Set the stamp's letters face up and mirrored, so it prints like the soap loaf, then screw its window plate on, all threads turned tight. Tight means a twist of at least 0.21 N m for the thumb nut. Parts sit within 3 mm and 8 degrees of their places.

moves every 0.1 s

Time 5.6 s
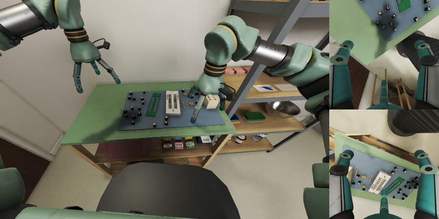C546 R534581329500600500400500506142t500418647i571541647m429541647e599539305 L427566353500600500600500494142t500582647i571459647m429459647e385525299 E504546

R501499499 L501499499
B501500503
B504501512
B509501526
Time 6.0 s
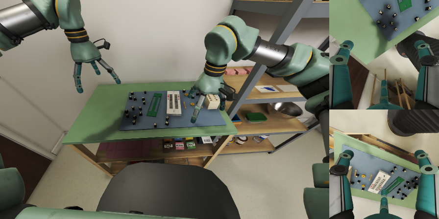C546 R534581329500600500400500506142t500418647i571541647m429541647e599539305 L427566353500600500600500494142t500582647i571459647m429459647e385525300 E504546

B513502540
B517503552
L499499500 B520504562
B524505571
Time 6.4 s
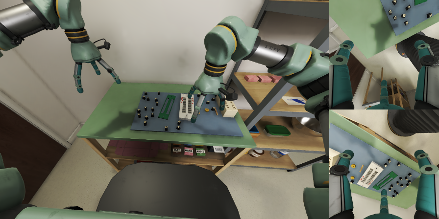C546 R534582329500600500400500506142t500418647i571541647m429541647e598539306 L427566353500600500600500494142t500582647i571459647m429459647e385525299 E504546

B525505577
B527506582
B527506584
B528506584
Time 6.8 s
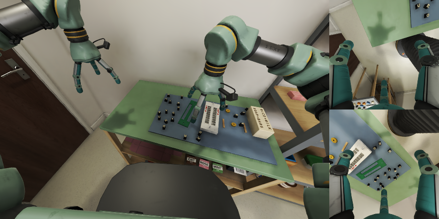C546 R534581329500600500400500506142t500418647i571541647m429541647e601539301 L427566353500600500600500494142t500582647i571459647m429459647e387525301 E504546

B526506581
L500499498 B525505577
B522505570
R500498497 B520504561
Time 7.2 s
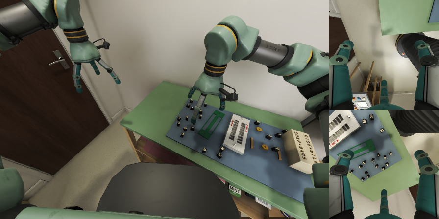C546 R534581329500600499400500506142t500418647i571541647m429541647e599539305 L427566353500600500600500494142t500582647i571459647m429459647e385525298 E504546

B516503549
B512502537
B508501524
hold
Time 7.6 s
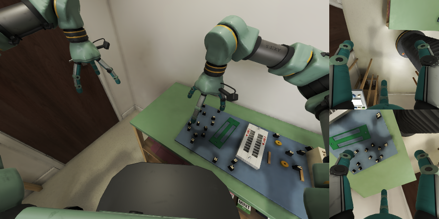C546 R535581328500600500400500506142t500418647i571541647m429541647e599539304 L427566353500600500600500494142t500582647i571459647m429459647e386525298 E504546

hold
hold
hold
hold
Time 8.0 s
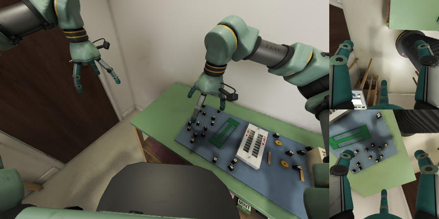C546 R534581329500600500400500506142t500418647i571541647m429541647e598539306 L426566353500600500600500494142t500582647i571459647m429459647e385525299 E504546

hold
E492500
E470500
E437500
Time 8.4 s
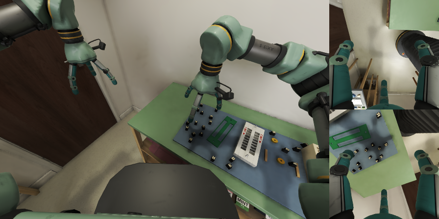C546 R529581331500600500400500501142t500418647i571541647m429541647e595539310 L420566349500600500600500499142t500582647i571459647m429459647e382525293 E501546

E402500
E374501
E361501
E364501
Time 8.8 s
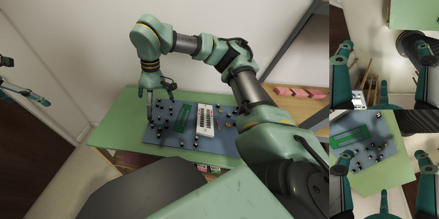C546 R478581334500600500411500454142t500418647i571541647m429541647e545539347 L373566300500600500589500546142t500582647i571459647m429459647e365525232 E473546

E383500
E417500
hold
hold
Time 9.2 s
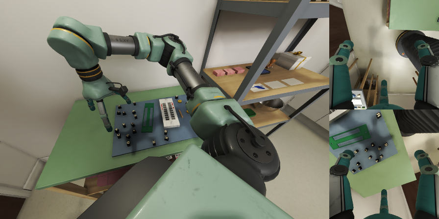C546 R444581322500600500431500428142t500418647i571541647m429541647e504539356 L357566255500600500569500573142t500582647i571459647m429459647e371525188 E454546

hold
hold
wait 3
R504499502500499500500t500508500i493496500m507496500
R509499506500497500500t500512500i490494500m510494500
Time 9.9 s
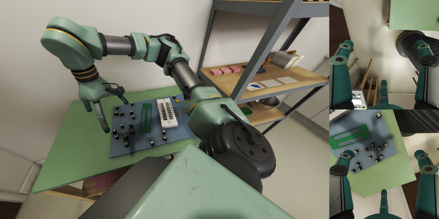C546 R442581320500600500433500426142t500418647i571541647m429541647e501539356 L356566251500600500567500574142t500582647i571459647m429459647e372525185 E452546

R522499516500493500500t500511500i490494500m510494500
R535499527500488500500t500509499i491495499m509495499
R547502537500483500500t500506500i491495500m509495500
R553508542500480501500t500505500i491495500m509495500
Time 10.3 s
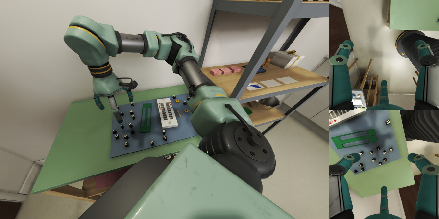C546 R452582329500600500443500418115t500433647i556533647m444533647e513538359 L356566251500600500567500574142t500582647i571459647m429459647e373525185 E452546

R556520544500480500500t500505500i496498500m504498500
R556531544500480500500t500507500i496498500m504498500
R556539544500480500500t500500501i495497500m505497500
R555543544500479500500t500511501i480488499m520488499
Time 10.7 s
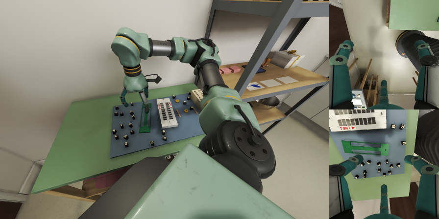C546 R471591344500600499465499407102t500439647i551529647m449529647e538544362 L356566251500600500567500574142t500582647i571459647m429459647e372525185 E452546

R555543544501479500500t500502500i500499500m500499500
R554543542501479500500t500506499i496498500m504498500
R549541538501482500500t500498499i510506500m490506500
R542537532501485500500
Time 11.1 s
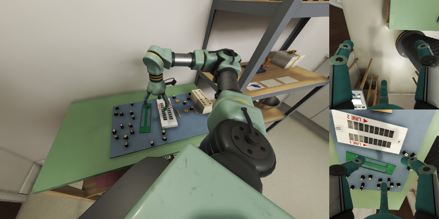C546 R489607359499600499489499401090t500444647i545526647m455526647e560552358 L356566251500600500567500574142t500582647i571459647m429459647e372525185 E452546

R528527521501490500500
R515516511501494500500
R505507503
R501502500
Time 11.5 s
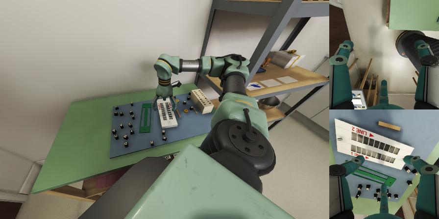C546 R497615365499600500498500400100t500442647i550529647m450529647e567555355 L356566251500600500567500574142t500582647i571459647m429459647e372525185 E452546

hold
hold
hold
hold
R500499499
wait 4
R501497498
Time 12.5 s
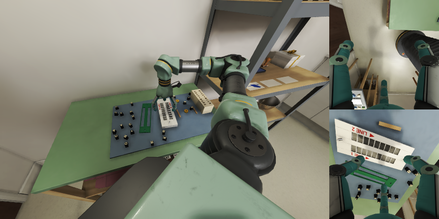C546 R497615365499600500498500400100t500442647i550529647m450529647e567555355 L356566251500600500567500574142t500582647i571459647m429459647e372525185 E452546

hold
hold
hold
R499499497500497500500t500506500i497498500m503498500
R495499495500492500500t500514500i490494500m510494500
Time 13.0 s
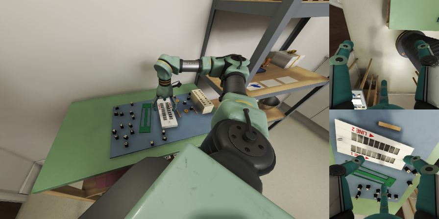C546 R497615365499600500499500400099t500443647i550529647m450529647e567555355 L356566251500600500567500574142t500582647i571459647m429459647e372525185 E452546

R486499488500478500500t500513500
R476498481500464500500t500508500i490494500m510494500
R468498474500451500500t500509500i490494500m510494500
R463498471500445500500t500511500i489494500m511494500e460493513
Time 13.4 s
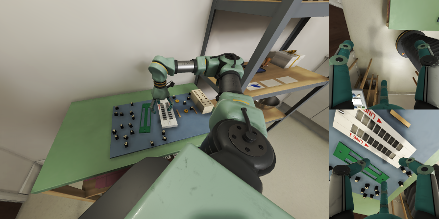C546 R490615360500600500535500406072t500457647i539522647m461522647e561554358 L356566251500600500567500574142t500582647i571459647m429459647e372525185 E452546

R461499470500442500500t500512500i489494500m511494500e457491512
R461498470500441500500t500513500i489494500m511494500e455490511
R462500470501441500500t500513500i489494500m511494500e452490508
R462498470500441500500t500503500i495497500m505497500e451490506
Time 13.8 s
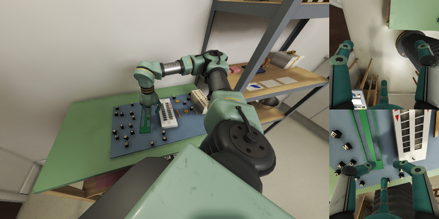C546 R476616350500600500587500452042t500472647i526515647m474515647e546552361 L356567251500600500567500574142t500582647i571459647m429459647e372526185 E452546

R462499470500441500500t500509497i488493496m512493496
R461497470499441501500t500503500i497498500m503498500
R461499470500440501500t500508497i491495496m509495496
R461503470500440501500t500515493i482490490m518490490
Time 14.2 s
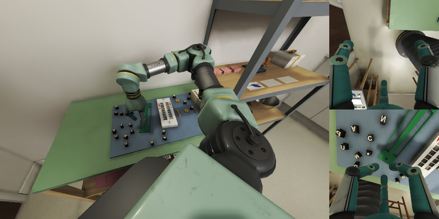C546 R463614339500600500598500522027t500479646i519511646m481511646e529547362 L356565251500600500567500574142t500582647i571459647m429459647e372525185 E452546

R462512470500441500500t500503499i496498499m504498499
R463523471500442500500t500506498i492495497m508495497
R467532474500448500500t500490505i511506506m489506506
R472534478500456501500i509505505m491505505
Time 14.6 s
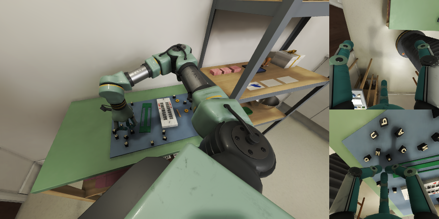C546 R449621329501600500560499580008t500486643i510506642m490506642e511547360 L356565251500600500567500574142t500582647i571459647m429459647e372525185 E452546

R482527485499471501500
R491517491499483501500
R497507497
hold
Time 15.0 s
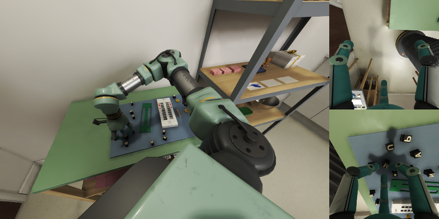C546 R444629325500600500536500593027t500478646i519511647m482511647e504551359 L356565251500600500567500574142t500582647i571459647m429459647e373525185 E452546

hold
hold
hold
R501499500
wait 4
R502499500
hold
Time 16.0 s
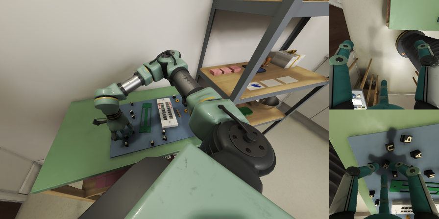C546 R444629325500600500536500593027t500478646i519511647m481511647e504551359 L356565251500600500567500574142t500582647i571459647m429459647e372525185 E452546

hold
R502499500
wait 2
R500504501501501500500
R499510502501502500500
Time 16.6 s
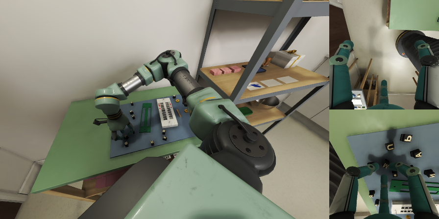C546 R444629326500600500536500593027t500478646i519511647m481511647e504551359 L356565251500600500567500574142t500582647i571459647m429459647e372525185 E452546

R499514502
R500512501500502500500
R501508500
R501504500t500504500i496498500m504498500
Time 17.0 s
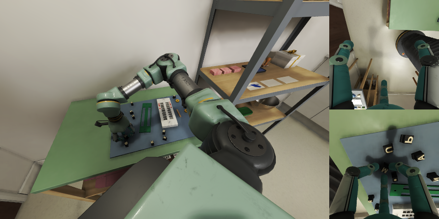C546 R444634326500600500539500592027t500478646i519511647m481511647e503554358 L356565251500600500567500574142t500582647i571459647m429459647e373525185 E452546

R501502500t500511500i495497500m505497500
Rt500510500
R501501499t500505500i495497500m505497500
R501501499i498499499m502499499
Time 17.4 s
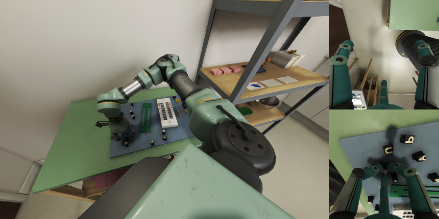C546 R444635327500600500539500592016t500487647i515508647m485509647e503555359 L356565251500600500567500574142t500582647i571459647m429459647e372525185 E452546

Rt500504497i493496496m507496496
R502501500t500508496i488493493m512493493
Rt500510495i486492492m514492492
hold
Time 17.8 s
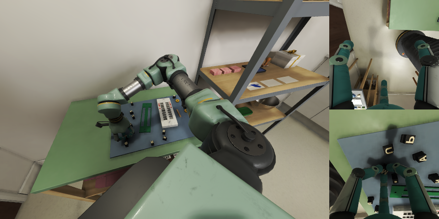C546 R444635326500600500539500592012t500488646i514507646m487507646e503555359 L356565251500600500567500574142t500582647i571459647m429459647e372525185 E452546

Ri486494493m513494493
Rt500508496
hold
R501499500
R501494500
R502488501500502500500
R508479505499509499500
R515473512499520498500
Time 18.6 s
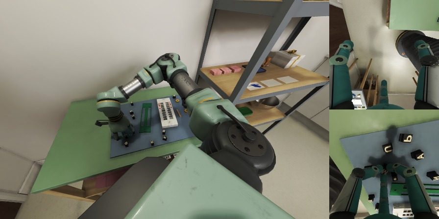C546 R445632327500600500541500591012t500488646i514507646m487507646e504553359 L356565251500600500567500574142t500582647i571459647m429459647e373525185 E452546

R526475522498535496500
R535480529498548495500
R541489534498556493500
R543495536498558492500
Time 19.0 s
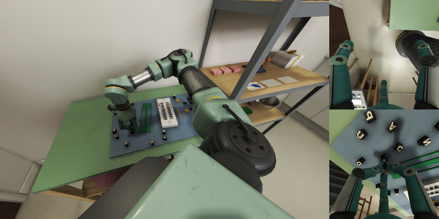C546 R455625336505600496581498559012t500488646i514507646m487507646e517551362 L356565251500600500567500574142t500582647i571459647m429459647e372525185 E452546

R543498537499559491500
R543499537501559490500
R542499536502559489500
R542499535503558489500
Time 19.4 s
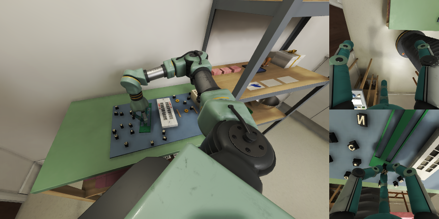C546 R470625349511599490599488492012t500488646i514507646m487507646e532553363 L356565251500600500567500574142t500582647i571459647m429459647e372525185 E452546

R542499535504558488500
R543499535505557487500
R542499536505557486500
R541499535506556485500
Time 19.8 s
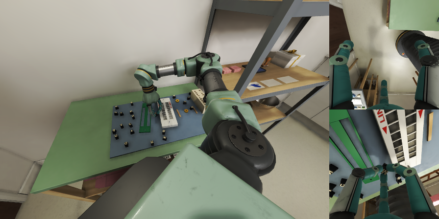C546 R485625361517597484567477430012t500488646i514507646m487507646e544555362 L356565251500600500567500574142t500582647i571459647m429459647e372525185 E452546

R537501531506550486500
R531503525506542488500
R521504517504528491500
R512503509503516495500i486495493m514495493
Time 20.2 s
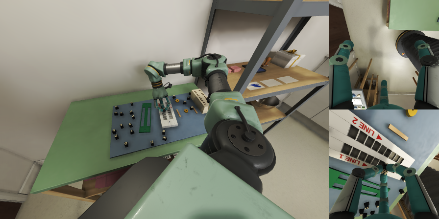C546 R496626371522595479517476404012t500488646i513507646m487507646e549556361 L356565251500600500567500574142t500582647i571459647m429459647e372525185 E452546

R504502503
hold
R500499499
hold
hold
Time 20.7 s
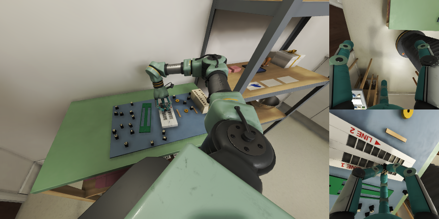C546 R497627372522595479512476404012t500489645i513507646m487507646e549556361 L356565251500600500567500574142t500582647i571459647m429459647e372525185 E452546

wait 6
R500498498
hold
hold
hold
R495503496501497499500
R492507494501495499500
R492508494
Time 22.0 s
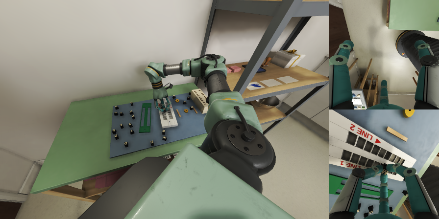C546 R496628371524595481514477404012t500489645i513507646m487507646e547556361 L356565251500600500567500574142t500582647i571459647m429459647e372525185 E452546

R495506497
R496503500
R496501502501500501500
R498500501504500504500
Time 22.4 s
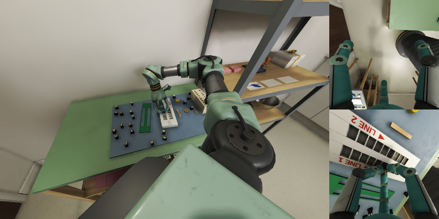C546 R494630371524595481516477404012t500489645i514507646m487507646e546557362 L356565251500600500567500574142t500582647i571459647m429459647e372525185 E452546

R501500499508500509500e517498497
R504502496511500513500
R505503494513499515500
R505504494512499514500
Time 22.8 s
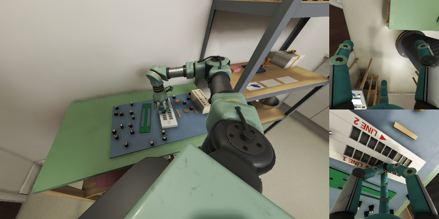C546 R494631371512599492518490402012t500489645i514507646m488507646e554558360 L356566251500600500567500574142t500582647i571459647m429459647e372525185 E452546

R504504494510500512500i484496493m513495494
R502504495506500508500
hold
hold
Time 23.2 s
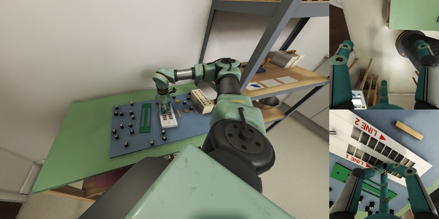C546 R495631371501600502519501402011t500489645i514507646m488507645e562559357 L355566252500600500567500574142t500582647i571459647m429459647e371525186 E452546

R500505497500500500500
hold
hold
R501500499498500498500
R502496500494500494500
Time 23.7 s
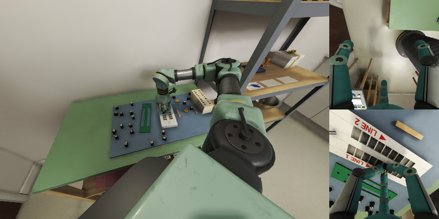C546 R495631371501600501518501402011t500489645i514507646m488507645e562558357 L355566252500600500567500574142t500582647i571459647m429459647e372525186 E452546

R502492504487500488500
R503489507482501483500
R502489507483501485500
R502493503488501489500
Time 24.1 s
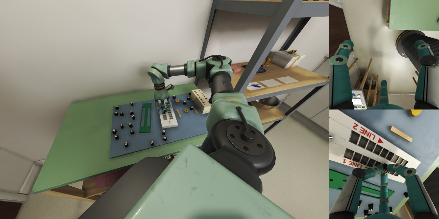C546 R496628372518597484516481403012t500489645i513508646m487508646e552556360 L356566251500600500567500574142t500582647i571459647m429459647e372525185 E452546

R501496500
hold
hold
hold
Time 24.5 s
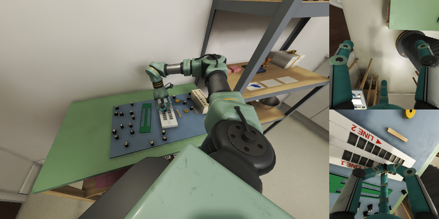C546 R497627372522595479515475404012t500489645i513508646m487508646e549556361 L356565251500600500567500574142t500582647i571459647m429459647e372525185 E452546

Ri484495492
hold
hold
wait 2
R497503497501498499500
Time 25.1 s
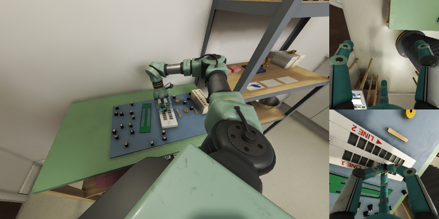C546 R497628372522595479515475404012t500489645i513508646m487508646e549556361 L356566251500600500567500574142t500582647i571459647m429459647e372525185 E452546

R494506496501497499500
R494508496501496499500
R496506498t500506497i484494492m515495493
R497503500
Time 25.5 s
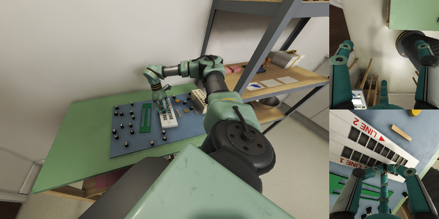C546 R495630372524595481518476405012t500489645i513508646m487508646e546557361 L356566251500600500567500574142t500582647i571459647m429459647e372525185 E452546

R496501502501500501500
R498500501504500504500
R501500498507500508500
R505501496511500513500i485494492m515495492
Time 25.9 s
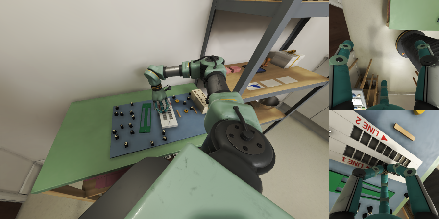C546 R494631372519597485519482404012t500490645i513508646m487508646e548557361 L356566251500600500567500574142t500582647i571459647m429459647e372525185 E452546

R506502495513500515500
R506503495513500515500
R505502495510500512500
R503501497506500508500
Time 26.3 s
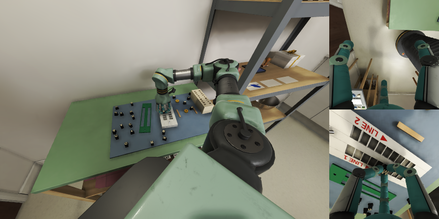C546 R495632371502600499521499402012t500490645i513508646m487508646e561559358 L356566251500600500567500574142t500582647i571459647m429459647e372525185 E452546

R502500498i484494492
hold
hold
hold
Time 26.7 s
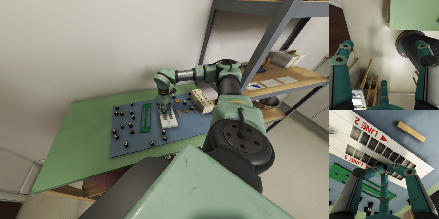C546 R496632371500600501521501402012t500490645i513508646m487508646e563559357 L356566251500600500567500574142t500582647i571459647m429459647e372525185 E452546

hold
hold
R501500499
hold
hold
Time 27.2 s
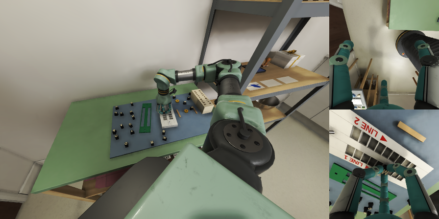C546 R496633371500600501521501402012t500490645i513508646m487508646e563559357 L356566251500600500567500574142t500582647i571459647m429459647e372525185 E452546

hold
Rt500503499i492497497m508498497
Rt500501500i499500500m501500500
Rt500498500i501501500m499501500
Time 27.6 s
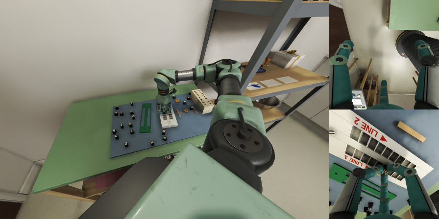C546 R496633371500600501521500402013t500489646i514508647m486508646e563559357 L356566251500600500567500574142t500582647i571459647m429459647e372525185 E452546

Rt500497500i502501500m498501500
Rt500496500i503502500m497502500
Rt500493500i505503500m496503500
R501499499t500493501i506503500m495504500
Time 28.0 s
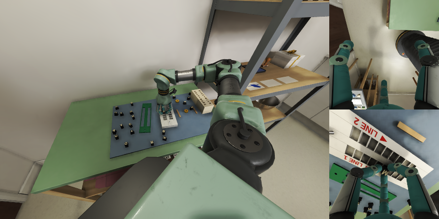C546 R496633371500600500521500402019t500485646i516510646m484509646e563559357 L356566251500600500567500574142t500582647i571459647m429459647e372525185 E452546

Rt500494501i506503500m495504500
Rm495503501
Ri504502501
R500496499t500499500m497501501
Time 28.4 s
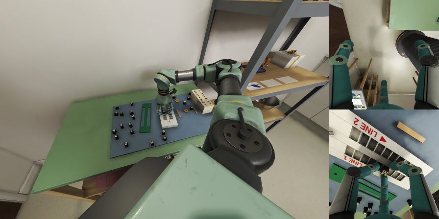C546 R496633371500600500521500402030t500479646i521512646m480512646e563559357 L356566251500600500567500574142t500582647i571459647m429459647e372525185 E452546

R500492499i501501501
R496483496i499500500m499500500
R490472491i497498500m503498500
R476464480500498500500
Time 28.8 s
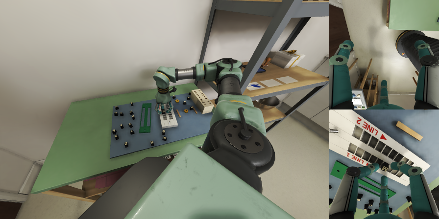C546 R495628370500600500521500402032t500478646i522513647m478513647e563558357 L356566251500600500567500574142t500582647i571459647m429459647e372525185 E452546

R460462468500497500500i497498500
R446469456500496500500
R439480451500495500500
R437495449500495500500e430499512
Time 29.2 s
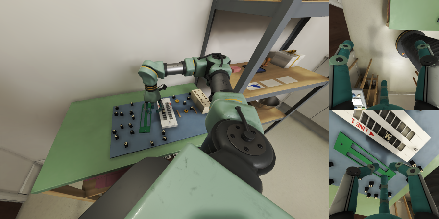C546 R478617357500600501525501403028t500478646i519511647m481511647e548555361 L356566251500600500567500574142t500582647i571459647m429459647e372525185 E452546

R437510449499495500500e424506507
R442523451499496500500
R449531457499496500500
R462530468500497501500
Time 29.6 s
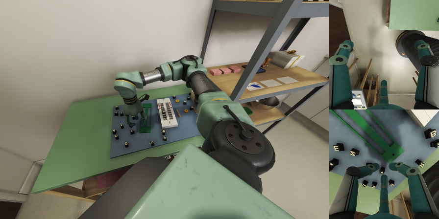C546 R458624340501600500530500405028t500478646i519511647m481511647e524559363 L356566251500600500567500574142t500582647i571459647m429459647e372525185 E452546

R477521480
R490512491
hold
R501501499
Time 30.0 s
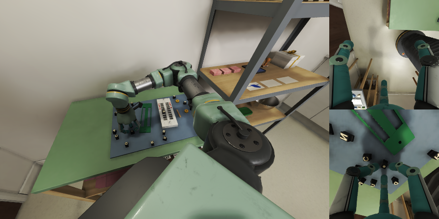C546 R451630335500600500532500405028t500478646i519511647m481511647e516563361 L356566251500600500567500574142t500582647i571459647m429459647e372525185 E452546

hold
hold
hold
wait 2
R500504501500502500500
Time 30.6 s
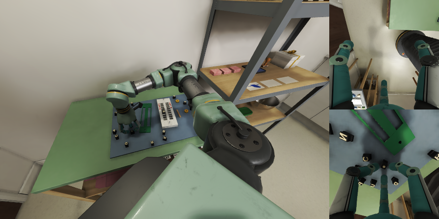C546 R451630335500600500532500405028t500478646i519511647m481511647e516563361 L356566251500600500567500574142t500582647i571459647m429459647e372525185 E452546

R500509501500504500500
R500513501
R500511500
R501508500
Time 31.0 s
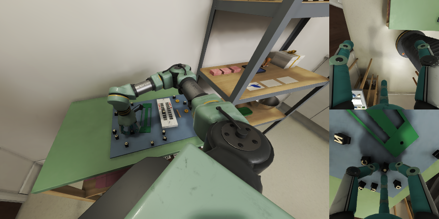C546 R451634336500600500529500404028t500478646i519511647m481511647e516566361 L356566251500600500567500574142t500582647i571459647m429459647e372525185 E452546

Rt500504500i496498500m504498500
R501502500t500510500i495497500m509495500
Rm507496500
R501501499t500505500i495497500
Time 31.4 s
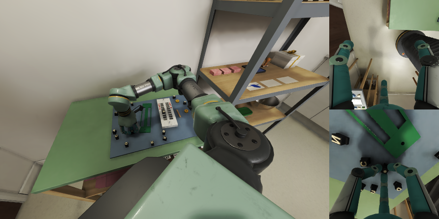C546 R451636336500600500529500404015t500487647i516508647m486508647e516567361 L356566251500600500567500574142t500582647i571459647m429459647e372525185 E452546

R501501499t500500499i497499498m503498498
Rt500503498i492496496m507496496
R501501500t500507496i488494493m512494493
R501501500m512494493
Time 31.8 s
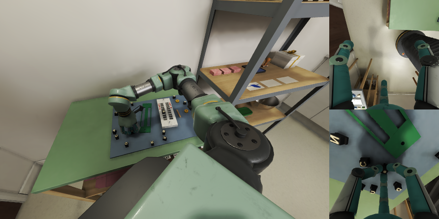C546 R451636336500600500529500404012t500488645i514507646m487507646e516567361 L356566251500600500567500574142t500582647i571459647m429459647e372525185 E452546

Ri488494494
Rt500506497i487494494m512494494
Rt500507496i486494493m513494493
hold
R501499500
R504494503
R509487507499501499500
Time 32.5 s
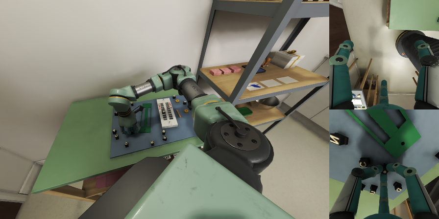C546 R451636336500600500529500404012t500488645i514507646m487506646e516567361 L356566251500600500567500574142t500582647i571459647m429459647e372525185 E452546

R523478520497502496500
R537471533495502494500 L502498499
R551471547493503492500
R558474553492503491500
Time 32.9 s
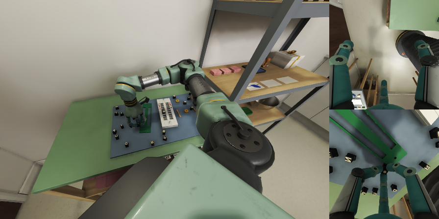C546 R462628346506600495526494404012t500488645i514507646m487506646e527560363 L356566251500600500567500574142t500582647i571459647m429459647e372525185 E452546

R561483556492504490500
R560490556492504489500
R558496554493504489500
R554499550493503490500
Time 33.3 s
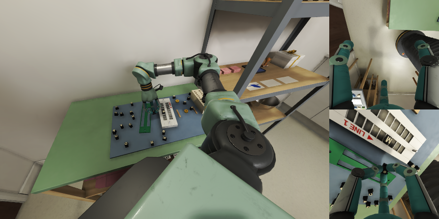C546 R483623365518597484520481404012t500488645i514507646m487506646e541555362 L356566251500600500567500574142t500582647i571459647m429459647e372525185 E452546

R544505539495502492500
R532510528497501495500
R517511514499500497500
R507509506t500507497i486495493m514495493
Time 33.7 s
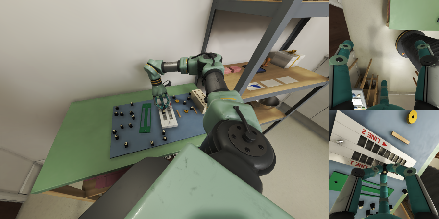C546 R496626377524595479516474405012t500488645i514507646m487506646e545555361 L356566251500600500567500574142t500582647i571459647m429459647e372525185 E452546

R501504500
hold
R500499498
hold
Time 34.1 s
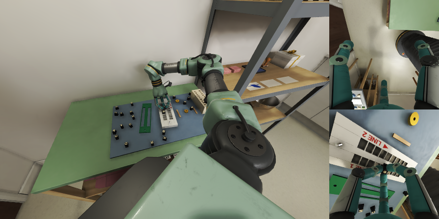C546 R496628377525595479516475405012t500488645i514507646m487506646e545556362 L356566251500600500567500574142t500582647i571459647m429459647e372525185 E452546

hold
R500499499
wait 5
R500498499
hold
hold
R497501496500502499500
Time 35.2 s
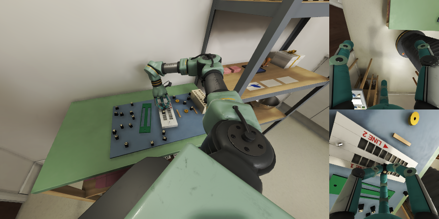C546 R496628377525595479516475405012t500488645i514507646m487506646e545556362 L356566251500600500567500574142t500582647i571459647m429459647e372525185 E452546

R494505493
R493507493501502499500
R496506496i485495493m515496493
R497503500
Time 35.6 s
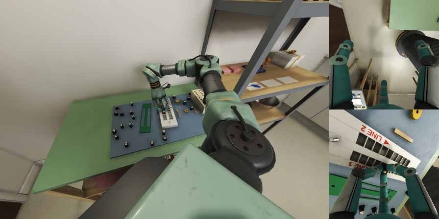C546 R494630376525594479514475404012t500489645i514507646m487506646e543557362 L356566251500600500567500574142t500582647i571459647m429459647e372525185 E452546

R497500502
R498500501503500504500
R501500498507500509500
R504501496511500513500t500504498i487496494m513496494
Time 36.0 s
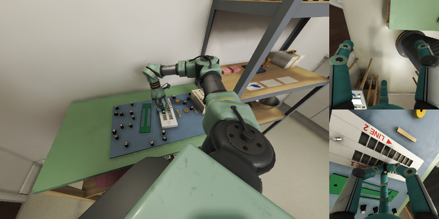C546 R493631376522596482515478403011t500489645i514508646m487507646e545558362 L356566251500600500567500574142t500582647i571459647m429459647e372525185 E452546

R505502495514500515500t500505498i486495493m514495493
R505503494513500514500t500505497i485494492m515495492
R505502495510500512500t500502499i489496495m511497495
R503501496506500508500
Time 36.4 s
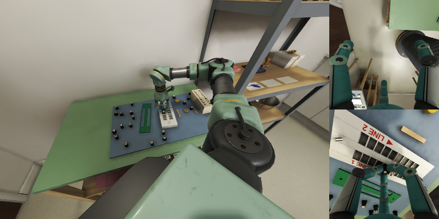C546 R494632375506600497517496401012t500489645i514508646m487507646e558559359 L356566251500600500567500574142t500582647i571459647m429459647e372525185 E452546

hold
hold
hold
hold
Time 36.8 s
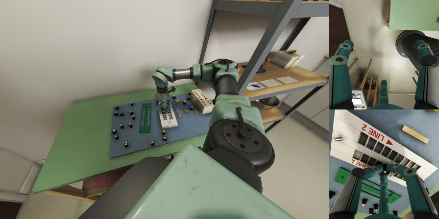C546 R494632375502600499517499401012t500488645i514507646m487507646e560560358 L356566251500600500567500574142t500582647i571459647m429459647e372525185 E452546

Rt500501499i494498497m506499497
Rt500501500i499500500m501500500
Rt500499500i501501500m499501500
Rt500497500i502501500m498501500
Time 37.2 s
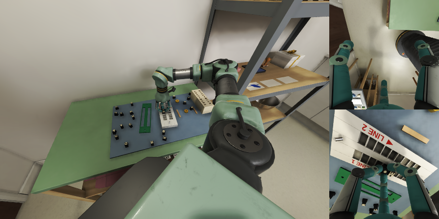C546 R494632375502600499517499401015t500487646i516508647m486507647e560560358 L356566251500600500567500574142t500582647i571459647m429459647e372525185 E452546

Rt500496500i503502500m497502500
Rt500493501i504503500m495503500
Rt500494501i504503500m496503500
Rt500495501i501501500
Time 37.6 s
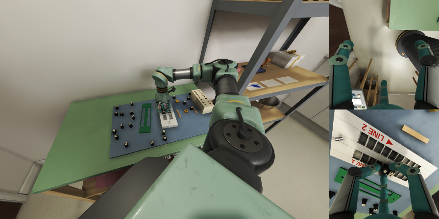C546 R494632375502600499517499401026t500481646i519511647m481510646e560560358 L356566251500600500567500574142t500582647i571459647m429459647e372525185 E452546

hold
Rt500498500
R501496499
R501492499
R496483499500499500500
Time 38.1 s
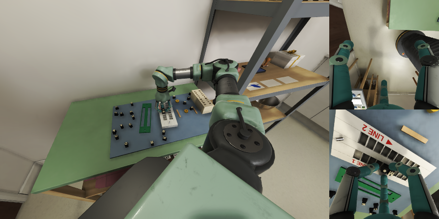C546 R495631375502600499517499401028t500478646i519510646m481511646e561559358 L356566251500600500567500574142t500582647i571459647m429459647e372525185 E452546

R488472499500497500500
R472464498500492500500
R453462498500487501500e457482511
R436469497500483501500
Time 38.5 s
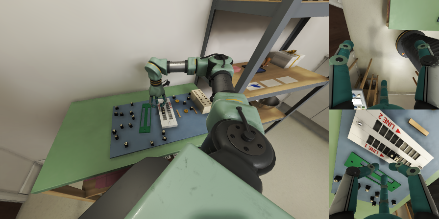C546 R483620375502600499527499404028t500478646i519510646m481511646e554556360 L356566251500600500567500574142t500582647i571459647m429459647e372525185 E452546

R428479497500481501500
R425495496500480501500
R425510496500479501500
R430523496501481501500
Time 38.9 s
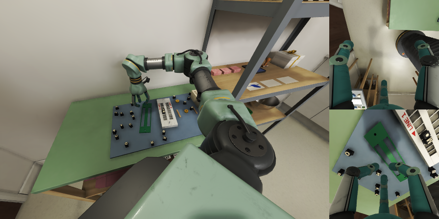C546 R461618374501600499547498412028t500478646i519510646m481511646e530553363 L356566251500600500567500574142t500582647i571459647m429459647e372525185 E452546

R439530496501483501500
R455529497501488501500
R473522498500492501500
R488512499
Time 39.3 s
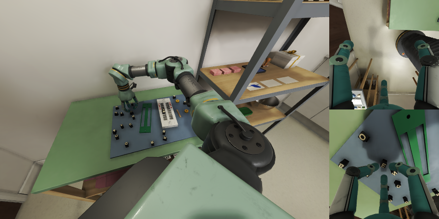C546 R442629373501600499562499421028t500478646i519510646m481511646e511558361 L356566251500600500567500574142t500582647i571459647m429459647e373525185 E452546

hold
R500500499501500501500
hold
hold
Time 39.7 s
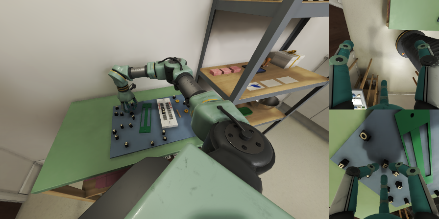C546 R441629373500600500562500421028t500478646i519510646m481511646e510559360 L356566251500600500567500574142t500582647i571459647m429459647e372525185 E452546

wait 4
R502499499
R502499500
R502499500
hold
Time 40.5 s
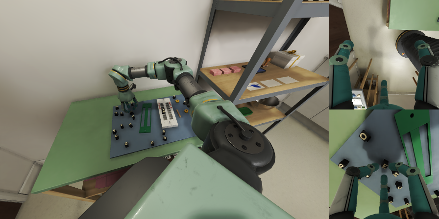C546 R442630373500600500562500421028t500478646i519510646m481511646e510559360 L356566251500600500567500574142t500582647i571459647m429459647e372525185 E452546

hold
R502505499500498501500
R502511500500497501500
R502514500
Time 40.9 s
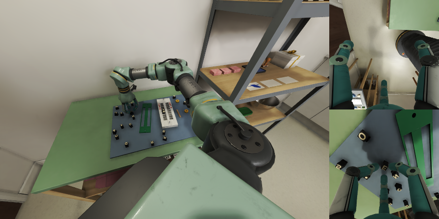C546 R442632373500600500563500423028t500478646i519510646m481511646e511560361 L356566251500600500567500574142t500582647i571459647m429459647e372525185 E452546

R501512500
R501507499
R501504499t500504500i496498500m503498500
R501501499t500509500i493496500m507496500
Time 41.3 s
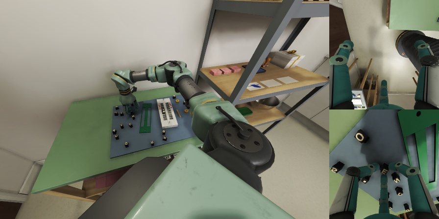C546 R442635373500600500564500423025t500480646i517510647m482510646e511562360 L356566251500600500567500574142t500582647i571459647m429459647e372525185 E452546

R501501499t500503499i495498498m505498498
R501501499t500502500i498499500m502499500
R501501500t500501500i499500500m501500500
R501501500t500505499i494497498m506497498
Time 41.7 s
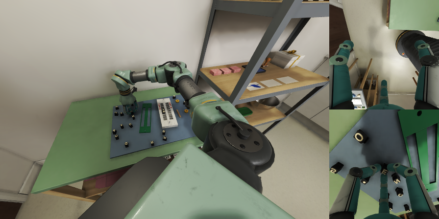C546 R442636373500600500564500423018t500483646i515508646m484509646e511563360 L356566251500600500567500574142t500582647i571459647m429459647e372525185 E452546

Rt500509496i488494494m512494494
R501500499t500510495i486492492m514492492
hold
Rt500507497
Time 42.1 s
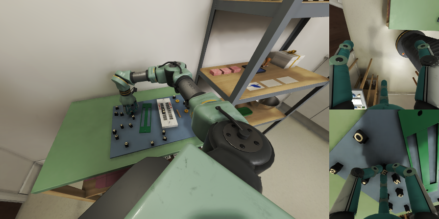C546 R442636373500600500564500423012t500488645i513506645m486507645e511563360 L356566251500600500567500574142t500582647i571459647m429459647e372525185 E452546

Ri487495494
Rm513495494
R501498499
R504493500500501499500
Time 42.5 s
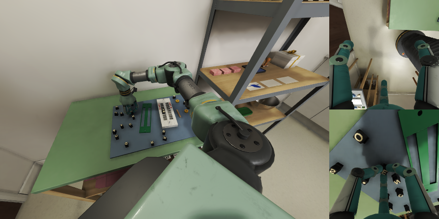C546 R442636373500600500564500423012t500488645i513506646m486507646e511563360 L356566251500600500567500574142t500582647i571459647m429459647e372525185 E452546

R510487501499502499500
R527477504497507497500
R545472506495512494500
R561471509494517492500
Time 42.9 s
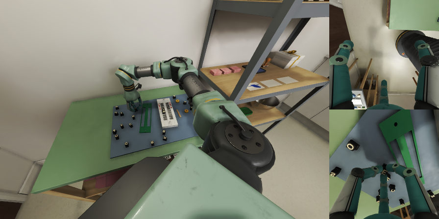C546 R452629375504600496556495417012t500488645i513506646m486507646e517559362 L356566251500600500567500574142t500582647i571459647m429459647e373525185 E452546

R569476509494519490500
R573484510494520489500
R572491510494519488500
R570497510494519488500
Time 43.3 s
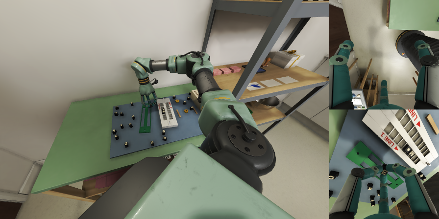C546 R477624379515598487534483408012t500488645i513506646m486507646e532554363 L356566251500600500567500574142t500582647i571459647m429459647e372525185 E452546

R564500509495517489500
R552505507497514491500
R537509504498510493500
R520511502
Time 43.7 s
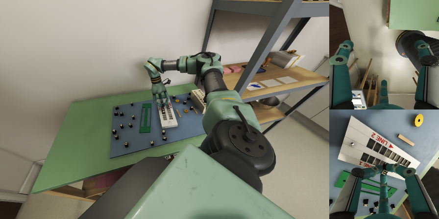C546 R494626381522595480516476404012t500488645i513506646m486507646e543554362 L356566251500600500567500574142t500582647i571459647m429459647e372525185 E452546

R509509500
R502505499500500499500
hold
hold
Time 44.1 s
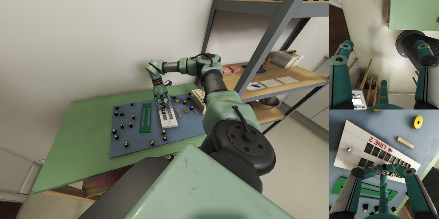C546 R496628381523595479515475404012t500488645i513506646m486507646e544556362 L356566251500600500567500574142t500582647i571459647m429459647e372525185 E452546

hold
R500499499
Rt500506497i486495493m514495493
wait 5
R500498498
hold
hold
hold
R496502496502502499500
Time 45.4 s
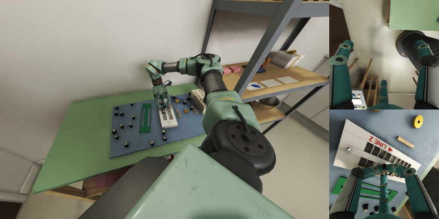C546 R495628381523595479515475404012t500488645i513506646m486507646e544556362 L356566251500600500567500574142t500582647i571459647m429459647e372525185 E452546

R493505494503503497500
R492507494m514496493
R495505497
R496503500
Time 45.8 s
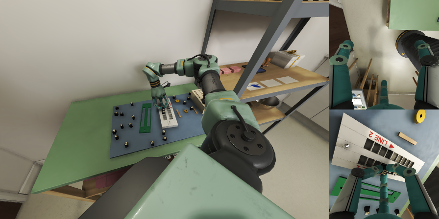C546 R493631380525595481512478403012t500488645i513506646m486507646e541557362 L356566251500600500567500574142t500582647i571459647m429459647e372525185 E452546

R496501502501500501500
R498500501504500504500
R501501499507500509500
R504502496511500513500i485496493m513495494
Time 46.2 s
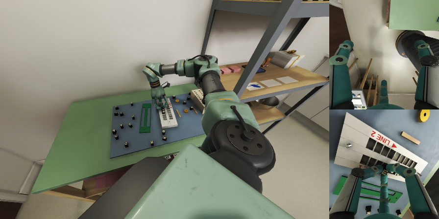C546 R492631380522596484512481403012t500488645i513506646m487508645e543557362 L356566251500600500567500574142t500582647i571459647m429459647e372525185 E452546

R505503494513500515500
R505504494513500514500
R504505494510500512500
R502505495506500508500m512496495
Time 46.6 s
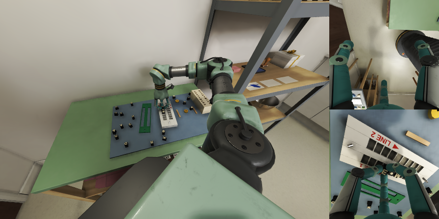C546 R493631380505600499514498401012t500488645i514506646m487507645e556559359 L356566251500600500567500574142t500582647i571459647m429459647e372525185 E452546

hold
hold
hold
R501497498
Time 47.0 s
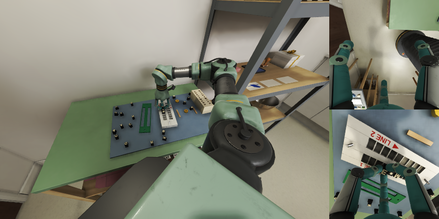C546 R493631380502600501514501401012t500488645i514505645m487507645e559559359 L355566252500600500567500574142t500582647i571459647m429459647e372525186 E452546

R501489498500499499500i487495494m512494495
R501479499499499498500
R501475500499500495500i487493493m513493493
R502484502496500489500
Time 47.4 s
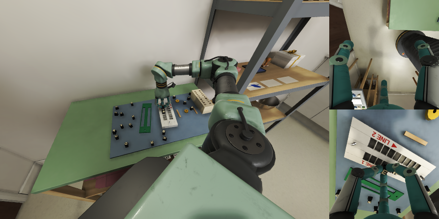C546 R494626379504600500515499401012t500488645i513506646m486507646e559557358 L356566251500600500567500574142t500582647i571459647m429459647e372525185 E452546

R503498504494500483500
R502507504493500484500
R501508503495500489500
R501505501
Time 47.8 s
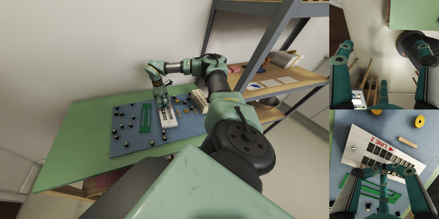C546 R495627381521597493514490401012t500488645i513505646m487506646e548556361 L356566251500600500567500574142t500582647i571459647m429459647e372525185 E452546

hold
hold
Ri487495493m514495493
hold
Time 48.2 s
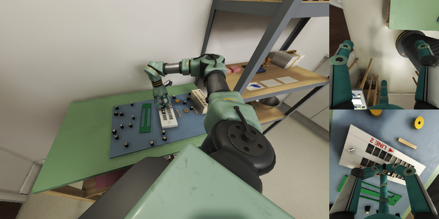C546 R495628381523597492514489402012t500488645i513505646m487506646e547556361 L356565251500600500567500574142t500582647i571459647m429459647e372525185 E452546

hold
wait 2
R501499499
hold
hold
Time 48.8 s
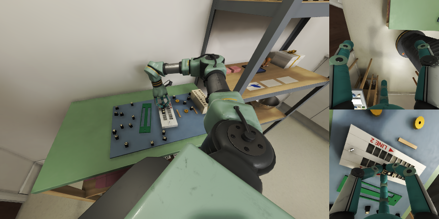C546 R495628381523597492514489402012t500488645i514505646m487507646e547556361 L356566251500600500567500574142t500582647i571459647m429459647e372525185 E452546

hold
R497502497500503499500
R494505496500506498500
R493507496500506498500
R496506498500504499500
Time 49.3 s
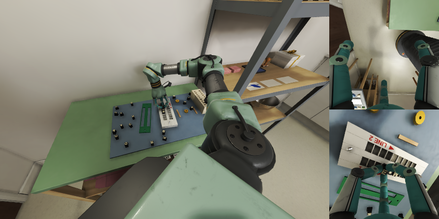C546 R494630380524597491508489401012t500488645i514505646m487507646e545557362 L356566251500600500567500574142t500582647i571459647m429459647e372525185 E452546

R497503500
R496501502
R497501501503500504500
R501502499507500508500
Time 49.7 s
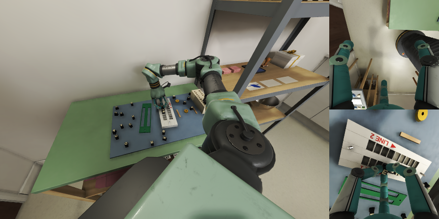C546 R492630381523597491507490401012t500488645i514506646m487507646e543558362 L356566251500600500567500574142t500582647i571459647m429459647e372525185 E452546

R506504496511500513500
R507505494513500515500
R507505494512500514500t500504498i485495492m513493492
R506505494510500512500
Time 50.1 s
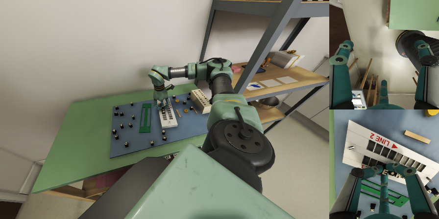C546 R493631380507600505507505400011t500488644i515505646m488507645e556559359 L356566251500600500567500574142t500582647i571459647m429459647e372525185 E452546

R504504496506500507500
hold
hold
R502503499500500500500
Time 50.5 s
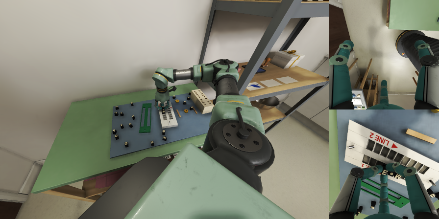C546 R494632380501599511507511401011t500488644i514505645m488507645e561560358 L356566251500600500567500574142t500582647i571459647m429459647e372525185 E452546

hold
hold
R502495499
R502487500i485496493m513494493
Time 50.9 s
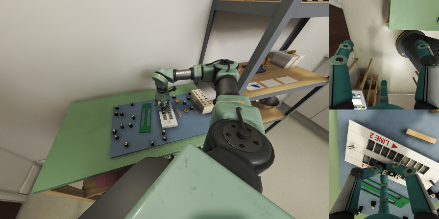C546 R494631380501599511507511401012t500488644i514505645m487507645e561560358 L356566251500600500567500574142t500582647i571459647m429459647e372525185 E452546

R502478501497501497500
R502475502493502494500
R502486505485504487500
R502500507478505481500
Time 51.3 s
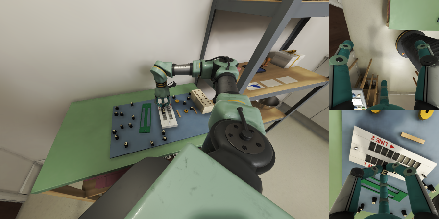C546 R495625380507600503505503400012t500487645i514505645m487506645e558557359 L356566251500600500567500574142t500582647i571459647m429459647e372525185 E452546

R501508507480505483500e448496513
R500508504486504488500
hold
R502501499
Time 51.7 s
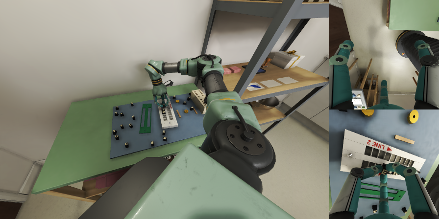C546 R496628381524596483499483402012t500487645i514505645m487506645e545557361 L356566251500600500567500574142t500582647i571459647m429459647e372526184 E452546

hold
R501499499
hold
hold
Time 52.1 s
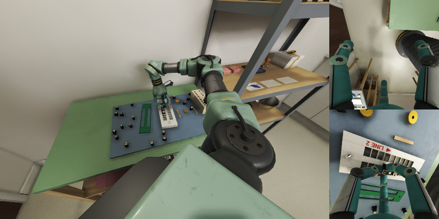C546 R496629382524596483499483401012t500487645i514505645m487506645e544557362 L356566251500600500567500574142t500582647i571459647m429459647e372526185 E452546

hold
hold
hold
R496501496498496498500
R491503493495492497500
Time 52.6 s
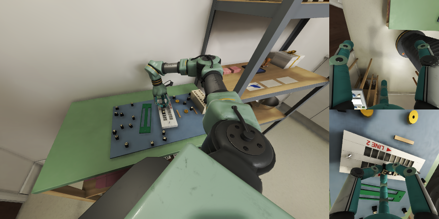C546 R495629382524596483499483402012t500487645i514505645m487506645e544557362 L356566251500600500567500574142t500582647i571459647m429459647e372526185 E452546

R490504493495492497500
R495504496
R500504498
R502503499
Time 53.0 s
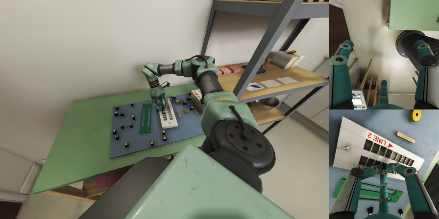C546 R493631380528594481506478403012t500487645i514505645m487506645e539558362 L356566251500600500567500574142t500582647i571459647m429459647e372526185 E452546

R501502499i484497493m513495493
hold
hold
hold
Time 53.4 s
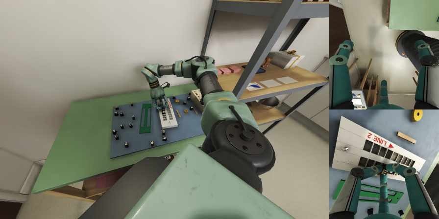C546 R493632380528594481506478403012t500487645i514506645m487506645e539558362 L356566251500600500567500574142t500582647i571459647m429459647e372526185 E452546

hold
Rm514495493
hold
hold
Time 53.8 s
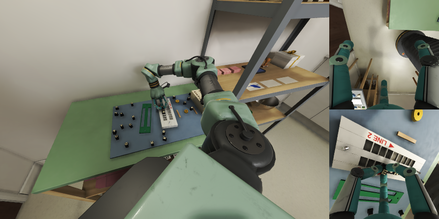C546 R493632380528594481506478403012t500487645i514506646m487506645e539558362 L356566251500600500567500574142t500582647i571459647m429459647e372526185 E452546

R500498500
R498498500
R497498501t500505498
R497499501i485496492
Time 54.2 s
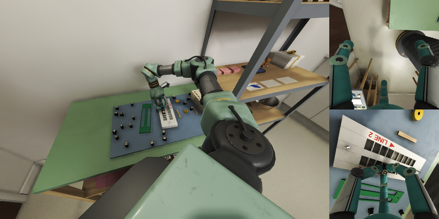C546 R492631380528594480506478403012t500488645i514506646m487507645e538558362 L356566251500600500567500574142t500582647i571459647m429459647e372526185 E452546

hold
hold
hold
R500499499502500502500
R501500499504500504500
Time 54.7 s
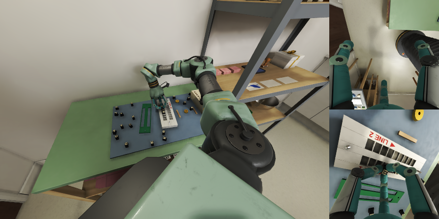C546 R492631381528594480506478403012t500488645i514506645m487507645e538558363 L356566251500600500567500574142t500582647i571459647m429459647e372526185 E452546

R502500498506500506500
R502500498506500507500
R502500498506500507500
R502501498506500507500
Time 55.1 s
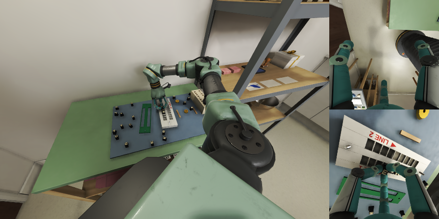C546 R492632380521597487507485401012t500488645i514506645m487507645e544559362 L356566251500600500567500574142t500582647i571459647m429459647e372526185 E452546

R502501498507500507500
R502501498506500507500i484496493
R501500498505500505500
R501500499
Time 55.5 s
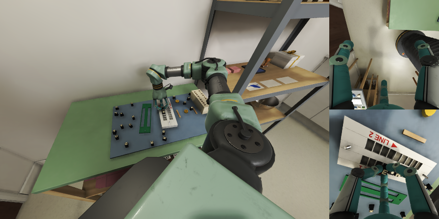C546 R493632380514599494508492401012t500488645i514506645m488507645e550560361 L356566251500600500567500574142t500582647i571459647m429459647e372526185 E452546

R500499499501500501500
R500499500
hold
R500499500501500501500
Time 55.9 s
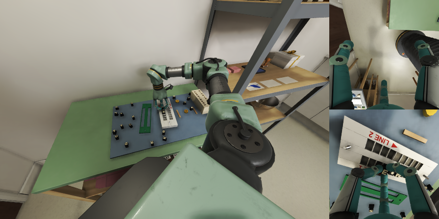C546 R493633380513599494508493401012t500488645i514506645m488507645e551560360 L356566251500600500567500574142t500582647i571459647m429459647e372526185 E452546

R501499499502500503500
R502500498504500505500
R503501498505500506500
R503502497506500506500
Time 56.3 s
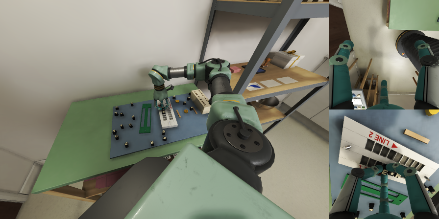C546 R493633380509600498509497400012t500488645i514506645m487507645e554560360 L356566251500600500567500574142t500582647i571459647m429459647e372526185 E452546

hold
Ri484496492
hold
hold
Rt500502499i492498497m507497497
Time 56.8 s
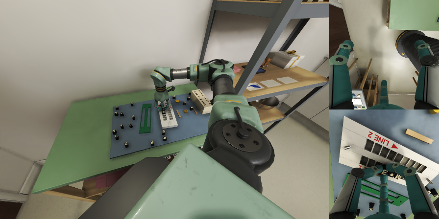C546 R494633379505600501509500400012t500488645i514506645m487507645e557561359 L356566251500600500567500574142t500582647i571459647m429459647e372526185 E452546

Rt500499500i499500500m501500500
Rt500498500i501501500m499501500
Rt500497500i502502500m498501500
Rt500496500i503502500m497502500
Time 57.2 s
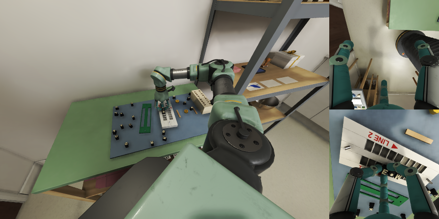C546 R494633379505600501509500400017t500485645i516507646m485508645e557561359 L356566251500600500567500574142t500582647i571459647m429459647e372526185 E452546

Rm497502500
Ri502501500
Rm498501500
R500497499m498501500
R501493499
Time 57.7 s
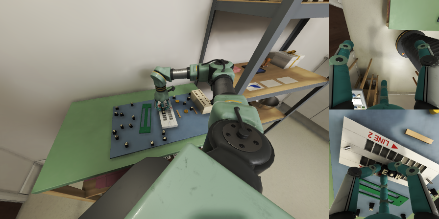C546 R494633379505600501509500400022t500482645i518508646m483509645e557561359 L356566251500600500567500574142t500582647i571459647m429459647e372526185 E452546

R498487497500497500500t500499500m499500500
R493481494500491501500t500497501i500502500m500500501
R483480487499478501500m500501501
R472484479498464501500t500497501m499501501
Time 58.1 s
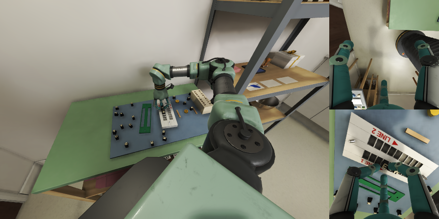C546 R491629378505600501519500402024t500480646i518509646m482510646e556559359 L356566251500600500567500574142t500582647i571459647m429459647e372526185 E452546

R462490473498451500500i501501501
R456495469498444500500
R454498468498442501500i501501500
R454499467497441501500t500499500
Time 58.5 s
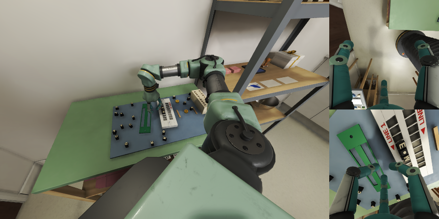C546 R477626368504600501573498432027t500479646i519510647m481510646e545557362 L356566251500600500567500574142t500582647i571459647m429459647e372526185 E452546

R455499468497441501500
R456498468498441501500e453492502
R456498468499441502500e452490500
R455498468499441502500e451492498
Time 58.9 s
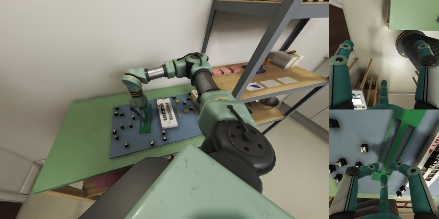C546 R461626357502600500600498497028t500478646i519511646m481511646e529554363 L356566251500600500567500574142t500582647i571459647m429459647e372525185 E452546

R458501470499445502500e453495496
R463506474499452501500
R473510480499464501500
R484510488500477501500
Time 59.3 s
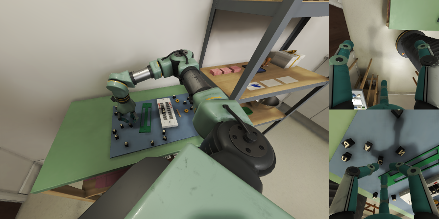C546 R448627348501600500584499554028t500478646i519511646m481511646e515552361 L356565251500600500567500574142t500582647i571459647m429459647e373525185 E452546

R493506494500489501500
R499503498
hold
hold
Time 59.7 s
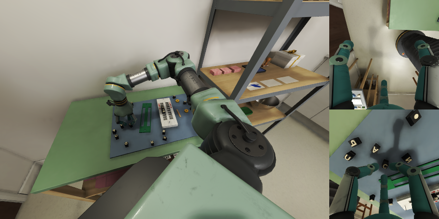C546 R446629346500600500578500562028t500478646i519511646m481511646e512553361 L356565251500600500567500574142t500582647i571459647m429459647e372525185 E452546

hold
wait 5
R502499500
hold
hold
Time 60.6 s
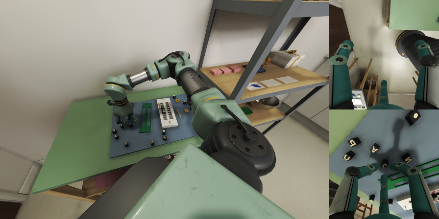C546 R446629347500600500578500562028t500478646i519511646m481511646e513553361 L356565251500600500567500574142t500582647i571459647m429459647e372525185 E452546

hold
R500501500500493500500
R500503500500487500500
R500506500500487500500
R501508500
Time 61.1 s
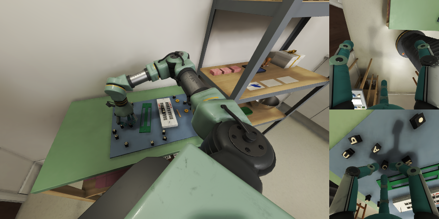C546 R446631347500600500571500570028t500478646i519511646m481511646e512553361 L356565251500600500567500574142t500582647i571459647m429459647e372525185 E452546

R501510500
R501510500
R501508500
Rt500503500i497499500m503499500
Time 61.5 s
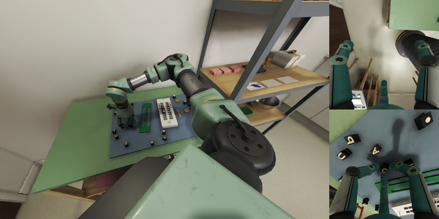C546 R446634347500600500570500572028t500478646i519511646m481511646e512555361 L356565251500600500567500574142t500582647i571459647m429459647e372525185 E452546

R501502499t500511500i491495500m509495500
R501501499t500503499i496498499m504498499
R501501499t500502500i499499500m501499500
R501501499t500501500i499500500m501500500
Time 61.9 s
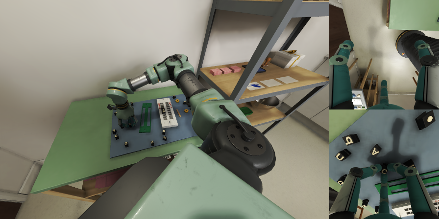C546 R446635347500600500570500572018t500483646i516509646m485508646e512556361 L356565251500600500567500574142t500582647i571459647m429459647e372525185 E452546

Rt500506499i493496498m507496498
R501501500t500510496i488493494m512493494
Rt500510495i485492492m514492492
hold
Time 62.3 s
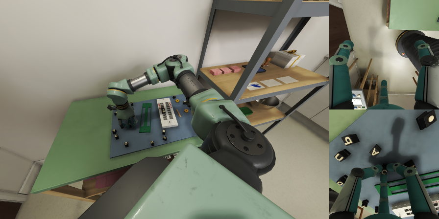C546 R446636347500600500570500572013t500487645i514507646m487507646e512556361 L356565251500600500567500574142t500582647i571459647m429459647e372525185 E452546

Ri487494493
Rm513494493
hold
R501498500500501500500
R503493501500503500500
R507487504499508500500
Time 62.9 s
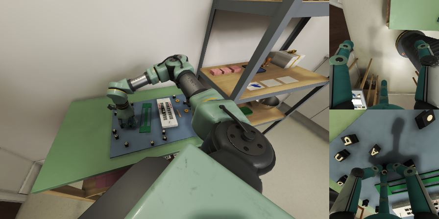C546 R446635347500600500571500570012t500487645i514507646m487506646e512556361 L356565251500600500567500574142t500582647i571459647m429459647e372525185 E452546

R517478512498521498500
R528472521497535496500
R538471529497547494500
R543475533498554492500
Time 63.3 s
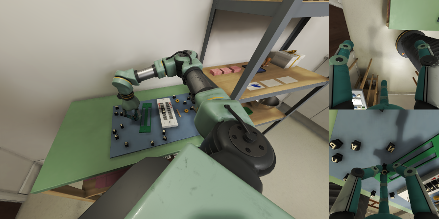C546 R456626355504600496594497535012t500487645i514507646m487506646e520552362 L356565251500600500567500574142t500582647i571459647m429459647e372525185 E452546

R545483534498557491500
R545491535499557490500
R545496535500557489500
R545499535502557487500m514495493
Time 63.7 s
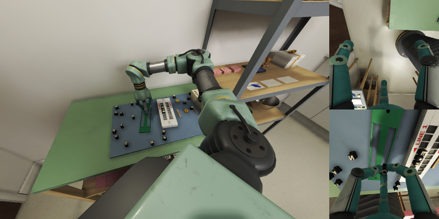C546 R471623367511599489593486466012t500487645i514507646m487506646e532552363 L356565251500600500567500574142t500582647i571459647m429459647e372525185 E452546

R545499535503557486500
R545499534504556486500
R544499533505554486500
R541500531505551486500
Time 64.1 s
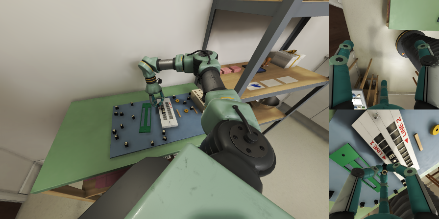C546 R487623379518597483548476415012t500488645i514507646m487507646e540553362 L356565251500600500567500574142t500582647i571459647m429459647e372525185 E452546

R533505524505540488500
R523509517504528491500
R512511508502515494500
R505509503i486495493
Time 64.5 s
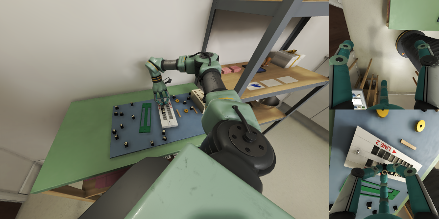C546 R495627385522595480514476404012t500488645i514507646m487507646e542554362 L356565251500600500567500574142t500582647i571459647m429459647e372525185 E452546

hold
hold
R500499499
hold
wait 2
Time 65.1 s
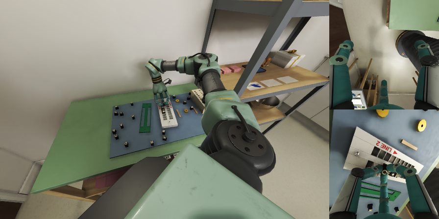C546 R495628385523595480514476404012t500488645i514507646m487507646e541555362 L356565251500600500567500574142t500582647i571459647m429459647e372525185 E452546

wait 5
R500498498
hold
hold
hold
R496502496501501499500
R492505494502502498500
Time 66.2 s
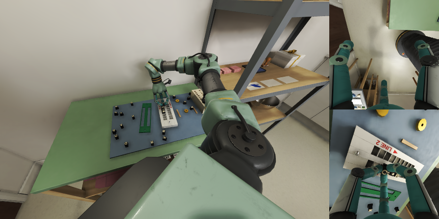C546 R494628385523595480513476404012t500488645i514507646m487507646e541555362 L356565251500600500567500574142t500582647i571459647m429459647e372525185 E452546

R491507494
R495505498t500507497i486495493m515496493
R498503500
R499501501
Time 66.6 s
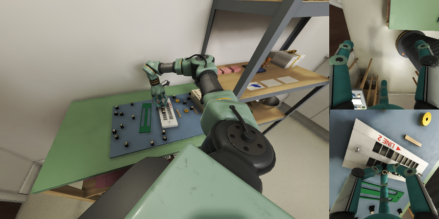C546 R492631384524595481512477403012t500488645i514507646m487507646e538557362 L356565251500600500567500574142t500582647i571459647m429459647e372525185 E452546

R498500501
R498499501501500500500
R499499500503500502500
R500500498505500504500
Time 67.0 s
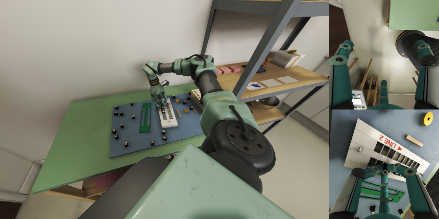C546 R491631385523596482512479403012t500488645i514508646m488508646e537557363 L356565251500600500567500574142t500582647i571459647m429459647e372525185 E452546

R501500497506500507500
R501500497506500508500
R502500498507500508500
R502500497507500508500
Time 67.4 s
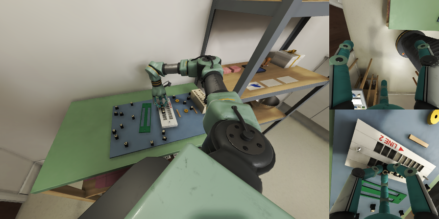C546 R492631384515598490513488402012t500489645i514508646m488508646e545557362 L356565251500600500567500574142t500582647i571459647m429459647e372525185 E452546

R502501497507500508500i485495493m514493492
R502501496507500509500
R503502496507500509500
R503502496507500508500
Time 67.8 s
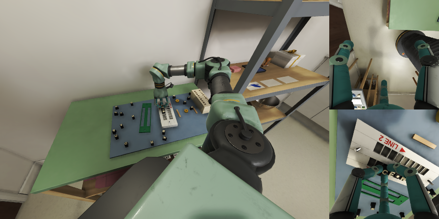C546 R492632384505600498514497401012t500488645i514508646m487508646e553559360 L356565251500600500567500574142t500582647i571459647m429459647e372525185 E452546

R502501497505500506500i484495492m514494492
hold
R500499498
hold
hold
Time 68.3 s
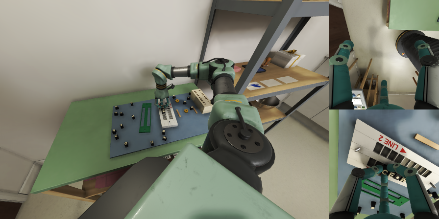C546 R493632384501600501514501401012t500488645i514508646m488508646e557559359 L356565251500600500567500574142t500582647i571459647m429459647e372525185 E452546

Rt500503499i492498497m507497497
Rt500501500i499500500m500500501
Rt500499500i501501500m499501500
Rt500497500i502502500m498501500
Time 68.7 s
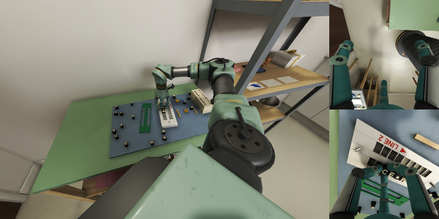C546 R493632384501600501514501401015t500487646i516508646m486508646e557559359 L356565251500600500567500574142t500582647i571459647m429459647e372525185 E452546

Rt500496499i503502499m497502499
Rt500493500i504503500m495503500
Rm494503501
Rt500495501i504503501m494503501
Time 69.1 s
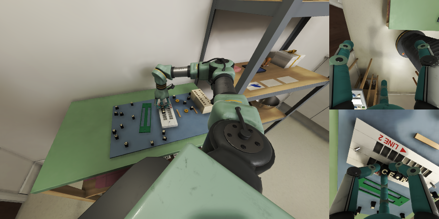C546 R493632383501600501514501401025t500480646i519510646m483510645e557559359 L356565251500600500567500574142t500582647i571459647m429459647e372525185 E452546

R501496499i504503501m495503501
R501492499i503503501m495503502
R503483500500504500500i501501501m497502502
R507472502500510499500i498499500m501499500
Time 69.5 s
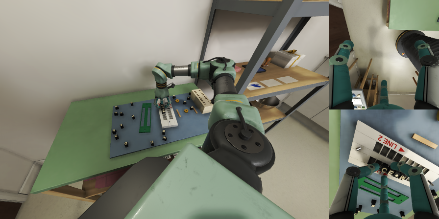C546 R493631383501600501513501401032t500479646i522513647m478513647e558559359 L356565251500600500567500574142t500582647i571459647m429459647e372525185 E452546

R515463507500522499500i497498500
R525459513500537498500m503498499
R535458518500550497500
R540458520501557496500
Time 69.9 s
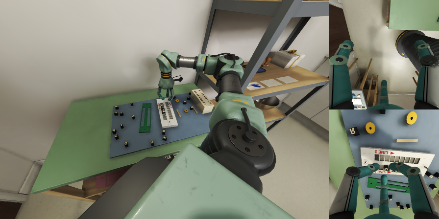C546 R500618388504600500476501403028t500479646i519511647m480511646e562555357 L356565251500600500567500574142t500582647i571459647m429459647e372525185 E452546

R541461520501559495500
R541468520502560495500e509490496
R540480520503560495500e507493497
R540492521504560494500
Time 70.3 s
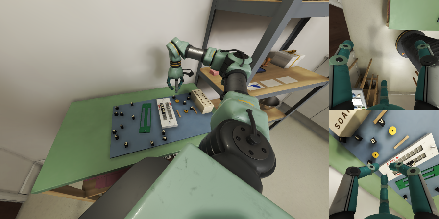C546 R516606396509600497413506452028t500479646i519511647m481511646e567552355 L356566251500600500567500574142t500582647i571459647m429459647e372525185 E452546

R541507520504560494500
R541521520505560493500
R541533520506560493500
R541540521507559493500
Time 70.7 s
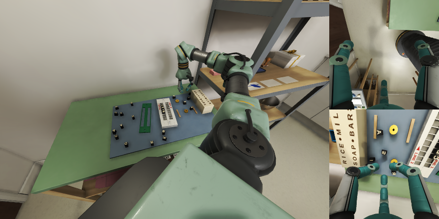C546 R531614403514599495404515523028t500479646i519511647m481511646e570554354 L356566251500600500567500574142t500582647i571459647m429459647e372525185 E452546

R538541519507556493500
R534539516507549494500
R525532512505537495500
R515522506504523497500
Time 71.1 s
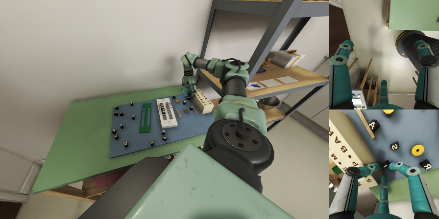C546 R542628409517598492432517571028t500479646i519511647m481511646e569559354 L356565251500600500567500574142t500582647i571459647m429459647e372525185 E452546

R506511502502511499500
hold
R501500499
hold
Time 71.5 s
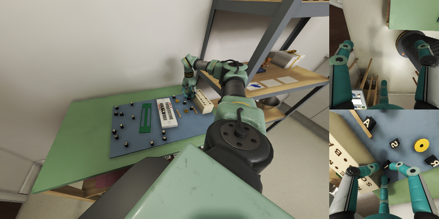C546 R543630410517598493437517576028t500479646i519511647m481511646e569561354 L356566251500600500567500574142t500582647i571459647m429459647e372525185 E452546

hold
hold
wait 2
R499504497505501500500
R498509496509502501500
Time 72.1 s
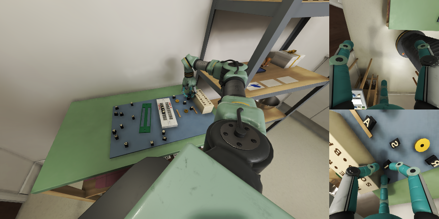C546 R543631410517598493437516576028t500479646i519511647m481511646e569561354 L356566251500600500567500574142t500582647i571459647m429459647e372525185 E452546

R498512496509502501500
R499510497
R499507498
R500504499t500503500i496498500m503498500
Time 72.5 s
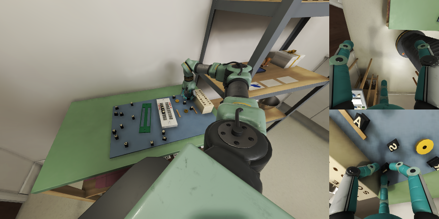C546 R542635410517599501438510578028t500479646i519511647m481511646e572562352 L356565251500600500567500574142t500582647i571459647m429459647e372525185 E452546

R500501499t500508500i493496499m507496500
R500500499t500503499i495497498m504498498
R500500498t500501500i498498500m502499500
R500500498t500504500i501500500
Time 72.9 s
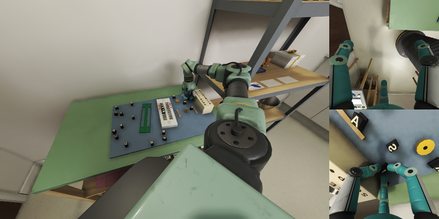C546 R542636410516599501438510578018t500483646i514508646m485509646e572562352 L356566251500600500567500574142t500582647i571459647m429459647e372525185 E452546

R500500498t500503501m499501501
R500500499t500504500
R500500499t500501499i496498499m504497498
Rt500505497i491495496m510494496
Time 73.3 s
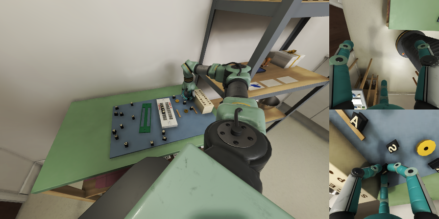C546 R542636410516599501438510578017t500486646i515508646m484509647e572562352 L356565251500600500567500574142t500582647i571459647m429459647e372525185 E452546

Rt500508495i486492493m514492493
hold
hold
R499493498500497500500
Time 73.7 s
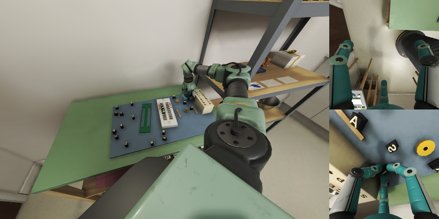C546 R542636410516599501438510578014t500487645i514507646m486508646e572562352 L356566251500600500567500574142t500582647i571459647m429459647e372525185 E452546

R496487497499492500500
R487479494496478501500
R478476490492464501500
R470479487489451501500
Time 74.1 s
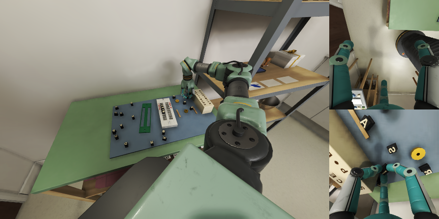C546 R539631408515599500422512562014t500487645i514507646m486508646e572561352 L356565251500600500567500574142t500582647i571459647m429459647e372525185 E452546

R466485485488445501500e482493510
R464492484487441502500
R464496484487440503500
R464498484487440504500
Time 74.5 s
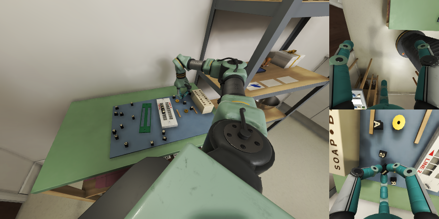C546 R527628403515599496401515496014t500487645i514507646m486508646e567558355 L356565251500600500567500574142t500582647i571459647m429459647e372525185 E452546

R464499484488440504500
R464498485488440505500
R464498485488440506500
R464498485488440506500
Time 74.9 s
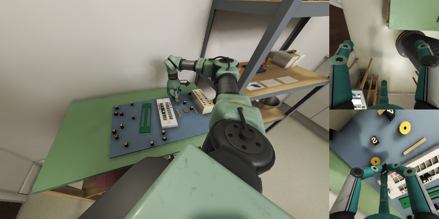C546 R514628398514599491429504430014t500487645i514507646m486508646e559558358 L356565251500600500567500574142t500582647i571459647m429459647e372525185 E452546

R464499484489441507500
R464498484489441508500
R466499484489442508500
R469498487490447508500
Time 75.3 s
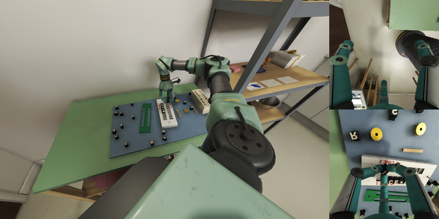C546 R501628393513598487493488401014t500487645i514507646m486508646e551557360 L356565251500600500567500574142t500582647i571459647m429459647e372525185 E452546

R474499488491456507500
R483498492494470505500
R491498495497483503500
R497498498
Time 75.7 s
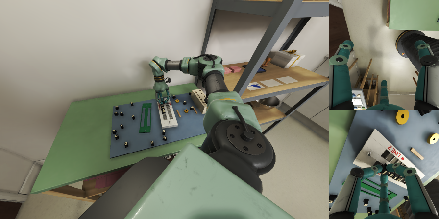C546 R494628390513598485535481408014t500487645i514507646m486508646e546557361 L356565251500600500567500574142t500582647i571459647m429459647e372525185 E452546

hold
hold
R500499499500500500500
hold
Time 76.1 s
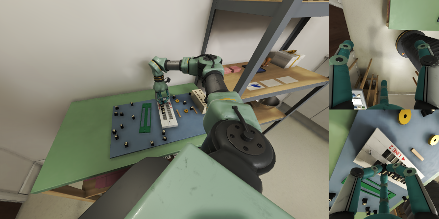C546 R494628390513598485537481409014t500487645i514507646m486508646e545557361 L356565251500600500567500574142t500582647i571459647m429459647e372525185 E452546

Rt500506497i487494492
hold
hold
hold
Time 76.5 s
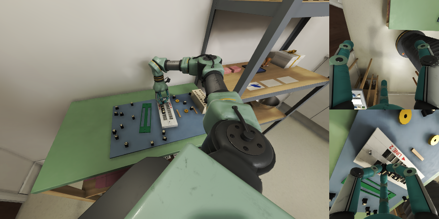C546 R494628390513598485537481409014t500486645i513507646m486507646e545557362 L356565251500600500567500574142t500582647i571459647m429459647e372525185 E452546

R497501497500501497500
R494504496499501494500
R493505496499501494500
R496505497
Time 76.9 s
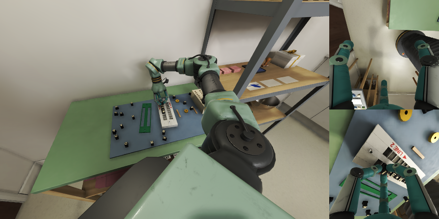C546 R492630389518597483535478409014t500486645i513507646m486507646e541557362 L356565251500600500567500574142t500582647i571459647m429459647e372525185 E452546

R498502499
R499501500
R498499501
R498499501
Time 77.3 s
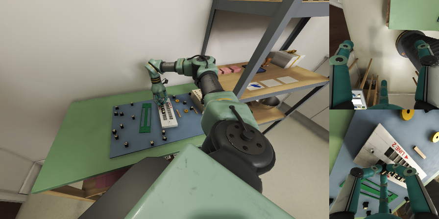C546 R491630389518597483535478409014t500486645i513507646m486507646e539558362 L356565251500600500567500574142t500582647i571459647m429459647e372525185 E452546

R499499500502500502500
R500500499504500504500
R502500497506500506500
R503500496507500507500
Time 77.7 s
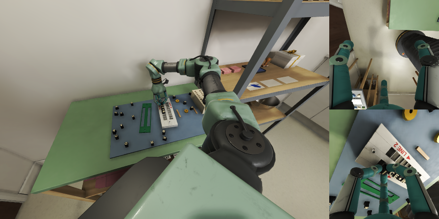C546 R491631390514598488536484408014t500486645i513507646m486507646e542558362 L356565251500600500567500574142t500582647i571459647m429459647e372525185 E452546

R503500496507500508500i487493492
R503501497507500508500
R504501497507500508500
R504502496507500508500
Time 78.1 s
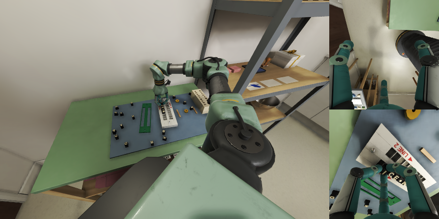C546 R492631389504600497537496407013t500487645i514506645m486507646e551559361 L356565251500600500567500574142t500582647i571459647m429459647e372525185 E452546

R504503496507500508500
R505503496506500508500
R504503496504500505500
hold
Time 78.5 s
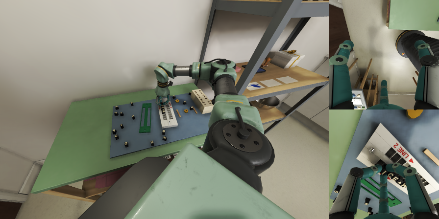C546 R492631389495600504537505407013t500486645i513505645m486507646e559560359 L356565251500600500567500574142t500582647i571459647m429459647e372525185 E452546

hold
hold
R502494498
R502486499
R502477500498500498500
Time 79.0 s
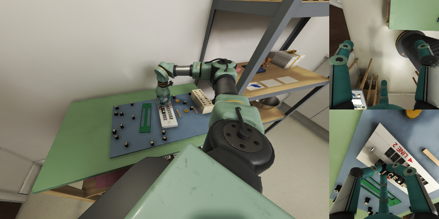C546 R493630388496600504537505407014t500486645i513505645m486507646e559559358 L356566251500600500567500574142t500582647i571459647m429459647e372525185 E452546

R501475501494499494500e484487506
R502486503487499487500e462487511 Le500500502
R502499505480498481500
R501508505482499483500
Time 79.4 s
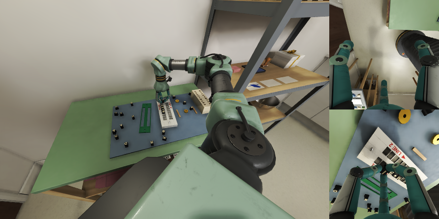C546 R493625389508599491537488408014t500486645i513505645m486507646e550556361 L356565251500600500567500574142t500582647i571459647m429459647e372525185 E452546

R500507503488499489500
R501504500495500495500m512493494
hold
R502499498
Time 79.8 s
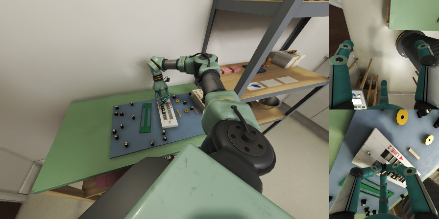C546 R494627390518596480536474410014t500486645i513505645m486507646e541555362 L356565251500600500567500574142t500582647i571459647m429459647e372525184 E452546

hold
hold
hold
hold
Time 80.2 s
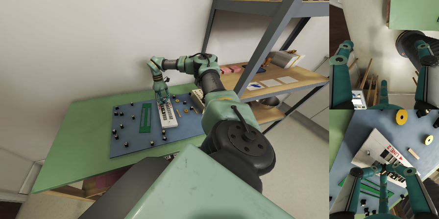C546 R494627390518596480536474410014t500486645i513505645m485507646e541556362 L356565251500600500567500574142t500582647i571459647m429459647e372525185 E452546

hold
hold
R496502497500498499500
R492506496499496498500
R491508496499496498500
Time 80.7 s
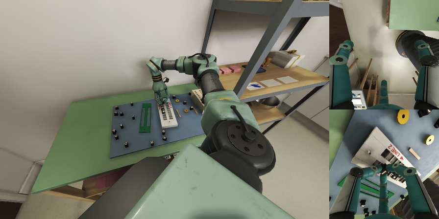C546 R493628389520596480538474411014t500486645i513505645m485507646e539556362 L356565251500600500567500574142t500582647i571459647m429459647e372525185 E452546

R495506498
R498503499
R499501500
R498500501
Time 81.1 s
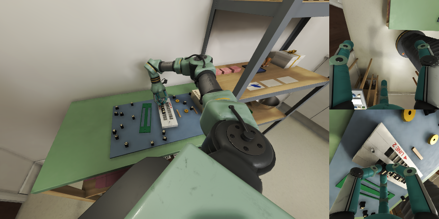C546 R492630389521596480539473412014t500486645i513506645m485507646e537557362 L356565251500600500567500574142t500582647i571459647m429459647e372525185 E452546

R497500501
R498500501502500502500
R500500499504499504500
R502500498506499507500
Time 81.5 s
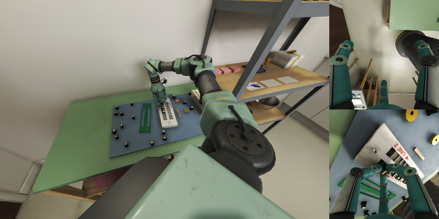C546 R491631390519596481539475412014t500486645i514506645m486507646e537557363 L356565251500600500567500574142t500582647i571459647m429459647e372525185 E452546

R503501497507500508500
R503501497507500508500
R503502496507500508500t500505498m512493493
R503502496507500508500
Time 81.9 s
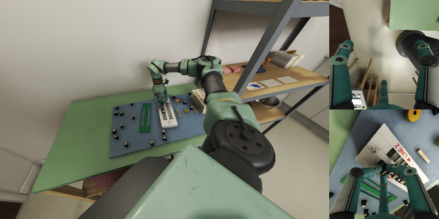C546 R491631390510599490542486410013t500486645i514506645m486507646e545558362 L356565251500600500567500574142t500582647i571459647m429459647e372525185 E452546

R504503496507500508500
R504503496507500508500
R504504496506500508500
R503503496504500506500
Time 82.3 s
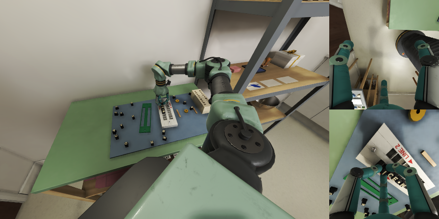C546 R492631389501600498543498410013t500486645i513505645m486506645e554559360 L356565251500600500567500574142t500582647i571459647m429459647e372525185 E452546

hold
R502503498t500507497i487496493m512495494
hold
hold
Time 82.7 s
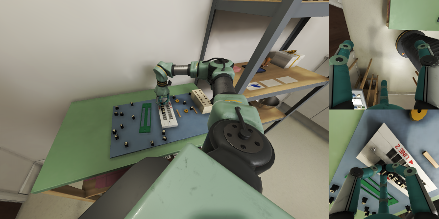C546 R492631389498600500543501410014t500486645i513505645m486506645e556559359 L356565251500600500567500574142t500582647i571459647m429459647e372525185 E452546

R502495498
R502486498
R502477499498500498500
R502474501494500495500
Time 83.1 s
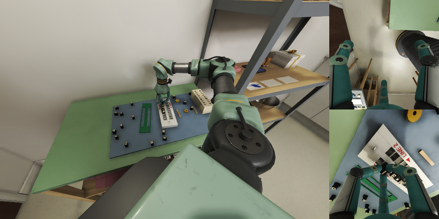C546 R493627388499600499543499410014t500486645i513506645m485506645e557558359 L356565251500600500567500574142t500582647i571459647m429459647e372525185 E452546

R503486504487500489500
R503500506481500485500
R502508505482500486500
R501508503488500491500
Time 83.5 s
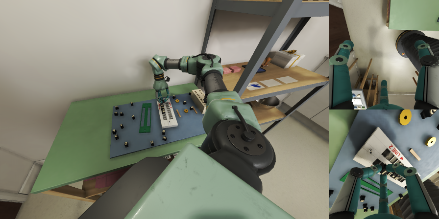C546 R494627390514597479541475412014t500486645i513506645m485506645e544556362 L356565251500600500567500574142t500582647i571459647m429459647e372525185 E452546

R501504500495500496500
R502501499
hold
hold
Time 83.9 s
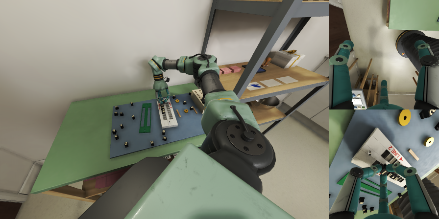C546 R494628390516596476540472413014t500486645i513506645m485506645e540556362 L356565251500600500567500574142t500582647i571459647m429459647e372525185 E452546

hold
hold
hold
hold
hold
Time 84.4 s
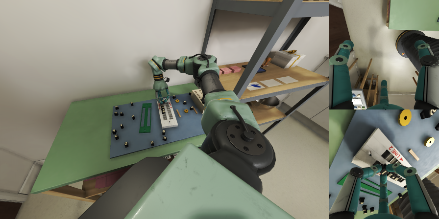C546 R494628390516596476540472413014t500486645i513506645m485506645e540557362 L356565251500600500567500574142t500582647i571459647m429459647e372525185 E452546

R495501495502498496500
R490504493503496494500
R490506493503496494500i488494494
R495505496
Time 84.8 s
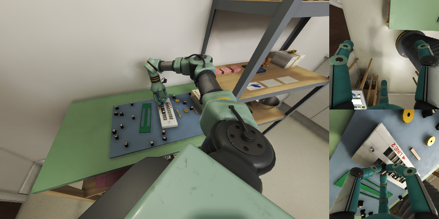C546 R492629389523595480542472414014t500486645i513505645m486506645e536557363 L356565251500600500567500574142t500582647i571459647m429459647e372525185 E452546

R500504498
R501504499
R500502500
R499502501
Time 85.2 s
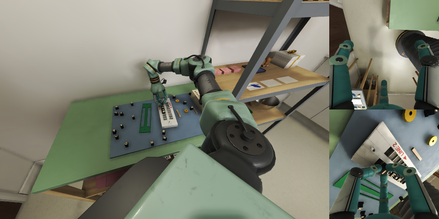C546 R491630389523595480542472414013t500486645i514505645m486507645e536557363 L356565251500600500567500574142t500582647i571459647m429459647e372525185 E452546

R498502501
R498502501i486496493m510494495
R499500500502500502500
R500499499504500504500
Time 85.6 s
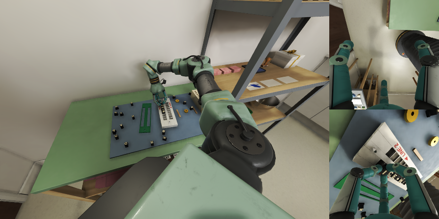C546 R491631389522596480542473413013t500487645i514506645m486508645e535558363 L356565251500600500567500574142t500582647i571459647m429459647e372525185 E452546

R500499499504500504500i486494492m511493495
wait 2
Rm511492494
hold
R499499499501500501500
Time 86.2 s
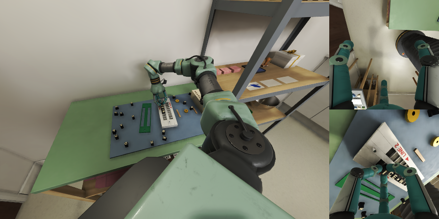C546 R491631389520597483542476413013t500487645i514506646m486507645e538558363 L356565251500600500567500574142t500582647i571459647m429459647e372525185 E452546

R500500499503501503500t500505498
R501500498506503506500
R502501498507503507500
R502501497507502508500
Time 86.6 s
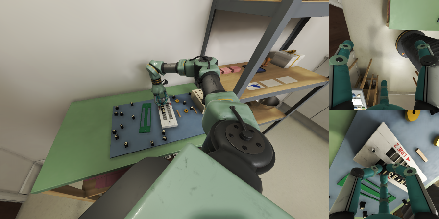C546 R491632389515598487541482411013t500487645i514506645m486507645e543558362 L356565251500600500567500574142t500582647i571459647m429459647e372525185 E452546

R502501498507501508500
R503501497508500509500
R503502497508500509500
R503502497507500508500t500506497
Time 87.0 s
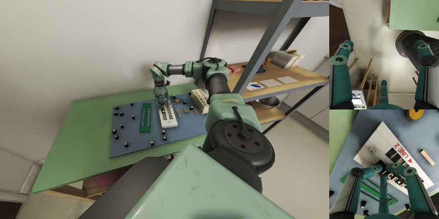C546 R492633388505600496542494409013t500486646i513506645m486507645e551560360 L356565251500600500567500574142t500582647i571459647m429459647e372525185 E452546

R502500498505500506500m511494495
hold
R501499499
hold
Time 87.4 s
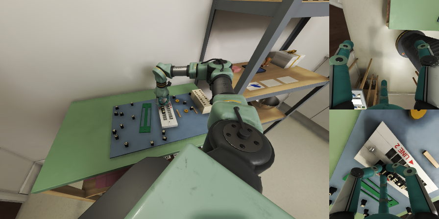C546 R492633388500600500542500409013t500486646i513506645m485506645e556560359 L356565251500600500567500574142t500582647i571459647m429459647e372525185 E452546

hold
Rt500503499i493497497m506497498
Rt500501500i499500500m501500500
Rt500498500i501501500m499501500
Rt500497500i503502500m498502500
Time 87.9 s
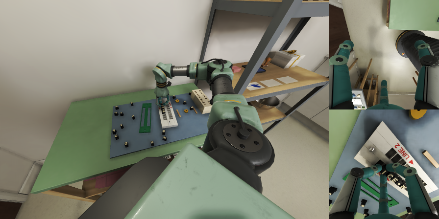C546 R492633388500600500542500409015t500485646i514506646m484507646e556560359 L356565251500600500567500574142t500582647i571459647m429459647e372525185 E452546

Rt500496500i504502500m497502500
Rt500497500
Rm497502500
Ri502501500
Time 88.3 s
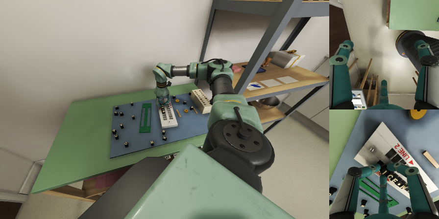C546 R492633388500600500542500409021t500481646i516507645m482508645e556560359 L356565251500600500567500574142t500582647i571459647m429459647e372525185 E452546

R500497498i502501500
R500494499m498502501
R501488500
R502481501500500500500t500498500i500501501m501501501
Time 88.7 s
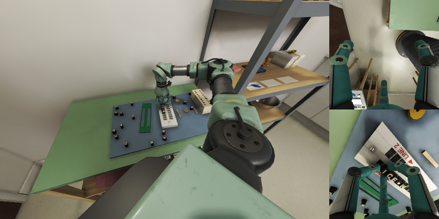C546 R492632388500600500542500409024t500481646i518508645m480510646e556560359 L356565251500600500567500574142t500582647i571459647m429459647e372525185 E452546

R509480509i500502501
R520484521500498500500t500497500
R534490537i501502501
R545495549500497500500m500501501
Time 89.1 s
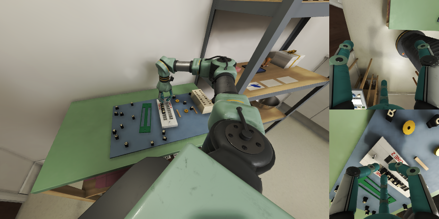C546 R498626395500600500543500410026t500478646i518510646m481510646e559558359 L356565251500600500567500574142t500582647i571459647m429459647e372525185 E452546

R547500552500497500500
R544505548500496500500
R533508536
R520508522501498499500t500500501
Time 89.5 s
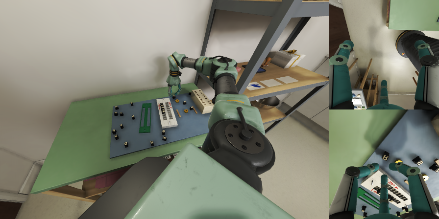C546 R513628412499600499547499411028t500478646i519511647m481511647e558558358 L356565251500600500567500574142t500582647i571459647m429459647e372525185 E452546

R509505509
R503502502
hold
hold
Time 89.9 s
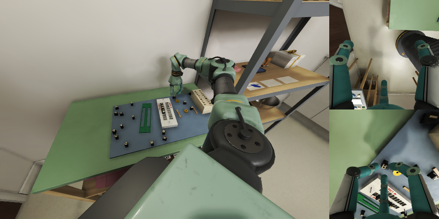C546 R516630415500600500547500412028t500478647i519511647m481511647e557559359 L356565251500600500567500574142t500582647i571459647m429459647e372525185 E452546

hold
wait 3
R499504498500498500500
R499510498500496500500
R499513499500496500500
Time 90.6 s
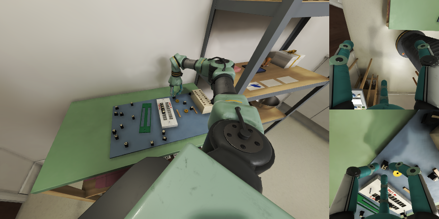C546 R515631415500600500549500413028t500478647i519511647m481511647e557560359 L356565251500600500567500574142t500582647i571459647m429459647e372525185 E452546

R500511499
R500507499
R500504498t500505500i496498500m505497500
Rt500506500i491495500
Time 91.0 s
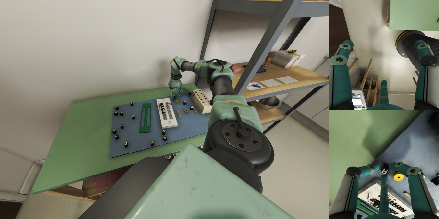C546 R515635415500600500551500414027t500479647i519511647m482511647e556561359 L356565251500600500567500574142t500582647i571459647m429459647e372525185 E452546

R500500499t500506500i494496500m505497500
R500500499t500506500i495497500m506497500
Rt500502499i497499498m503498498
R500500498t500504497i493497496m508496495
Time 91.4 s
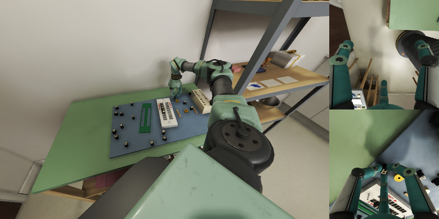C546 R515636415500600500551500414015t500486647i514507647m485508648e556562359 L356565251500600500567500574142t500582647i571459647m429459647e372525185 E452546

R500501499t500507496i488494494m512493493
Rt500509495i485493492m515492492
Rt500505498i490496495m510496495
Rt500505497i489495494m512495494
Rt500504498i490496495m510496495
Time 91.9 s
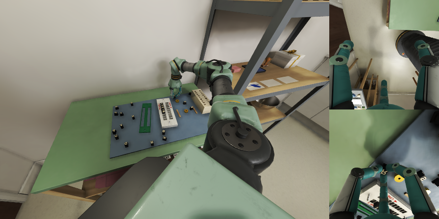C546 R515636415500600500551500414012t500487645i513506646m486506646e556562359 L356565251500600500567500574142t500582647i571459647m429459647e372525185 E452546

Rt500505498i489496495m512495495
R500498499t500507497i487495493m514494493
R500493498i486494493
R498487497500501500500t500508496
R490478490498504497500t500504498i490497495m510496495
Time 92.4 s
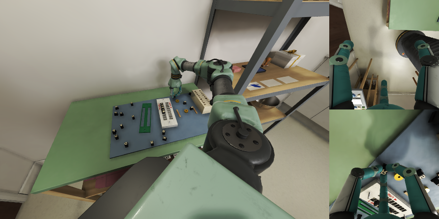C546 R515634414500600500550499413012t500487645i513506646m486506646e556561359 L356565251500600500567500574142t500582647i571459647m429459647e372525185 E452546

R480473481496509494500
R464474467493516488500
R453481457491522484500m511497495e452487511
R450490455492523482500t500506497i488496494m512496494
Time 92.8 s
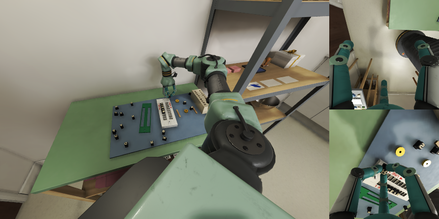C546 R502627403514599490531486406013t500487645i513506646m486507646e548557361 L356566251500600500567500574142t500582647i571459647m429459647e372525185 E452546

R457498461493520483500t500507497i487495494m513495494
R471503473496513488500i486494493m515494493
R485504484497508494500
R495502493499503498500t500504498i490497495m511496495
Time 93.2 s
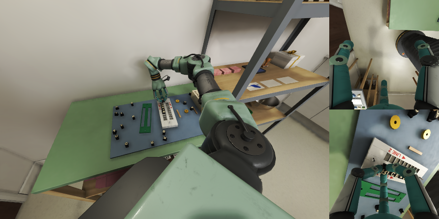C546 R493628394525595482513478403012t500487645i513506646m486507646e535557363 L356566251500600500567500574142t500582647i571459647m429459647e372525185 E452546

hold
hold
R501499499i489497495
hold
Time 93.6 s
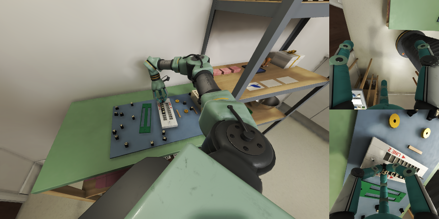C546 R493628394525595482513478403013t500487645i513506646m486507647e534557363 L356566251500600500567500574142t500582647i571459647m429459647e372525185 E452546

hold
hold
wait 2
R496502497501501499500
R493506495501502499500
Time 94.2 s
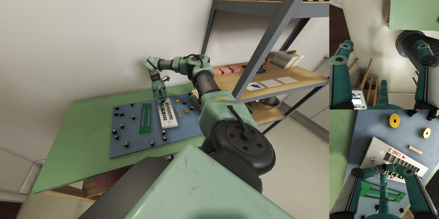C546 R493628394525595482513478403013t500487645i513506646m486507647e534557363 L356566251500600500567500574142t500582647i571459647m429459647e372525185 E452546

R493508495
R496506497
R498503499
R498501500
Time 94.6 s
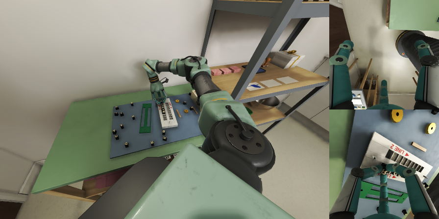C546 R491631393525595482511479403013t500487645i513506646m486507646e532559363 L356566251500600500567500574142t500582647i571459647m429459647e372525185 E452546

R498500501
R498500501501500500500
R499500500503500502500
R500499499505500504500m511496495
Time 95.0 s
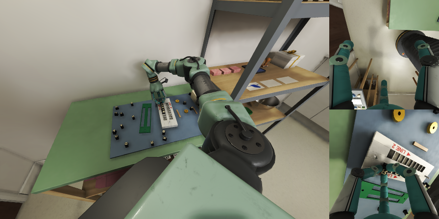C546 R490631394525595483511479403013t500487645i514506646m487508647e531559363 L356566251500600500567500574142t500582647i571459647m429459647e372525185 E452546

R502500498506500507500i486496494m511495494
R502500497506500508500t500505497i485496493m513494493
R503500497507500508500t500506497i483495492m514493492
R502500497507500508500
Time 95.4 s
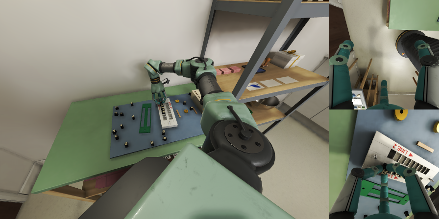C546 R490632393517598490513487402012t500488645i514507646m487508646e539560362 L356566251500600500567500574142t500582647i571459647m429459647e372525185 E452546

R503501497507500508500i484495492
R503501497507500509500
R504502496507500509500
R504502496507500508500t500504499i486497494m512494494
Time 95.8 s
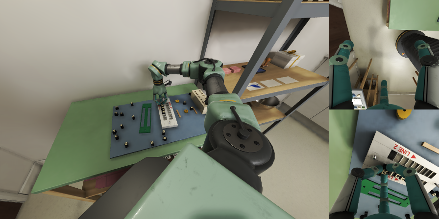C546 R491633393507600498514497401012t500488645i514506646m487507646e548561361 L356566251500600500567500574142t500582647i571459647m429459647e372525185 E452546

R503501497505500505500t500502499i487498494m510495495
Rm510496495
Rt500504498i486497494m512496494
Rt500506497i485496493m513495493
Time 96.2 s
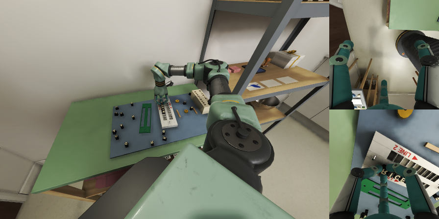C546 R491633392503600502514502401012t500487645i513506646m486507646e552561360 L356566251500600500567500574142t500582647i571459647m429459647e372525185 E452546

Rt500507497i484496492m515494493
Rt500505498i488497495m511496495
Rt500501499i496499498m504499498
Rt500499500i501500500m499500500
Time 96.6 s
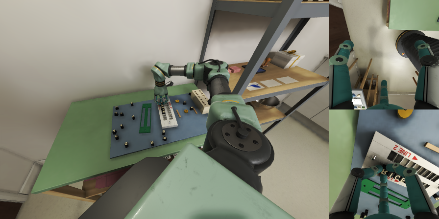C546 R491633392503600502514502401013t500487645i514506646m486507646e552561360 L356566251500600500567500574142t500582647i571459647m429459647e372525185 E452546

Rt500497500i502501500m498501500
Rt500496500i503502500m497502500
Rt500495500i503503500m496503500
Rt500495501i504504500m495504501
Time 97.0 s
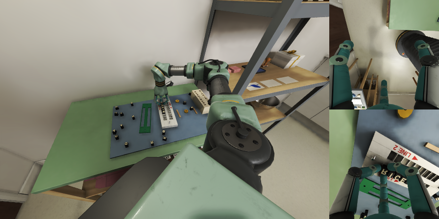C546 R492633392503600502514502401020t500482645i517508646m484508645e552561360 L356566251500600500567500574142t500582647i571459647m429459647e372525185 E452546

Rt500496501i502503500m495504501
R500498498t500497501m495504502
R500495498m496504502
R500490499m496504501
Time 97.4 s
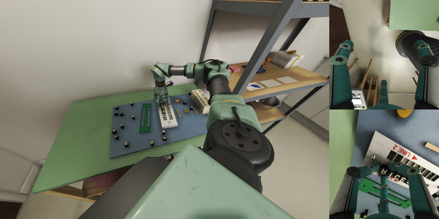C546 R491633392503600502514502401028t500479646i518511646m480512647e552561360 L356566251500600500567500574142t500582647i571459647m429459647e372525185 E452546

R501481500500499500500m498502501
R504473501500496500500m501499500
R514470506499484499500
R526473513498471498500
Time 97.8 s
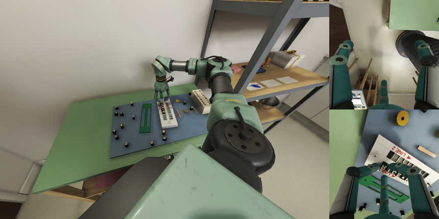C546 R494624394503600502524501403028t500479646i518511646m480512647e554558360 L356566251500600500567500574142t500582647i571459647m429459647e372525185 E452546

R538481521496458498500
R544488525495450498500
R548494527494446498500
R548497527494444498500
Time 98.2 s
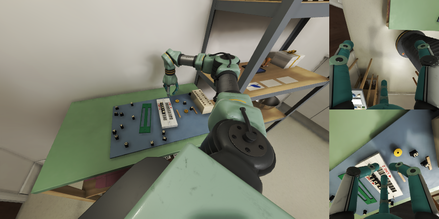C546 R509621402506600498574495433028t500479646i518511646m480511647e559555358 L356566251500600500567500574142t500582647i571459647m429459647e372525185 E452546

R549499527494444498500
R548498527494444499500
R548498526493444500500
R546498526493445500500
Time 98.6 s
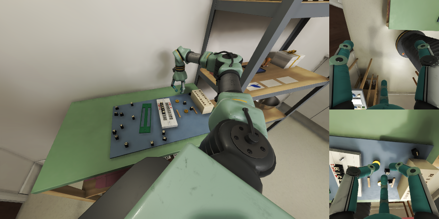C546 R526621412508600495599491494028t500479646i518511646m480511647e561554357 L356566251500600500567500574142t500582647i571459647m429459647e372525185 E452546

R545498525493446501500
R543498524493449501500
R541499522493451501500
R537502520493456501500
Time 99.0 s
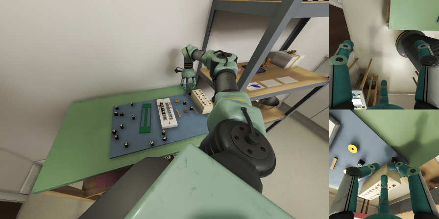C546 R541621421511599492585495552028t500479646i518511646m480511647e557553359 L356566251500600500567500574142t500582647i571459647m429459647e372525185 E452546

R531508516494463501500
R521517510496475501500
R512524505499486500500
R504521501
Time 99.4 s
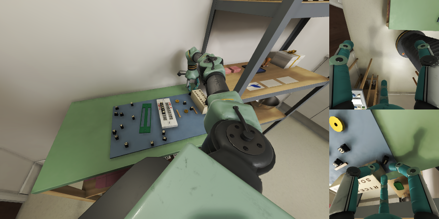C546 R548628425513599490567499575028t500479646i518511646m480511647e548558361 L356566251500600500567500574142t500582647i571459647m429459647e372525185 E452546

R502514499
R500505498
R500501497500500500500
hold
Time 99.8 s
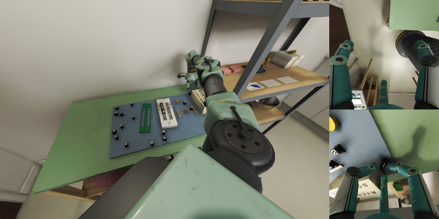C546 R548630426513599491566499575028t500479646i518511646m480511647e546561361 L356566251500600500567500574142t500582647i571459647m429459647e372525185 E452546

hold
hold
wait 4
R500498496
hold
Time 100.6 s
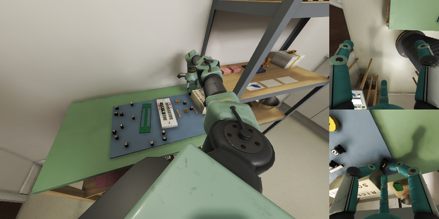C546 R548630425513599490566499575028t500479646i518511646m480511647e546561361 L356566251500600500567500574142t500582647i571459647m429459647e372525185 E452546

R500498496
hold
hold
hold
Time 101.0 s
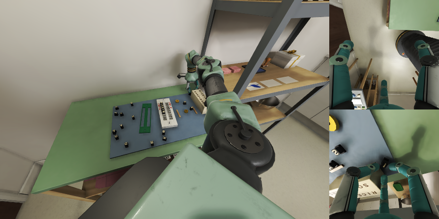C546 R548631425513599490566499575028t500479646i518511646m480511647e547561361 L356566251500600500567500574142t500582647i571459647m429459647e372525185 E452546

R499503496500497500500
R498509495500495501500
R499512495499495501500
R500511496
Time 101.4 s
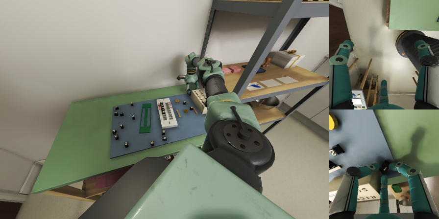C546 R548634425512599490562500578028t500479646i518511646m480511647e548562361 L356566251500600500567500574142t500582647i571459647m429459647e372525185 E452546

R500507497500499500500
R499504498t500504500i497498500m504497499
Rt500508500i493496500m508495499
R500500497t500503499i496498499m505497498
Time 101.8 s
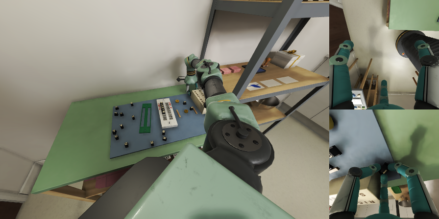C546 R548636425513599491562500578018t500484647i515509646m485509646e547564361 L356566251500600500567500574142t500582647i571459647m429459647e372525185 E452546

R500499497t500502500i498499500m502499500
R500500497t500501500i499499500m501500500
Rt500505498i493496497m507497497
R500500497t500509496i488493494m512494494
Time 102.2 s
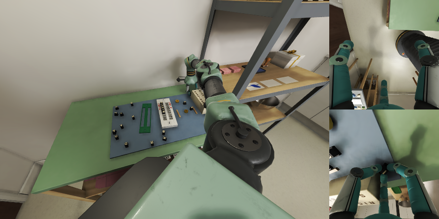C546 R548637425513599491562500578015t500486645i515508646m485507646e546564361 L356566251500600500567500574142t500582647i571459647m429459647e372525185 E452546

Rt500510495i486492492m514493492
Rm513494494
Rt500507497
hold
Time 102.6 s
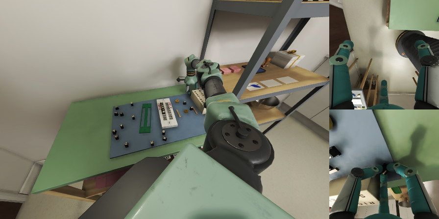C546 R548637425512599491562499578013t500488645i515507646m487507645e547564361 L356566251500600500567500574142t500582647i571459647m429459647e372525185 E452546

hold
R500493497i486493492
R500486497
R500476497
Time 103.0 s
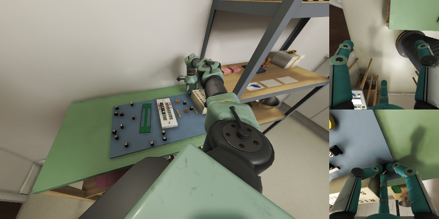C546 R548634424512599491562500578012t500488645i514506645m487507646e547563361 L356566251500600500567500574142t500582647i571459647m429459647e372525184 E452546

R500469497
R499464496
R497463494500499500500
R490466486501496501500i486495494
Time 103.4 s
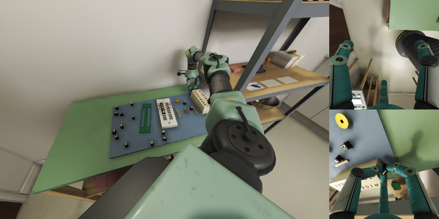C546 R547623424512599491562500579012t500488645i514506645m487507646e552556360 L356566251500600500567500574142t500582647i571459647m429459647e372525185 E452546

R484470479502492502500
R479473471503489503500
R473473465504487504500
R467472459504484505500
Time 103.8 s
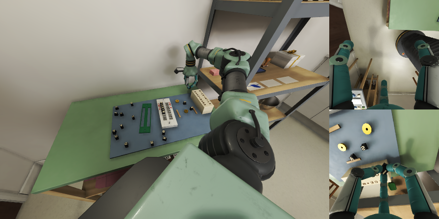C546 R539614414510599497551498586012t500488645i514507646m487507646e566551355 L356566251500600500567500574142t500582647i571459647m429459647e372525185 E452546

R461473453505482505500
R457476448506479505500
R454483445507478505500
R453490443507477505500
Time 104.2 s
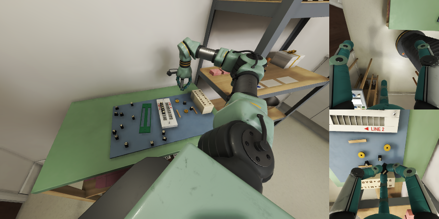C546 R524606397504600506528493596012t500488645i514507646m487507646e577551350 L356566251500600500567500574142t500582647i571459647m429459647e372525185 E452546

R453496443507478504500
R453500443508478503500
R453508444508478502500e492495504
R453518444509477502500e484494509
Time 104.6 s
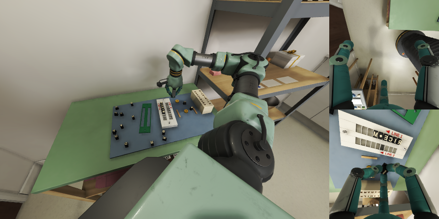C546 R508607379498599517502483599012t500488645i514507646m487507646e578551349 L356566251500600500567500574142t500582647i571459647m429459647e372525185 E452546

R458529448508479502500
R464537455507483502500
R475541468504488501500
R486540481502493501500
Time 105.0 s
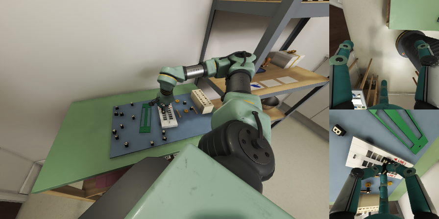C546 R496620365492597524483475595012t500488645i514507646m487507646e570551354 L356566251500600500567500574142t500582647i571459647m429459647e372525185 E452546

R495532492
R499521497
R501510499
R501503499i486496493
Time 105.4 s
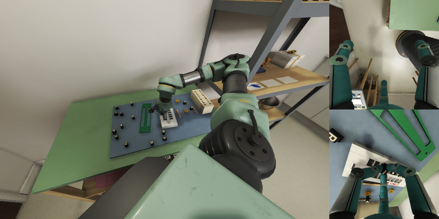C546 R495628363491597524482475595012t500488645i514507646m487507646e568553355 L356566251500600500567500574142t500582647i571459647m429459647e372525185 E452546

R501500499
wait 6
R500499499
Ri486495492m513495493
R504502501500498503500
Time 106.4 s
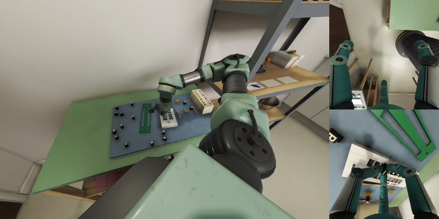C546 R495628363491597524482475595012t500488645i513507646m486507646e568554355 L356566251500600500567500574142t500582647i571459647m429459647e372525185 E452546

R509505505499496508500
R511507506498495509500
R508507504
R504504500
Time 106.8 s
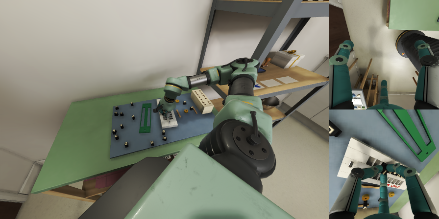C546 R497631365482596522479475595012t500488645i513507646m486507646e576556351 L356566251500600500567500574142t500582647i571459647m429459647e372525185 E452546

R502502498
R503500497
R504500497
R504500497499500499500
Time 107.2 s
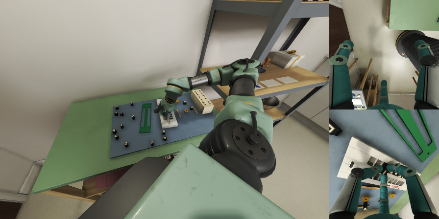C546 R498631365482596522479475595012t500488645i514507646m487507645e577556350 L356566251500600500567500574142t500582647i571459647m429459647e372525185 E452546

R502501499497500497500
R501501500495501494500
R500501501493501492500
R500501501493501491500
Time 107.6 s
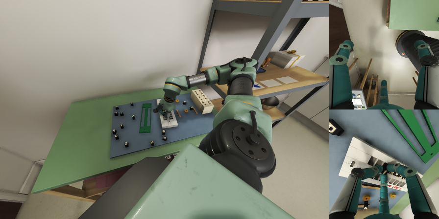C546 R498632365487598517479480596012t500488645i514508646m487507645e574556352 L356566251500600500567500574142t500582647i571459647m429459647e372525185 E452546

R500502501493500492500
R500502501493500492500
R499502501493500491500
R499502502493500491500e472493511
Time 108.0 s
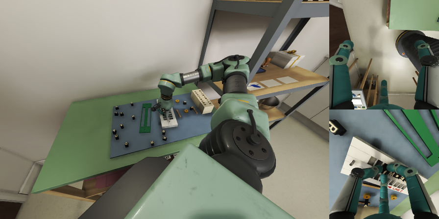C546 R497632365496600509477490597012t500488645i514507646m487507645e568554355 L356566251500600500567500574142t500582647i571459647m429459647e372525185 E452546

R498502502493500491500
R499501502494500494500
hold
hold
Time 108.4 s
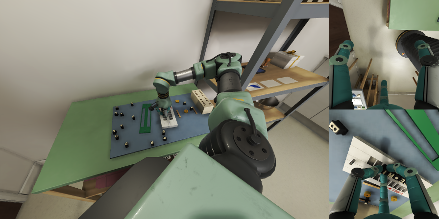C546 R497634366504600501477500597012t500488645i514507645m487507645e561553358 L356566251500600500567500574142t500582647i571459647m429459647e372525185 E452546

R501500500500500499500t500506497i486495493m513496494
hold
hold
R500499499500500500500
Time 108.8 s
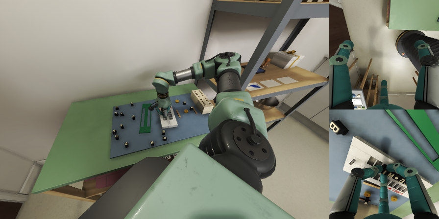C546 R497634366505600501477500597012t500488645i514507645m487507645e561553358 L356566251500600500567500574142t500582647i571459647m429459647e372525185 E452546

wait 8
Rt500504498i490497496m509498496
Rt500501499i498499499m502499499
Rt500499500i501501500m499500500
Rt500498500i502501500m498501500
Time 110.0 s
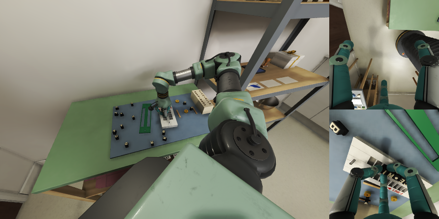C546 R496633366505600501477500597015t500487645i515508646m485507646e561553358 L356566251500600500567500574142t500582647i571459647m429459647e372525185 E452546

Rt500496500i503502500m498502500
Ri503502500m498502500
Ri503502500m498502500
Ri503502501m499501500
R501498499i503502501
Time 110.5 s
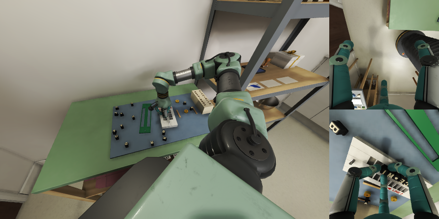C546 R496634366505600501477500597021t500483645i517509645m483509646e561553358 L356566251500600500567500574142t500582647i571459647m429459647e372525185 E452546

R501495499i503502501
R500491499
R498484499t500498500i501501500
R491480500t500497501i499500500m499501500
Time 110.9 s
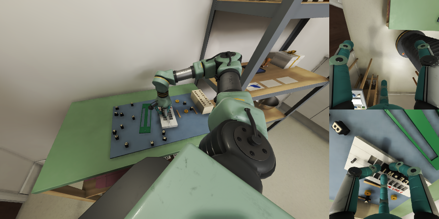C546 R496631366505600501477500597023t500483645i519511646m483509646e561552357 L356566251500600500567500574142t500582647i571459647m429459647e372525185 E452546

R475482501500502500500t500496502i499500501m499501501
R455489501500503500500
R436495502500504501500t500498501i500500501m499501501
R424498502500505502500
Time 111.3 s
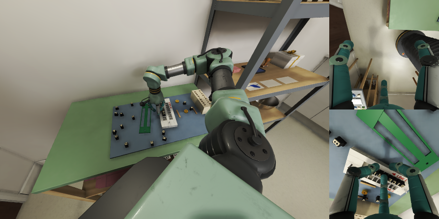C546 R483627367505600501479500598026t500479647i519511647m481510647e548550361 L356566251500600500567500574142t500582647i571459647m429459647e372525185 E452546

R419499503500505502500t500499500
R418499502500505502500
R418498503500505502500
R419498503501505502500
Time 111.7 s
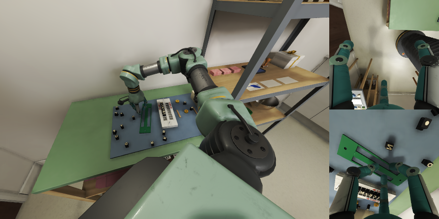C546 R455627368503600500486500599027t500478647i519511647m481510647e522550362 L356566251500600500567500574142t500582647i571459647m429459647e372525185 E452546

R419498503501505502500
R422500502500505502500
R431504502500504502500
R445508502500504502500
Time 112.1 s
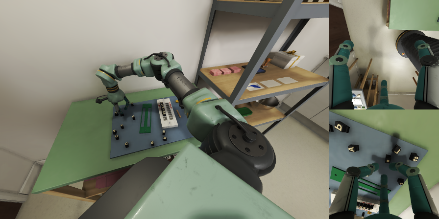C546 R427628369502600500492501600027t500478647i519511647m481510647e494553355 L356566251500600500567500574142t500582647i571459647m429459647e372525185 E452546

R465508502
R483506502
R496503501
hold
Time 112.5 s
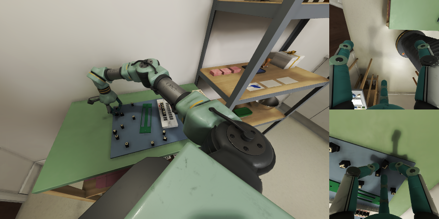C546 R417630369501600500494500600027t500478647i519511647m481510647e484556350 L356566251500600500567500574142t500582647i571459647m429459647e373525185 E452546

hold
hold
R501499499
hold
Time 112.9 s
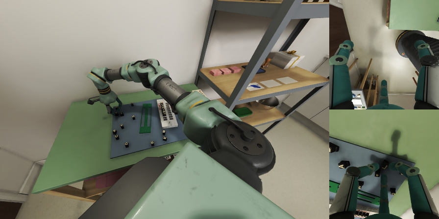C546 R417631369500600500494500600027t500478647i519511647m481510647e484556350 L356566251500600500567500574142t500582647i571459647m429459647e372525185 E452546

hold
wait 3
R502499500
R503499502
hold
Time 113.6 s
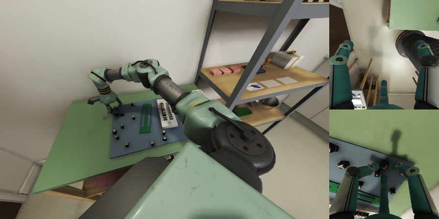C546 R417631370500600500494500600027t500478647i519511647m481510647e484557350 L356566251500600500567500574142t500582647i571459647m429459647e372525185 E452546

R503499501
hold
hold
R502504498500501500500
R502509498500502500500
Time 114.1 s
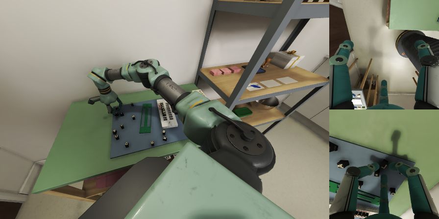C546 R417631370500600500494500600027t500478647i519511647m481510647e484557350 L356566251500600500567500574142t500582647i571459647m429459647e372525185 E452546

R502513498
R501511499
R501508499
R501504499t500505500i496498500m504498500
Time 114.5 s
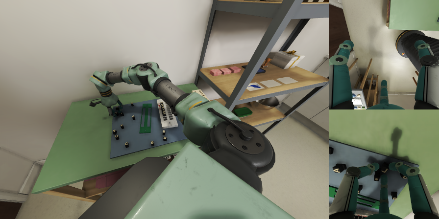C546 R417636370500600500496500600027t500478647i519511647m481510647e484560349 L356566251500600500567500574142t500582647i571459647m429459647e372525184 E452546

Ri495497500m505498500
R502501499t500505500i495497500m505498500
Rt500505500i495497500m505497500
R502501500t500505500i499500500m501499500
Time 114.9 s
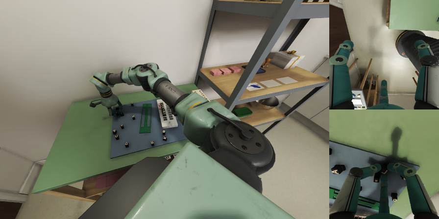C546 R417636370500600500495500600017t500484647i515508647m485509647e483560349 L356566251500600500567500574142t500582647i571459647m429459647e372525185 E452546

R502501500t500502499i496498498m503498498
Rt500504497i492496495m508496495
R502501499t500507496i486493493m513493493
Rt500509495i485493492m514493492
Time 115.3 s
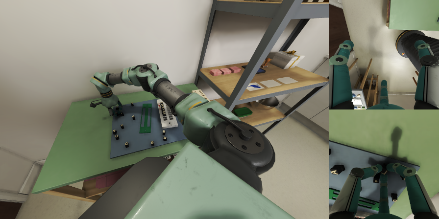C546 R417637370500600500495500600013t500487646i514507646m486507646e483561349 L356566251500600500567500574142t500582647i571459647m429459647e372525185 E452546

Rt500508496
Rm513494493
hold
R502498499
R502491499
R504482499
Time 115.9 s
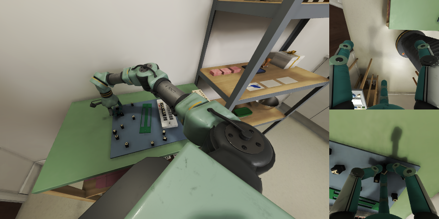C546 R418636370500600500495500600012t500487645i513507646m487507646e484560349 L356566251500600500567500574142t500582647i571459647m429459647e372525185 E452546

R514468498501500501500
R528459496502499503500
R546456494504498504500
R558457492504496505500
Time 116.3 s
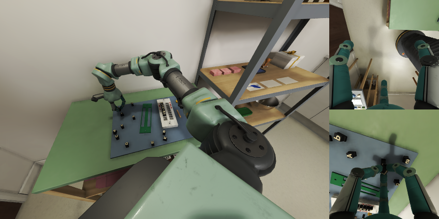C546 R428623369497600503494496600012t500487645i513507646m487507646e496551355 L356566251500600500567500574142t500582647i571459647m429459647e373525184 E452546

R568458490505496505500
R574457489505495505500
R579463488506495506500
R581473488506495506500
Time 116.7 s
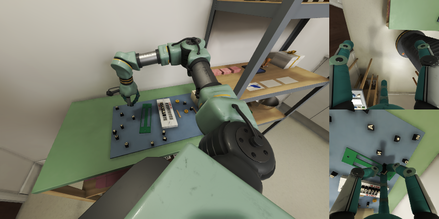C546 R453609365489599510489488599012t500487645i513507646m487507646e525541361 L356566251500600500567500574142t500582647i571459647m429459647e372525185 E452546

R581492488506495505500m514495494
R581511488506496505500
R579528489506496505500
R576538489506496505500
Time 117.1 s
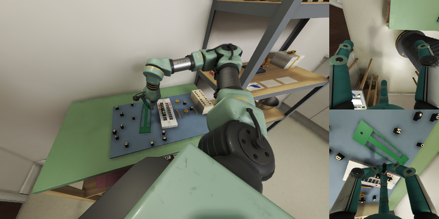C546 R480613362481597517485480597012t500487645i514507646m487507646e557546358 L356566251500600500567500574142t500582647i571459647m429459647e372525185 E452546

R564540490505496504500
R548539492504497503500
R528531495503498501500
R513521497
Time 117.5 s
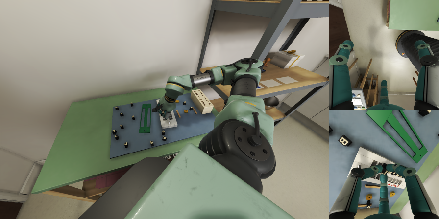C546 R495626360477595521482474595012t500487645i514507646m487507646e577556350 L356566251500600500567500574142t500582647i571459647m429459647e371525185 E452546

R504511498
R501504499500500500500
hold
hold
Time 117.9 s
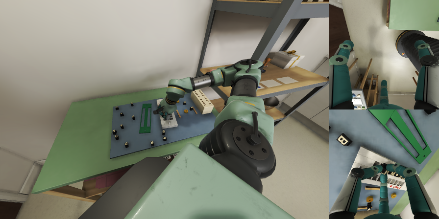C546 R496629360477595521482475595012t500487645i514507646m487507646e578556349 L356566251500600500567500574142t500582647i571459647m429459647e372525185 E452546

hold
hold
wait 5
R499499499
hold
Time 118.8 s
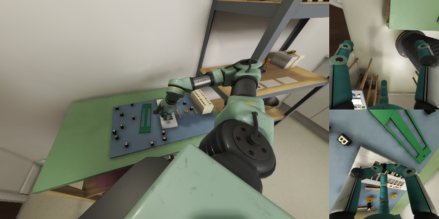C546 R496629360477595521482475595012t500487645i514507646m487507646e578556349 L356566251500600500567500574142t500582647i571459647m429459647e372525185 E452546

hold
Rt500507497i485495493m515495493
hold
R500498498
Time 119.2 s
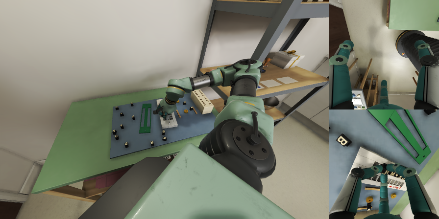C546 R496629359477595521482475595012t500488645i514507646m487507646e578556350 L356566251500600500567500574142t500582647i571459647m429459647e372525185 E452546

hold
R502500500499501501500
R506504503498502501500
R508506504498502501500
R506507502
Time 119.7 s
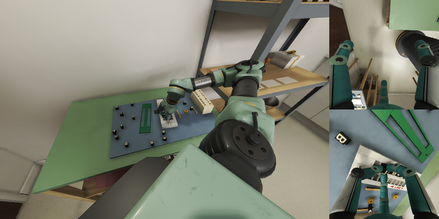C546 R497630360477595520484476596012t500488645i514507646m487507646e579557349 L356566251500600500567500574142t500582647i571459647m429459647e372525185 E452546

R504504499
R503502497
R503500497
R503499497
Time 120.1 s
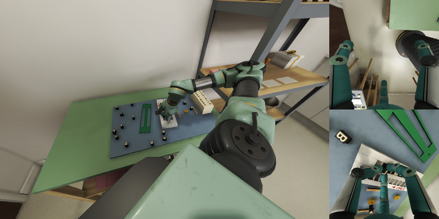C546 R498632360477595520484476596012t500488645i514507646m487507646e580557348 L356566251500600500567500574142t500582647i571459647m429459647e372525185 E452546

R502499498499500499500
R501499499497500496500
R500500500494500494500
R499500500493500493500
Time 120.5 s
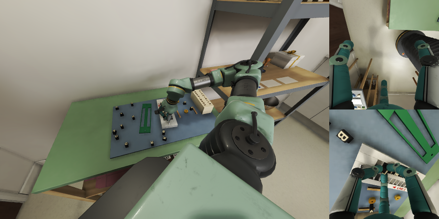C546 R499632360481597516483481597012t500488645i514507647m487508646e579557349 L356566251500600500567500574142t500582647i571459647m429459647e372525185 E452546

R499500500493500492500
R499501500493500492500
R498501501493500492500
R498502501493500492500
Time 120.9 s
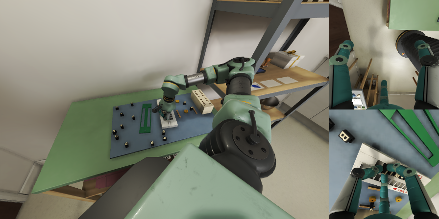C546 R498632361490599507481491598012t500488645i514507647m487508646e573556352 L356566251500600500567500574142t500582647i571459647m429459647e372525185 E452546

R498502501493500491500
R497502501493500492500t500505497i484495492m515494492
R497501501494500494500e479493509 Le500500502
R499500501497500497500
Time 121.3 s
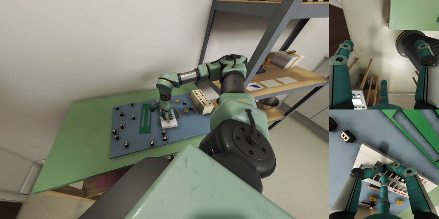C546 R497633361499600499481501598012t500488645i514507646m487507646e566554356 L356566251500600500567500574142t500582647i571459647m429459647e372525185 E452546

R500499500
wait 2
Ri485495492m514495492
Rt500503499i493498497m507497497
Rt500499500i500500501m500500501
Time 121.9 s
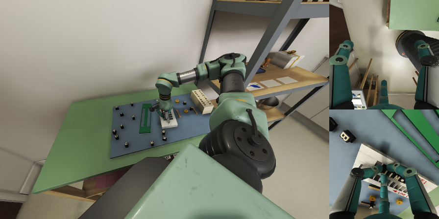C546 R497633361499600499481501598013t500487645i514507646m487507646e565553356 L356566251500600500567500574142t500582647i571459647m429459647e372525185 E452546

Rt500498500i501501500m499501500
Rt500497500i502502500m498502500
Rt500496500i503502500m497502500
Rt500495501i504503500m496503500
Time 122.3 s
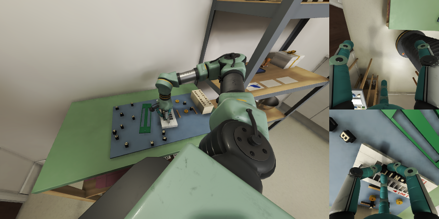C546 R497633361499600499481501598018t500484645i516508647m485508646e565553356 L356566251500600500567500574142t500582647i571459647m429459647e372525185 E452546

Rt500495501i504504500m495503500
Rt500496501i504504500m495504500
Ri504503500m496503500
hold
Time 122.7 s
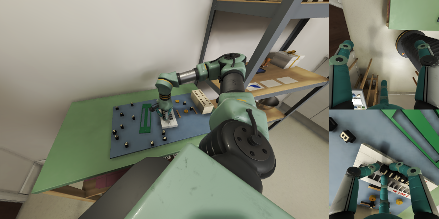C546 R497633361499600499481501598028t500479646i519512646m480511646e565553356 L356566251500600500567500574142t500582647i571459647m429459647e372525185 E452546

R500496499t500499500
R500491499m499501501
R498481495500504500500i499499500m500500501
R496471488500511500500i498499500m501499500
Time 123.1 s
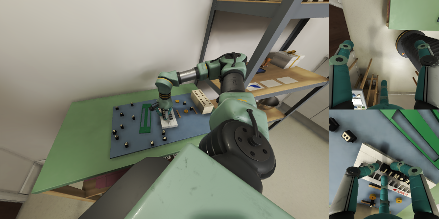C546 R497631361499600499482501598031t500478646i521512646m479513647e565553356 L356566251500600500567500574142t500582647i571459647m429459647e372525185 E452546

R491464475500524499500m502499500
R485464460500539499500m502499500
R480471450500549499500i499499500
R479481446500553500500e469504510
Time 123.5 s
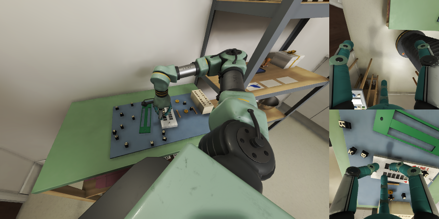C546 R492620350500600500521500598028t500478646i519511646m481511647e562549357 L356566251500600500567500574142t500582647i571459647m429459647e372525185 E452546

R480492447500553500500
R481504448500552500500
R481513450500551500500
R482523452500549500500
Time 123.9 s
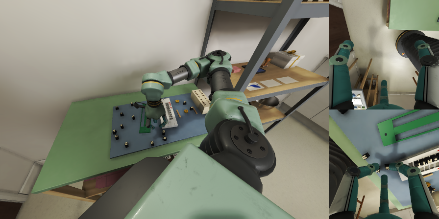C546 R485619332500600500574500567028t500478646i519511646m481511647e549553361 L356566251500600500567500574142t500582647i571459647m429459647e372525185 E452546

R483529455500546500500
R487528464500536500500
R492520477500523500500
R497511489500511501500
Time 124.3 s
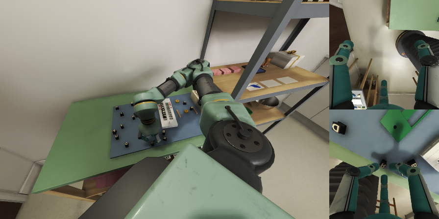C546 R480629319501600501596499527028t500478646i519511646m481511647e534562363 L356566251500600500567500574142t500582647i571459647m429459647e372525185 E452546

hold
hold
hold
hold
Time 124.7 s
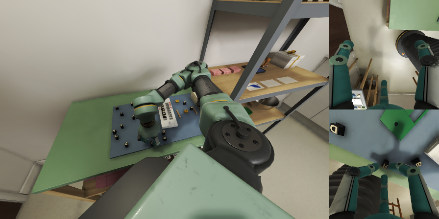C546 R480630318500600500597500524028t500478646i519511646m481511647e533563363 L356566251500600500567500574142t500582647i571459647m429459647e372525185 E452546

R500499500
hold
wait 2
R501505500499498500500
R501511500499496500500
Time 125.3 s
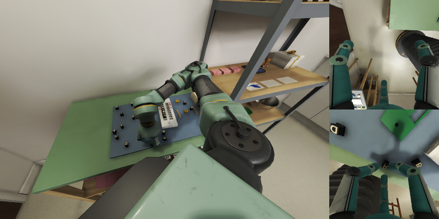C546 R480631318500600500597500525028t500478646i519511646m481511647e533564363 L356566251500600500567500574142t500582647i571459647m429459647e372525185 E452546

R501514500
R501512500500497500500
R501508500
R501504500t500504500i497498500m504497500
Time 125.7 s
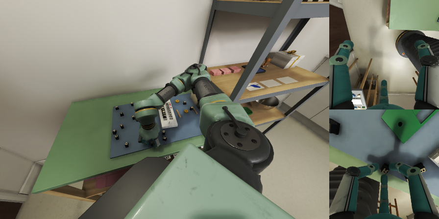C546 R480636318500600500596500528028t500478646i519511646m481511647e534566362 L356566251500600500567500574142t500582647i571459647m429459647e372525185 E452546

R501502499t500508500i493496500m507496500
R501501499t500503499i496498499m505497498
R501501499t500502500i498499500m503498499
R501501499t500504500m501500500
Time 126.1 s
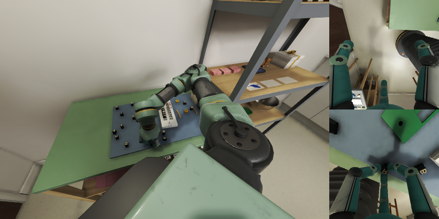C546 R480636318500600500596500528018t500483646i515509646m485508646e534567362 L356566251500600500567500574142t500582647i571459647m429459647e372525185 E452546

Rt500503500i500501500m500501500
R500501500t500504500
Rt500501499i496498498m504498498
Rt500505497i491495495m509494495
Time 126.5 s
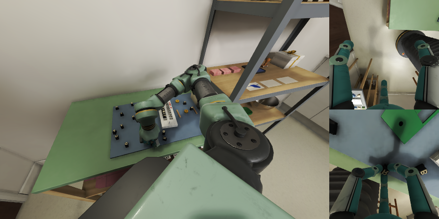C546 R480637318500600500596500528015t500487646i515509646m486508646e534567362 L356566251500600500567500574142t500582647i571459647m429459647e372525185 E452546

R501499499t500508495i486492493m514492493
Rt500506497i489494495m511494495
hold
R501498500500501500500i489495495m511495495
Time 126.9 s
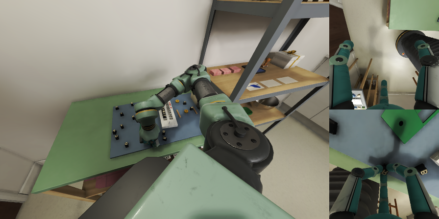C546 R480637318500600500596500528012t500488645i514507645m487506646e534567362 L356566251500600500567500574142t500582647i571459647m429459647e372525185 E452546

R502493502500503499500t500506497m512495494
R505487507499508499500
R513478520498521497500i488495494
R521473534497535494500m513495494
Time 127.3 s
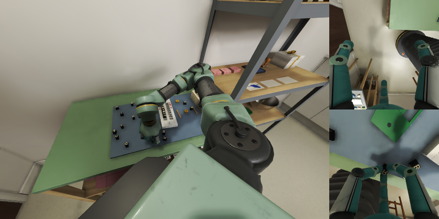C546 R483632322502600498599498514012t500488645i514507645m487506646e537565362 L356566251500600500567500574142t500582647i571459647m429459647e372525185 E452546

R528471547497548491500t500507497
R532476553497554489500
R534484556499557488500
R534492557500557486500
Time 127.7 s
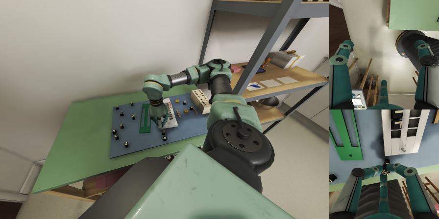C546 R493625341511599490586485451012t500489645i514507645m487506646e554560360 L356566251500600500567500574142t500582647i571459647m429459647e372525185 E452546

R534497557502557485500
R533500555503555484500
R530505549504550485500
R525510541504541486500
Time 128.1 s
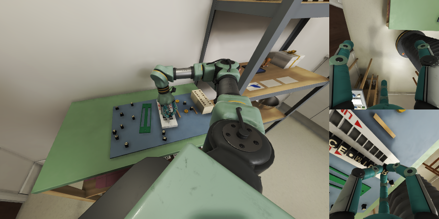C546 R505625359520596482535475410012t500489645i514507645m487506646e561560357 L356566251500600500567500574142t500582647i571459647m429459647e372525185 E452546

R517511527503527490500
R509509515502515494500
R503504505
hold
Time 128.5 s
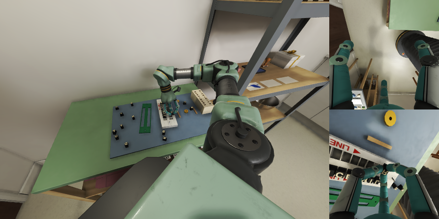C546 R508629365524595479515475404012t500489645i514507645m487506646e561561357 L356566251500600500567500574142t500582647i571459647m429459647e372525185 E452546

R500499499501500500500
hold
Ri487495494m514495493
hold
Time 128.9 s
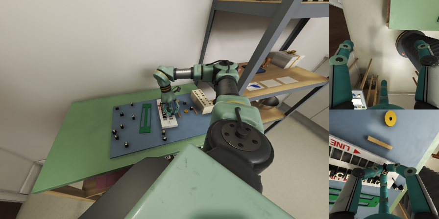C546 R508629365524595480515476404012t500489645i514507646m487507646e561561357 L356566251500600500567500574142t500582647i571459647m429459647e372525185 E452546

R500499498
hold
hold
hold
R496502496501501499500
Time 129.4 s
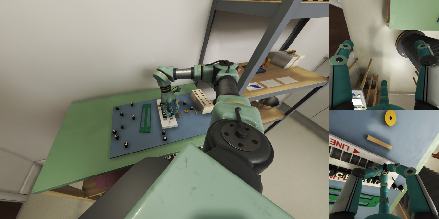C546 R508629365524595480515476404012t500489645i514507646m487507646e561561357 L356566251500600500567500574142t500582647i571459647m429459647e372525185 E452546

R492505494502502498500
R492506494
R495505497
R498503500501501500500e494498502
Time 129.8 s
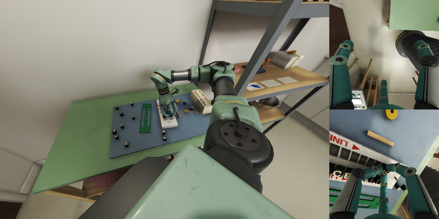C546 R506631364525595481513477403012t500489645i514507646m487507646e559562358 L356566251500600500567500574142t500582647i571459647m429459647e372525185 E452546

R498501501e494498502
R498499501t500506497i486496493
R498500501500500501500
R499499500502500503500
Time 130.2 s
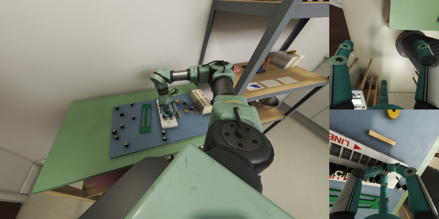C546 R505632364524595481512478403012t500489645i514507646m487507646e558562359 L356566251500600500567500574142t500582647i571459647m429459647e372525185 E452546

R501499499504500505500
R502500498506500507500t500505497
R502500498507500508500
R502500498507500508500
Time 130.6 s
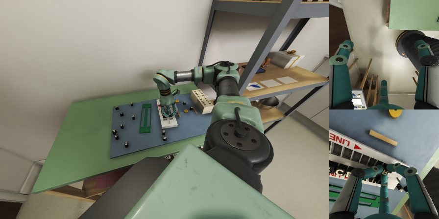C546 R505632364517598488514485402012t500489645i514507646m488507646e562562357 L356566251500600500567500574142t500582647i571459647m429459647e372525185 E452546

R502500497507500508500
R502501497507500508500
R503501497508500508500
R503502497508500508500i485496493
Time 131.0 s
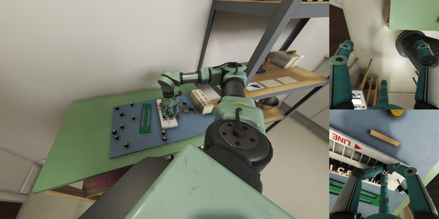C546 R506633364508600496514495401012t500489645i514507646m487507646e569562354 L356566251500600500567500574142t500582647i571459647m429459647e372525185 E452546

R504502496507500508500
hold
R502500498502500503500
hold
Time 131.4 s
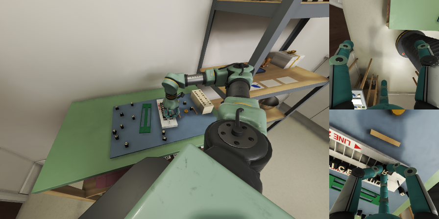C546 R506633363501600501515501401012t500489645i514507646m487507646e574561352 L356566251500600500567500574142t500582647i571459647m429459647e372525185 E452546

hold
hold
Rt500503499i492498497m507497497
Rt500501500i499500500m501500500
Rt500498500i501501500m499501500
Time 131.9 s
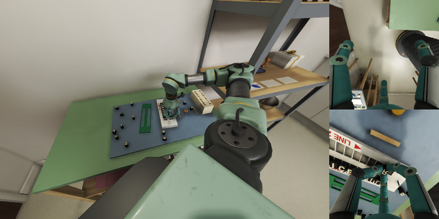C546 R506633363501600501515501401013t500488645i515507646m487507646e574561352 L356566251500600500567500574142t500582647i571459647m429459647e372525185 E452546

Rt500497500i502502500m497502500
Rt500496500i503502500m497502500
Rt500496500i503502500m496502500
Ri504503500m496502501
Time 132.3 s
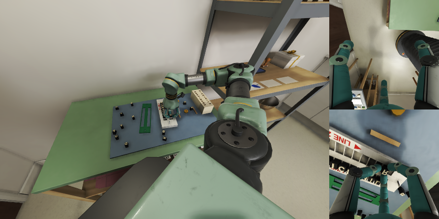C546 R506634363501600501515501401019t500483645i517508645m485508645e574561352 L356566251500600500567500574142t500582647i571459647m429459647e372525185 E452546

Rm496502501
Rm496502501
hold
R500497499m496502502
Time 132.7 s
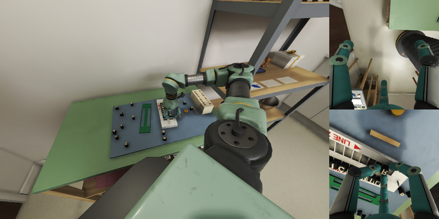C546 R506634363501600501515501401023t500483645i519510645m483509645e574561352 L356566251500600500567500574142t500582647i571459647m429459647e372525185 E452546

R500494499
R499488498500499500500i500500501
R498481498500498500500i498499500m498501500
R487480496500491500500t500499500i498499500m501500499
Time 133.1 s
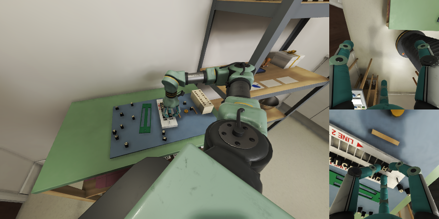C546 R506629363501600501516501401025t500483645i519510646m480511647e574561352 L356566251500600500567500574142t500582647i571459647m429459647e372525185 E452546

R471484492500479500500t500497500i499500500
R451491487499464500500t500496501m501500500
R437496484499453499500
R428498482499446499500t500498501
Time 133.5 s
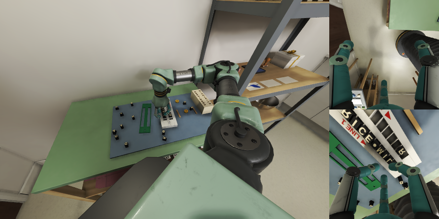C546 R489627359501600501556500417026t500479646i518510646m481511646e561561357 L356566251500600500567500574142t500582647i571459647m429459647e372525185 E452546

R425499480500444500500e422498519
R424498480499443501500
R425498480499443501500
R425498480499443500500
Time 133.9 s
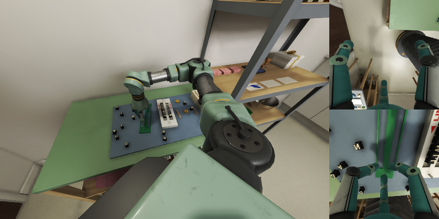C546 R462627352501600500596499472027t500479646i518510646m481511646e535560363 L356566251500600500567500574142t500582647i571459647m429459647e372525185 E452546

R425499480500443501500
R430501481500447501500
R438506484500453501500
R454508488500465501500
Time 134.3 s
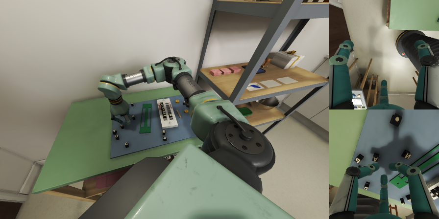C546 R438628346501600500594499534027t500479646i518510646m481511646e509558360 L356567251500600500567500574142t500582647i571459647m429459647e372525185 E452546

R472508492500478501500
R488506496500489501500
hold
hold
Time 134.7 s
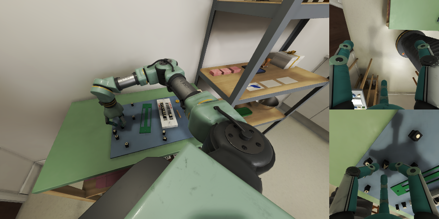C546 R433631345500600500588499547027t500479646i518510646m481511646e501559358 L356566251500600500567500574142t500582647i571459647m429459647e372525185 E452546

hold
hold
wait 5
R502499500
hold
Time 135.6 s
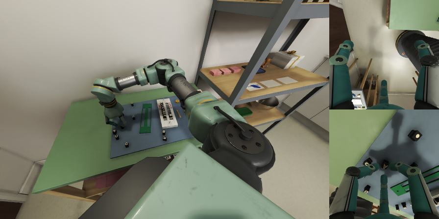C546 R433631345500600500588500547027t500479646i518510646m481511646e501559358 L356566251500600500567500574142t500582647i571459647m429459647e372525185 E452546

hold
hold
R502505501500498500500
R502510501500496500500
R502514501500496500500
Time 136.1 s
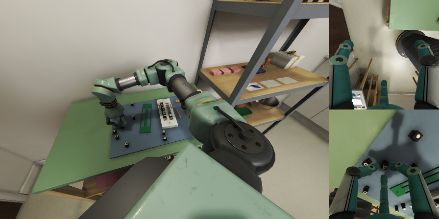C546 R433632345500600500587500549027t500479646i518510646m481511646e501560358 L356566251500600500567500574142t500582647i571459647m429459647e372525185 E452546

R501512500
R501508500
R501504500t500503500i498499500m503498500
Rt500510500i491496500m509495500
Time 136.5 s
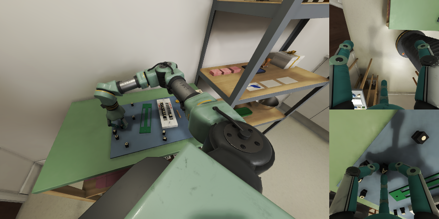C546 R433636346500600500586500550026t500479646i518510646m481510646e501562358 L356566251500600500567500574142t500582647i571459647m429459647e372525185 E452546

R501501499t500503499i497499499m504498498
R501501499t500502500i499500500m502499500
Rt500501500i498499500m503499499
R501501500t500506498i493496497m508496497
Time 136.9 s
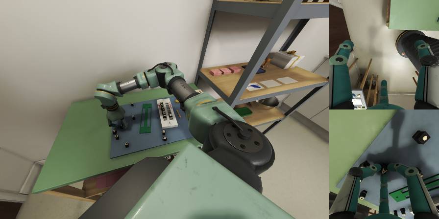C546 R433637345500600500586500550018t500484646i515509646m485508646e501563358 L356566251500600500567500574142t500582647i571459647m429459647e372525185 E452546

Rt500510496i487493494m513493494
Rt500510495i486492492m514492492
R501500499i487493493
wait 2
R504494501499502500500m513494493
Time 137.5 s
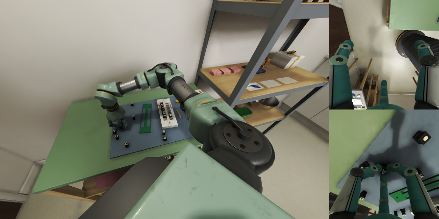C546 R433637346500600500586500550013t500486645i514507646m487507646e501563358 L356566251500600500567500574142t500582647i571459647m429459647e372525185 E452546

R510487503499506499500
R526477508498518498500
R542471513498530496500
R557470518497542494500
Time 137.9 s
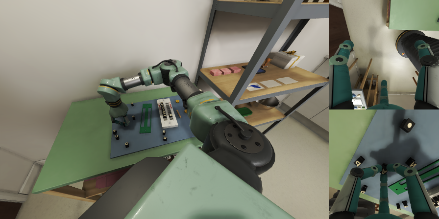C546 R440631348502600498594498534013t500486645i514507646m487507646e508560360 L356567251500600500567500574142t500582647i571459647m429459647e373525185 E452546

R565474520497547492500
R568483521497550491500
R568491522498550490500
R568497522499550488500
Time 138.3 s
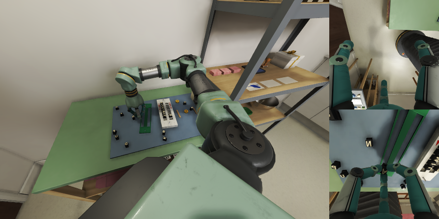C546 R463624355509599491597489477013t500486645i514507646m487507646e528557363 L356566251500600500567500574142t500582647i571459647m429459647e372525185 E452546

R568498521501550487500
R568499521502549486500
R568499521503549486500
R566499520503547486500
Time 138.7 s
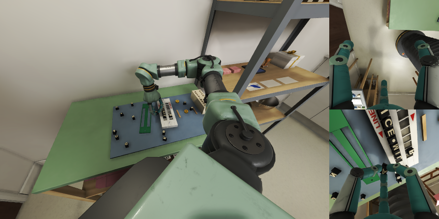C546 R487624363517597485564477426013t500486645i514507646m487507646e546557361 L356566251500600500567500574142t500582647i571459647m429459647e372525185 E452546

R561500519504544486500
R549504515504535488500
R534509510503524491500
R518511505502513495500
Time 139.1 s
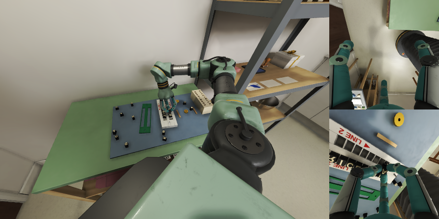C546 R505626368523595479520474406013t500486645i514507646m487507646e558558358 L356566251500600500567500574142t500582647i571459647m429459647e372525185 E452546

R508509502
R502505499
hold
Ri486494493m514494493
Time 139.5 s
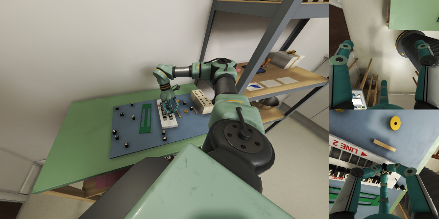C546 R507629369524595479515475404013t500486645i514507646m487507646e559559358 L356566251500600500567500574142t500582647i571459647m429459647e372525185 E452546

R500499499
hold
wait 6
R499498498
hold
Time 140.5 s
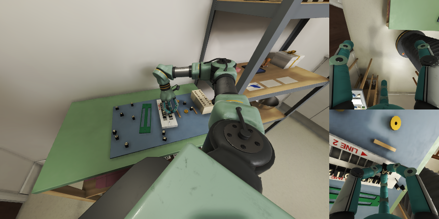C546 R507629369524595479516475404013t500486645i514508646m487507646e559559358 L356566251500600500567500574142t500582647i571459647m429459647e372525185 E452546

hold
hold
R496502496501500499500
R492505494502500497500
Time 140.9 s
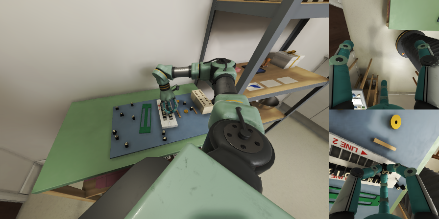C546 R506629369524595479515475404013t500486645i514508646m487507646e558559358 L356566251500600500567500574142t500582647i571459647m429459647e372525185 E452546

R492507494
R495506497
R498503500
R498501501
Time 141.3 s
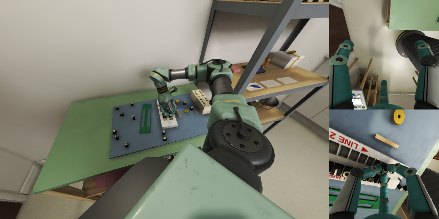C546 R504632368526594481515476404013t500486645i514508646m487507646e555560359 L356566251500600500567500574142t500582647i571459647m429459647e372525185 E452546

R498499501
R498499501501500501500
R499499500503500502500i486495493m515495492
R500500499505500505500
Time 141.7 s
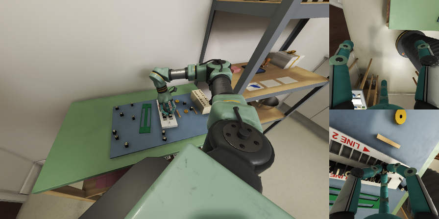C546 R504632368525595482515478404013t500487645i514508646m487508646e555561359 L356566251500600500567500574142t500582647i571459647m429459647e372525185 E452546

R501500498506500507500
R501500497507500508500
R502500497507500508500
R502501497507500508500
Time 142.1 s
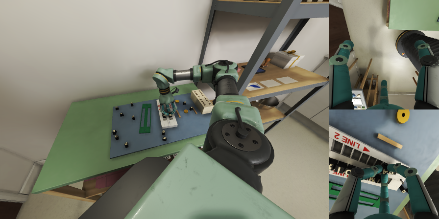C546 R504632368517598490516487402013t500487645i514509646m488508646e561561358 L356566251500600500567500574142t500582647i571459647m429459647e372525185 E452546

R502501497507500508500t500507497m514493492
R503502496507500509500
R503503496507500509500
R504504496507500508500
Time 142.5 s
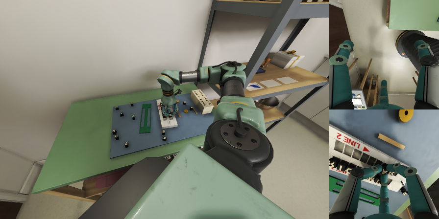C546 R505633368507600498517497402013t500487645i514507645m487507646e568561355 L356566251500600500567500574142t500582647i571459647m429459647e372525185 E452546

hold
R501500497502500503500
hold
Ri485496494
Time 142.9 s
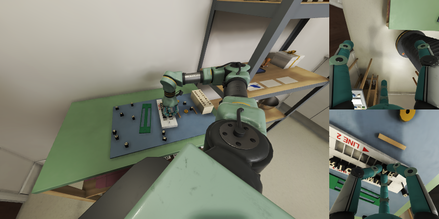C546 R505633367503600501517500401013t500487646i514508645m487507646e571561353 L356566251500600500567500574142t500582647i571459647m429459647e372525185 E452546

hold
Rt500506497i489497495m511496494
Rt500502499i496499498m504498498
Rt500499500i501500500m499500500
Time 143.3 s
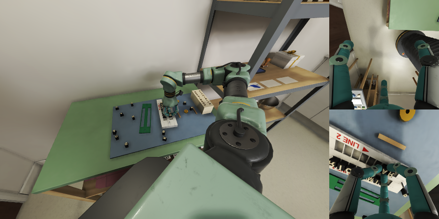C546 R505633367503600501517500401014t500486646i515508646m487507646e571561353 L356566251500600500567500574142t500582647i571459647m429459647e372525185 E452546

Rt500498500i502501500m498501500
Rt500497500i502502500m497502500
Rt500496500i502502499m496502500
Rt500497500m496503501
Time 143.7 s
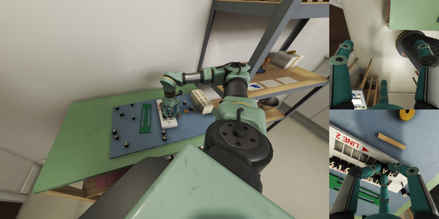C546 R505633367503600500517500402020t500482646i518509646m486508645e571561353 L356566251500600500567500574142t500582647i571459647m429459647e372525185 E452546

Ri502501500m495503501
Ri500500501
R500494499i499500500m494503501
R501487499m494503502
R506474505m494503502
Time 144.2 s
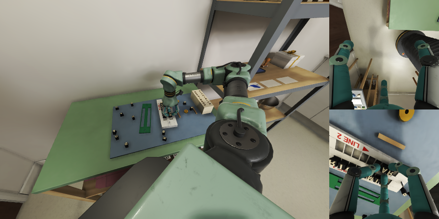C546 R505632367503600500517500402024t500481646i518510646m482510646e572561353 L356566251500600500567500574142t500582647i571459647m429459647e372525185 E452546

R514463513t500499500m498501501
R528460529500501501500t500498500i501501500m500499500
R541467543500502501500i501501501m501499500
R551488553500502502500t500498501
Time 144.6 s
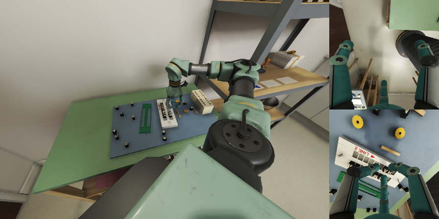C546 R513620376502600500516500401026t500480646i518510646m480511646e578557350 L356566251500600500567500574142t500582647i571459647m429459647e372525185 E452546

R553508556500502501500i501501501
R549524551500502501500
R541530543
R527525528
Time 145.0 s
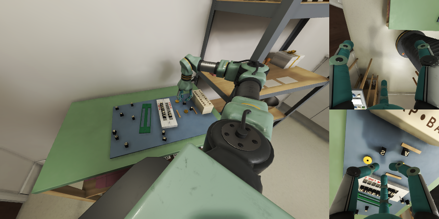C546 R530626394501600499514499401027t500478647i519511646m481511646e581558347 L356566251500600500567500574142t500582647i571459647m429459647e371525185 E452546

R515517515501500500500
R505507504
R502502500
hold
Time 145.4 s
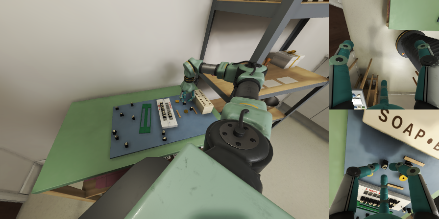C546 R534631398500600500514500401027t500478647i519511646m481511646e581559347 L356566251500600500567500574142t500582647i571459647m429459647e372525185 E452546

hold
hold
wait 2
R499504498500497500500
R499509498500495501500
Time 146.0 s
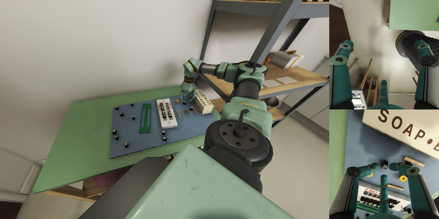C546 R534631398500600500515500401027t500478647i519511646m481511646e581559347 L356566251500600500567500574142t500582647i571459647m429459647e372525185 E452546

R500513498500495501500
R500511499
R500507499
R500504498t500505500i497498500m503498500
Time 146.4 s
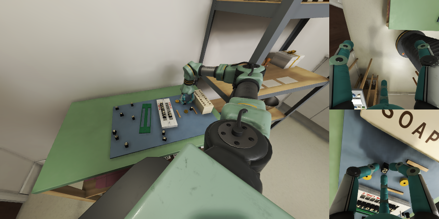C546 R534636398500600500519500402027t500478647i519511646m481511646e581560348 L356566251500600500567500574142t500582647i571459647m429459647e372525185 E452546

Ri491495500m509495500
R500500498t500505500i494496500
R500500499t500505500m505498500
Rt500505500i500500499m500501499
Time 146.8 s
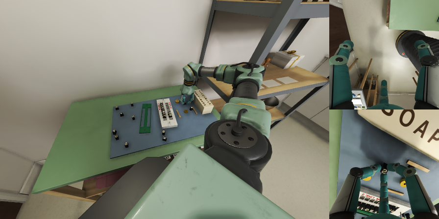C546 R534636398500600500519500402016t500484647i515508647m486507648e581560348 L356566251500600500567500574142t500582647i571459647m429459647e372525185 E452546

R500501499t500502499i495498498m505498498
R500501499t500504497i490495495m510495495
Rt500507495i485492492m515492492
Rt500508495i484492492m515492492
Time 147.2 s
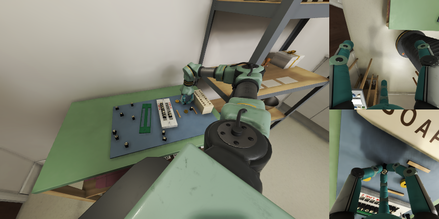C546 R534637398500600500519500402012t500488645i514506646m487506646e580560348 L356566251500600500567500574142t500582647i571459647m429459647e372525185 E452546

hold
Rt500507497
hold
R500498499
R500493498500497500500
R498487496501492500500
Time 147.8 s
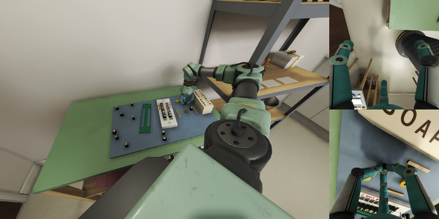C546 R534636398500600500520500402012t500487645i513506646m486506646e580560348 L356566251500600500567500574142t500582647i571459647m429459647e372525185 E452546

R494477489502479501500
R489469482503465502500
R485464475504452503500
R483463472506445503500
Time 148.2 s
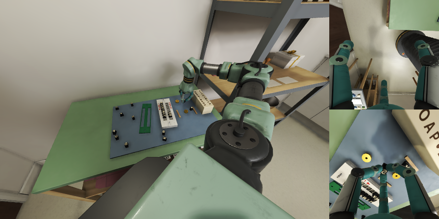C546 R530626392497600503559504420012t500487645i513506646m486506646e584558345 L356566251500600500567500574142t500582647i571459647m429459647e372525185 E452546

R482464471507441502500
R482465471507441501500
R482470471508441500500m516495492
R482476471509441500500
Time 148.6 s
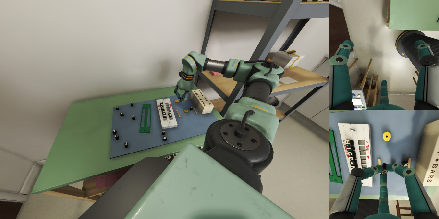C546 R523615383491599508597510479012t500487645i513506646m487506646e589556342 L356566251500600500567500574142t500582647i571459647m429459647e372525185 E452546

R483485471510441500500
R483492471510441499500e504501497
R483497471511441498500e503502499
R482499471512442497500e501503500
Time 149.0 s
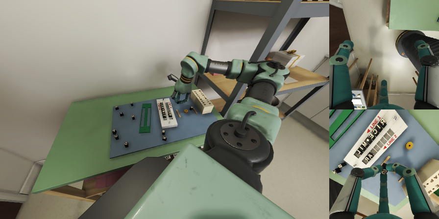C546 R517612373485598513587507550012t500487645i513506647m487506646e591555340 L356566251500600500567500574142t500582647i571459647m429459647e372525185 E452546

R482500472513442496500e501501501
R482504471514442496500e499501502
R482515471515442495500
R483527472516444495500
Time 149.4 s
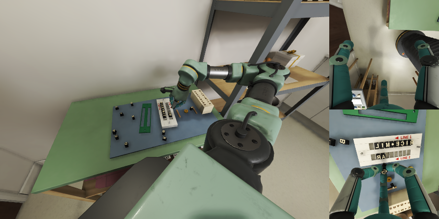C546 R510615364480596518534490594012t500487645i513506647m487506646e592555339 L356566251500600500567500574142t500582647i571459647m429459647e372525185 E452546

R485535474514450495500
R488535478512459495500
R492526485508472497500
R495516491505484498500
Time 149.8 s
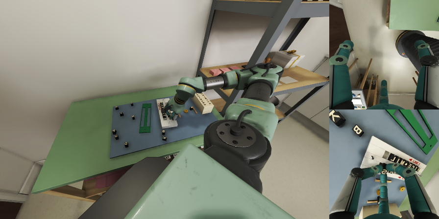C546 R506626357476595520487476596012t500487645i513506647m487506646e590557341 L356566251500600500567500574142t500582647i571459647m429459647e372525185 E452546

R498507496
hold
hold
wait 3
Rt500506497i484494491m515494492
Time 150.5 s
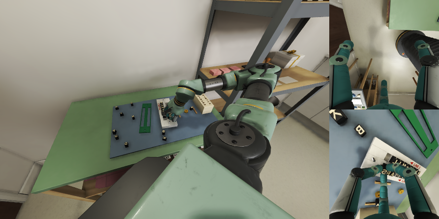C546 R506628356476595521484475595012t500487645i513506647m487506646e589557342 L356566251500600500567500574142t500582647i571459647m429459647e372525185 E452546

hold
hold
R505503503500500501500
R509506506499499502500
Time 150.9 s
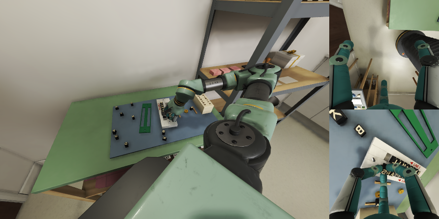C546 R506628357475595521484475595012t500487645i513506646m487506646e589557342 L356566251500600500567500574142t500582647i571459647m429459647e372525185 E452546

R509508505
R506506501
R503503498
R503501498
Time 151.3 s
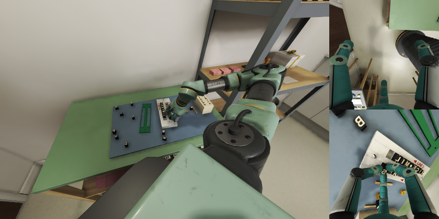C546 R508631358474595519483476596012t500487645i513506646m487506646e591556340 L356566251500600500567500574142t500582647i571459647m429459647e372525185 E452546

R503500497
R503500497
R502500498498500498500
R501500500496500495500
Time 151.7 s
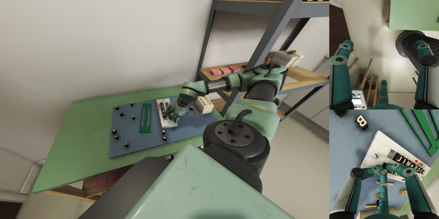C546 R509631357474595519483476596012t500487645i513506646m487506646e592556339 L356566251500600500567500574142t500582647i571459647m429459647e372525185 E452546

R500500501494500493500
R499500501493500492500
R499501501493500492500
R498501501493500492500
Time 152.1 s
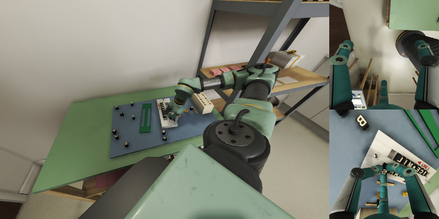C546 R509631358482598512482485597012t500487645i513506646m487506646e588558343 L356566251500600500567500574142t500582647i571459647m429459647e372525185 E452546

R498501501493500492500
R498501501493500492500e479503516
R498502502493500492500
R497502502494500492500
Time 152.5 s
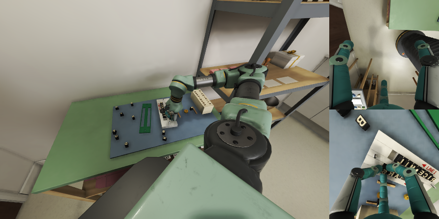C546 R508633358491600504481495598012t500487645i513506646m487506646e581559347 L356566251500600500567500574142t500582647i571459647m429459647e372525185 E452546

R498502501496500494500
R499500500
hold
hold
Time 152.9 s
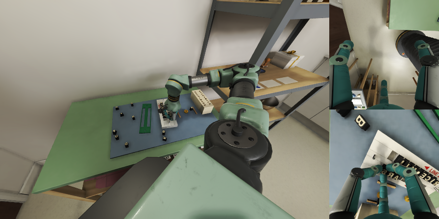C546 R507634359497600500481500598012t500487645i513506646m487506646e578560350 L356567251500600500567500574142t500582647i571459647m429459647e372526185 E452546

Rt500504498i488495494m512496494
Rt500501499i496498498m504499498
Rt500499500i501500500m499500500
Rt500498500i502501500m498501500
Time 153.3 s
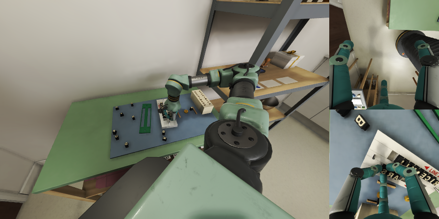C546 R507634359497600500481499598014t500486645i514506646m486506646e578560350 L356567251500600500567500574142t500582647i571459647m429459647e372526185 E452546

Rt500497500i502502500m497502500
Rt500496500i503503500m497503500
Rt500495500i504504500m496504500
Rt500495501i503503500
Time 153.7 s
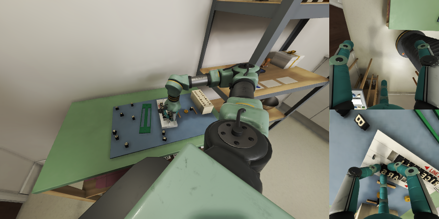C546 R507634359497600500481499598021t500482646i517508646m483508646e578560350 L356567251500600500567500574142t500582647i571459647m429459647e372525185 E452546

Rm497504501
Ri502502501m499502501
R500498499i502502501
R500495499i502502501
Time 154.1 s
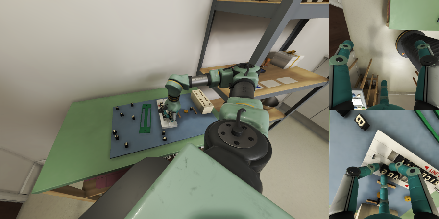C546 R507634359497600500481499598027t500479646i518510646m481510646e578560350 L356567251500600500567500574142t500582647i571459647m429459647e372526185 E452546

R500492499500501500500i500501500m501500500
R499485496499507500500t500504499i495497498m505497498
R497480492499515500500t500507498i490494496m509495496
R493481485499531500500t500499500i501500500m501500500
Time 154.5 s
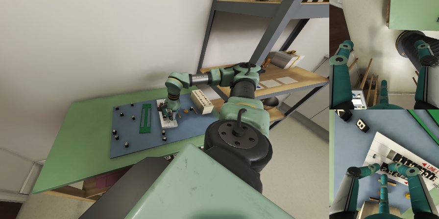C546 R507630358497600500488500599020t500482646i515509645m485509645e578560349 L356567251500600500567500574142t500582647i571459647m429459647e372525185 E452546

R490487479499545499500t500498501i503501501m498501501
R487494474499556499500
R486497473499560499500i502501501e482501511
R486499472499561499500e480504510
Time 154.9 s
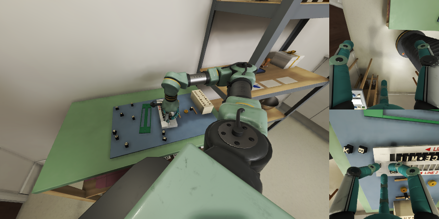C546 R503627350498600500546501589024t500480647i517510646m483510646e574560352 L356566251500600500567500574142t500582647i571459647m429459647e372525185 E452546

R487498472499562499500e479505510
R487499472499562499500e478506511
R487500472499561499500e475509510
R488505476499555499500e476512509
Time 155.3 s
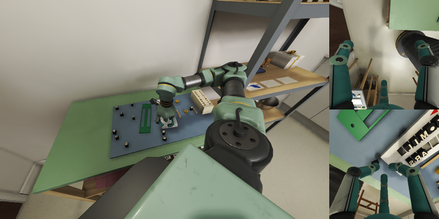C546 R498626341499600500594501535024t500480647i518510646m483510646e567561355 L356566251500600500567500574142t500582647i571459647m429459647e372525185 E452546

R490508479499546499500e479514507
R494511486500531500500e486511504
R497509491500518500500e491506503
R500504496500508500500e496504501
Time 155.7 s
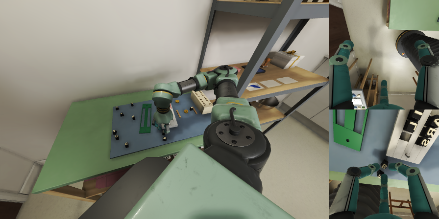C546 R496630335500600500600500491024t500480647i518510646m483510646e562566357 L356567251500600500567500574142t500582647i571459647m429459647e372525185 E452546

R500501498e497503501
Re498500501
hold
hold
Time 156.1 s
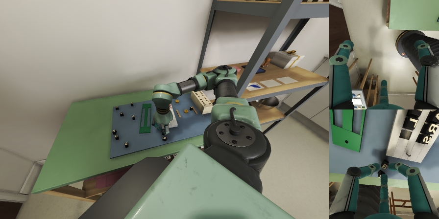C546 R495630335500600500599500489024t500480647i518510646m483510646e562565357 L356566251500600500567500574142t500582647i571459647m429459647e372525185 E452546

hold
hold
R501505500501503500500
R501511500501505500500
R501514500500505500500
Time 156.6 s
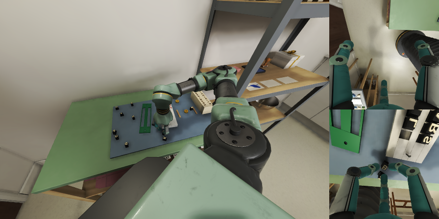C546 R495632335500600500599500486024t500480647i518510646m483510646e562566357 L356566251500600500567500574142t500582647i571459647m429459647e372525185 E452546

R501512499
R501508499500501501500
R501504499t500504500i497498500m503499500
R501502499t500505500i496498500m503498500
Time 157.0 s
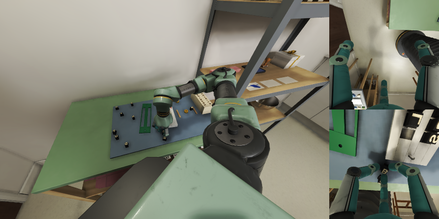C546 R495636335500600500599500484023t500480647i517510646m483510646e562568356 L356566251500600500567500574142t500582647i571459647m429459647e372525185 E452546

Rt500505500m504498500
R500501499t500505500i496498500m504498500
R500501499t500501499i498499499m501500499
Rt500503498i494497497m505497497
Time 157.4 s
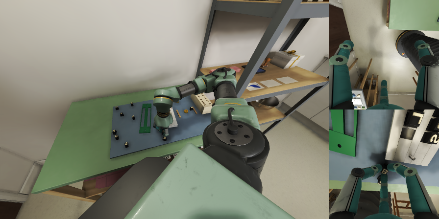C546 R495636335500600500599500484016t500486647i515508647m486508647e562568357 L356566251500600500567500574142t500582647i571459647m429459647e372525185 E452546

R500501499t500506496i489494494m510494494
Rt500509496i487493493m513493493
hold
Rt500507497
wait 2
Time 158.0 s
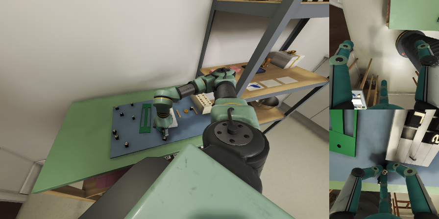C546 R495637335500600500599500484012t500488645i514507646m487507645e562568357 L356566251500600500567500574142t500582647i571459647m429459647e372525185 E452546

R501493500
R501485501500502499500
R503473509499509498500
R506465519497519496500
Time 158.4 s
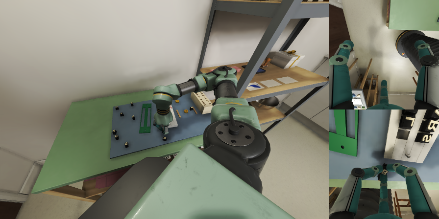C546 R496631337501600500598499478012t500488645i514507646m487507645e562567357 L356566251500600500567500574142t500582647i571459647m429459647e372525185 E452546

R510460536496534493500
R513462549495546490500
R515470557495553486500
R515481559497555485500
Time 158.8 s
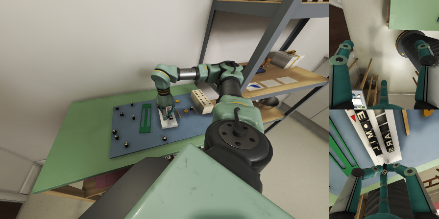C546 R500619354511599490571485431012t500488645i514507646m487507645e565561356 L356566251500600500567500574142t500582647i571459647m429459647e372525185 E452546

R515495557499553483500
R514508553500549483500
R512521542501539485500
R509528529502528489500i487495494m513496494
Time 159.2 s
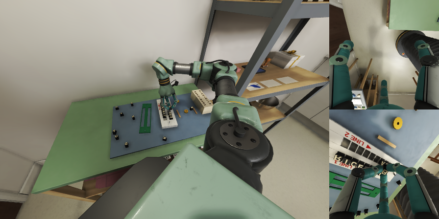C546 R505621370520596480524475406012t500488645i514507646m487507645e560562358 L356566251500600500567500574142t500582647i571459647m429459647e372525185 E452546

R505525515502515493500
R502517506
hold
R500502499
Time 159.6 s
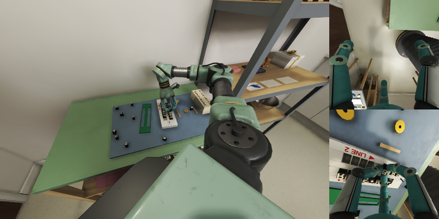C546 R506629374523595478510476403012t500489645i514507646m487507645e557565358 L356566251500600500567500574142t500582647i571459647m429459647e372525185 E452546

hold
hold
hold
R501499499
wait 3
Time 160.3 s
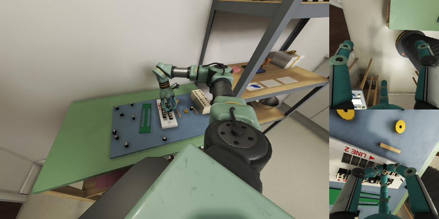C546 R506629374523595479510476403012t500489645i514507646m487507645e557565358 L356566251500600500567500574142t500582647i571459647m429459647e372525185 E452546

R496502496502499499500
R493505493503498498500
R492507493503497498500
R496506496t500506497i486495493
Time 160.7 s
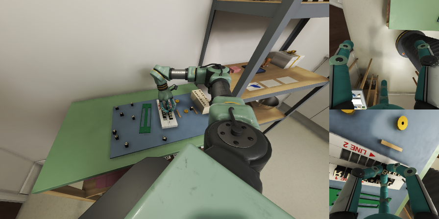C546 R504631373526595482512478403012t500489645i514507646m487507645e555566359 L356566251500600500567500574142t500582647i571459647m429459647e372525185 E452546

R498504499
R498501501
R498501501
R497500501501500500500
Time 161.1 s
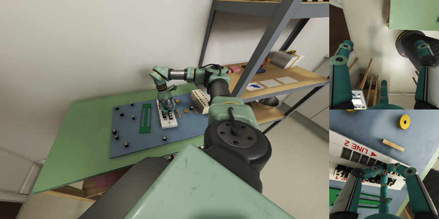C546 R503632373526595482512479403012t500489645i514507646m487507645e554566359 L356566251500600500567500574142t500582647i571459647m429459647e372525185 E452546

R499501500503500502500
R500501499505500504500
R501501498506500507500i485496493
R502501497506500508500i485497493m511495494
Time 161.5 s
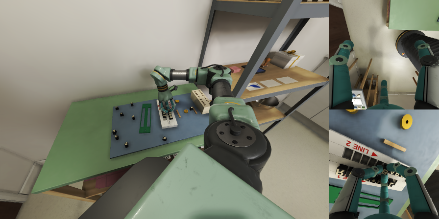C546 R503632373521597487513484402012t500489645i515507646m488508645e556566359 L356566251500600500567500574142t500582647i571459647m429459647e372525185 E452546

R502502497507500508500
R502502497507500508500
R502503496507500508500
R502503496507500509500
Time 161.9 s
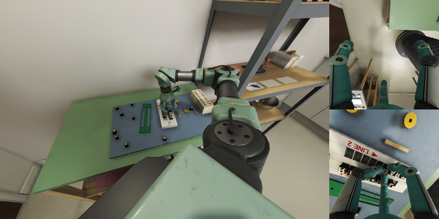C546 R504632373513599494514492401012t500489645i515507646m488507644e563566356 L356566251500600500567500574142t500582647i571459647m429459647e372525185 E452546

R503504495507500509500i484497493m510495496
R503505495507500508500
R502506496505500505500
R502506497
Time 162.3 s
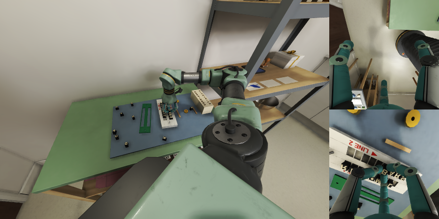C546 R504632373503600503514502401011t500488645i514506645m488506644e570565354 L356566252500600500567500574142t500582647i571459647m429459647e372525186 E452546

R501506498
Ri487494494m510495495
hold
R501505498
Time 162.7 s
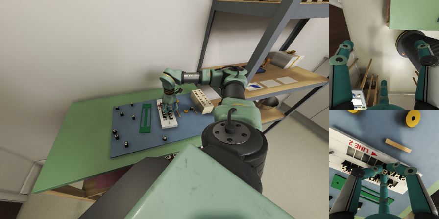C546 R504632373503600503514502401012t500488645i515506645m488506644e570565354 L356566252500600500567500574142t500582647i571459647m429459647e372525186 E452546

R501501498
R501495498t500508496i487497495
R501487498
R501482499499500500500
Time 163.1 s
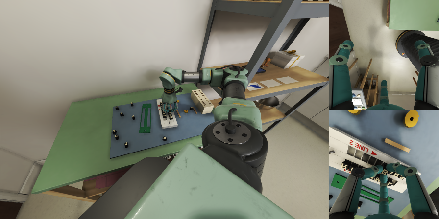C546 R504630372503600503514502401012t500488645i514507645m487506645e571565353 L356566251500600500567500574142t500582647i571459647m429459647e372525185 E452546

R502483501496500496500
R502489503491500490500
R502497505487500485500
R501502506485499483500
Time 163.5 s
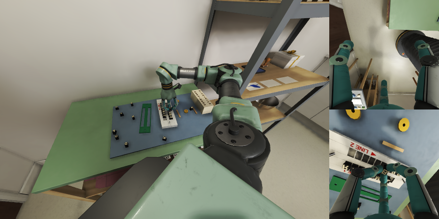C546 R505627373515598492514489402012t500488645i514507645m487506645e565564356 L356566251500600500567500574142t500582647i571459647m429459647e372525185 E452546

R501504504488500487500t500506497i487494494m512495494
R501503502492500492500
R502501500497500496500
hold
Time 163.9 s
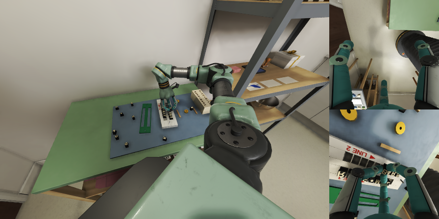C546 R506628374525595482512479403012t500488645i514506646m487506645e557565358 L356566251500600500567500574142t500582647i571459647m429459647e372525185 E452546

hold
hold
hold
hold
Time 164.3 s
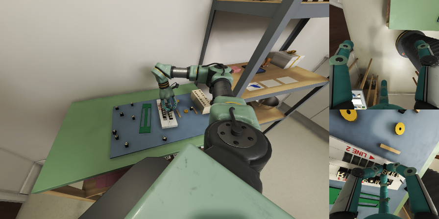C546 R506628374526595482512479403012t500488645i514506646m487506645e557565358 L356566251500600500567500574142t500582647i571459647m429459647e372525185 E452546

R500499499
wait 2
R496502496501500500500
R492506494502500499500
R492507494
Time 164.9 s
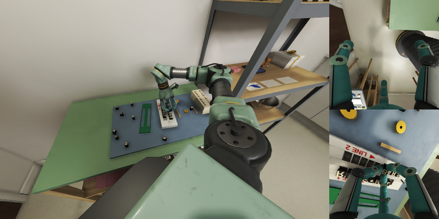C546 R506629374525595483512479403012t500488645i514506646m487506645e556566359 L356566251500600500567500574142t500582647i571459647m429459647e372525185 E452546

R495506497
R498503500
R498501501
R498499501
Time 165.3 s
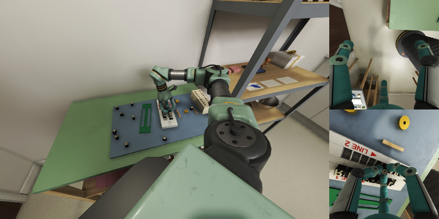C546 R504631373526595484512480403012t500488645i514506646m487506645e554567359 L356566251500600500567500574142t500582647i571459647m429459647e372525185 E452546

R498499501501500500500
R499499500503500502500i486495493m512496494
R500499499505500505500
R501500498506500507500
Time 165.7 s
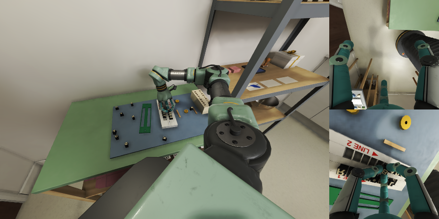C546 R503632374525596486512483402012t500488645i515506646m488507645e555567359 L356566251500600500567500574142t500582647i571459647m429459647e372525185 E452546

R502500498506500508500t500505498m512495494
R502501498507500508500
R502501497507500508500m512494494
R502501497508500508500i485495492
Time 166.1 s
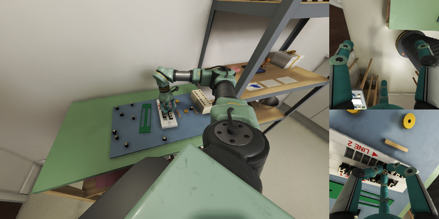C546 R503632373516599494514492401012t500488645i515506646m488507645e561567357 L356566251500600500567500574142t500582647i571459647m429459647e372525185 E452546

R503501497508500509500
R504502497507500509500
R504502496506500508500
R503501497504500505500
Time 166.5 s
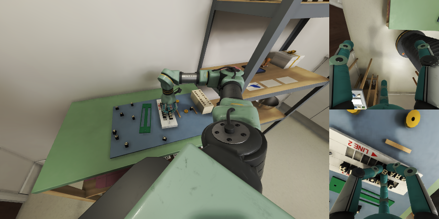C546 R504633373506600502514501401012t500488645i514506645m487507645e569566354 L356566251500600500567500574142t500582647i571459647m429459647e372525185 E452546

hold
R500499499501500501500i486495493
hold
hold
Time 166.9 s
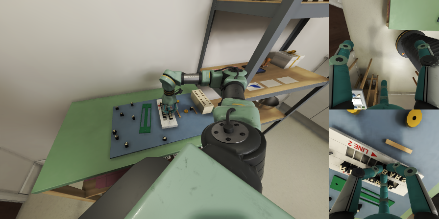C546 R504633372504600504514504401012t500488645i514506645m487506645e571566353 L356566251500600500567500574142t500582647i571459647m429459647e372525185 E452546

Rt500504498i489496495m510496495
Rt500501499i496499498m503499498
Rt500499500i501500500m499500500
Rt500498500i502501500m498501500
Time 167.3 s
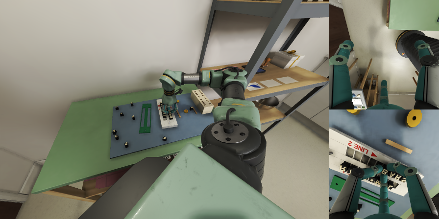C546 R504633372504600504514504401014t500487645i516507646m487507645e571566353 L356566251500600500567500574142t500582647i571459647m429459647e372525185 E452546

Rt500497500i502502500m497502500
Rt500496500i503502500m496502500
Ri502502500m495503501
hold
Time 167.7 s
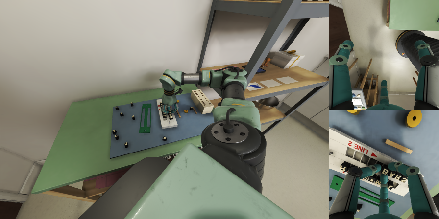C546 R504633372503600504514504401020t500483645i519509646m486508644e571566353 L356566251500600500567500574142t500582647i571459647m429459647e372525185 E452546

R500498498i499500500m495503502
R500496498m494503502
R500492498
R498485499m494502502
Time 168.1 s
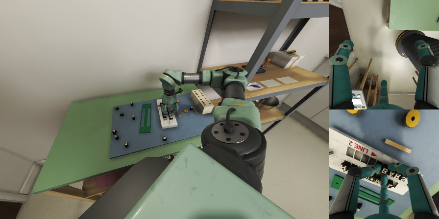C546 R504632372504600504514504401023t500483645i518508646m482510646e571566353 L356566251500600500567500574142t500582647i571459647m429459647e372525185 E452546

R494480499500503500500
R478481498500510501500t500497500i500501500m501500500
R460487498500520501500t500496501i501502501
R440493497500529502500m502500500
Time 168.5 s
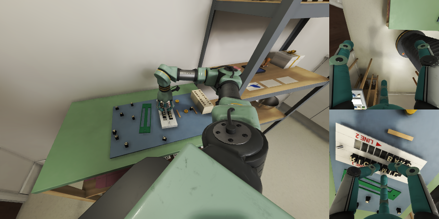C546 R495627372503600504499504400025t500480646i518509646m481511646e565566355 L356566251500600500567500574142t500582647i571459647m429459647e372525185 E452546

R428497497500535502500
R421498496500538502500i501501500
R420498496500539502500t500499500
R420498496500539502500
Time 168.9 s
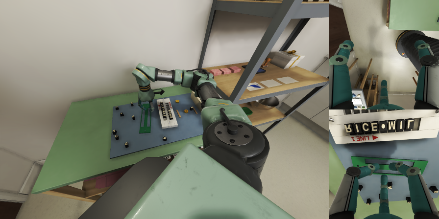C546 R469626371502600502455503411027t500479646i519510646m481511646e541572361 L356566251500600500567500574142t500582647i571459647m429459647e372525185 E452546

R421498496500539502500e419509498
R421499496500539502500e420502493
R422499497500538502500e421493489
R430504497500534502500e428494485
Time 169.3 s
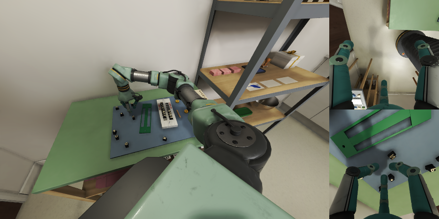C546 R444627370501600500423501436027t500478646i519511646m481511646e513574359 L356566251500600500567500574142t500582647i571459647m429459647e372525185 E452546

R442508498500528502500e439497483
R462510498500519501500e458501485
R480508499501511501500e475502490
R494504500501505501500
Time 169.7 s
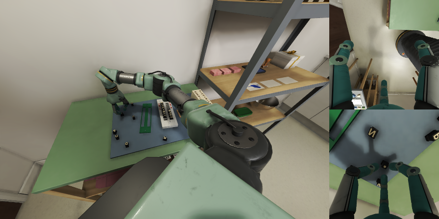C546 R427630369501600500408501460027t500478646i519511646m481511646e497573354 L356566251500600500567500574142t500582647i571459647m429459647e373525185 E452546

R500501500
R501500500
hold
hold
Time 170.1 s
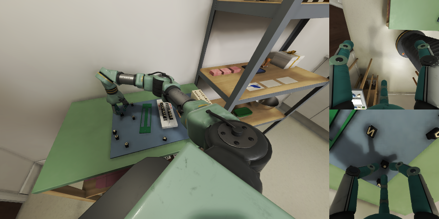C546 R427631370500600500408500461027t500478646i519511646m481511646e496574354 L356566251500600500567500574142t500582647i571459647m429459647e372525184 E452546

hold
hold
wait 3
R503499500
hold
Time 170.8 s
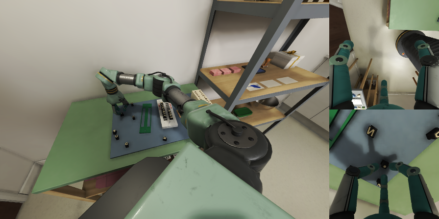C546 R427631370500600500408500461027t500478646i519511646m481511646e496574354 L356566251500600500567500574142t500582647i571459647m429459647e372525185 E452546

hold
hold
R501498499500497500500
R501498499500492500500
R501498499500480500500
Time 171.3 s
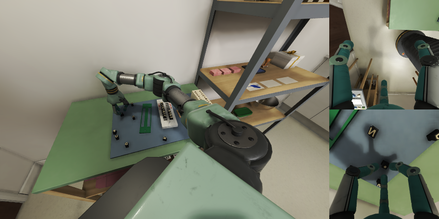C546 R427631370500600500409500458027t500478646i519511646m481511646e497573354 L356566251500600500567500574142t500582647i571459647m429459647e372525184 E452546

R501499499500467500500
R501499500500454500500
R501499499500447500500
R501498500500444500500
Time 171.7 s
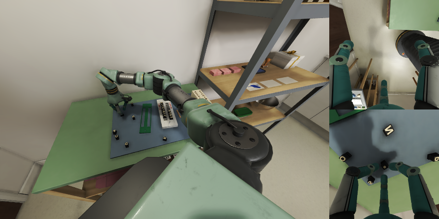C546 R427631370500600500439500421027t500478646i519511646m481511646e497571355 L356566251500600500567500574142t500582647i571459647m429459647e372525185 E452546

R501498499500444500500
R502498499500444500500
R501498499500444500500
R502499499500443500500
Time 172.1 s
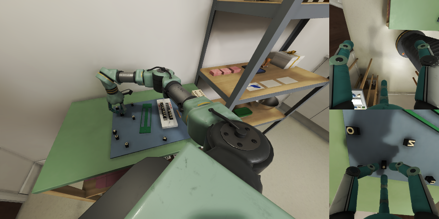C546 R427631370500600500502500400027t500478646i519511646m481511646e497567356 L356566251500600500567500574142t500582647i571459647m429459647e372525185 E452546

R501499499500443500500
R501499499500443500500
R501498499500443500500
R501498499500443500500
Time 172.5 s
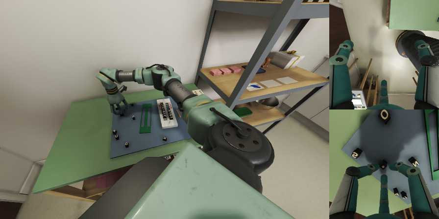C546 R427631370500600500566500425027t500478646i519511646m481511646e497564356 L356566251500600500567500574142t500582647i571459647m429459647e372525184 E452546

R501498499500443500500
R501499499500444500500
R501499499500444500500
R502499499500444500500
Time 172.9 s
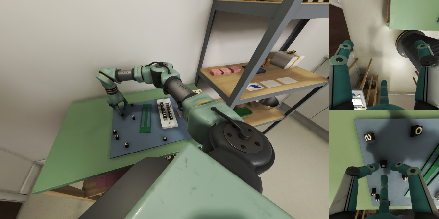C546 R427631369500600500599500483027t500478646i519511646m481511646e496561356 L356566251500600500567500574142t500582647i571459647m429459647e372525185 E452546

R502499499500443500500
R501498499500443500500
R501499499500443500500
R501498499500443500500e497498498
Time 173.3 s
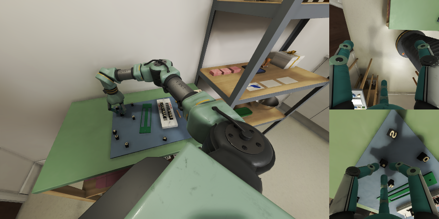C546 R427631369500600500587500550027t500478646i519511646m481511646e496559356 L356566251500600500567500574142t500582647i571459647m429459647e372525184 E452546

R501498499500443500500
R502498499500443500500
R502499499500444500500
R501499499500444500500
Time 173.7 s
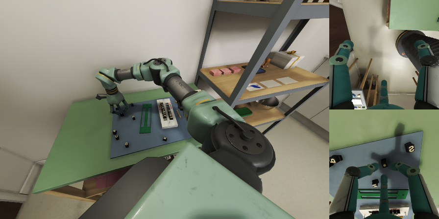C546 R427631369500600500535500594027t500478646i519511646m481511646e496557356 L356567251500600500567500574142t500582647i571459647m429459647e372525184 E452546

R501499499500445500500
R501499499500450500500
R501498499500458500500
R501499499500471500500
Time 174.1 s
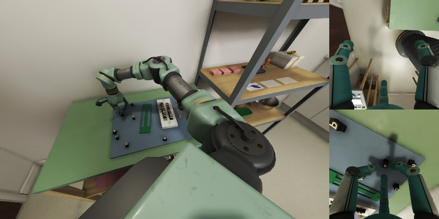C546 R427631369500600500475500597027t500478646i519511646m481511646e495555356 L356567251500600500567500574142t500582647i571459647m429459647e372525184 E452546

R501499499500483500500
hold
hold
hold
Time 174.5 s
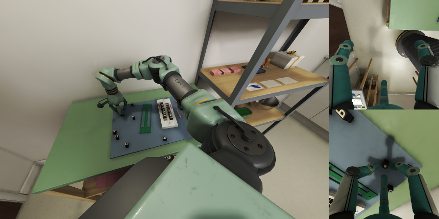C546 R427631369500600500461500592027t500478646i519511646m481511646e495555355 L356567251500600500567500574142t500582647i571459647m429459647e372525184 E452546

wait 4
R501504499500498500500
R500510499500497500500
R500513499500497500500
R500512500
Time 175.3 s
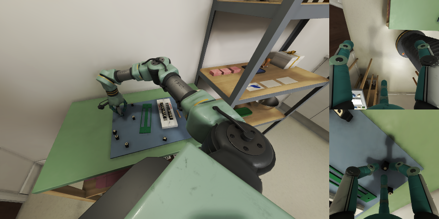C546 R427634369500600500459500591027t500478646i519511646m481511646e494557355 L356567251500600500567500574142t500582647i571459647m429459647e372525184 E452546

R501507500
R501504499t500504500i496498500m503498500
R501502499t500508500i493496500m507496500
Rt500503499i495498498m504498498
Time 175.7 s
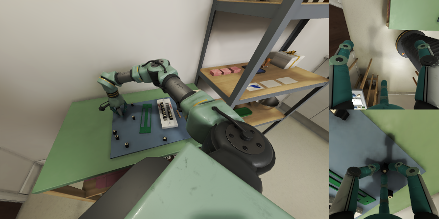C546 R427636369500600500458500591022t500481646i517509647m484509646e494558355 L356567251500600500567500574142t500582647i571459647m429459647e372525184 E452546

R501501499t500502500i498499500m502499500
Rt500504500
R502501499t500503501i501501501m499501501
Rt500504500
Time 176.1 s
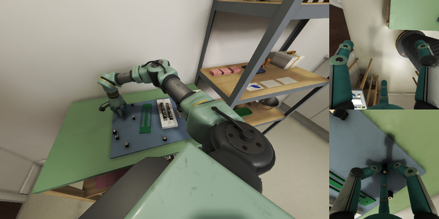C546 R427637369500600500458500591017t500486646i515509647m484509647e494559355 L356567251500600500567500574142t500582647i571459647m429459647e372525184 E452546

Rt500501499i496498498m504498498
R501499500t500506497i490494496m510494496
Rt500508496i486492494m513492494
Rm512494494
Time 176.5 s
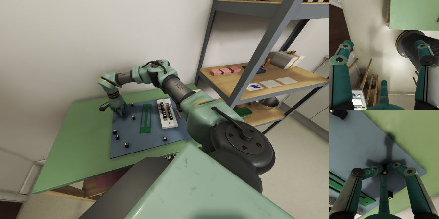C546 R427637369500600500458500591013t500488646i514507646m486507646e494559355 L356567251500600500567500574142t500582647i571459647m429459647e372525184 E452546

Ri488494494m512495494
R502498499i488494493
R504493499500502500500i487494493m513495494
R508487500499507500500t500508496
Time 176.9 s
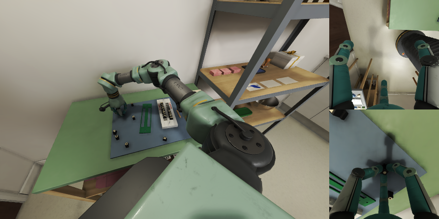C546 R427637369500600500458500591012t500488645i513506646m486507646e494559355 L356567251500600500567500574142t500582647i571459647m429459647e372525184 E452546

R518477502499521499500m513494493
R529472503498535497500
R539471505498547496500i486494493m514494493
R544475505498553495500
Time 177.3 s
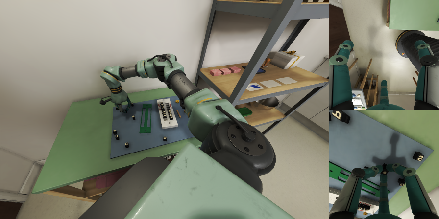C546 R435629370502600498492502600012t500488645i513506646m486507646e502554358 L356567251500600500567500574142t500582647i571459647m429459647e372525184 E452546

R547484505498556494500
R547491505499557493500e534502508
R547497505500557492500
R546499506501557492500
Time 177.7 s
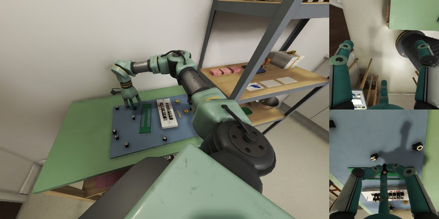C546 R451624372507600493557501582012t500488645i513506646m486507646e515552361 L356566251500600500567500574142t500582647i571459647m429459647e372525185 E452546

R547499505501558491500
R547499505502558491500
R547499505503557490500
R547499505504556489500
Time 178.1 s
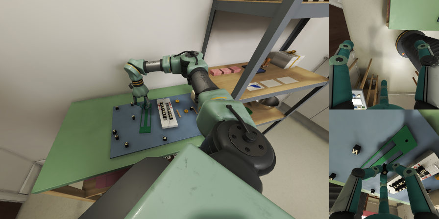C546 R467624374512599489596492526012t500488645i513506646m486507646e528554363 L356566251500600500567500574142t500582647i571459647m429459647e372525185 E452546

R546499505504556488500
R546499505504556488500
R546499505505556488500
R547499505506556487500
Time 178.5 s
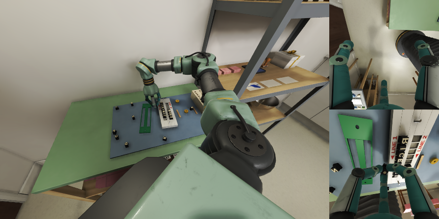C546 R484624376516597484589479460012t500488645i513506646m486507646e540555362 L356566251500600500567500574142t500582647i571459647m429459647e372525185 E452546

R546499504507556486500
R545499504508554485500
R540504504507549486500
R534509503506540488500
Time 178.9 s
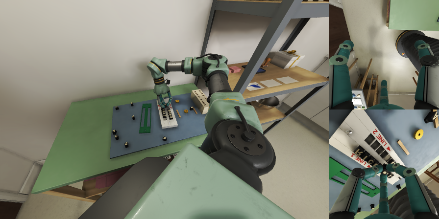C546 R499625378521596480541473413012t500488645i513506646m486507646e551556360 L356566251500600500567500574142t500582647i571459647m429459647e372525185 E452546

R523512502504527492500
R513509501503515495500
R505505500
R501501499501502499500
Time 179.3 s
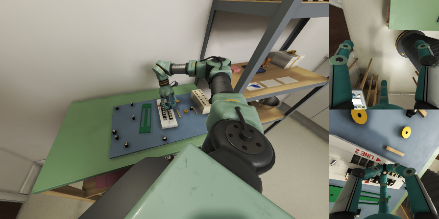C546 R505629379523595478515474405012t500488645i513506646m486507646e554558360 L356566251500600500567500574142t500582647i571459647m429459647e372525185 E452546

hold
hold
hold
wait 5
Rt500507496i485495492m514495493
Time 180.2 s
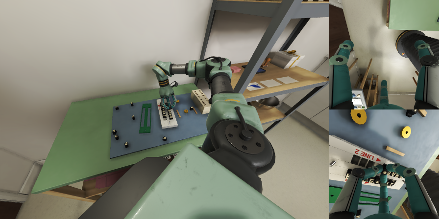C546 R505629379523595479515475404012t500488645i513506646m486507646e554558360 L356566251500600500567500574142t500582647i571459647m429459647e372525185 E452546

R500499498
R499499498
hold
hold
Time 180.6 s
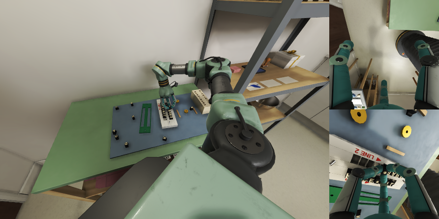C546 R505629378523595479515475404012t500488645i513507646m486507646e553558360 L356566251500600500567500574142t500582647i571459647m429459647e372525185 E452546

hold
R497501496
R494504494499500498500
R493506494
R496506497
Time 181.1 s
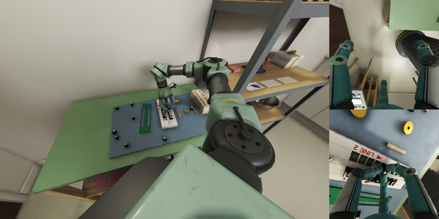C546 R503630377525594478515474405012t500488645i513507646m486507646e551559360 L356566251500600500567500574142t500582647i571459647m429459647e372525185 E452546

R498504500
R498501501
R497499501
R497499501501500501500
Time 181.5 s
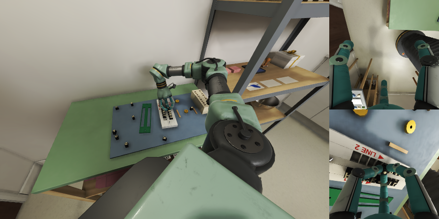C546 R502632378525594477514473405012t500489645i513507646m487507646e550560361 L356566251500600500567500574142t500582647i571459647m429459647e372525185 E452546

R499499500503500503500
R500499499505500505500
R501500498506500507500t500506498i485493492
R501500498507500508500
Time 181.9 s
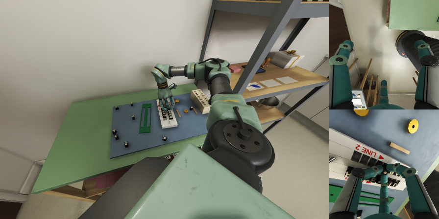C546 R503632378520596482516479403012t500489645i514507646m487508646e553560360 L356566251500600500567500574142t500582647i571459647m429459647e372525185 E452546

R501500498507499508500
R501500497507499508500
R502501497507500508500m514494492
R502502497508500509500
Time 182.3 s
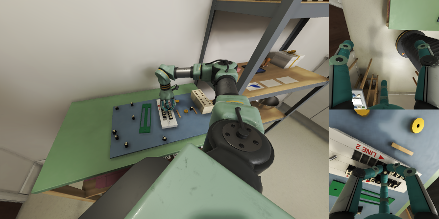C546 R503633377511599490517489402012t500489646i514507646m487507646e560561358 L356566251500600500567500574142t500582647i571459647m429459647e372525185 E452546

R503502497508500509500i484494492
R503501496507500508500
R502500497505500506500
hold
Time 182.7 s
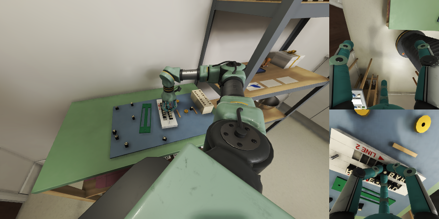C546 R504633377502600498518498402012t500489646i514507646m487507646e567561355 L356566251500600500567500574142t500582647i571459647m429459647e372525185 E452546

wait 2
Rt500504498i488496494m510496495
Rt500501499i496498498m504498498
Rt500499500i501500500m499500500
Rt500498500i502501500m498501500
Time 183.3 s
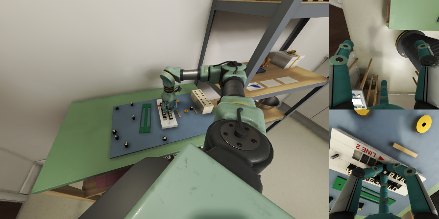C546 R504633377502600498518498402013t500488646i515507646m486507646e568561355 L356566251500600500567500574142t500582647i571459647m429459647e372525185 E452546

Rt500497500i503502500m497502500
Rt500496500i503503500m496503500
Rt500493500i504504500m494504500
Rt500494500m493505501
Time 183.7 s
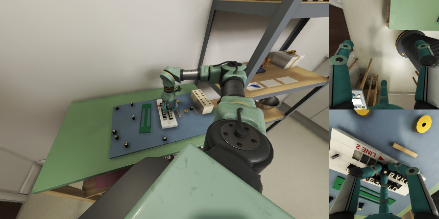C546 R504633377501600498518498402019t500484646i518509646m485509645e568561354 L356566251500600500567500574142t500582647i571459647m429459647e372525185 E452546

Rt500495501i501501500m492505502
Rm491504502
hold
R499496498m491504503
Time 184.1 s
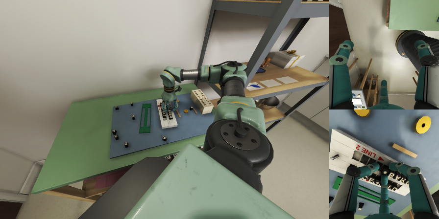C546 R504633377501600498518498402027t500479647i519511646m483511645e568561354 L356566251500600500567500574142t500582647i571459647m429459647e372525185 E452546

R499492497m490504503
R498485497500501499500
R494481496500503499500m492502503
R481482489500511500500m495501502
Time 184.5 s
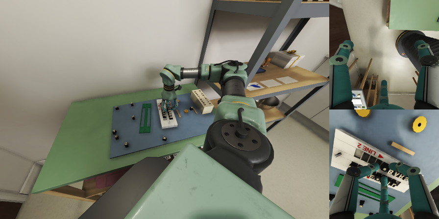C546 R503629376502600498517498401032t500478647i519511646m475514647e568560355 L356566251500600500567500574142t500582647i571459647m429459647e372525185 E452546

R466487481501521500500m501499500
R449493472501532500500m507497499
R439496467501538499500m508497498
R433498463501542500500
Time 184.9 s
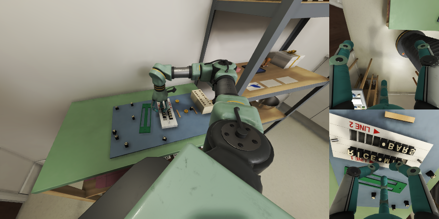C546 R488626369502600498485499401030t500478647i519511646m478512648e557561359 L356566251500600500567500574142t500582647i571459647m429459647e372525185 E452546

R432498463501543500500
R432499462501544500500
R432499463501543500500
R432499463501543501500
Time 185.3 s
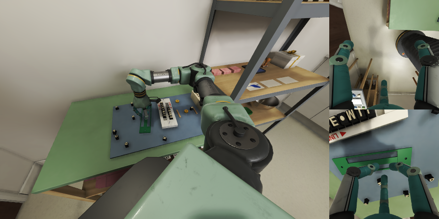C546 R467626357501600499443500418028t500478647i519511646m481512647e534566362 L356566251500600500567500574142t500582647i571459647m429459647e372525185 E452546

R432498463501543501500
R433498463501544501500
R434499464501543501500
R441504467501538501500
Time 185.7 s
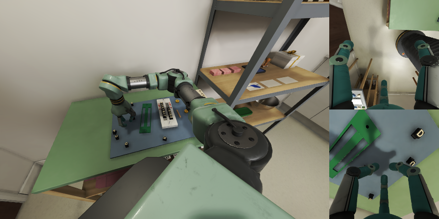C546 R440626343501600500407501464028t500478647i519511646m481511647e509572359 L356566251500600500567500574142t500582647i571459647m429459647e372525185 E452546

R451507473501532501500
R468509482500521501500
R483507490500512501500
R495504497500505501500
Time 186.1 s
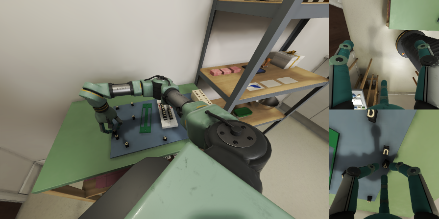C546 R427629336500600500400500493028t500478647i519511646m481512647e495577353 L356566251500600500567500574142t500582647i571459647m429459647e373525185 E452546

R500501499
hold
hold
hold
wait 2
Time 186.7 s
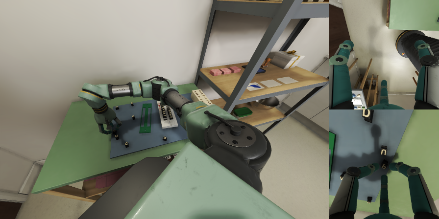C546 R426630335500600500400500495028t500478647i519511646m481511647e494577353 L356566251500600500567500574142t500582647i571459647m429459647e372525185 E452546

hold
hold
R502499500
R502500501
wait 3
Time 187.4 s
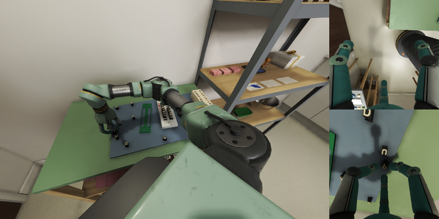C546 R426630336500600500400500495028t500478647i519511646m481511647e495577353 L356566251500600500567500574142t500582647i571459647m429459647e372525185 E452546

R502504500
R502510500
R502513500
R502512500
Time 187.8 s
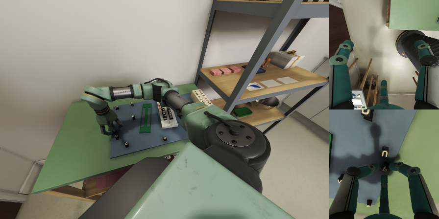C546 R426634336500600500400500495028t500478647i519511646m481511647e495579352 L356566251500600500567500574142t500582647i571459647m429459647e372525185 E452546

R501507500
R501504499t500505500i497498500m503498500
R501502499i491495500m509494500
Rt500506500
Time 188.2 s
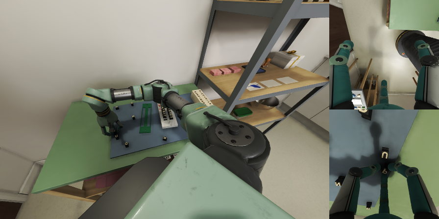C546 R426636336500600500400500495019t500482647i515509647m485509647e495581352 L356566251500600500567500574142t500582647i571459647m429459647e372525185 E452546

R502501500t500506500i496498500m505497500
R502501500t500505500i500501500m500500499
R502502500t500502498i494497497m506497497
Rt500504496i489494494m511494494
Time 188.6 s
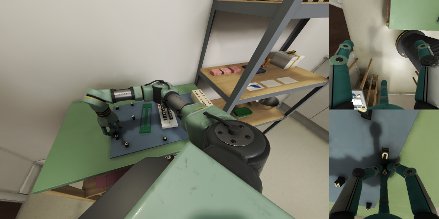C546 R426636336500600500400500495014t500487646i514507647m486507647e495581352 L356566251500600500567500574142t500582647i571459647m429459647e372525185 E452546

Rt500507495i485492492m516492492
Ri485493492
hold
hold
R504494501500498500500
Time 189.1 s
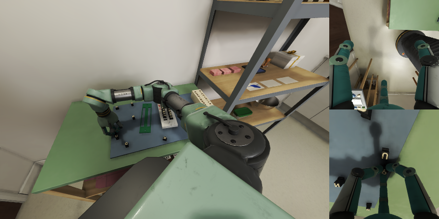C546 R426637336500600500400500495011t500488645i514506646m487505646e495581352 L356566251500600500567500574142t500582647i571459647m429459647e372525185 E452546

R509487505499494499500
R524477514498486498500
R538471523497477497500
R552471531495469497500
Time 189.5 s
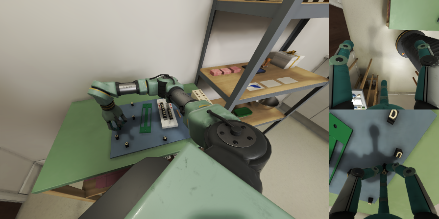C546 R435629341502600498403502476011t500488645i514505646m487505646e501576356 L356566251500600500567500574142t500582647i571459647m429459647e373525185 E452546

R559475535494464497500
R563483537493462497500
R563490537492461497500
R563496538492461497500
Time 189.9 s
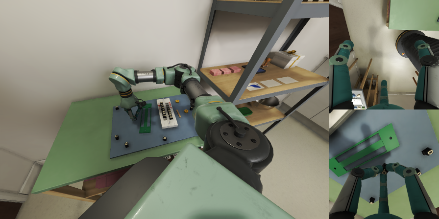C546 R454624352507599493420501440011t500488645i514505646m487505646e520567362 L356566251500600500567500574142t500582647i571459647m429459647e372525185 E452546

R562498538491462498500
R562499537491462499500i485495492
R562499537490462500500
R562499537490462500500
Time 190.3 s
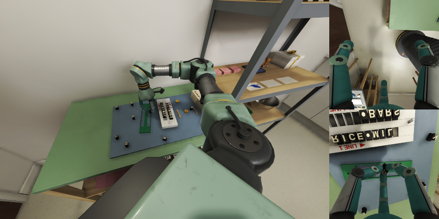C546 R478624367514598486460492409011t500488645i513505646m487505646e537561362 L356566251500600500567500574142t500582647i571459647m429459647e372525185 E452546

R562499537490462500500
R560499535489463501500
R556500532489465501500
R544504526491473502500
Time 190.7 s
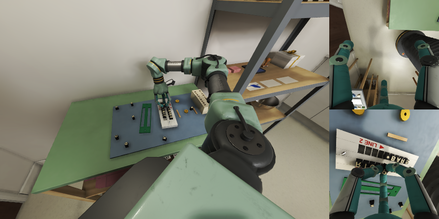C546 R499624379520596480502479402011t500488645i513505646m487505646e549557361 L356566251500600500567500574142t500582647i571459647m429459647e372525185 E452546

R531509518494480501500m516495492
R517511509497489501500
R508509503
R502505500
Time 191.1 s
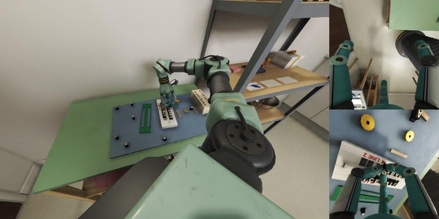C546 R505628383522595479515475404011t500488644i514505646m487505646e552557360 L356566251500600500567500574142t500582647i571459647m429459647e372525185 E452546

Ri484496492
hold
hold
hold
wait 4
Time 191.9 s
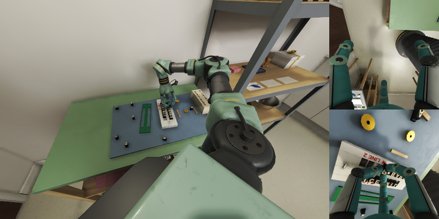C546 R505628383522595479515475404011t500489644i513506646m487505646e552558360 L356566251500600500567500574142t500582647i571459647m429459647e372525185 E452546

hold
hold
R499498498
hold
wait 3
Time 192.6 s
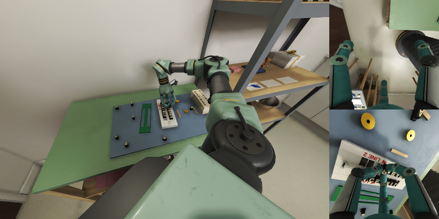C546 R505628383522595479515475404011t500489644i513506646m487505646e552558360 L356566251500600500567500574142t500582647i571459647m429459647e372525185 E452546

R496502496501501498500
R492505493501502496500
R491507493501502496500
R495506496
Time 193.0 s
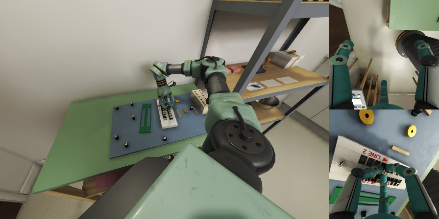C546 R502630381525595479512476404011t500489644i513506646m487505646e549558361 L356566251500600500567500574142t500582647i571459647m429459647e372525185 E452546

R498503500t500505498m517496491
R498501501
R497499501
hold
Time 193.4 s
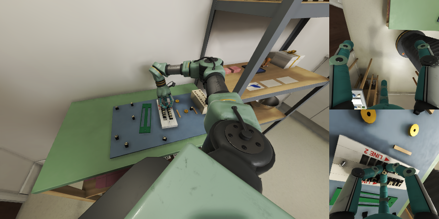C546 R501631382525595479512476404011t500489645i514506646m487506646e547559361 L356566251500600500567500574142t500582647i571459647m429459647e372525185 E452546

R499499499503500502500
R500499498505500505500
R501500498506500507500i483496492
R502500497506500508500
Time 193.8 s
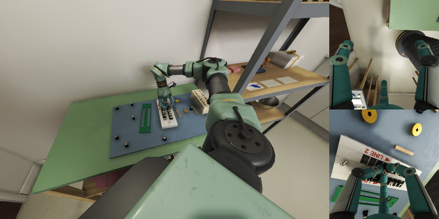C546 R501632382520597484513481403011t500489645i514506646m488507646e550559361 L356566251500600500567500574142t500582647i571459647m429459647e372525185 E452546

R502500497507500508500m516494492
R502500497507500508500
R502501497508500508500
R502501496508500509500
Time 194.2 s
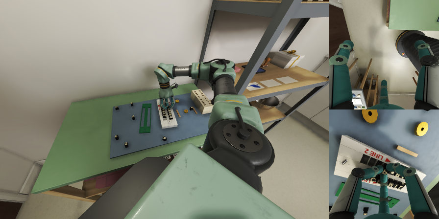C546 R502632382511599492514491401011t500489645i514506646m488506646e558560358 L356566251500600500567500574142t500582647i571459647m429459647e372525185 E452546

R503502496508500509500m516494491
R503501496507500508500
Ri483497492
R501499498502500503500
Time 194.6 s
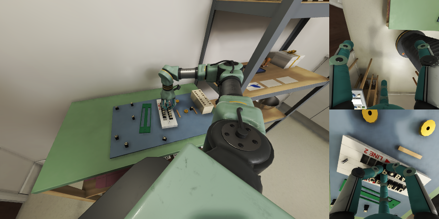C546 R503633381503600500515499401011t500489645i514506646m488506646e565561356 L356566251500600500567500574142t500582647i571459647m429459647e372525185 E452546

hold
Rt500504498
R500499498
Rt500503499i487496495m512495494
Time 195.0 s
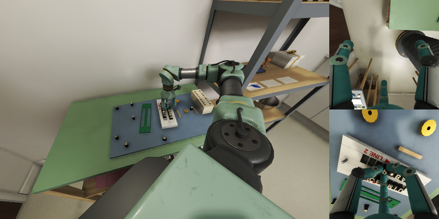C546 R503633381502600500515499401011t500489645i514506646m488506646e566561355 L356566251500600500567500574142t500582647i571459647m429459647e372525185 E452546

Rt500501499i495499498m504498498
Rt500499500i501501500m499501500
Rt500498500i502502500m498502500
Rt500497500i502502500m497502500
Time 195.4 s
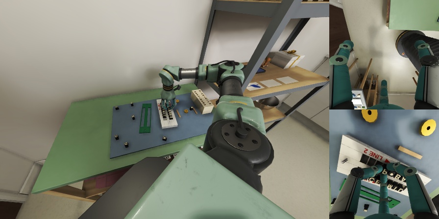C546 R503633381502600500515499401015t500487645i516507647m486507646e566561355 L356566251500600500567500574142t500582647i571459647m429459647e372525185 E452546

Rt500496500i503503500m496502500
Rt500494501i504504500m494504501
Rt500494501i503504500m493505501
Rt500495501i501502500m493506501
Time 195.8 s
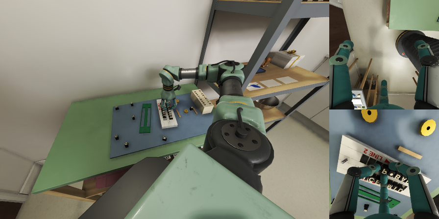C546 R503633381502600500515499401024t500481646i520510647m485509645e566561355 L356566251500600500567500574142t500582647i571459647m429459647e372525185 E452546

Rm492506502
Rm492505502
R500494499
R501487498m492504503
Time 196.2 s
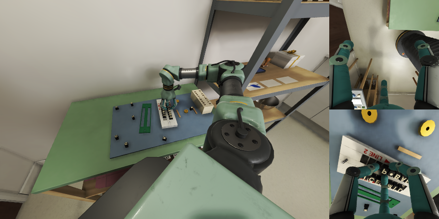C546 R503632381502600499515499401028t500479646i520511647m481512646e566560355 L356566251500600500567500574142t500582647i571459647m429459647e372525185 E452546

R508474499501498499500m492503503
R519463500501496498500m497501501
R539460502501493496500m503498499
R557468503500490495500m505497499
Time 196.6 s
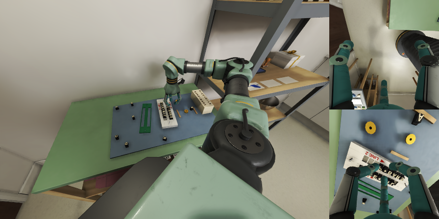C546 R511621382505600501520500402031t500479646i519511647m477513647e571557353 L356566251500600500567500574142t500582647i571459647m429459647e372525185 E452546

R571489503500488493500
R574509503500487493500
R568525503500488493500
R556531503499489494500
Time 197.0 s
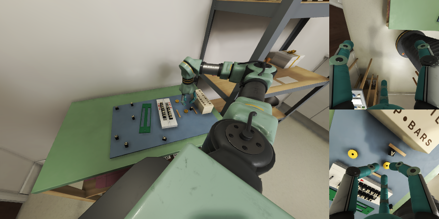C546 R536624383512599502535497406028t500479646i519511647m481511647e586557344 L356566251500600500567500574142t500582647i571459647m429459647e371525185 E452546

R537526502500492496500
R521517500
R508507499
R503502499500500499500
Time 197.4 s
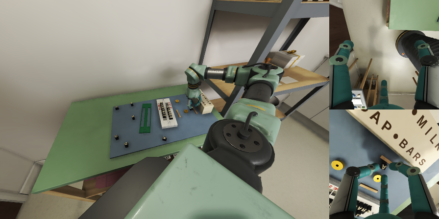C546 R544631384515599502540496408028t500479646i519511647m481511647e590557341 L356566251500600500567500574142t500582647i571459647m429459647e372525185 E452546

R500499499
hold
hold
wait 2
R500504499500498500500
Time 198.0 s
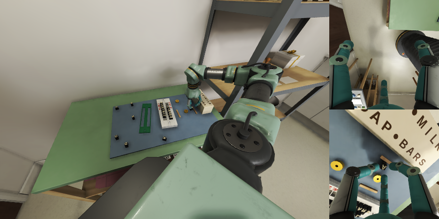C546 R543631384516599502540496408028t500479646i519511647m481511647e590557341 L356566251500600500567500574142t500582647i571459647m429459647e372525185 E452546

R500510499500497500500
R501513499500497500500
R501511499
R500507499
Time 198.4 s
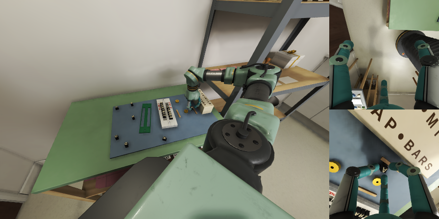C546 R544635384516599502542495409028t500479646i519511647m481511647e589558341 L356566251500600500567500574142t500582647i571459647m429459647e372525185 E452546

R500504499t500503500i496498500m504498500
Rt500508501i492496500m507496500
R500501499t500503499i495498498m505497498
Rt500502500i497499500m503498500
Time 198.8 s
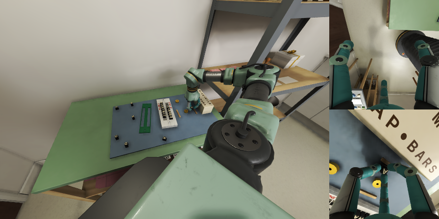C546 R544636384516599502542496409018t500484647i515508647m485509647e589558342 L356566251500600500567500574142t500582647i571459647m429459647e372525185 E452546

R500501499t500501499m502499499
Rt500506499i493497498m507496498
R500501499t500510496i488493494m512493494
Rt500510496i485492492m514492492
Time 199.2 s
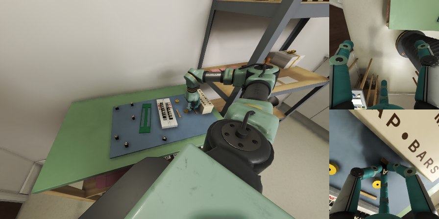C546 R543637384516599502542495409014t500487645i514507647m486508646e588558342 L356566251500600500567500574142t500582647i571459647m429459647e372525185 E452546

hold
hold
R501494499i486494493m514492492
R498487499500500500500
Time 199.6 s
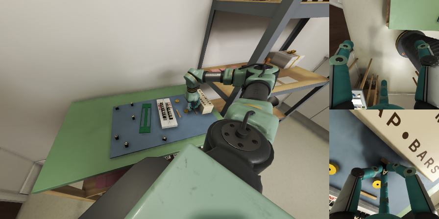C546 R543637384516599502542495409013t500488645i514507646m486507646e588558342 L356566251500600500567500574142t500582647i571459647m429459647e372525185 E452546

R487477500498502498500
R471471502496505495500
R447470505493510491500e442497539 Le500499502
R429474507491514487500
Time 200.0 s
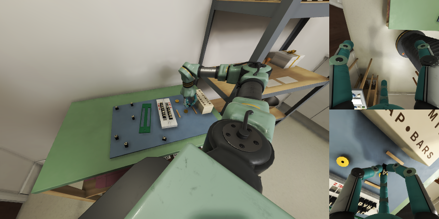C546 R535629385520598497537490408013t500488645i513507646m486507646e581558348 L355566251500600500567500574142t500582647i571459647m429459647e371525185 E452546

R420481508490515484500t500504498i491497496m511496495
R422490506491515484500
R439502503493512487500
R457509501495508491500m511497495
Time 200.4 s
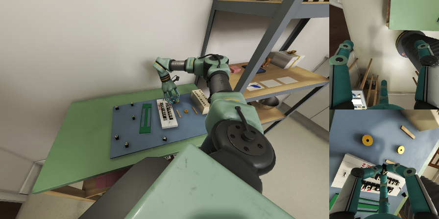C546 R512624387534592483519475405013t500487645i513507646m486507646e548556361 L356566251500600500567500574142t500582647i571459647m429459647e372525185 E452546

R479511500498504495500
R491508500
R499504499
R500502499
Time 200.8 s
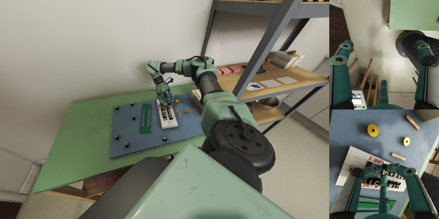C546 R504628387539589478512471405013t500487645i513507646m486507646e538558362 L356566251500600500567500574142t500582647i571459647m429459647e372525184 E452546

hold
hold
hold
hold
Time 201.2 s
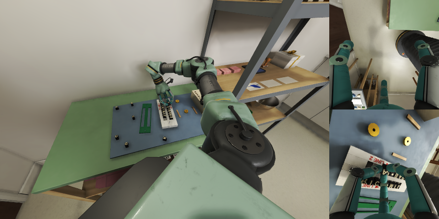C546 R504629387539589478512471405013t500487645i513507646m486507646e538559362 L356566251500600500567500574142t500582647i571459647m429459647e372525184 E452546

hold
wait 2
R498502497498497503500
R495505495497493505500
R495507495497493505500
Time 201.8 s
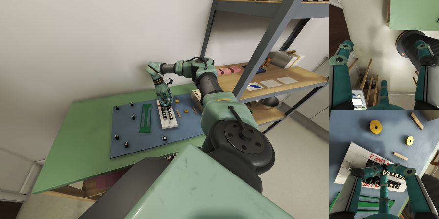C546 R502630387537590478518470406013t500487645i513507646m486507646e539559362 L356566251500600500567500574142t500582647i571459647m429459647e372525184 E452546

R497506497
R498503499
R498501500m512497494
R497499501
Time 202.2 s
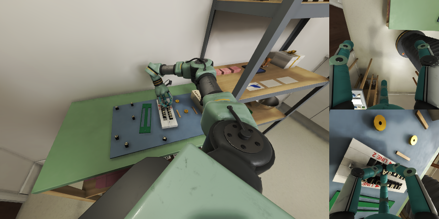C546 R501632386536591478520469407013t500487645i513507646m486507646e538560362 L356566251500600500567500574142t500582647i571459647m429459647e372525184 E452546

R498499501
R499499500502500502500
R501499499504500505500i491496496
R502499498506500507500t500505498m512496494
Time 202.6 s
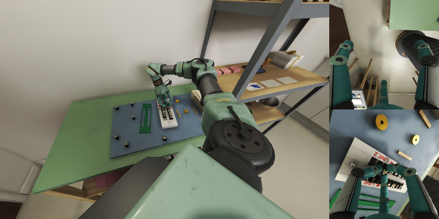C546 R501632387533592480521472406013t500488645i514508646m486508646e539561362 L356566251500600500567500574142t500582647i571459647m429459647e372525185 E452546

R503500497507500508500t500506497i489494494m514495493
R503500497507500508500t500507497i487494494m515494492
R504501497507500508500i487493493
R504502497507500508500m515493492
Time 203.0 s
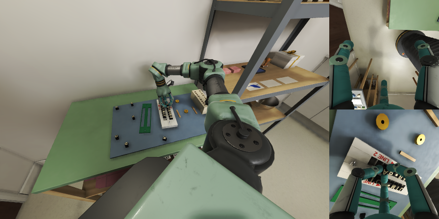C546 R501632386524596488523482404013t500489645i514507646m487508646e548561361 L356566251500600500567500574142t500582647i571459647m429459647e372525185 E452546

R504502497508500508500i486494493
R505503496507500508500
R505504496507500507500
R504505497504500505500
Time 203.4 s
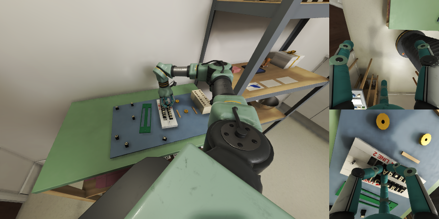C546 R502632386515599497524493403013t500488645i514507646m486508646e556562359 L356566251500600500567500574142t500582647i571459647m429459647e372525185 E452546

hold
hold
Ri486496494
hold
R503503498
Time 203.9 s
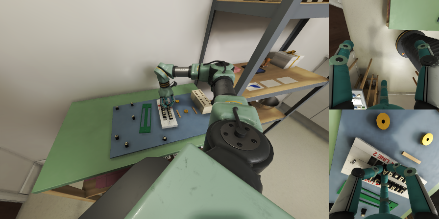C546 R502632386513599497524494403013t500489645i514507646m487508646e558562359 L356566251500600500567500574142t500582647i571459647m429459647e372525185 E452546

R503496498
R503488499499500498500
R502480501495501495500
R502476503491502491500
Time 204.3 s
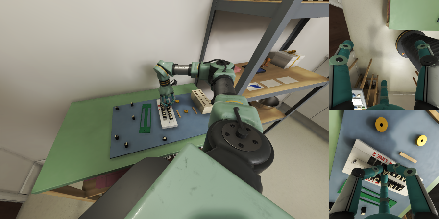C546 R503628386516599494524490403012t500489645i513508646m486508646e557561358 L356566251500600500567500574142t500582647i571459647m429459647e372525185 E452546

R501486504485502487500t500502499i490497496m513496494
R502499505483503486500
R501508504486502488500
R501508503492501493500
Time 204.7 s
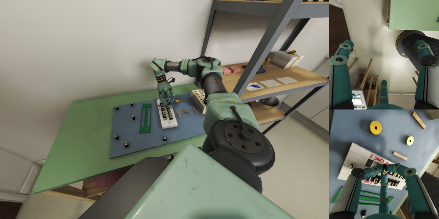C546 R504627387530592476518470406013t500488645i514508646m486508646e545559362 L356566251500600500567500574142t500582647i571459647m429459647e372525185 E452546

R501505500
R502502499500500499500
hold
hold
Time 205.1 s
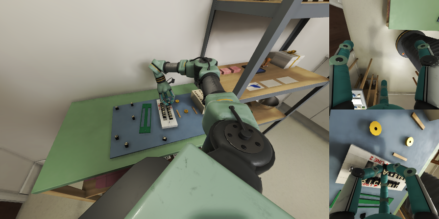C546 R504629388532591475517469407013t500488645i514508646m486508646e542560362 L356566251500600500567500574142t500582647i571459647m429459647e372525184 E452546

hold
hold
Rm513495493
hold
hold
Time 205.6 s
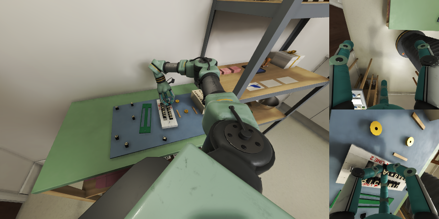C546 R504629388532591475517469407013t500488645i514508646m486508646e542560362 L356566251500600500567500574142t500582647i571459647m429459647e372525184 E452546

R496501496501500500500
R492505495503500500500
R492507495
R495506497
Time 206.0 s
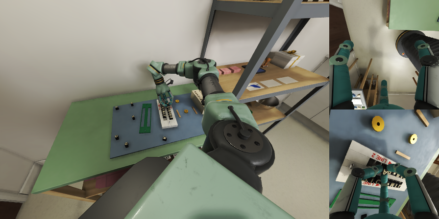C546 R502631387532592478517471406013t500488645i514508646m486508646e541561362 L356566251500600500567500574142t500582647i571459647m429459647e372525185 E452546

R498503499
R498501500
R498499501
R498499501
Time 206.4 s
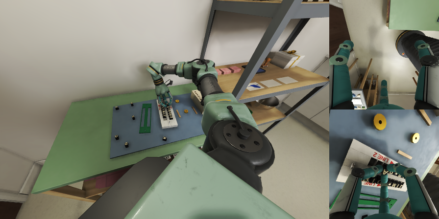C546 R501632387532592477517471406013t500488645i514508646m487508646e540561362 L356566251500600500567500574142t500582647i571459647m429459647e372525185 E452546

R499499500502500502500
R500499499504500505500i489497495m514495492
R502500498506500507500t499504498i487496494m515494492
R503500498507500508500t499505497i486496493m516493491
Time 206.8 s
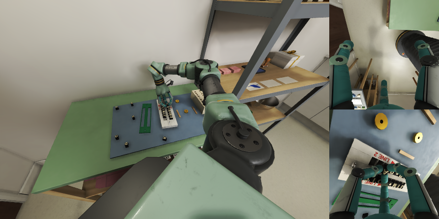C546 R501632387527594482519476405013t500488645i514508646m487509646e543562362 L356566251500600500567500574142t500582647i571459647m429459647e372525185 E452546

R503500497507500508500t499506497i485495493
R503500497507500508500
R503501497508500508500
R504501497508500509500
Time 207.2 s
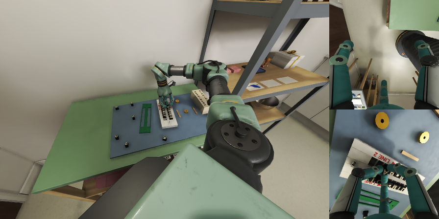C546 R501632386518598490520486403012t500489644i514508646m487508646e551563360 L356566251500600500567500574142t500582647i571459647m429459647e372525185 E452546

R504502497508500509500
R504501497507500508500
hold
R502500498t499504498m516494492
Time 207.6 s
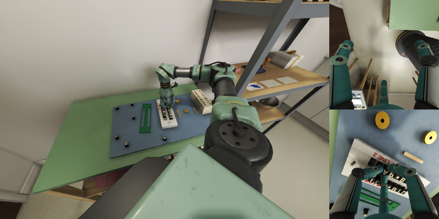C546 R502633386510599497521495402012t500489645i513508646m487508646e559563358 L356566251500600500567500574142t500582647i571459647m429459647e372525185 E452546

R501499499500500501500
hold
Rm516495491
Rt499503499i487496494m514496493
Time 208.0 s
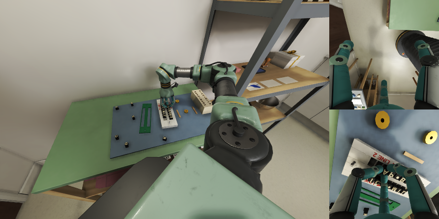C546 R502633386509600497521495402012t500489645i513508646m487508646e560563358 L356566251500600500567500574142t500582647i571459647m429459647e372525185 E452546

R501499499
Rt500501499i494498497m507498496
Rt500501500i499500500m501500500
Rt500499500i501501500m499501500
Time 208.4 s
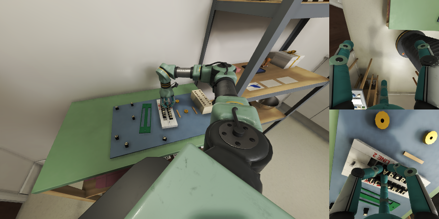C546 R502633386509600497521495402014t500488645i514509647m486508646e560563358 L356566251500600500567500574142t500582647i571459647m429459647e372525185 E452546

Rt500497500i502501500m498501500
Rt500496500i503502500m497502500
Rt500494500i504502500m496503500
Rt500494501m495503501
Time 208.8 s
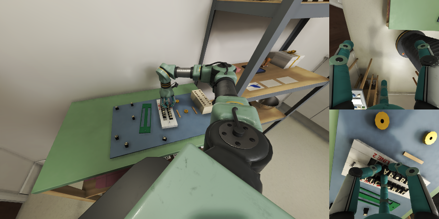C546 R502633386509600497521495402021t500483645i518511647m484509646e560563358 L356566251500600500567500574142t500582647i571459647m429459647e372525185 E452546

Rt500495501i502501500m494503501
R500499498t500496501m494503501
Rm493503502
R500498498m493503502
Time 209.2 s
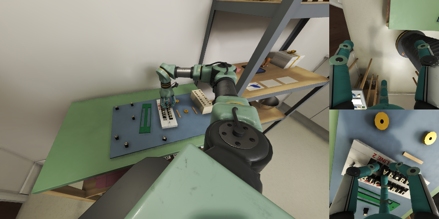C546 R502633386509600497521495402026t500479646i519511647m483511645e560563358 L356566251500600500567500574142t500582647i571459647m429459647e372525185 E452546

R499494498m493503502
R498488498500501500500m493503502
R497482499501502500500m494502502
R487480501501509500500m497501501
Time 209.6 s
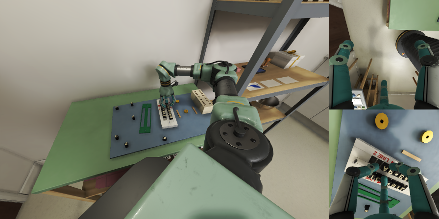C546 R502629386509600497520495402031t500478646i519511647m476513648e560562358 L356566251500600500567500574142t500582647i571459647m429459647e372525185 E452546

R470484503502519500500m503498500
R449490506503531501500m504498499
R433496508504541501500m504498499
R424498509505547502500
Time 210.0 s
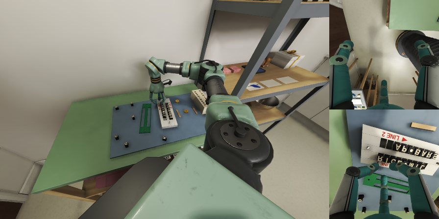C546 R484626388507600497482499402029t500478646i519511647m480511647e547563361 L356566251500600500567500574142t500582647i571459647m429459647e372525185 E452546

R421499509504550502500
R421498509504550503500
R421498509503550503500
R426500508503547503500
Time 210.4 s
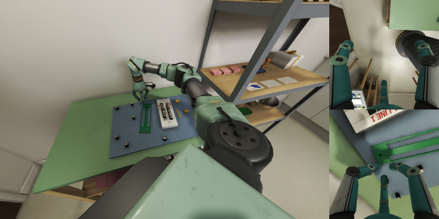C546 R456626392503600498429501430028t500478646i519511647m480511647e521567362 L356566251500600500567500574142t500582647i571459647m429459647e372525184 E452546

R435506507503542503500
R452509506502532502500
R472510503502520502500
R488506502501509501500
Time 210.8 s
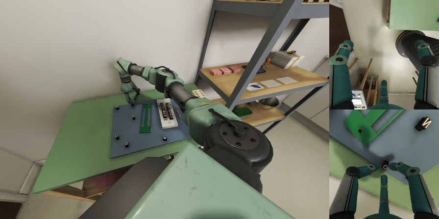C546 R440630394501600499408500460028t500478646i519511647m480511647e500569356 L356566251500600500567500574142t500582647i571459647m429459647e373525184 E452546

R497503500501503501500
hold
hold
hold
hold
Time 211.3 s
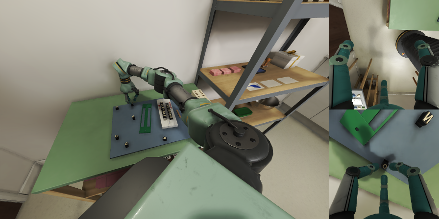C546 R439630394500600500408500461028t500478646i519511647m480511647e498570356 L356566251500600500567500574142t500582647i571459647m429459647e372525184 E452546

hold
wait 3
R502499499
R503499499
hold
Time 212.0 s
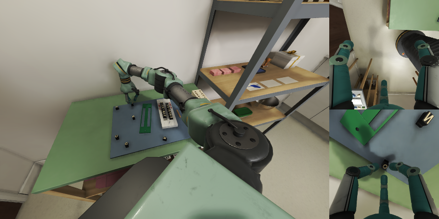C546 R439630394500600500408500461028t500478646i519511647m480511647e499570356 L356566251500600500567500574142t500582647i571459647m429459647e372525184 E452546

hold
hold
R502504498500497500500
R502510498500494500500
R502513498500494500500
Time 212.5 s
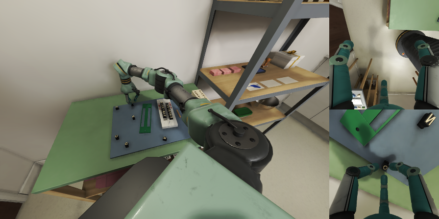C546 R439632394500600500409500458028t500478646i519511647m480511647e499570356 L356566251500600500567500574142t500582647i571459647m429459647e372525184 E452546

R501512498
R501507498
R501504498t500504500i496498500m504498500
R501501499t500508500i493496500m508496500
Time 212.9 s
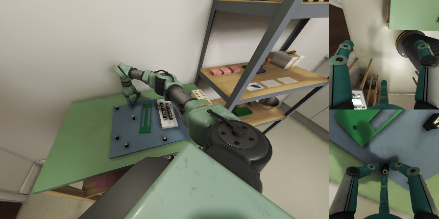C546 R439636394500600500410500456027t500479646i519511647m481511647e499572355 L356566251500600500567500574142t500582647i571459647m429459647e372525184 E452546

R501501499t500503499i495497498m505497498
Rt500502500i498498500m503498500
R501501498t500504500
Rt500503501i500501501m500501501
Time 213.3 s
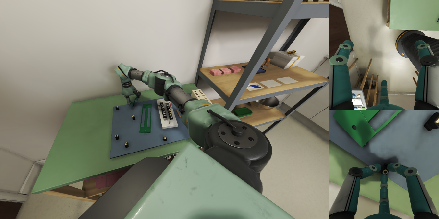C546 R439636394500600500410500456018t500484646i515508647m485508647e499573355 L356566251500600500567500574142t500582647i571459647m429459647e372525184 E452546

R502501499t500504500m500501500
Rt500501499i496498498m505498498
Rt500505497i490495495m510495495
Rt500508495i486492492m514492492
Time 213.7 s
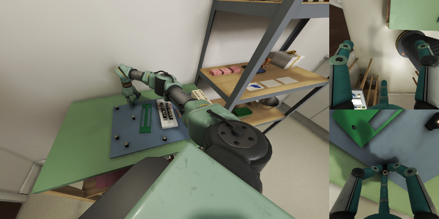C546 R439637394500600500410500456014t500488646i514508646m486508646e499573355 L356566251500600500567500574142t500582647i571459647m429459647e372525184 E452546

Ri486493493m514493493
hold
R502497498
R505492498500498500500
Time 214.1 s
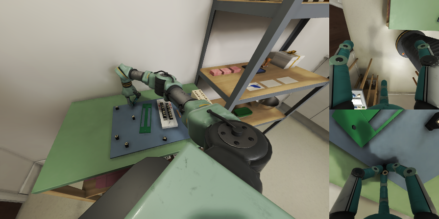C546 R439637394500600500410500456011t500489645i514506646m487506646e499573355 L356566251500600500567500574142t500582647i571459647m429459647e372525184 E452546

R511486498499494499500
R528477499497484497500
R547471498495473496500
R565468498493463495500
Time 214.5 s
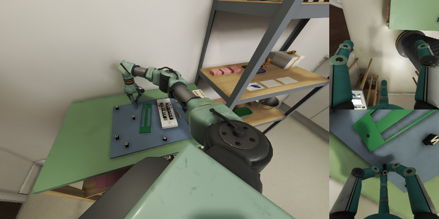C546 R447631394503600498419501442011t500489645i514506646m487506646e506569358 L356566251500600500567500574142t500582647i571459647m429459647e373525184 E452546

R574469497491458494500
R577476496489456494500
R578484496487455495500
R577493496486456496500
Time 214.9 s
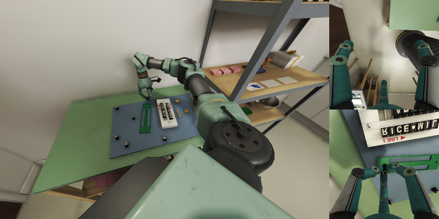C546 R473622393513599490458496409011t500489645i514506646m487506646e527561362 L356566251500600500567500574142t500582647i571459647m429459647e372525184 E452546

R575500497485457497500
R567511497486461498500
R557518497488467499500
R538519497491478499500
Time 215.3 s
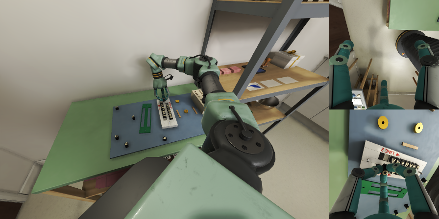C546 R497625392522596482504481402011t500489645i514506646m487506646e542558362 L356566251500600500567500574142t500582647i571459647m429459647e372525185 E452546

R522514498495487499500i486495493m514495493
hold
R502502499
hold
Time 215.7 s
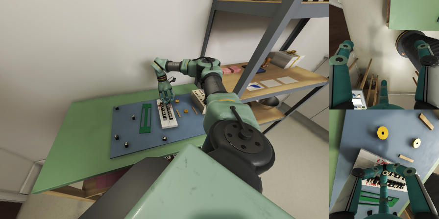C546 R503629392525595480515476404011t500489645i514507646m487507646e544559361 L356566251500600500567500574142t500582647i571459647m429459647e372525184 E452546

hold
hold
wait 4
Rt500505498i485495493
hold
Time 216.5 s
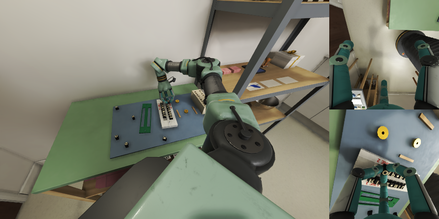C546 R503629392525595481515476404011t500489645i514507646m487506646e544559362 L356566251500600500567500574142t500582647i571459647m429459647e372525185 E452546

hold
R499498499
hold
hold
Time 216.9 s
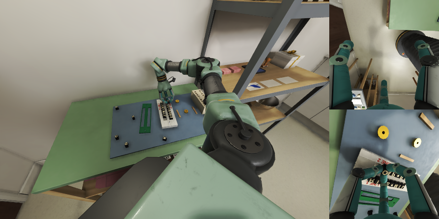C546 R503629392525595481515476404011t500489645i514506646m487506646e544559362 L356566251500600500567500574142t500582647i571459647m429459647e372525184 E452546

hold
R497502496498501499500
R493506494497502499500
R493508494
R496506497499501499500
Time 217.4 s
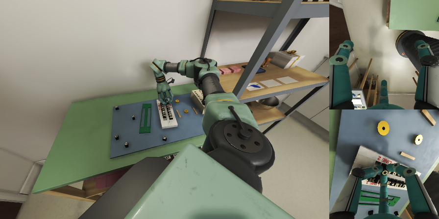C546 R501630391526594478514474404011t500489645i514506646m487506646e541561362 L356566251500600500567500574142t500582647i571459647m429459647e372525185 E452546

R498503499
R498500500
R498499501
R498499501
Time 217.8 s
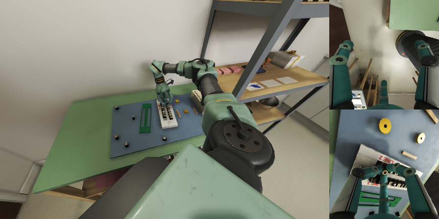C546 R500632391526594477513473405011t500489645i514507646m487507646e540561362 L356566251500600500567500574142t500582647i571459647m429459647e372525184 E452546

R499499500502500503500i485495492m515496492
R499499499504500505500
R501500498506500507500
R501500497507500508500i484495492m514494493
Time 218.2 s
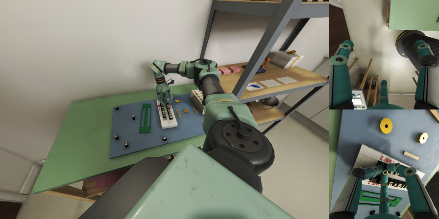C546 R500632391522595480514477404011t500489645i514507646m488508646e543562362 L356566251500600500567500574142t500582647i571459647m429459647e372525185 E452546

R501500497507500508500
R501500497507500508500i484495492
R502501497508500509500
R502501497508499509500
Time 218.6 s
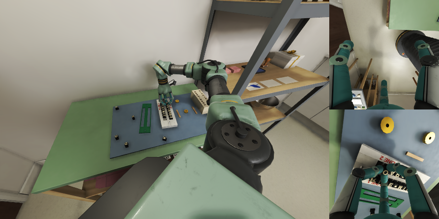C546 R500632391515598487515485402011t500489645i514507646m488507646e551562360 L356566251500600500567500574142t500582647i571459647m429459647e372525185 E452546

R503502496508499509500
R503501496507500508500
Ri484496492
hold
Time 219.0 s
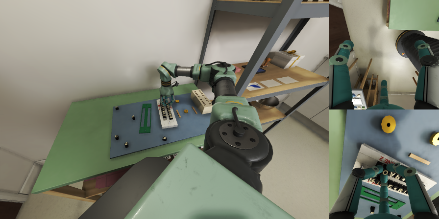C546 R501633390504600497516496401011t500489645i514507646m487507646e560563358 L356566251500600500567500574142t500582647i571459647m429459647e372525185 E452546

hold
hold
Rt500502499i492498497m507498497
Rt500499500i499500500m500499500
Rt500498500i501501500m499501500
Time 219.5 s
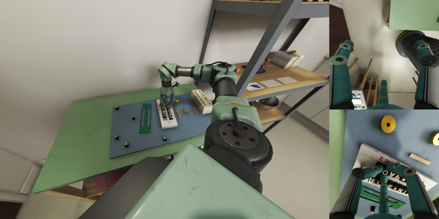C546 R501633390503600497516497401012t500488645i515507646m487507646e560563358 L356566251500600500567500574142t500582647i571459647m429459647e372525185 E452546

Rt500497500i502502500m497502500
Rt500497500i503502499m496503500
Rt500494500i504503499m495504500
Rt500494501i504504500m493505501
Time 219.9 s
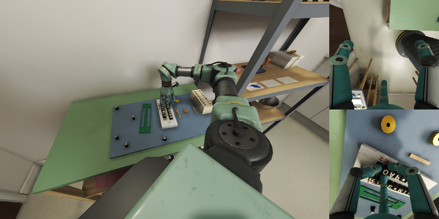C546 R501633390503600497516497401018t500484645i518509646m486508645e560563357 L356566251500600500567500574142t500582647i571459647m429459647e372525185 E452546

Rt500494501i502503501m492505502
Ri500501501m492505503
Rm492504503
R499498498m491504503
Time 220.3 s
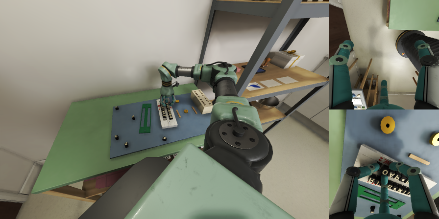C546 R501633390503600497516497401026t500479646i520511647m484510645e560563358 L356566251500600500567500574142t500582647i571459647m429459647e372525185 E452546

R499495498m491504503
R499489498m491504503
R499482499m491503503
R499475499
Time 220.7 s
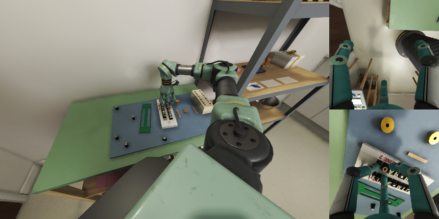C546 R501630390503600497516496401032t500479646i519511647m476514648e561562357 L356566251500600500567500574142t500582647i571459647m429459647e372525185 E452546

R500471499m499500500
R501470499m504498499
R501471499m506497498
R501475498
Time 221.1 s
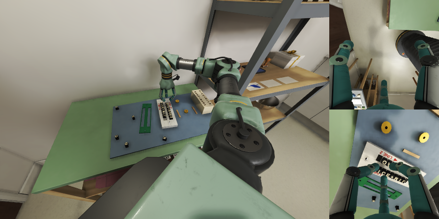C546 R501620390503600497516497401029t500479646i519511647m479512647e561559357 L356566251500600500567500574142t500582647i571459647m429459647e372525185 E452546

R500482498
R500489499
R500494499m501500500
hold
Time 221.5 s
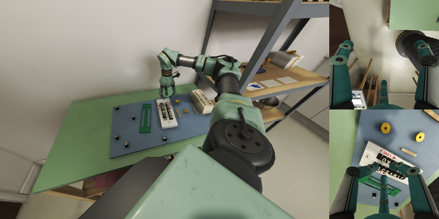C546 R501616390504600497516497401028t500479646i519511647m480511647e561557357 L356566251500600500567500574142t500582647i571459647m429459647e372525185 E452546

hold
hold
B502503500
B507512500
B514525500
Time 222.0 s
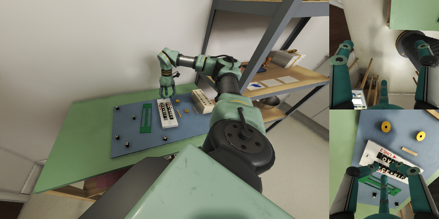C546 R501617390503600497516497401028t500479646i519511647m481511647e560557357 L355566251500600500567500574142t500582647i571459647m429459647e370525184 E452546

B521538500
B527548501
B531555501
B532558501
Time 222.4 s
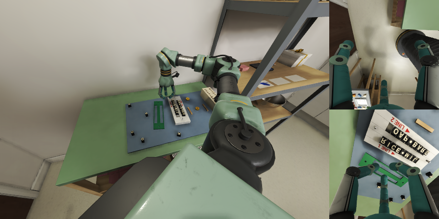C546 R500616390504600497516497401028t500479646i519511647m481511647e560557358 L354567251500600500567500574142t500582647i571459647m429459647e371525184 E452546

B531557500
R505499500500500501500 B529552501
B525544501
B519533501
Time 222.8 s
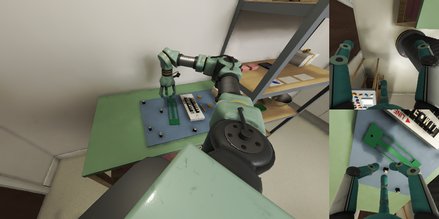C546 R502616390503600497517497401028t500479646i519511647m481511647e565557358 L356567251500600500567500574142t500582647i571459647m429459647e375525186 E452546

B511520500
hold
hold
hold
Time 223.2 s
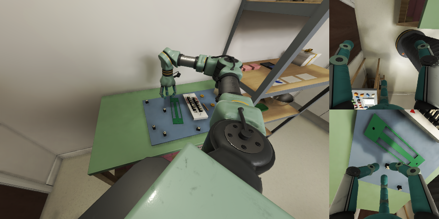C546 R502616390503600497516497401028t500479646i519511647m481511647e562557357 L357566251500600500567500574142t500582647i571459647m429459647e372525185 E452546

hold
hold
hold
hold
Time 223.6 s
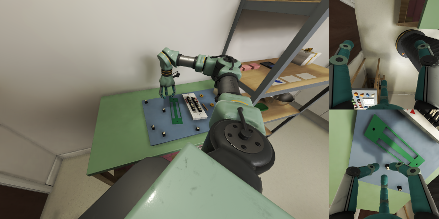C546 R501616390503600497517497401028t500479646i519511647m481511647e562557357 L356566251500600500567500574142t500582647i571459647m429459647e372525185 E452546

hold
R502499499
hold
hold
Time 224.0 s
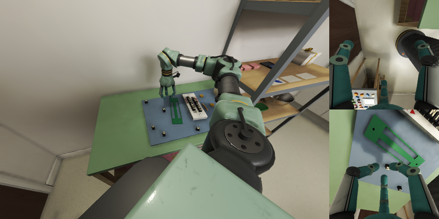C546 R501616390503600497517497401028t500479646i519511647m481511647e561557357 L356566251500600500567500574142t500582647i571459647m429459647e372525185 E452546

hold
R502498496500501500500
R507498491500502500500
R521498477501506500500
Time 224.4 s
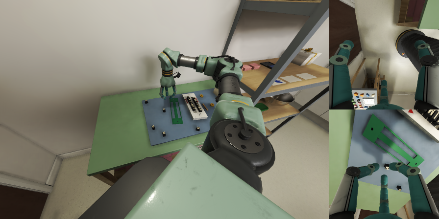C546 R503616388503600497515497401028t500479646i519511647m481511647e563557357 L356566251500600500567500574142t500582647i571459647m429459647e372525185 E452546

R534499463501509500500
R546499450501513501500
R552499444501515501500
R554498441501516501500
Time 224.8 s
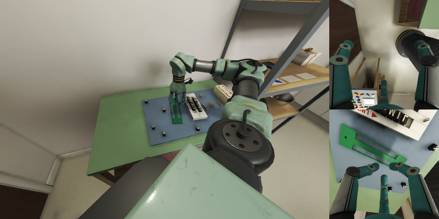C546 R518616372502600499500499400028t500478646i519511647m481511647e580557348 L356566251500600500567500574142t500582647i571459647m429459647e372525185 E452546

R555501440501516501500
R554510440501516501500e555494450
R553521442500515501500e552496445
R547529447500514501500e541500449
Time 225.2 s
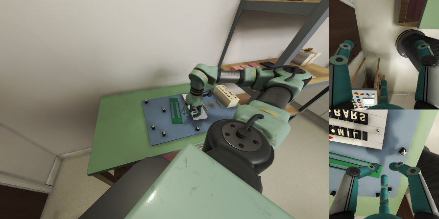C546 R537621352500600500481500402028t500478646i519511647m481511647e600555330 L356566251500600500567500574142t500582647i571459647m429459647e372525185 E452546

R540531456500512501500
R527525470500508500500
R515517483500504500500
R505508493
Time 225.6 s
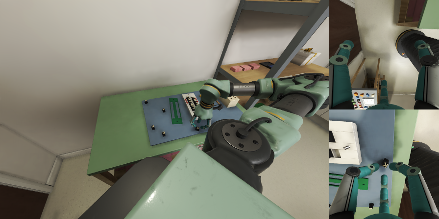C546 R546630342500600500472500404028t500478646i519511647m481511647e609555318 L355566252500600500567500574142t500582647i571459647m429459647e371525186 E452546

hold
hold
R501499499
hold
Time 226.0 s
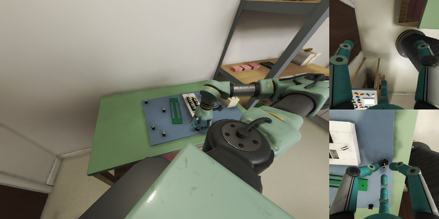C546 R546631342500600500472500404028t500479646i519511647m481511647e610555317 L355566252500600500567500574142t500582647i571459647m429459647e372525185 E452546

hold
hold
R501504499500499500500
R503510499
R503513499
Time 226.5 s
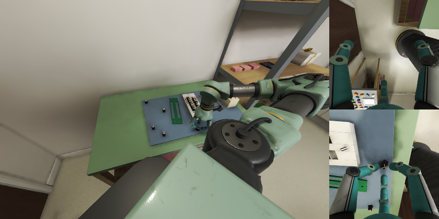C546 R546632342500600500472500404028t500478646i519511647m481511647e610555317 L355566252500600500567500574142t500582647i571459647m429459647e372525185 E452546

R502512499500499500500
R500508499
R500504499t500503500i496498500m504498500
R500502499t500508501i493496500m507496500
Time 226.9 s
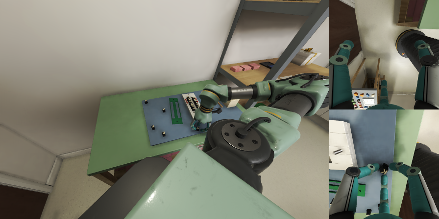C546 R547636342500600500473500404027t500479646i519511647m481511647e609555318 L355566252500600500567500574142t500582647i571459647m429459647e372525185 E452546

Rt500503499i495497498m505497498
R500501499t500502500i497498500m503498500
Rt500501499i498499499m502499499
R501501499t500506499i493497498m507497498
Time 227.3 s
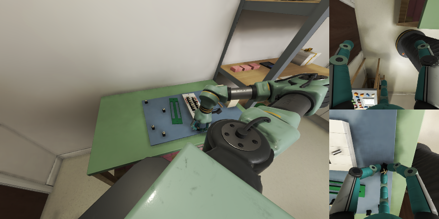C546 R546637342500600500473500404018t500483646i515508647m485508647e609555318 L355566252500600500567500574142t500582647i571459647m429459647e372525185 E452546

Rt500510496i488494494m512494494
Rt500511495i486492492m514492492
R500500499
Rt500508496
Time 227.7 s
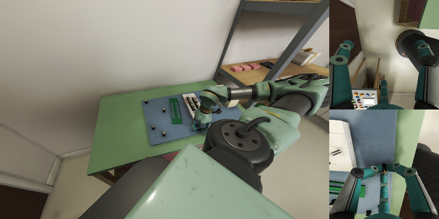C546 R547637342500600500473500404013t500487645i513507646m486507646e609555318 L355566252500600500567500574142t500582647i571459647m429459647e372525185 E452546

Ri487494493
Rm513494493
R500498499
R500494500500498500500
R501488501501493500500
R501481505502480501500
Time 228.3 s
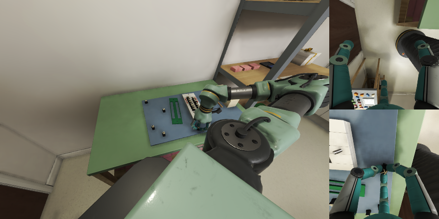C546 R547636342500600500476500403013t500487645i513507646m487507646e609555318 L355566252500600500567500574142t500582647i571459647m429459647e372525185 E452546

R500477508503467502500e503494494
R500480511503455503500
R500487513504449503500
R500493515506445502500
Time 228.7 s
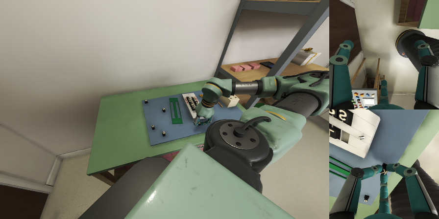C546 R546629346496600503522503403013t500487645i513507646m487507646e610551316 L355566252500600500567500574142t500582647i571459647m429459647e372525185 E452546

R500497515507444501500e500492500
R501498515508444501500
R501499514508445500500
R501499514508445500500
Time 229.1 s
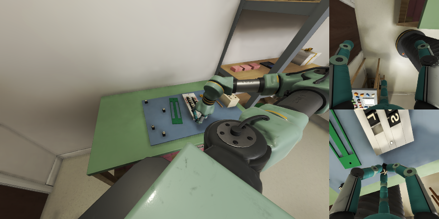C546 R546629352492599507578511438013t500487645i513507646m487507646e610548315 L355566252500600500567500574142t500582647i571459647m429459647e372525185 E452546

R500499514509445499500e498493502
R500498514510445499500e497494502
R500498514511445498500e500495500
R500498514511445498500i486495493m514495493
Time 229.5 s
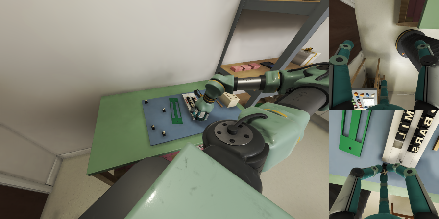C546 R546628357487598511599513501013t500487645i513507646m487507646e610545315 L355566252500600500567500574142t500582647i571459647m429459647e372525185 E452546

R500499514512445497500
R500499514513446496500
R500499514513446496500e498495503
R500498514514446495500
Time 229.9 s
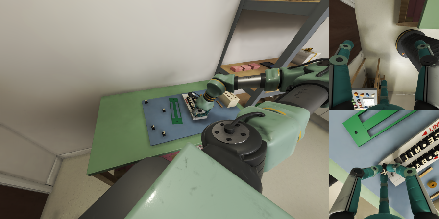C546 R546629362482597515582506556013t500487645i513507646m487507646e609542316 L355566252500600500567500574142t500582647i571459647m429459647e372525185 E452546

R500499514514446495500
R501499514515446494500
R501499514516448494500e496496504
R500498513515453494500e498498503
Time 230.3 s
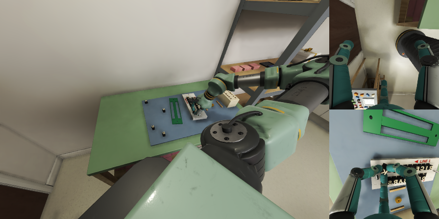C546 R546629368477595519523487596013t500487645i513507646m487507646e608540317 L355566252500600500567500574142t500582647i571459647m429459647e371525185 E452546

R500498510513461495500e498500503
R500498506509474496500
R500499503505485498500
R500499500502494499500
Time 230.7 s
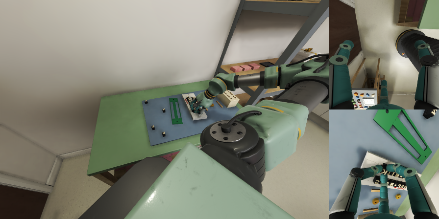C546 R546629371474594522486474596013t500487645i513507646m487507646e608540317 L355567252500600500567500574142t500582647i571459647m429459647e371525185 E452546

hold
hold
R501498499
hold
hold
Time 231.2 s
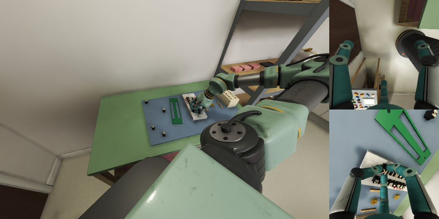C546 R546629372474594521484474595013t500487645i513507646m487507646e608540317 L355567252500600500567500574142t500582647i571459647m429459647e371525185 E452546

hold
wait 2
R504502502499500501500
R507505504498500501500
R507506504498500501500i486496493m514495493
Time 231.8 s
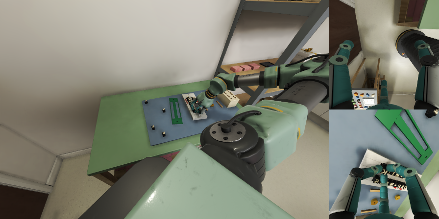C546 R547630373473594520484475596013t500487645i513507646m487507646e608540318 L355567252500600500567500574142t500582647i571459647m429459647e372525185 E452546

R504505501
R503503499
R503501497
R503499497500500500500
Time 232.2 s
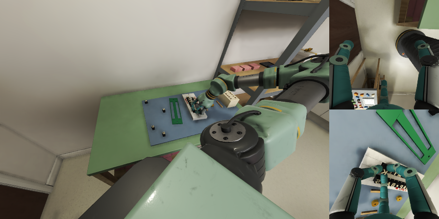C546 R548632373473594519484476596013t500487645i513508646m487508646e607541318 L355567252500600500567500574142t500582647i571459647m429459647e372525185 E452546

R503499497
R502499498498500498500
R500499499496500495500
R499500500494500493500
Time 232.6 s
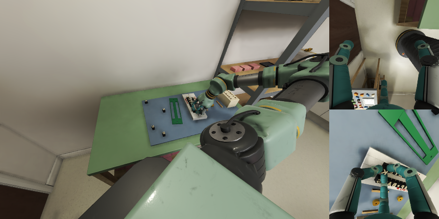C546 R548632372476596517484479596013t500488645i513508646m487508646e607540319 L355567252500600500567500574142t500582647i571459647m429459647e371525185 E452546

R498500501493500492500
R499501501493500492500
R499501501493500492500
R498501501493500492500i485495493m515495493
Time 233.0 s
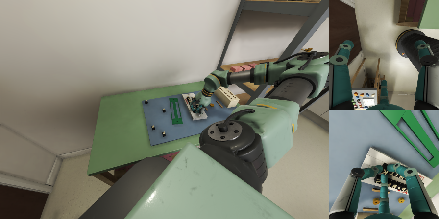C546 R548632373485599508482489598013t500488645i513508646m487508646e604542324 L356567252500600500567500574142t500582647i571459647m429459647e372525185 E452546

R498501502493500492500
R497502502493500492500
R497503503494500493500
R497502502496500495500
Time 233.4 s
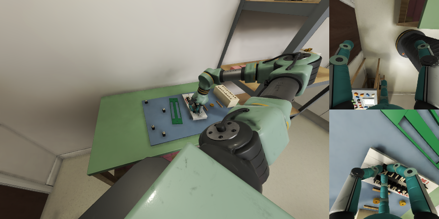C546 R547634374494600500482499598013t500488645i513508646m487508646e599544330 L355567252500600500567500574142t500582647i571459647m429459647e372525185 E452546

R499500501498500497500
hold
hold
hold
Rt500505498i489496495m512496494
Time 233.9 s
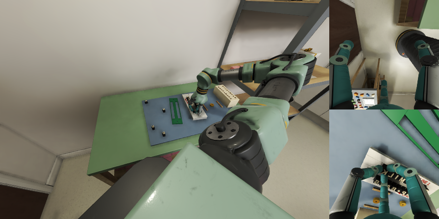C546 R547634374496600499482500598013t500488645i513508646m487508646e598545332 L355567252500600500567500574142t500582647i571459647m429459647e372525185 E452546

Rt500502499i496499498m504499498
Rt500499500i501500500m499500500
Rt500498500i502501500m498501500
Rt500497500i503502500m497502500
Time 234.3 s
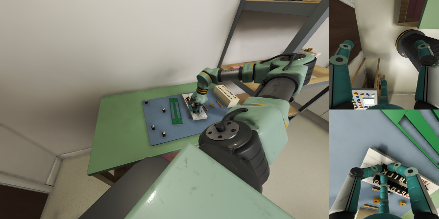C546 R547633374496600499482500598017t500485645i515508646m485508646e598545332 L355567252500600500567500574142t500582647i571459647m429459647e372525185 E452546

Rt500496500i503503500m497503500
Rm496503501
Ri501501500m496503501
Rm496503501
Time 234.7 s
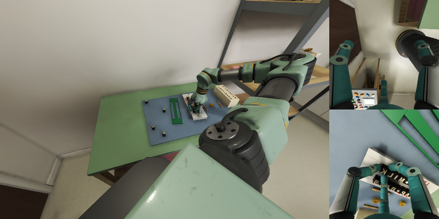C546 R547633374496600499482500598022t500482645i518511646m484510646e598545332 L356567252500600500567500574142t500582647i571459647m429459647e372525185 E452546

R501496499m495503501
R501492499
R499485499500501500500m495502501
R496480500500505500500
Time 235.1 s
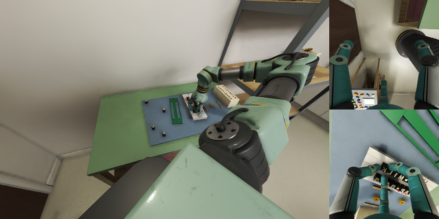C546 R547631374496600499482500598026t500482645i518511646m480512646e598545331 L356567251500600500567500574142t500582647i571459647m429459647e372525185 E452546

R484482504499515500500t500498500m500499500
R472487508499528500500t500497501i501500500
R457494513498541499500m502499500
R449497516498550499500t500498501
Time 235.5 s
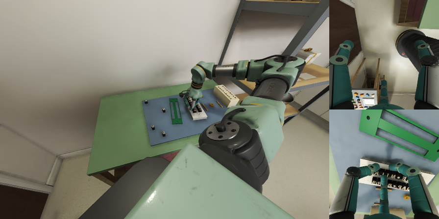C546 R537627377496600499517502598027t500479646i518511646m480511646e595548336 L355567252500600500567500574142t500582647i571459647m429459647e371525185 E452546

R444499517498555499500
R444499518499557499500
R444498517499557498500t500499500
R444498517500556498500
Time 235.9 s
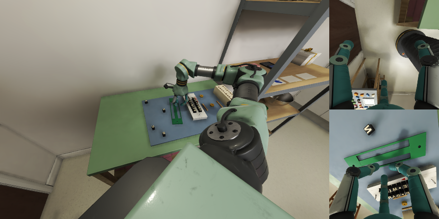C546 R517627384497600499576503565027t500478646i519511646m481511647e581561347 L356567251500600500567500574142t500582647i571459647m429459647e372525185 E452546

R444498517500556499500
R444498517500557499500
R444498517500557499500e440522522
R443499517499557499500e438517519
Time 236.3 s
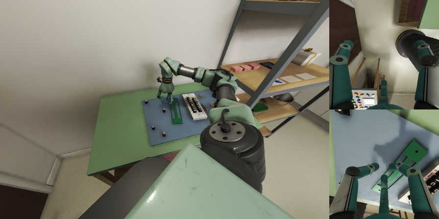C546 R497627390498600499600502502028t500478646i519511646m481511647e563571355 L356566251500600500567500574142t500582647i571459647m429459647e372525185 E452546

R444499518500556499500e436514516
R444498517500556499500
R444498517500556499500e434504509
R445499516501555499500e435497506
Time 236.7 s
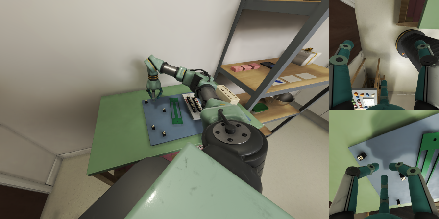C546 R477626397499600499579500439028t500478646i519511646m481511647e541575360 L356566251500600500567500574142t500582647i571459647m429459647e372525185 E452546

R451503515501550499500e440493503
R460508512501542499500e447495500
R474510508501528500500e463498499
R486508504501516500500e478500498
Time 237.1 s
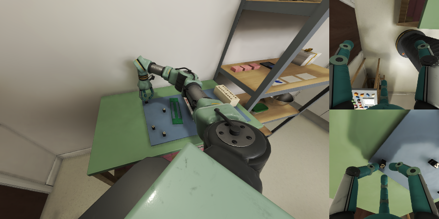C546 R464630401500600500543499410028t500478646i519511646m481511647e523573361 L356566251500600500567500574142t500582647i571459647m429459647e373525184 E452546

R495504501
hold
hold
R501499499
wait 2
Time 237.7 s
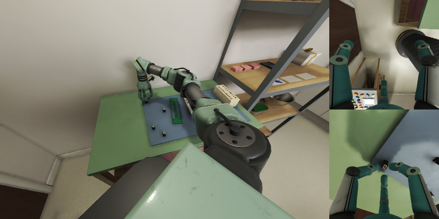C546 R463630401500600500540500408028t500478646i519511646m481511647e521573361 L356566251500600500567500574142t500582647i571459647m429459647e372525184 E452546

hold
R501504499500498500500
R500510499500496500500
R500514498500496500500
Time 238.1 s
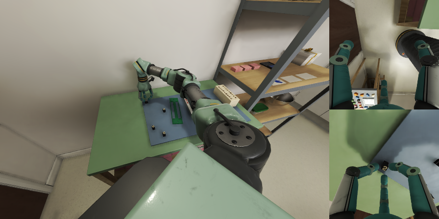C546 R463633402500600500542500409028t500478646i519511646m481511647e521574361 L356566251500600500567500574142t500582647i571459647m429459647e372525184 E452546

R500512498
R501507499
R501504499t500504500i497498500m503498500
Rt500509500i493496500m507496500
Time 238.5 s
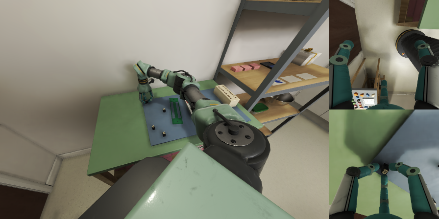C546 R463636402500600500543500410025t500480646i518510646m482511647e521575360 L356566251500600500567500574142t500582647i571459647m429459647e372525184 E452546

R500501498t500503499i496498498m505497498
Rt500502500i498499500m502498500
R500501499t500501500i499500500m501499500
Rt500505499i494497498m506497498
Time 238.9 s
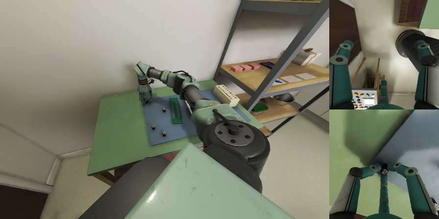C546 R463637402500600500543500410018t500484646i515508646m485508647e521576360 L356566251500600500567500574142t500582647i571459647m429459647e372525184 E452546

R501501499t500509496i488494494m511494494
Rt500510495i486492492m514492492
Ri487493493
Rt500507497i487494494m513495494
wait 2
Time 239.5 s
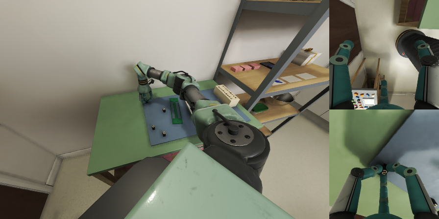C546 R463637401500600500543500410012t500488645i513506645m487506646e521576360 L356566251500600500567500574142t500582647i571459647m429459647e372525184 E452546

R505493499
R511487500500500499500
R530477503498502498500
R549471505497504496500
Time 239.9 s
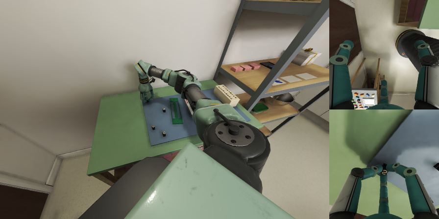C546 R467634402501600499543499410012t500488645i514506646m487506646e524574361 L356566251500600500567500574142t500582647i571459647m429459647e372525184 E452546

R568470508496506495500
R577475508495506493500
R581484509494506493500
R581491509494506493500
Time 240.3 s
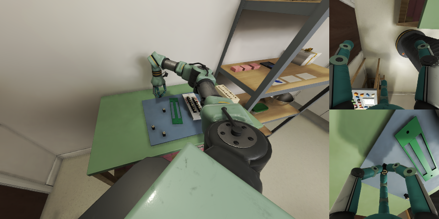C546 R491625405508599494536491407012t500488645i514506646m487506646e540567362 L356566251500600500567500574142t500582647i571459647m429459647e372525184 E452546

R581496509495506493500
R580498509496506492500
R580498509496506492500
R580498508496506492500
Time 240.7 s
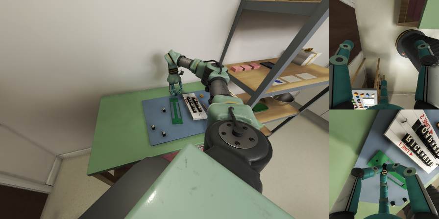C546 R520625408516598487528483406012t500488645i514506646m487506646e553564359 L356566251500600500567500574142t500582647i571459647m429459647e372525184 E452546

R578498508496506492500
R573499507496506492500i486495493
R558504506497505494500
R541509504498503496500
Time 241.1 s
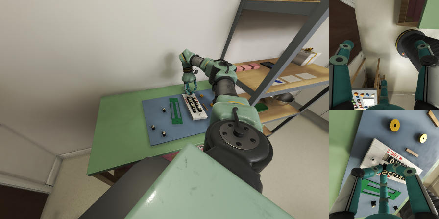C546 R546625412523595481519476405012t500488645i513507646m486506646e559562358 L356566251500600500567500574142t500582647i571459647m429459647e372525185 E452546

R521511501
R509509499
hold
R500501498500500499500
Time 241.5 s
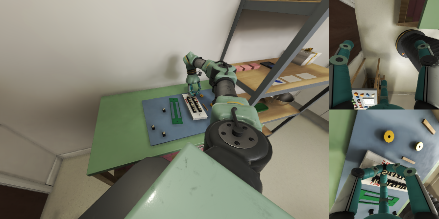C546 R552629412525595480518475405012t500488645i513507646m486506646e560563357 L356566251500600500567500574142t500582647i571459647m429459647e372525184 E452546

hold
Rm514496493
hold
hold
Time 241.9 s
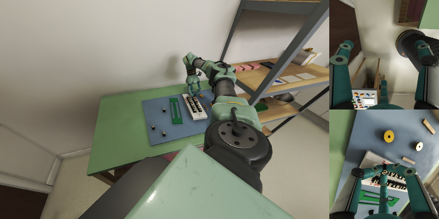C546 R552629412525595479518474405012t500488645i513507646m487507646e559564358 L356566251500600500567500574142t500582647i571459647m429459647e372525185 E452546

hold
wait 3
R496502496500499500500
R493505494500498500500
R493507494
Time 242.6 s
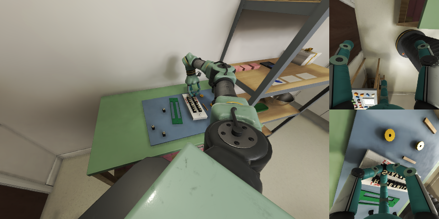C546 R550630412526594479519474405012t500488645i513507646m487507646e559564358 L356566251500600500567500574142t500582647i571459647m429459647e372525185 E452546

R496505497
R498503499
R498501500
R497499500
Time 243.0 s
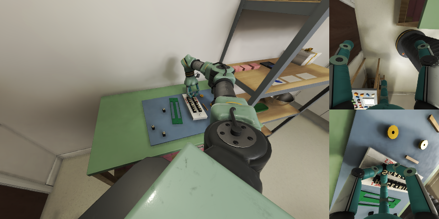C546 R549632411526595480520474405012t500488645i514507646m487507646e559565358 L356566251500600500567500574142t500582647i571459647m429459647e372525185 E452546

R497499501501500500500
R498500500503500502500
R500500498505500505500t500506497i485496493
R501500497506500507500
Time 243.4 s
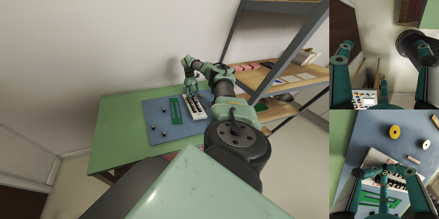C546 R549632412524595482520477405012t500489645i513508646m487507646e560565357 L356566251500600500567500574142t500582647i571459647m429459647e372525185 E452546

R502499497506500508500
R502500497507500508500
R502500496507500508500t500505498
R502500496507500508500i486494493
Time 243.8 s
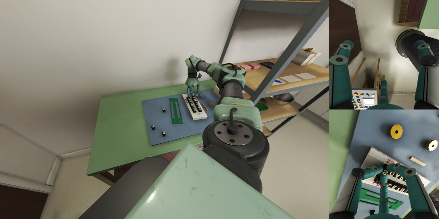C546 R549633411515598490522487403012t500489645i513508646m487507646e569564354 L356566251500600500567500574142t500582647i571459647m429459647e372525185 E452546

R502500496507500508500
R503501496507500508500m515496493
R503501496507500508500i486494492
R502500496505500506500t500505497
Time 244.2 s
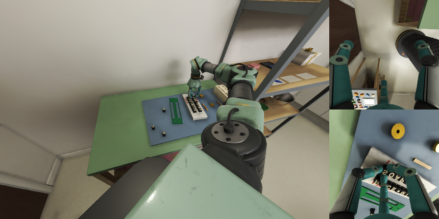C546 R550633411506600498523497403012t500488645i513508646m487507646e577562349 L356566251500600500567500574142t500582647i571459647m429459647e372525185 E452546

hold
Rm514497493
hold
hold
Rt500504498i489496495m511497495
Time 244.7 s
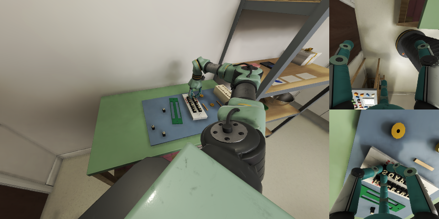C546 R550633410503600500522500403012t500488645i513507645m487507646e580562348 L356566251500600500567500574142t500582647i571459647m429459647e372525185 E452546

Rt500501500i496499499m504499499
Rt500499500i501500500m499500500
Rt500498500i502501500m498501500
Rt500497500i502502500m497502500
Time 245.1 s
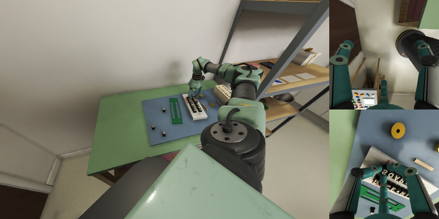C546 R550633410503600500523500403015t500486645i515507646m486506646e580562348 L356566251500600500567500574142t500582647i571459647m429459647e372525185 E452546

Rt500496500i503502500m497503500
Rt500497500i502502500m496503501
Rm496504501
Ri500501500m495504501
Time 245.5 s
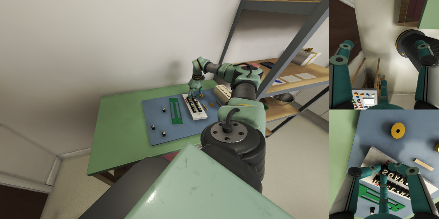C546 R550633410503600500523499403020t500483645i518509646m485507645e580562348 L356566251500600500567500574142t500582647i571459647m429459647e372525185 E452546

Ri499500500
R500499499
R500498499m495503502
R500495498m494504502
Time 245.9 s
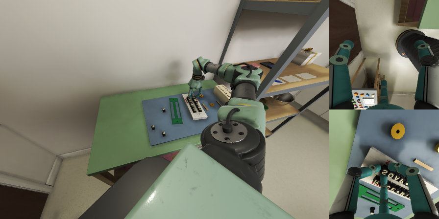C546 R550633411503600500523499403021t500483645i517509646m484509645e580562348 L356566251500600500567500574142t500582647i571459647m429459647e372525185 E452546

R500488498
R500479498
R500472499t500499500m498500501
R500471499t500497501i501501500m502499500
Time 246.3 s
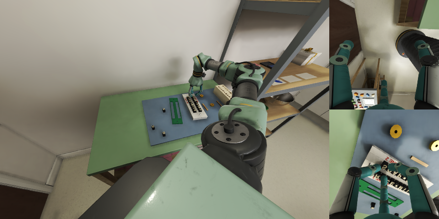C546 R550627410503600500523500403025t500482645i517509646m479512647e580560348 L356566251500600500567500574142t500582647i571459647m429459647e372525185 E452546

R500479499i502501500
Rt500497501
Ri501501501
hold
R501498498t500499500
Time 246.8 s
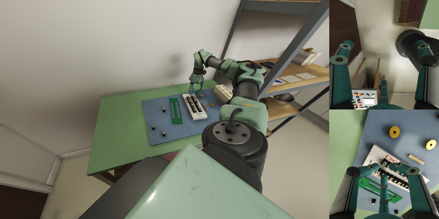C546 R550623411503600500523500403027t500479646i519511647m481511646e581559348 L356566251500600500567500574142t500582647i571459647m429459647e372525185 E452546

Ri501500500
Rt500491503i508504502m493504503
Rt500472506i524514505m476514506
Rt500456504i541524503m459524503
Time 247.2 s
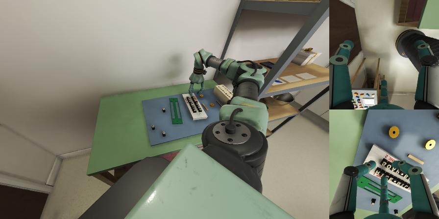C546 R550623410503600500523500403057t500462651i532518651m469518651e581559347 L356566251500600500567500574142t500582647i571459647m429459647e372525185 E452546

Rt500451498i544526498m455526498
Ri532519494m467519494
Rt500479495i517510495
hold
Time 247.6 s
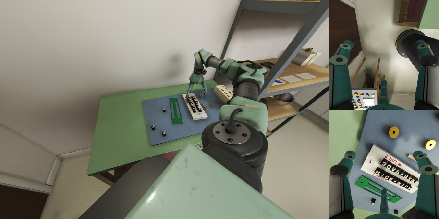C546 R550623410503600500523499403142t500419647i569540647m430540647e581559347 L356566251500600500567500574142t500582647i571459647m429459647e372525185 E452546

Rm498501499
hold
R499498498t500512500i493496500m507496500
R497498497t500513500i490494500m511494500
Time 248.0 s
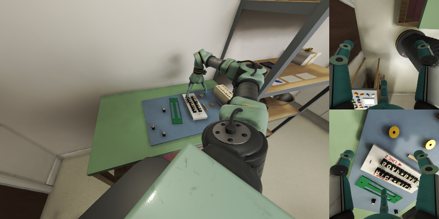C546 R550623410503600500523499403139t500423647i567539647m433539647e581559347 L356566251500600500567500574142t500582647i571459647m429459647e372525185 E452546

R491498494501501500500t500512500i490494500m510494500
R481498488502503500500t500508499i491495499m510495499
R471499482502505501500t500506500i491495500m510494500
R463499477503506501500t500505500i490495500m510494500
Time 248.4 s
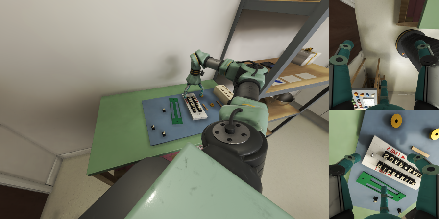C546 R543623407503600502519501402112t500434647i555532647m446531646e581559347 L356566251500600500567500574142t500582647i571459647m429459647e372525185 E452546

R460499475503506502500t500505500i490494500m511494500
R458498475503506502500t500507500i490494500m510494500
R459500475502507502500t500508500i491494500m504497500
R458502475502507502500t500508500i496498500m504497500
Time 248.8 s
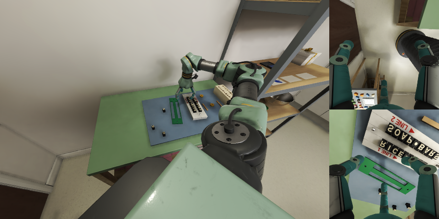C546 R528624398501600505511505401091t500442647i544525647m455526647e581560348 L356566251500600500567500574142t500582647i571459647m429459647e372525185 E452546

R461509476502507501500t500508500i496498500m503498500
R466517479503505501500t500508500
R474522484502504501500t500499500i495497500m505498500
R484519489t500499500i499499500m501500500
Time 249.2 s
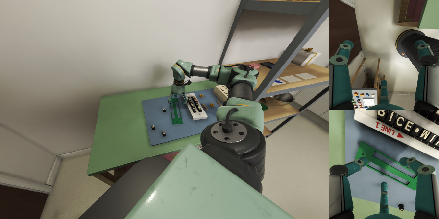C546 R517630392500600508504508400082t500448647i541524647m459524647e577563350 L356566251500600500567500574142t500582647i571459647m429459647e372525185 E452546

R492511494500502501500t500502500i498499500m502499500
R498504497t500509499i494496499m507496499
Rt500504500i501501500m499500500
R500499499m498501500
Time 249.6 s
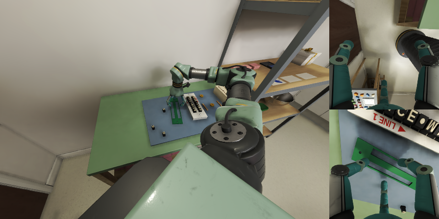C546 R516632391500600508503508400074t500453647i538522647m462522646e576564350 L356566251500600500567500574142t500582647i571459647m429459647e372525185 E452546

hold
hold
hold
hold
R499504498500498500500
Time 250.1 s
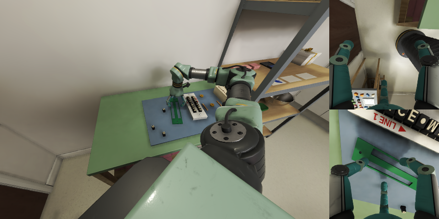C546 R516632391500600508503508400080t500452647i541524647m459524646e576564350 L356566251500600500567500574142t500582647i571459647m429459647e372525185 E452546

R499509498
R499514498499498500500
R500514499
R500511499
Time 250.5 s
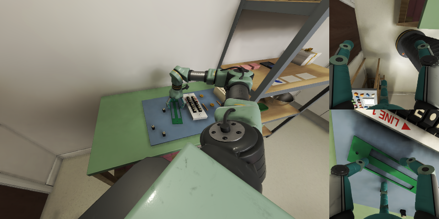C546 R515636391500600507505507400080t500452647i541524647m459524646e575565351 L356566251500600500567500574142t500582647i571459647m429459647e372525185 E452546

R500508499
R500504499
R500502499
hold
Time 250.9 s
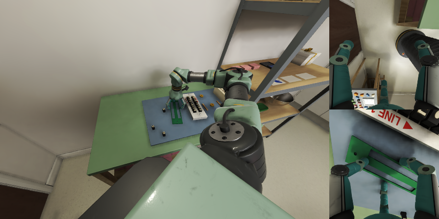C546 R515638391500600507505507400080t500452647i542524647m459524646e574566351 L356566251500600500567500574142t500582647i571459647m429459647e372525185 E452546

hold
hold
R501502499t500508495i493496495m507496495
Rt500509494m506496496
R501502499t500505500i493496500m506496500
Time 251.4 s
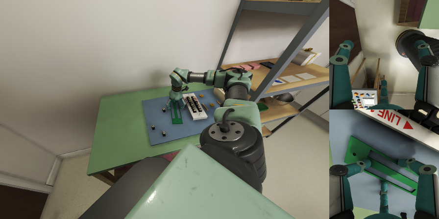C546 R515639391500600507505507400069t500459642i538522643m463521643e574566351 L356566251500600500567500574142t500582647i571459647m429459647e372525185 E452546

Rt500505501i491495500m508496500
Rm508496500
R500502499
hold
Rt500502499i491496498m508496498
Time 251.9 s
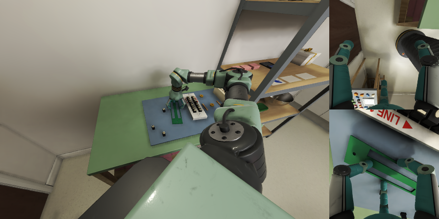C546 R515639391500600507505507400064t500462644i537520644m464520644e574566351 L356566252500600500567500574142t500582647i571459647m429459647e372525185 E452546

R500501500t500503499i490495498m509496498
R501499500t500504499i488495498m510495498
R501495501t500504499i487495497m511495497
R501490501t500503499
R500486500
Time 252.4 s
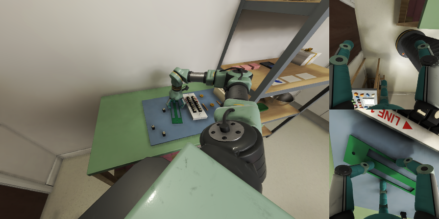C546 R515638391500600507505507400059t500467643i536517644m464517644e575566351 L356566251500600500567500574142t500582647i571459647m429459647e372525185 E452546

R500485499
hold
hold
hold
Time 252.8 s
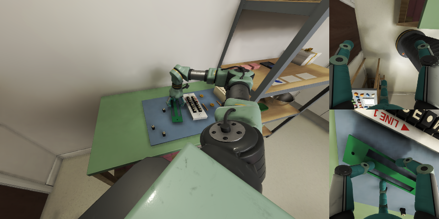C546 R515635391500600507505507400058t500467643i536517644m464516643e575565351 L356566251500600500567500574142t500582647i571459647m429459647e372525185 E452546

hold
hold
hold
R503493499
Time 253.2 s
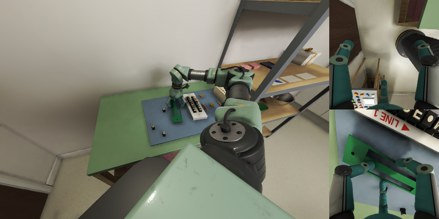C546 R515635391500600507505507400058t500467643i536517644m464516643e575565351 L356566251500600500567500574142t500582647i571459647m429459647e372525185 E452546

R508487500500499500500
R521479504500497500500
R535475507500495500500
R548478510500494500500
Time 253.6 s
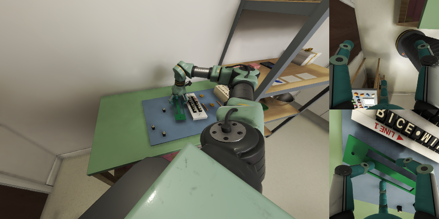C546 R521630393500600507508507401058t500467643i536517644m464516643e579562348 L356566251500600500567500574142t500582647i571459647m429459647e372525185 E452546

R553485511499494500500
R549492510499494500500
R542496508499495499500
R527498505500496499500
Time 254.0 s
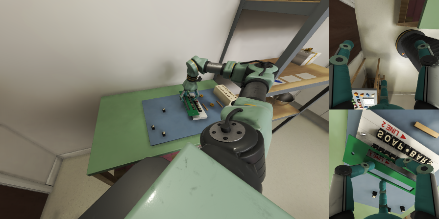C546 R538626397499600506515506401058t500467643i536517644m464516643e587556343 L356566251500600500567500574142t500582647i571459647m429459647e372525185 E452546

R516498502
R506498500500499500500
hold
hold
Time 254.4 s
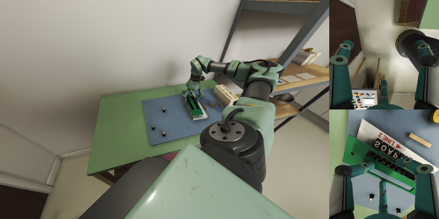C546 R542626398499600506518506402058t500467643i536517644m464516643e589555342 L356566251500600500567500574142t500582647i571459647m429459647e372525185 E452546

hold
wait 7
R504500500
R509502500
R514503501
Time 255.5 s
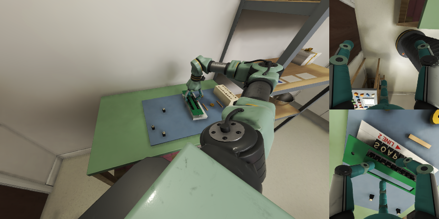C546 R543626398499600506517506402058t500467643i536517644m464516643e589555341 L356566251500600500567500574142t500582647i571459647m429459647e372525185 E452546

R514503501
R511501501
R506500500
R502499499
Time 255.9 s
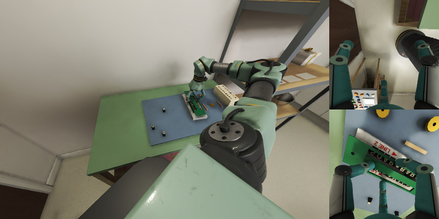C546 R547628399499600506517506402058t500467643i536517644m464516643e590554340 L356566251500600500567500574142t500582647i571459647m429459647e372525185 E452546

hold
hold
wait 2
R500500498
R500502498
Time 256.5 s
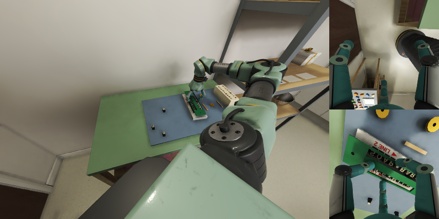C546 R547628399499600506517506402058t500467643i536517644m464516643e590554340 L356566251500600500567500574142t500582647i571459647m429459647e372525185 E452546

R500504498
R500504499
R500505499
R500505499
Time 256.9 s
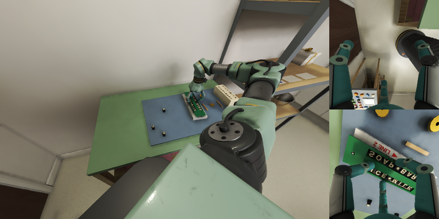C546 R547630399499600506517506402058t500467643i536517644m464516643e590555341 L356566251500600500567500574142t500582647i571459647m429459647e372525185 E452546

R500505498
R500505498
R500504498
R500503499500500501500
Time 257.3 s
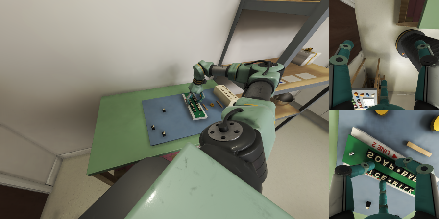C546 R547633398499600506517506402058t500467643i536517644m464516643e589555341 L356566251500600500567500574142t500582647i571459647m429459647e372525185 E452546

R501501499
R501500499
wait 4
Ri489497497m511497497
Rt500498500i491499498m509498498
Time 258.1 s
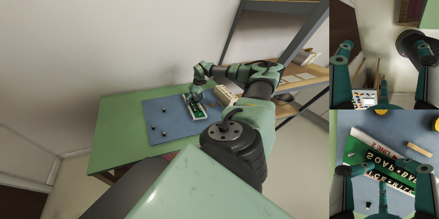C546 R547633399499600506517506402058t500467643i536516644m464516643e590555341 L356566251500600500567500574142t500582647i571459647m429459647e372525185 E452546

Rt500492503i498502501m502502501
Rt500486504i504506503m496506503
Rt500487504i506507503m494507503
Ri507508503m493508503
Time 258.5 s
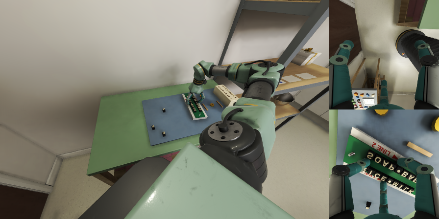C546 R547633399499600506517506402074t500455646i539521646m460521646e590555341 L356566251500600500567500574142t500582647i571459647m429459647e372525185 E452546

Rt500496500i505506501
Rt500497500i505505501m499502500
Rt500499500i504504500m500501500
R500499499
R500498499i503503500
R500494499
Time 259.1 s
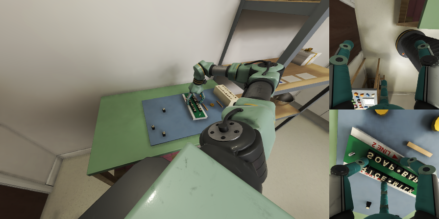C546 R547633399499600505517505402082t500452647i543526647m458524647e589555341 L356566251500600500567500574142t500582647i571459647m429459647e372525185 E452546

R500490498
R500483498i499499500
R500478498i498497500m500499500
R500476499
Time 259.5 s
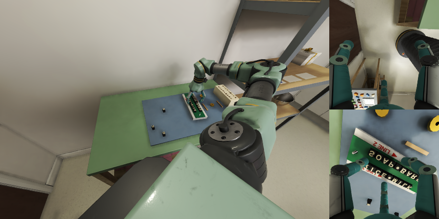C546 R547630398499600506517506402083t500452647i544527647m458525647e590554340 L356566251500600500567500574142t500582647i571459647m429459647e372525185 E452546

R500478498i498498500
R500484499
hold
R500496499
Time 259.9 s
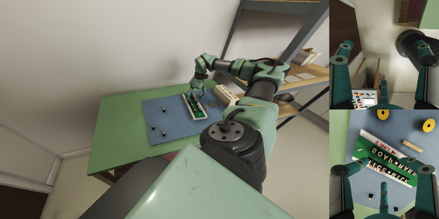C546 R547623399499600506517506402081t500452647i542524647m458524647e591553340 L356566251500600500567500574142t500582647i571459647m429459647e372525185 E452546

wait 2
Rm500501500
Rt500493501i506503501m495504501
Rt500485502i516509502m485509502
Rt500474502i524514501m476514501
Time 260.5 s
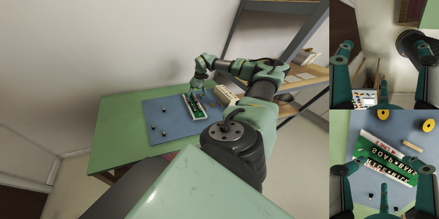C546 R547623399499600506517506402101t500442649i551529649m449529649e591553340 L356566251500600500567500574142t500582647i571459647m429459647e372525185 E452546

Rt500471499i524514499m476514499
Rt500480498
Rt500491497
Ri502501499m498501499
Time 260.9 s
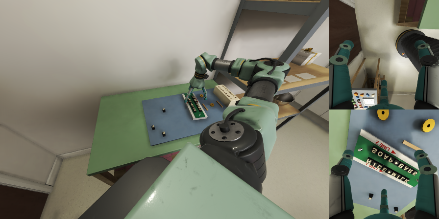C546 R547623399499600506517506402142t500418647i571541647m429541647e591553340 L356566251500600500567500574142t500582647i571459647m429459647e372525185 E452546

hold
Rt500507500i495497500m505497500
R501498499500499500500t500513500i490494499m510494499
R502498500500498500500t500513500
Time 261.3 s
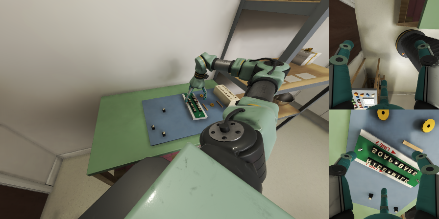C546 R547623399499600505518506402130t500427647i564537647m437537647e591553340 L356566251500600500567500574142t500582647i571459647m429459647e372525185 E452546

R505498502500496499500t500510500i491495499m509495499
R507499505500494499500t500506500i490494500m510494500
R509499507500492499500t500504500i489494500m511494500
R510499508500490500500t500504500i489494500m511494500
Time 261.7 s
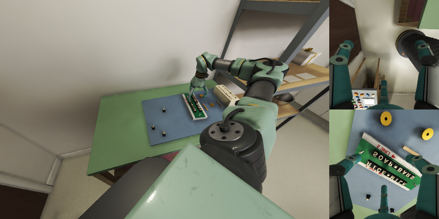C546 R550623401499600505525505403107t500435647i552530646m448530647e590554340 L356566251500600500567500574142t500582647i571459647m429459647e372525185 E452546

R510498508500490500500t500506500i489494500m510494500
R510498508499490499500t500507500i489494500m510494500
R510498508499490499500t500508500i489494500m510494500
R510498508499490499500t500509500i489494500m510494500
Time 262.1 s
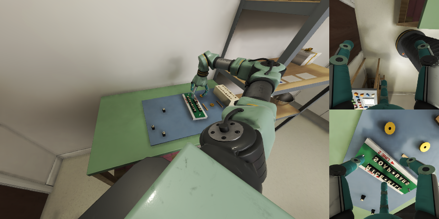C546 R553623404499600504537504407083t500444647i540523646m460523647e589554341 L356566251500600500567500574142t500582647i571459647m429459647e372525185 E452546

R510498508500490499500t500509500i490494500m510494500
R510498508500490499500t500509500i490494500m510494500
R510499507500490499500t500510500i490494500m510494500
R510499508500490500500t500512500i496497500m504497500
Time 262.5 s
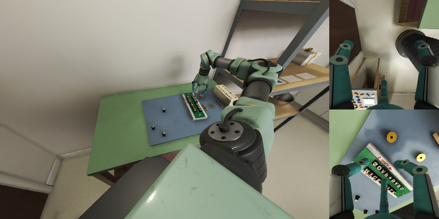C546 R557623407500600503548503413058t500455647i528516647m471517647e588555342 L356566251500600500567500574142t500582647i571459647m429459647e372525185 E452546

R510498508500490500500t500512500i496498500m504497500
R510498508500490500500t500512500i497499500m503498500
R510498508499490499500t500502499i496498499m504498499
R510498508499491499500t500501500i499500500m501500500
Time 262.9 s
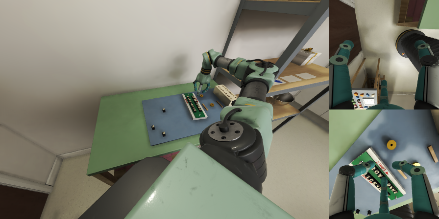C546 R560623411500600502559502419046t500466646i525515646m474515646e587556343 L356566251500600500567500574142t500582647i571459647m429459647e372525185 E452546

R510498508499491499500t500502500i499499500m501500500
R510498508500491500500t500507499i496497499m505497499
R511498508500490500500t500501500i500500501m500500501
R511498508500490500500t500501500i499499500m501499500
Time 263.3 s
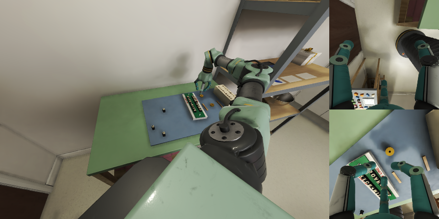C546 R564623414499600501568501426041t500469646i523514646m476514646e584558345 L356566251500600500567500574142t500582647i571459647m429459647e372525185 E452546

R510498508500490499500t500501501i502501501m498501501
R510499508500490499500
R510502508500490499500t500502500
R510508507499491500500
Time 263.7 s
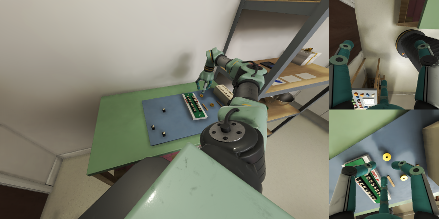C546 R567623417500600501576500435041t500471647i525514647m475514647e581560347 L356566251500600500567500574142t500582647i571459647m429459647e372525185 E452546

R508518506499492500500
R507523505500493500500
R504521503
R503513501
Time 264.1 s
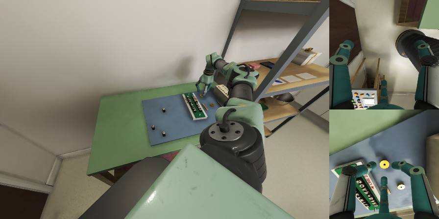C546 R570631420500600500581500441041t500471647i525514647m475514647e577563349 L356566251500600500567500574142t500582647i571459647m429459647e372525185 E452546

R501505499500499500500
hold
R500499498
hold
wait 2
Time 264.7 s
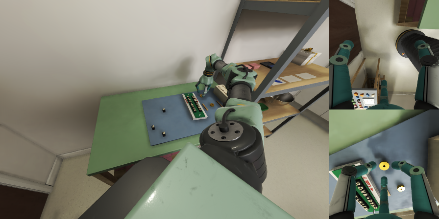C546 R570632420500600500581500442041t500471647i525514647m475514647e576564350 L356566251500600500567500574142t500582647i571459647m429459647e372525185 E452546

hold
R500504498
R501510498
R501513499
R500512499
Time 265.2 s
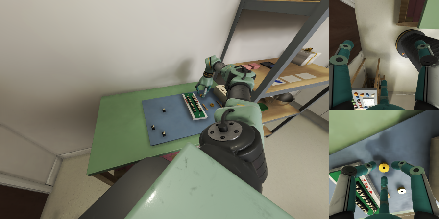C546 R570635420500600500581500442041t500471647i525514647m475514647e576566350 L356566251500600500567500574142t500582647i571459647m429459647e372525185 E452546

R499508499
R500505498t500504500i496498500m504498500
Rt500512500i489494500m511494500
R500500498t500512500
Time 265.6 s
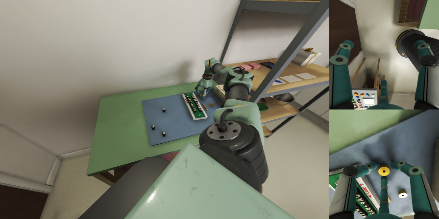C546 R570638420500600500581500442034t500475647i522513647m478513647e575567350 L356566251500600500567500574142t500582647i571459647m429459647e372525185 E452546

Rt500503499i496497498m505497498
R500500498t500504498i493496496m508496496
Rt500507495i489494493m511493493
Ri490495495m510494495
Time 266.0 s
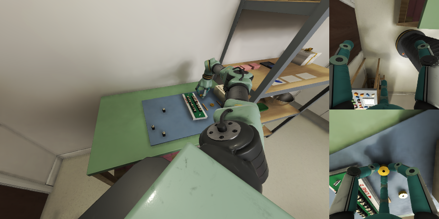C546 R570639420500600500581500442022t500480646i516509646m483510646e575567350 L356566251500600500567500574142t500582647i571459647m429459647e372525185 E452546

Rt500508497
Ri491495496
Ri491494496m510494495
Rt500508497
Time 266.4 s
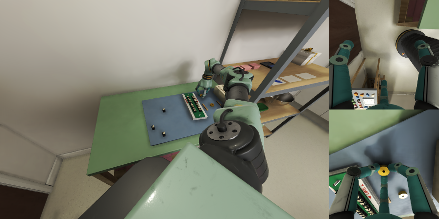C546 R570639420500600500581500442022t500481646i516509645m484509646e575567350 L356566251500600500567500574142t500582647i571459647m429459647e372525185 E452546

Rt500508496i490494495m510493495
hold
R499493498500498500500t500509496
R496486498500493500500i490493495m511493494
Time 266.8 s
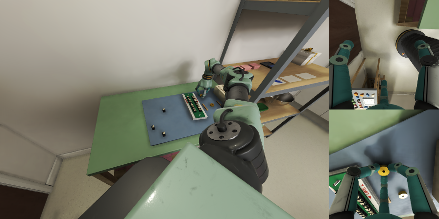C546 R570639420500600500581500442022t500481645i516509645m484509646e575567350 L356566251500600500567500574142t500582647i571459647m429459647e372525185 E452546

R490476498501481500500
R484470497501469499500
R478469497500458500500
R476472497500452500500
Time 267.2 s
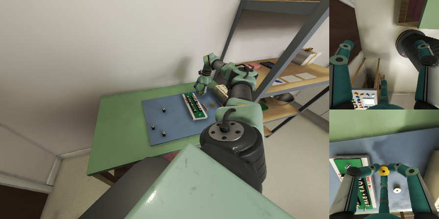C546 R565630420501600501595500470022t500481646i516509645m484509646e577563350 L356566251500600500567500574142t500582647i571459647m429459647e372525185 E452546

R475481497499449500500
R474489497500447500500
R474495497500447500500
R474497497500447500500
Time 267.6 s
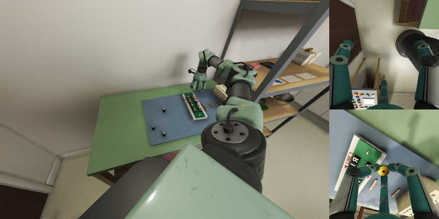C546 R556625419500600500595500532022t500481646i516509645m484509646e575562351 L356566251500600500567500574142t500582647i571459647m429459647e372525185 E452546

R474498497500448500500
R474498497500449500500
R477500497500454500500m510492495
R481502497500461500500
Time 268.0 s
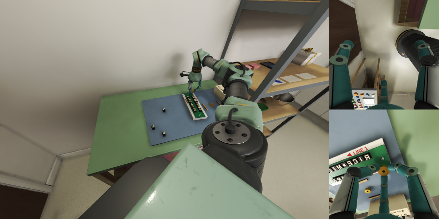C546 R547625419500600500559500581022t500481646i516509645m484509646e572563352 L356566251500600500567500574142t500582647i571459647m429459647e372525185 E452546

R487504498500474500500
R493504498500485500500
hold
hold
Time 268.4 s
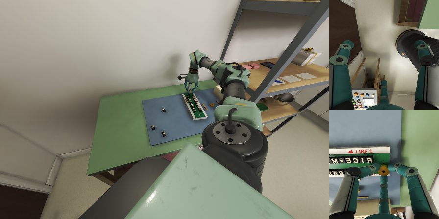C546 R544627418500600500537500593022t500480646i516509645m483509646e571564353 L356566251500600500567500574142t500582647i571459647m429459647e372525185 E452546

hold
R500498498500500500500
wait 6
R500499499i491493496
R500500499
R500501499
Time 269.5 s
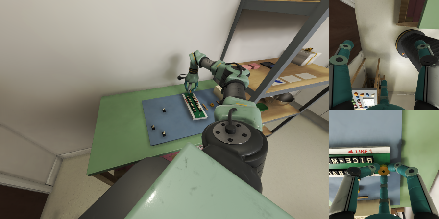C546 R544627418500600500537500593022t500480646i516509646m483509646e571564353 L356566251500600500567500574142t500582647i571459647m429459647e372525185 E452546

R500502498
R500503498
R500503498
R500503499
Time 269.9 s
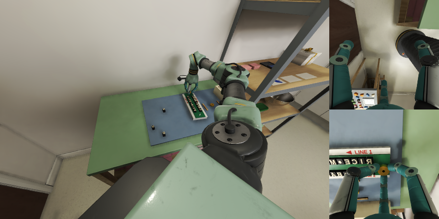C546 R544629418500600500537500593022t500480646i516509646m484509646e571564353 L356566251500600500567500574142t500582647i571459647m429459647e372525185 E452546

R500503498
R500503498
R500502498i491492495m510493495
R500501498
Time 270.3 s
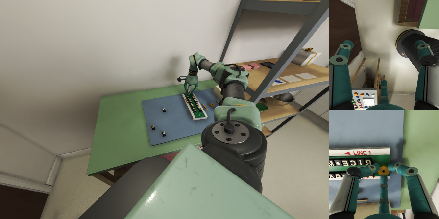C546 R544630418500600500537500593022t500480646i516509646m484509646e570565353 L356566251500600500567500574142t500582647i571459647m429459647e372525185 E452546

R500500498
R500499498
hold
hold
R500499498500514500500t500513494i486490492m513490492
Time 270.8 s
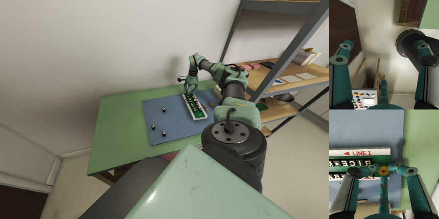C546 R544631419500600500537500593022t500481646i516508646m484509646e570565353 L356566251500600500567500574142t500582647i571459647m429459647e372525185 E452546

R500498498500530500500i485490491m514489492
R500498498500550500500t500514493
R500498498500561500500
R501498498501568500500
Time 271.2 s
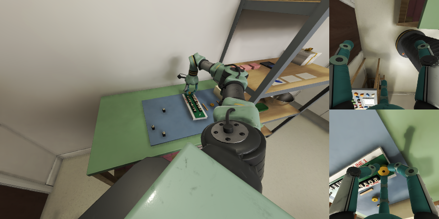C546 R544631418500600500582500557021t500481645i516508646m484509646e570566353 L356566251500600500567500574142t500582647i571459647m429459647e372525184 E452546

R501498498501571500500
R501498498501571500500
R501498498500572500500
R501498498500571500500
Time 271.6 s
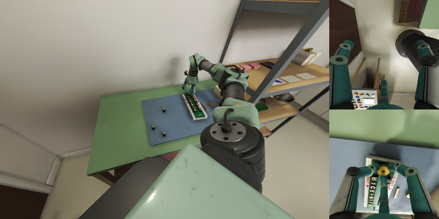C546 R544631418500600500597500475021t500481645i516508646m484509646e571566353 L356566251500600500567500574142t500582647i571459647m429459647e372525185 E452546

R501498498500572500500
R501498498501571500500
R500498498501571500500
R500498498501571500500
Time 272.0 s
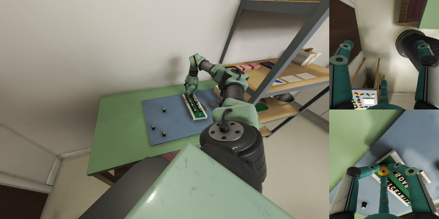C546 R544631418500600500544500410021t500481645i515508646m484509646e571567352 L356566251500600500567500574142t500582647i571459647m429459647e372525185 E452546

R500498498500572500500m514488491
R500498498500572500500
R500498498500572500500
R500498498501571500500
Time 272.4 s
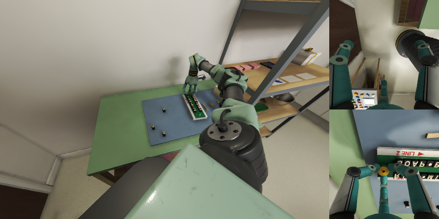C546 R544631418500600500460500408021t500481645i515509646m483509646e571569352 L356566251500600500567500574142t500582647i571459647m429459647e372525185 E452546

R500498498501571500500e498502501
R500498498500571500500
R500498498500572500500
R500498498500572500500
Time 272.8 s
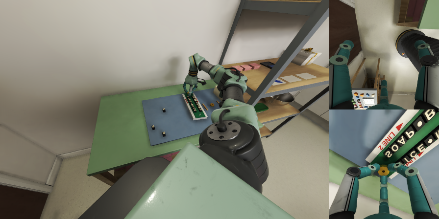C546 R544631418500600500404500471021t500481645i515509646m483509646e571569352 L356566251500600500567500574142t500582647i571459647m429459647e372525184 E452546

R500498498500571500500
R500498498500571500500
R501498498500571500500i487489491
R501498498501572500500
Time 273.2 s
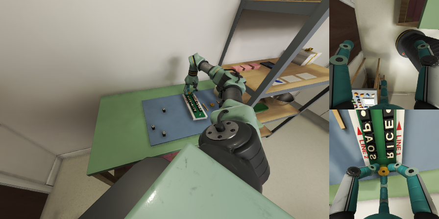C546 R544631418500600500415500553021t500481645i515509645m483509646e570571352 L356566251500600500567500574142t500582647i571459647m429459647e372525184 E452546

R501498498501570500500
R501498498501562500500
R500498498500550500500
R500498498500531500500
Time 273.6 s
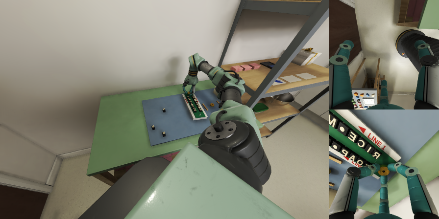C546 R544631418501600500471500596021t500481645i516508645m484509646e570572352 L356566251500600500567500574142t500582647i571459647m429459647e372525184 E452546

R500498498500515500500
hold
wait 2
Rt500507497i493494496m507493496
R500497497500498500500t500501500i499500500m501500500
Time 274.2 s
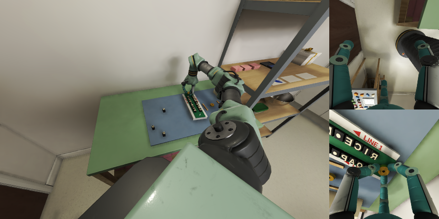C546 R544631418501600500478500598022t500480645i516508645m484509646e569573352 L356566251500600500567500574142t500582647i571459647m429459647e372525184 E452546

R501495497500486500500t500498500i501501500m499501500
R501494497500471500500t500497500i502501500m498501500
R501495498500452500500
R501496498500440500500t500499500
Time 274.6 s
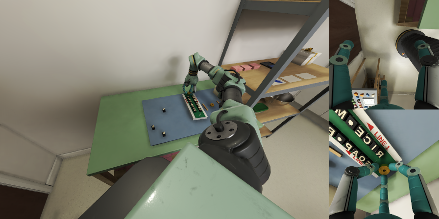C546 R544630418501600500443500582027t500478646i518510646m482510646e570571352 L356566251500600500567500574142t500582647i571459647m429459647e372525184 E452546

R501498498500432500500t500501500
R500498498500430500500
R500499498499429500500
R500499499500429500500
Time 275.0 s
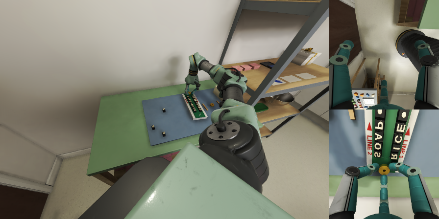C546 R544630418500600500401500512027t500479646i519510646m481510646e570569352 L356566251500600500567500574142t500582647i571459647m429459647e372525185 E452546

R500499499500429500500t500499500i501501500m499501500
R500498498500430500500
R500498498500430500500m499501500
R501498498500430500500t500499500
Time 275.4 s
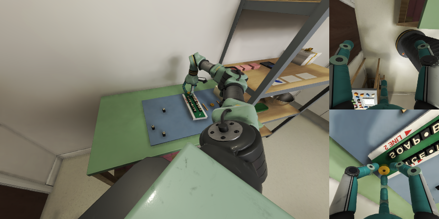C546 R544630418500600500425500434029t500478646i520511646m480511646e571568353 L356566251500600500567500574142t500582647i571459647m429459647e372525185 E452546

R500499498500429500500t500498500i501501500m499501500
R500498498500429500500t500498501i501501501
R500498498500429500500
R500498499500430500500i501501501
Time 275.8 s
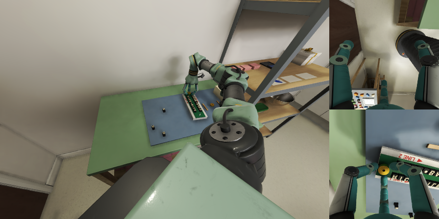C546 R544630418500600500501500400032t500476646i521512647m479512646e571567353 L356566251500600500567500574142t500582647i571459647m429459647e372525185 E452546

R500499499500430500500
R500499499500429500500
R500499498500429500500
R501498498500429500500
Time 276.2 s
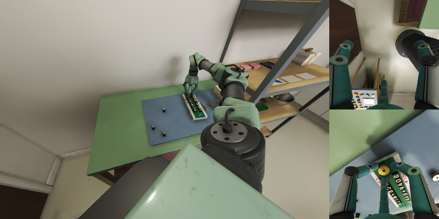C546 R544630418500600500576500435032t500476647i521512647m479512646e571566353 L356566251500600500567500574142t500582647i571459647m429459647e372525185 E452546

R500498498500430500500
R500498498500430500500
R500498498500430500500
R500498499500429500500
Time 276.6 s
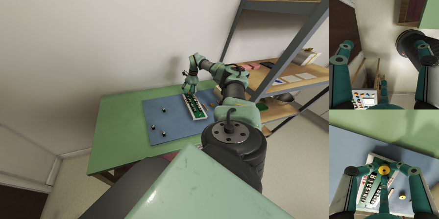C546 R544630418500600500599500514032t500476647i521512647m479512646e571565353 L356566251500600500567500574142t500582647i571459647m429459647e372525185 E452546

R500498499500429500500
R500499499500431500500
R500499498500439500500
R500499498500450500500t500504500i496498500m503498501
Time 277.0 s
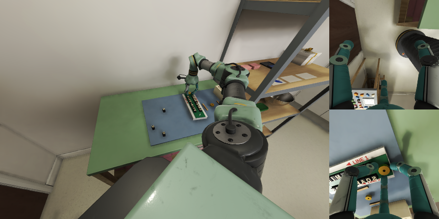C546 R544631418500600500559500581032t500476647i521512647m479512646e571564353 L356566251500600500567500574142t500582647i571459647m429459647e372525185 E452546

R500499498500469500500t500505500i495497500
R500500499t500505500m504498500
Rt500505500i499499500m505497500
R501500498t500502499i496497498m504498498
R501500498500500500500t500506497i491494495m508495496
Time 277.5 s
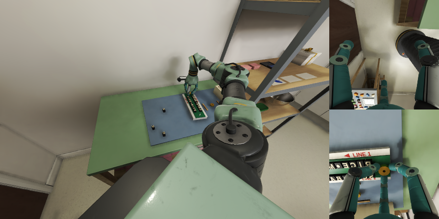C546 R544631418500600500542500591024t500481647i518511647m483510647e571564353 L356566251500600500567500574142t500582647i571459647m429459647e372525185 E452546

Rt500510495i485491492m513492492
Ri484490492m513492493
Rt500512495i483490491m515491492
R500498498t500513494i482489490m516491491
R500498498500502500500t500514493i482488489m517490490
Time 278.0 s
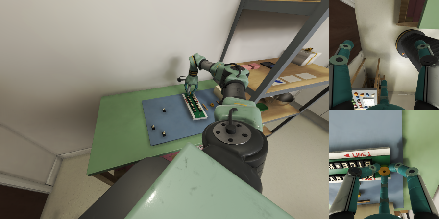C546 R544631418500600500542500591021t500482646i516511646m484509646e571564353 L356566251500600500567500574142t500582647i571459647m429459647e372525185 E452546

R500498498500514500500
R500498498500529500500t500511495i485489492m514491493
R500498498501548500500t500509496i488491493m511492494
R500498498501561500500i487492493
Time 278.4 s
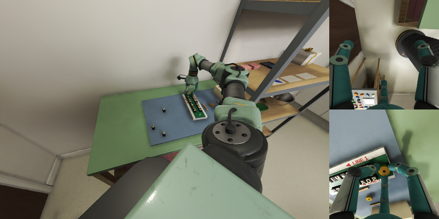C546 R544631418500600500573500569021t500481646i517509646m485510646e571564353 L356566251500600500567500574142t500582647i571459647m429459647e372525184 E452546

R500498498501568500500m510492494
R500498498500570500500i485492493m511491494
R500499498500571500500t500512494i483491491m512490492
R500498499500571500500t500513493i482490490m514489491
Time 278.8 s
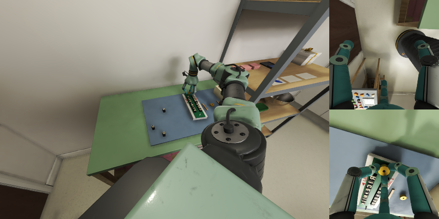C546 R544631418500600500600500491021t500481646i517509646m485509646e571565353 L356566251500600500567500574142t500582647i571459647m429459647e372525185 E452546

R500498499501571500500t500514493i481490489m515489490
R500498499501571500500m515489491
R500498498501571500500
R501498498500571500500
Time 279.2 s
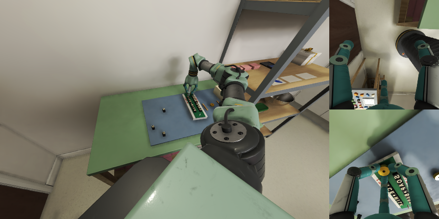C546 R544631418500600500559500419021t500481646i516510646m485509646e571566353 L356566251500600500567500574142t500582647i571459647m429459647e372525185 E452546

R500498499500571500500
R501498499500571500500
R501498498501571500500i483489490m515489491
R501498498501570500500
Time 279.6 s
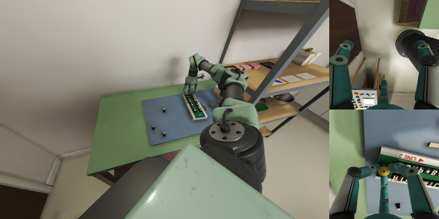C546 R544631418500600500477500403021t500481646i516510646m485509646e571567353 L356566251500600500567500574142t500582647i571459647m429459647e372525185 E452546

R501498498501571500500
R501498499500571500500
R501498498500571500500
R501498498500571500500
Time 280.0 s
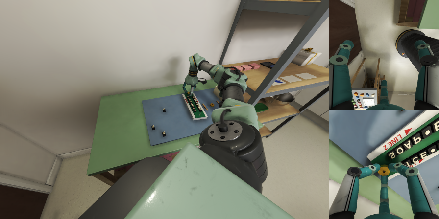C546 R544631418500600500412500453021t500481646i516510646m485509646e571568352 L356566251500600500567500574142t500582647i571459647m429459647e372525185 E452546

R501498498500571500500
R501498498500571500500
R501498498500571500500
R501498498500571500500
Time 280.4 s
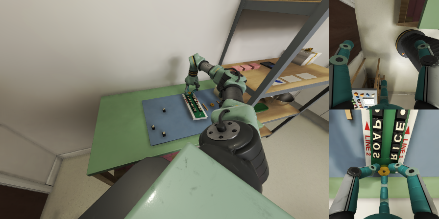C546 R544631418500600500407500536021t500481646i516510646m485509646e570570352 L356566251500600500567500574142t500582647i571459647m429459647e372525184 E452546

R501498498501571500500m515488490
R501498497501569500500
R501498497500561500500
R501498497500550500500
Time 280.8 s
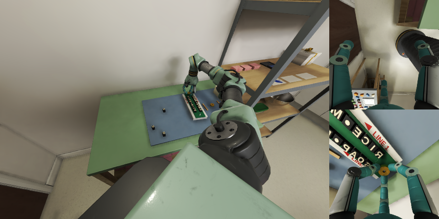C546 R544631418500600500460500592021t500481646i516510646m485509646e570571352 L356566251500600500567500574142t500582647i571459647m429459647e372525184 E452546

R500498498500531500500
R500498497500515500500i483488490m514487491
hold
Rt500513494i485489491m512488492
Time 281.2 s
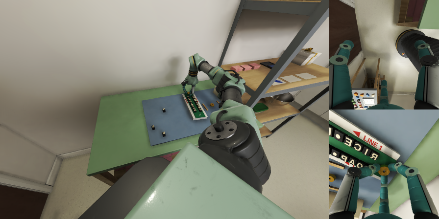C546 R544631418500600500480500598021t500481646i516509646m485509646e570572352 L356566251500600500567500574142t500582647i571459647m429459647e372525184 E452546

Rt500514493i483488490m514487491
Rt500511495i487491493m511490494
Rt500504498i495497498m504497498
R501497497500497500500t500499500i501500500m499500500
R500495497500485500500t500498500i502501500m498501500
R500494498500470500500t500497500i502501500m498501500
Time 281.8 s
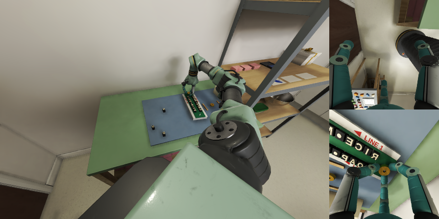C546 R544631418500600500475500597025t500480646i518511647m483510646e570572352 L356566251500600500567500574142t500582647i571459647m429459647e372525184 E452546

R500495498500452500500
R500496498500440500500
R500498498500432500500i501501500m498501500
R500498499500429500500t500499501
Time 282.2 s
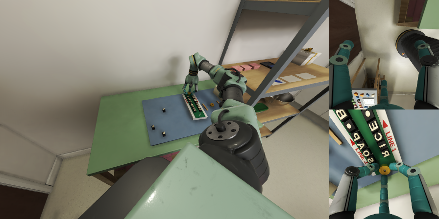C546 R544630418500600500422500562028t500478646i519511647m481511646e570570352 L356566251500600500567500574142t500582647i571459647m429459647e372525185 E452546

R500499499500429500500
R500499498500429500500i501500500m499501500
R500499498500429500500t500499500i501500500m499501500
R500498498500429500500
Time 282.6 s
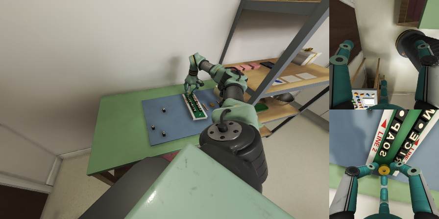C546 R544630418500600500402500481031t500477647i520512647m480512646e571568352 L356566251500600500567500574142t500582647i571459647m429459647e372525185 E452546

R500498498500429500500t500499500
R500498499500429500500
R500498499500429500500
R500498499500429500500
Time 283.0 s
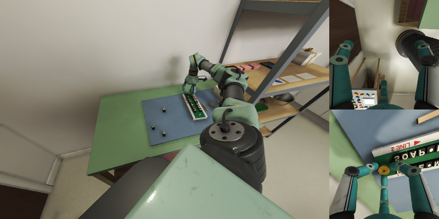C546 R544630418500600500450500413032t500476647i521512647m479512646e570567353 L356566251500600500567500574142t500582647i571459647m429459647e372525185 E452546

R500499498500429500500
R500499498500429500500
R500499498500429500500
R500498498500429500500
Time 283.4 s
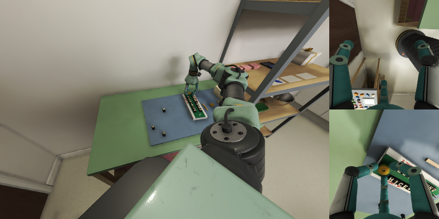C546 R544631418500600500533500406032t500476647i521512647m479512646e570566353 L356566251500600500567500574142t500582647i571459647m429459647e372525185 E452546

R500498498500430500500
R500498498500430500500
R500498499500429500500
R501499499500429500500
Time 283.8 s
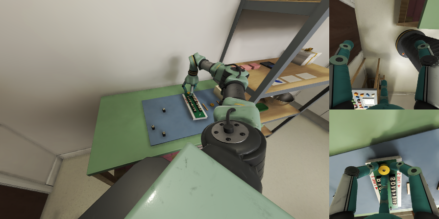C546 R544631418501600500593499463032t500476647i521512647m479512646e571565353 L356566251500600500567500574142t500582647i571459647m429459647e372525185 E452546

R500498499500429500500
R500499498500429500500
R500498498500429500500
R501498498500431500500
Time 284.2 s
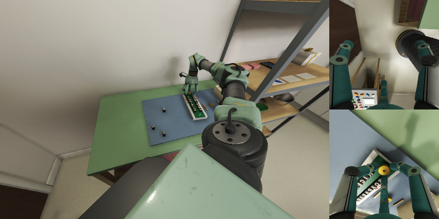C546 R544631418501600500589499546032t500476647i521512647m479512646e571564353 L356566251500600500567500574142t500582647i571459647m429459647e372525185 E452546

R500498498500439500500
R500499498500450500500t500504500i496498500m503498500
R500500499500469500500t500505500i496497500
R501500499500485500500t500505500i496497500m504498500
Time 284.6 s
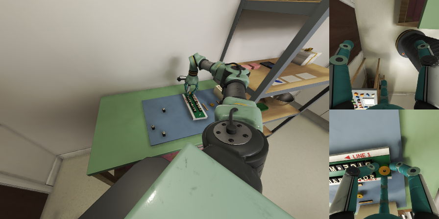C546 R544631418500600500543499590027t500479647i519511647m481511646e571564353 L356566251500600500567500574142t500582647i571459647m429459647e372525185 E452546

R500500499t500505500i500499500m504498500
R500500498t500499500m504498501
Rt500503499i496498498m502498499
Rt500508496i487493494m509494495
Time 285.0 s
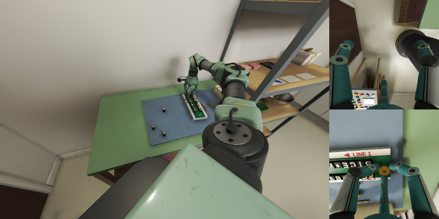C546 R544631418500600500540500592025t500480647i519510647m484510647e571564353 L356566251500600500567500574142t500582647i571459647m429459647e372525185 E452546

Rt500512494i484491492m512492492
Rt500511495i485492493
hold
R501498498500502500500
R501498498500514500500
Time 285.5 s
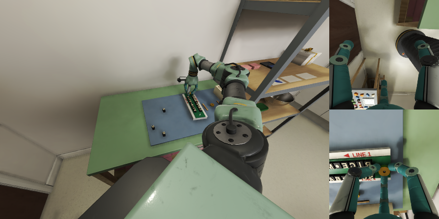C546 R544632418500600500541500591021t500482646i517509646m484509646e571564353 L356566251500600500567500574142t500582647i571459647m429459647e372525185 E452546

R501498499500530500500
R501498499500548500500i485493493m513492494
R501498498500561500500t500512495i483492492m514491492
R501498498501568500500t500510496i486494494m512493494
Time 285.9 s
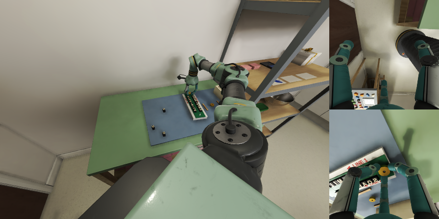C546 R544632418500600500578500562021t500482646i517509646m484509646e571564353 L356566251500600500567500574142t500582647i571459647m429459647e372525185 E452546

R501498498501570500500t500512495i484493492m513492492
R501498498501571500500t500513494i482492491m515491491
R501498498500571500500t500515493i480491489m517489490
R500498498500571500500
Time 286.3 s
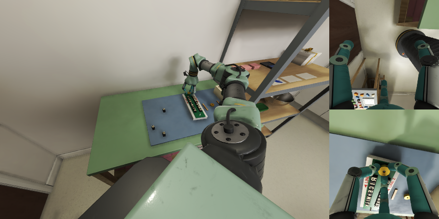C546 R544632418500600500598500482021t500481646i517508646m484509646e571565353 L356566251500600500567500574142t500582647i571459647m429459647e372525184 E452546

R500498498500571500500i480492490
R500498498500571500500m517490490
R500498498500571500500
R500498498500571500500
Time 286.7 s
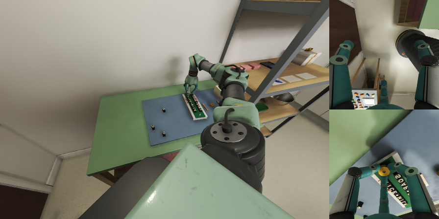C546 R544632418500600500560500420021t500482646i516508646m484509646e571566353 L356566251500600500567500574142t500582647i571459647m429459647e372525184 E452546

R500498498501571500500
R500498498501571500500
R500498498500570500500
R500498498500570500500
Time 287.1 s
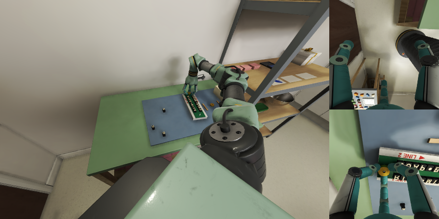C546 R544632418500600500468501405021t500482646i516509646m484509646e571567352 L356566251500600500567500574142t500582647i571459647m429459647e372525184 E452546

R500498498500571500500
R500498498501571500500
R500498498501571500500
R500498498500571500500
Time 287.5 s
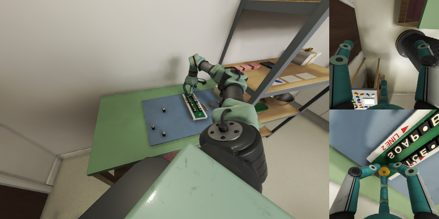C546 R544632418501600500412501452021t500482646i516509646m484509646e571568352 L356566251500600500567500574142t500582647i571459647m429459647e372525184 E452546

R500498498500571501500
R500498498500571501500
R500498498501571500500
R500498498501571500500
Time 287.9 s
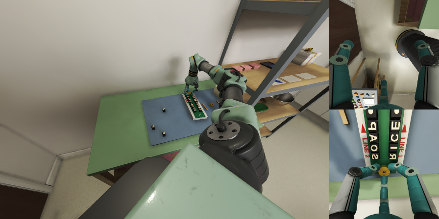C546 R544632418500600500410500545021t500482646i516509646m484509646e570570352 L356566251500600500567500574142t500582647i571459647m429459647e372525185 E452546

R500498499501569500500
R500498499500561500500
R501498499500550500500
R501498498500531500500t500513494i483493491m516490491
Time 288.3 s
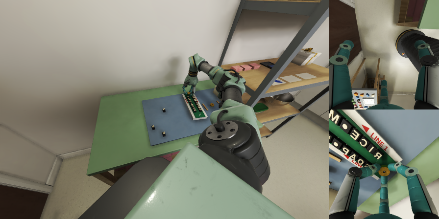C546 R544632418500600500466500594021t500482646i516509646m484509646e570571352 L356566251500600500567500574142t500582647i571459647m429459647e372525185 E452546

Rt500510496i486495494m512492494
Rt500510495i485495493m513492493
Rt500510496i486495494
hold
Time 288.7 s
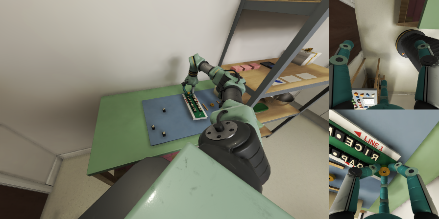C546 R544632418500600500478500597021t500482646i516510647m484509646e570571352 L356566251500600500567500574142t500582647i571459647m429459647e372525185 E452546

Rt500507497i490496496m510494495
Rt500503499i496498499m503498499
R501497499500498500500t500499500i501500500m499500500
R500495499500486500500t500498500i502501500m498501500
R500494499500471500500t500497499i502502499m497502499
R500495498500452500500t500497499i502502499
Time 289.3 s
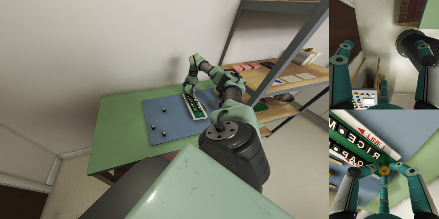C546 R544631418500600500464500593026t500479647i519511647m482510646e570571352 L356566251500600500567500574142t500582647i571459647m429459647e372525185 E452546

R500497498500440500500m498501500
R500498498500432500500t500498500i502501500
R500498498500430500500m499501501
R500498498500429500500
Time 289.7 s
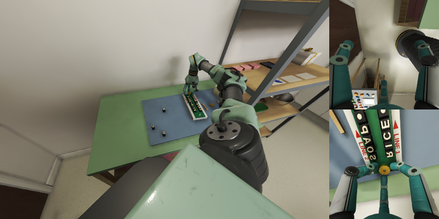C546 R544630418500600500410500543031t500477646i521512646m480512646e570569352 L356566251500600500567500574142t500582647i571459647m429459647e372525185 E452546

R500499498500429500500
R500499499500429500500
R500498498500429500500
R500498498500429500500
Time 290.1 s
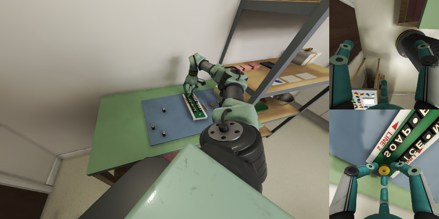C546 R544631418500600500405500469032t500476646i521512646m479512647e570568353 L356566251500600500567500574142t500582647i571459647m429459647e372525185 E452546

R500498498500429500500
R500499498500430500500
R500499499500430500500
R500499498500430500500
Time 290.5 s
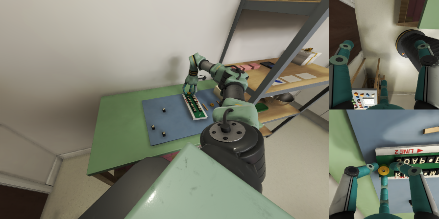C546 R544631418500600500470500405032t500476646i521512646m479512647e571567353 L356566251500600500567500574142t500582647i571459647m429459647e372525185 E452546

R500498499500429500500
R500498498500429500500
R500498498500429500500
R500498498500429500500
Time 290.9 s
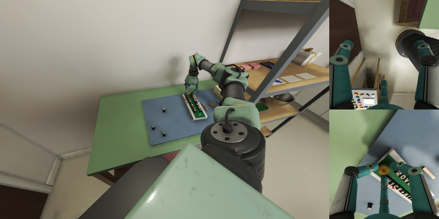C546 R544631418500600500553500415032t500476646i521512646m479512647e571566353 L356566251500600500567500574142t500582647i571459647m429459647e372525185 E452546

R500498499500429500500
R500498499500429500500
R500499499500429500500
R500499498500429500500
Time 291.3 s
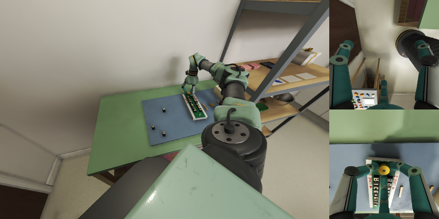C546 R544631418500600500597500474032t500476646i521512646m479512647e571565353 L356566251500600500567500574142t500582647i571459647m429459647e372525185 E452546

R501499498500429500500
R501498498500430500500
R500498499500431500500
R500498498500439500500
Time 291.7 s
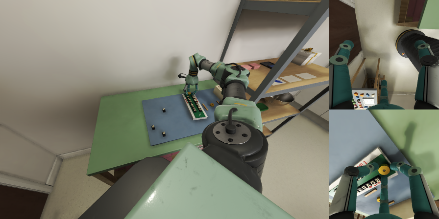C546 R544631418500600500577500564032t500476646i521512646m479512647e571564353 L356566251500600500567500574142t500582647i571459647m429459647e372525185 E452546

R500498499500450500500t500503500i497498500m503498500
R500499498500469500500i496497500m504497500
R500501499t500504500m504497500
R500501498t500504501i496497500m504497500
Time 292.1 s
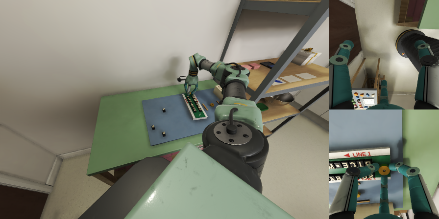C546 R544631418500600500540500592026t500479646i518511647m482510647e571564353 L356566251500600500567500574142t500582647i571459647m429459647e372525185 E452546

Rt500499501i499500500m501500500
Rt500505497i492496496m508496496
Rt500510494i485492492m514492492
Rt500512494i484491491m516491491
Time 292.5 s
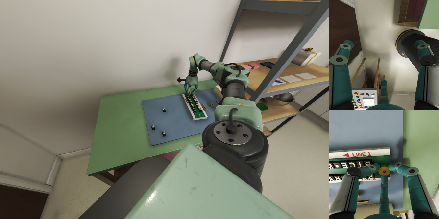C546 R544632418500600500540500592022t500481645i517509646m484509646e571564353 L356566251500600500567500574142t500582647i571459647m429459647e372525185 E452546

Rt500509496i487493494m512493494
hold
R500498498500502500500i487493493m512493494
R500498498500514500500t500509496i486492493
R500498498500529500500t500510496m513493493
R500498498500548500500m513492493
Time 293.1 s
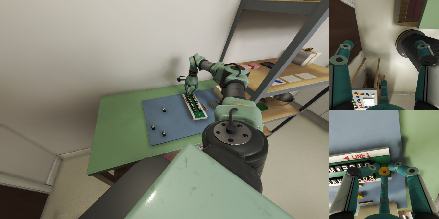C546 R544632418500600500553500585022t500481645i517509646m485509646e571564353 L356566251500600500567500574142t500582647i571459647m429459647e372525185 E452546

R500498498500561500500i485493492
R500498499501568500500
R500498499501570500500
R500498498501570500500t500512494i483492491m515491491
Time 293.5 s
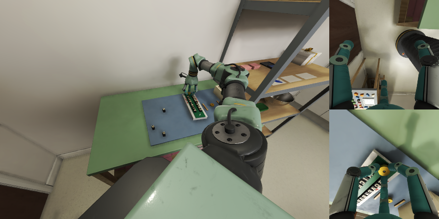C546 R544632418500600500597500525021t500481646i517509646m484509646e571565353 L356566251500600500567500574142t500582647i571459647m429459647e372525184 E452546

R500498498500571500500t500513494i482491491m516490491
R500498498500571500500
R501498499500571500500
R501498498501571500500i482492490
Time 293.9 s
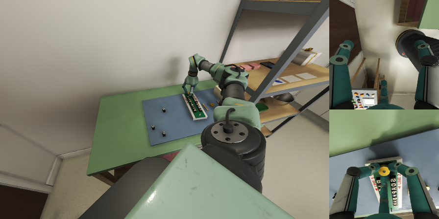C546 R544632418500600500582500443021t500481646i516509646m484509646e571566353 L356566251500600500567500574142t500582647i571459647m429459647e372525184 E452546

R501498498501571500500
R500498498501571500500
R500498498500571500500
R500498498500571500500
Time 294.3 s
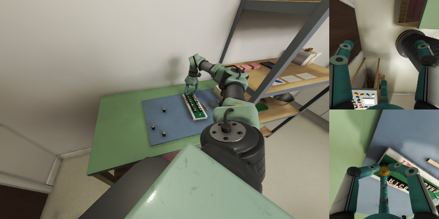C546 R544632418500600500511500401021t500481646i516509646m484508646e571567352 L356566251500600500567500574142t500582647i571459647m429459647e372525184 E452546

R500498498500571500500
R501498498500571500500
R501498498501571500500
R501498498501571500500
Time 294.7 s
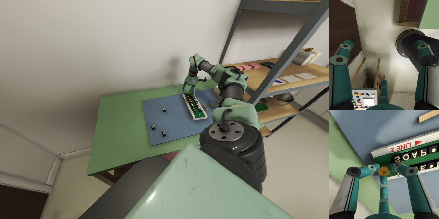C546 R544632418500600500432500427021t500481646i516509646m484508646e571568352 L356566251500600500567500574142t500582647i571459647m429459647e372525184 E452546

R501498498501571500500
R501498498500571500500
R500498498500571500500i484491491m518491491
R500498498500571500500
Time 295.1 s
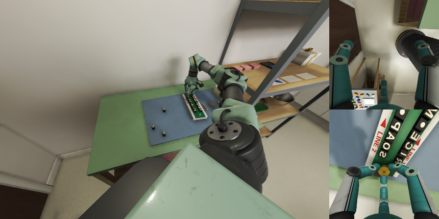C546 R544632418500600500400500503021t500481646i516509646m484509646e570569352 L356566251500600500567500574142t500582647i571459647m429459647e372525184 E452546

R500498498500571500500
R500498498501570500500
R500498498501569500500
R500498498501561500500
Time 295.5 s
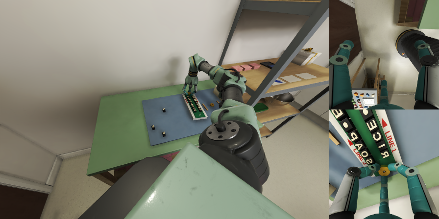C546 R544632418501600500436500577021t500481646i516509646m484509646e570570352 L356566251500600500567500574142t500582647i571459647m429459647e372525184 E452546

R500498498500550501500
R500498498500531501500
hold
R500498498500504500500
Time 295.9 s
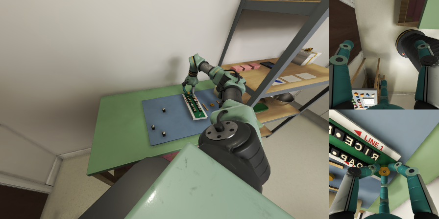C546 R544632418500600500477500597021t500481646i516509646m485509646e570571352 L356566251500600500567500574142t500582647i571459647m429459647e372525184 E452546

hold
hold
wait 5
R500497498t500507497i491496496m509494496
R500496498500498500500t500501500i499500500m501500500
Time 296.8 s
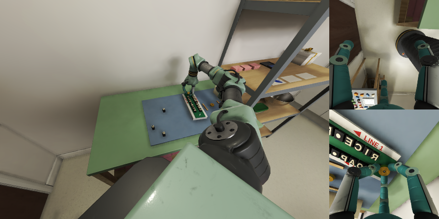C546 R544632418500600500478500597022t500481646i517509646m484509646e570571352 L356566251500600500567500574142t500582647i571459647m429459647e372525185 E452546

R500495498500485500500t500498500i501501500m499501500
R500494498500469500500t500497500i502501500m498501500
R500495498500450500500i502501499m498501499
R500496498500438500500
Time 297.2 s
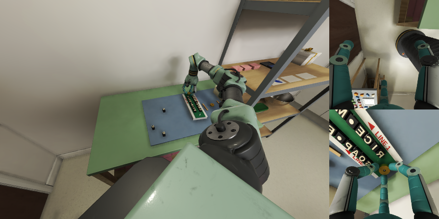C546 R544631418500600500441500581028t500478646i519511646m481511646e570570352 L356566251500600500567500574142t500582647i571459647m429459647e372525185 E452546

R499498498500430500500
R500499498500427500500i501500500m498501500
R500499498500427500500t500499500i501501500
R501499498500427500500i501501501
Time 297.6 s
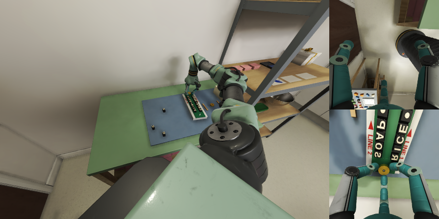C546 R544631418500600500402500518029t500477646i520511646m480511646e570569352 L356566251500600500567500574142t500582647i571459647m429459647e372525185 E452546

R500498498500427500500i501501501
R500498498500427500500t500499501i501501501
R500498499500427500500
R500498498500427500500
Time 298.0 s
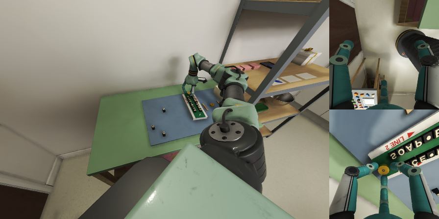C546 R544631418500600500431500428032t500476647i521512647m479512646e571567353 L356566251500600500567500574142t500582647i571459647m429459647e372525185 E452546

R501498498500426500500
R500498498500426500500
R500499499500427500500
R500499499500427500500
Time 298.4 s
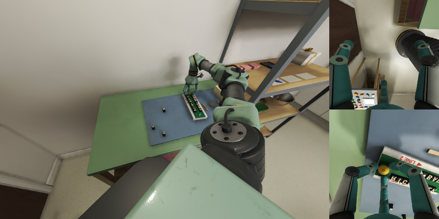C546 R544631418500600500513500401032t500476647i521512647m479512646e571566353 L356566251500600500567500574142t500582647i571459647m429459647e372525185 E452546

R500499498500427500500
R500498498500427500500
R500498498500427500500
R500498499500427500500
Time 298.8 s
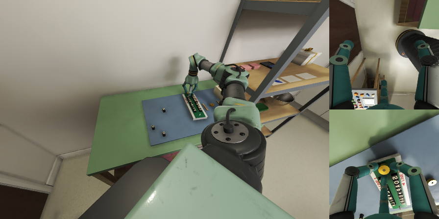C546 R544631418500600500578500438032t500476647i521512647m479512646e571565353 L356566251500600500567500574142t500582647i571459647m429459647e372525185 E452546

R500499499500426500500
R500499499500427500500
R500498498500427500500
R501498498500429500500
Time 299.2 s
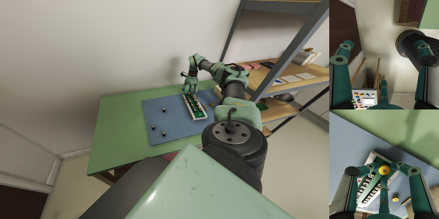C546 R544631418500600500595500532032t500476647i521512647m479512646e571564353 L356566251500600500567500574142t500582647i571459647m429459647e372525185 E452546

R500498498500436500500
R500499498500448500500t500505500i497498500m503498500
R500500499500468500500t500506500i491495500m509495500
R500500499500485500500t500506500i491495500
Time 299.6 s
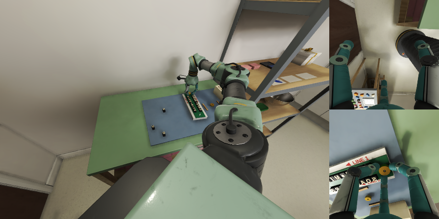C546 R544631418500600500562500578024t500480647i518510647m483510647e571564353 L356566251500600500567500574142t500582647i571459647m429459647e372525185 E452546

R500500499t500506500i499500500m504498500
R500500498t500506497i494497496m505498496
Rt500513493i484490490m516492490
Rt500520488i474484483m525486483
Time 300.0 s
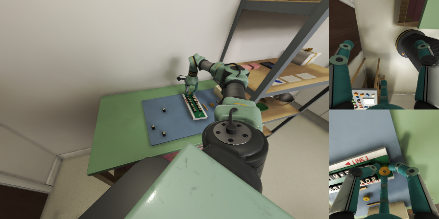C546 R544632418500600500561500579021t500482646i517510646m484509646e571564353 L356566251500600500567500574142t500582647i571459647m429459647e372525185 E452546

Rt500521489i474484483m526485483
Rt500520489
Ri475486483
R501499498500502500500
R501499498500515500500
R501499498500531500500
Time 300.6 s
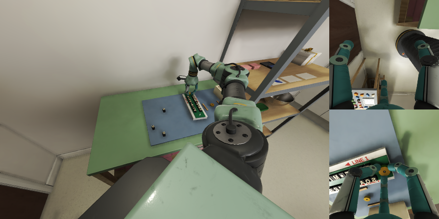C546 R544632418500600500562500578020t500483646i516509646m484509646e571564353 L356566251500600500567500574142t500582647i571459647m429459647e372525185 E452546

R501499498500550500500
R500499498500562500500i473488483
R500499498501570500500
R501499498501573500500
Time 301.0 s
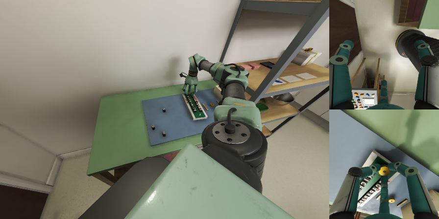C546 R544632418500600500598500520020t500483646i517508646m485510646e571565353 L356566251500600500567500574142t500582647i571459647m429459647e372525185 E452546

R501498498501573500500
R501499498500573500500
R501499498500573500500i473490483m524484483
R501499497500574500500
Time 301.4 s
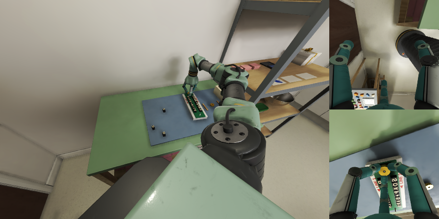C546 R544632418500600500578500437020t500483646i517508646m484509646e571566353 L356566251500600500567500574142t500582647i571459647m429459647e372525184 E452546

R500499497500574500500
R500499497500574500500
R500499497500573500500
R500498497500573500500
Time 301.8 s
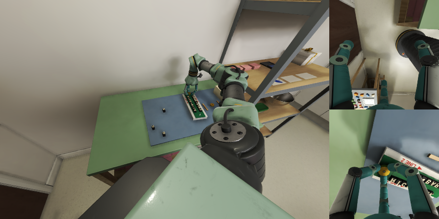C546 R544632418500600500500500400020t500482646i516509646m484508646e571567352 L356566251500600500567500574142t500582647i571459647m429459647e372525184 E452546

R500498497500573500500
R499499497500574500500
R499499497500574500500
R499498498501573500500
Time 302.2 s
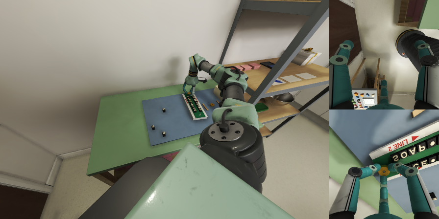C546 R544632418500600500422500437020t500482646i516509646m483508646e571568352 L356566251500600500567500574142t500582647i571459647m429459647e372525184 E452546

R499498498500573500500
R500498498500573500500i474490484m525485483
R500499498500574500500
R500499498501571500500i472494484m523482483
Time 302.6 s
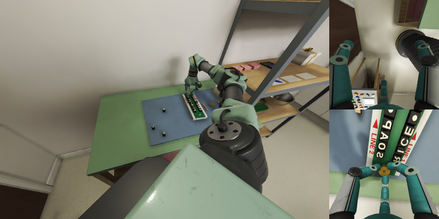C546 R544632418501600500402501520020t500483646i518505645m486513645e570569352 L356566251500600500567500574142t500582647i571459647m429459647e372525184 E452546

R499498498501557500500i470496484m521479483
R499498498500542501500i469499484m519475483
R500498498500489500500
Ri471499485m516471483
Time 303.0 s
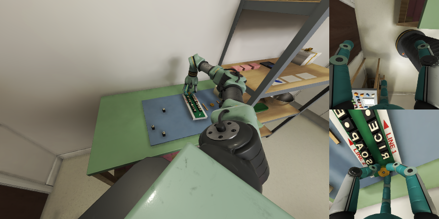C546 R543632418500600500424500565019t500483646i514505645m488516645e570570352 L356566251500600500567500574142t500582647i571459647m429459647e372525185 E452546

Ri474499487m516471483
Ri478497488
Ri481495489
hold
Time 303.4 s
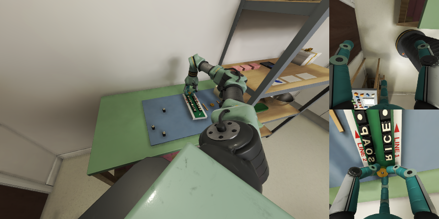C546 R544632418501600500412500548019t500482646i509509644m483513646e571570352 L356566251500600500567500574142t500582647i571459647m429459647e372525185 E452546

Ri483495490m522473482
Rt500514493i488497494m517483489
Rt500503499i497499499m504495499
Rt500499500i501501500m500501500
Rt500498500i502501500m498501500
Rt500497499i503502499m497501499
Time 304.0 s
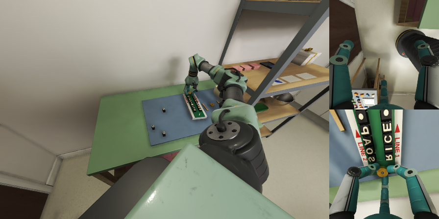C546 R544632418501600501412500547023t500479647i511510644m481514647e571569352 L356566251500600500567500574142t500582647i571459647m429459647e372525185 E452546

Ri502502500
Rm498501500
hold
Rt500499500i505501501m501499500
R500495498t500499501i506501502m500498500
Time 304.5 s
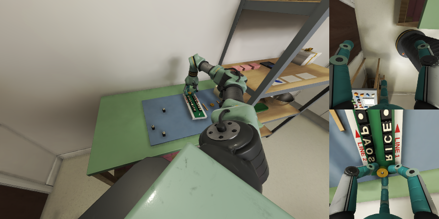C546 R544632418501600500412500547028t500477646i514511644m479515646e571569352 L356566251500600500567500574142t500582647i571459647m429459647e372525185 E452546

R500493499i507501502
R500489499
R500489498
R500490498
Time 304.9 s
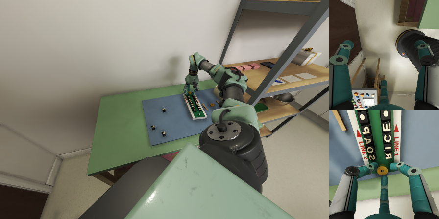C546 R544629418501600500412500547032t500476647i520512646m479513646e571569352 L356566251500600500567500574142t500582647i571459647m429459647e372525185 E452546

R500492498i501500500
hold
Rt500499500
R501498498
hold
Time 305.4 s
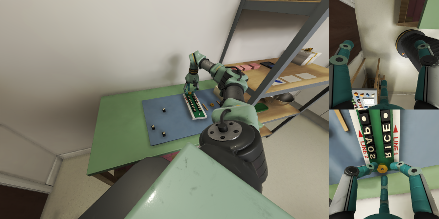C546 R544628418501600500412500547033t500475647i521512646m479513646e571568352 L356566251500600500567500574142t500582647i571459647m429459647e372525185 E452546

hold
hold
R501495498500497500500t500496500i504502500m496502500
R502493497500492500500
R506492495500479500500
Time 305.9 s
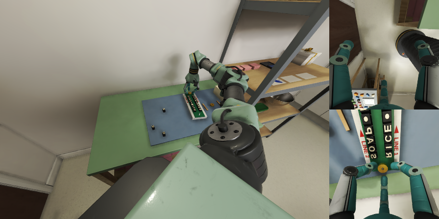C546 R544627418501600500410501544038t500472647i523513646m476514646e571567352 L356566251500600500567500574142t500582647i571459647m429459647e372525185 E452546

R510494492500465500500
R515496489500453500500
R517497487500446500500
R518498487499443500500
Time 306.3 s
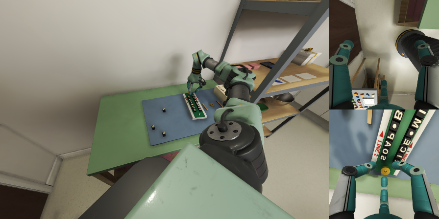C546 R549626415501600501400501497042t500471647i525514646m475515646e576564350 L356566251500600500567500574142t500582647i571459647m429459647e372525185 E452546

R517498487499441500500
R517499488499441500500
R517498487500441500500
R517498487500441500500
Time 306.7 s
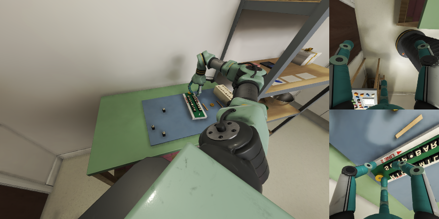C546 R554626411500600500427500432042t500471647i525514646m475515646e582561346 L356566251500600500567500574142t500582647i571459647m429459647e372525185 E452546

R518498487500441500500
R518498487500441500500
R518498488500441500500
R518498487500441500500
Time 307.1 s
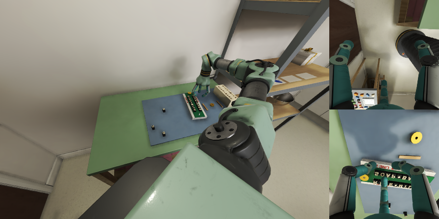C546 R561626408500600500489500401042t500471647i525514646m475515646e587556343 L356566251500600500567500574142t500582647i571459647m429459647e372525185 E452546

R518499487500441500500
R518498487500441500500
R517498488500441500500
R517498488500441500500
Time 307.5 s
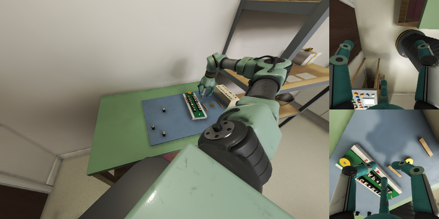C546 R567626404500600500557500418042t500471647i525514646m475515646e592550339 L355566251500600500567500574142t500582647i571459647m429459647e372525185 E452546

R517498488500441500500
R518499487500441500500e509493491
R518498487500441500500e508491491
R517498487500441500500e508493491
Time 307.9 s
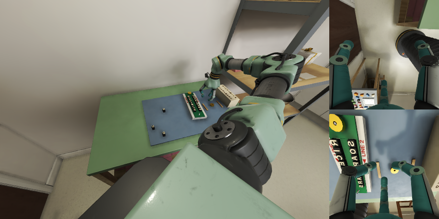C546 R573626400500600500597500475042t500471647i525514646m475515646e595547335 L355566251500600500567500574142t500582647i571459647m429459647e372525185 E452546

R517498488500441500500
R518499488500442500500
R517501488500443500500
R516508489500448500500
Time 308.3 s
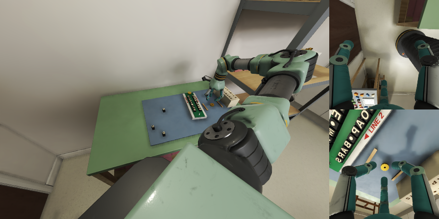C546 R579626396500600500590500544042t500471647i525514646m475515646e597542332 L355566251500600500567500574142t500582647i571459647m429459647e372525185 E452546

R513515490500456500500
R509516493500471500500
R505512496500483500500
R501506498
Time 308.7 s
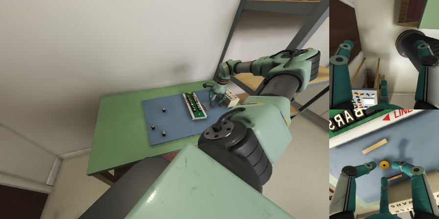C546 R583631394500600500565500576042t500471647i525514646m475515646e598542331 L355566251500600500567500574142t500582647i571459647m429459647e372525185 E452546

hold
R500499498
hold
hold
hold
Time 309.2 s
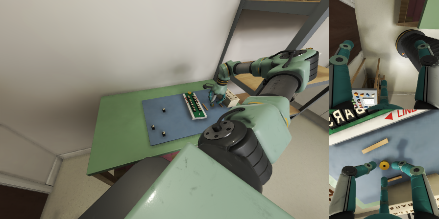C546 R583632394500600500562500578042t500471647i525514646m475515646e598542331 L355566251500600500567500574142t500582647i571459647m429459647e372525185 E452546

hold
R500504499
R500510499
R500514499
R500512499
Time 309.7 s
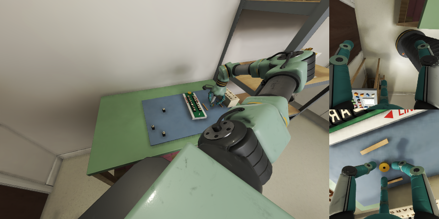C546 R583635394500600500562500578042t500471647i525514646m475515646e597544332 L355566251500600500567500574142t500582647i571459647m429459647e372525185 E452546

R500508499
R500504499t500505500i497498500m503498500
R500502498t500512500i490494500m510494500
Rt500512500
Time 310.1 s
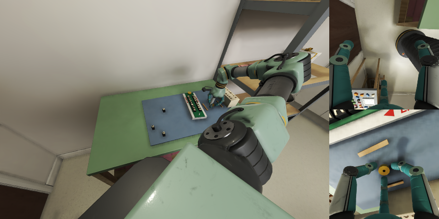C546 R583638394500600500562500578035t500476647i522513647m477513647e597545333 L355566251500600500567500574142t500582647i571459647m429459647e372525185 E452546

R500500498t500506500i494497500m509495500
R500500499t500501500i498499500m504497500
Rt500505498i495497498m504497498
Rt500509496i490494495m508495495
Rt500511495i488493494m511494494
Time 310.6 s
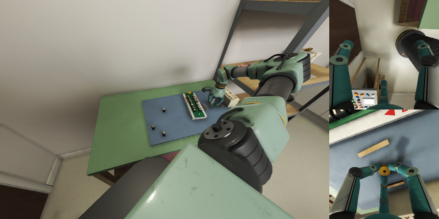C546 R583638394500600500562500578022t500482647i517510647m483510647e597545333 L355566251500600500567500574142t500582647i571459647m429459647e372525185 E452546

Rt500508496i490494495m509495495
hold
hold
R498493497500498500500m509496496
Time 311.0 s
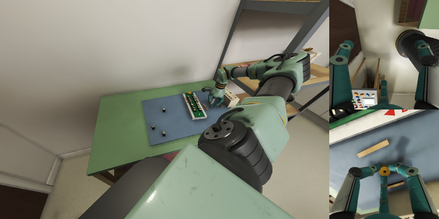C546 R583639394500600500562500578022t500482646i517510646m483509646e597545333 L355566251500600500567500574142t500582647i571459647m429459647e372525185 E452546

R494487493500494500500
R484477483500483500500
R473470472500471500500e511480482
R463468462500461500500
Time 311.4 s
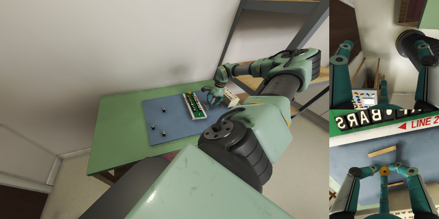C546 R578633389500600500548500588022t500482646i517510647m483510646e599540330 L355566251500600500567500574142t500582647i571459647m429459647e371525185 E452546

R458471457501455500500
R456480455500453500500t500508497i490493495m510495496
R456488456500454500500t500509497i488492494m511495495
R460496460499459500500t500510496i487491493m513494494
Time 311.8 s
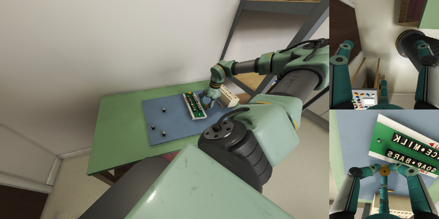C546 R563625375500600501495499600022t500482646i517510647m483510646e601533325 L355566252500600500567500574142t500582647i571459647m429459647e372525185 E452546

R467501466499465500500t500511495i486491492
R478504477499476500500
R487504487500486501500e499506504
hold
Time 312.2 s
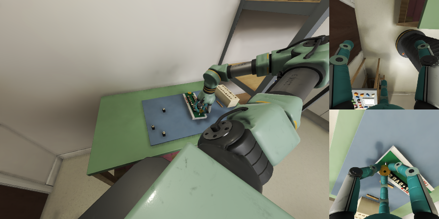C546 R554626365500600500462500592021t500483646i517509646m484510646e600532325 L356566252500600500567500574142t500582647i571459647m429459647e372525185 E452546

R499500497
hold
hold
hold
hold
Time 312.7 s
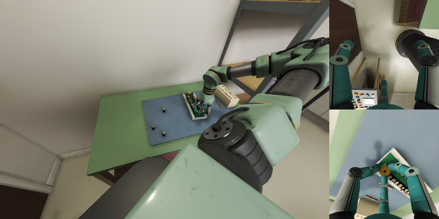C546 R553627365500600500461500592021t500483646i517509646m484510646e601533325 L355566252500600500567500574142t500582647i571459647m429459647e372525185 E452546

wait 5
R501499499
hold
hold
hold
R500499499
R499500500
R498501501
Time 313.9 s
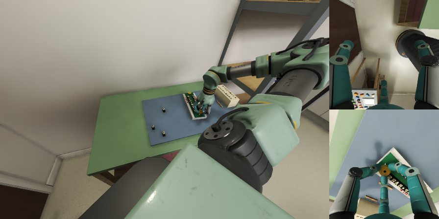C546 R553627365500600500461500592021t500483646i517509646m484510646e601534325 L355566252500600500567500574142t500582647i571459647m429459647e372525185 E452546

R498502501
R499502500
R499502499
R500503499
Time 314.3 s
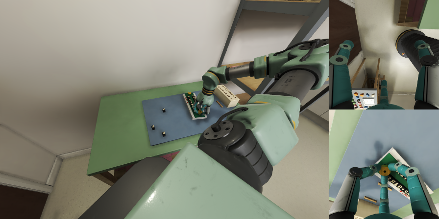C546 R553629366500600500461500592021t500483646i517509646m484510646e600534326 L355566252500600500567500574142t500582647i571459647m429459647e372525185 E452546

R500503499
R501504499
R500503499
R500503498
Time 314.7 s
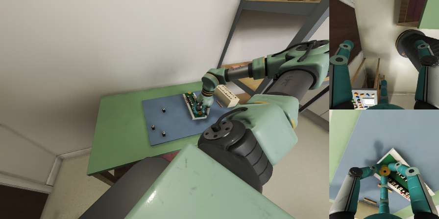C546 R553630366500600500461500592021t500483646i517509646m484510646e600535327 L355566252500600500567500574142t500582647i571459647m429459647e372525185 E452546

R500502499
hold
R501499499500500499500
hold
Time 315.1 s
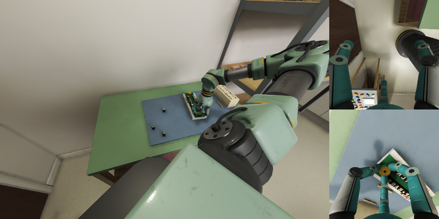C546 R553631366500600500461500592021t500483646i517510646m484510646e600536327 L356566252500600500567500574142t500582647i571459647m429459647e372525185 E452546

hold
hold
R500499499500515500500t500513494i481489489m516491491
R500499499500531500500t501514493i480489488m517490490
R499499499500550500500m517490490
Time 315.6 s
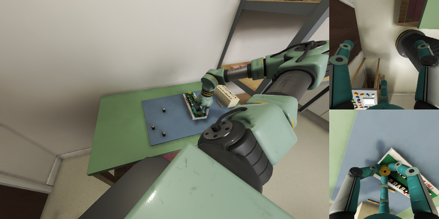C546 R553631366500600500475500597021t500483646i517509646m484510646e600536327 L356566252500600500567500574142t500582647i571459647m429459647e372525185 E452546

R499499499501561500500e502508500
R499499499501568500500
R499499499501571500500
R499499500500572500500
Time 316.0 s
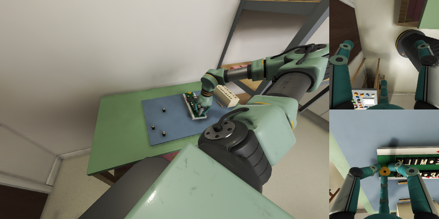C546 R552631366500600500549500587021t500483646i517509646m484509646e601538327 L355566252500600500567500574142t500582647i571459647m429459647e372525185 E452546

R499499500500572500500e503510500
R500499500500572500500
R500499500501572500500
R500499500501572500500
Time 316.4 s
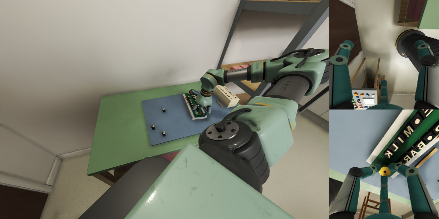C546 R552631366500600500598500518020t500483646i516510646m484509646e601541327 L355566252500600500567500574142t500582647i571459647m429459647e372525185 E452546

R501499500501572500500
R501499501500571500500e502509500
R501499501500572500500
R501499500500572500500
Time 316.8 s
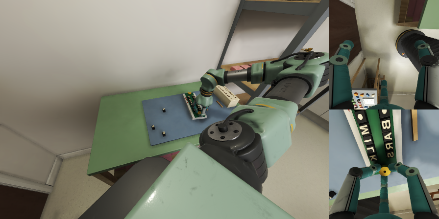C546 R552631366500600500584500446021t500483646i516510646m484509646e602543326 L355566252500600500567500574142t500582647i571459647m429459647e372525185 E452546

R502499500501572500500t501514493i481488489m518492490
R502499500500571500500
R502499500500571500500e501508500
R502499499500572500500
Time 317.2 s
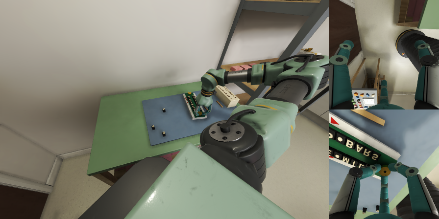C546 R553631367500600500503500400021t500483646i517510646m484510646e603544326 L356566252500600500567500574142t500582647i571459647m429459647e372525185 E452546

R502499499500572500500
R502499498500572500500e503508498
R502499498500572500500
R502499498500572500500
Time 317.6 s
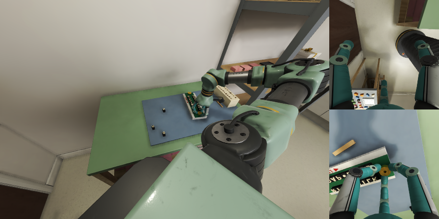C546 R553631367500600500425500433021t500483646i517510646m484510646e604547325 L356566252500600500567500574142t500582647i571459647m429459647e372525185 E452546

R501499498500572500500
R501499497500571500500e500508500
R501499497500570500500
R500499497500562500500
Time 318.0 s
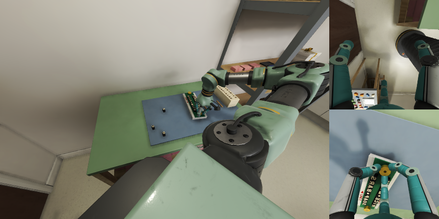C546 R553631366500600500400500503021t500483646i517510646m484510646e605549324 L355566251500600500567500574142t500582647i571459647m429459647e372525185 E452546

R500499498500551500500
R500499498500531500500
R500499498500515500500
hold
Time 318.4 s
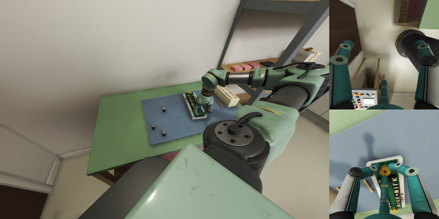C546 R553630366500600500417500556021t500483646i517510646m484510646e605549323 L355565252500600500567500574142t500582647i571459647m429459647e372525185 E452546

hold
Rt501513494i480489489m517490491
Rt501510495i485492492m513493493
R500498499t500503499i495497498m505497498
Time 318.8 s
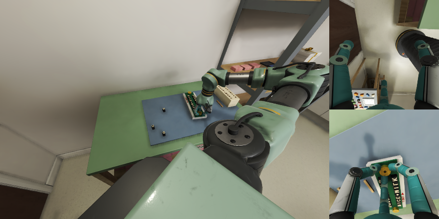C546 R553630366500600500418500557021t500483646i517510646m484510646e605549323 L355565252500600500567500574142t500582647i571459647m429459647e372525185 E452546

R500497499500498500500t500499500i501500500m500501500
R500496499500486500500t500498500i502501500m499501500
R499495500501470500500t500497500i503501500m498502500e500500501
R499496500501452500500t500497500i503501500m497502500e499499502
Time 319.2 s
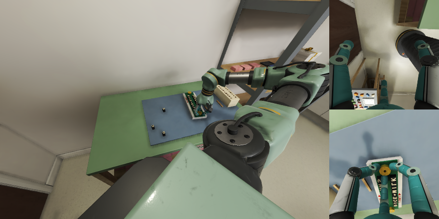C546 R553630366500600500410500545026t500481646i519511647m482511646e605549323 L355565252500600500567500574142t500582647i571459647m429459647e372525185 E452546

R499497499500440500500
R500499499500432499500t500497500i501500500
R500499499500430500500t500497500m499500500
R500498499500429500500
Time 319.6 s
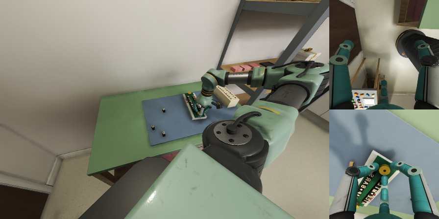C546 R553631366500600500405500470031t500477646i521512647m480513646e604548324 L355567252500600500567500574142t500582647i571459647m429459647e371525185 E452546

R500498499500430500500i500501500e498496502
R500498499500429500500
R500499498500430500500
R500499498500429500500
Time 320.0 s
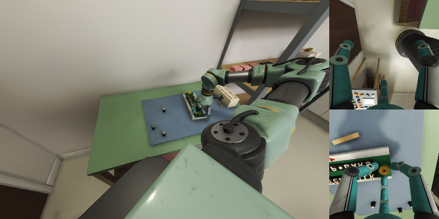C546 R553630366500600500460500408032t500476646i521512647m479513646e604545325 L355566251500600500567500574142t500582647i571459647m429459647e372525185 E452546

R500499499500430500500
R500498499500429500500e497495503
R500498499500430500500
R500499498500429500500m499500500
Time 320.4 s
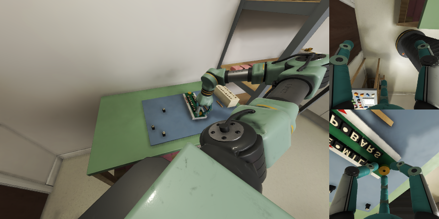C546 R553630366500600500543500409032t500476646i521512647m479513646e603543325 L355566252500600500567500574142t500582647i571459647m429459647e372525185 E452546

R501499499500430500500e498496502
R500499499500429500500
R501498499500430500500
R500499499500429500500
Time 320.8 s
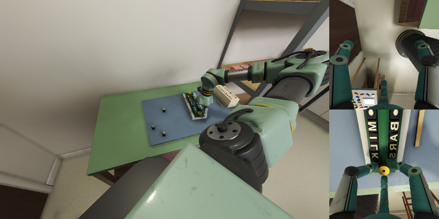C546 R553630366501600500596499473033t500476646i521512647m479513646e602541326 L355566252500600500567500574142t500582647i571459647m429459647e372525185 E452546

R500498499500430500500e498496502
R500499499500429500500
R500498499500429500500
R501499498500429500500
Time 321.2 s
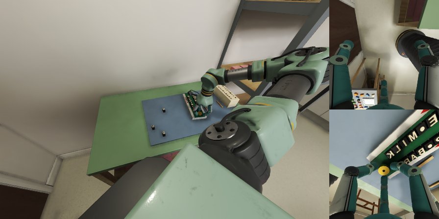C546 R553631366500600500584499555033t500476646i521512647m479513646e601539327 L355566252500600500567500574142t500582647i571459647m429459647e372525185 E452546

R500499498500430500500e497495502
R500499499500430500500
R500499499500431500500
R500498499500439500500e497498503
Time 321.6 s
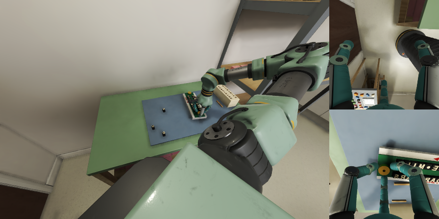C546 R553630366500600501515499599033t500476646i521512647m479513646e600536327 L355566251500600500567500574142t500582647i571459647m429459647e372525185 E452546

R500499499499450500500t500504500i496498500m503498500
R500500499500469500500t500505500i496497500m504498500
R501501499i496497500m504498500
R500501498t500505500i495497500m504497500
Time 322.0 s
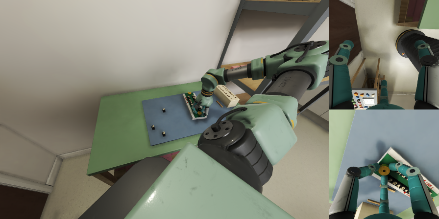C546 R553631366500600500469500595026t500480647i518511647m482511646e600536327 L355566252500600500567500574142t500582647i571459647m429459647e372525185 E452546

R500500499500500500500t500499500i499500500m504497500
Rt500501500i499499500m502499500
Rt500506497i492495496m507496496
Rt500513494i485491491m513492492
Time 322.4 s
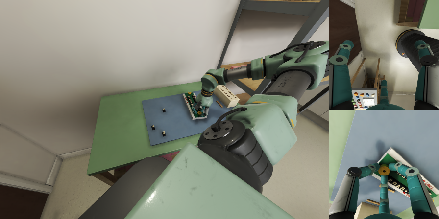C546 R553631366500600500469500595023t500480647i517510647m483510647e600536328 L355566252500600500567500574142t500582647i571459647m429459647e372525185 E452546

Rt500512495i485491492m513493493
Ri487492493m512493494
R500498498500502500500
R500498499500514500500
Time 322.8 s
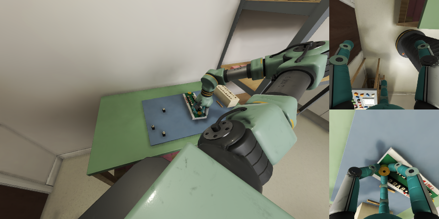C546 R553631366500600500470500595021t500481646i516510646m484509646e600536328 L355566252500600500567500574142t500582647i571459647m429459647e372525185 E452546

R500498499500530500500
R500499499500548500500
R500499499501560500500e503507499
R500499499501568500500
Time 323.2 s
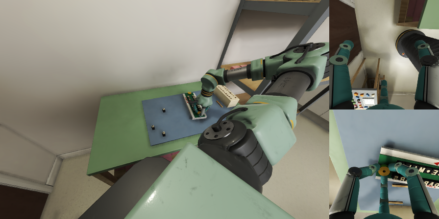C546 R553631366500600500527500596021t500481646i516509646m484509646e600537328 L355566252500600500567500574142t500582647i571459647m429459647e372525185 E452546

R500498499501571500500
R500499499500571500500t500511495i486491493m513493494
R500499499500571500500t500513494i484490491m515492492e503508499
R500499499500571500500t500514493i483489490m516491491
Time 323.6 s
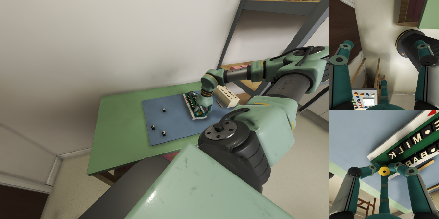C546 R553632366500600500585500552021t500481646i516509646m484509646e601539327 L355566252500600500567500574142t500582647i571459647m429459647e372525185 E452546

R500498500501571500500t500515492i482489489m517490490
R501498500501571500500t500515493
R501498500501571500500e501508500
R501498500500571500500
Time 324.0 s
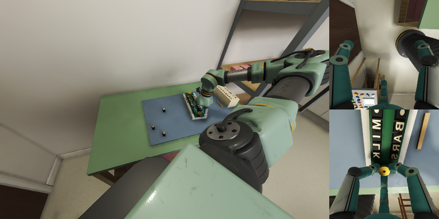C546 R553631366500600500592500460021t500482646i516509646m484509646e602541326 L355566252500600500567500574142t500582647i571459647m429459647e372525185 E452546

R501499500500571500500
R501499500500571500500
R501498499501571500500e502508499
R501498499501571500500
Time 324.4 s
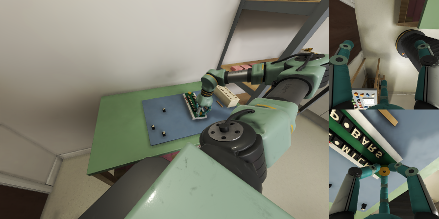C546 R553631366500600500530500404021t500482646i516510646m484509646e603543326 L356566252500600500567500574142t500582647i571459647m429459647e372525185 E452546

R501498499500571500500
R501499499500571500500
R501499499500571500500e500507501
R501498499500571500500
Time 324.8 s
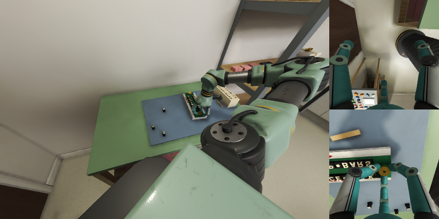C546 R553631366500600500447500415021t500482646i516510646m484509646e604545325 L356566251500600500567500574142t500582647i571459647m429459647e372525185 E452546

R501498499500571500500
R501498499500571500500e500509501
R501499498500571500500
R501498498500571500500
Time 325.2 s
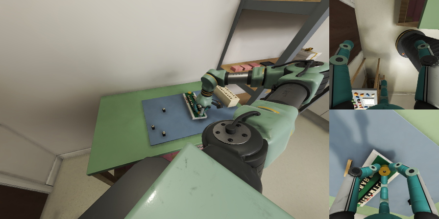C546 R553631366500600500401500484021t500482646i517510646m484509646e604548324 L356566251500600500567500574142t500582647i571459647m429459647e372525185 E452546

R501498498500570500500
R500498498500562500500e500508501
R500498498500550500500
R500498498500531500500
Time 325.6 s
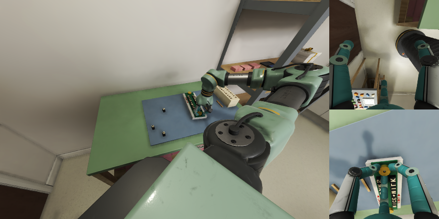C546 R553631366500600500415500553021t500482646i517510646m484509646e605550324 L356566251500600500567500574142t500582647i571459647m429459647e372525185 E452546

Rt500509496i487490493m512494494
hold
hold
Rt500508496i489493494m510495495
R500497498500497500500t500503499i496498499m503498499
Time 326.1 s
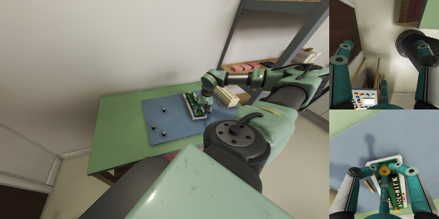C546 R553631366500600500419500559021t500482646i517509646m485510646e605550324 L355566251500600500567500574142t500582647i571459647m429459647e372525185 E452546

R500495498500486500500t500499500i500501500m499500500
R500494498500470500500t500498500i502501500m498501500
R500495499500452500500t500497500i503501500m498501500
R500496499500439500500i503501499m498502499
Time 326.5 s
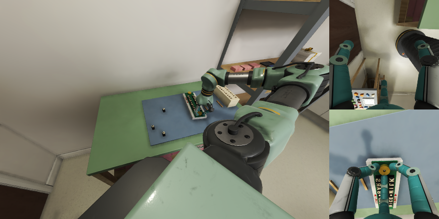C546 R553630366500600500405500533026t500480646i519511647m482511646e605549324 L355566251500600500567500574142t500582647i571459647m429459647e372525185 E452546

R500498499500432500500t500498500e499497502
R500499499500430500500t500498500m499501500
R500499499500430500500t500498500i501500500m499500501
R500499499500429500500t500498500m499500501
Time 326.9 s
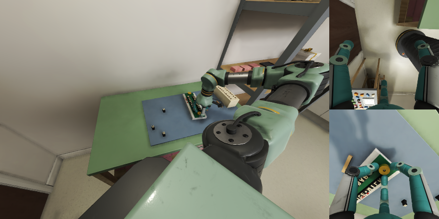C546 R553631366500600500412500453031t500477646i521512646m480512646e604548324 L355567252500600500567500574142t500582647i571459647m429459647e371525185 E452546

R500499499500429500500
R500498499500429500500m499500500
R500499499500429500500e498496502
R500498499500429500500
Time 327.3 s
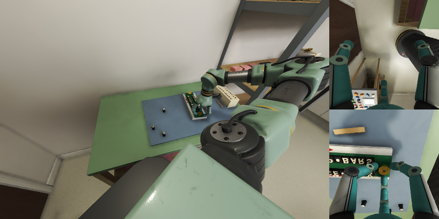C546 R553631366501600500478500402032t500476646i521512646m479512647e603545325 L355567252500600500567500574142t500582647i571459647m429459647e372525185 E452546

R500499499500429500500
R501498498500429500500
R501499498500429500500e499496501
R500499499500429500500
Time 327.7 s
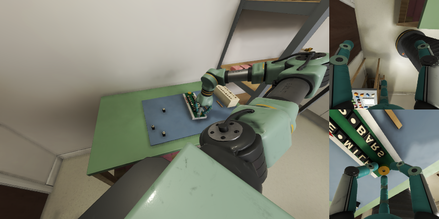C546 R553631366500600500560500420032t500476646i521512646m479512647e603542326 L355566251500600500567500574142t500582647i571459647m429459647e372525185 E452546

R500499499500429500500
R500499499500430500500
R501499499500430500500
R500498499500429500500e498497502
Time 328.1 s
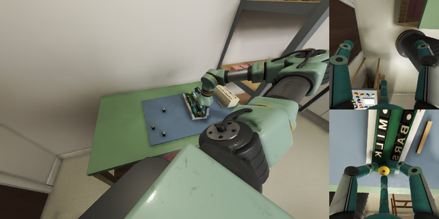C546 R553631366500600500600500492032t500476646i521512646m479512647e602540326 L355566252500600500567500574142t500582647i571459647m429459647e372525185 E452546

R500498499500429500500
R500498499500429500500
R500499499500429500500
R501499498500429500500
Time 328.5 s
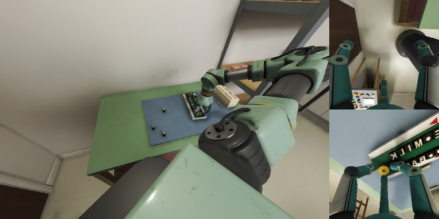C546 R553631366500600500571500571032t500476646i521512646m479512647e601538327 L355566252500600500567500574142t500582647i571459647m429459647e372525185 E452546

R500499498500429500500e496495503
R500499498500431500500
R500499499500439500500
R500498499500450500500t500504500i497499500m503498500
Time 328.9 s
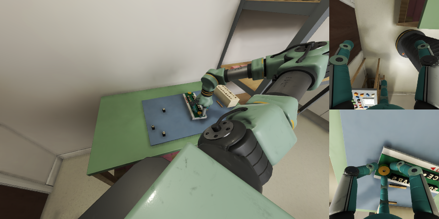C546 R553631366500600500496500600032t500476646i521512646m479512647e600536327 L355566251500600500567500574142t500582647i571459647m429459647e372525185 E452546

R501500499500469500500t500505500i496498500m504497500e499502502
R500501499
Rt500505500i496498500m504497500
R500500499t500501500i499500500m501500500
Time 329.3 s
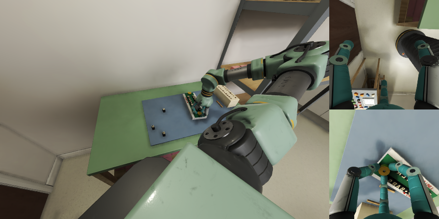C546 R553631366500600500469500595025t500480647i518510646m482510647e600536327 L356566252500600500567500574142t500582647i571459647m429459647e372525185 E452546

Rt500506498i493496497m508496497
Rt500511494i486492492m515492492
Rt500515492i482489489m519489488
Rt500514493m518489489
Ri484490491m517490490
R500498499500502500500m516489491
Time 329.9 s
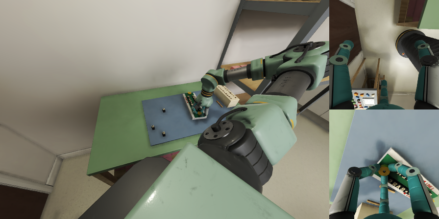C546 R553632366500600500469500595021t500482646i516510645m485510646e600536328 L355566252500600500567500574142t500582647i571459647m429459647e372525185 E452546

R500498499500514500500
R500498499500529500500
R500499499500548500500
R500499499500560500500
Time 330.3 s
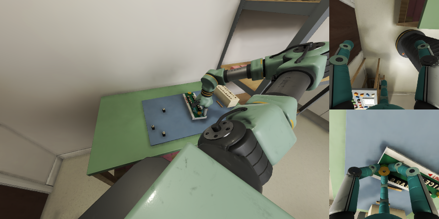C546 R553632366500600500489500599021t500482646i516509645m485510646e600537328 L355566252500600500567500574142t500582647i571459647m429459647e372525185 E452546

R500499499501568500500e503509499
R500498499501570500500
R500498499501571500500
R500498499500571500500
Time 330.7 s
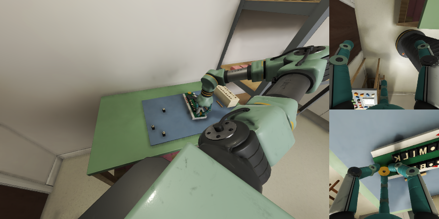C546 R553632366500600500572500569021t500482646i516509645m484510646e601539327 L355566252500600500567500574142t500582647i571459647m429459647e372525185 E452546

R500499499500571500500
R500499499500571500500e502508500
R500499499501571500500
R500499500501571500500
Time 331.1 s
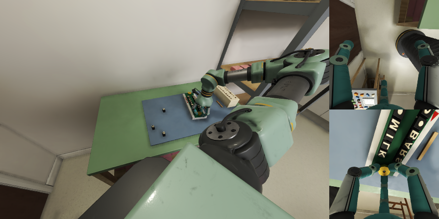C546 R553632366500600500600500491021t500482646i516510645m484510646e602541326 L355566252500600500567500574142t500582647i571459647m429459647e372525185 E452546

R501499500500571500500i485490491m516488490
R501499500500571500500e503508499
R501498500500571500500
R501498500500571500500
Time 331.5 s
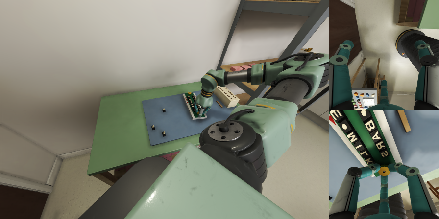C546 R553632366500600500558500419021t500482646i516510645m484509646e603544326 L355567252500600500567500574142t500582647i571459647m429459647e372525185 E452546

R501499499500571500500
R501499499500571500500e502508499
R501499499500571499500
R501499499500571499500
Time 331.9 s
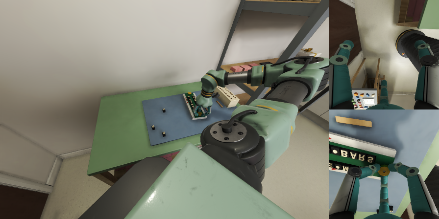C546 R553632366500600500477500403021t500482646i516510645m484509646e604546325 L356567252500600500567500574142t500582647i571459647m429459647e372525185 E452546

R501499499500571499500
R501499499501571500500
R501499499500571500500e502508499
R501498499500571500500
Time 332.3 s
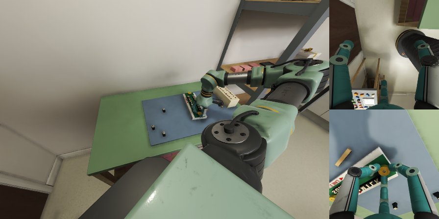C546 R553632366500600500411500454021t500482646i516510645m484509646e604547325 L356566251500600500567500574142t500582647i571459647m429459647e372525185 E452546

R501499499500571500500i485489492m516488490
R501499499500570500500
R501499498500562500500e502507499
R501499498500550500500
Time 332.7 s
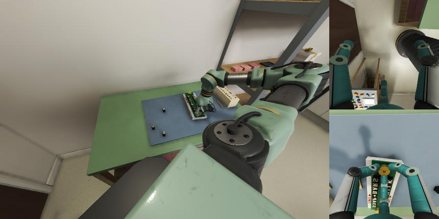C546 R553632366500600500406500535021t500482646i517509646m484509646e605549324 L356566251500600500567500574142t500582647i571459647m429459647e372525185 E452546

R501499498500531500500
hold
hold
hold
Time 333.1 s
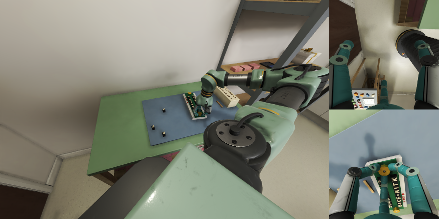C546 R553632366500600500419500559021t500482646i517509646m484509646e605551324 L356566251500600500567500574142t500582647i571459647m429459647e372525185 E452546

R500498498t500511495i488492494m512491493
R500497498500497500500t500504498i496497498m504497498
R500496498500485500500t500499500i501500500m499500500
R500494498500470500500t500498500i502501500m498501500
R500495499500452500500t500497500i503501500m498501500
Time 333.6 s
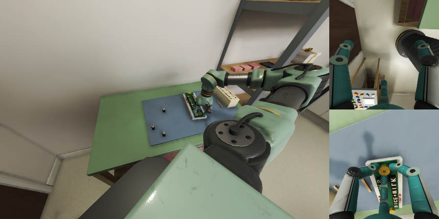C546 R553631366500600500411500546025t500480646i518511646m482510646e605550324 L356566251500600500567500574142t500582647i571459647m429459647e372525185 E452546

R500496499500440500500e497496503
R500498499500432500500t500498500e497496503
R500499499500430500500t500498500m498501500
R500498499500429500500
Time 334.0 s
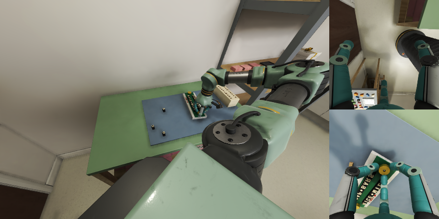C546 R553630366500600500402500482029t500478646i520511646m481511646e604547325 L355566251500600500567500574142t500582647i571459647m429459647e372525185 E452546

R500498499500429500500
R500499498500429500500i501501500m499501500e499496502
R500499498500429500500t500499500
R500499499500429500500
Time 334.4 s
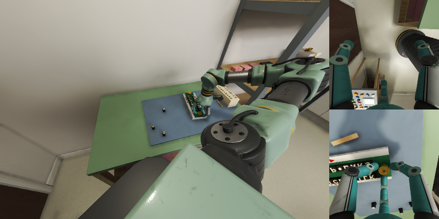C546 R553631366500600500458500409031t500476646i521512646m479512646e604546325 L355566252500600500567500574142t500582647i571459647m429459647e372525185 E452546

R501499499500429500500
R500499499500429500500
R500498499500429500500e499496501
R500499499500429500500
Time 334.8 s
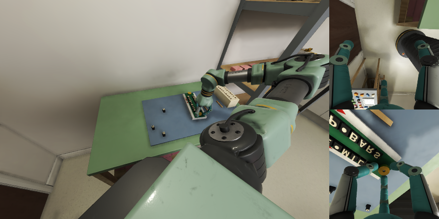C546 R553631366501600500542500409032t500476646i521512646m479512646e603543326 L355567252500600500567500574142t500582647i571459647m429459647e372525185 E452546

R500498499500429500500
R501499499500429500500
R501498498500430500500
R500499499500430500500e498497502
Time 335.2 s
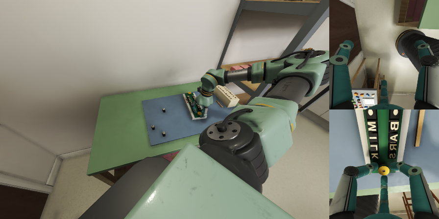C546 R553631366500600500596500472032t500476646i521512646m479512646e602541326 L355566251500600500567500574142t500582647i571459647m429459647e372525185 E452546

R500498499500429500500
R500499499500429500500
R501499499500429500500
R500499498500429500500
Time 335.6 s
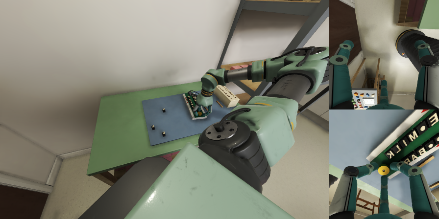C546 R553631366500600500584500554032t500476646i521512646m479512646e601539327 L355566252500600500567500574142t500582647i571459647m429459647e372525185 E452546

R500499499500429500500e497498503
R500498498500429500500
R500498499500431500500
R500499499500439500500
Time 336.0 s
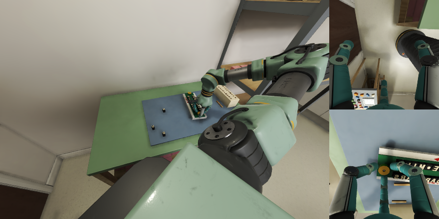C546 R553631366500600500514500599032t500476646i521512646m479512646e600537327 L355566252500600500567500574142t500582647i571459647m429459647e372525185 E452546

R500499499500450500500t500503500i497499500m503498500
R500500499500469500500t500504500i497498500m504498500
R500501499
Rt500504500i497498500m504498500
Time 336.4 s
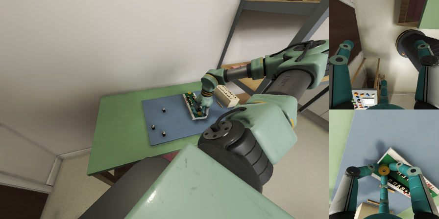C546 R553632366500600500469500595026t500479646i519511646m482511646e599536328 L355566252500600500567500574142t500582647i571459647m429459647e372525185 E452546

Rt500504500i497498500m504498500
Rt500499500i501500500m500499500
Rt500504498i494496497m507496497
Rt500510495i486492493m513492492
Rt500515493i481489490m518489489
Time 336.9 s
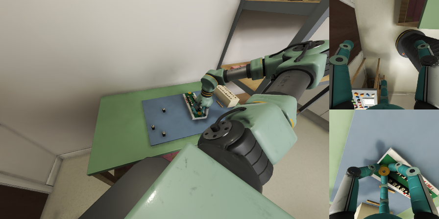C546 R553632366500600500469500595021t500481646i516510646m485509646e599536328 L355566251500600500567500574142t500582647i571459647m429459647e372525185 E452546

Ri483490491
R501498498500502500500
R501498498500514500500
R501498498500529500500e501505500
R500498498500548500500t500513494
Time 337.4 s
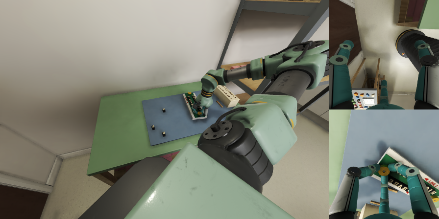C546 R553632366500600500483500598021t500481646i516509646m486510646e599536328 L356566251500600500567500574142t500582647i571459647m429459647e372525185 E452546

R500498498500560500500
R500498498500568500500e502509500
R500499499500570500500
R500498499500571500500m515488491
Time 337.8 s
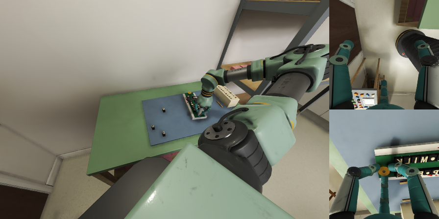C546 R553632366500600500556500583021t500481646i516509646m486510646e601538327 L355566251500600500567500574142t500582647i571459647m429459647e372525185 E452546

R500498499500571500500
R500498499501571500500e503508499
R500499499501571500500
R500499499501571500500
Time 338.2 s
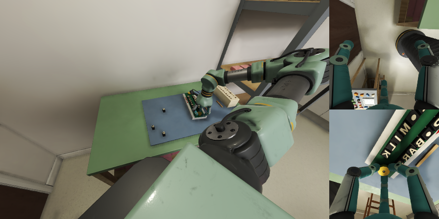C546 R553632366500600500599500512021t500481646i516509646m485509646e602541326 L355566252500600500567500574142t500582647i571459647m429459647e372525185 E452546

R500499499500571500500
R500498499500571500500
R500498500500571500500e503508499
R500498500500571500500
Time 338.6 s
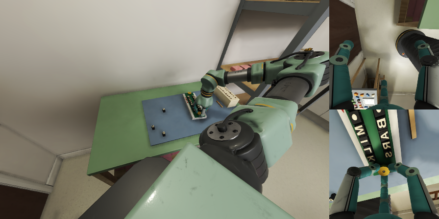C546 R553632366500600500574500433021t500481646i516509646m485509646e602542326 L355566252500600500567500574142t500582647i571459647m429459647e372525185 E452546

R500499500500571500500
R500499500500570500500
R501499500501570500500e502508499
R501499500501571500500
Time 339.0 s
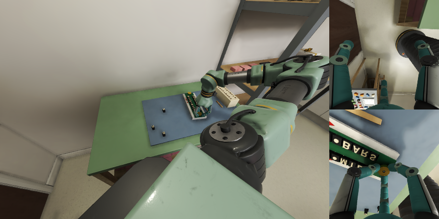C546 R553632366500600500499500400021t500481646i516510646m485510646e603545326 L355567252500600500567500574142t500582647i571459647m429459647e372525185 E452546

R501499500500571500500i485490491m515487490
R501498500500571500500
R501499499500571500500
R501499499500571500500e502508499
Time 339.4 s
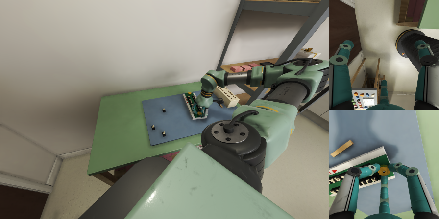C546 R553632366500600500424500435021t500481646i516510646m485509646e604547325 L355567252500600500567500574142t500582647i571459647m429459647e372525185 E452546

R501499499500571500500
R501499499500571500500
R501499499500569500500
R501498499500561500500e500506500
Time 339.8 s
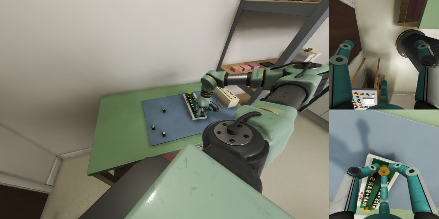C546 R553633366500600500401500515021t500481646i516510646m485509646e604549325 L356567252500600500567500574142t500582647i571459647m429459647e372525185 E452546

R501498499500550500500
R501499499500531500500
R501498498500515500500
hold
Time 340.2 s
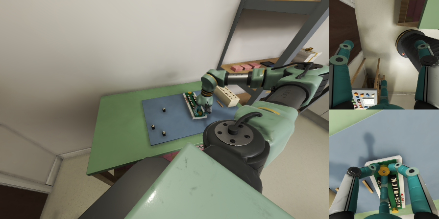C546 R553631366500600500418500557021t500481646i516509646m485509646e605549324 L356565251500600500567500574142t500582647i571459647m429459647e372525185 E452546

hold
hold
Rt500507497i492494496m508493496
R501497498500497500500t500501500i499500500m501500500
R501496498500485500500t500498500i501501500m499501500
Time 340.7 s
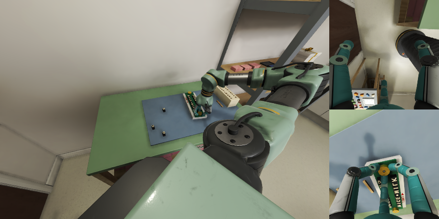C546 R553631366500600500418500557023t500480646i517511646m484510646e605549324 L356565251500600500567500574142t500582647i571459647m429459647e372525185 E452546

R501494498500469500500t500497500i502501500m498501500
R500495499500451500500m498500499e500497501
R500496499500438500500e499497502
R500498499500431500500e498496503
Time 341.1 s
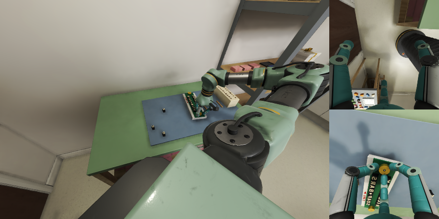C546 R553631366500600500400500501027t500478646i519511646m482511646e605549324 L355566252500600500567500574142t500582647i571459647m429459647e372525185 E452546

R500500499500428500500
R500500499500427500500
R500499499500427500500
R500498499501427500500i501500500m499501500e498495502
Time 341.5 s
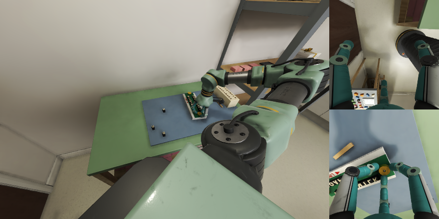C546 R553631366500600500435500424028t500478646i519511646m481511646e604546325 L355567252500600500567500574142t500582647i571459647m429459647e372525185 E452546

R500498498501427500500
R500498499501427500500
R500499499500428500500t500499500i501501500m499501500
R500499499500428500500t500498500e497496503
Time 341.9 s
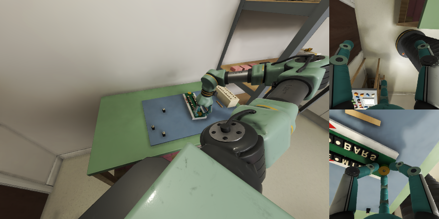C546 R553631366500600500517500401030t500477646i520511646m480512646e603544325 L355567252500600500567500574142t500582647i571459647m429459647e371525185 E452546

R500499499500428500500t500498501m499501501
R500498498500427500500i501501501
R501498498500427500500m499500501
R501499498500427500500e498496502
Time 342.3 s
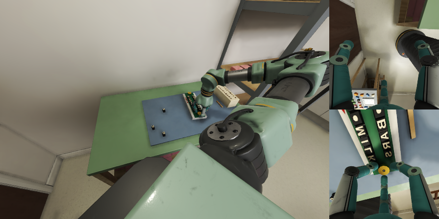C546 R553631366500600500587500451033t500476647i521512647m479512647e602542326 L355566251500600500567500574142t500582647i571459647m429459647e372525185 E452546

R500499499500428500500
R500499499500428500500
R500499499500427500500
R500499499500427500500
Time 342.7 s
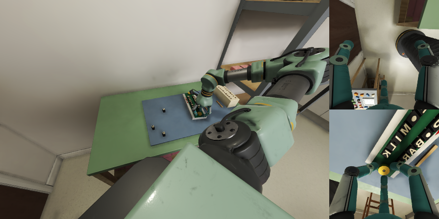C546 R553632366500600500594500535032t500476647i520513647m479512647e601540327 L355566252500600500567500574142t500582647i571459647m429459647e372525185 E452546

R500498499500427500500e498497502
R500498499500428500500
R500498499500429500500
R501499499500437500500
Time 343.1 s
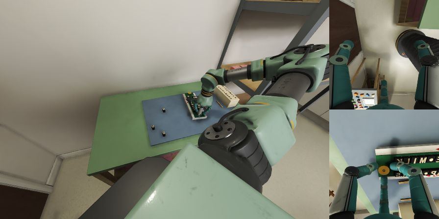C546 R553631366500600500534500594033t500476647i521512647m479512647e600538327 L355566252500600500567500574142t500582647i571459647m429459647e372525185 E452546

R500500498500449500500t500505500i496497500m504498500
R500500499500468500500t500511500i495497500m510495500
R500501499t500506500i495497500m505497500
Rt500503500i495497500m505497500
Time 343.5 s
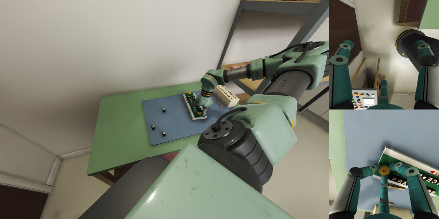C546 R553632366500600500497500600024t500481648i517511648m483510648e600536328 L355566252500600500567500574142t500582647i571459647m429459647e372525185 E452546

R500501499t500506497i493495496m507496496
Rt500515493i483490490m517491490
Rt500522488i475485483m526486482
Rt500523487i474484482m527485481
Rm526485482
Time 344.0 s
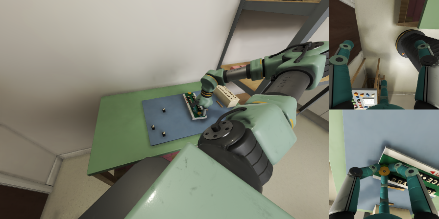C546 R553632366500600500497500600020t500483646i516510646m485509646e599536328 L355566252500600500567500574142t500582647i571459647m429459647e372525185 E452546

R500499499
R500499499500502500500
R500499499500515500500
R500499499500530500500t500519490i478485485m523486485e503506499
R500499499501549500500t500516492i481487488m519488488
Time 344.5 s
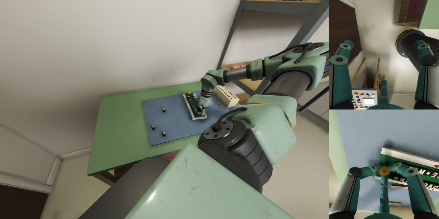C546 R553632366500600500519500598020t500482646i516510646m485509646e600537328 L355566252500600500567500574142t500582647i571459647m429459647e372525185 E452546

R500499499501562500500t500518490i478486486m522486486
R500499499501570500500t500521489i476485484m524485484
R500499499500573500500t500522488i474484483m525485483
R500499500500573500500e502509500
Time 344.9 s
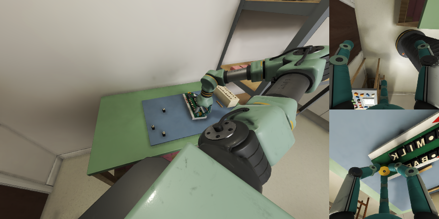C546 R553632366500600500585500553020t500482646i516509646m484509646e601539327 L355566252500600500567500574142t500582647i571459647m429459647e372525185 E452546

R500499500500573500500
R500499500501573500500
R501499500501573500500
R501499500501572500500e501508500
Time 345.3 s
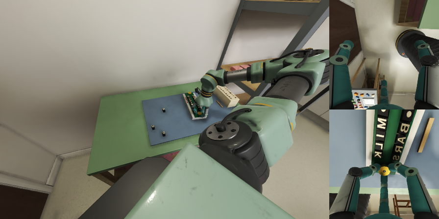C546 R553632366500600500595500468020t500482646i516510646m484509646e602541327 L355566252500600500567500574142t500582647i571459647m429459647e372525185 E452546

R501499500500572500500
R501499500500573500500
R501499500500573500500e502509500
R501499500501573500500
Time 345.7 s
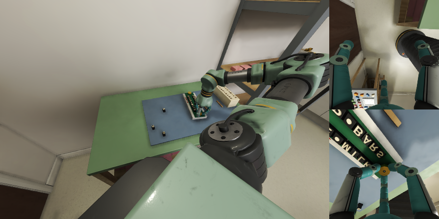C546 R553632366500600500536500407020t500482646i516510646m484509646e603543326 L356566252500600500567500574142t500582647i571459647m429459647e372525185 E452546

R501499499501573500500
R502499499500573500500
R502499499500573500500
R501499499500573500500t500516492i481488488m519488489e501509500
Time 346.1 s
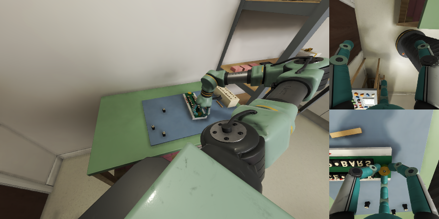C546 R553632366500600500451500413020t500483646i517509647m485509646e603545325 L356566252500600500567500574142t500582647i571459647m429459647e372525185 E452546

R501499498500573500500t500517491i479487486m520487487
R501499498500573500500t500519490i475487484m522485485
R502499497499571500500t500522488i470489481m520482484
R500498499501490500500i469493483m518479485
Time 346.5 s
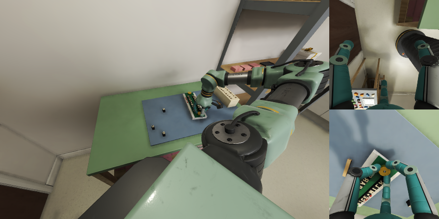C546 R553632366500600500404500470020t500483646i519501645m490514645e604547325 L356566251500600500567500574142t500582647i571459647m429459647e372525185 E452546

Ri469498484m517475484
R498497500501455500500i469499484m516473484
hold
Ri473494485m523477482
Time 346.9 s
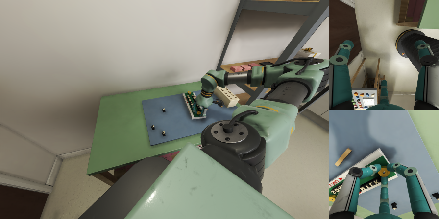C546 R552632366500600501418500443019t500483646i514507645m482511647e604546325 L355566252500600500567500574142t500582647i571459647m429459647e371525186 E452546

hold
R500498501
Rt500517492i481492489m522484487
Rt500506497i492498496m508493496
Rt500499500i501500500m499500500
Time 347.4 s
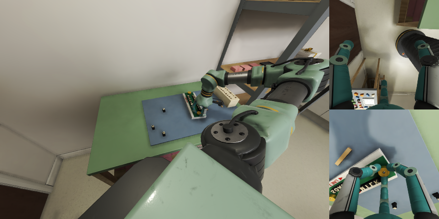C546 R552632367500600501418500443021t500483646i515506645m482511647e604546325 L355566252500600500567500574142t500582647i571459647m429459647e372525185 E452546

Rt500498500i502501500m498501500
Rt500497500i502502500m498501500
Rt500496500i503502500m497501500
Ri502502500
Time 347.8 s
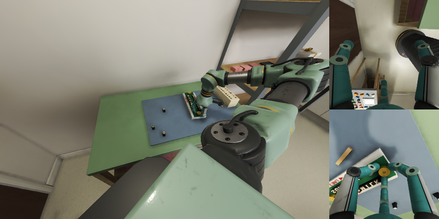C546 R552632367500600501418500443028t500479646i518508646m479513647e604546325 L355566252500600500567500574142t500582647i571459647m429459647e372525185 E452546

Ri502502500m499500500
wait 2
Rt500499500i501501500
R500494498500499500500i501502501e500502500
R500487498500497500500t500496500i503503501m498501500e502501498
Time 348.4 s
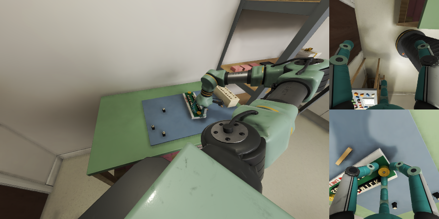C546 R552631367500600501418500443031t500477646i520511646m479513647e604546325 L355566251500600500567500574142t500582647i571459647m429459647e372525185 E452546

R500472497500490500500t500488500i510507501m491505500e504498494
R500458496500482500500t500481500i517510500m484509499
R500449495500472500500
R499446494500466500500
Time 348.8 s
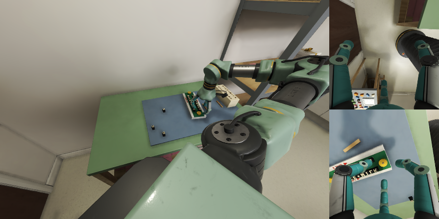C546 R552618366500600501434500425065t500459647i535520647m465520646e606544322 L355566251500600500567500574142t500582647i571459647m429459647e372525185 E452546

R499448494500466500500m496502500
R499451494499470499500
R499461496499480499500
R500472497500488500500
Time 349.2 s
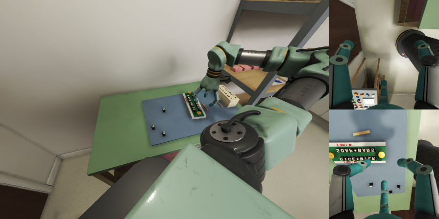C546 R552602364500600500462500408070t500457646i537521646m463522647e606538319 L355566252500600500567500574142t500582647i571459647m429459647e372525185 E452546

R500485498
hold
hold
R500499499500500500500
hold
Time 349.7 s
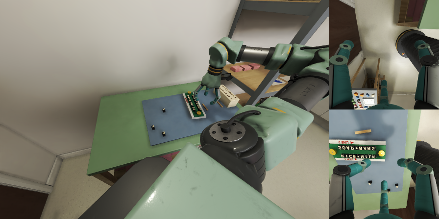C546 R552600364500600500464500407070t500457646i537521646m463522647e606537318 L355566252500600500567500574142t500582647i571459647m429459647e372525185 E452546

hold
hold
R500499499500497500500t500507500i494496500m506496500
R500499500500493500500t500512500i490494500m510494500
R500499501500481500500t500512500i490494500m510494500
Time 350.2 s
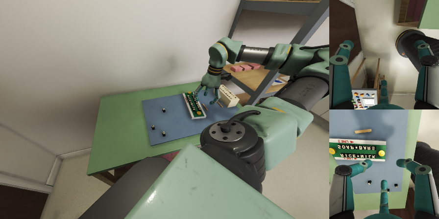C546 R552600364500600500467500406060t500463647i533519647m467519647e606537319 L355566252500600500567500574142t500582647i571459647m429459647e372525185 E452546

R500500501500468500500t500511500i490494500m511494500e497499504
R500506501500456500500t500503499i496498499m505498499
R500515502500450500500t500510496i487493495m513493495
R500527503500447500500t500501500i498499500m502499500
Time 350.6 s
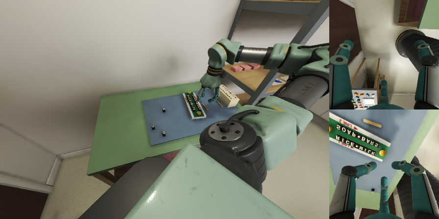C546 R552602365500600500512500401038t500473645i524513645m477514645e605536320 L355566252500600500567500574142t500582647i571459647m429459647e372525185 E452546

R500535503501446500500t500509498i490494497m510494497e495505509
R500541503501446500500t500498503i503502503m497501503e495510511
R500542502501447500500t500503500i495497499m505497499
R500540502500453500500t500496502i504503502m495503502
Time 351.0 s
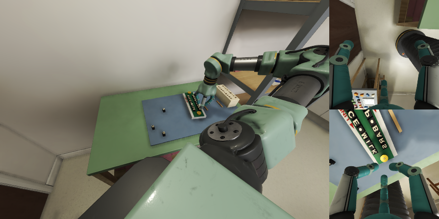C546 R552615367500600500570500429029t500476646i519511645m481511646e604538323 L355566252500600500567500574142t500582647i571459647m429459647e372525185 E452546

R500537501500460500500i503502501
R500527501500473500500
R500518500501484500500
R500511499
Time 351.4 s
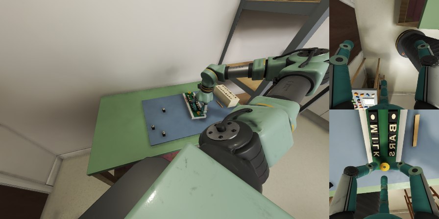C546 R551627368500600500592500461035t500474647i522513646m478513646e602540326 L355566252500600500567500574142t500582647i571459647m429459647e372525185 E452546

R500510498
R500509498
R500508499t500505500i497498500m503498500
R500506499t500512500i490494500m510494500
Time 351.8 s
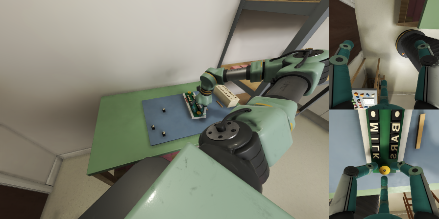C546 R551631368500600500592500462035t500475647i522513646m478513646e601541327 L355566251500600500567500574142t500582647i571459647m429459647e372525185 E452546

R500504499
Rt500502499i497499499m503498499
Rt500505495i491495493m510494493
Rt500513491i481490487m520488487
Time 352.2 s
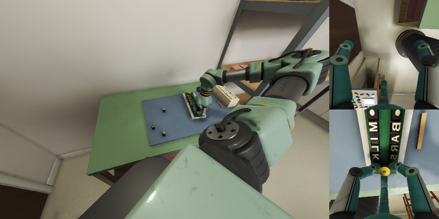C546 R552632368500600500592500462023t500482646i518510646m482511647e601541328 L355566252500600500567500574142t500582647i571459647m429459647e372525185 E452546

Rt500518490i476487484m524486484
hold
Ri478490487
hold
Rm523485485
Ri477490487
hold
R499498500
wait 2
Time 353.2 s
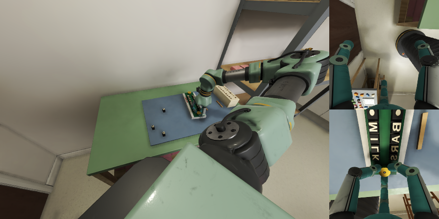C546 R551632368500600500592500462020t500484645i516508645m483511646e601542328 L355566252500600500567500574142t500582647i571459647m429459647e371525185 E452546

R499498500500503500500
R499498500500507500500
R499498500500512500500t500515492i477491487
R499498499501514500500
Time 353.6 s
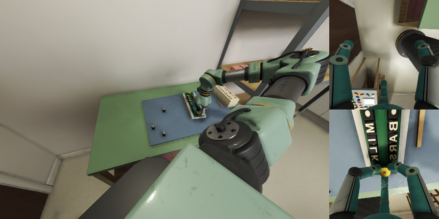C546 R551632368500600500589500454020t500484645i517508645m483512645e600542328 L355566252500600500567500574142t500582647i571459647m429459647e371525185 E452546

R500498499501516500500i476492486m522483484
R500498499501516500500
R500498500500517500500
R499498500500517500500i474494486m521481485
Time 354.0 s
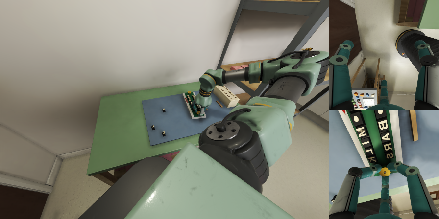C546 R551632368500600500579500438020t500484645i517507645m484513645e601542328 L355566252500600500567500574142t500582647i571459647m429459647e371525185 E452546

R499498500500517500500
R499498499500517501500e502505499
R500498499500514500500m520480484
R501498499500510500500i473495486
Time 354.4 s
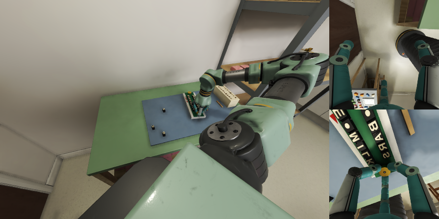C546 R551632368500600500567500425021t500484645i517507645m484512645e601543328 L355566252500600500567500574142t500582647i571459647m429459647e372525185 E452546

R501498499500507500500
R501498499501506500500
R501498499501507500500i473496486m519479485
R501498499500506500500
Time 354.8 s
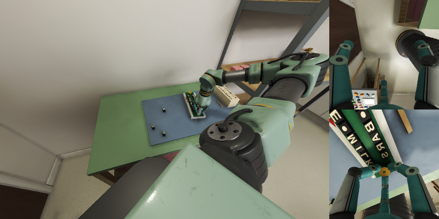C546 R551632368500600501561500421021t500483645i517508645m484512645e601543328 L356566251500600500567500574142t500582647i571459647m429459647e372525185 E452546

R501498499500506500500
R501498499500506500500
R501498499500506500500i477491486m518479485
R501498499500507500500
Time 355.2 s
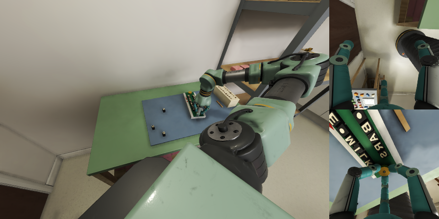C546 R551632368500600500557500418020t500483645i514511645m484511645e601543327 L356566251500600500567500574142t500582647i571459647m429459647e372525185 E452546

R501498499500507500500
R501498499500507500500i478490486m518479485
R501498499500506500500
R501498499500506500500
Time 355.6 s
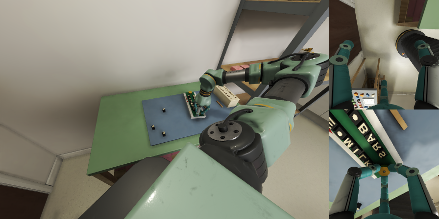C546 R551632368500600500551500414021t500482645i515510645m484510645e602543327 L356566251500600500567500574142t500582647i571459647m429459647e372525185 E452546

R500498499500506500500
R500499499500499500500
hold
Rt500517491i476490486m518486488
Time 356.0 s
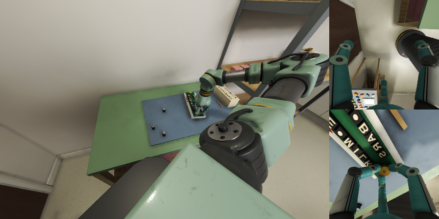C546 R551632368500600500551500414020t500483645i515511645m483503644e601543327 L356566251500600500567500574142t500582647i571459647m429459647e372525185 E452546

Ri477488486m519491489
hold
R501498498500502500500
R501498498500504500500i478487486m520492489
R501498498500506500500
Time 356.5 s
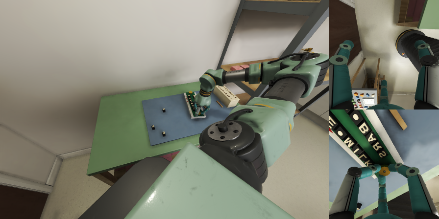C546 R551632368500600500550500413020t500483645i516510645m483503644e601543327 L356566251500600500567500574142t500582647i571459647m429459647e372525185 E452546

R500499499500507500500i478486485m520493489
hold
R500499499500503500500
Rm520493489
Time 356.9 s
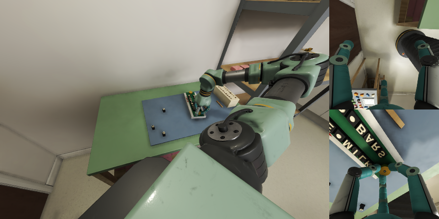C546 R551632368500600500545500411020t500483645i517509645m484505644e601543328 L356566251500600500567500574142t500582647i571459647m429459647e372525185 E452546

hold
hold
Ri476486484m519494489
hold
R501499498
Ri477485485m520494490
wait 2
Rt500509496i487492494m510497496
R501498499t500501500i499500500m500499500
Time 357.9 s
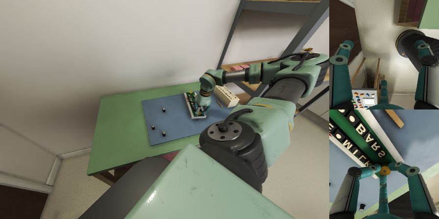C546 R551632368500600500544500410020t500483645i518509645m485506644e601543327 L356566252500600500567500574142t500582647i571459647m429459647e372525185 E452546

Rt500498500i501501500m499501500
R501499499500499500500t500498500i501501500m498501500
R501498499500490500500
R502497498500479500500
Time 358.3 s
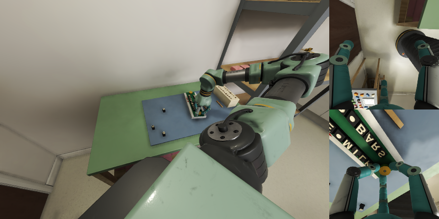C546 R552632368500600500547500412025t500480645i520510646m482507645e601543327 L356566252500600500567500574142t500582647i571459647m429459647e372525185 E452546

R501497498500465500500
R501498498500457500500
R500499499500451500500m501501499
R500499499500451500500t500500499i499499499e500499501
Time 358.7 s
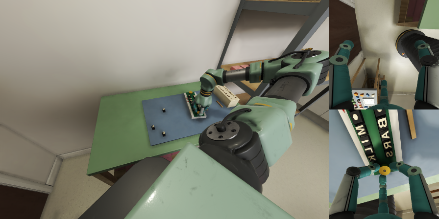C546 R552632367500600500582500442026t500480646i520511646m481507645e601541328 L355566251500600500567500574142t500582647i571459647m429459647e372525185 E452546

R500499499500456500500
R500499499500464500500
R500501499500478500500
R500501499t500500502i502502501m497505502
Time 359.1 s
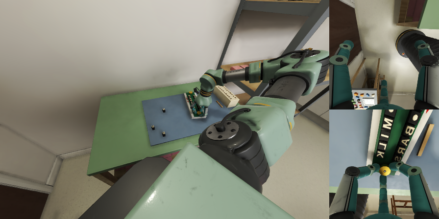C546 R552632367501600500599499485025t500480645i520510645m482507644e601541328 L355566252500600500567500574142t500582647i571459647m429459647e371525185 E452546

R500501499t500504502
Rt500502499i494497498m505500499
Rt500511495i482490492m517491492
R501500499500500500500t500518490i472484484m527484484
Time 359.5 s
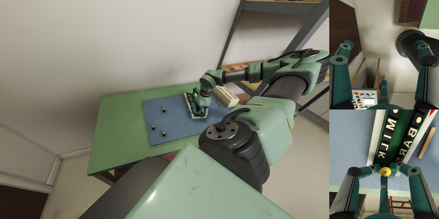C546 R552633368500600500599500487023t500483645i519510645m483509645e601541328 L355567252500600500567500574142t500582647i571459647m429459647e372525185 E452546

Rt500513494i479489489m520489490
R500499498t500512494i482490490m518492491
Rm518493491
hold
Ri481489490m519493491
Rt500515492i479487487m522491488
Rt500516492i477486487m523491487
Rt500518490i475485484m526489484
Ri474484483
R500499499500501500500
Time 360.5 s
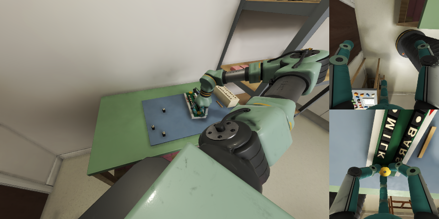C546 R552633367500600500599500487020t500484645i518510645m484507645e601541328 L355566252500600500567500574142t500582647i571459647m429459647e372525185 E452546

R500499499500505500500
R500499499500509500500
R500499499500513500500
R500499499500514500500
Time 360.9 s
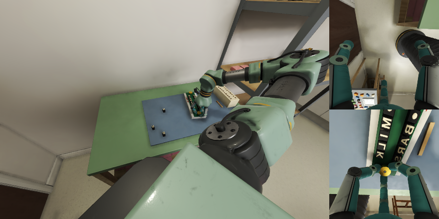C546 R552633367500600500598499478020t500483645i519508645m485508645e601542328 L355567252500600500567500574142t500582647i571459647m429459647e372525185 E452546

R500499499500515501500
R500499500501515501500
R501499500501515500500i472488483m522487485
R501499500500515500500
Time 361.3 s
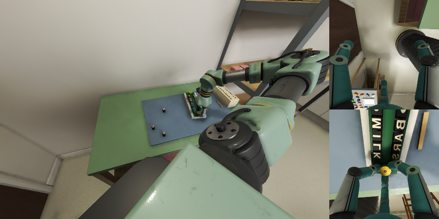C546 R552633367500600500592500461020t500483645i520506645m487510644e601542328 L355567252500600500567500574142t500582647i571459647m429459647e372525185 E452546

R501499500500515500500i470490483m520485485
R501499500500514500500
R501499499500510500500i468493483m518482486
hold
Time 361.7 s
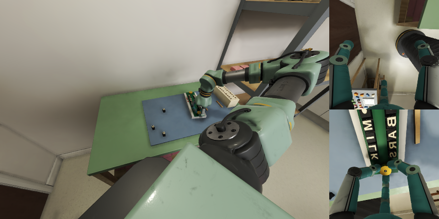C546 R552633367500600500585500447020t500483645i522504645m489511644e601542328 L355567252500600500567500574142t500582647i571459647m429459647e372525185 E452546

Ri467495482m516481486
hold
Rt501518490i466496482m515480486
R500499499500500500500
Rt501518490i465497482m515480486
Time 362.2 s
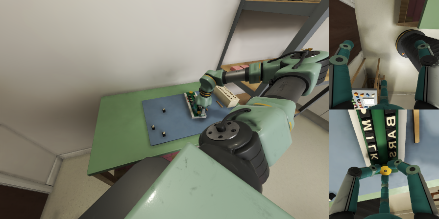C546 R552633367500600500584500446020t500483645i522504645m488509644e601542328 L356567252500600500567500574142t500582647i571459647m429459647e372525185 E452546

hold
Rt501518490i465498482
hold
Rt501518490i464498482
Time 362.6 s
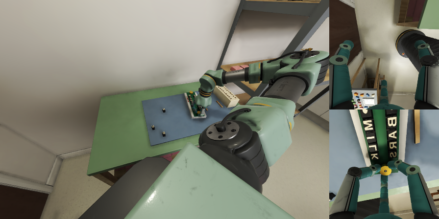C546 R552633367500600500585500447019t500484645i521505645m487508644e601542328 L356567251500600500567500574142t500582647i571459647m429459647e372525185 E452546

Rt501518490m516481486
Rt502518490i464498481
Rt501509495i480498492m509491494
Rt500500499i500499500m501501500
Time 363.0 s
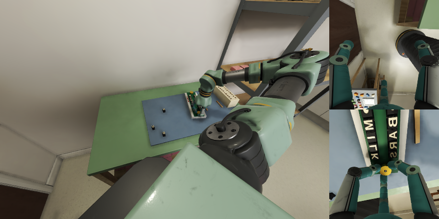C546 R552633367500600500585500447020t500483645i521505645m486507644e601542328 L356567251500600500567500574142t500582647i571459647m429459647e372525185 E452546

Rt500498500i501500500m499502500
R501499499t500498500i502501500m498502500
Rt500499500
Ri500502500
R500498499
R500495499
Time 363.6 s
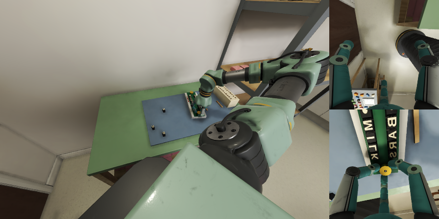C546 R552633367500600500584500446025t500480645i524505645m484509644e601542328 L355567251500600500567500574142t500582647i571459647m429459647e372525185 E452546

R500492499i500502501
R500489499i500501500
R500489498
R500490498t500499500i498501500m498501500
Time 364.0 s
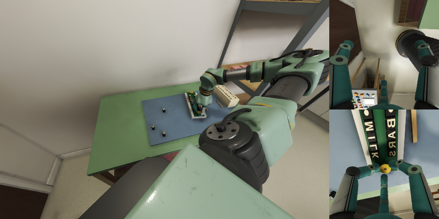C546 R552630367500600500584500446026t500480645i524507645m484509644e601541327 L355566251500600500567500574142t500582647i571459647m429459647e372525185 E452546

R500493499t500497501i498503501m496502502
Rt500496501i498504501m496502502
Rm496502502
Rt500498501i499502500
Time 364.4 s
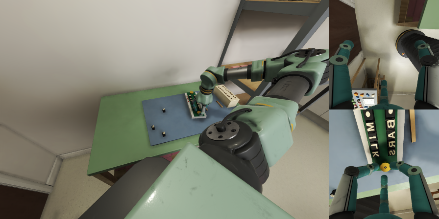C546 R552629367500600500584500446030t500477646i522510646m481511646e601540327 L355566252500600500567500574142t500582647i571459647m429459647e372525185 E452546

Ri500502500
Rt500499501i500501500
R500498498
hold
R500497500t500498500i501501500m498501500
R500495505500502500500
R499494519500506500500
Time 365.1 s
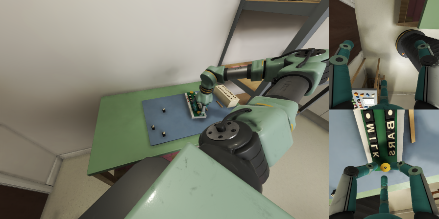C546 R552628368500600500584500445035t500474647i522512646m478513646e601540327 L355566252500600500567500574142t500582647i571459647m429459647e372525185 E452546

R498494539500512500500
R496496559500517500500
R495497574501521500500
R494498579501522500500
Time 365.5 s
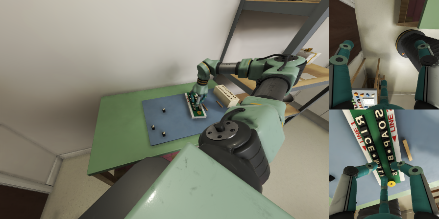C546 R550627390500600500571500429036t500474647i522513646m478513646e595547335 L355567252500600500567500574142t500582647i571459647m429459647e372525185 E452546

R495499579501522500500
R496499573501521500500
R496498565501519500500
R496498551501515500500
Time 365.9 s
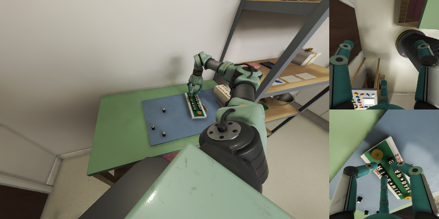C546 R549627415499600499551500414036t500474647i522513646m478513646e579563348 L356566251500600500567500574142t500582647i571459647m429459647e372525185 E452546

R497498533501510499500
R499498516501505499500
R501497505
hold
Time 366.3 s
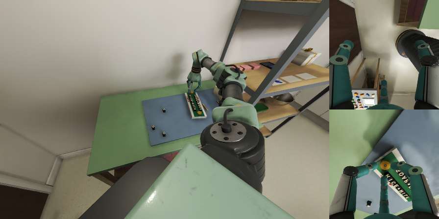C546 R548627421500600500545500411036t500474647i522513646m478513646e569567353 L356567251500600500567500574142t500582647i571459647m429459647e372525184 E452546

hold
hold
hold
hold
hold
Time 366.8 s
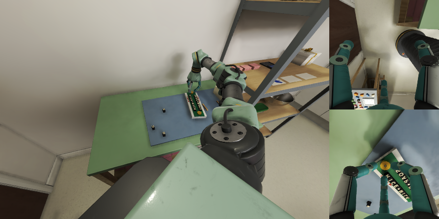C546 R548627421500600500545500411036t500474647i522513646m478513646e569567353 L356566251500600500567500574142t500582647i571459647m429459647e372525184 E452546

hold
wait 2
R502501499t500502499i498499499m502499499
R504504499t500505498i494497498m506496498
R504507498t500502499i498499499m502499499
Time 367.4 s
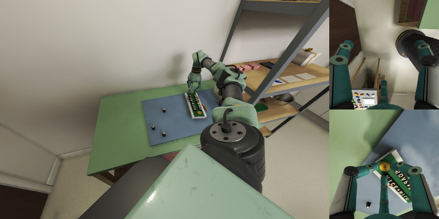C546 R549628422500600500545500411030t500477645i520511645m480511645e569567353 L356566251500600500567500574142t500582647i571459647m429459647e372525185 E452546

R503509498t500505499i494497498m506496498
R501509498t500508497i490494496m510494496
R500508498t500499501i500500501m500500501
R500505498t500496502i505503503m495503503
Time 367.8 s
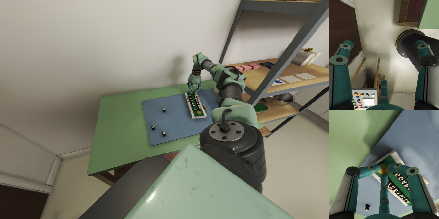C546 R549631422500600500545500411019t500481644i515508644m485508644e569568353 L356566251500600500567500574142t500582647i571459647m429459647e372525185 E452546

R500505499t500498501i501501501m499501501
Rt500504499i496498499m504498499
Rt500506498i493496497m507496497
Rt500505498i493496497m507496497
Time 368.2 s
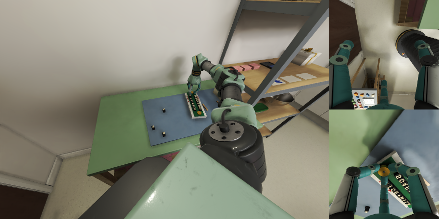C546 R549633422500600500545500411023t500480645i517510645m483510645e568569353 L356566251500600500567500574142t500582647i571459647m429459647e372525185 E452546

Rt500505498i492495496m509495496
Rt500506498i491495496m509494496
Rt500507497i490494495m510494495
Rm511493495
Rt500508496i489493494m512493494
Rt500509496i488492494m513492493
R500498498500501500500t500510496i487492493m514492493
R500498498500505500500i486491493m515491492
R500498498500510500500t500511495i485491492m516490491
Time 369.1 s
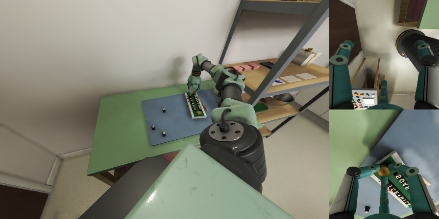C546 R549633421500600500544500410021t500481645i516509645m484510645e568569353 L356566251500600500567500574142t500582647i571459647m429459647e372525185 E452546

R500498498501514500500t500512494i484490491m516490490
R500498499501515500500t500513494i483490490m517489490
R500497499500515500500t500514493i481491489m517487489
R500497499500515500500t500515493i479491489m517486489
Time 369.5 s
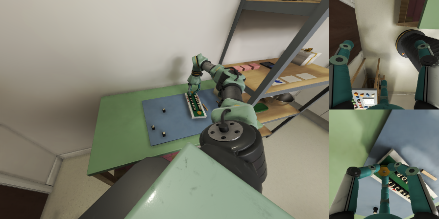C546 R549633421500600500530500405021t500481645i517508645m486511645e569569353 L356566251500600500567500574142t500582647i571459647m429459647e372525185 E452546

R501497499500515500500t500515492i478491487m517484488
R501498499500515500500t500516492i476491487
R501498499500512500500t500517491i475491485m517481487
R500497498500509500500t500518491i473492484m516480486
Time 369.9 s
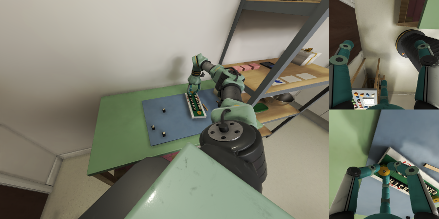C546 R549633422500600500512500401021t500481645i518506645m488513644e568569353 L356566251500600500567500574142t500582647i571459647m429459647e372525185 E452546

R500497498500506500500t500519490i471492483m516479486
R500497498500506500500i470493482m516478485
R500498498500506500500
R500497498501505500500
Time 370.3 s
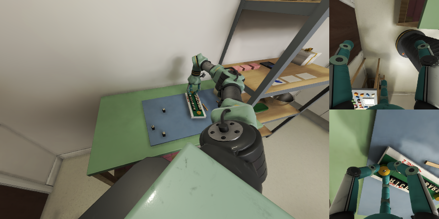C546 R549633421500600500505500400021t500481645i518506645m488512644e568569353 L356566251500600500567500574142t500582647i571459647m429459647e372525184 E452546

R500498498500499500500t501520489i469494482m516477485
hold
Rt501520489m515476485
hold
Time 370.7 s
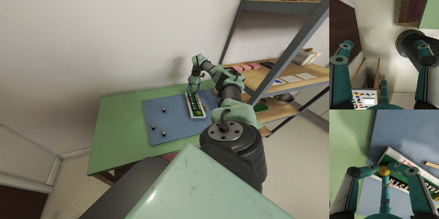C546 R549633422500600500507500400020t500481645i517508645m488511644e568569353 L356566251500600500567500574142t500582647i571459647m429459647e372525184 E452546

hold
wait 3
Rt501513494i481493490m513485491
Rt500503498i495499498m503496498
Rt500499500i501500500m499500500
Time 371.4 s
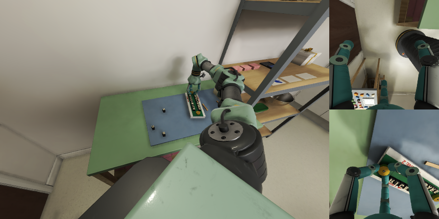C546 R549633422500600500507500400021t500480645i517508645m487511645e568569353 L356566251500600500567500574142t500582647i571459647m429459647e372525185 E452546

Rt500498500i502501500m498501500
R500498498
hold
R500497498i499501500
R501493498
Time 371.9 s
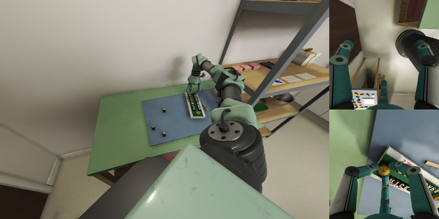C546 R549633421500600500506500400026t500478645i520509645m485512645e568569353 L356566251500600500567500574142t500582647i571459647m429459647e372525184 E452546

R500486496500501500500t500494500i504504500m493503500
R500474490500502500500t500484500i513509500m484507501
R498465480500505500500t500481501i517511501m480509502
R496458465501509500500t500485501m483507501
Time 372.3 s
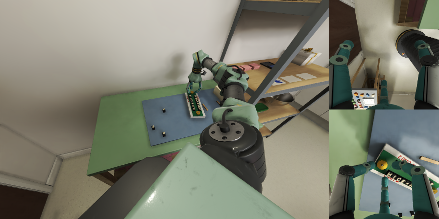C546 R549626419500600500504500400050t500465646i529516646m473517646e572566352 L356566251500600500567500574142t500582647i571459647m429459647e372525184 E452546

R494457451501512500500
R493457441500514500500i504502500m495502500
R492458440499514501500i502501500
R493460445499513501500
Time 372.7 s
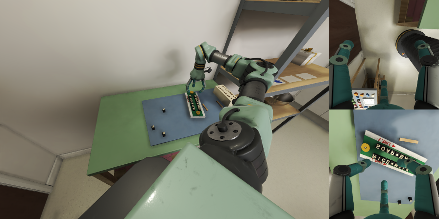C546 R547611402501600501488501401069t500458647i537521646m463522646e587555343 L356566251500600500567500574142t500582647i571459647m429459647e372525185 E452546

R494463456499511501500
R496472471
R497481484499504501500
R499491493
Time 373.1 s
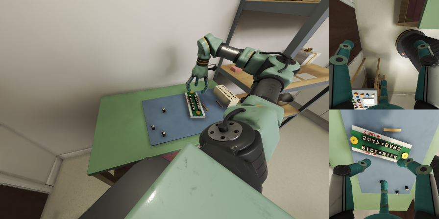C546 R545601390500600500478500402069t500458647i537521646m463522646e593549338 L356567251500600500567500574142t500582647i571459647m429459647e372525185 E452546

R500496497500501500500
hold
hold
hold
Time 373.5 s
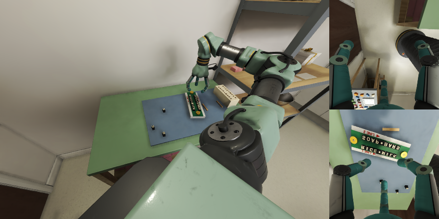C546 R545600389500600500478500403069t500458647i537521646m463522646e593549337 L356567251500600500567500574142t500582647i571459647m429459647e372525185 E452546

hold
hold
hold
hold
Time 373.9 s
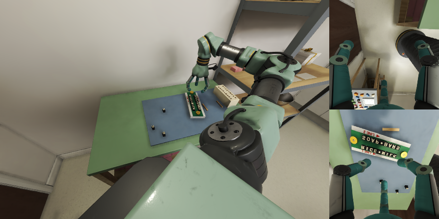C546 R545600389500600500478500403069t500458647i537521646m463522646e593549337 L356566251500600500567500574142t500582647i571459647m429459647e372525185 E452546

done
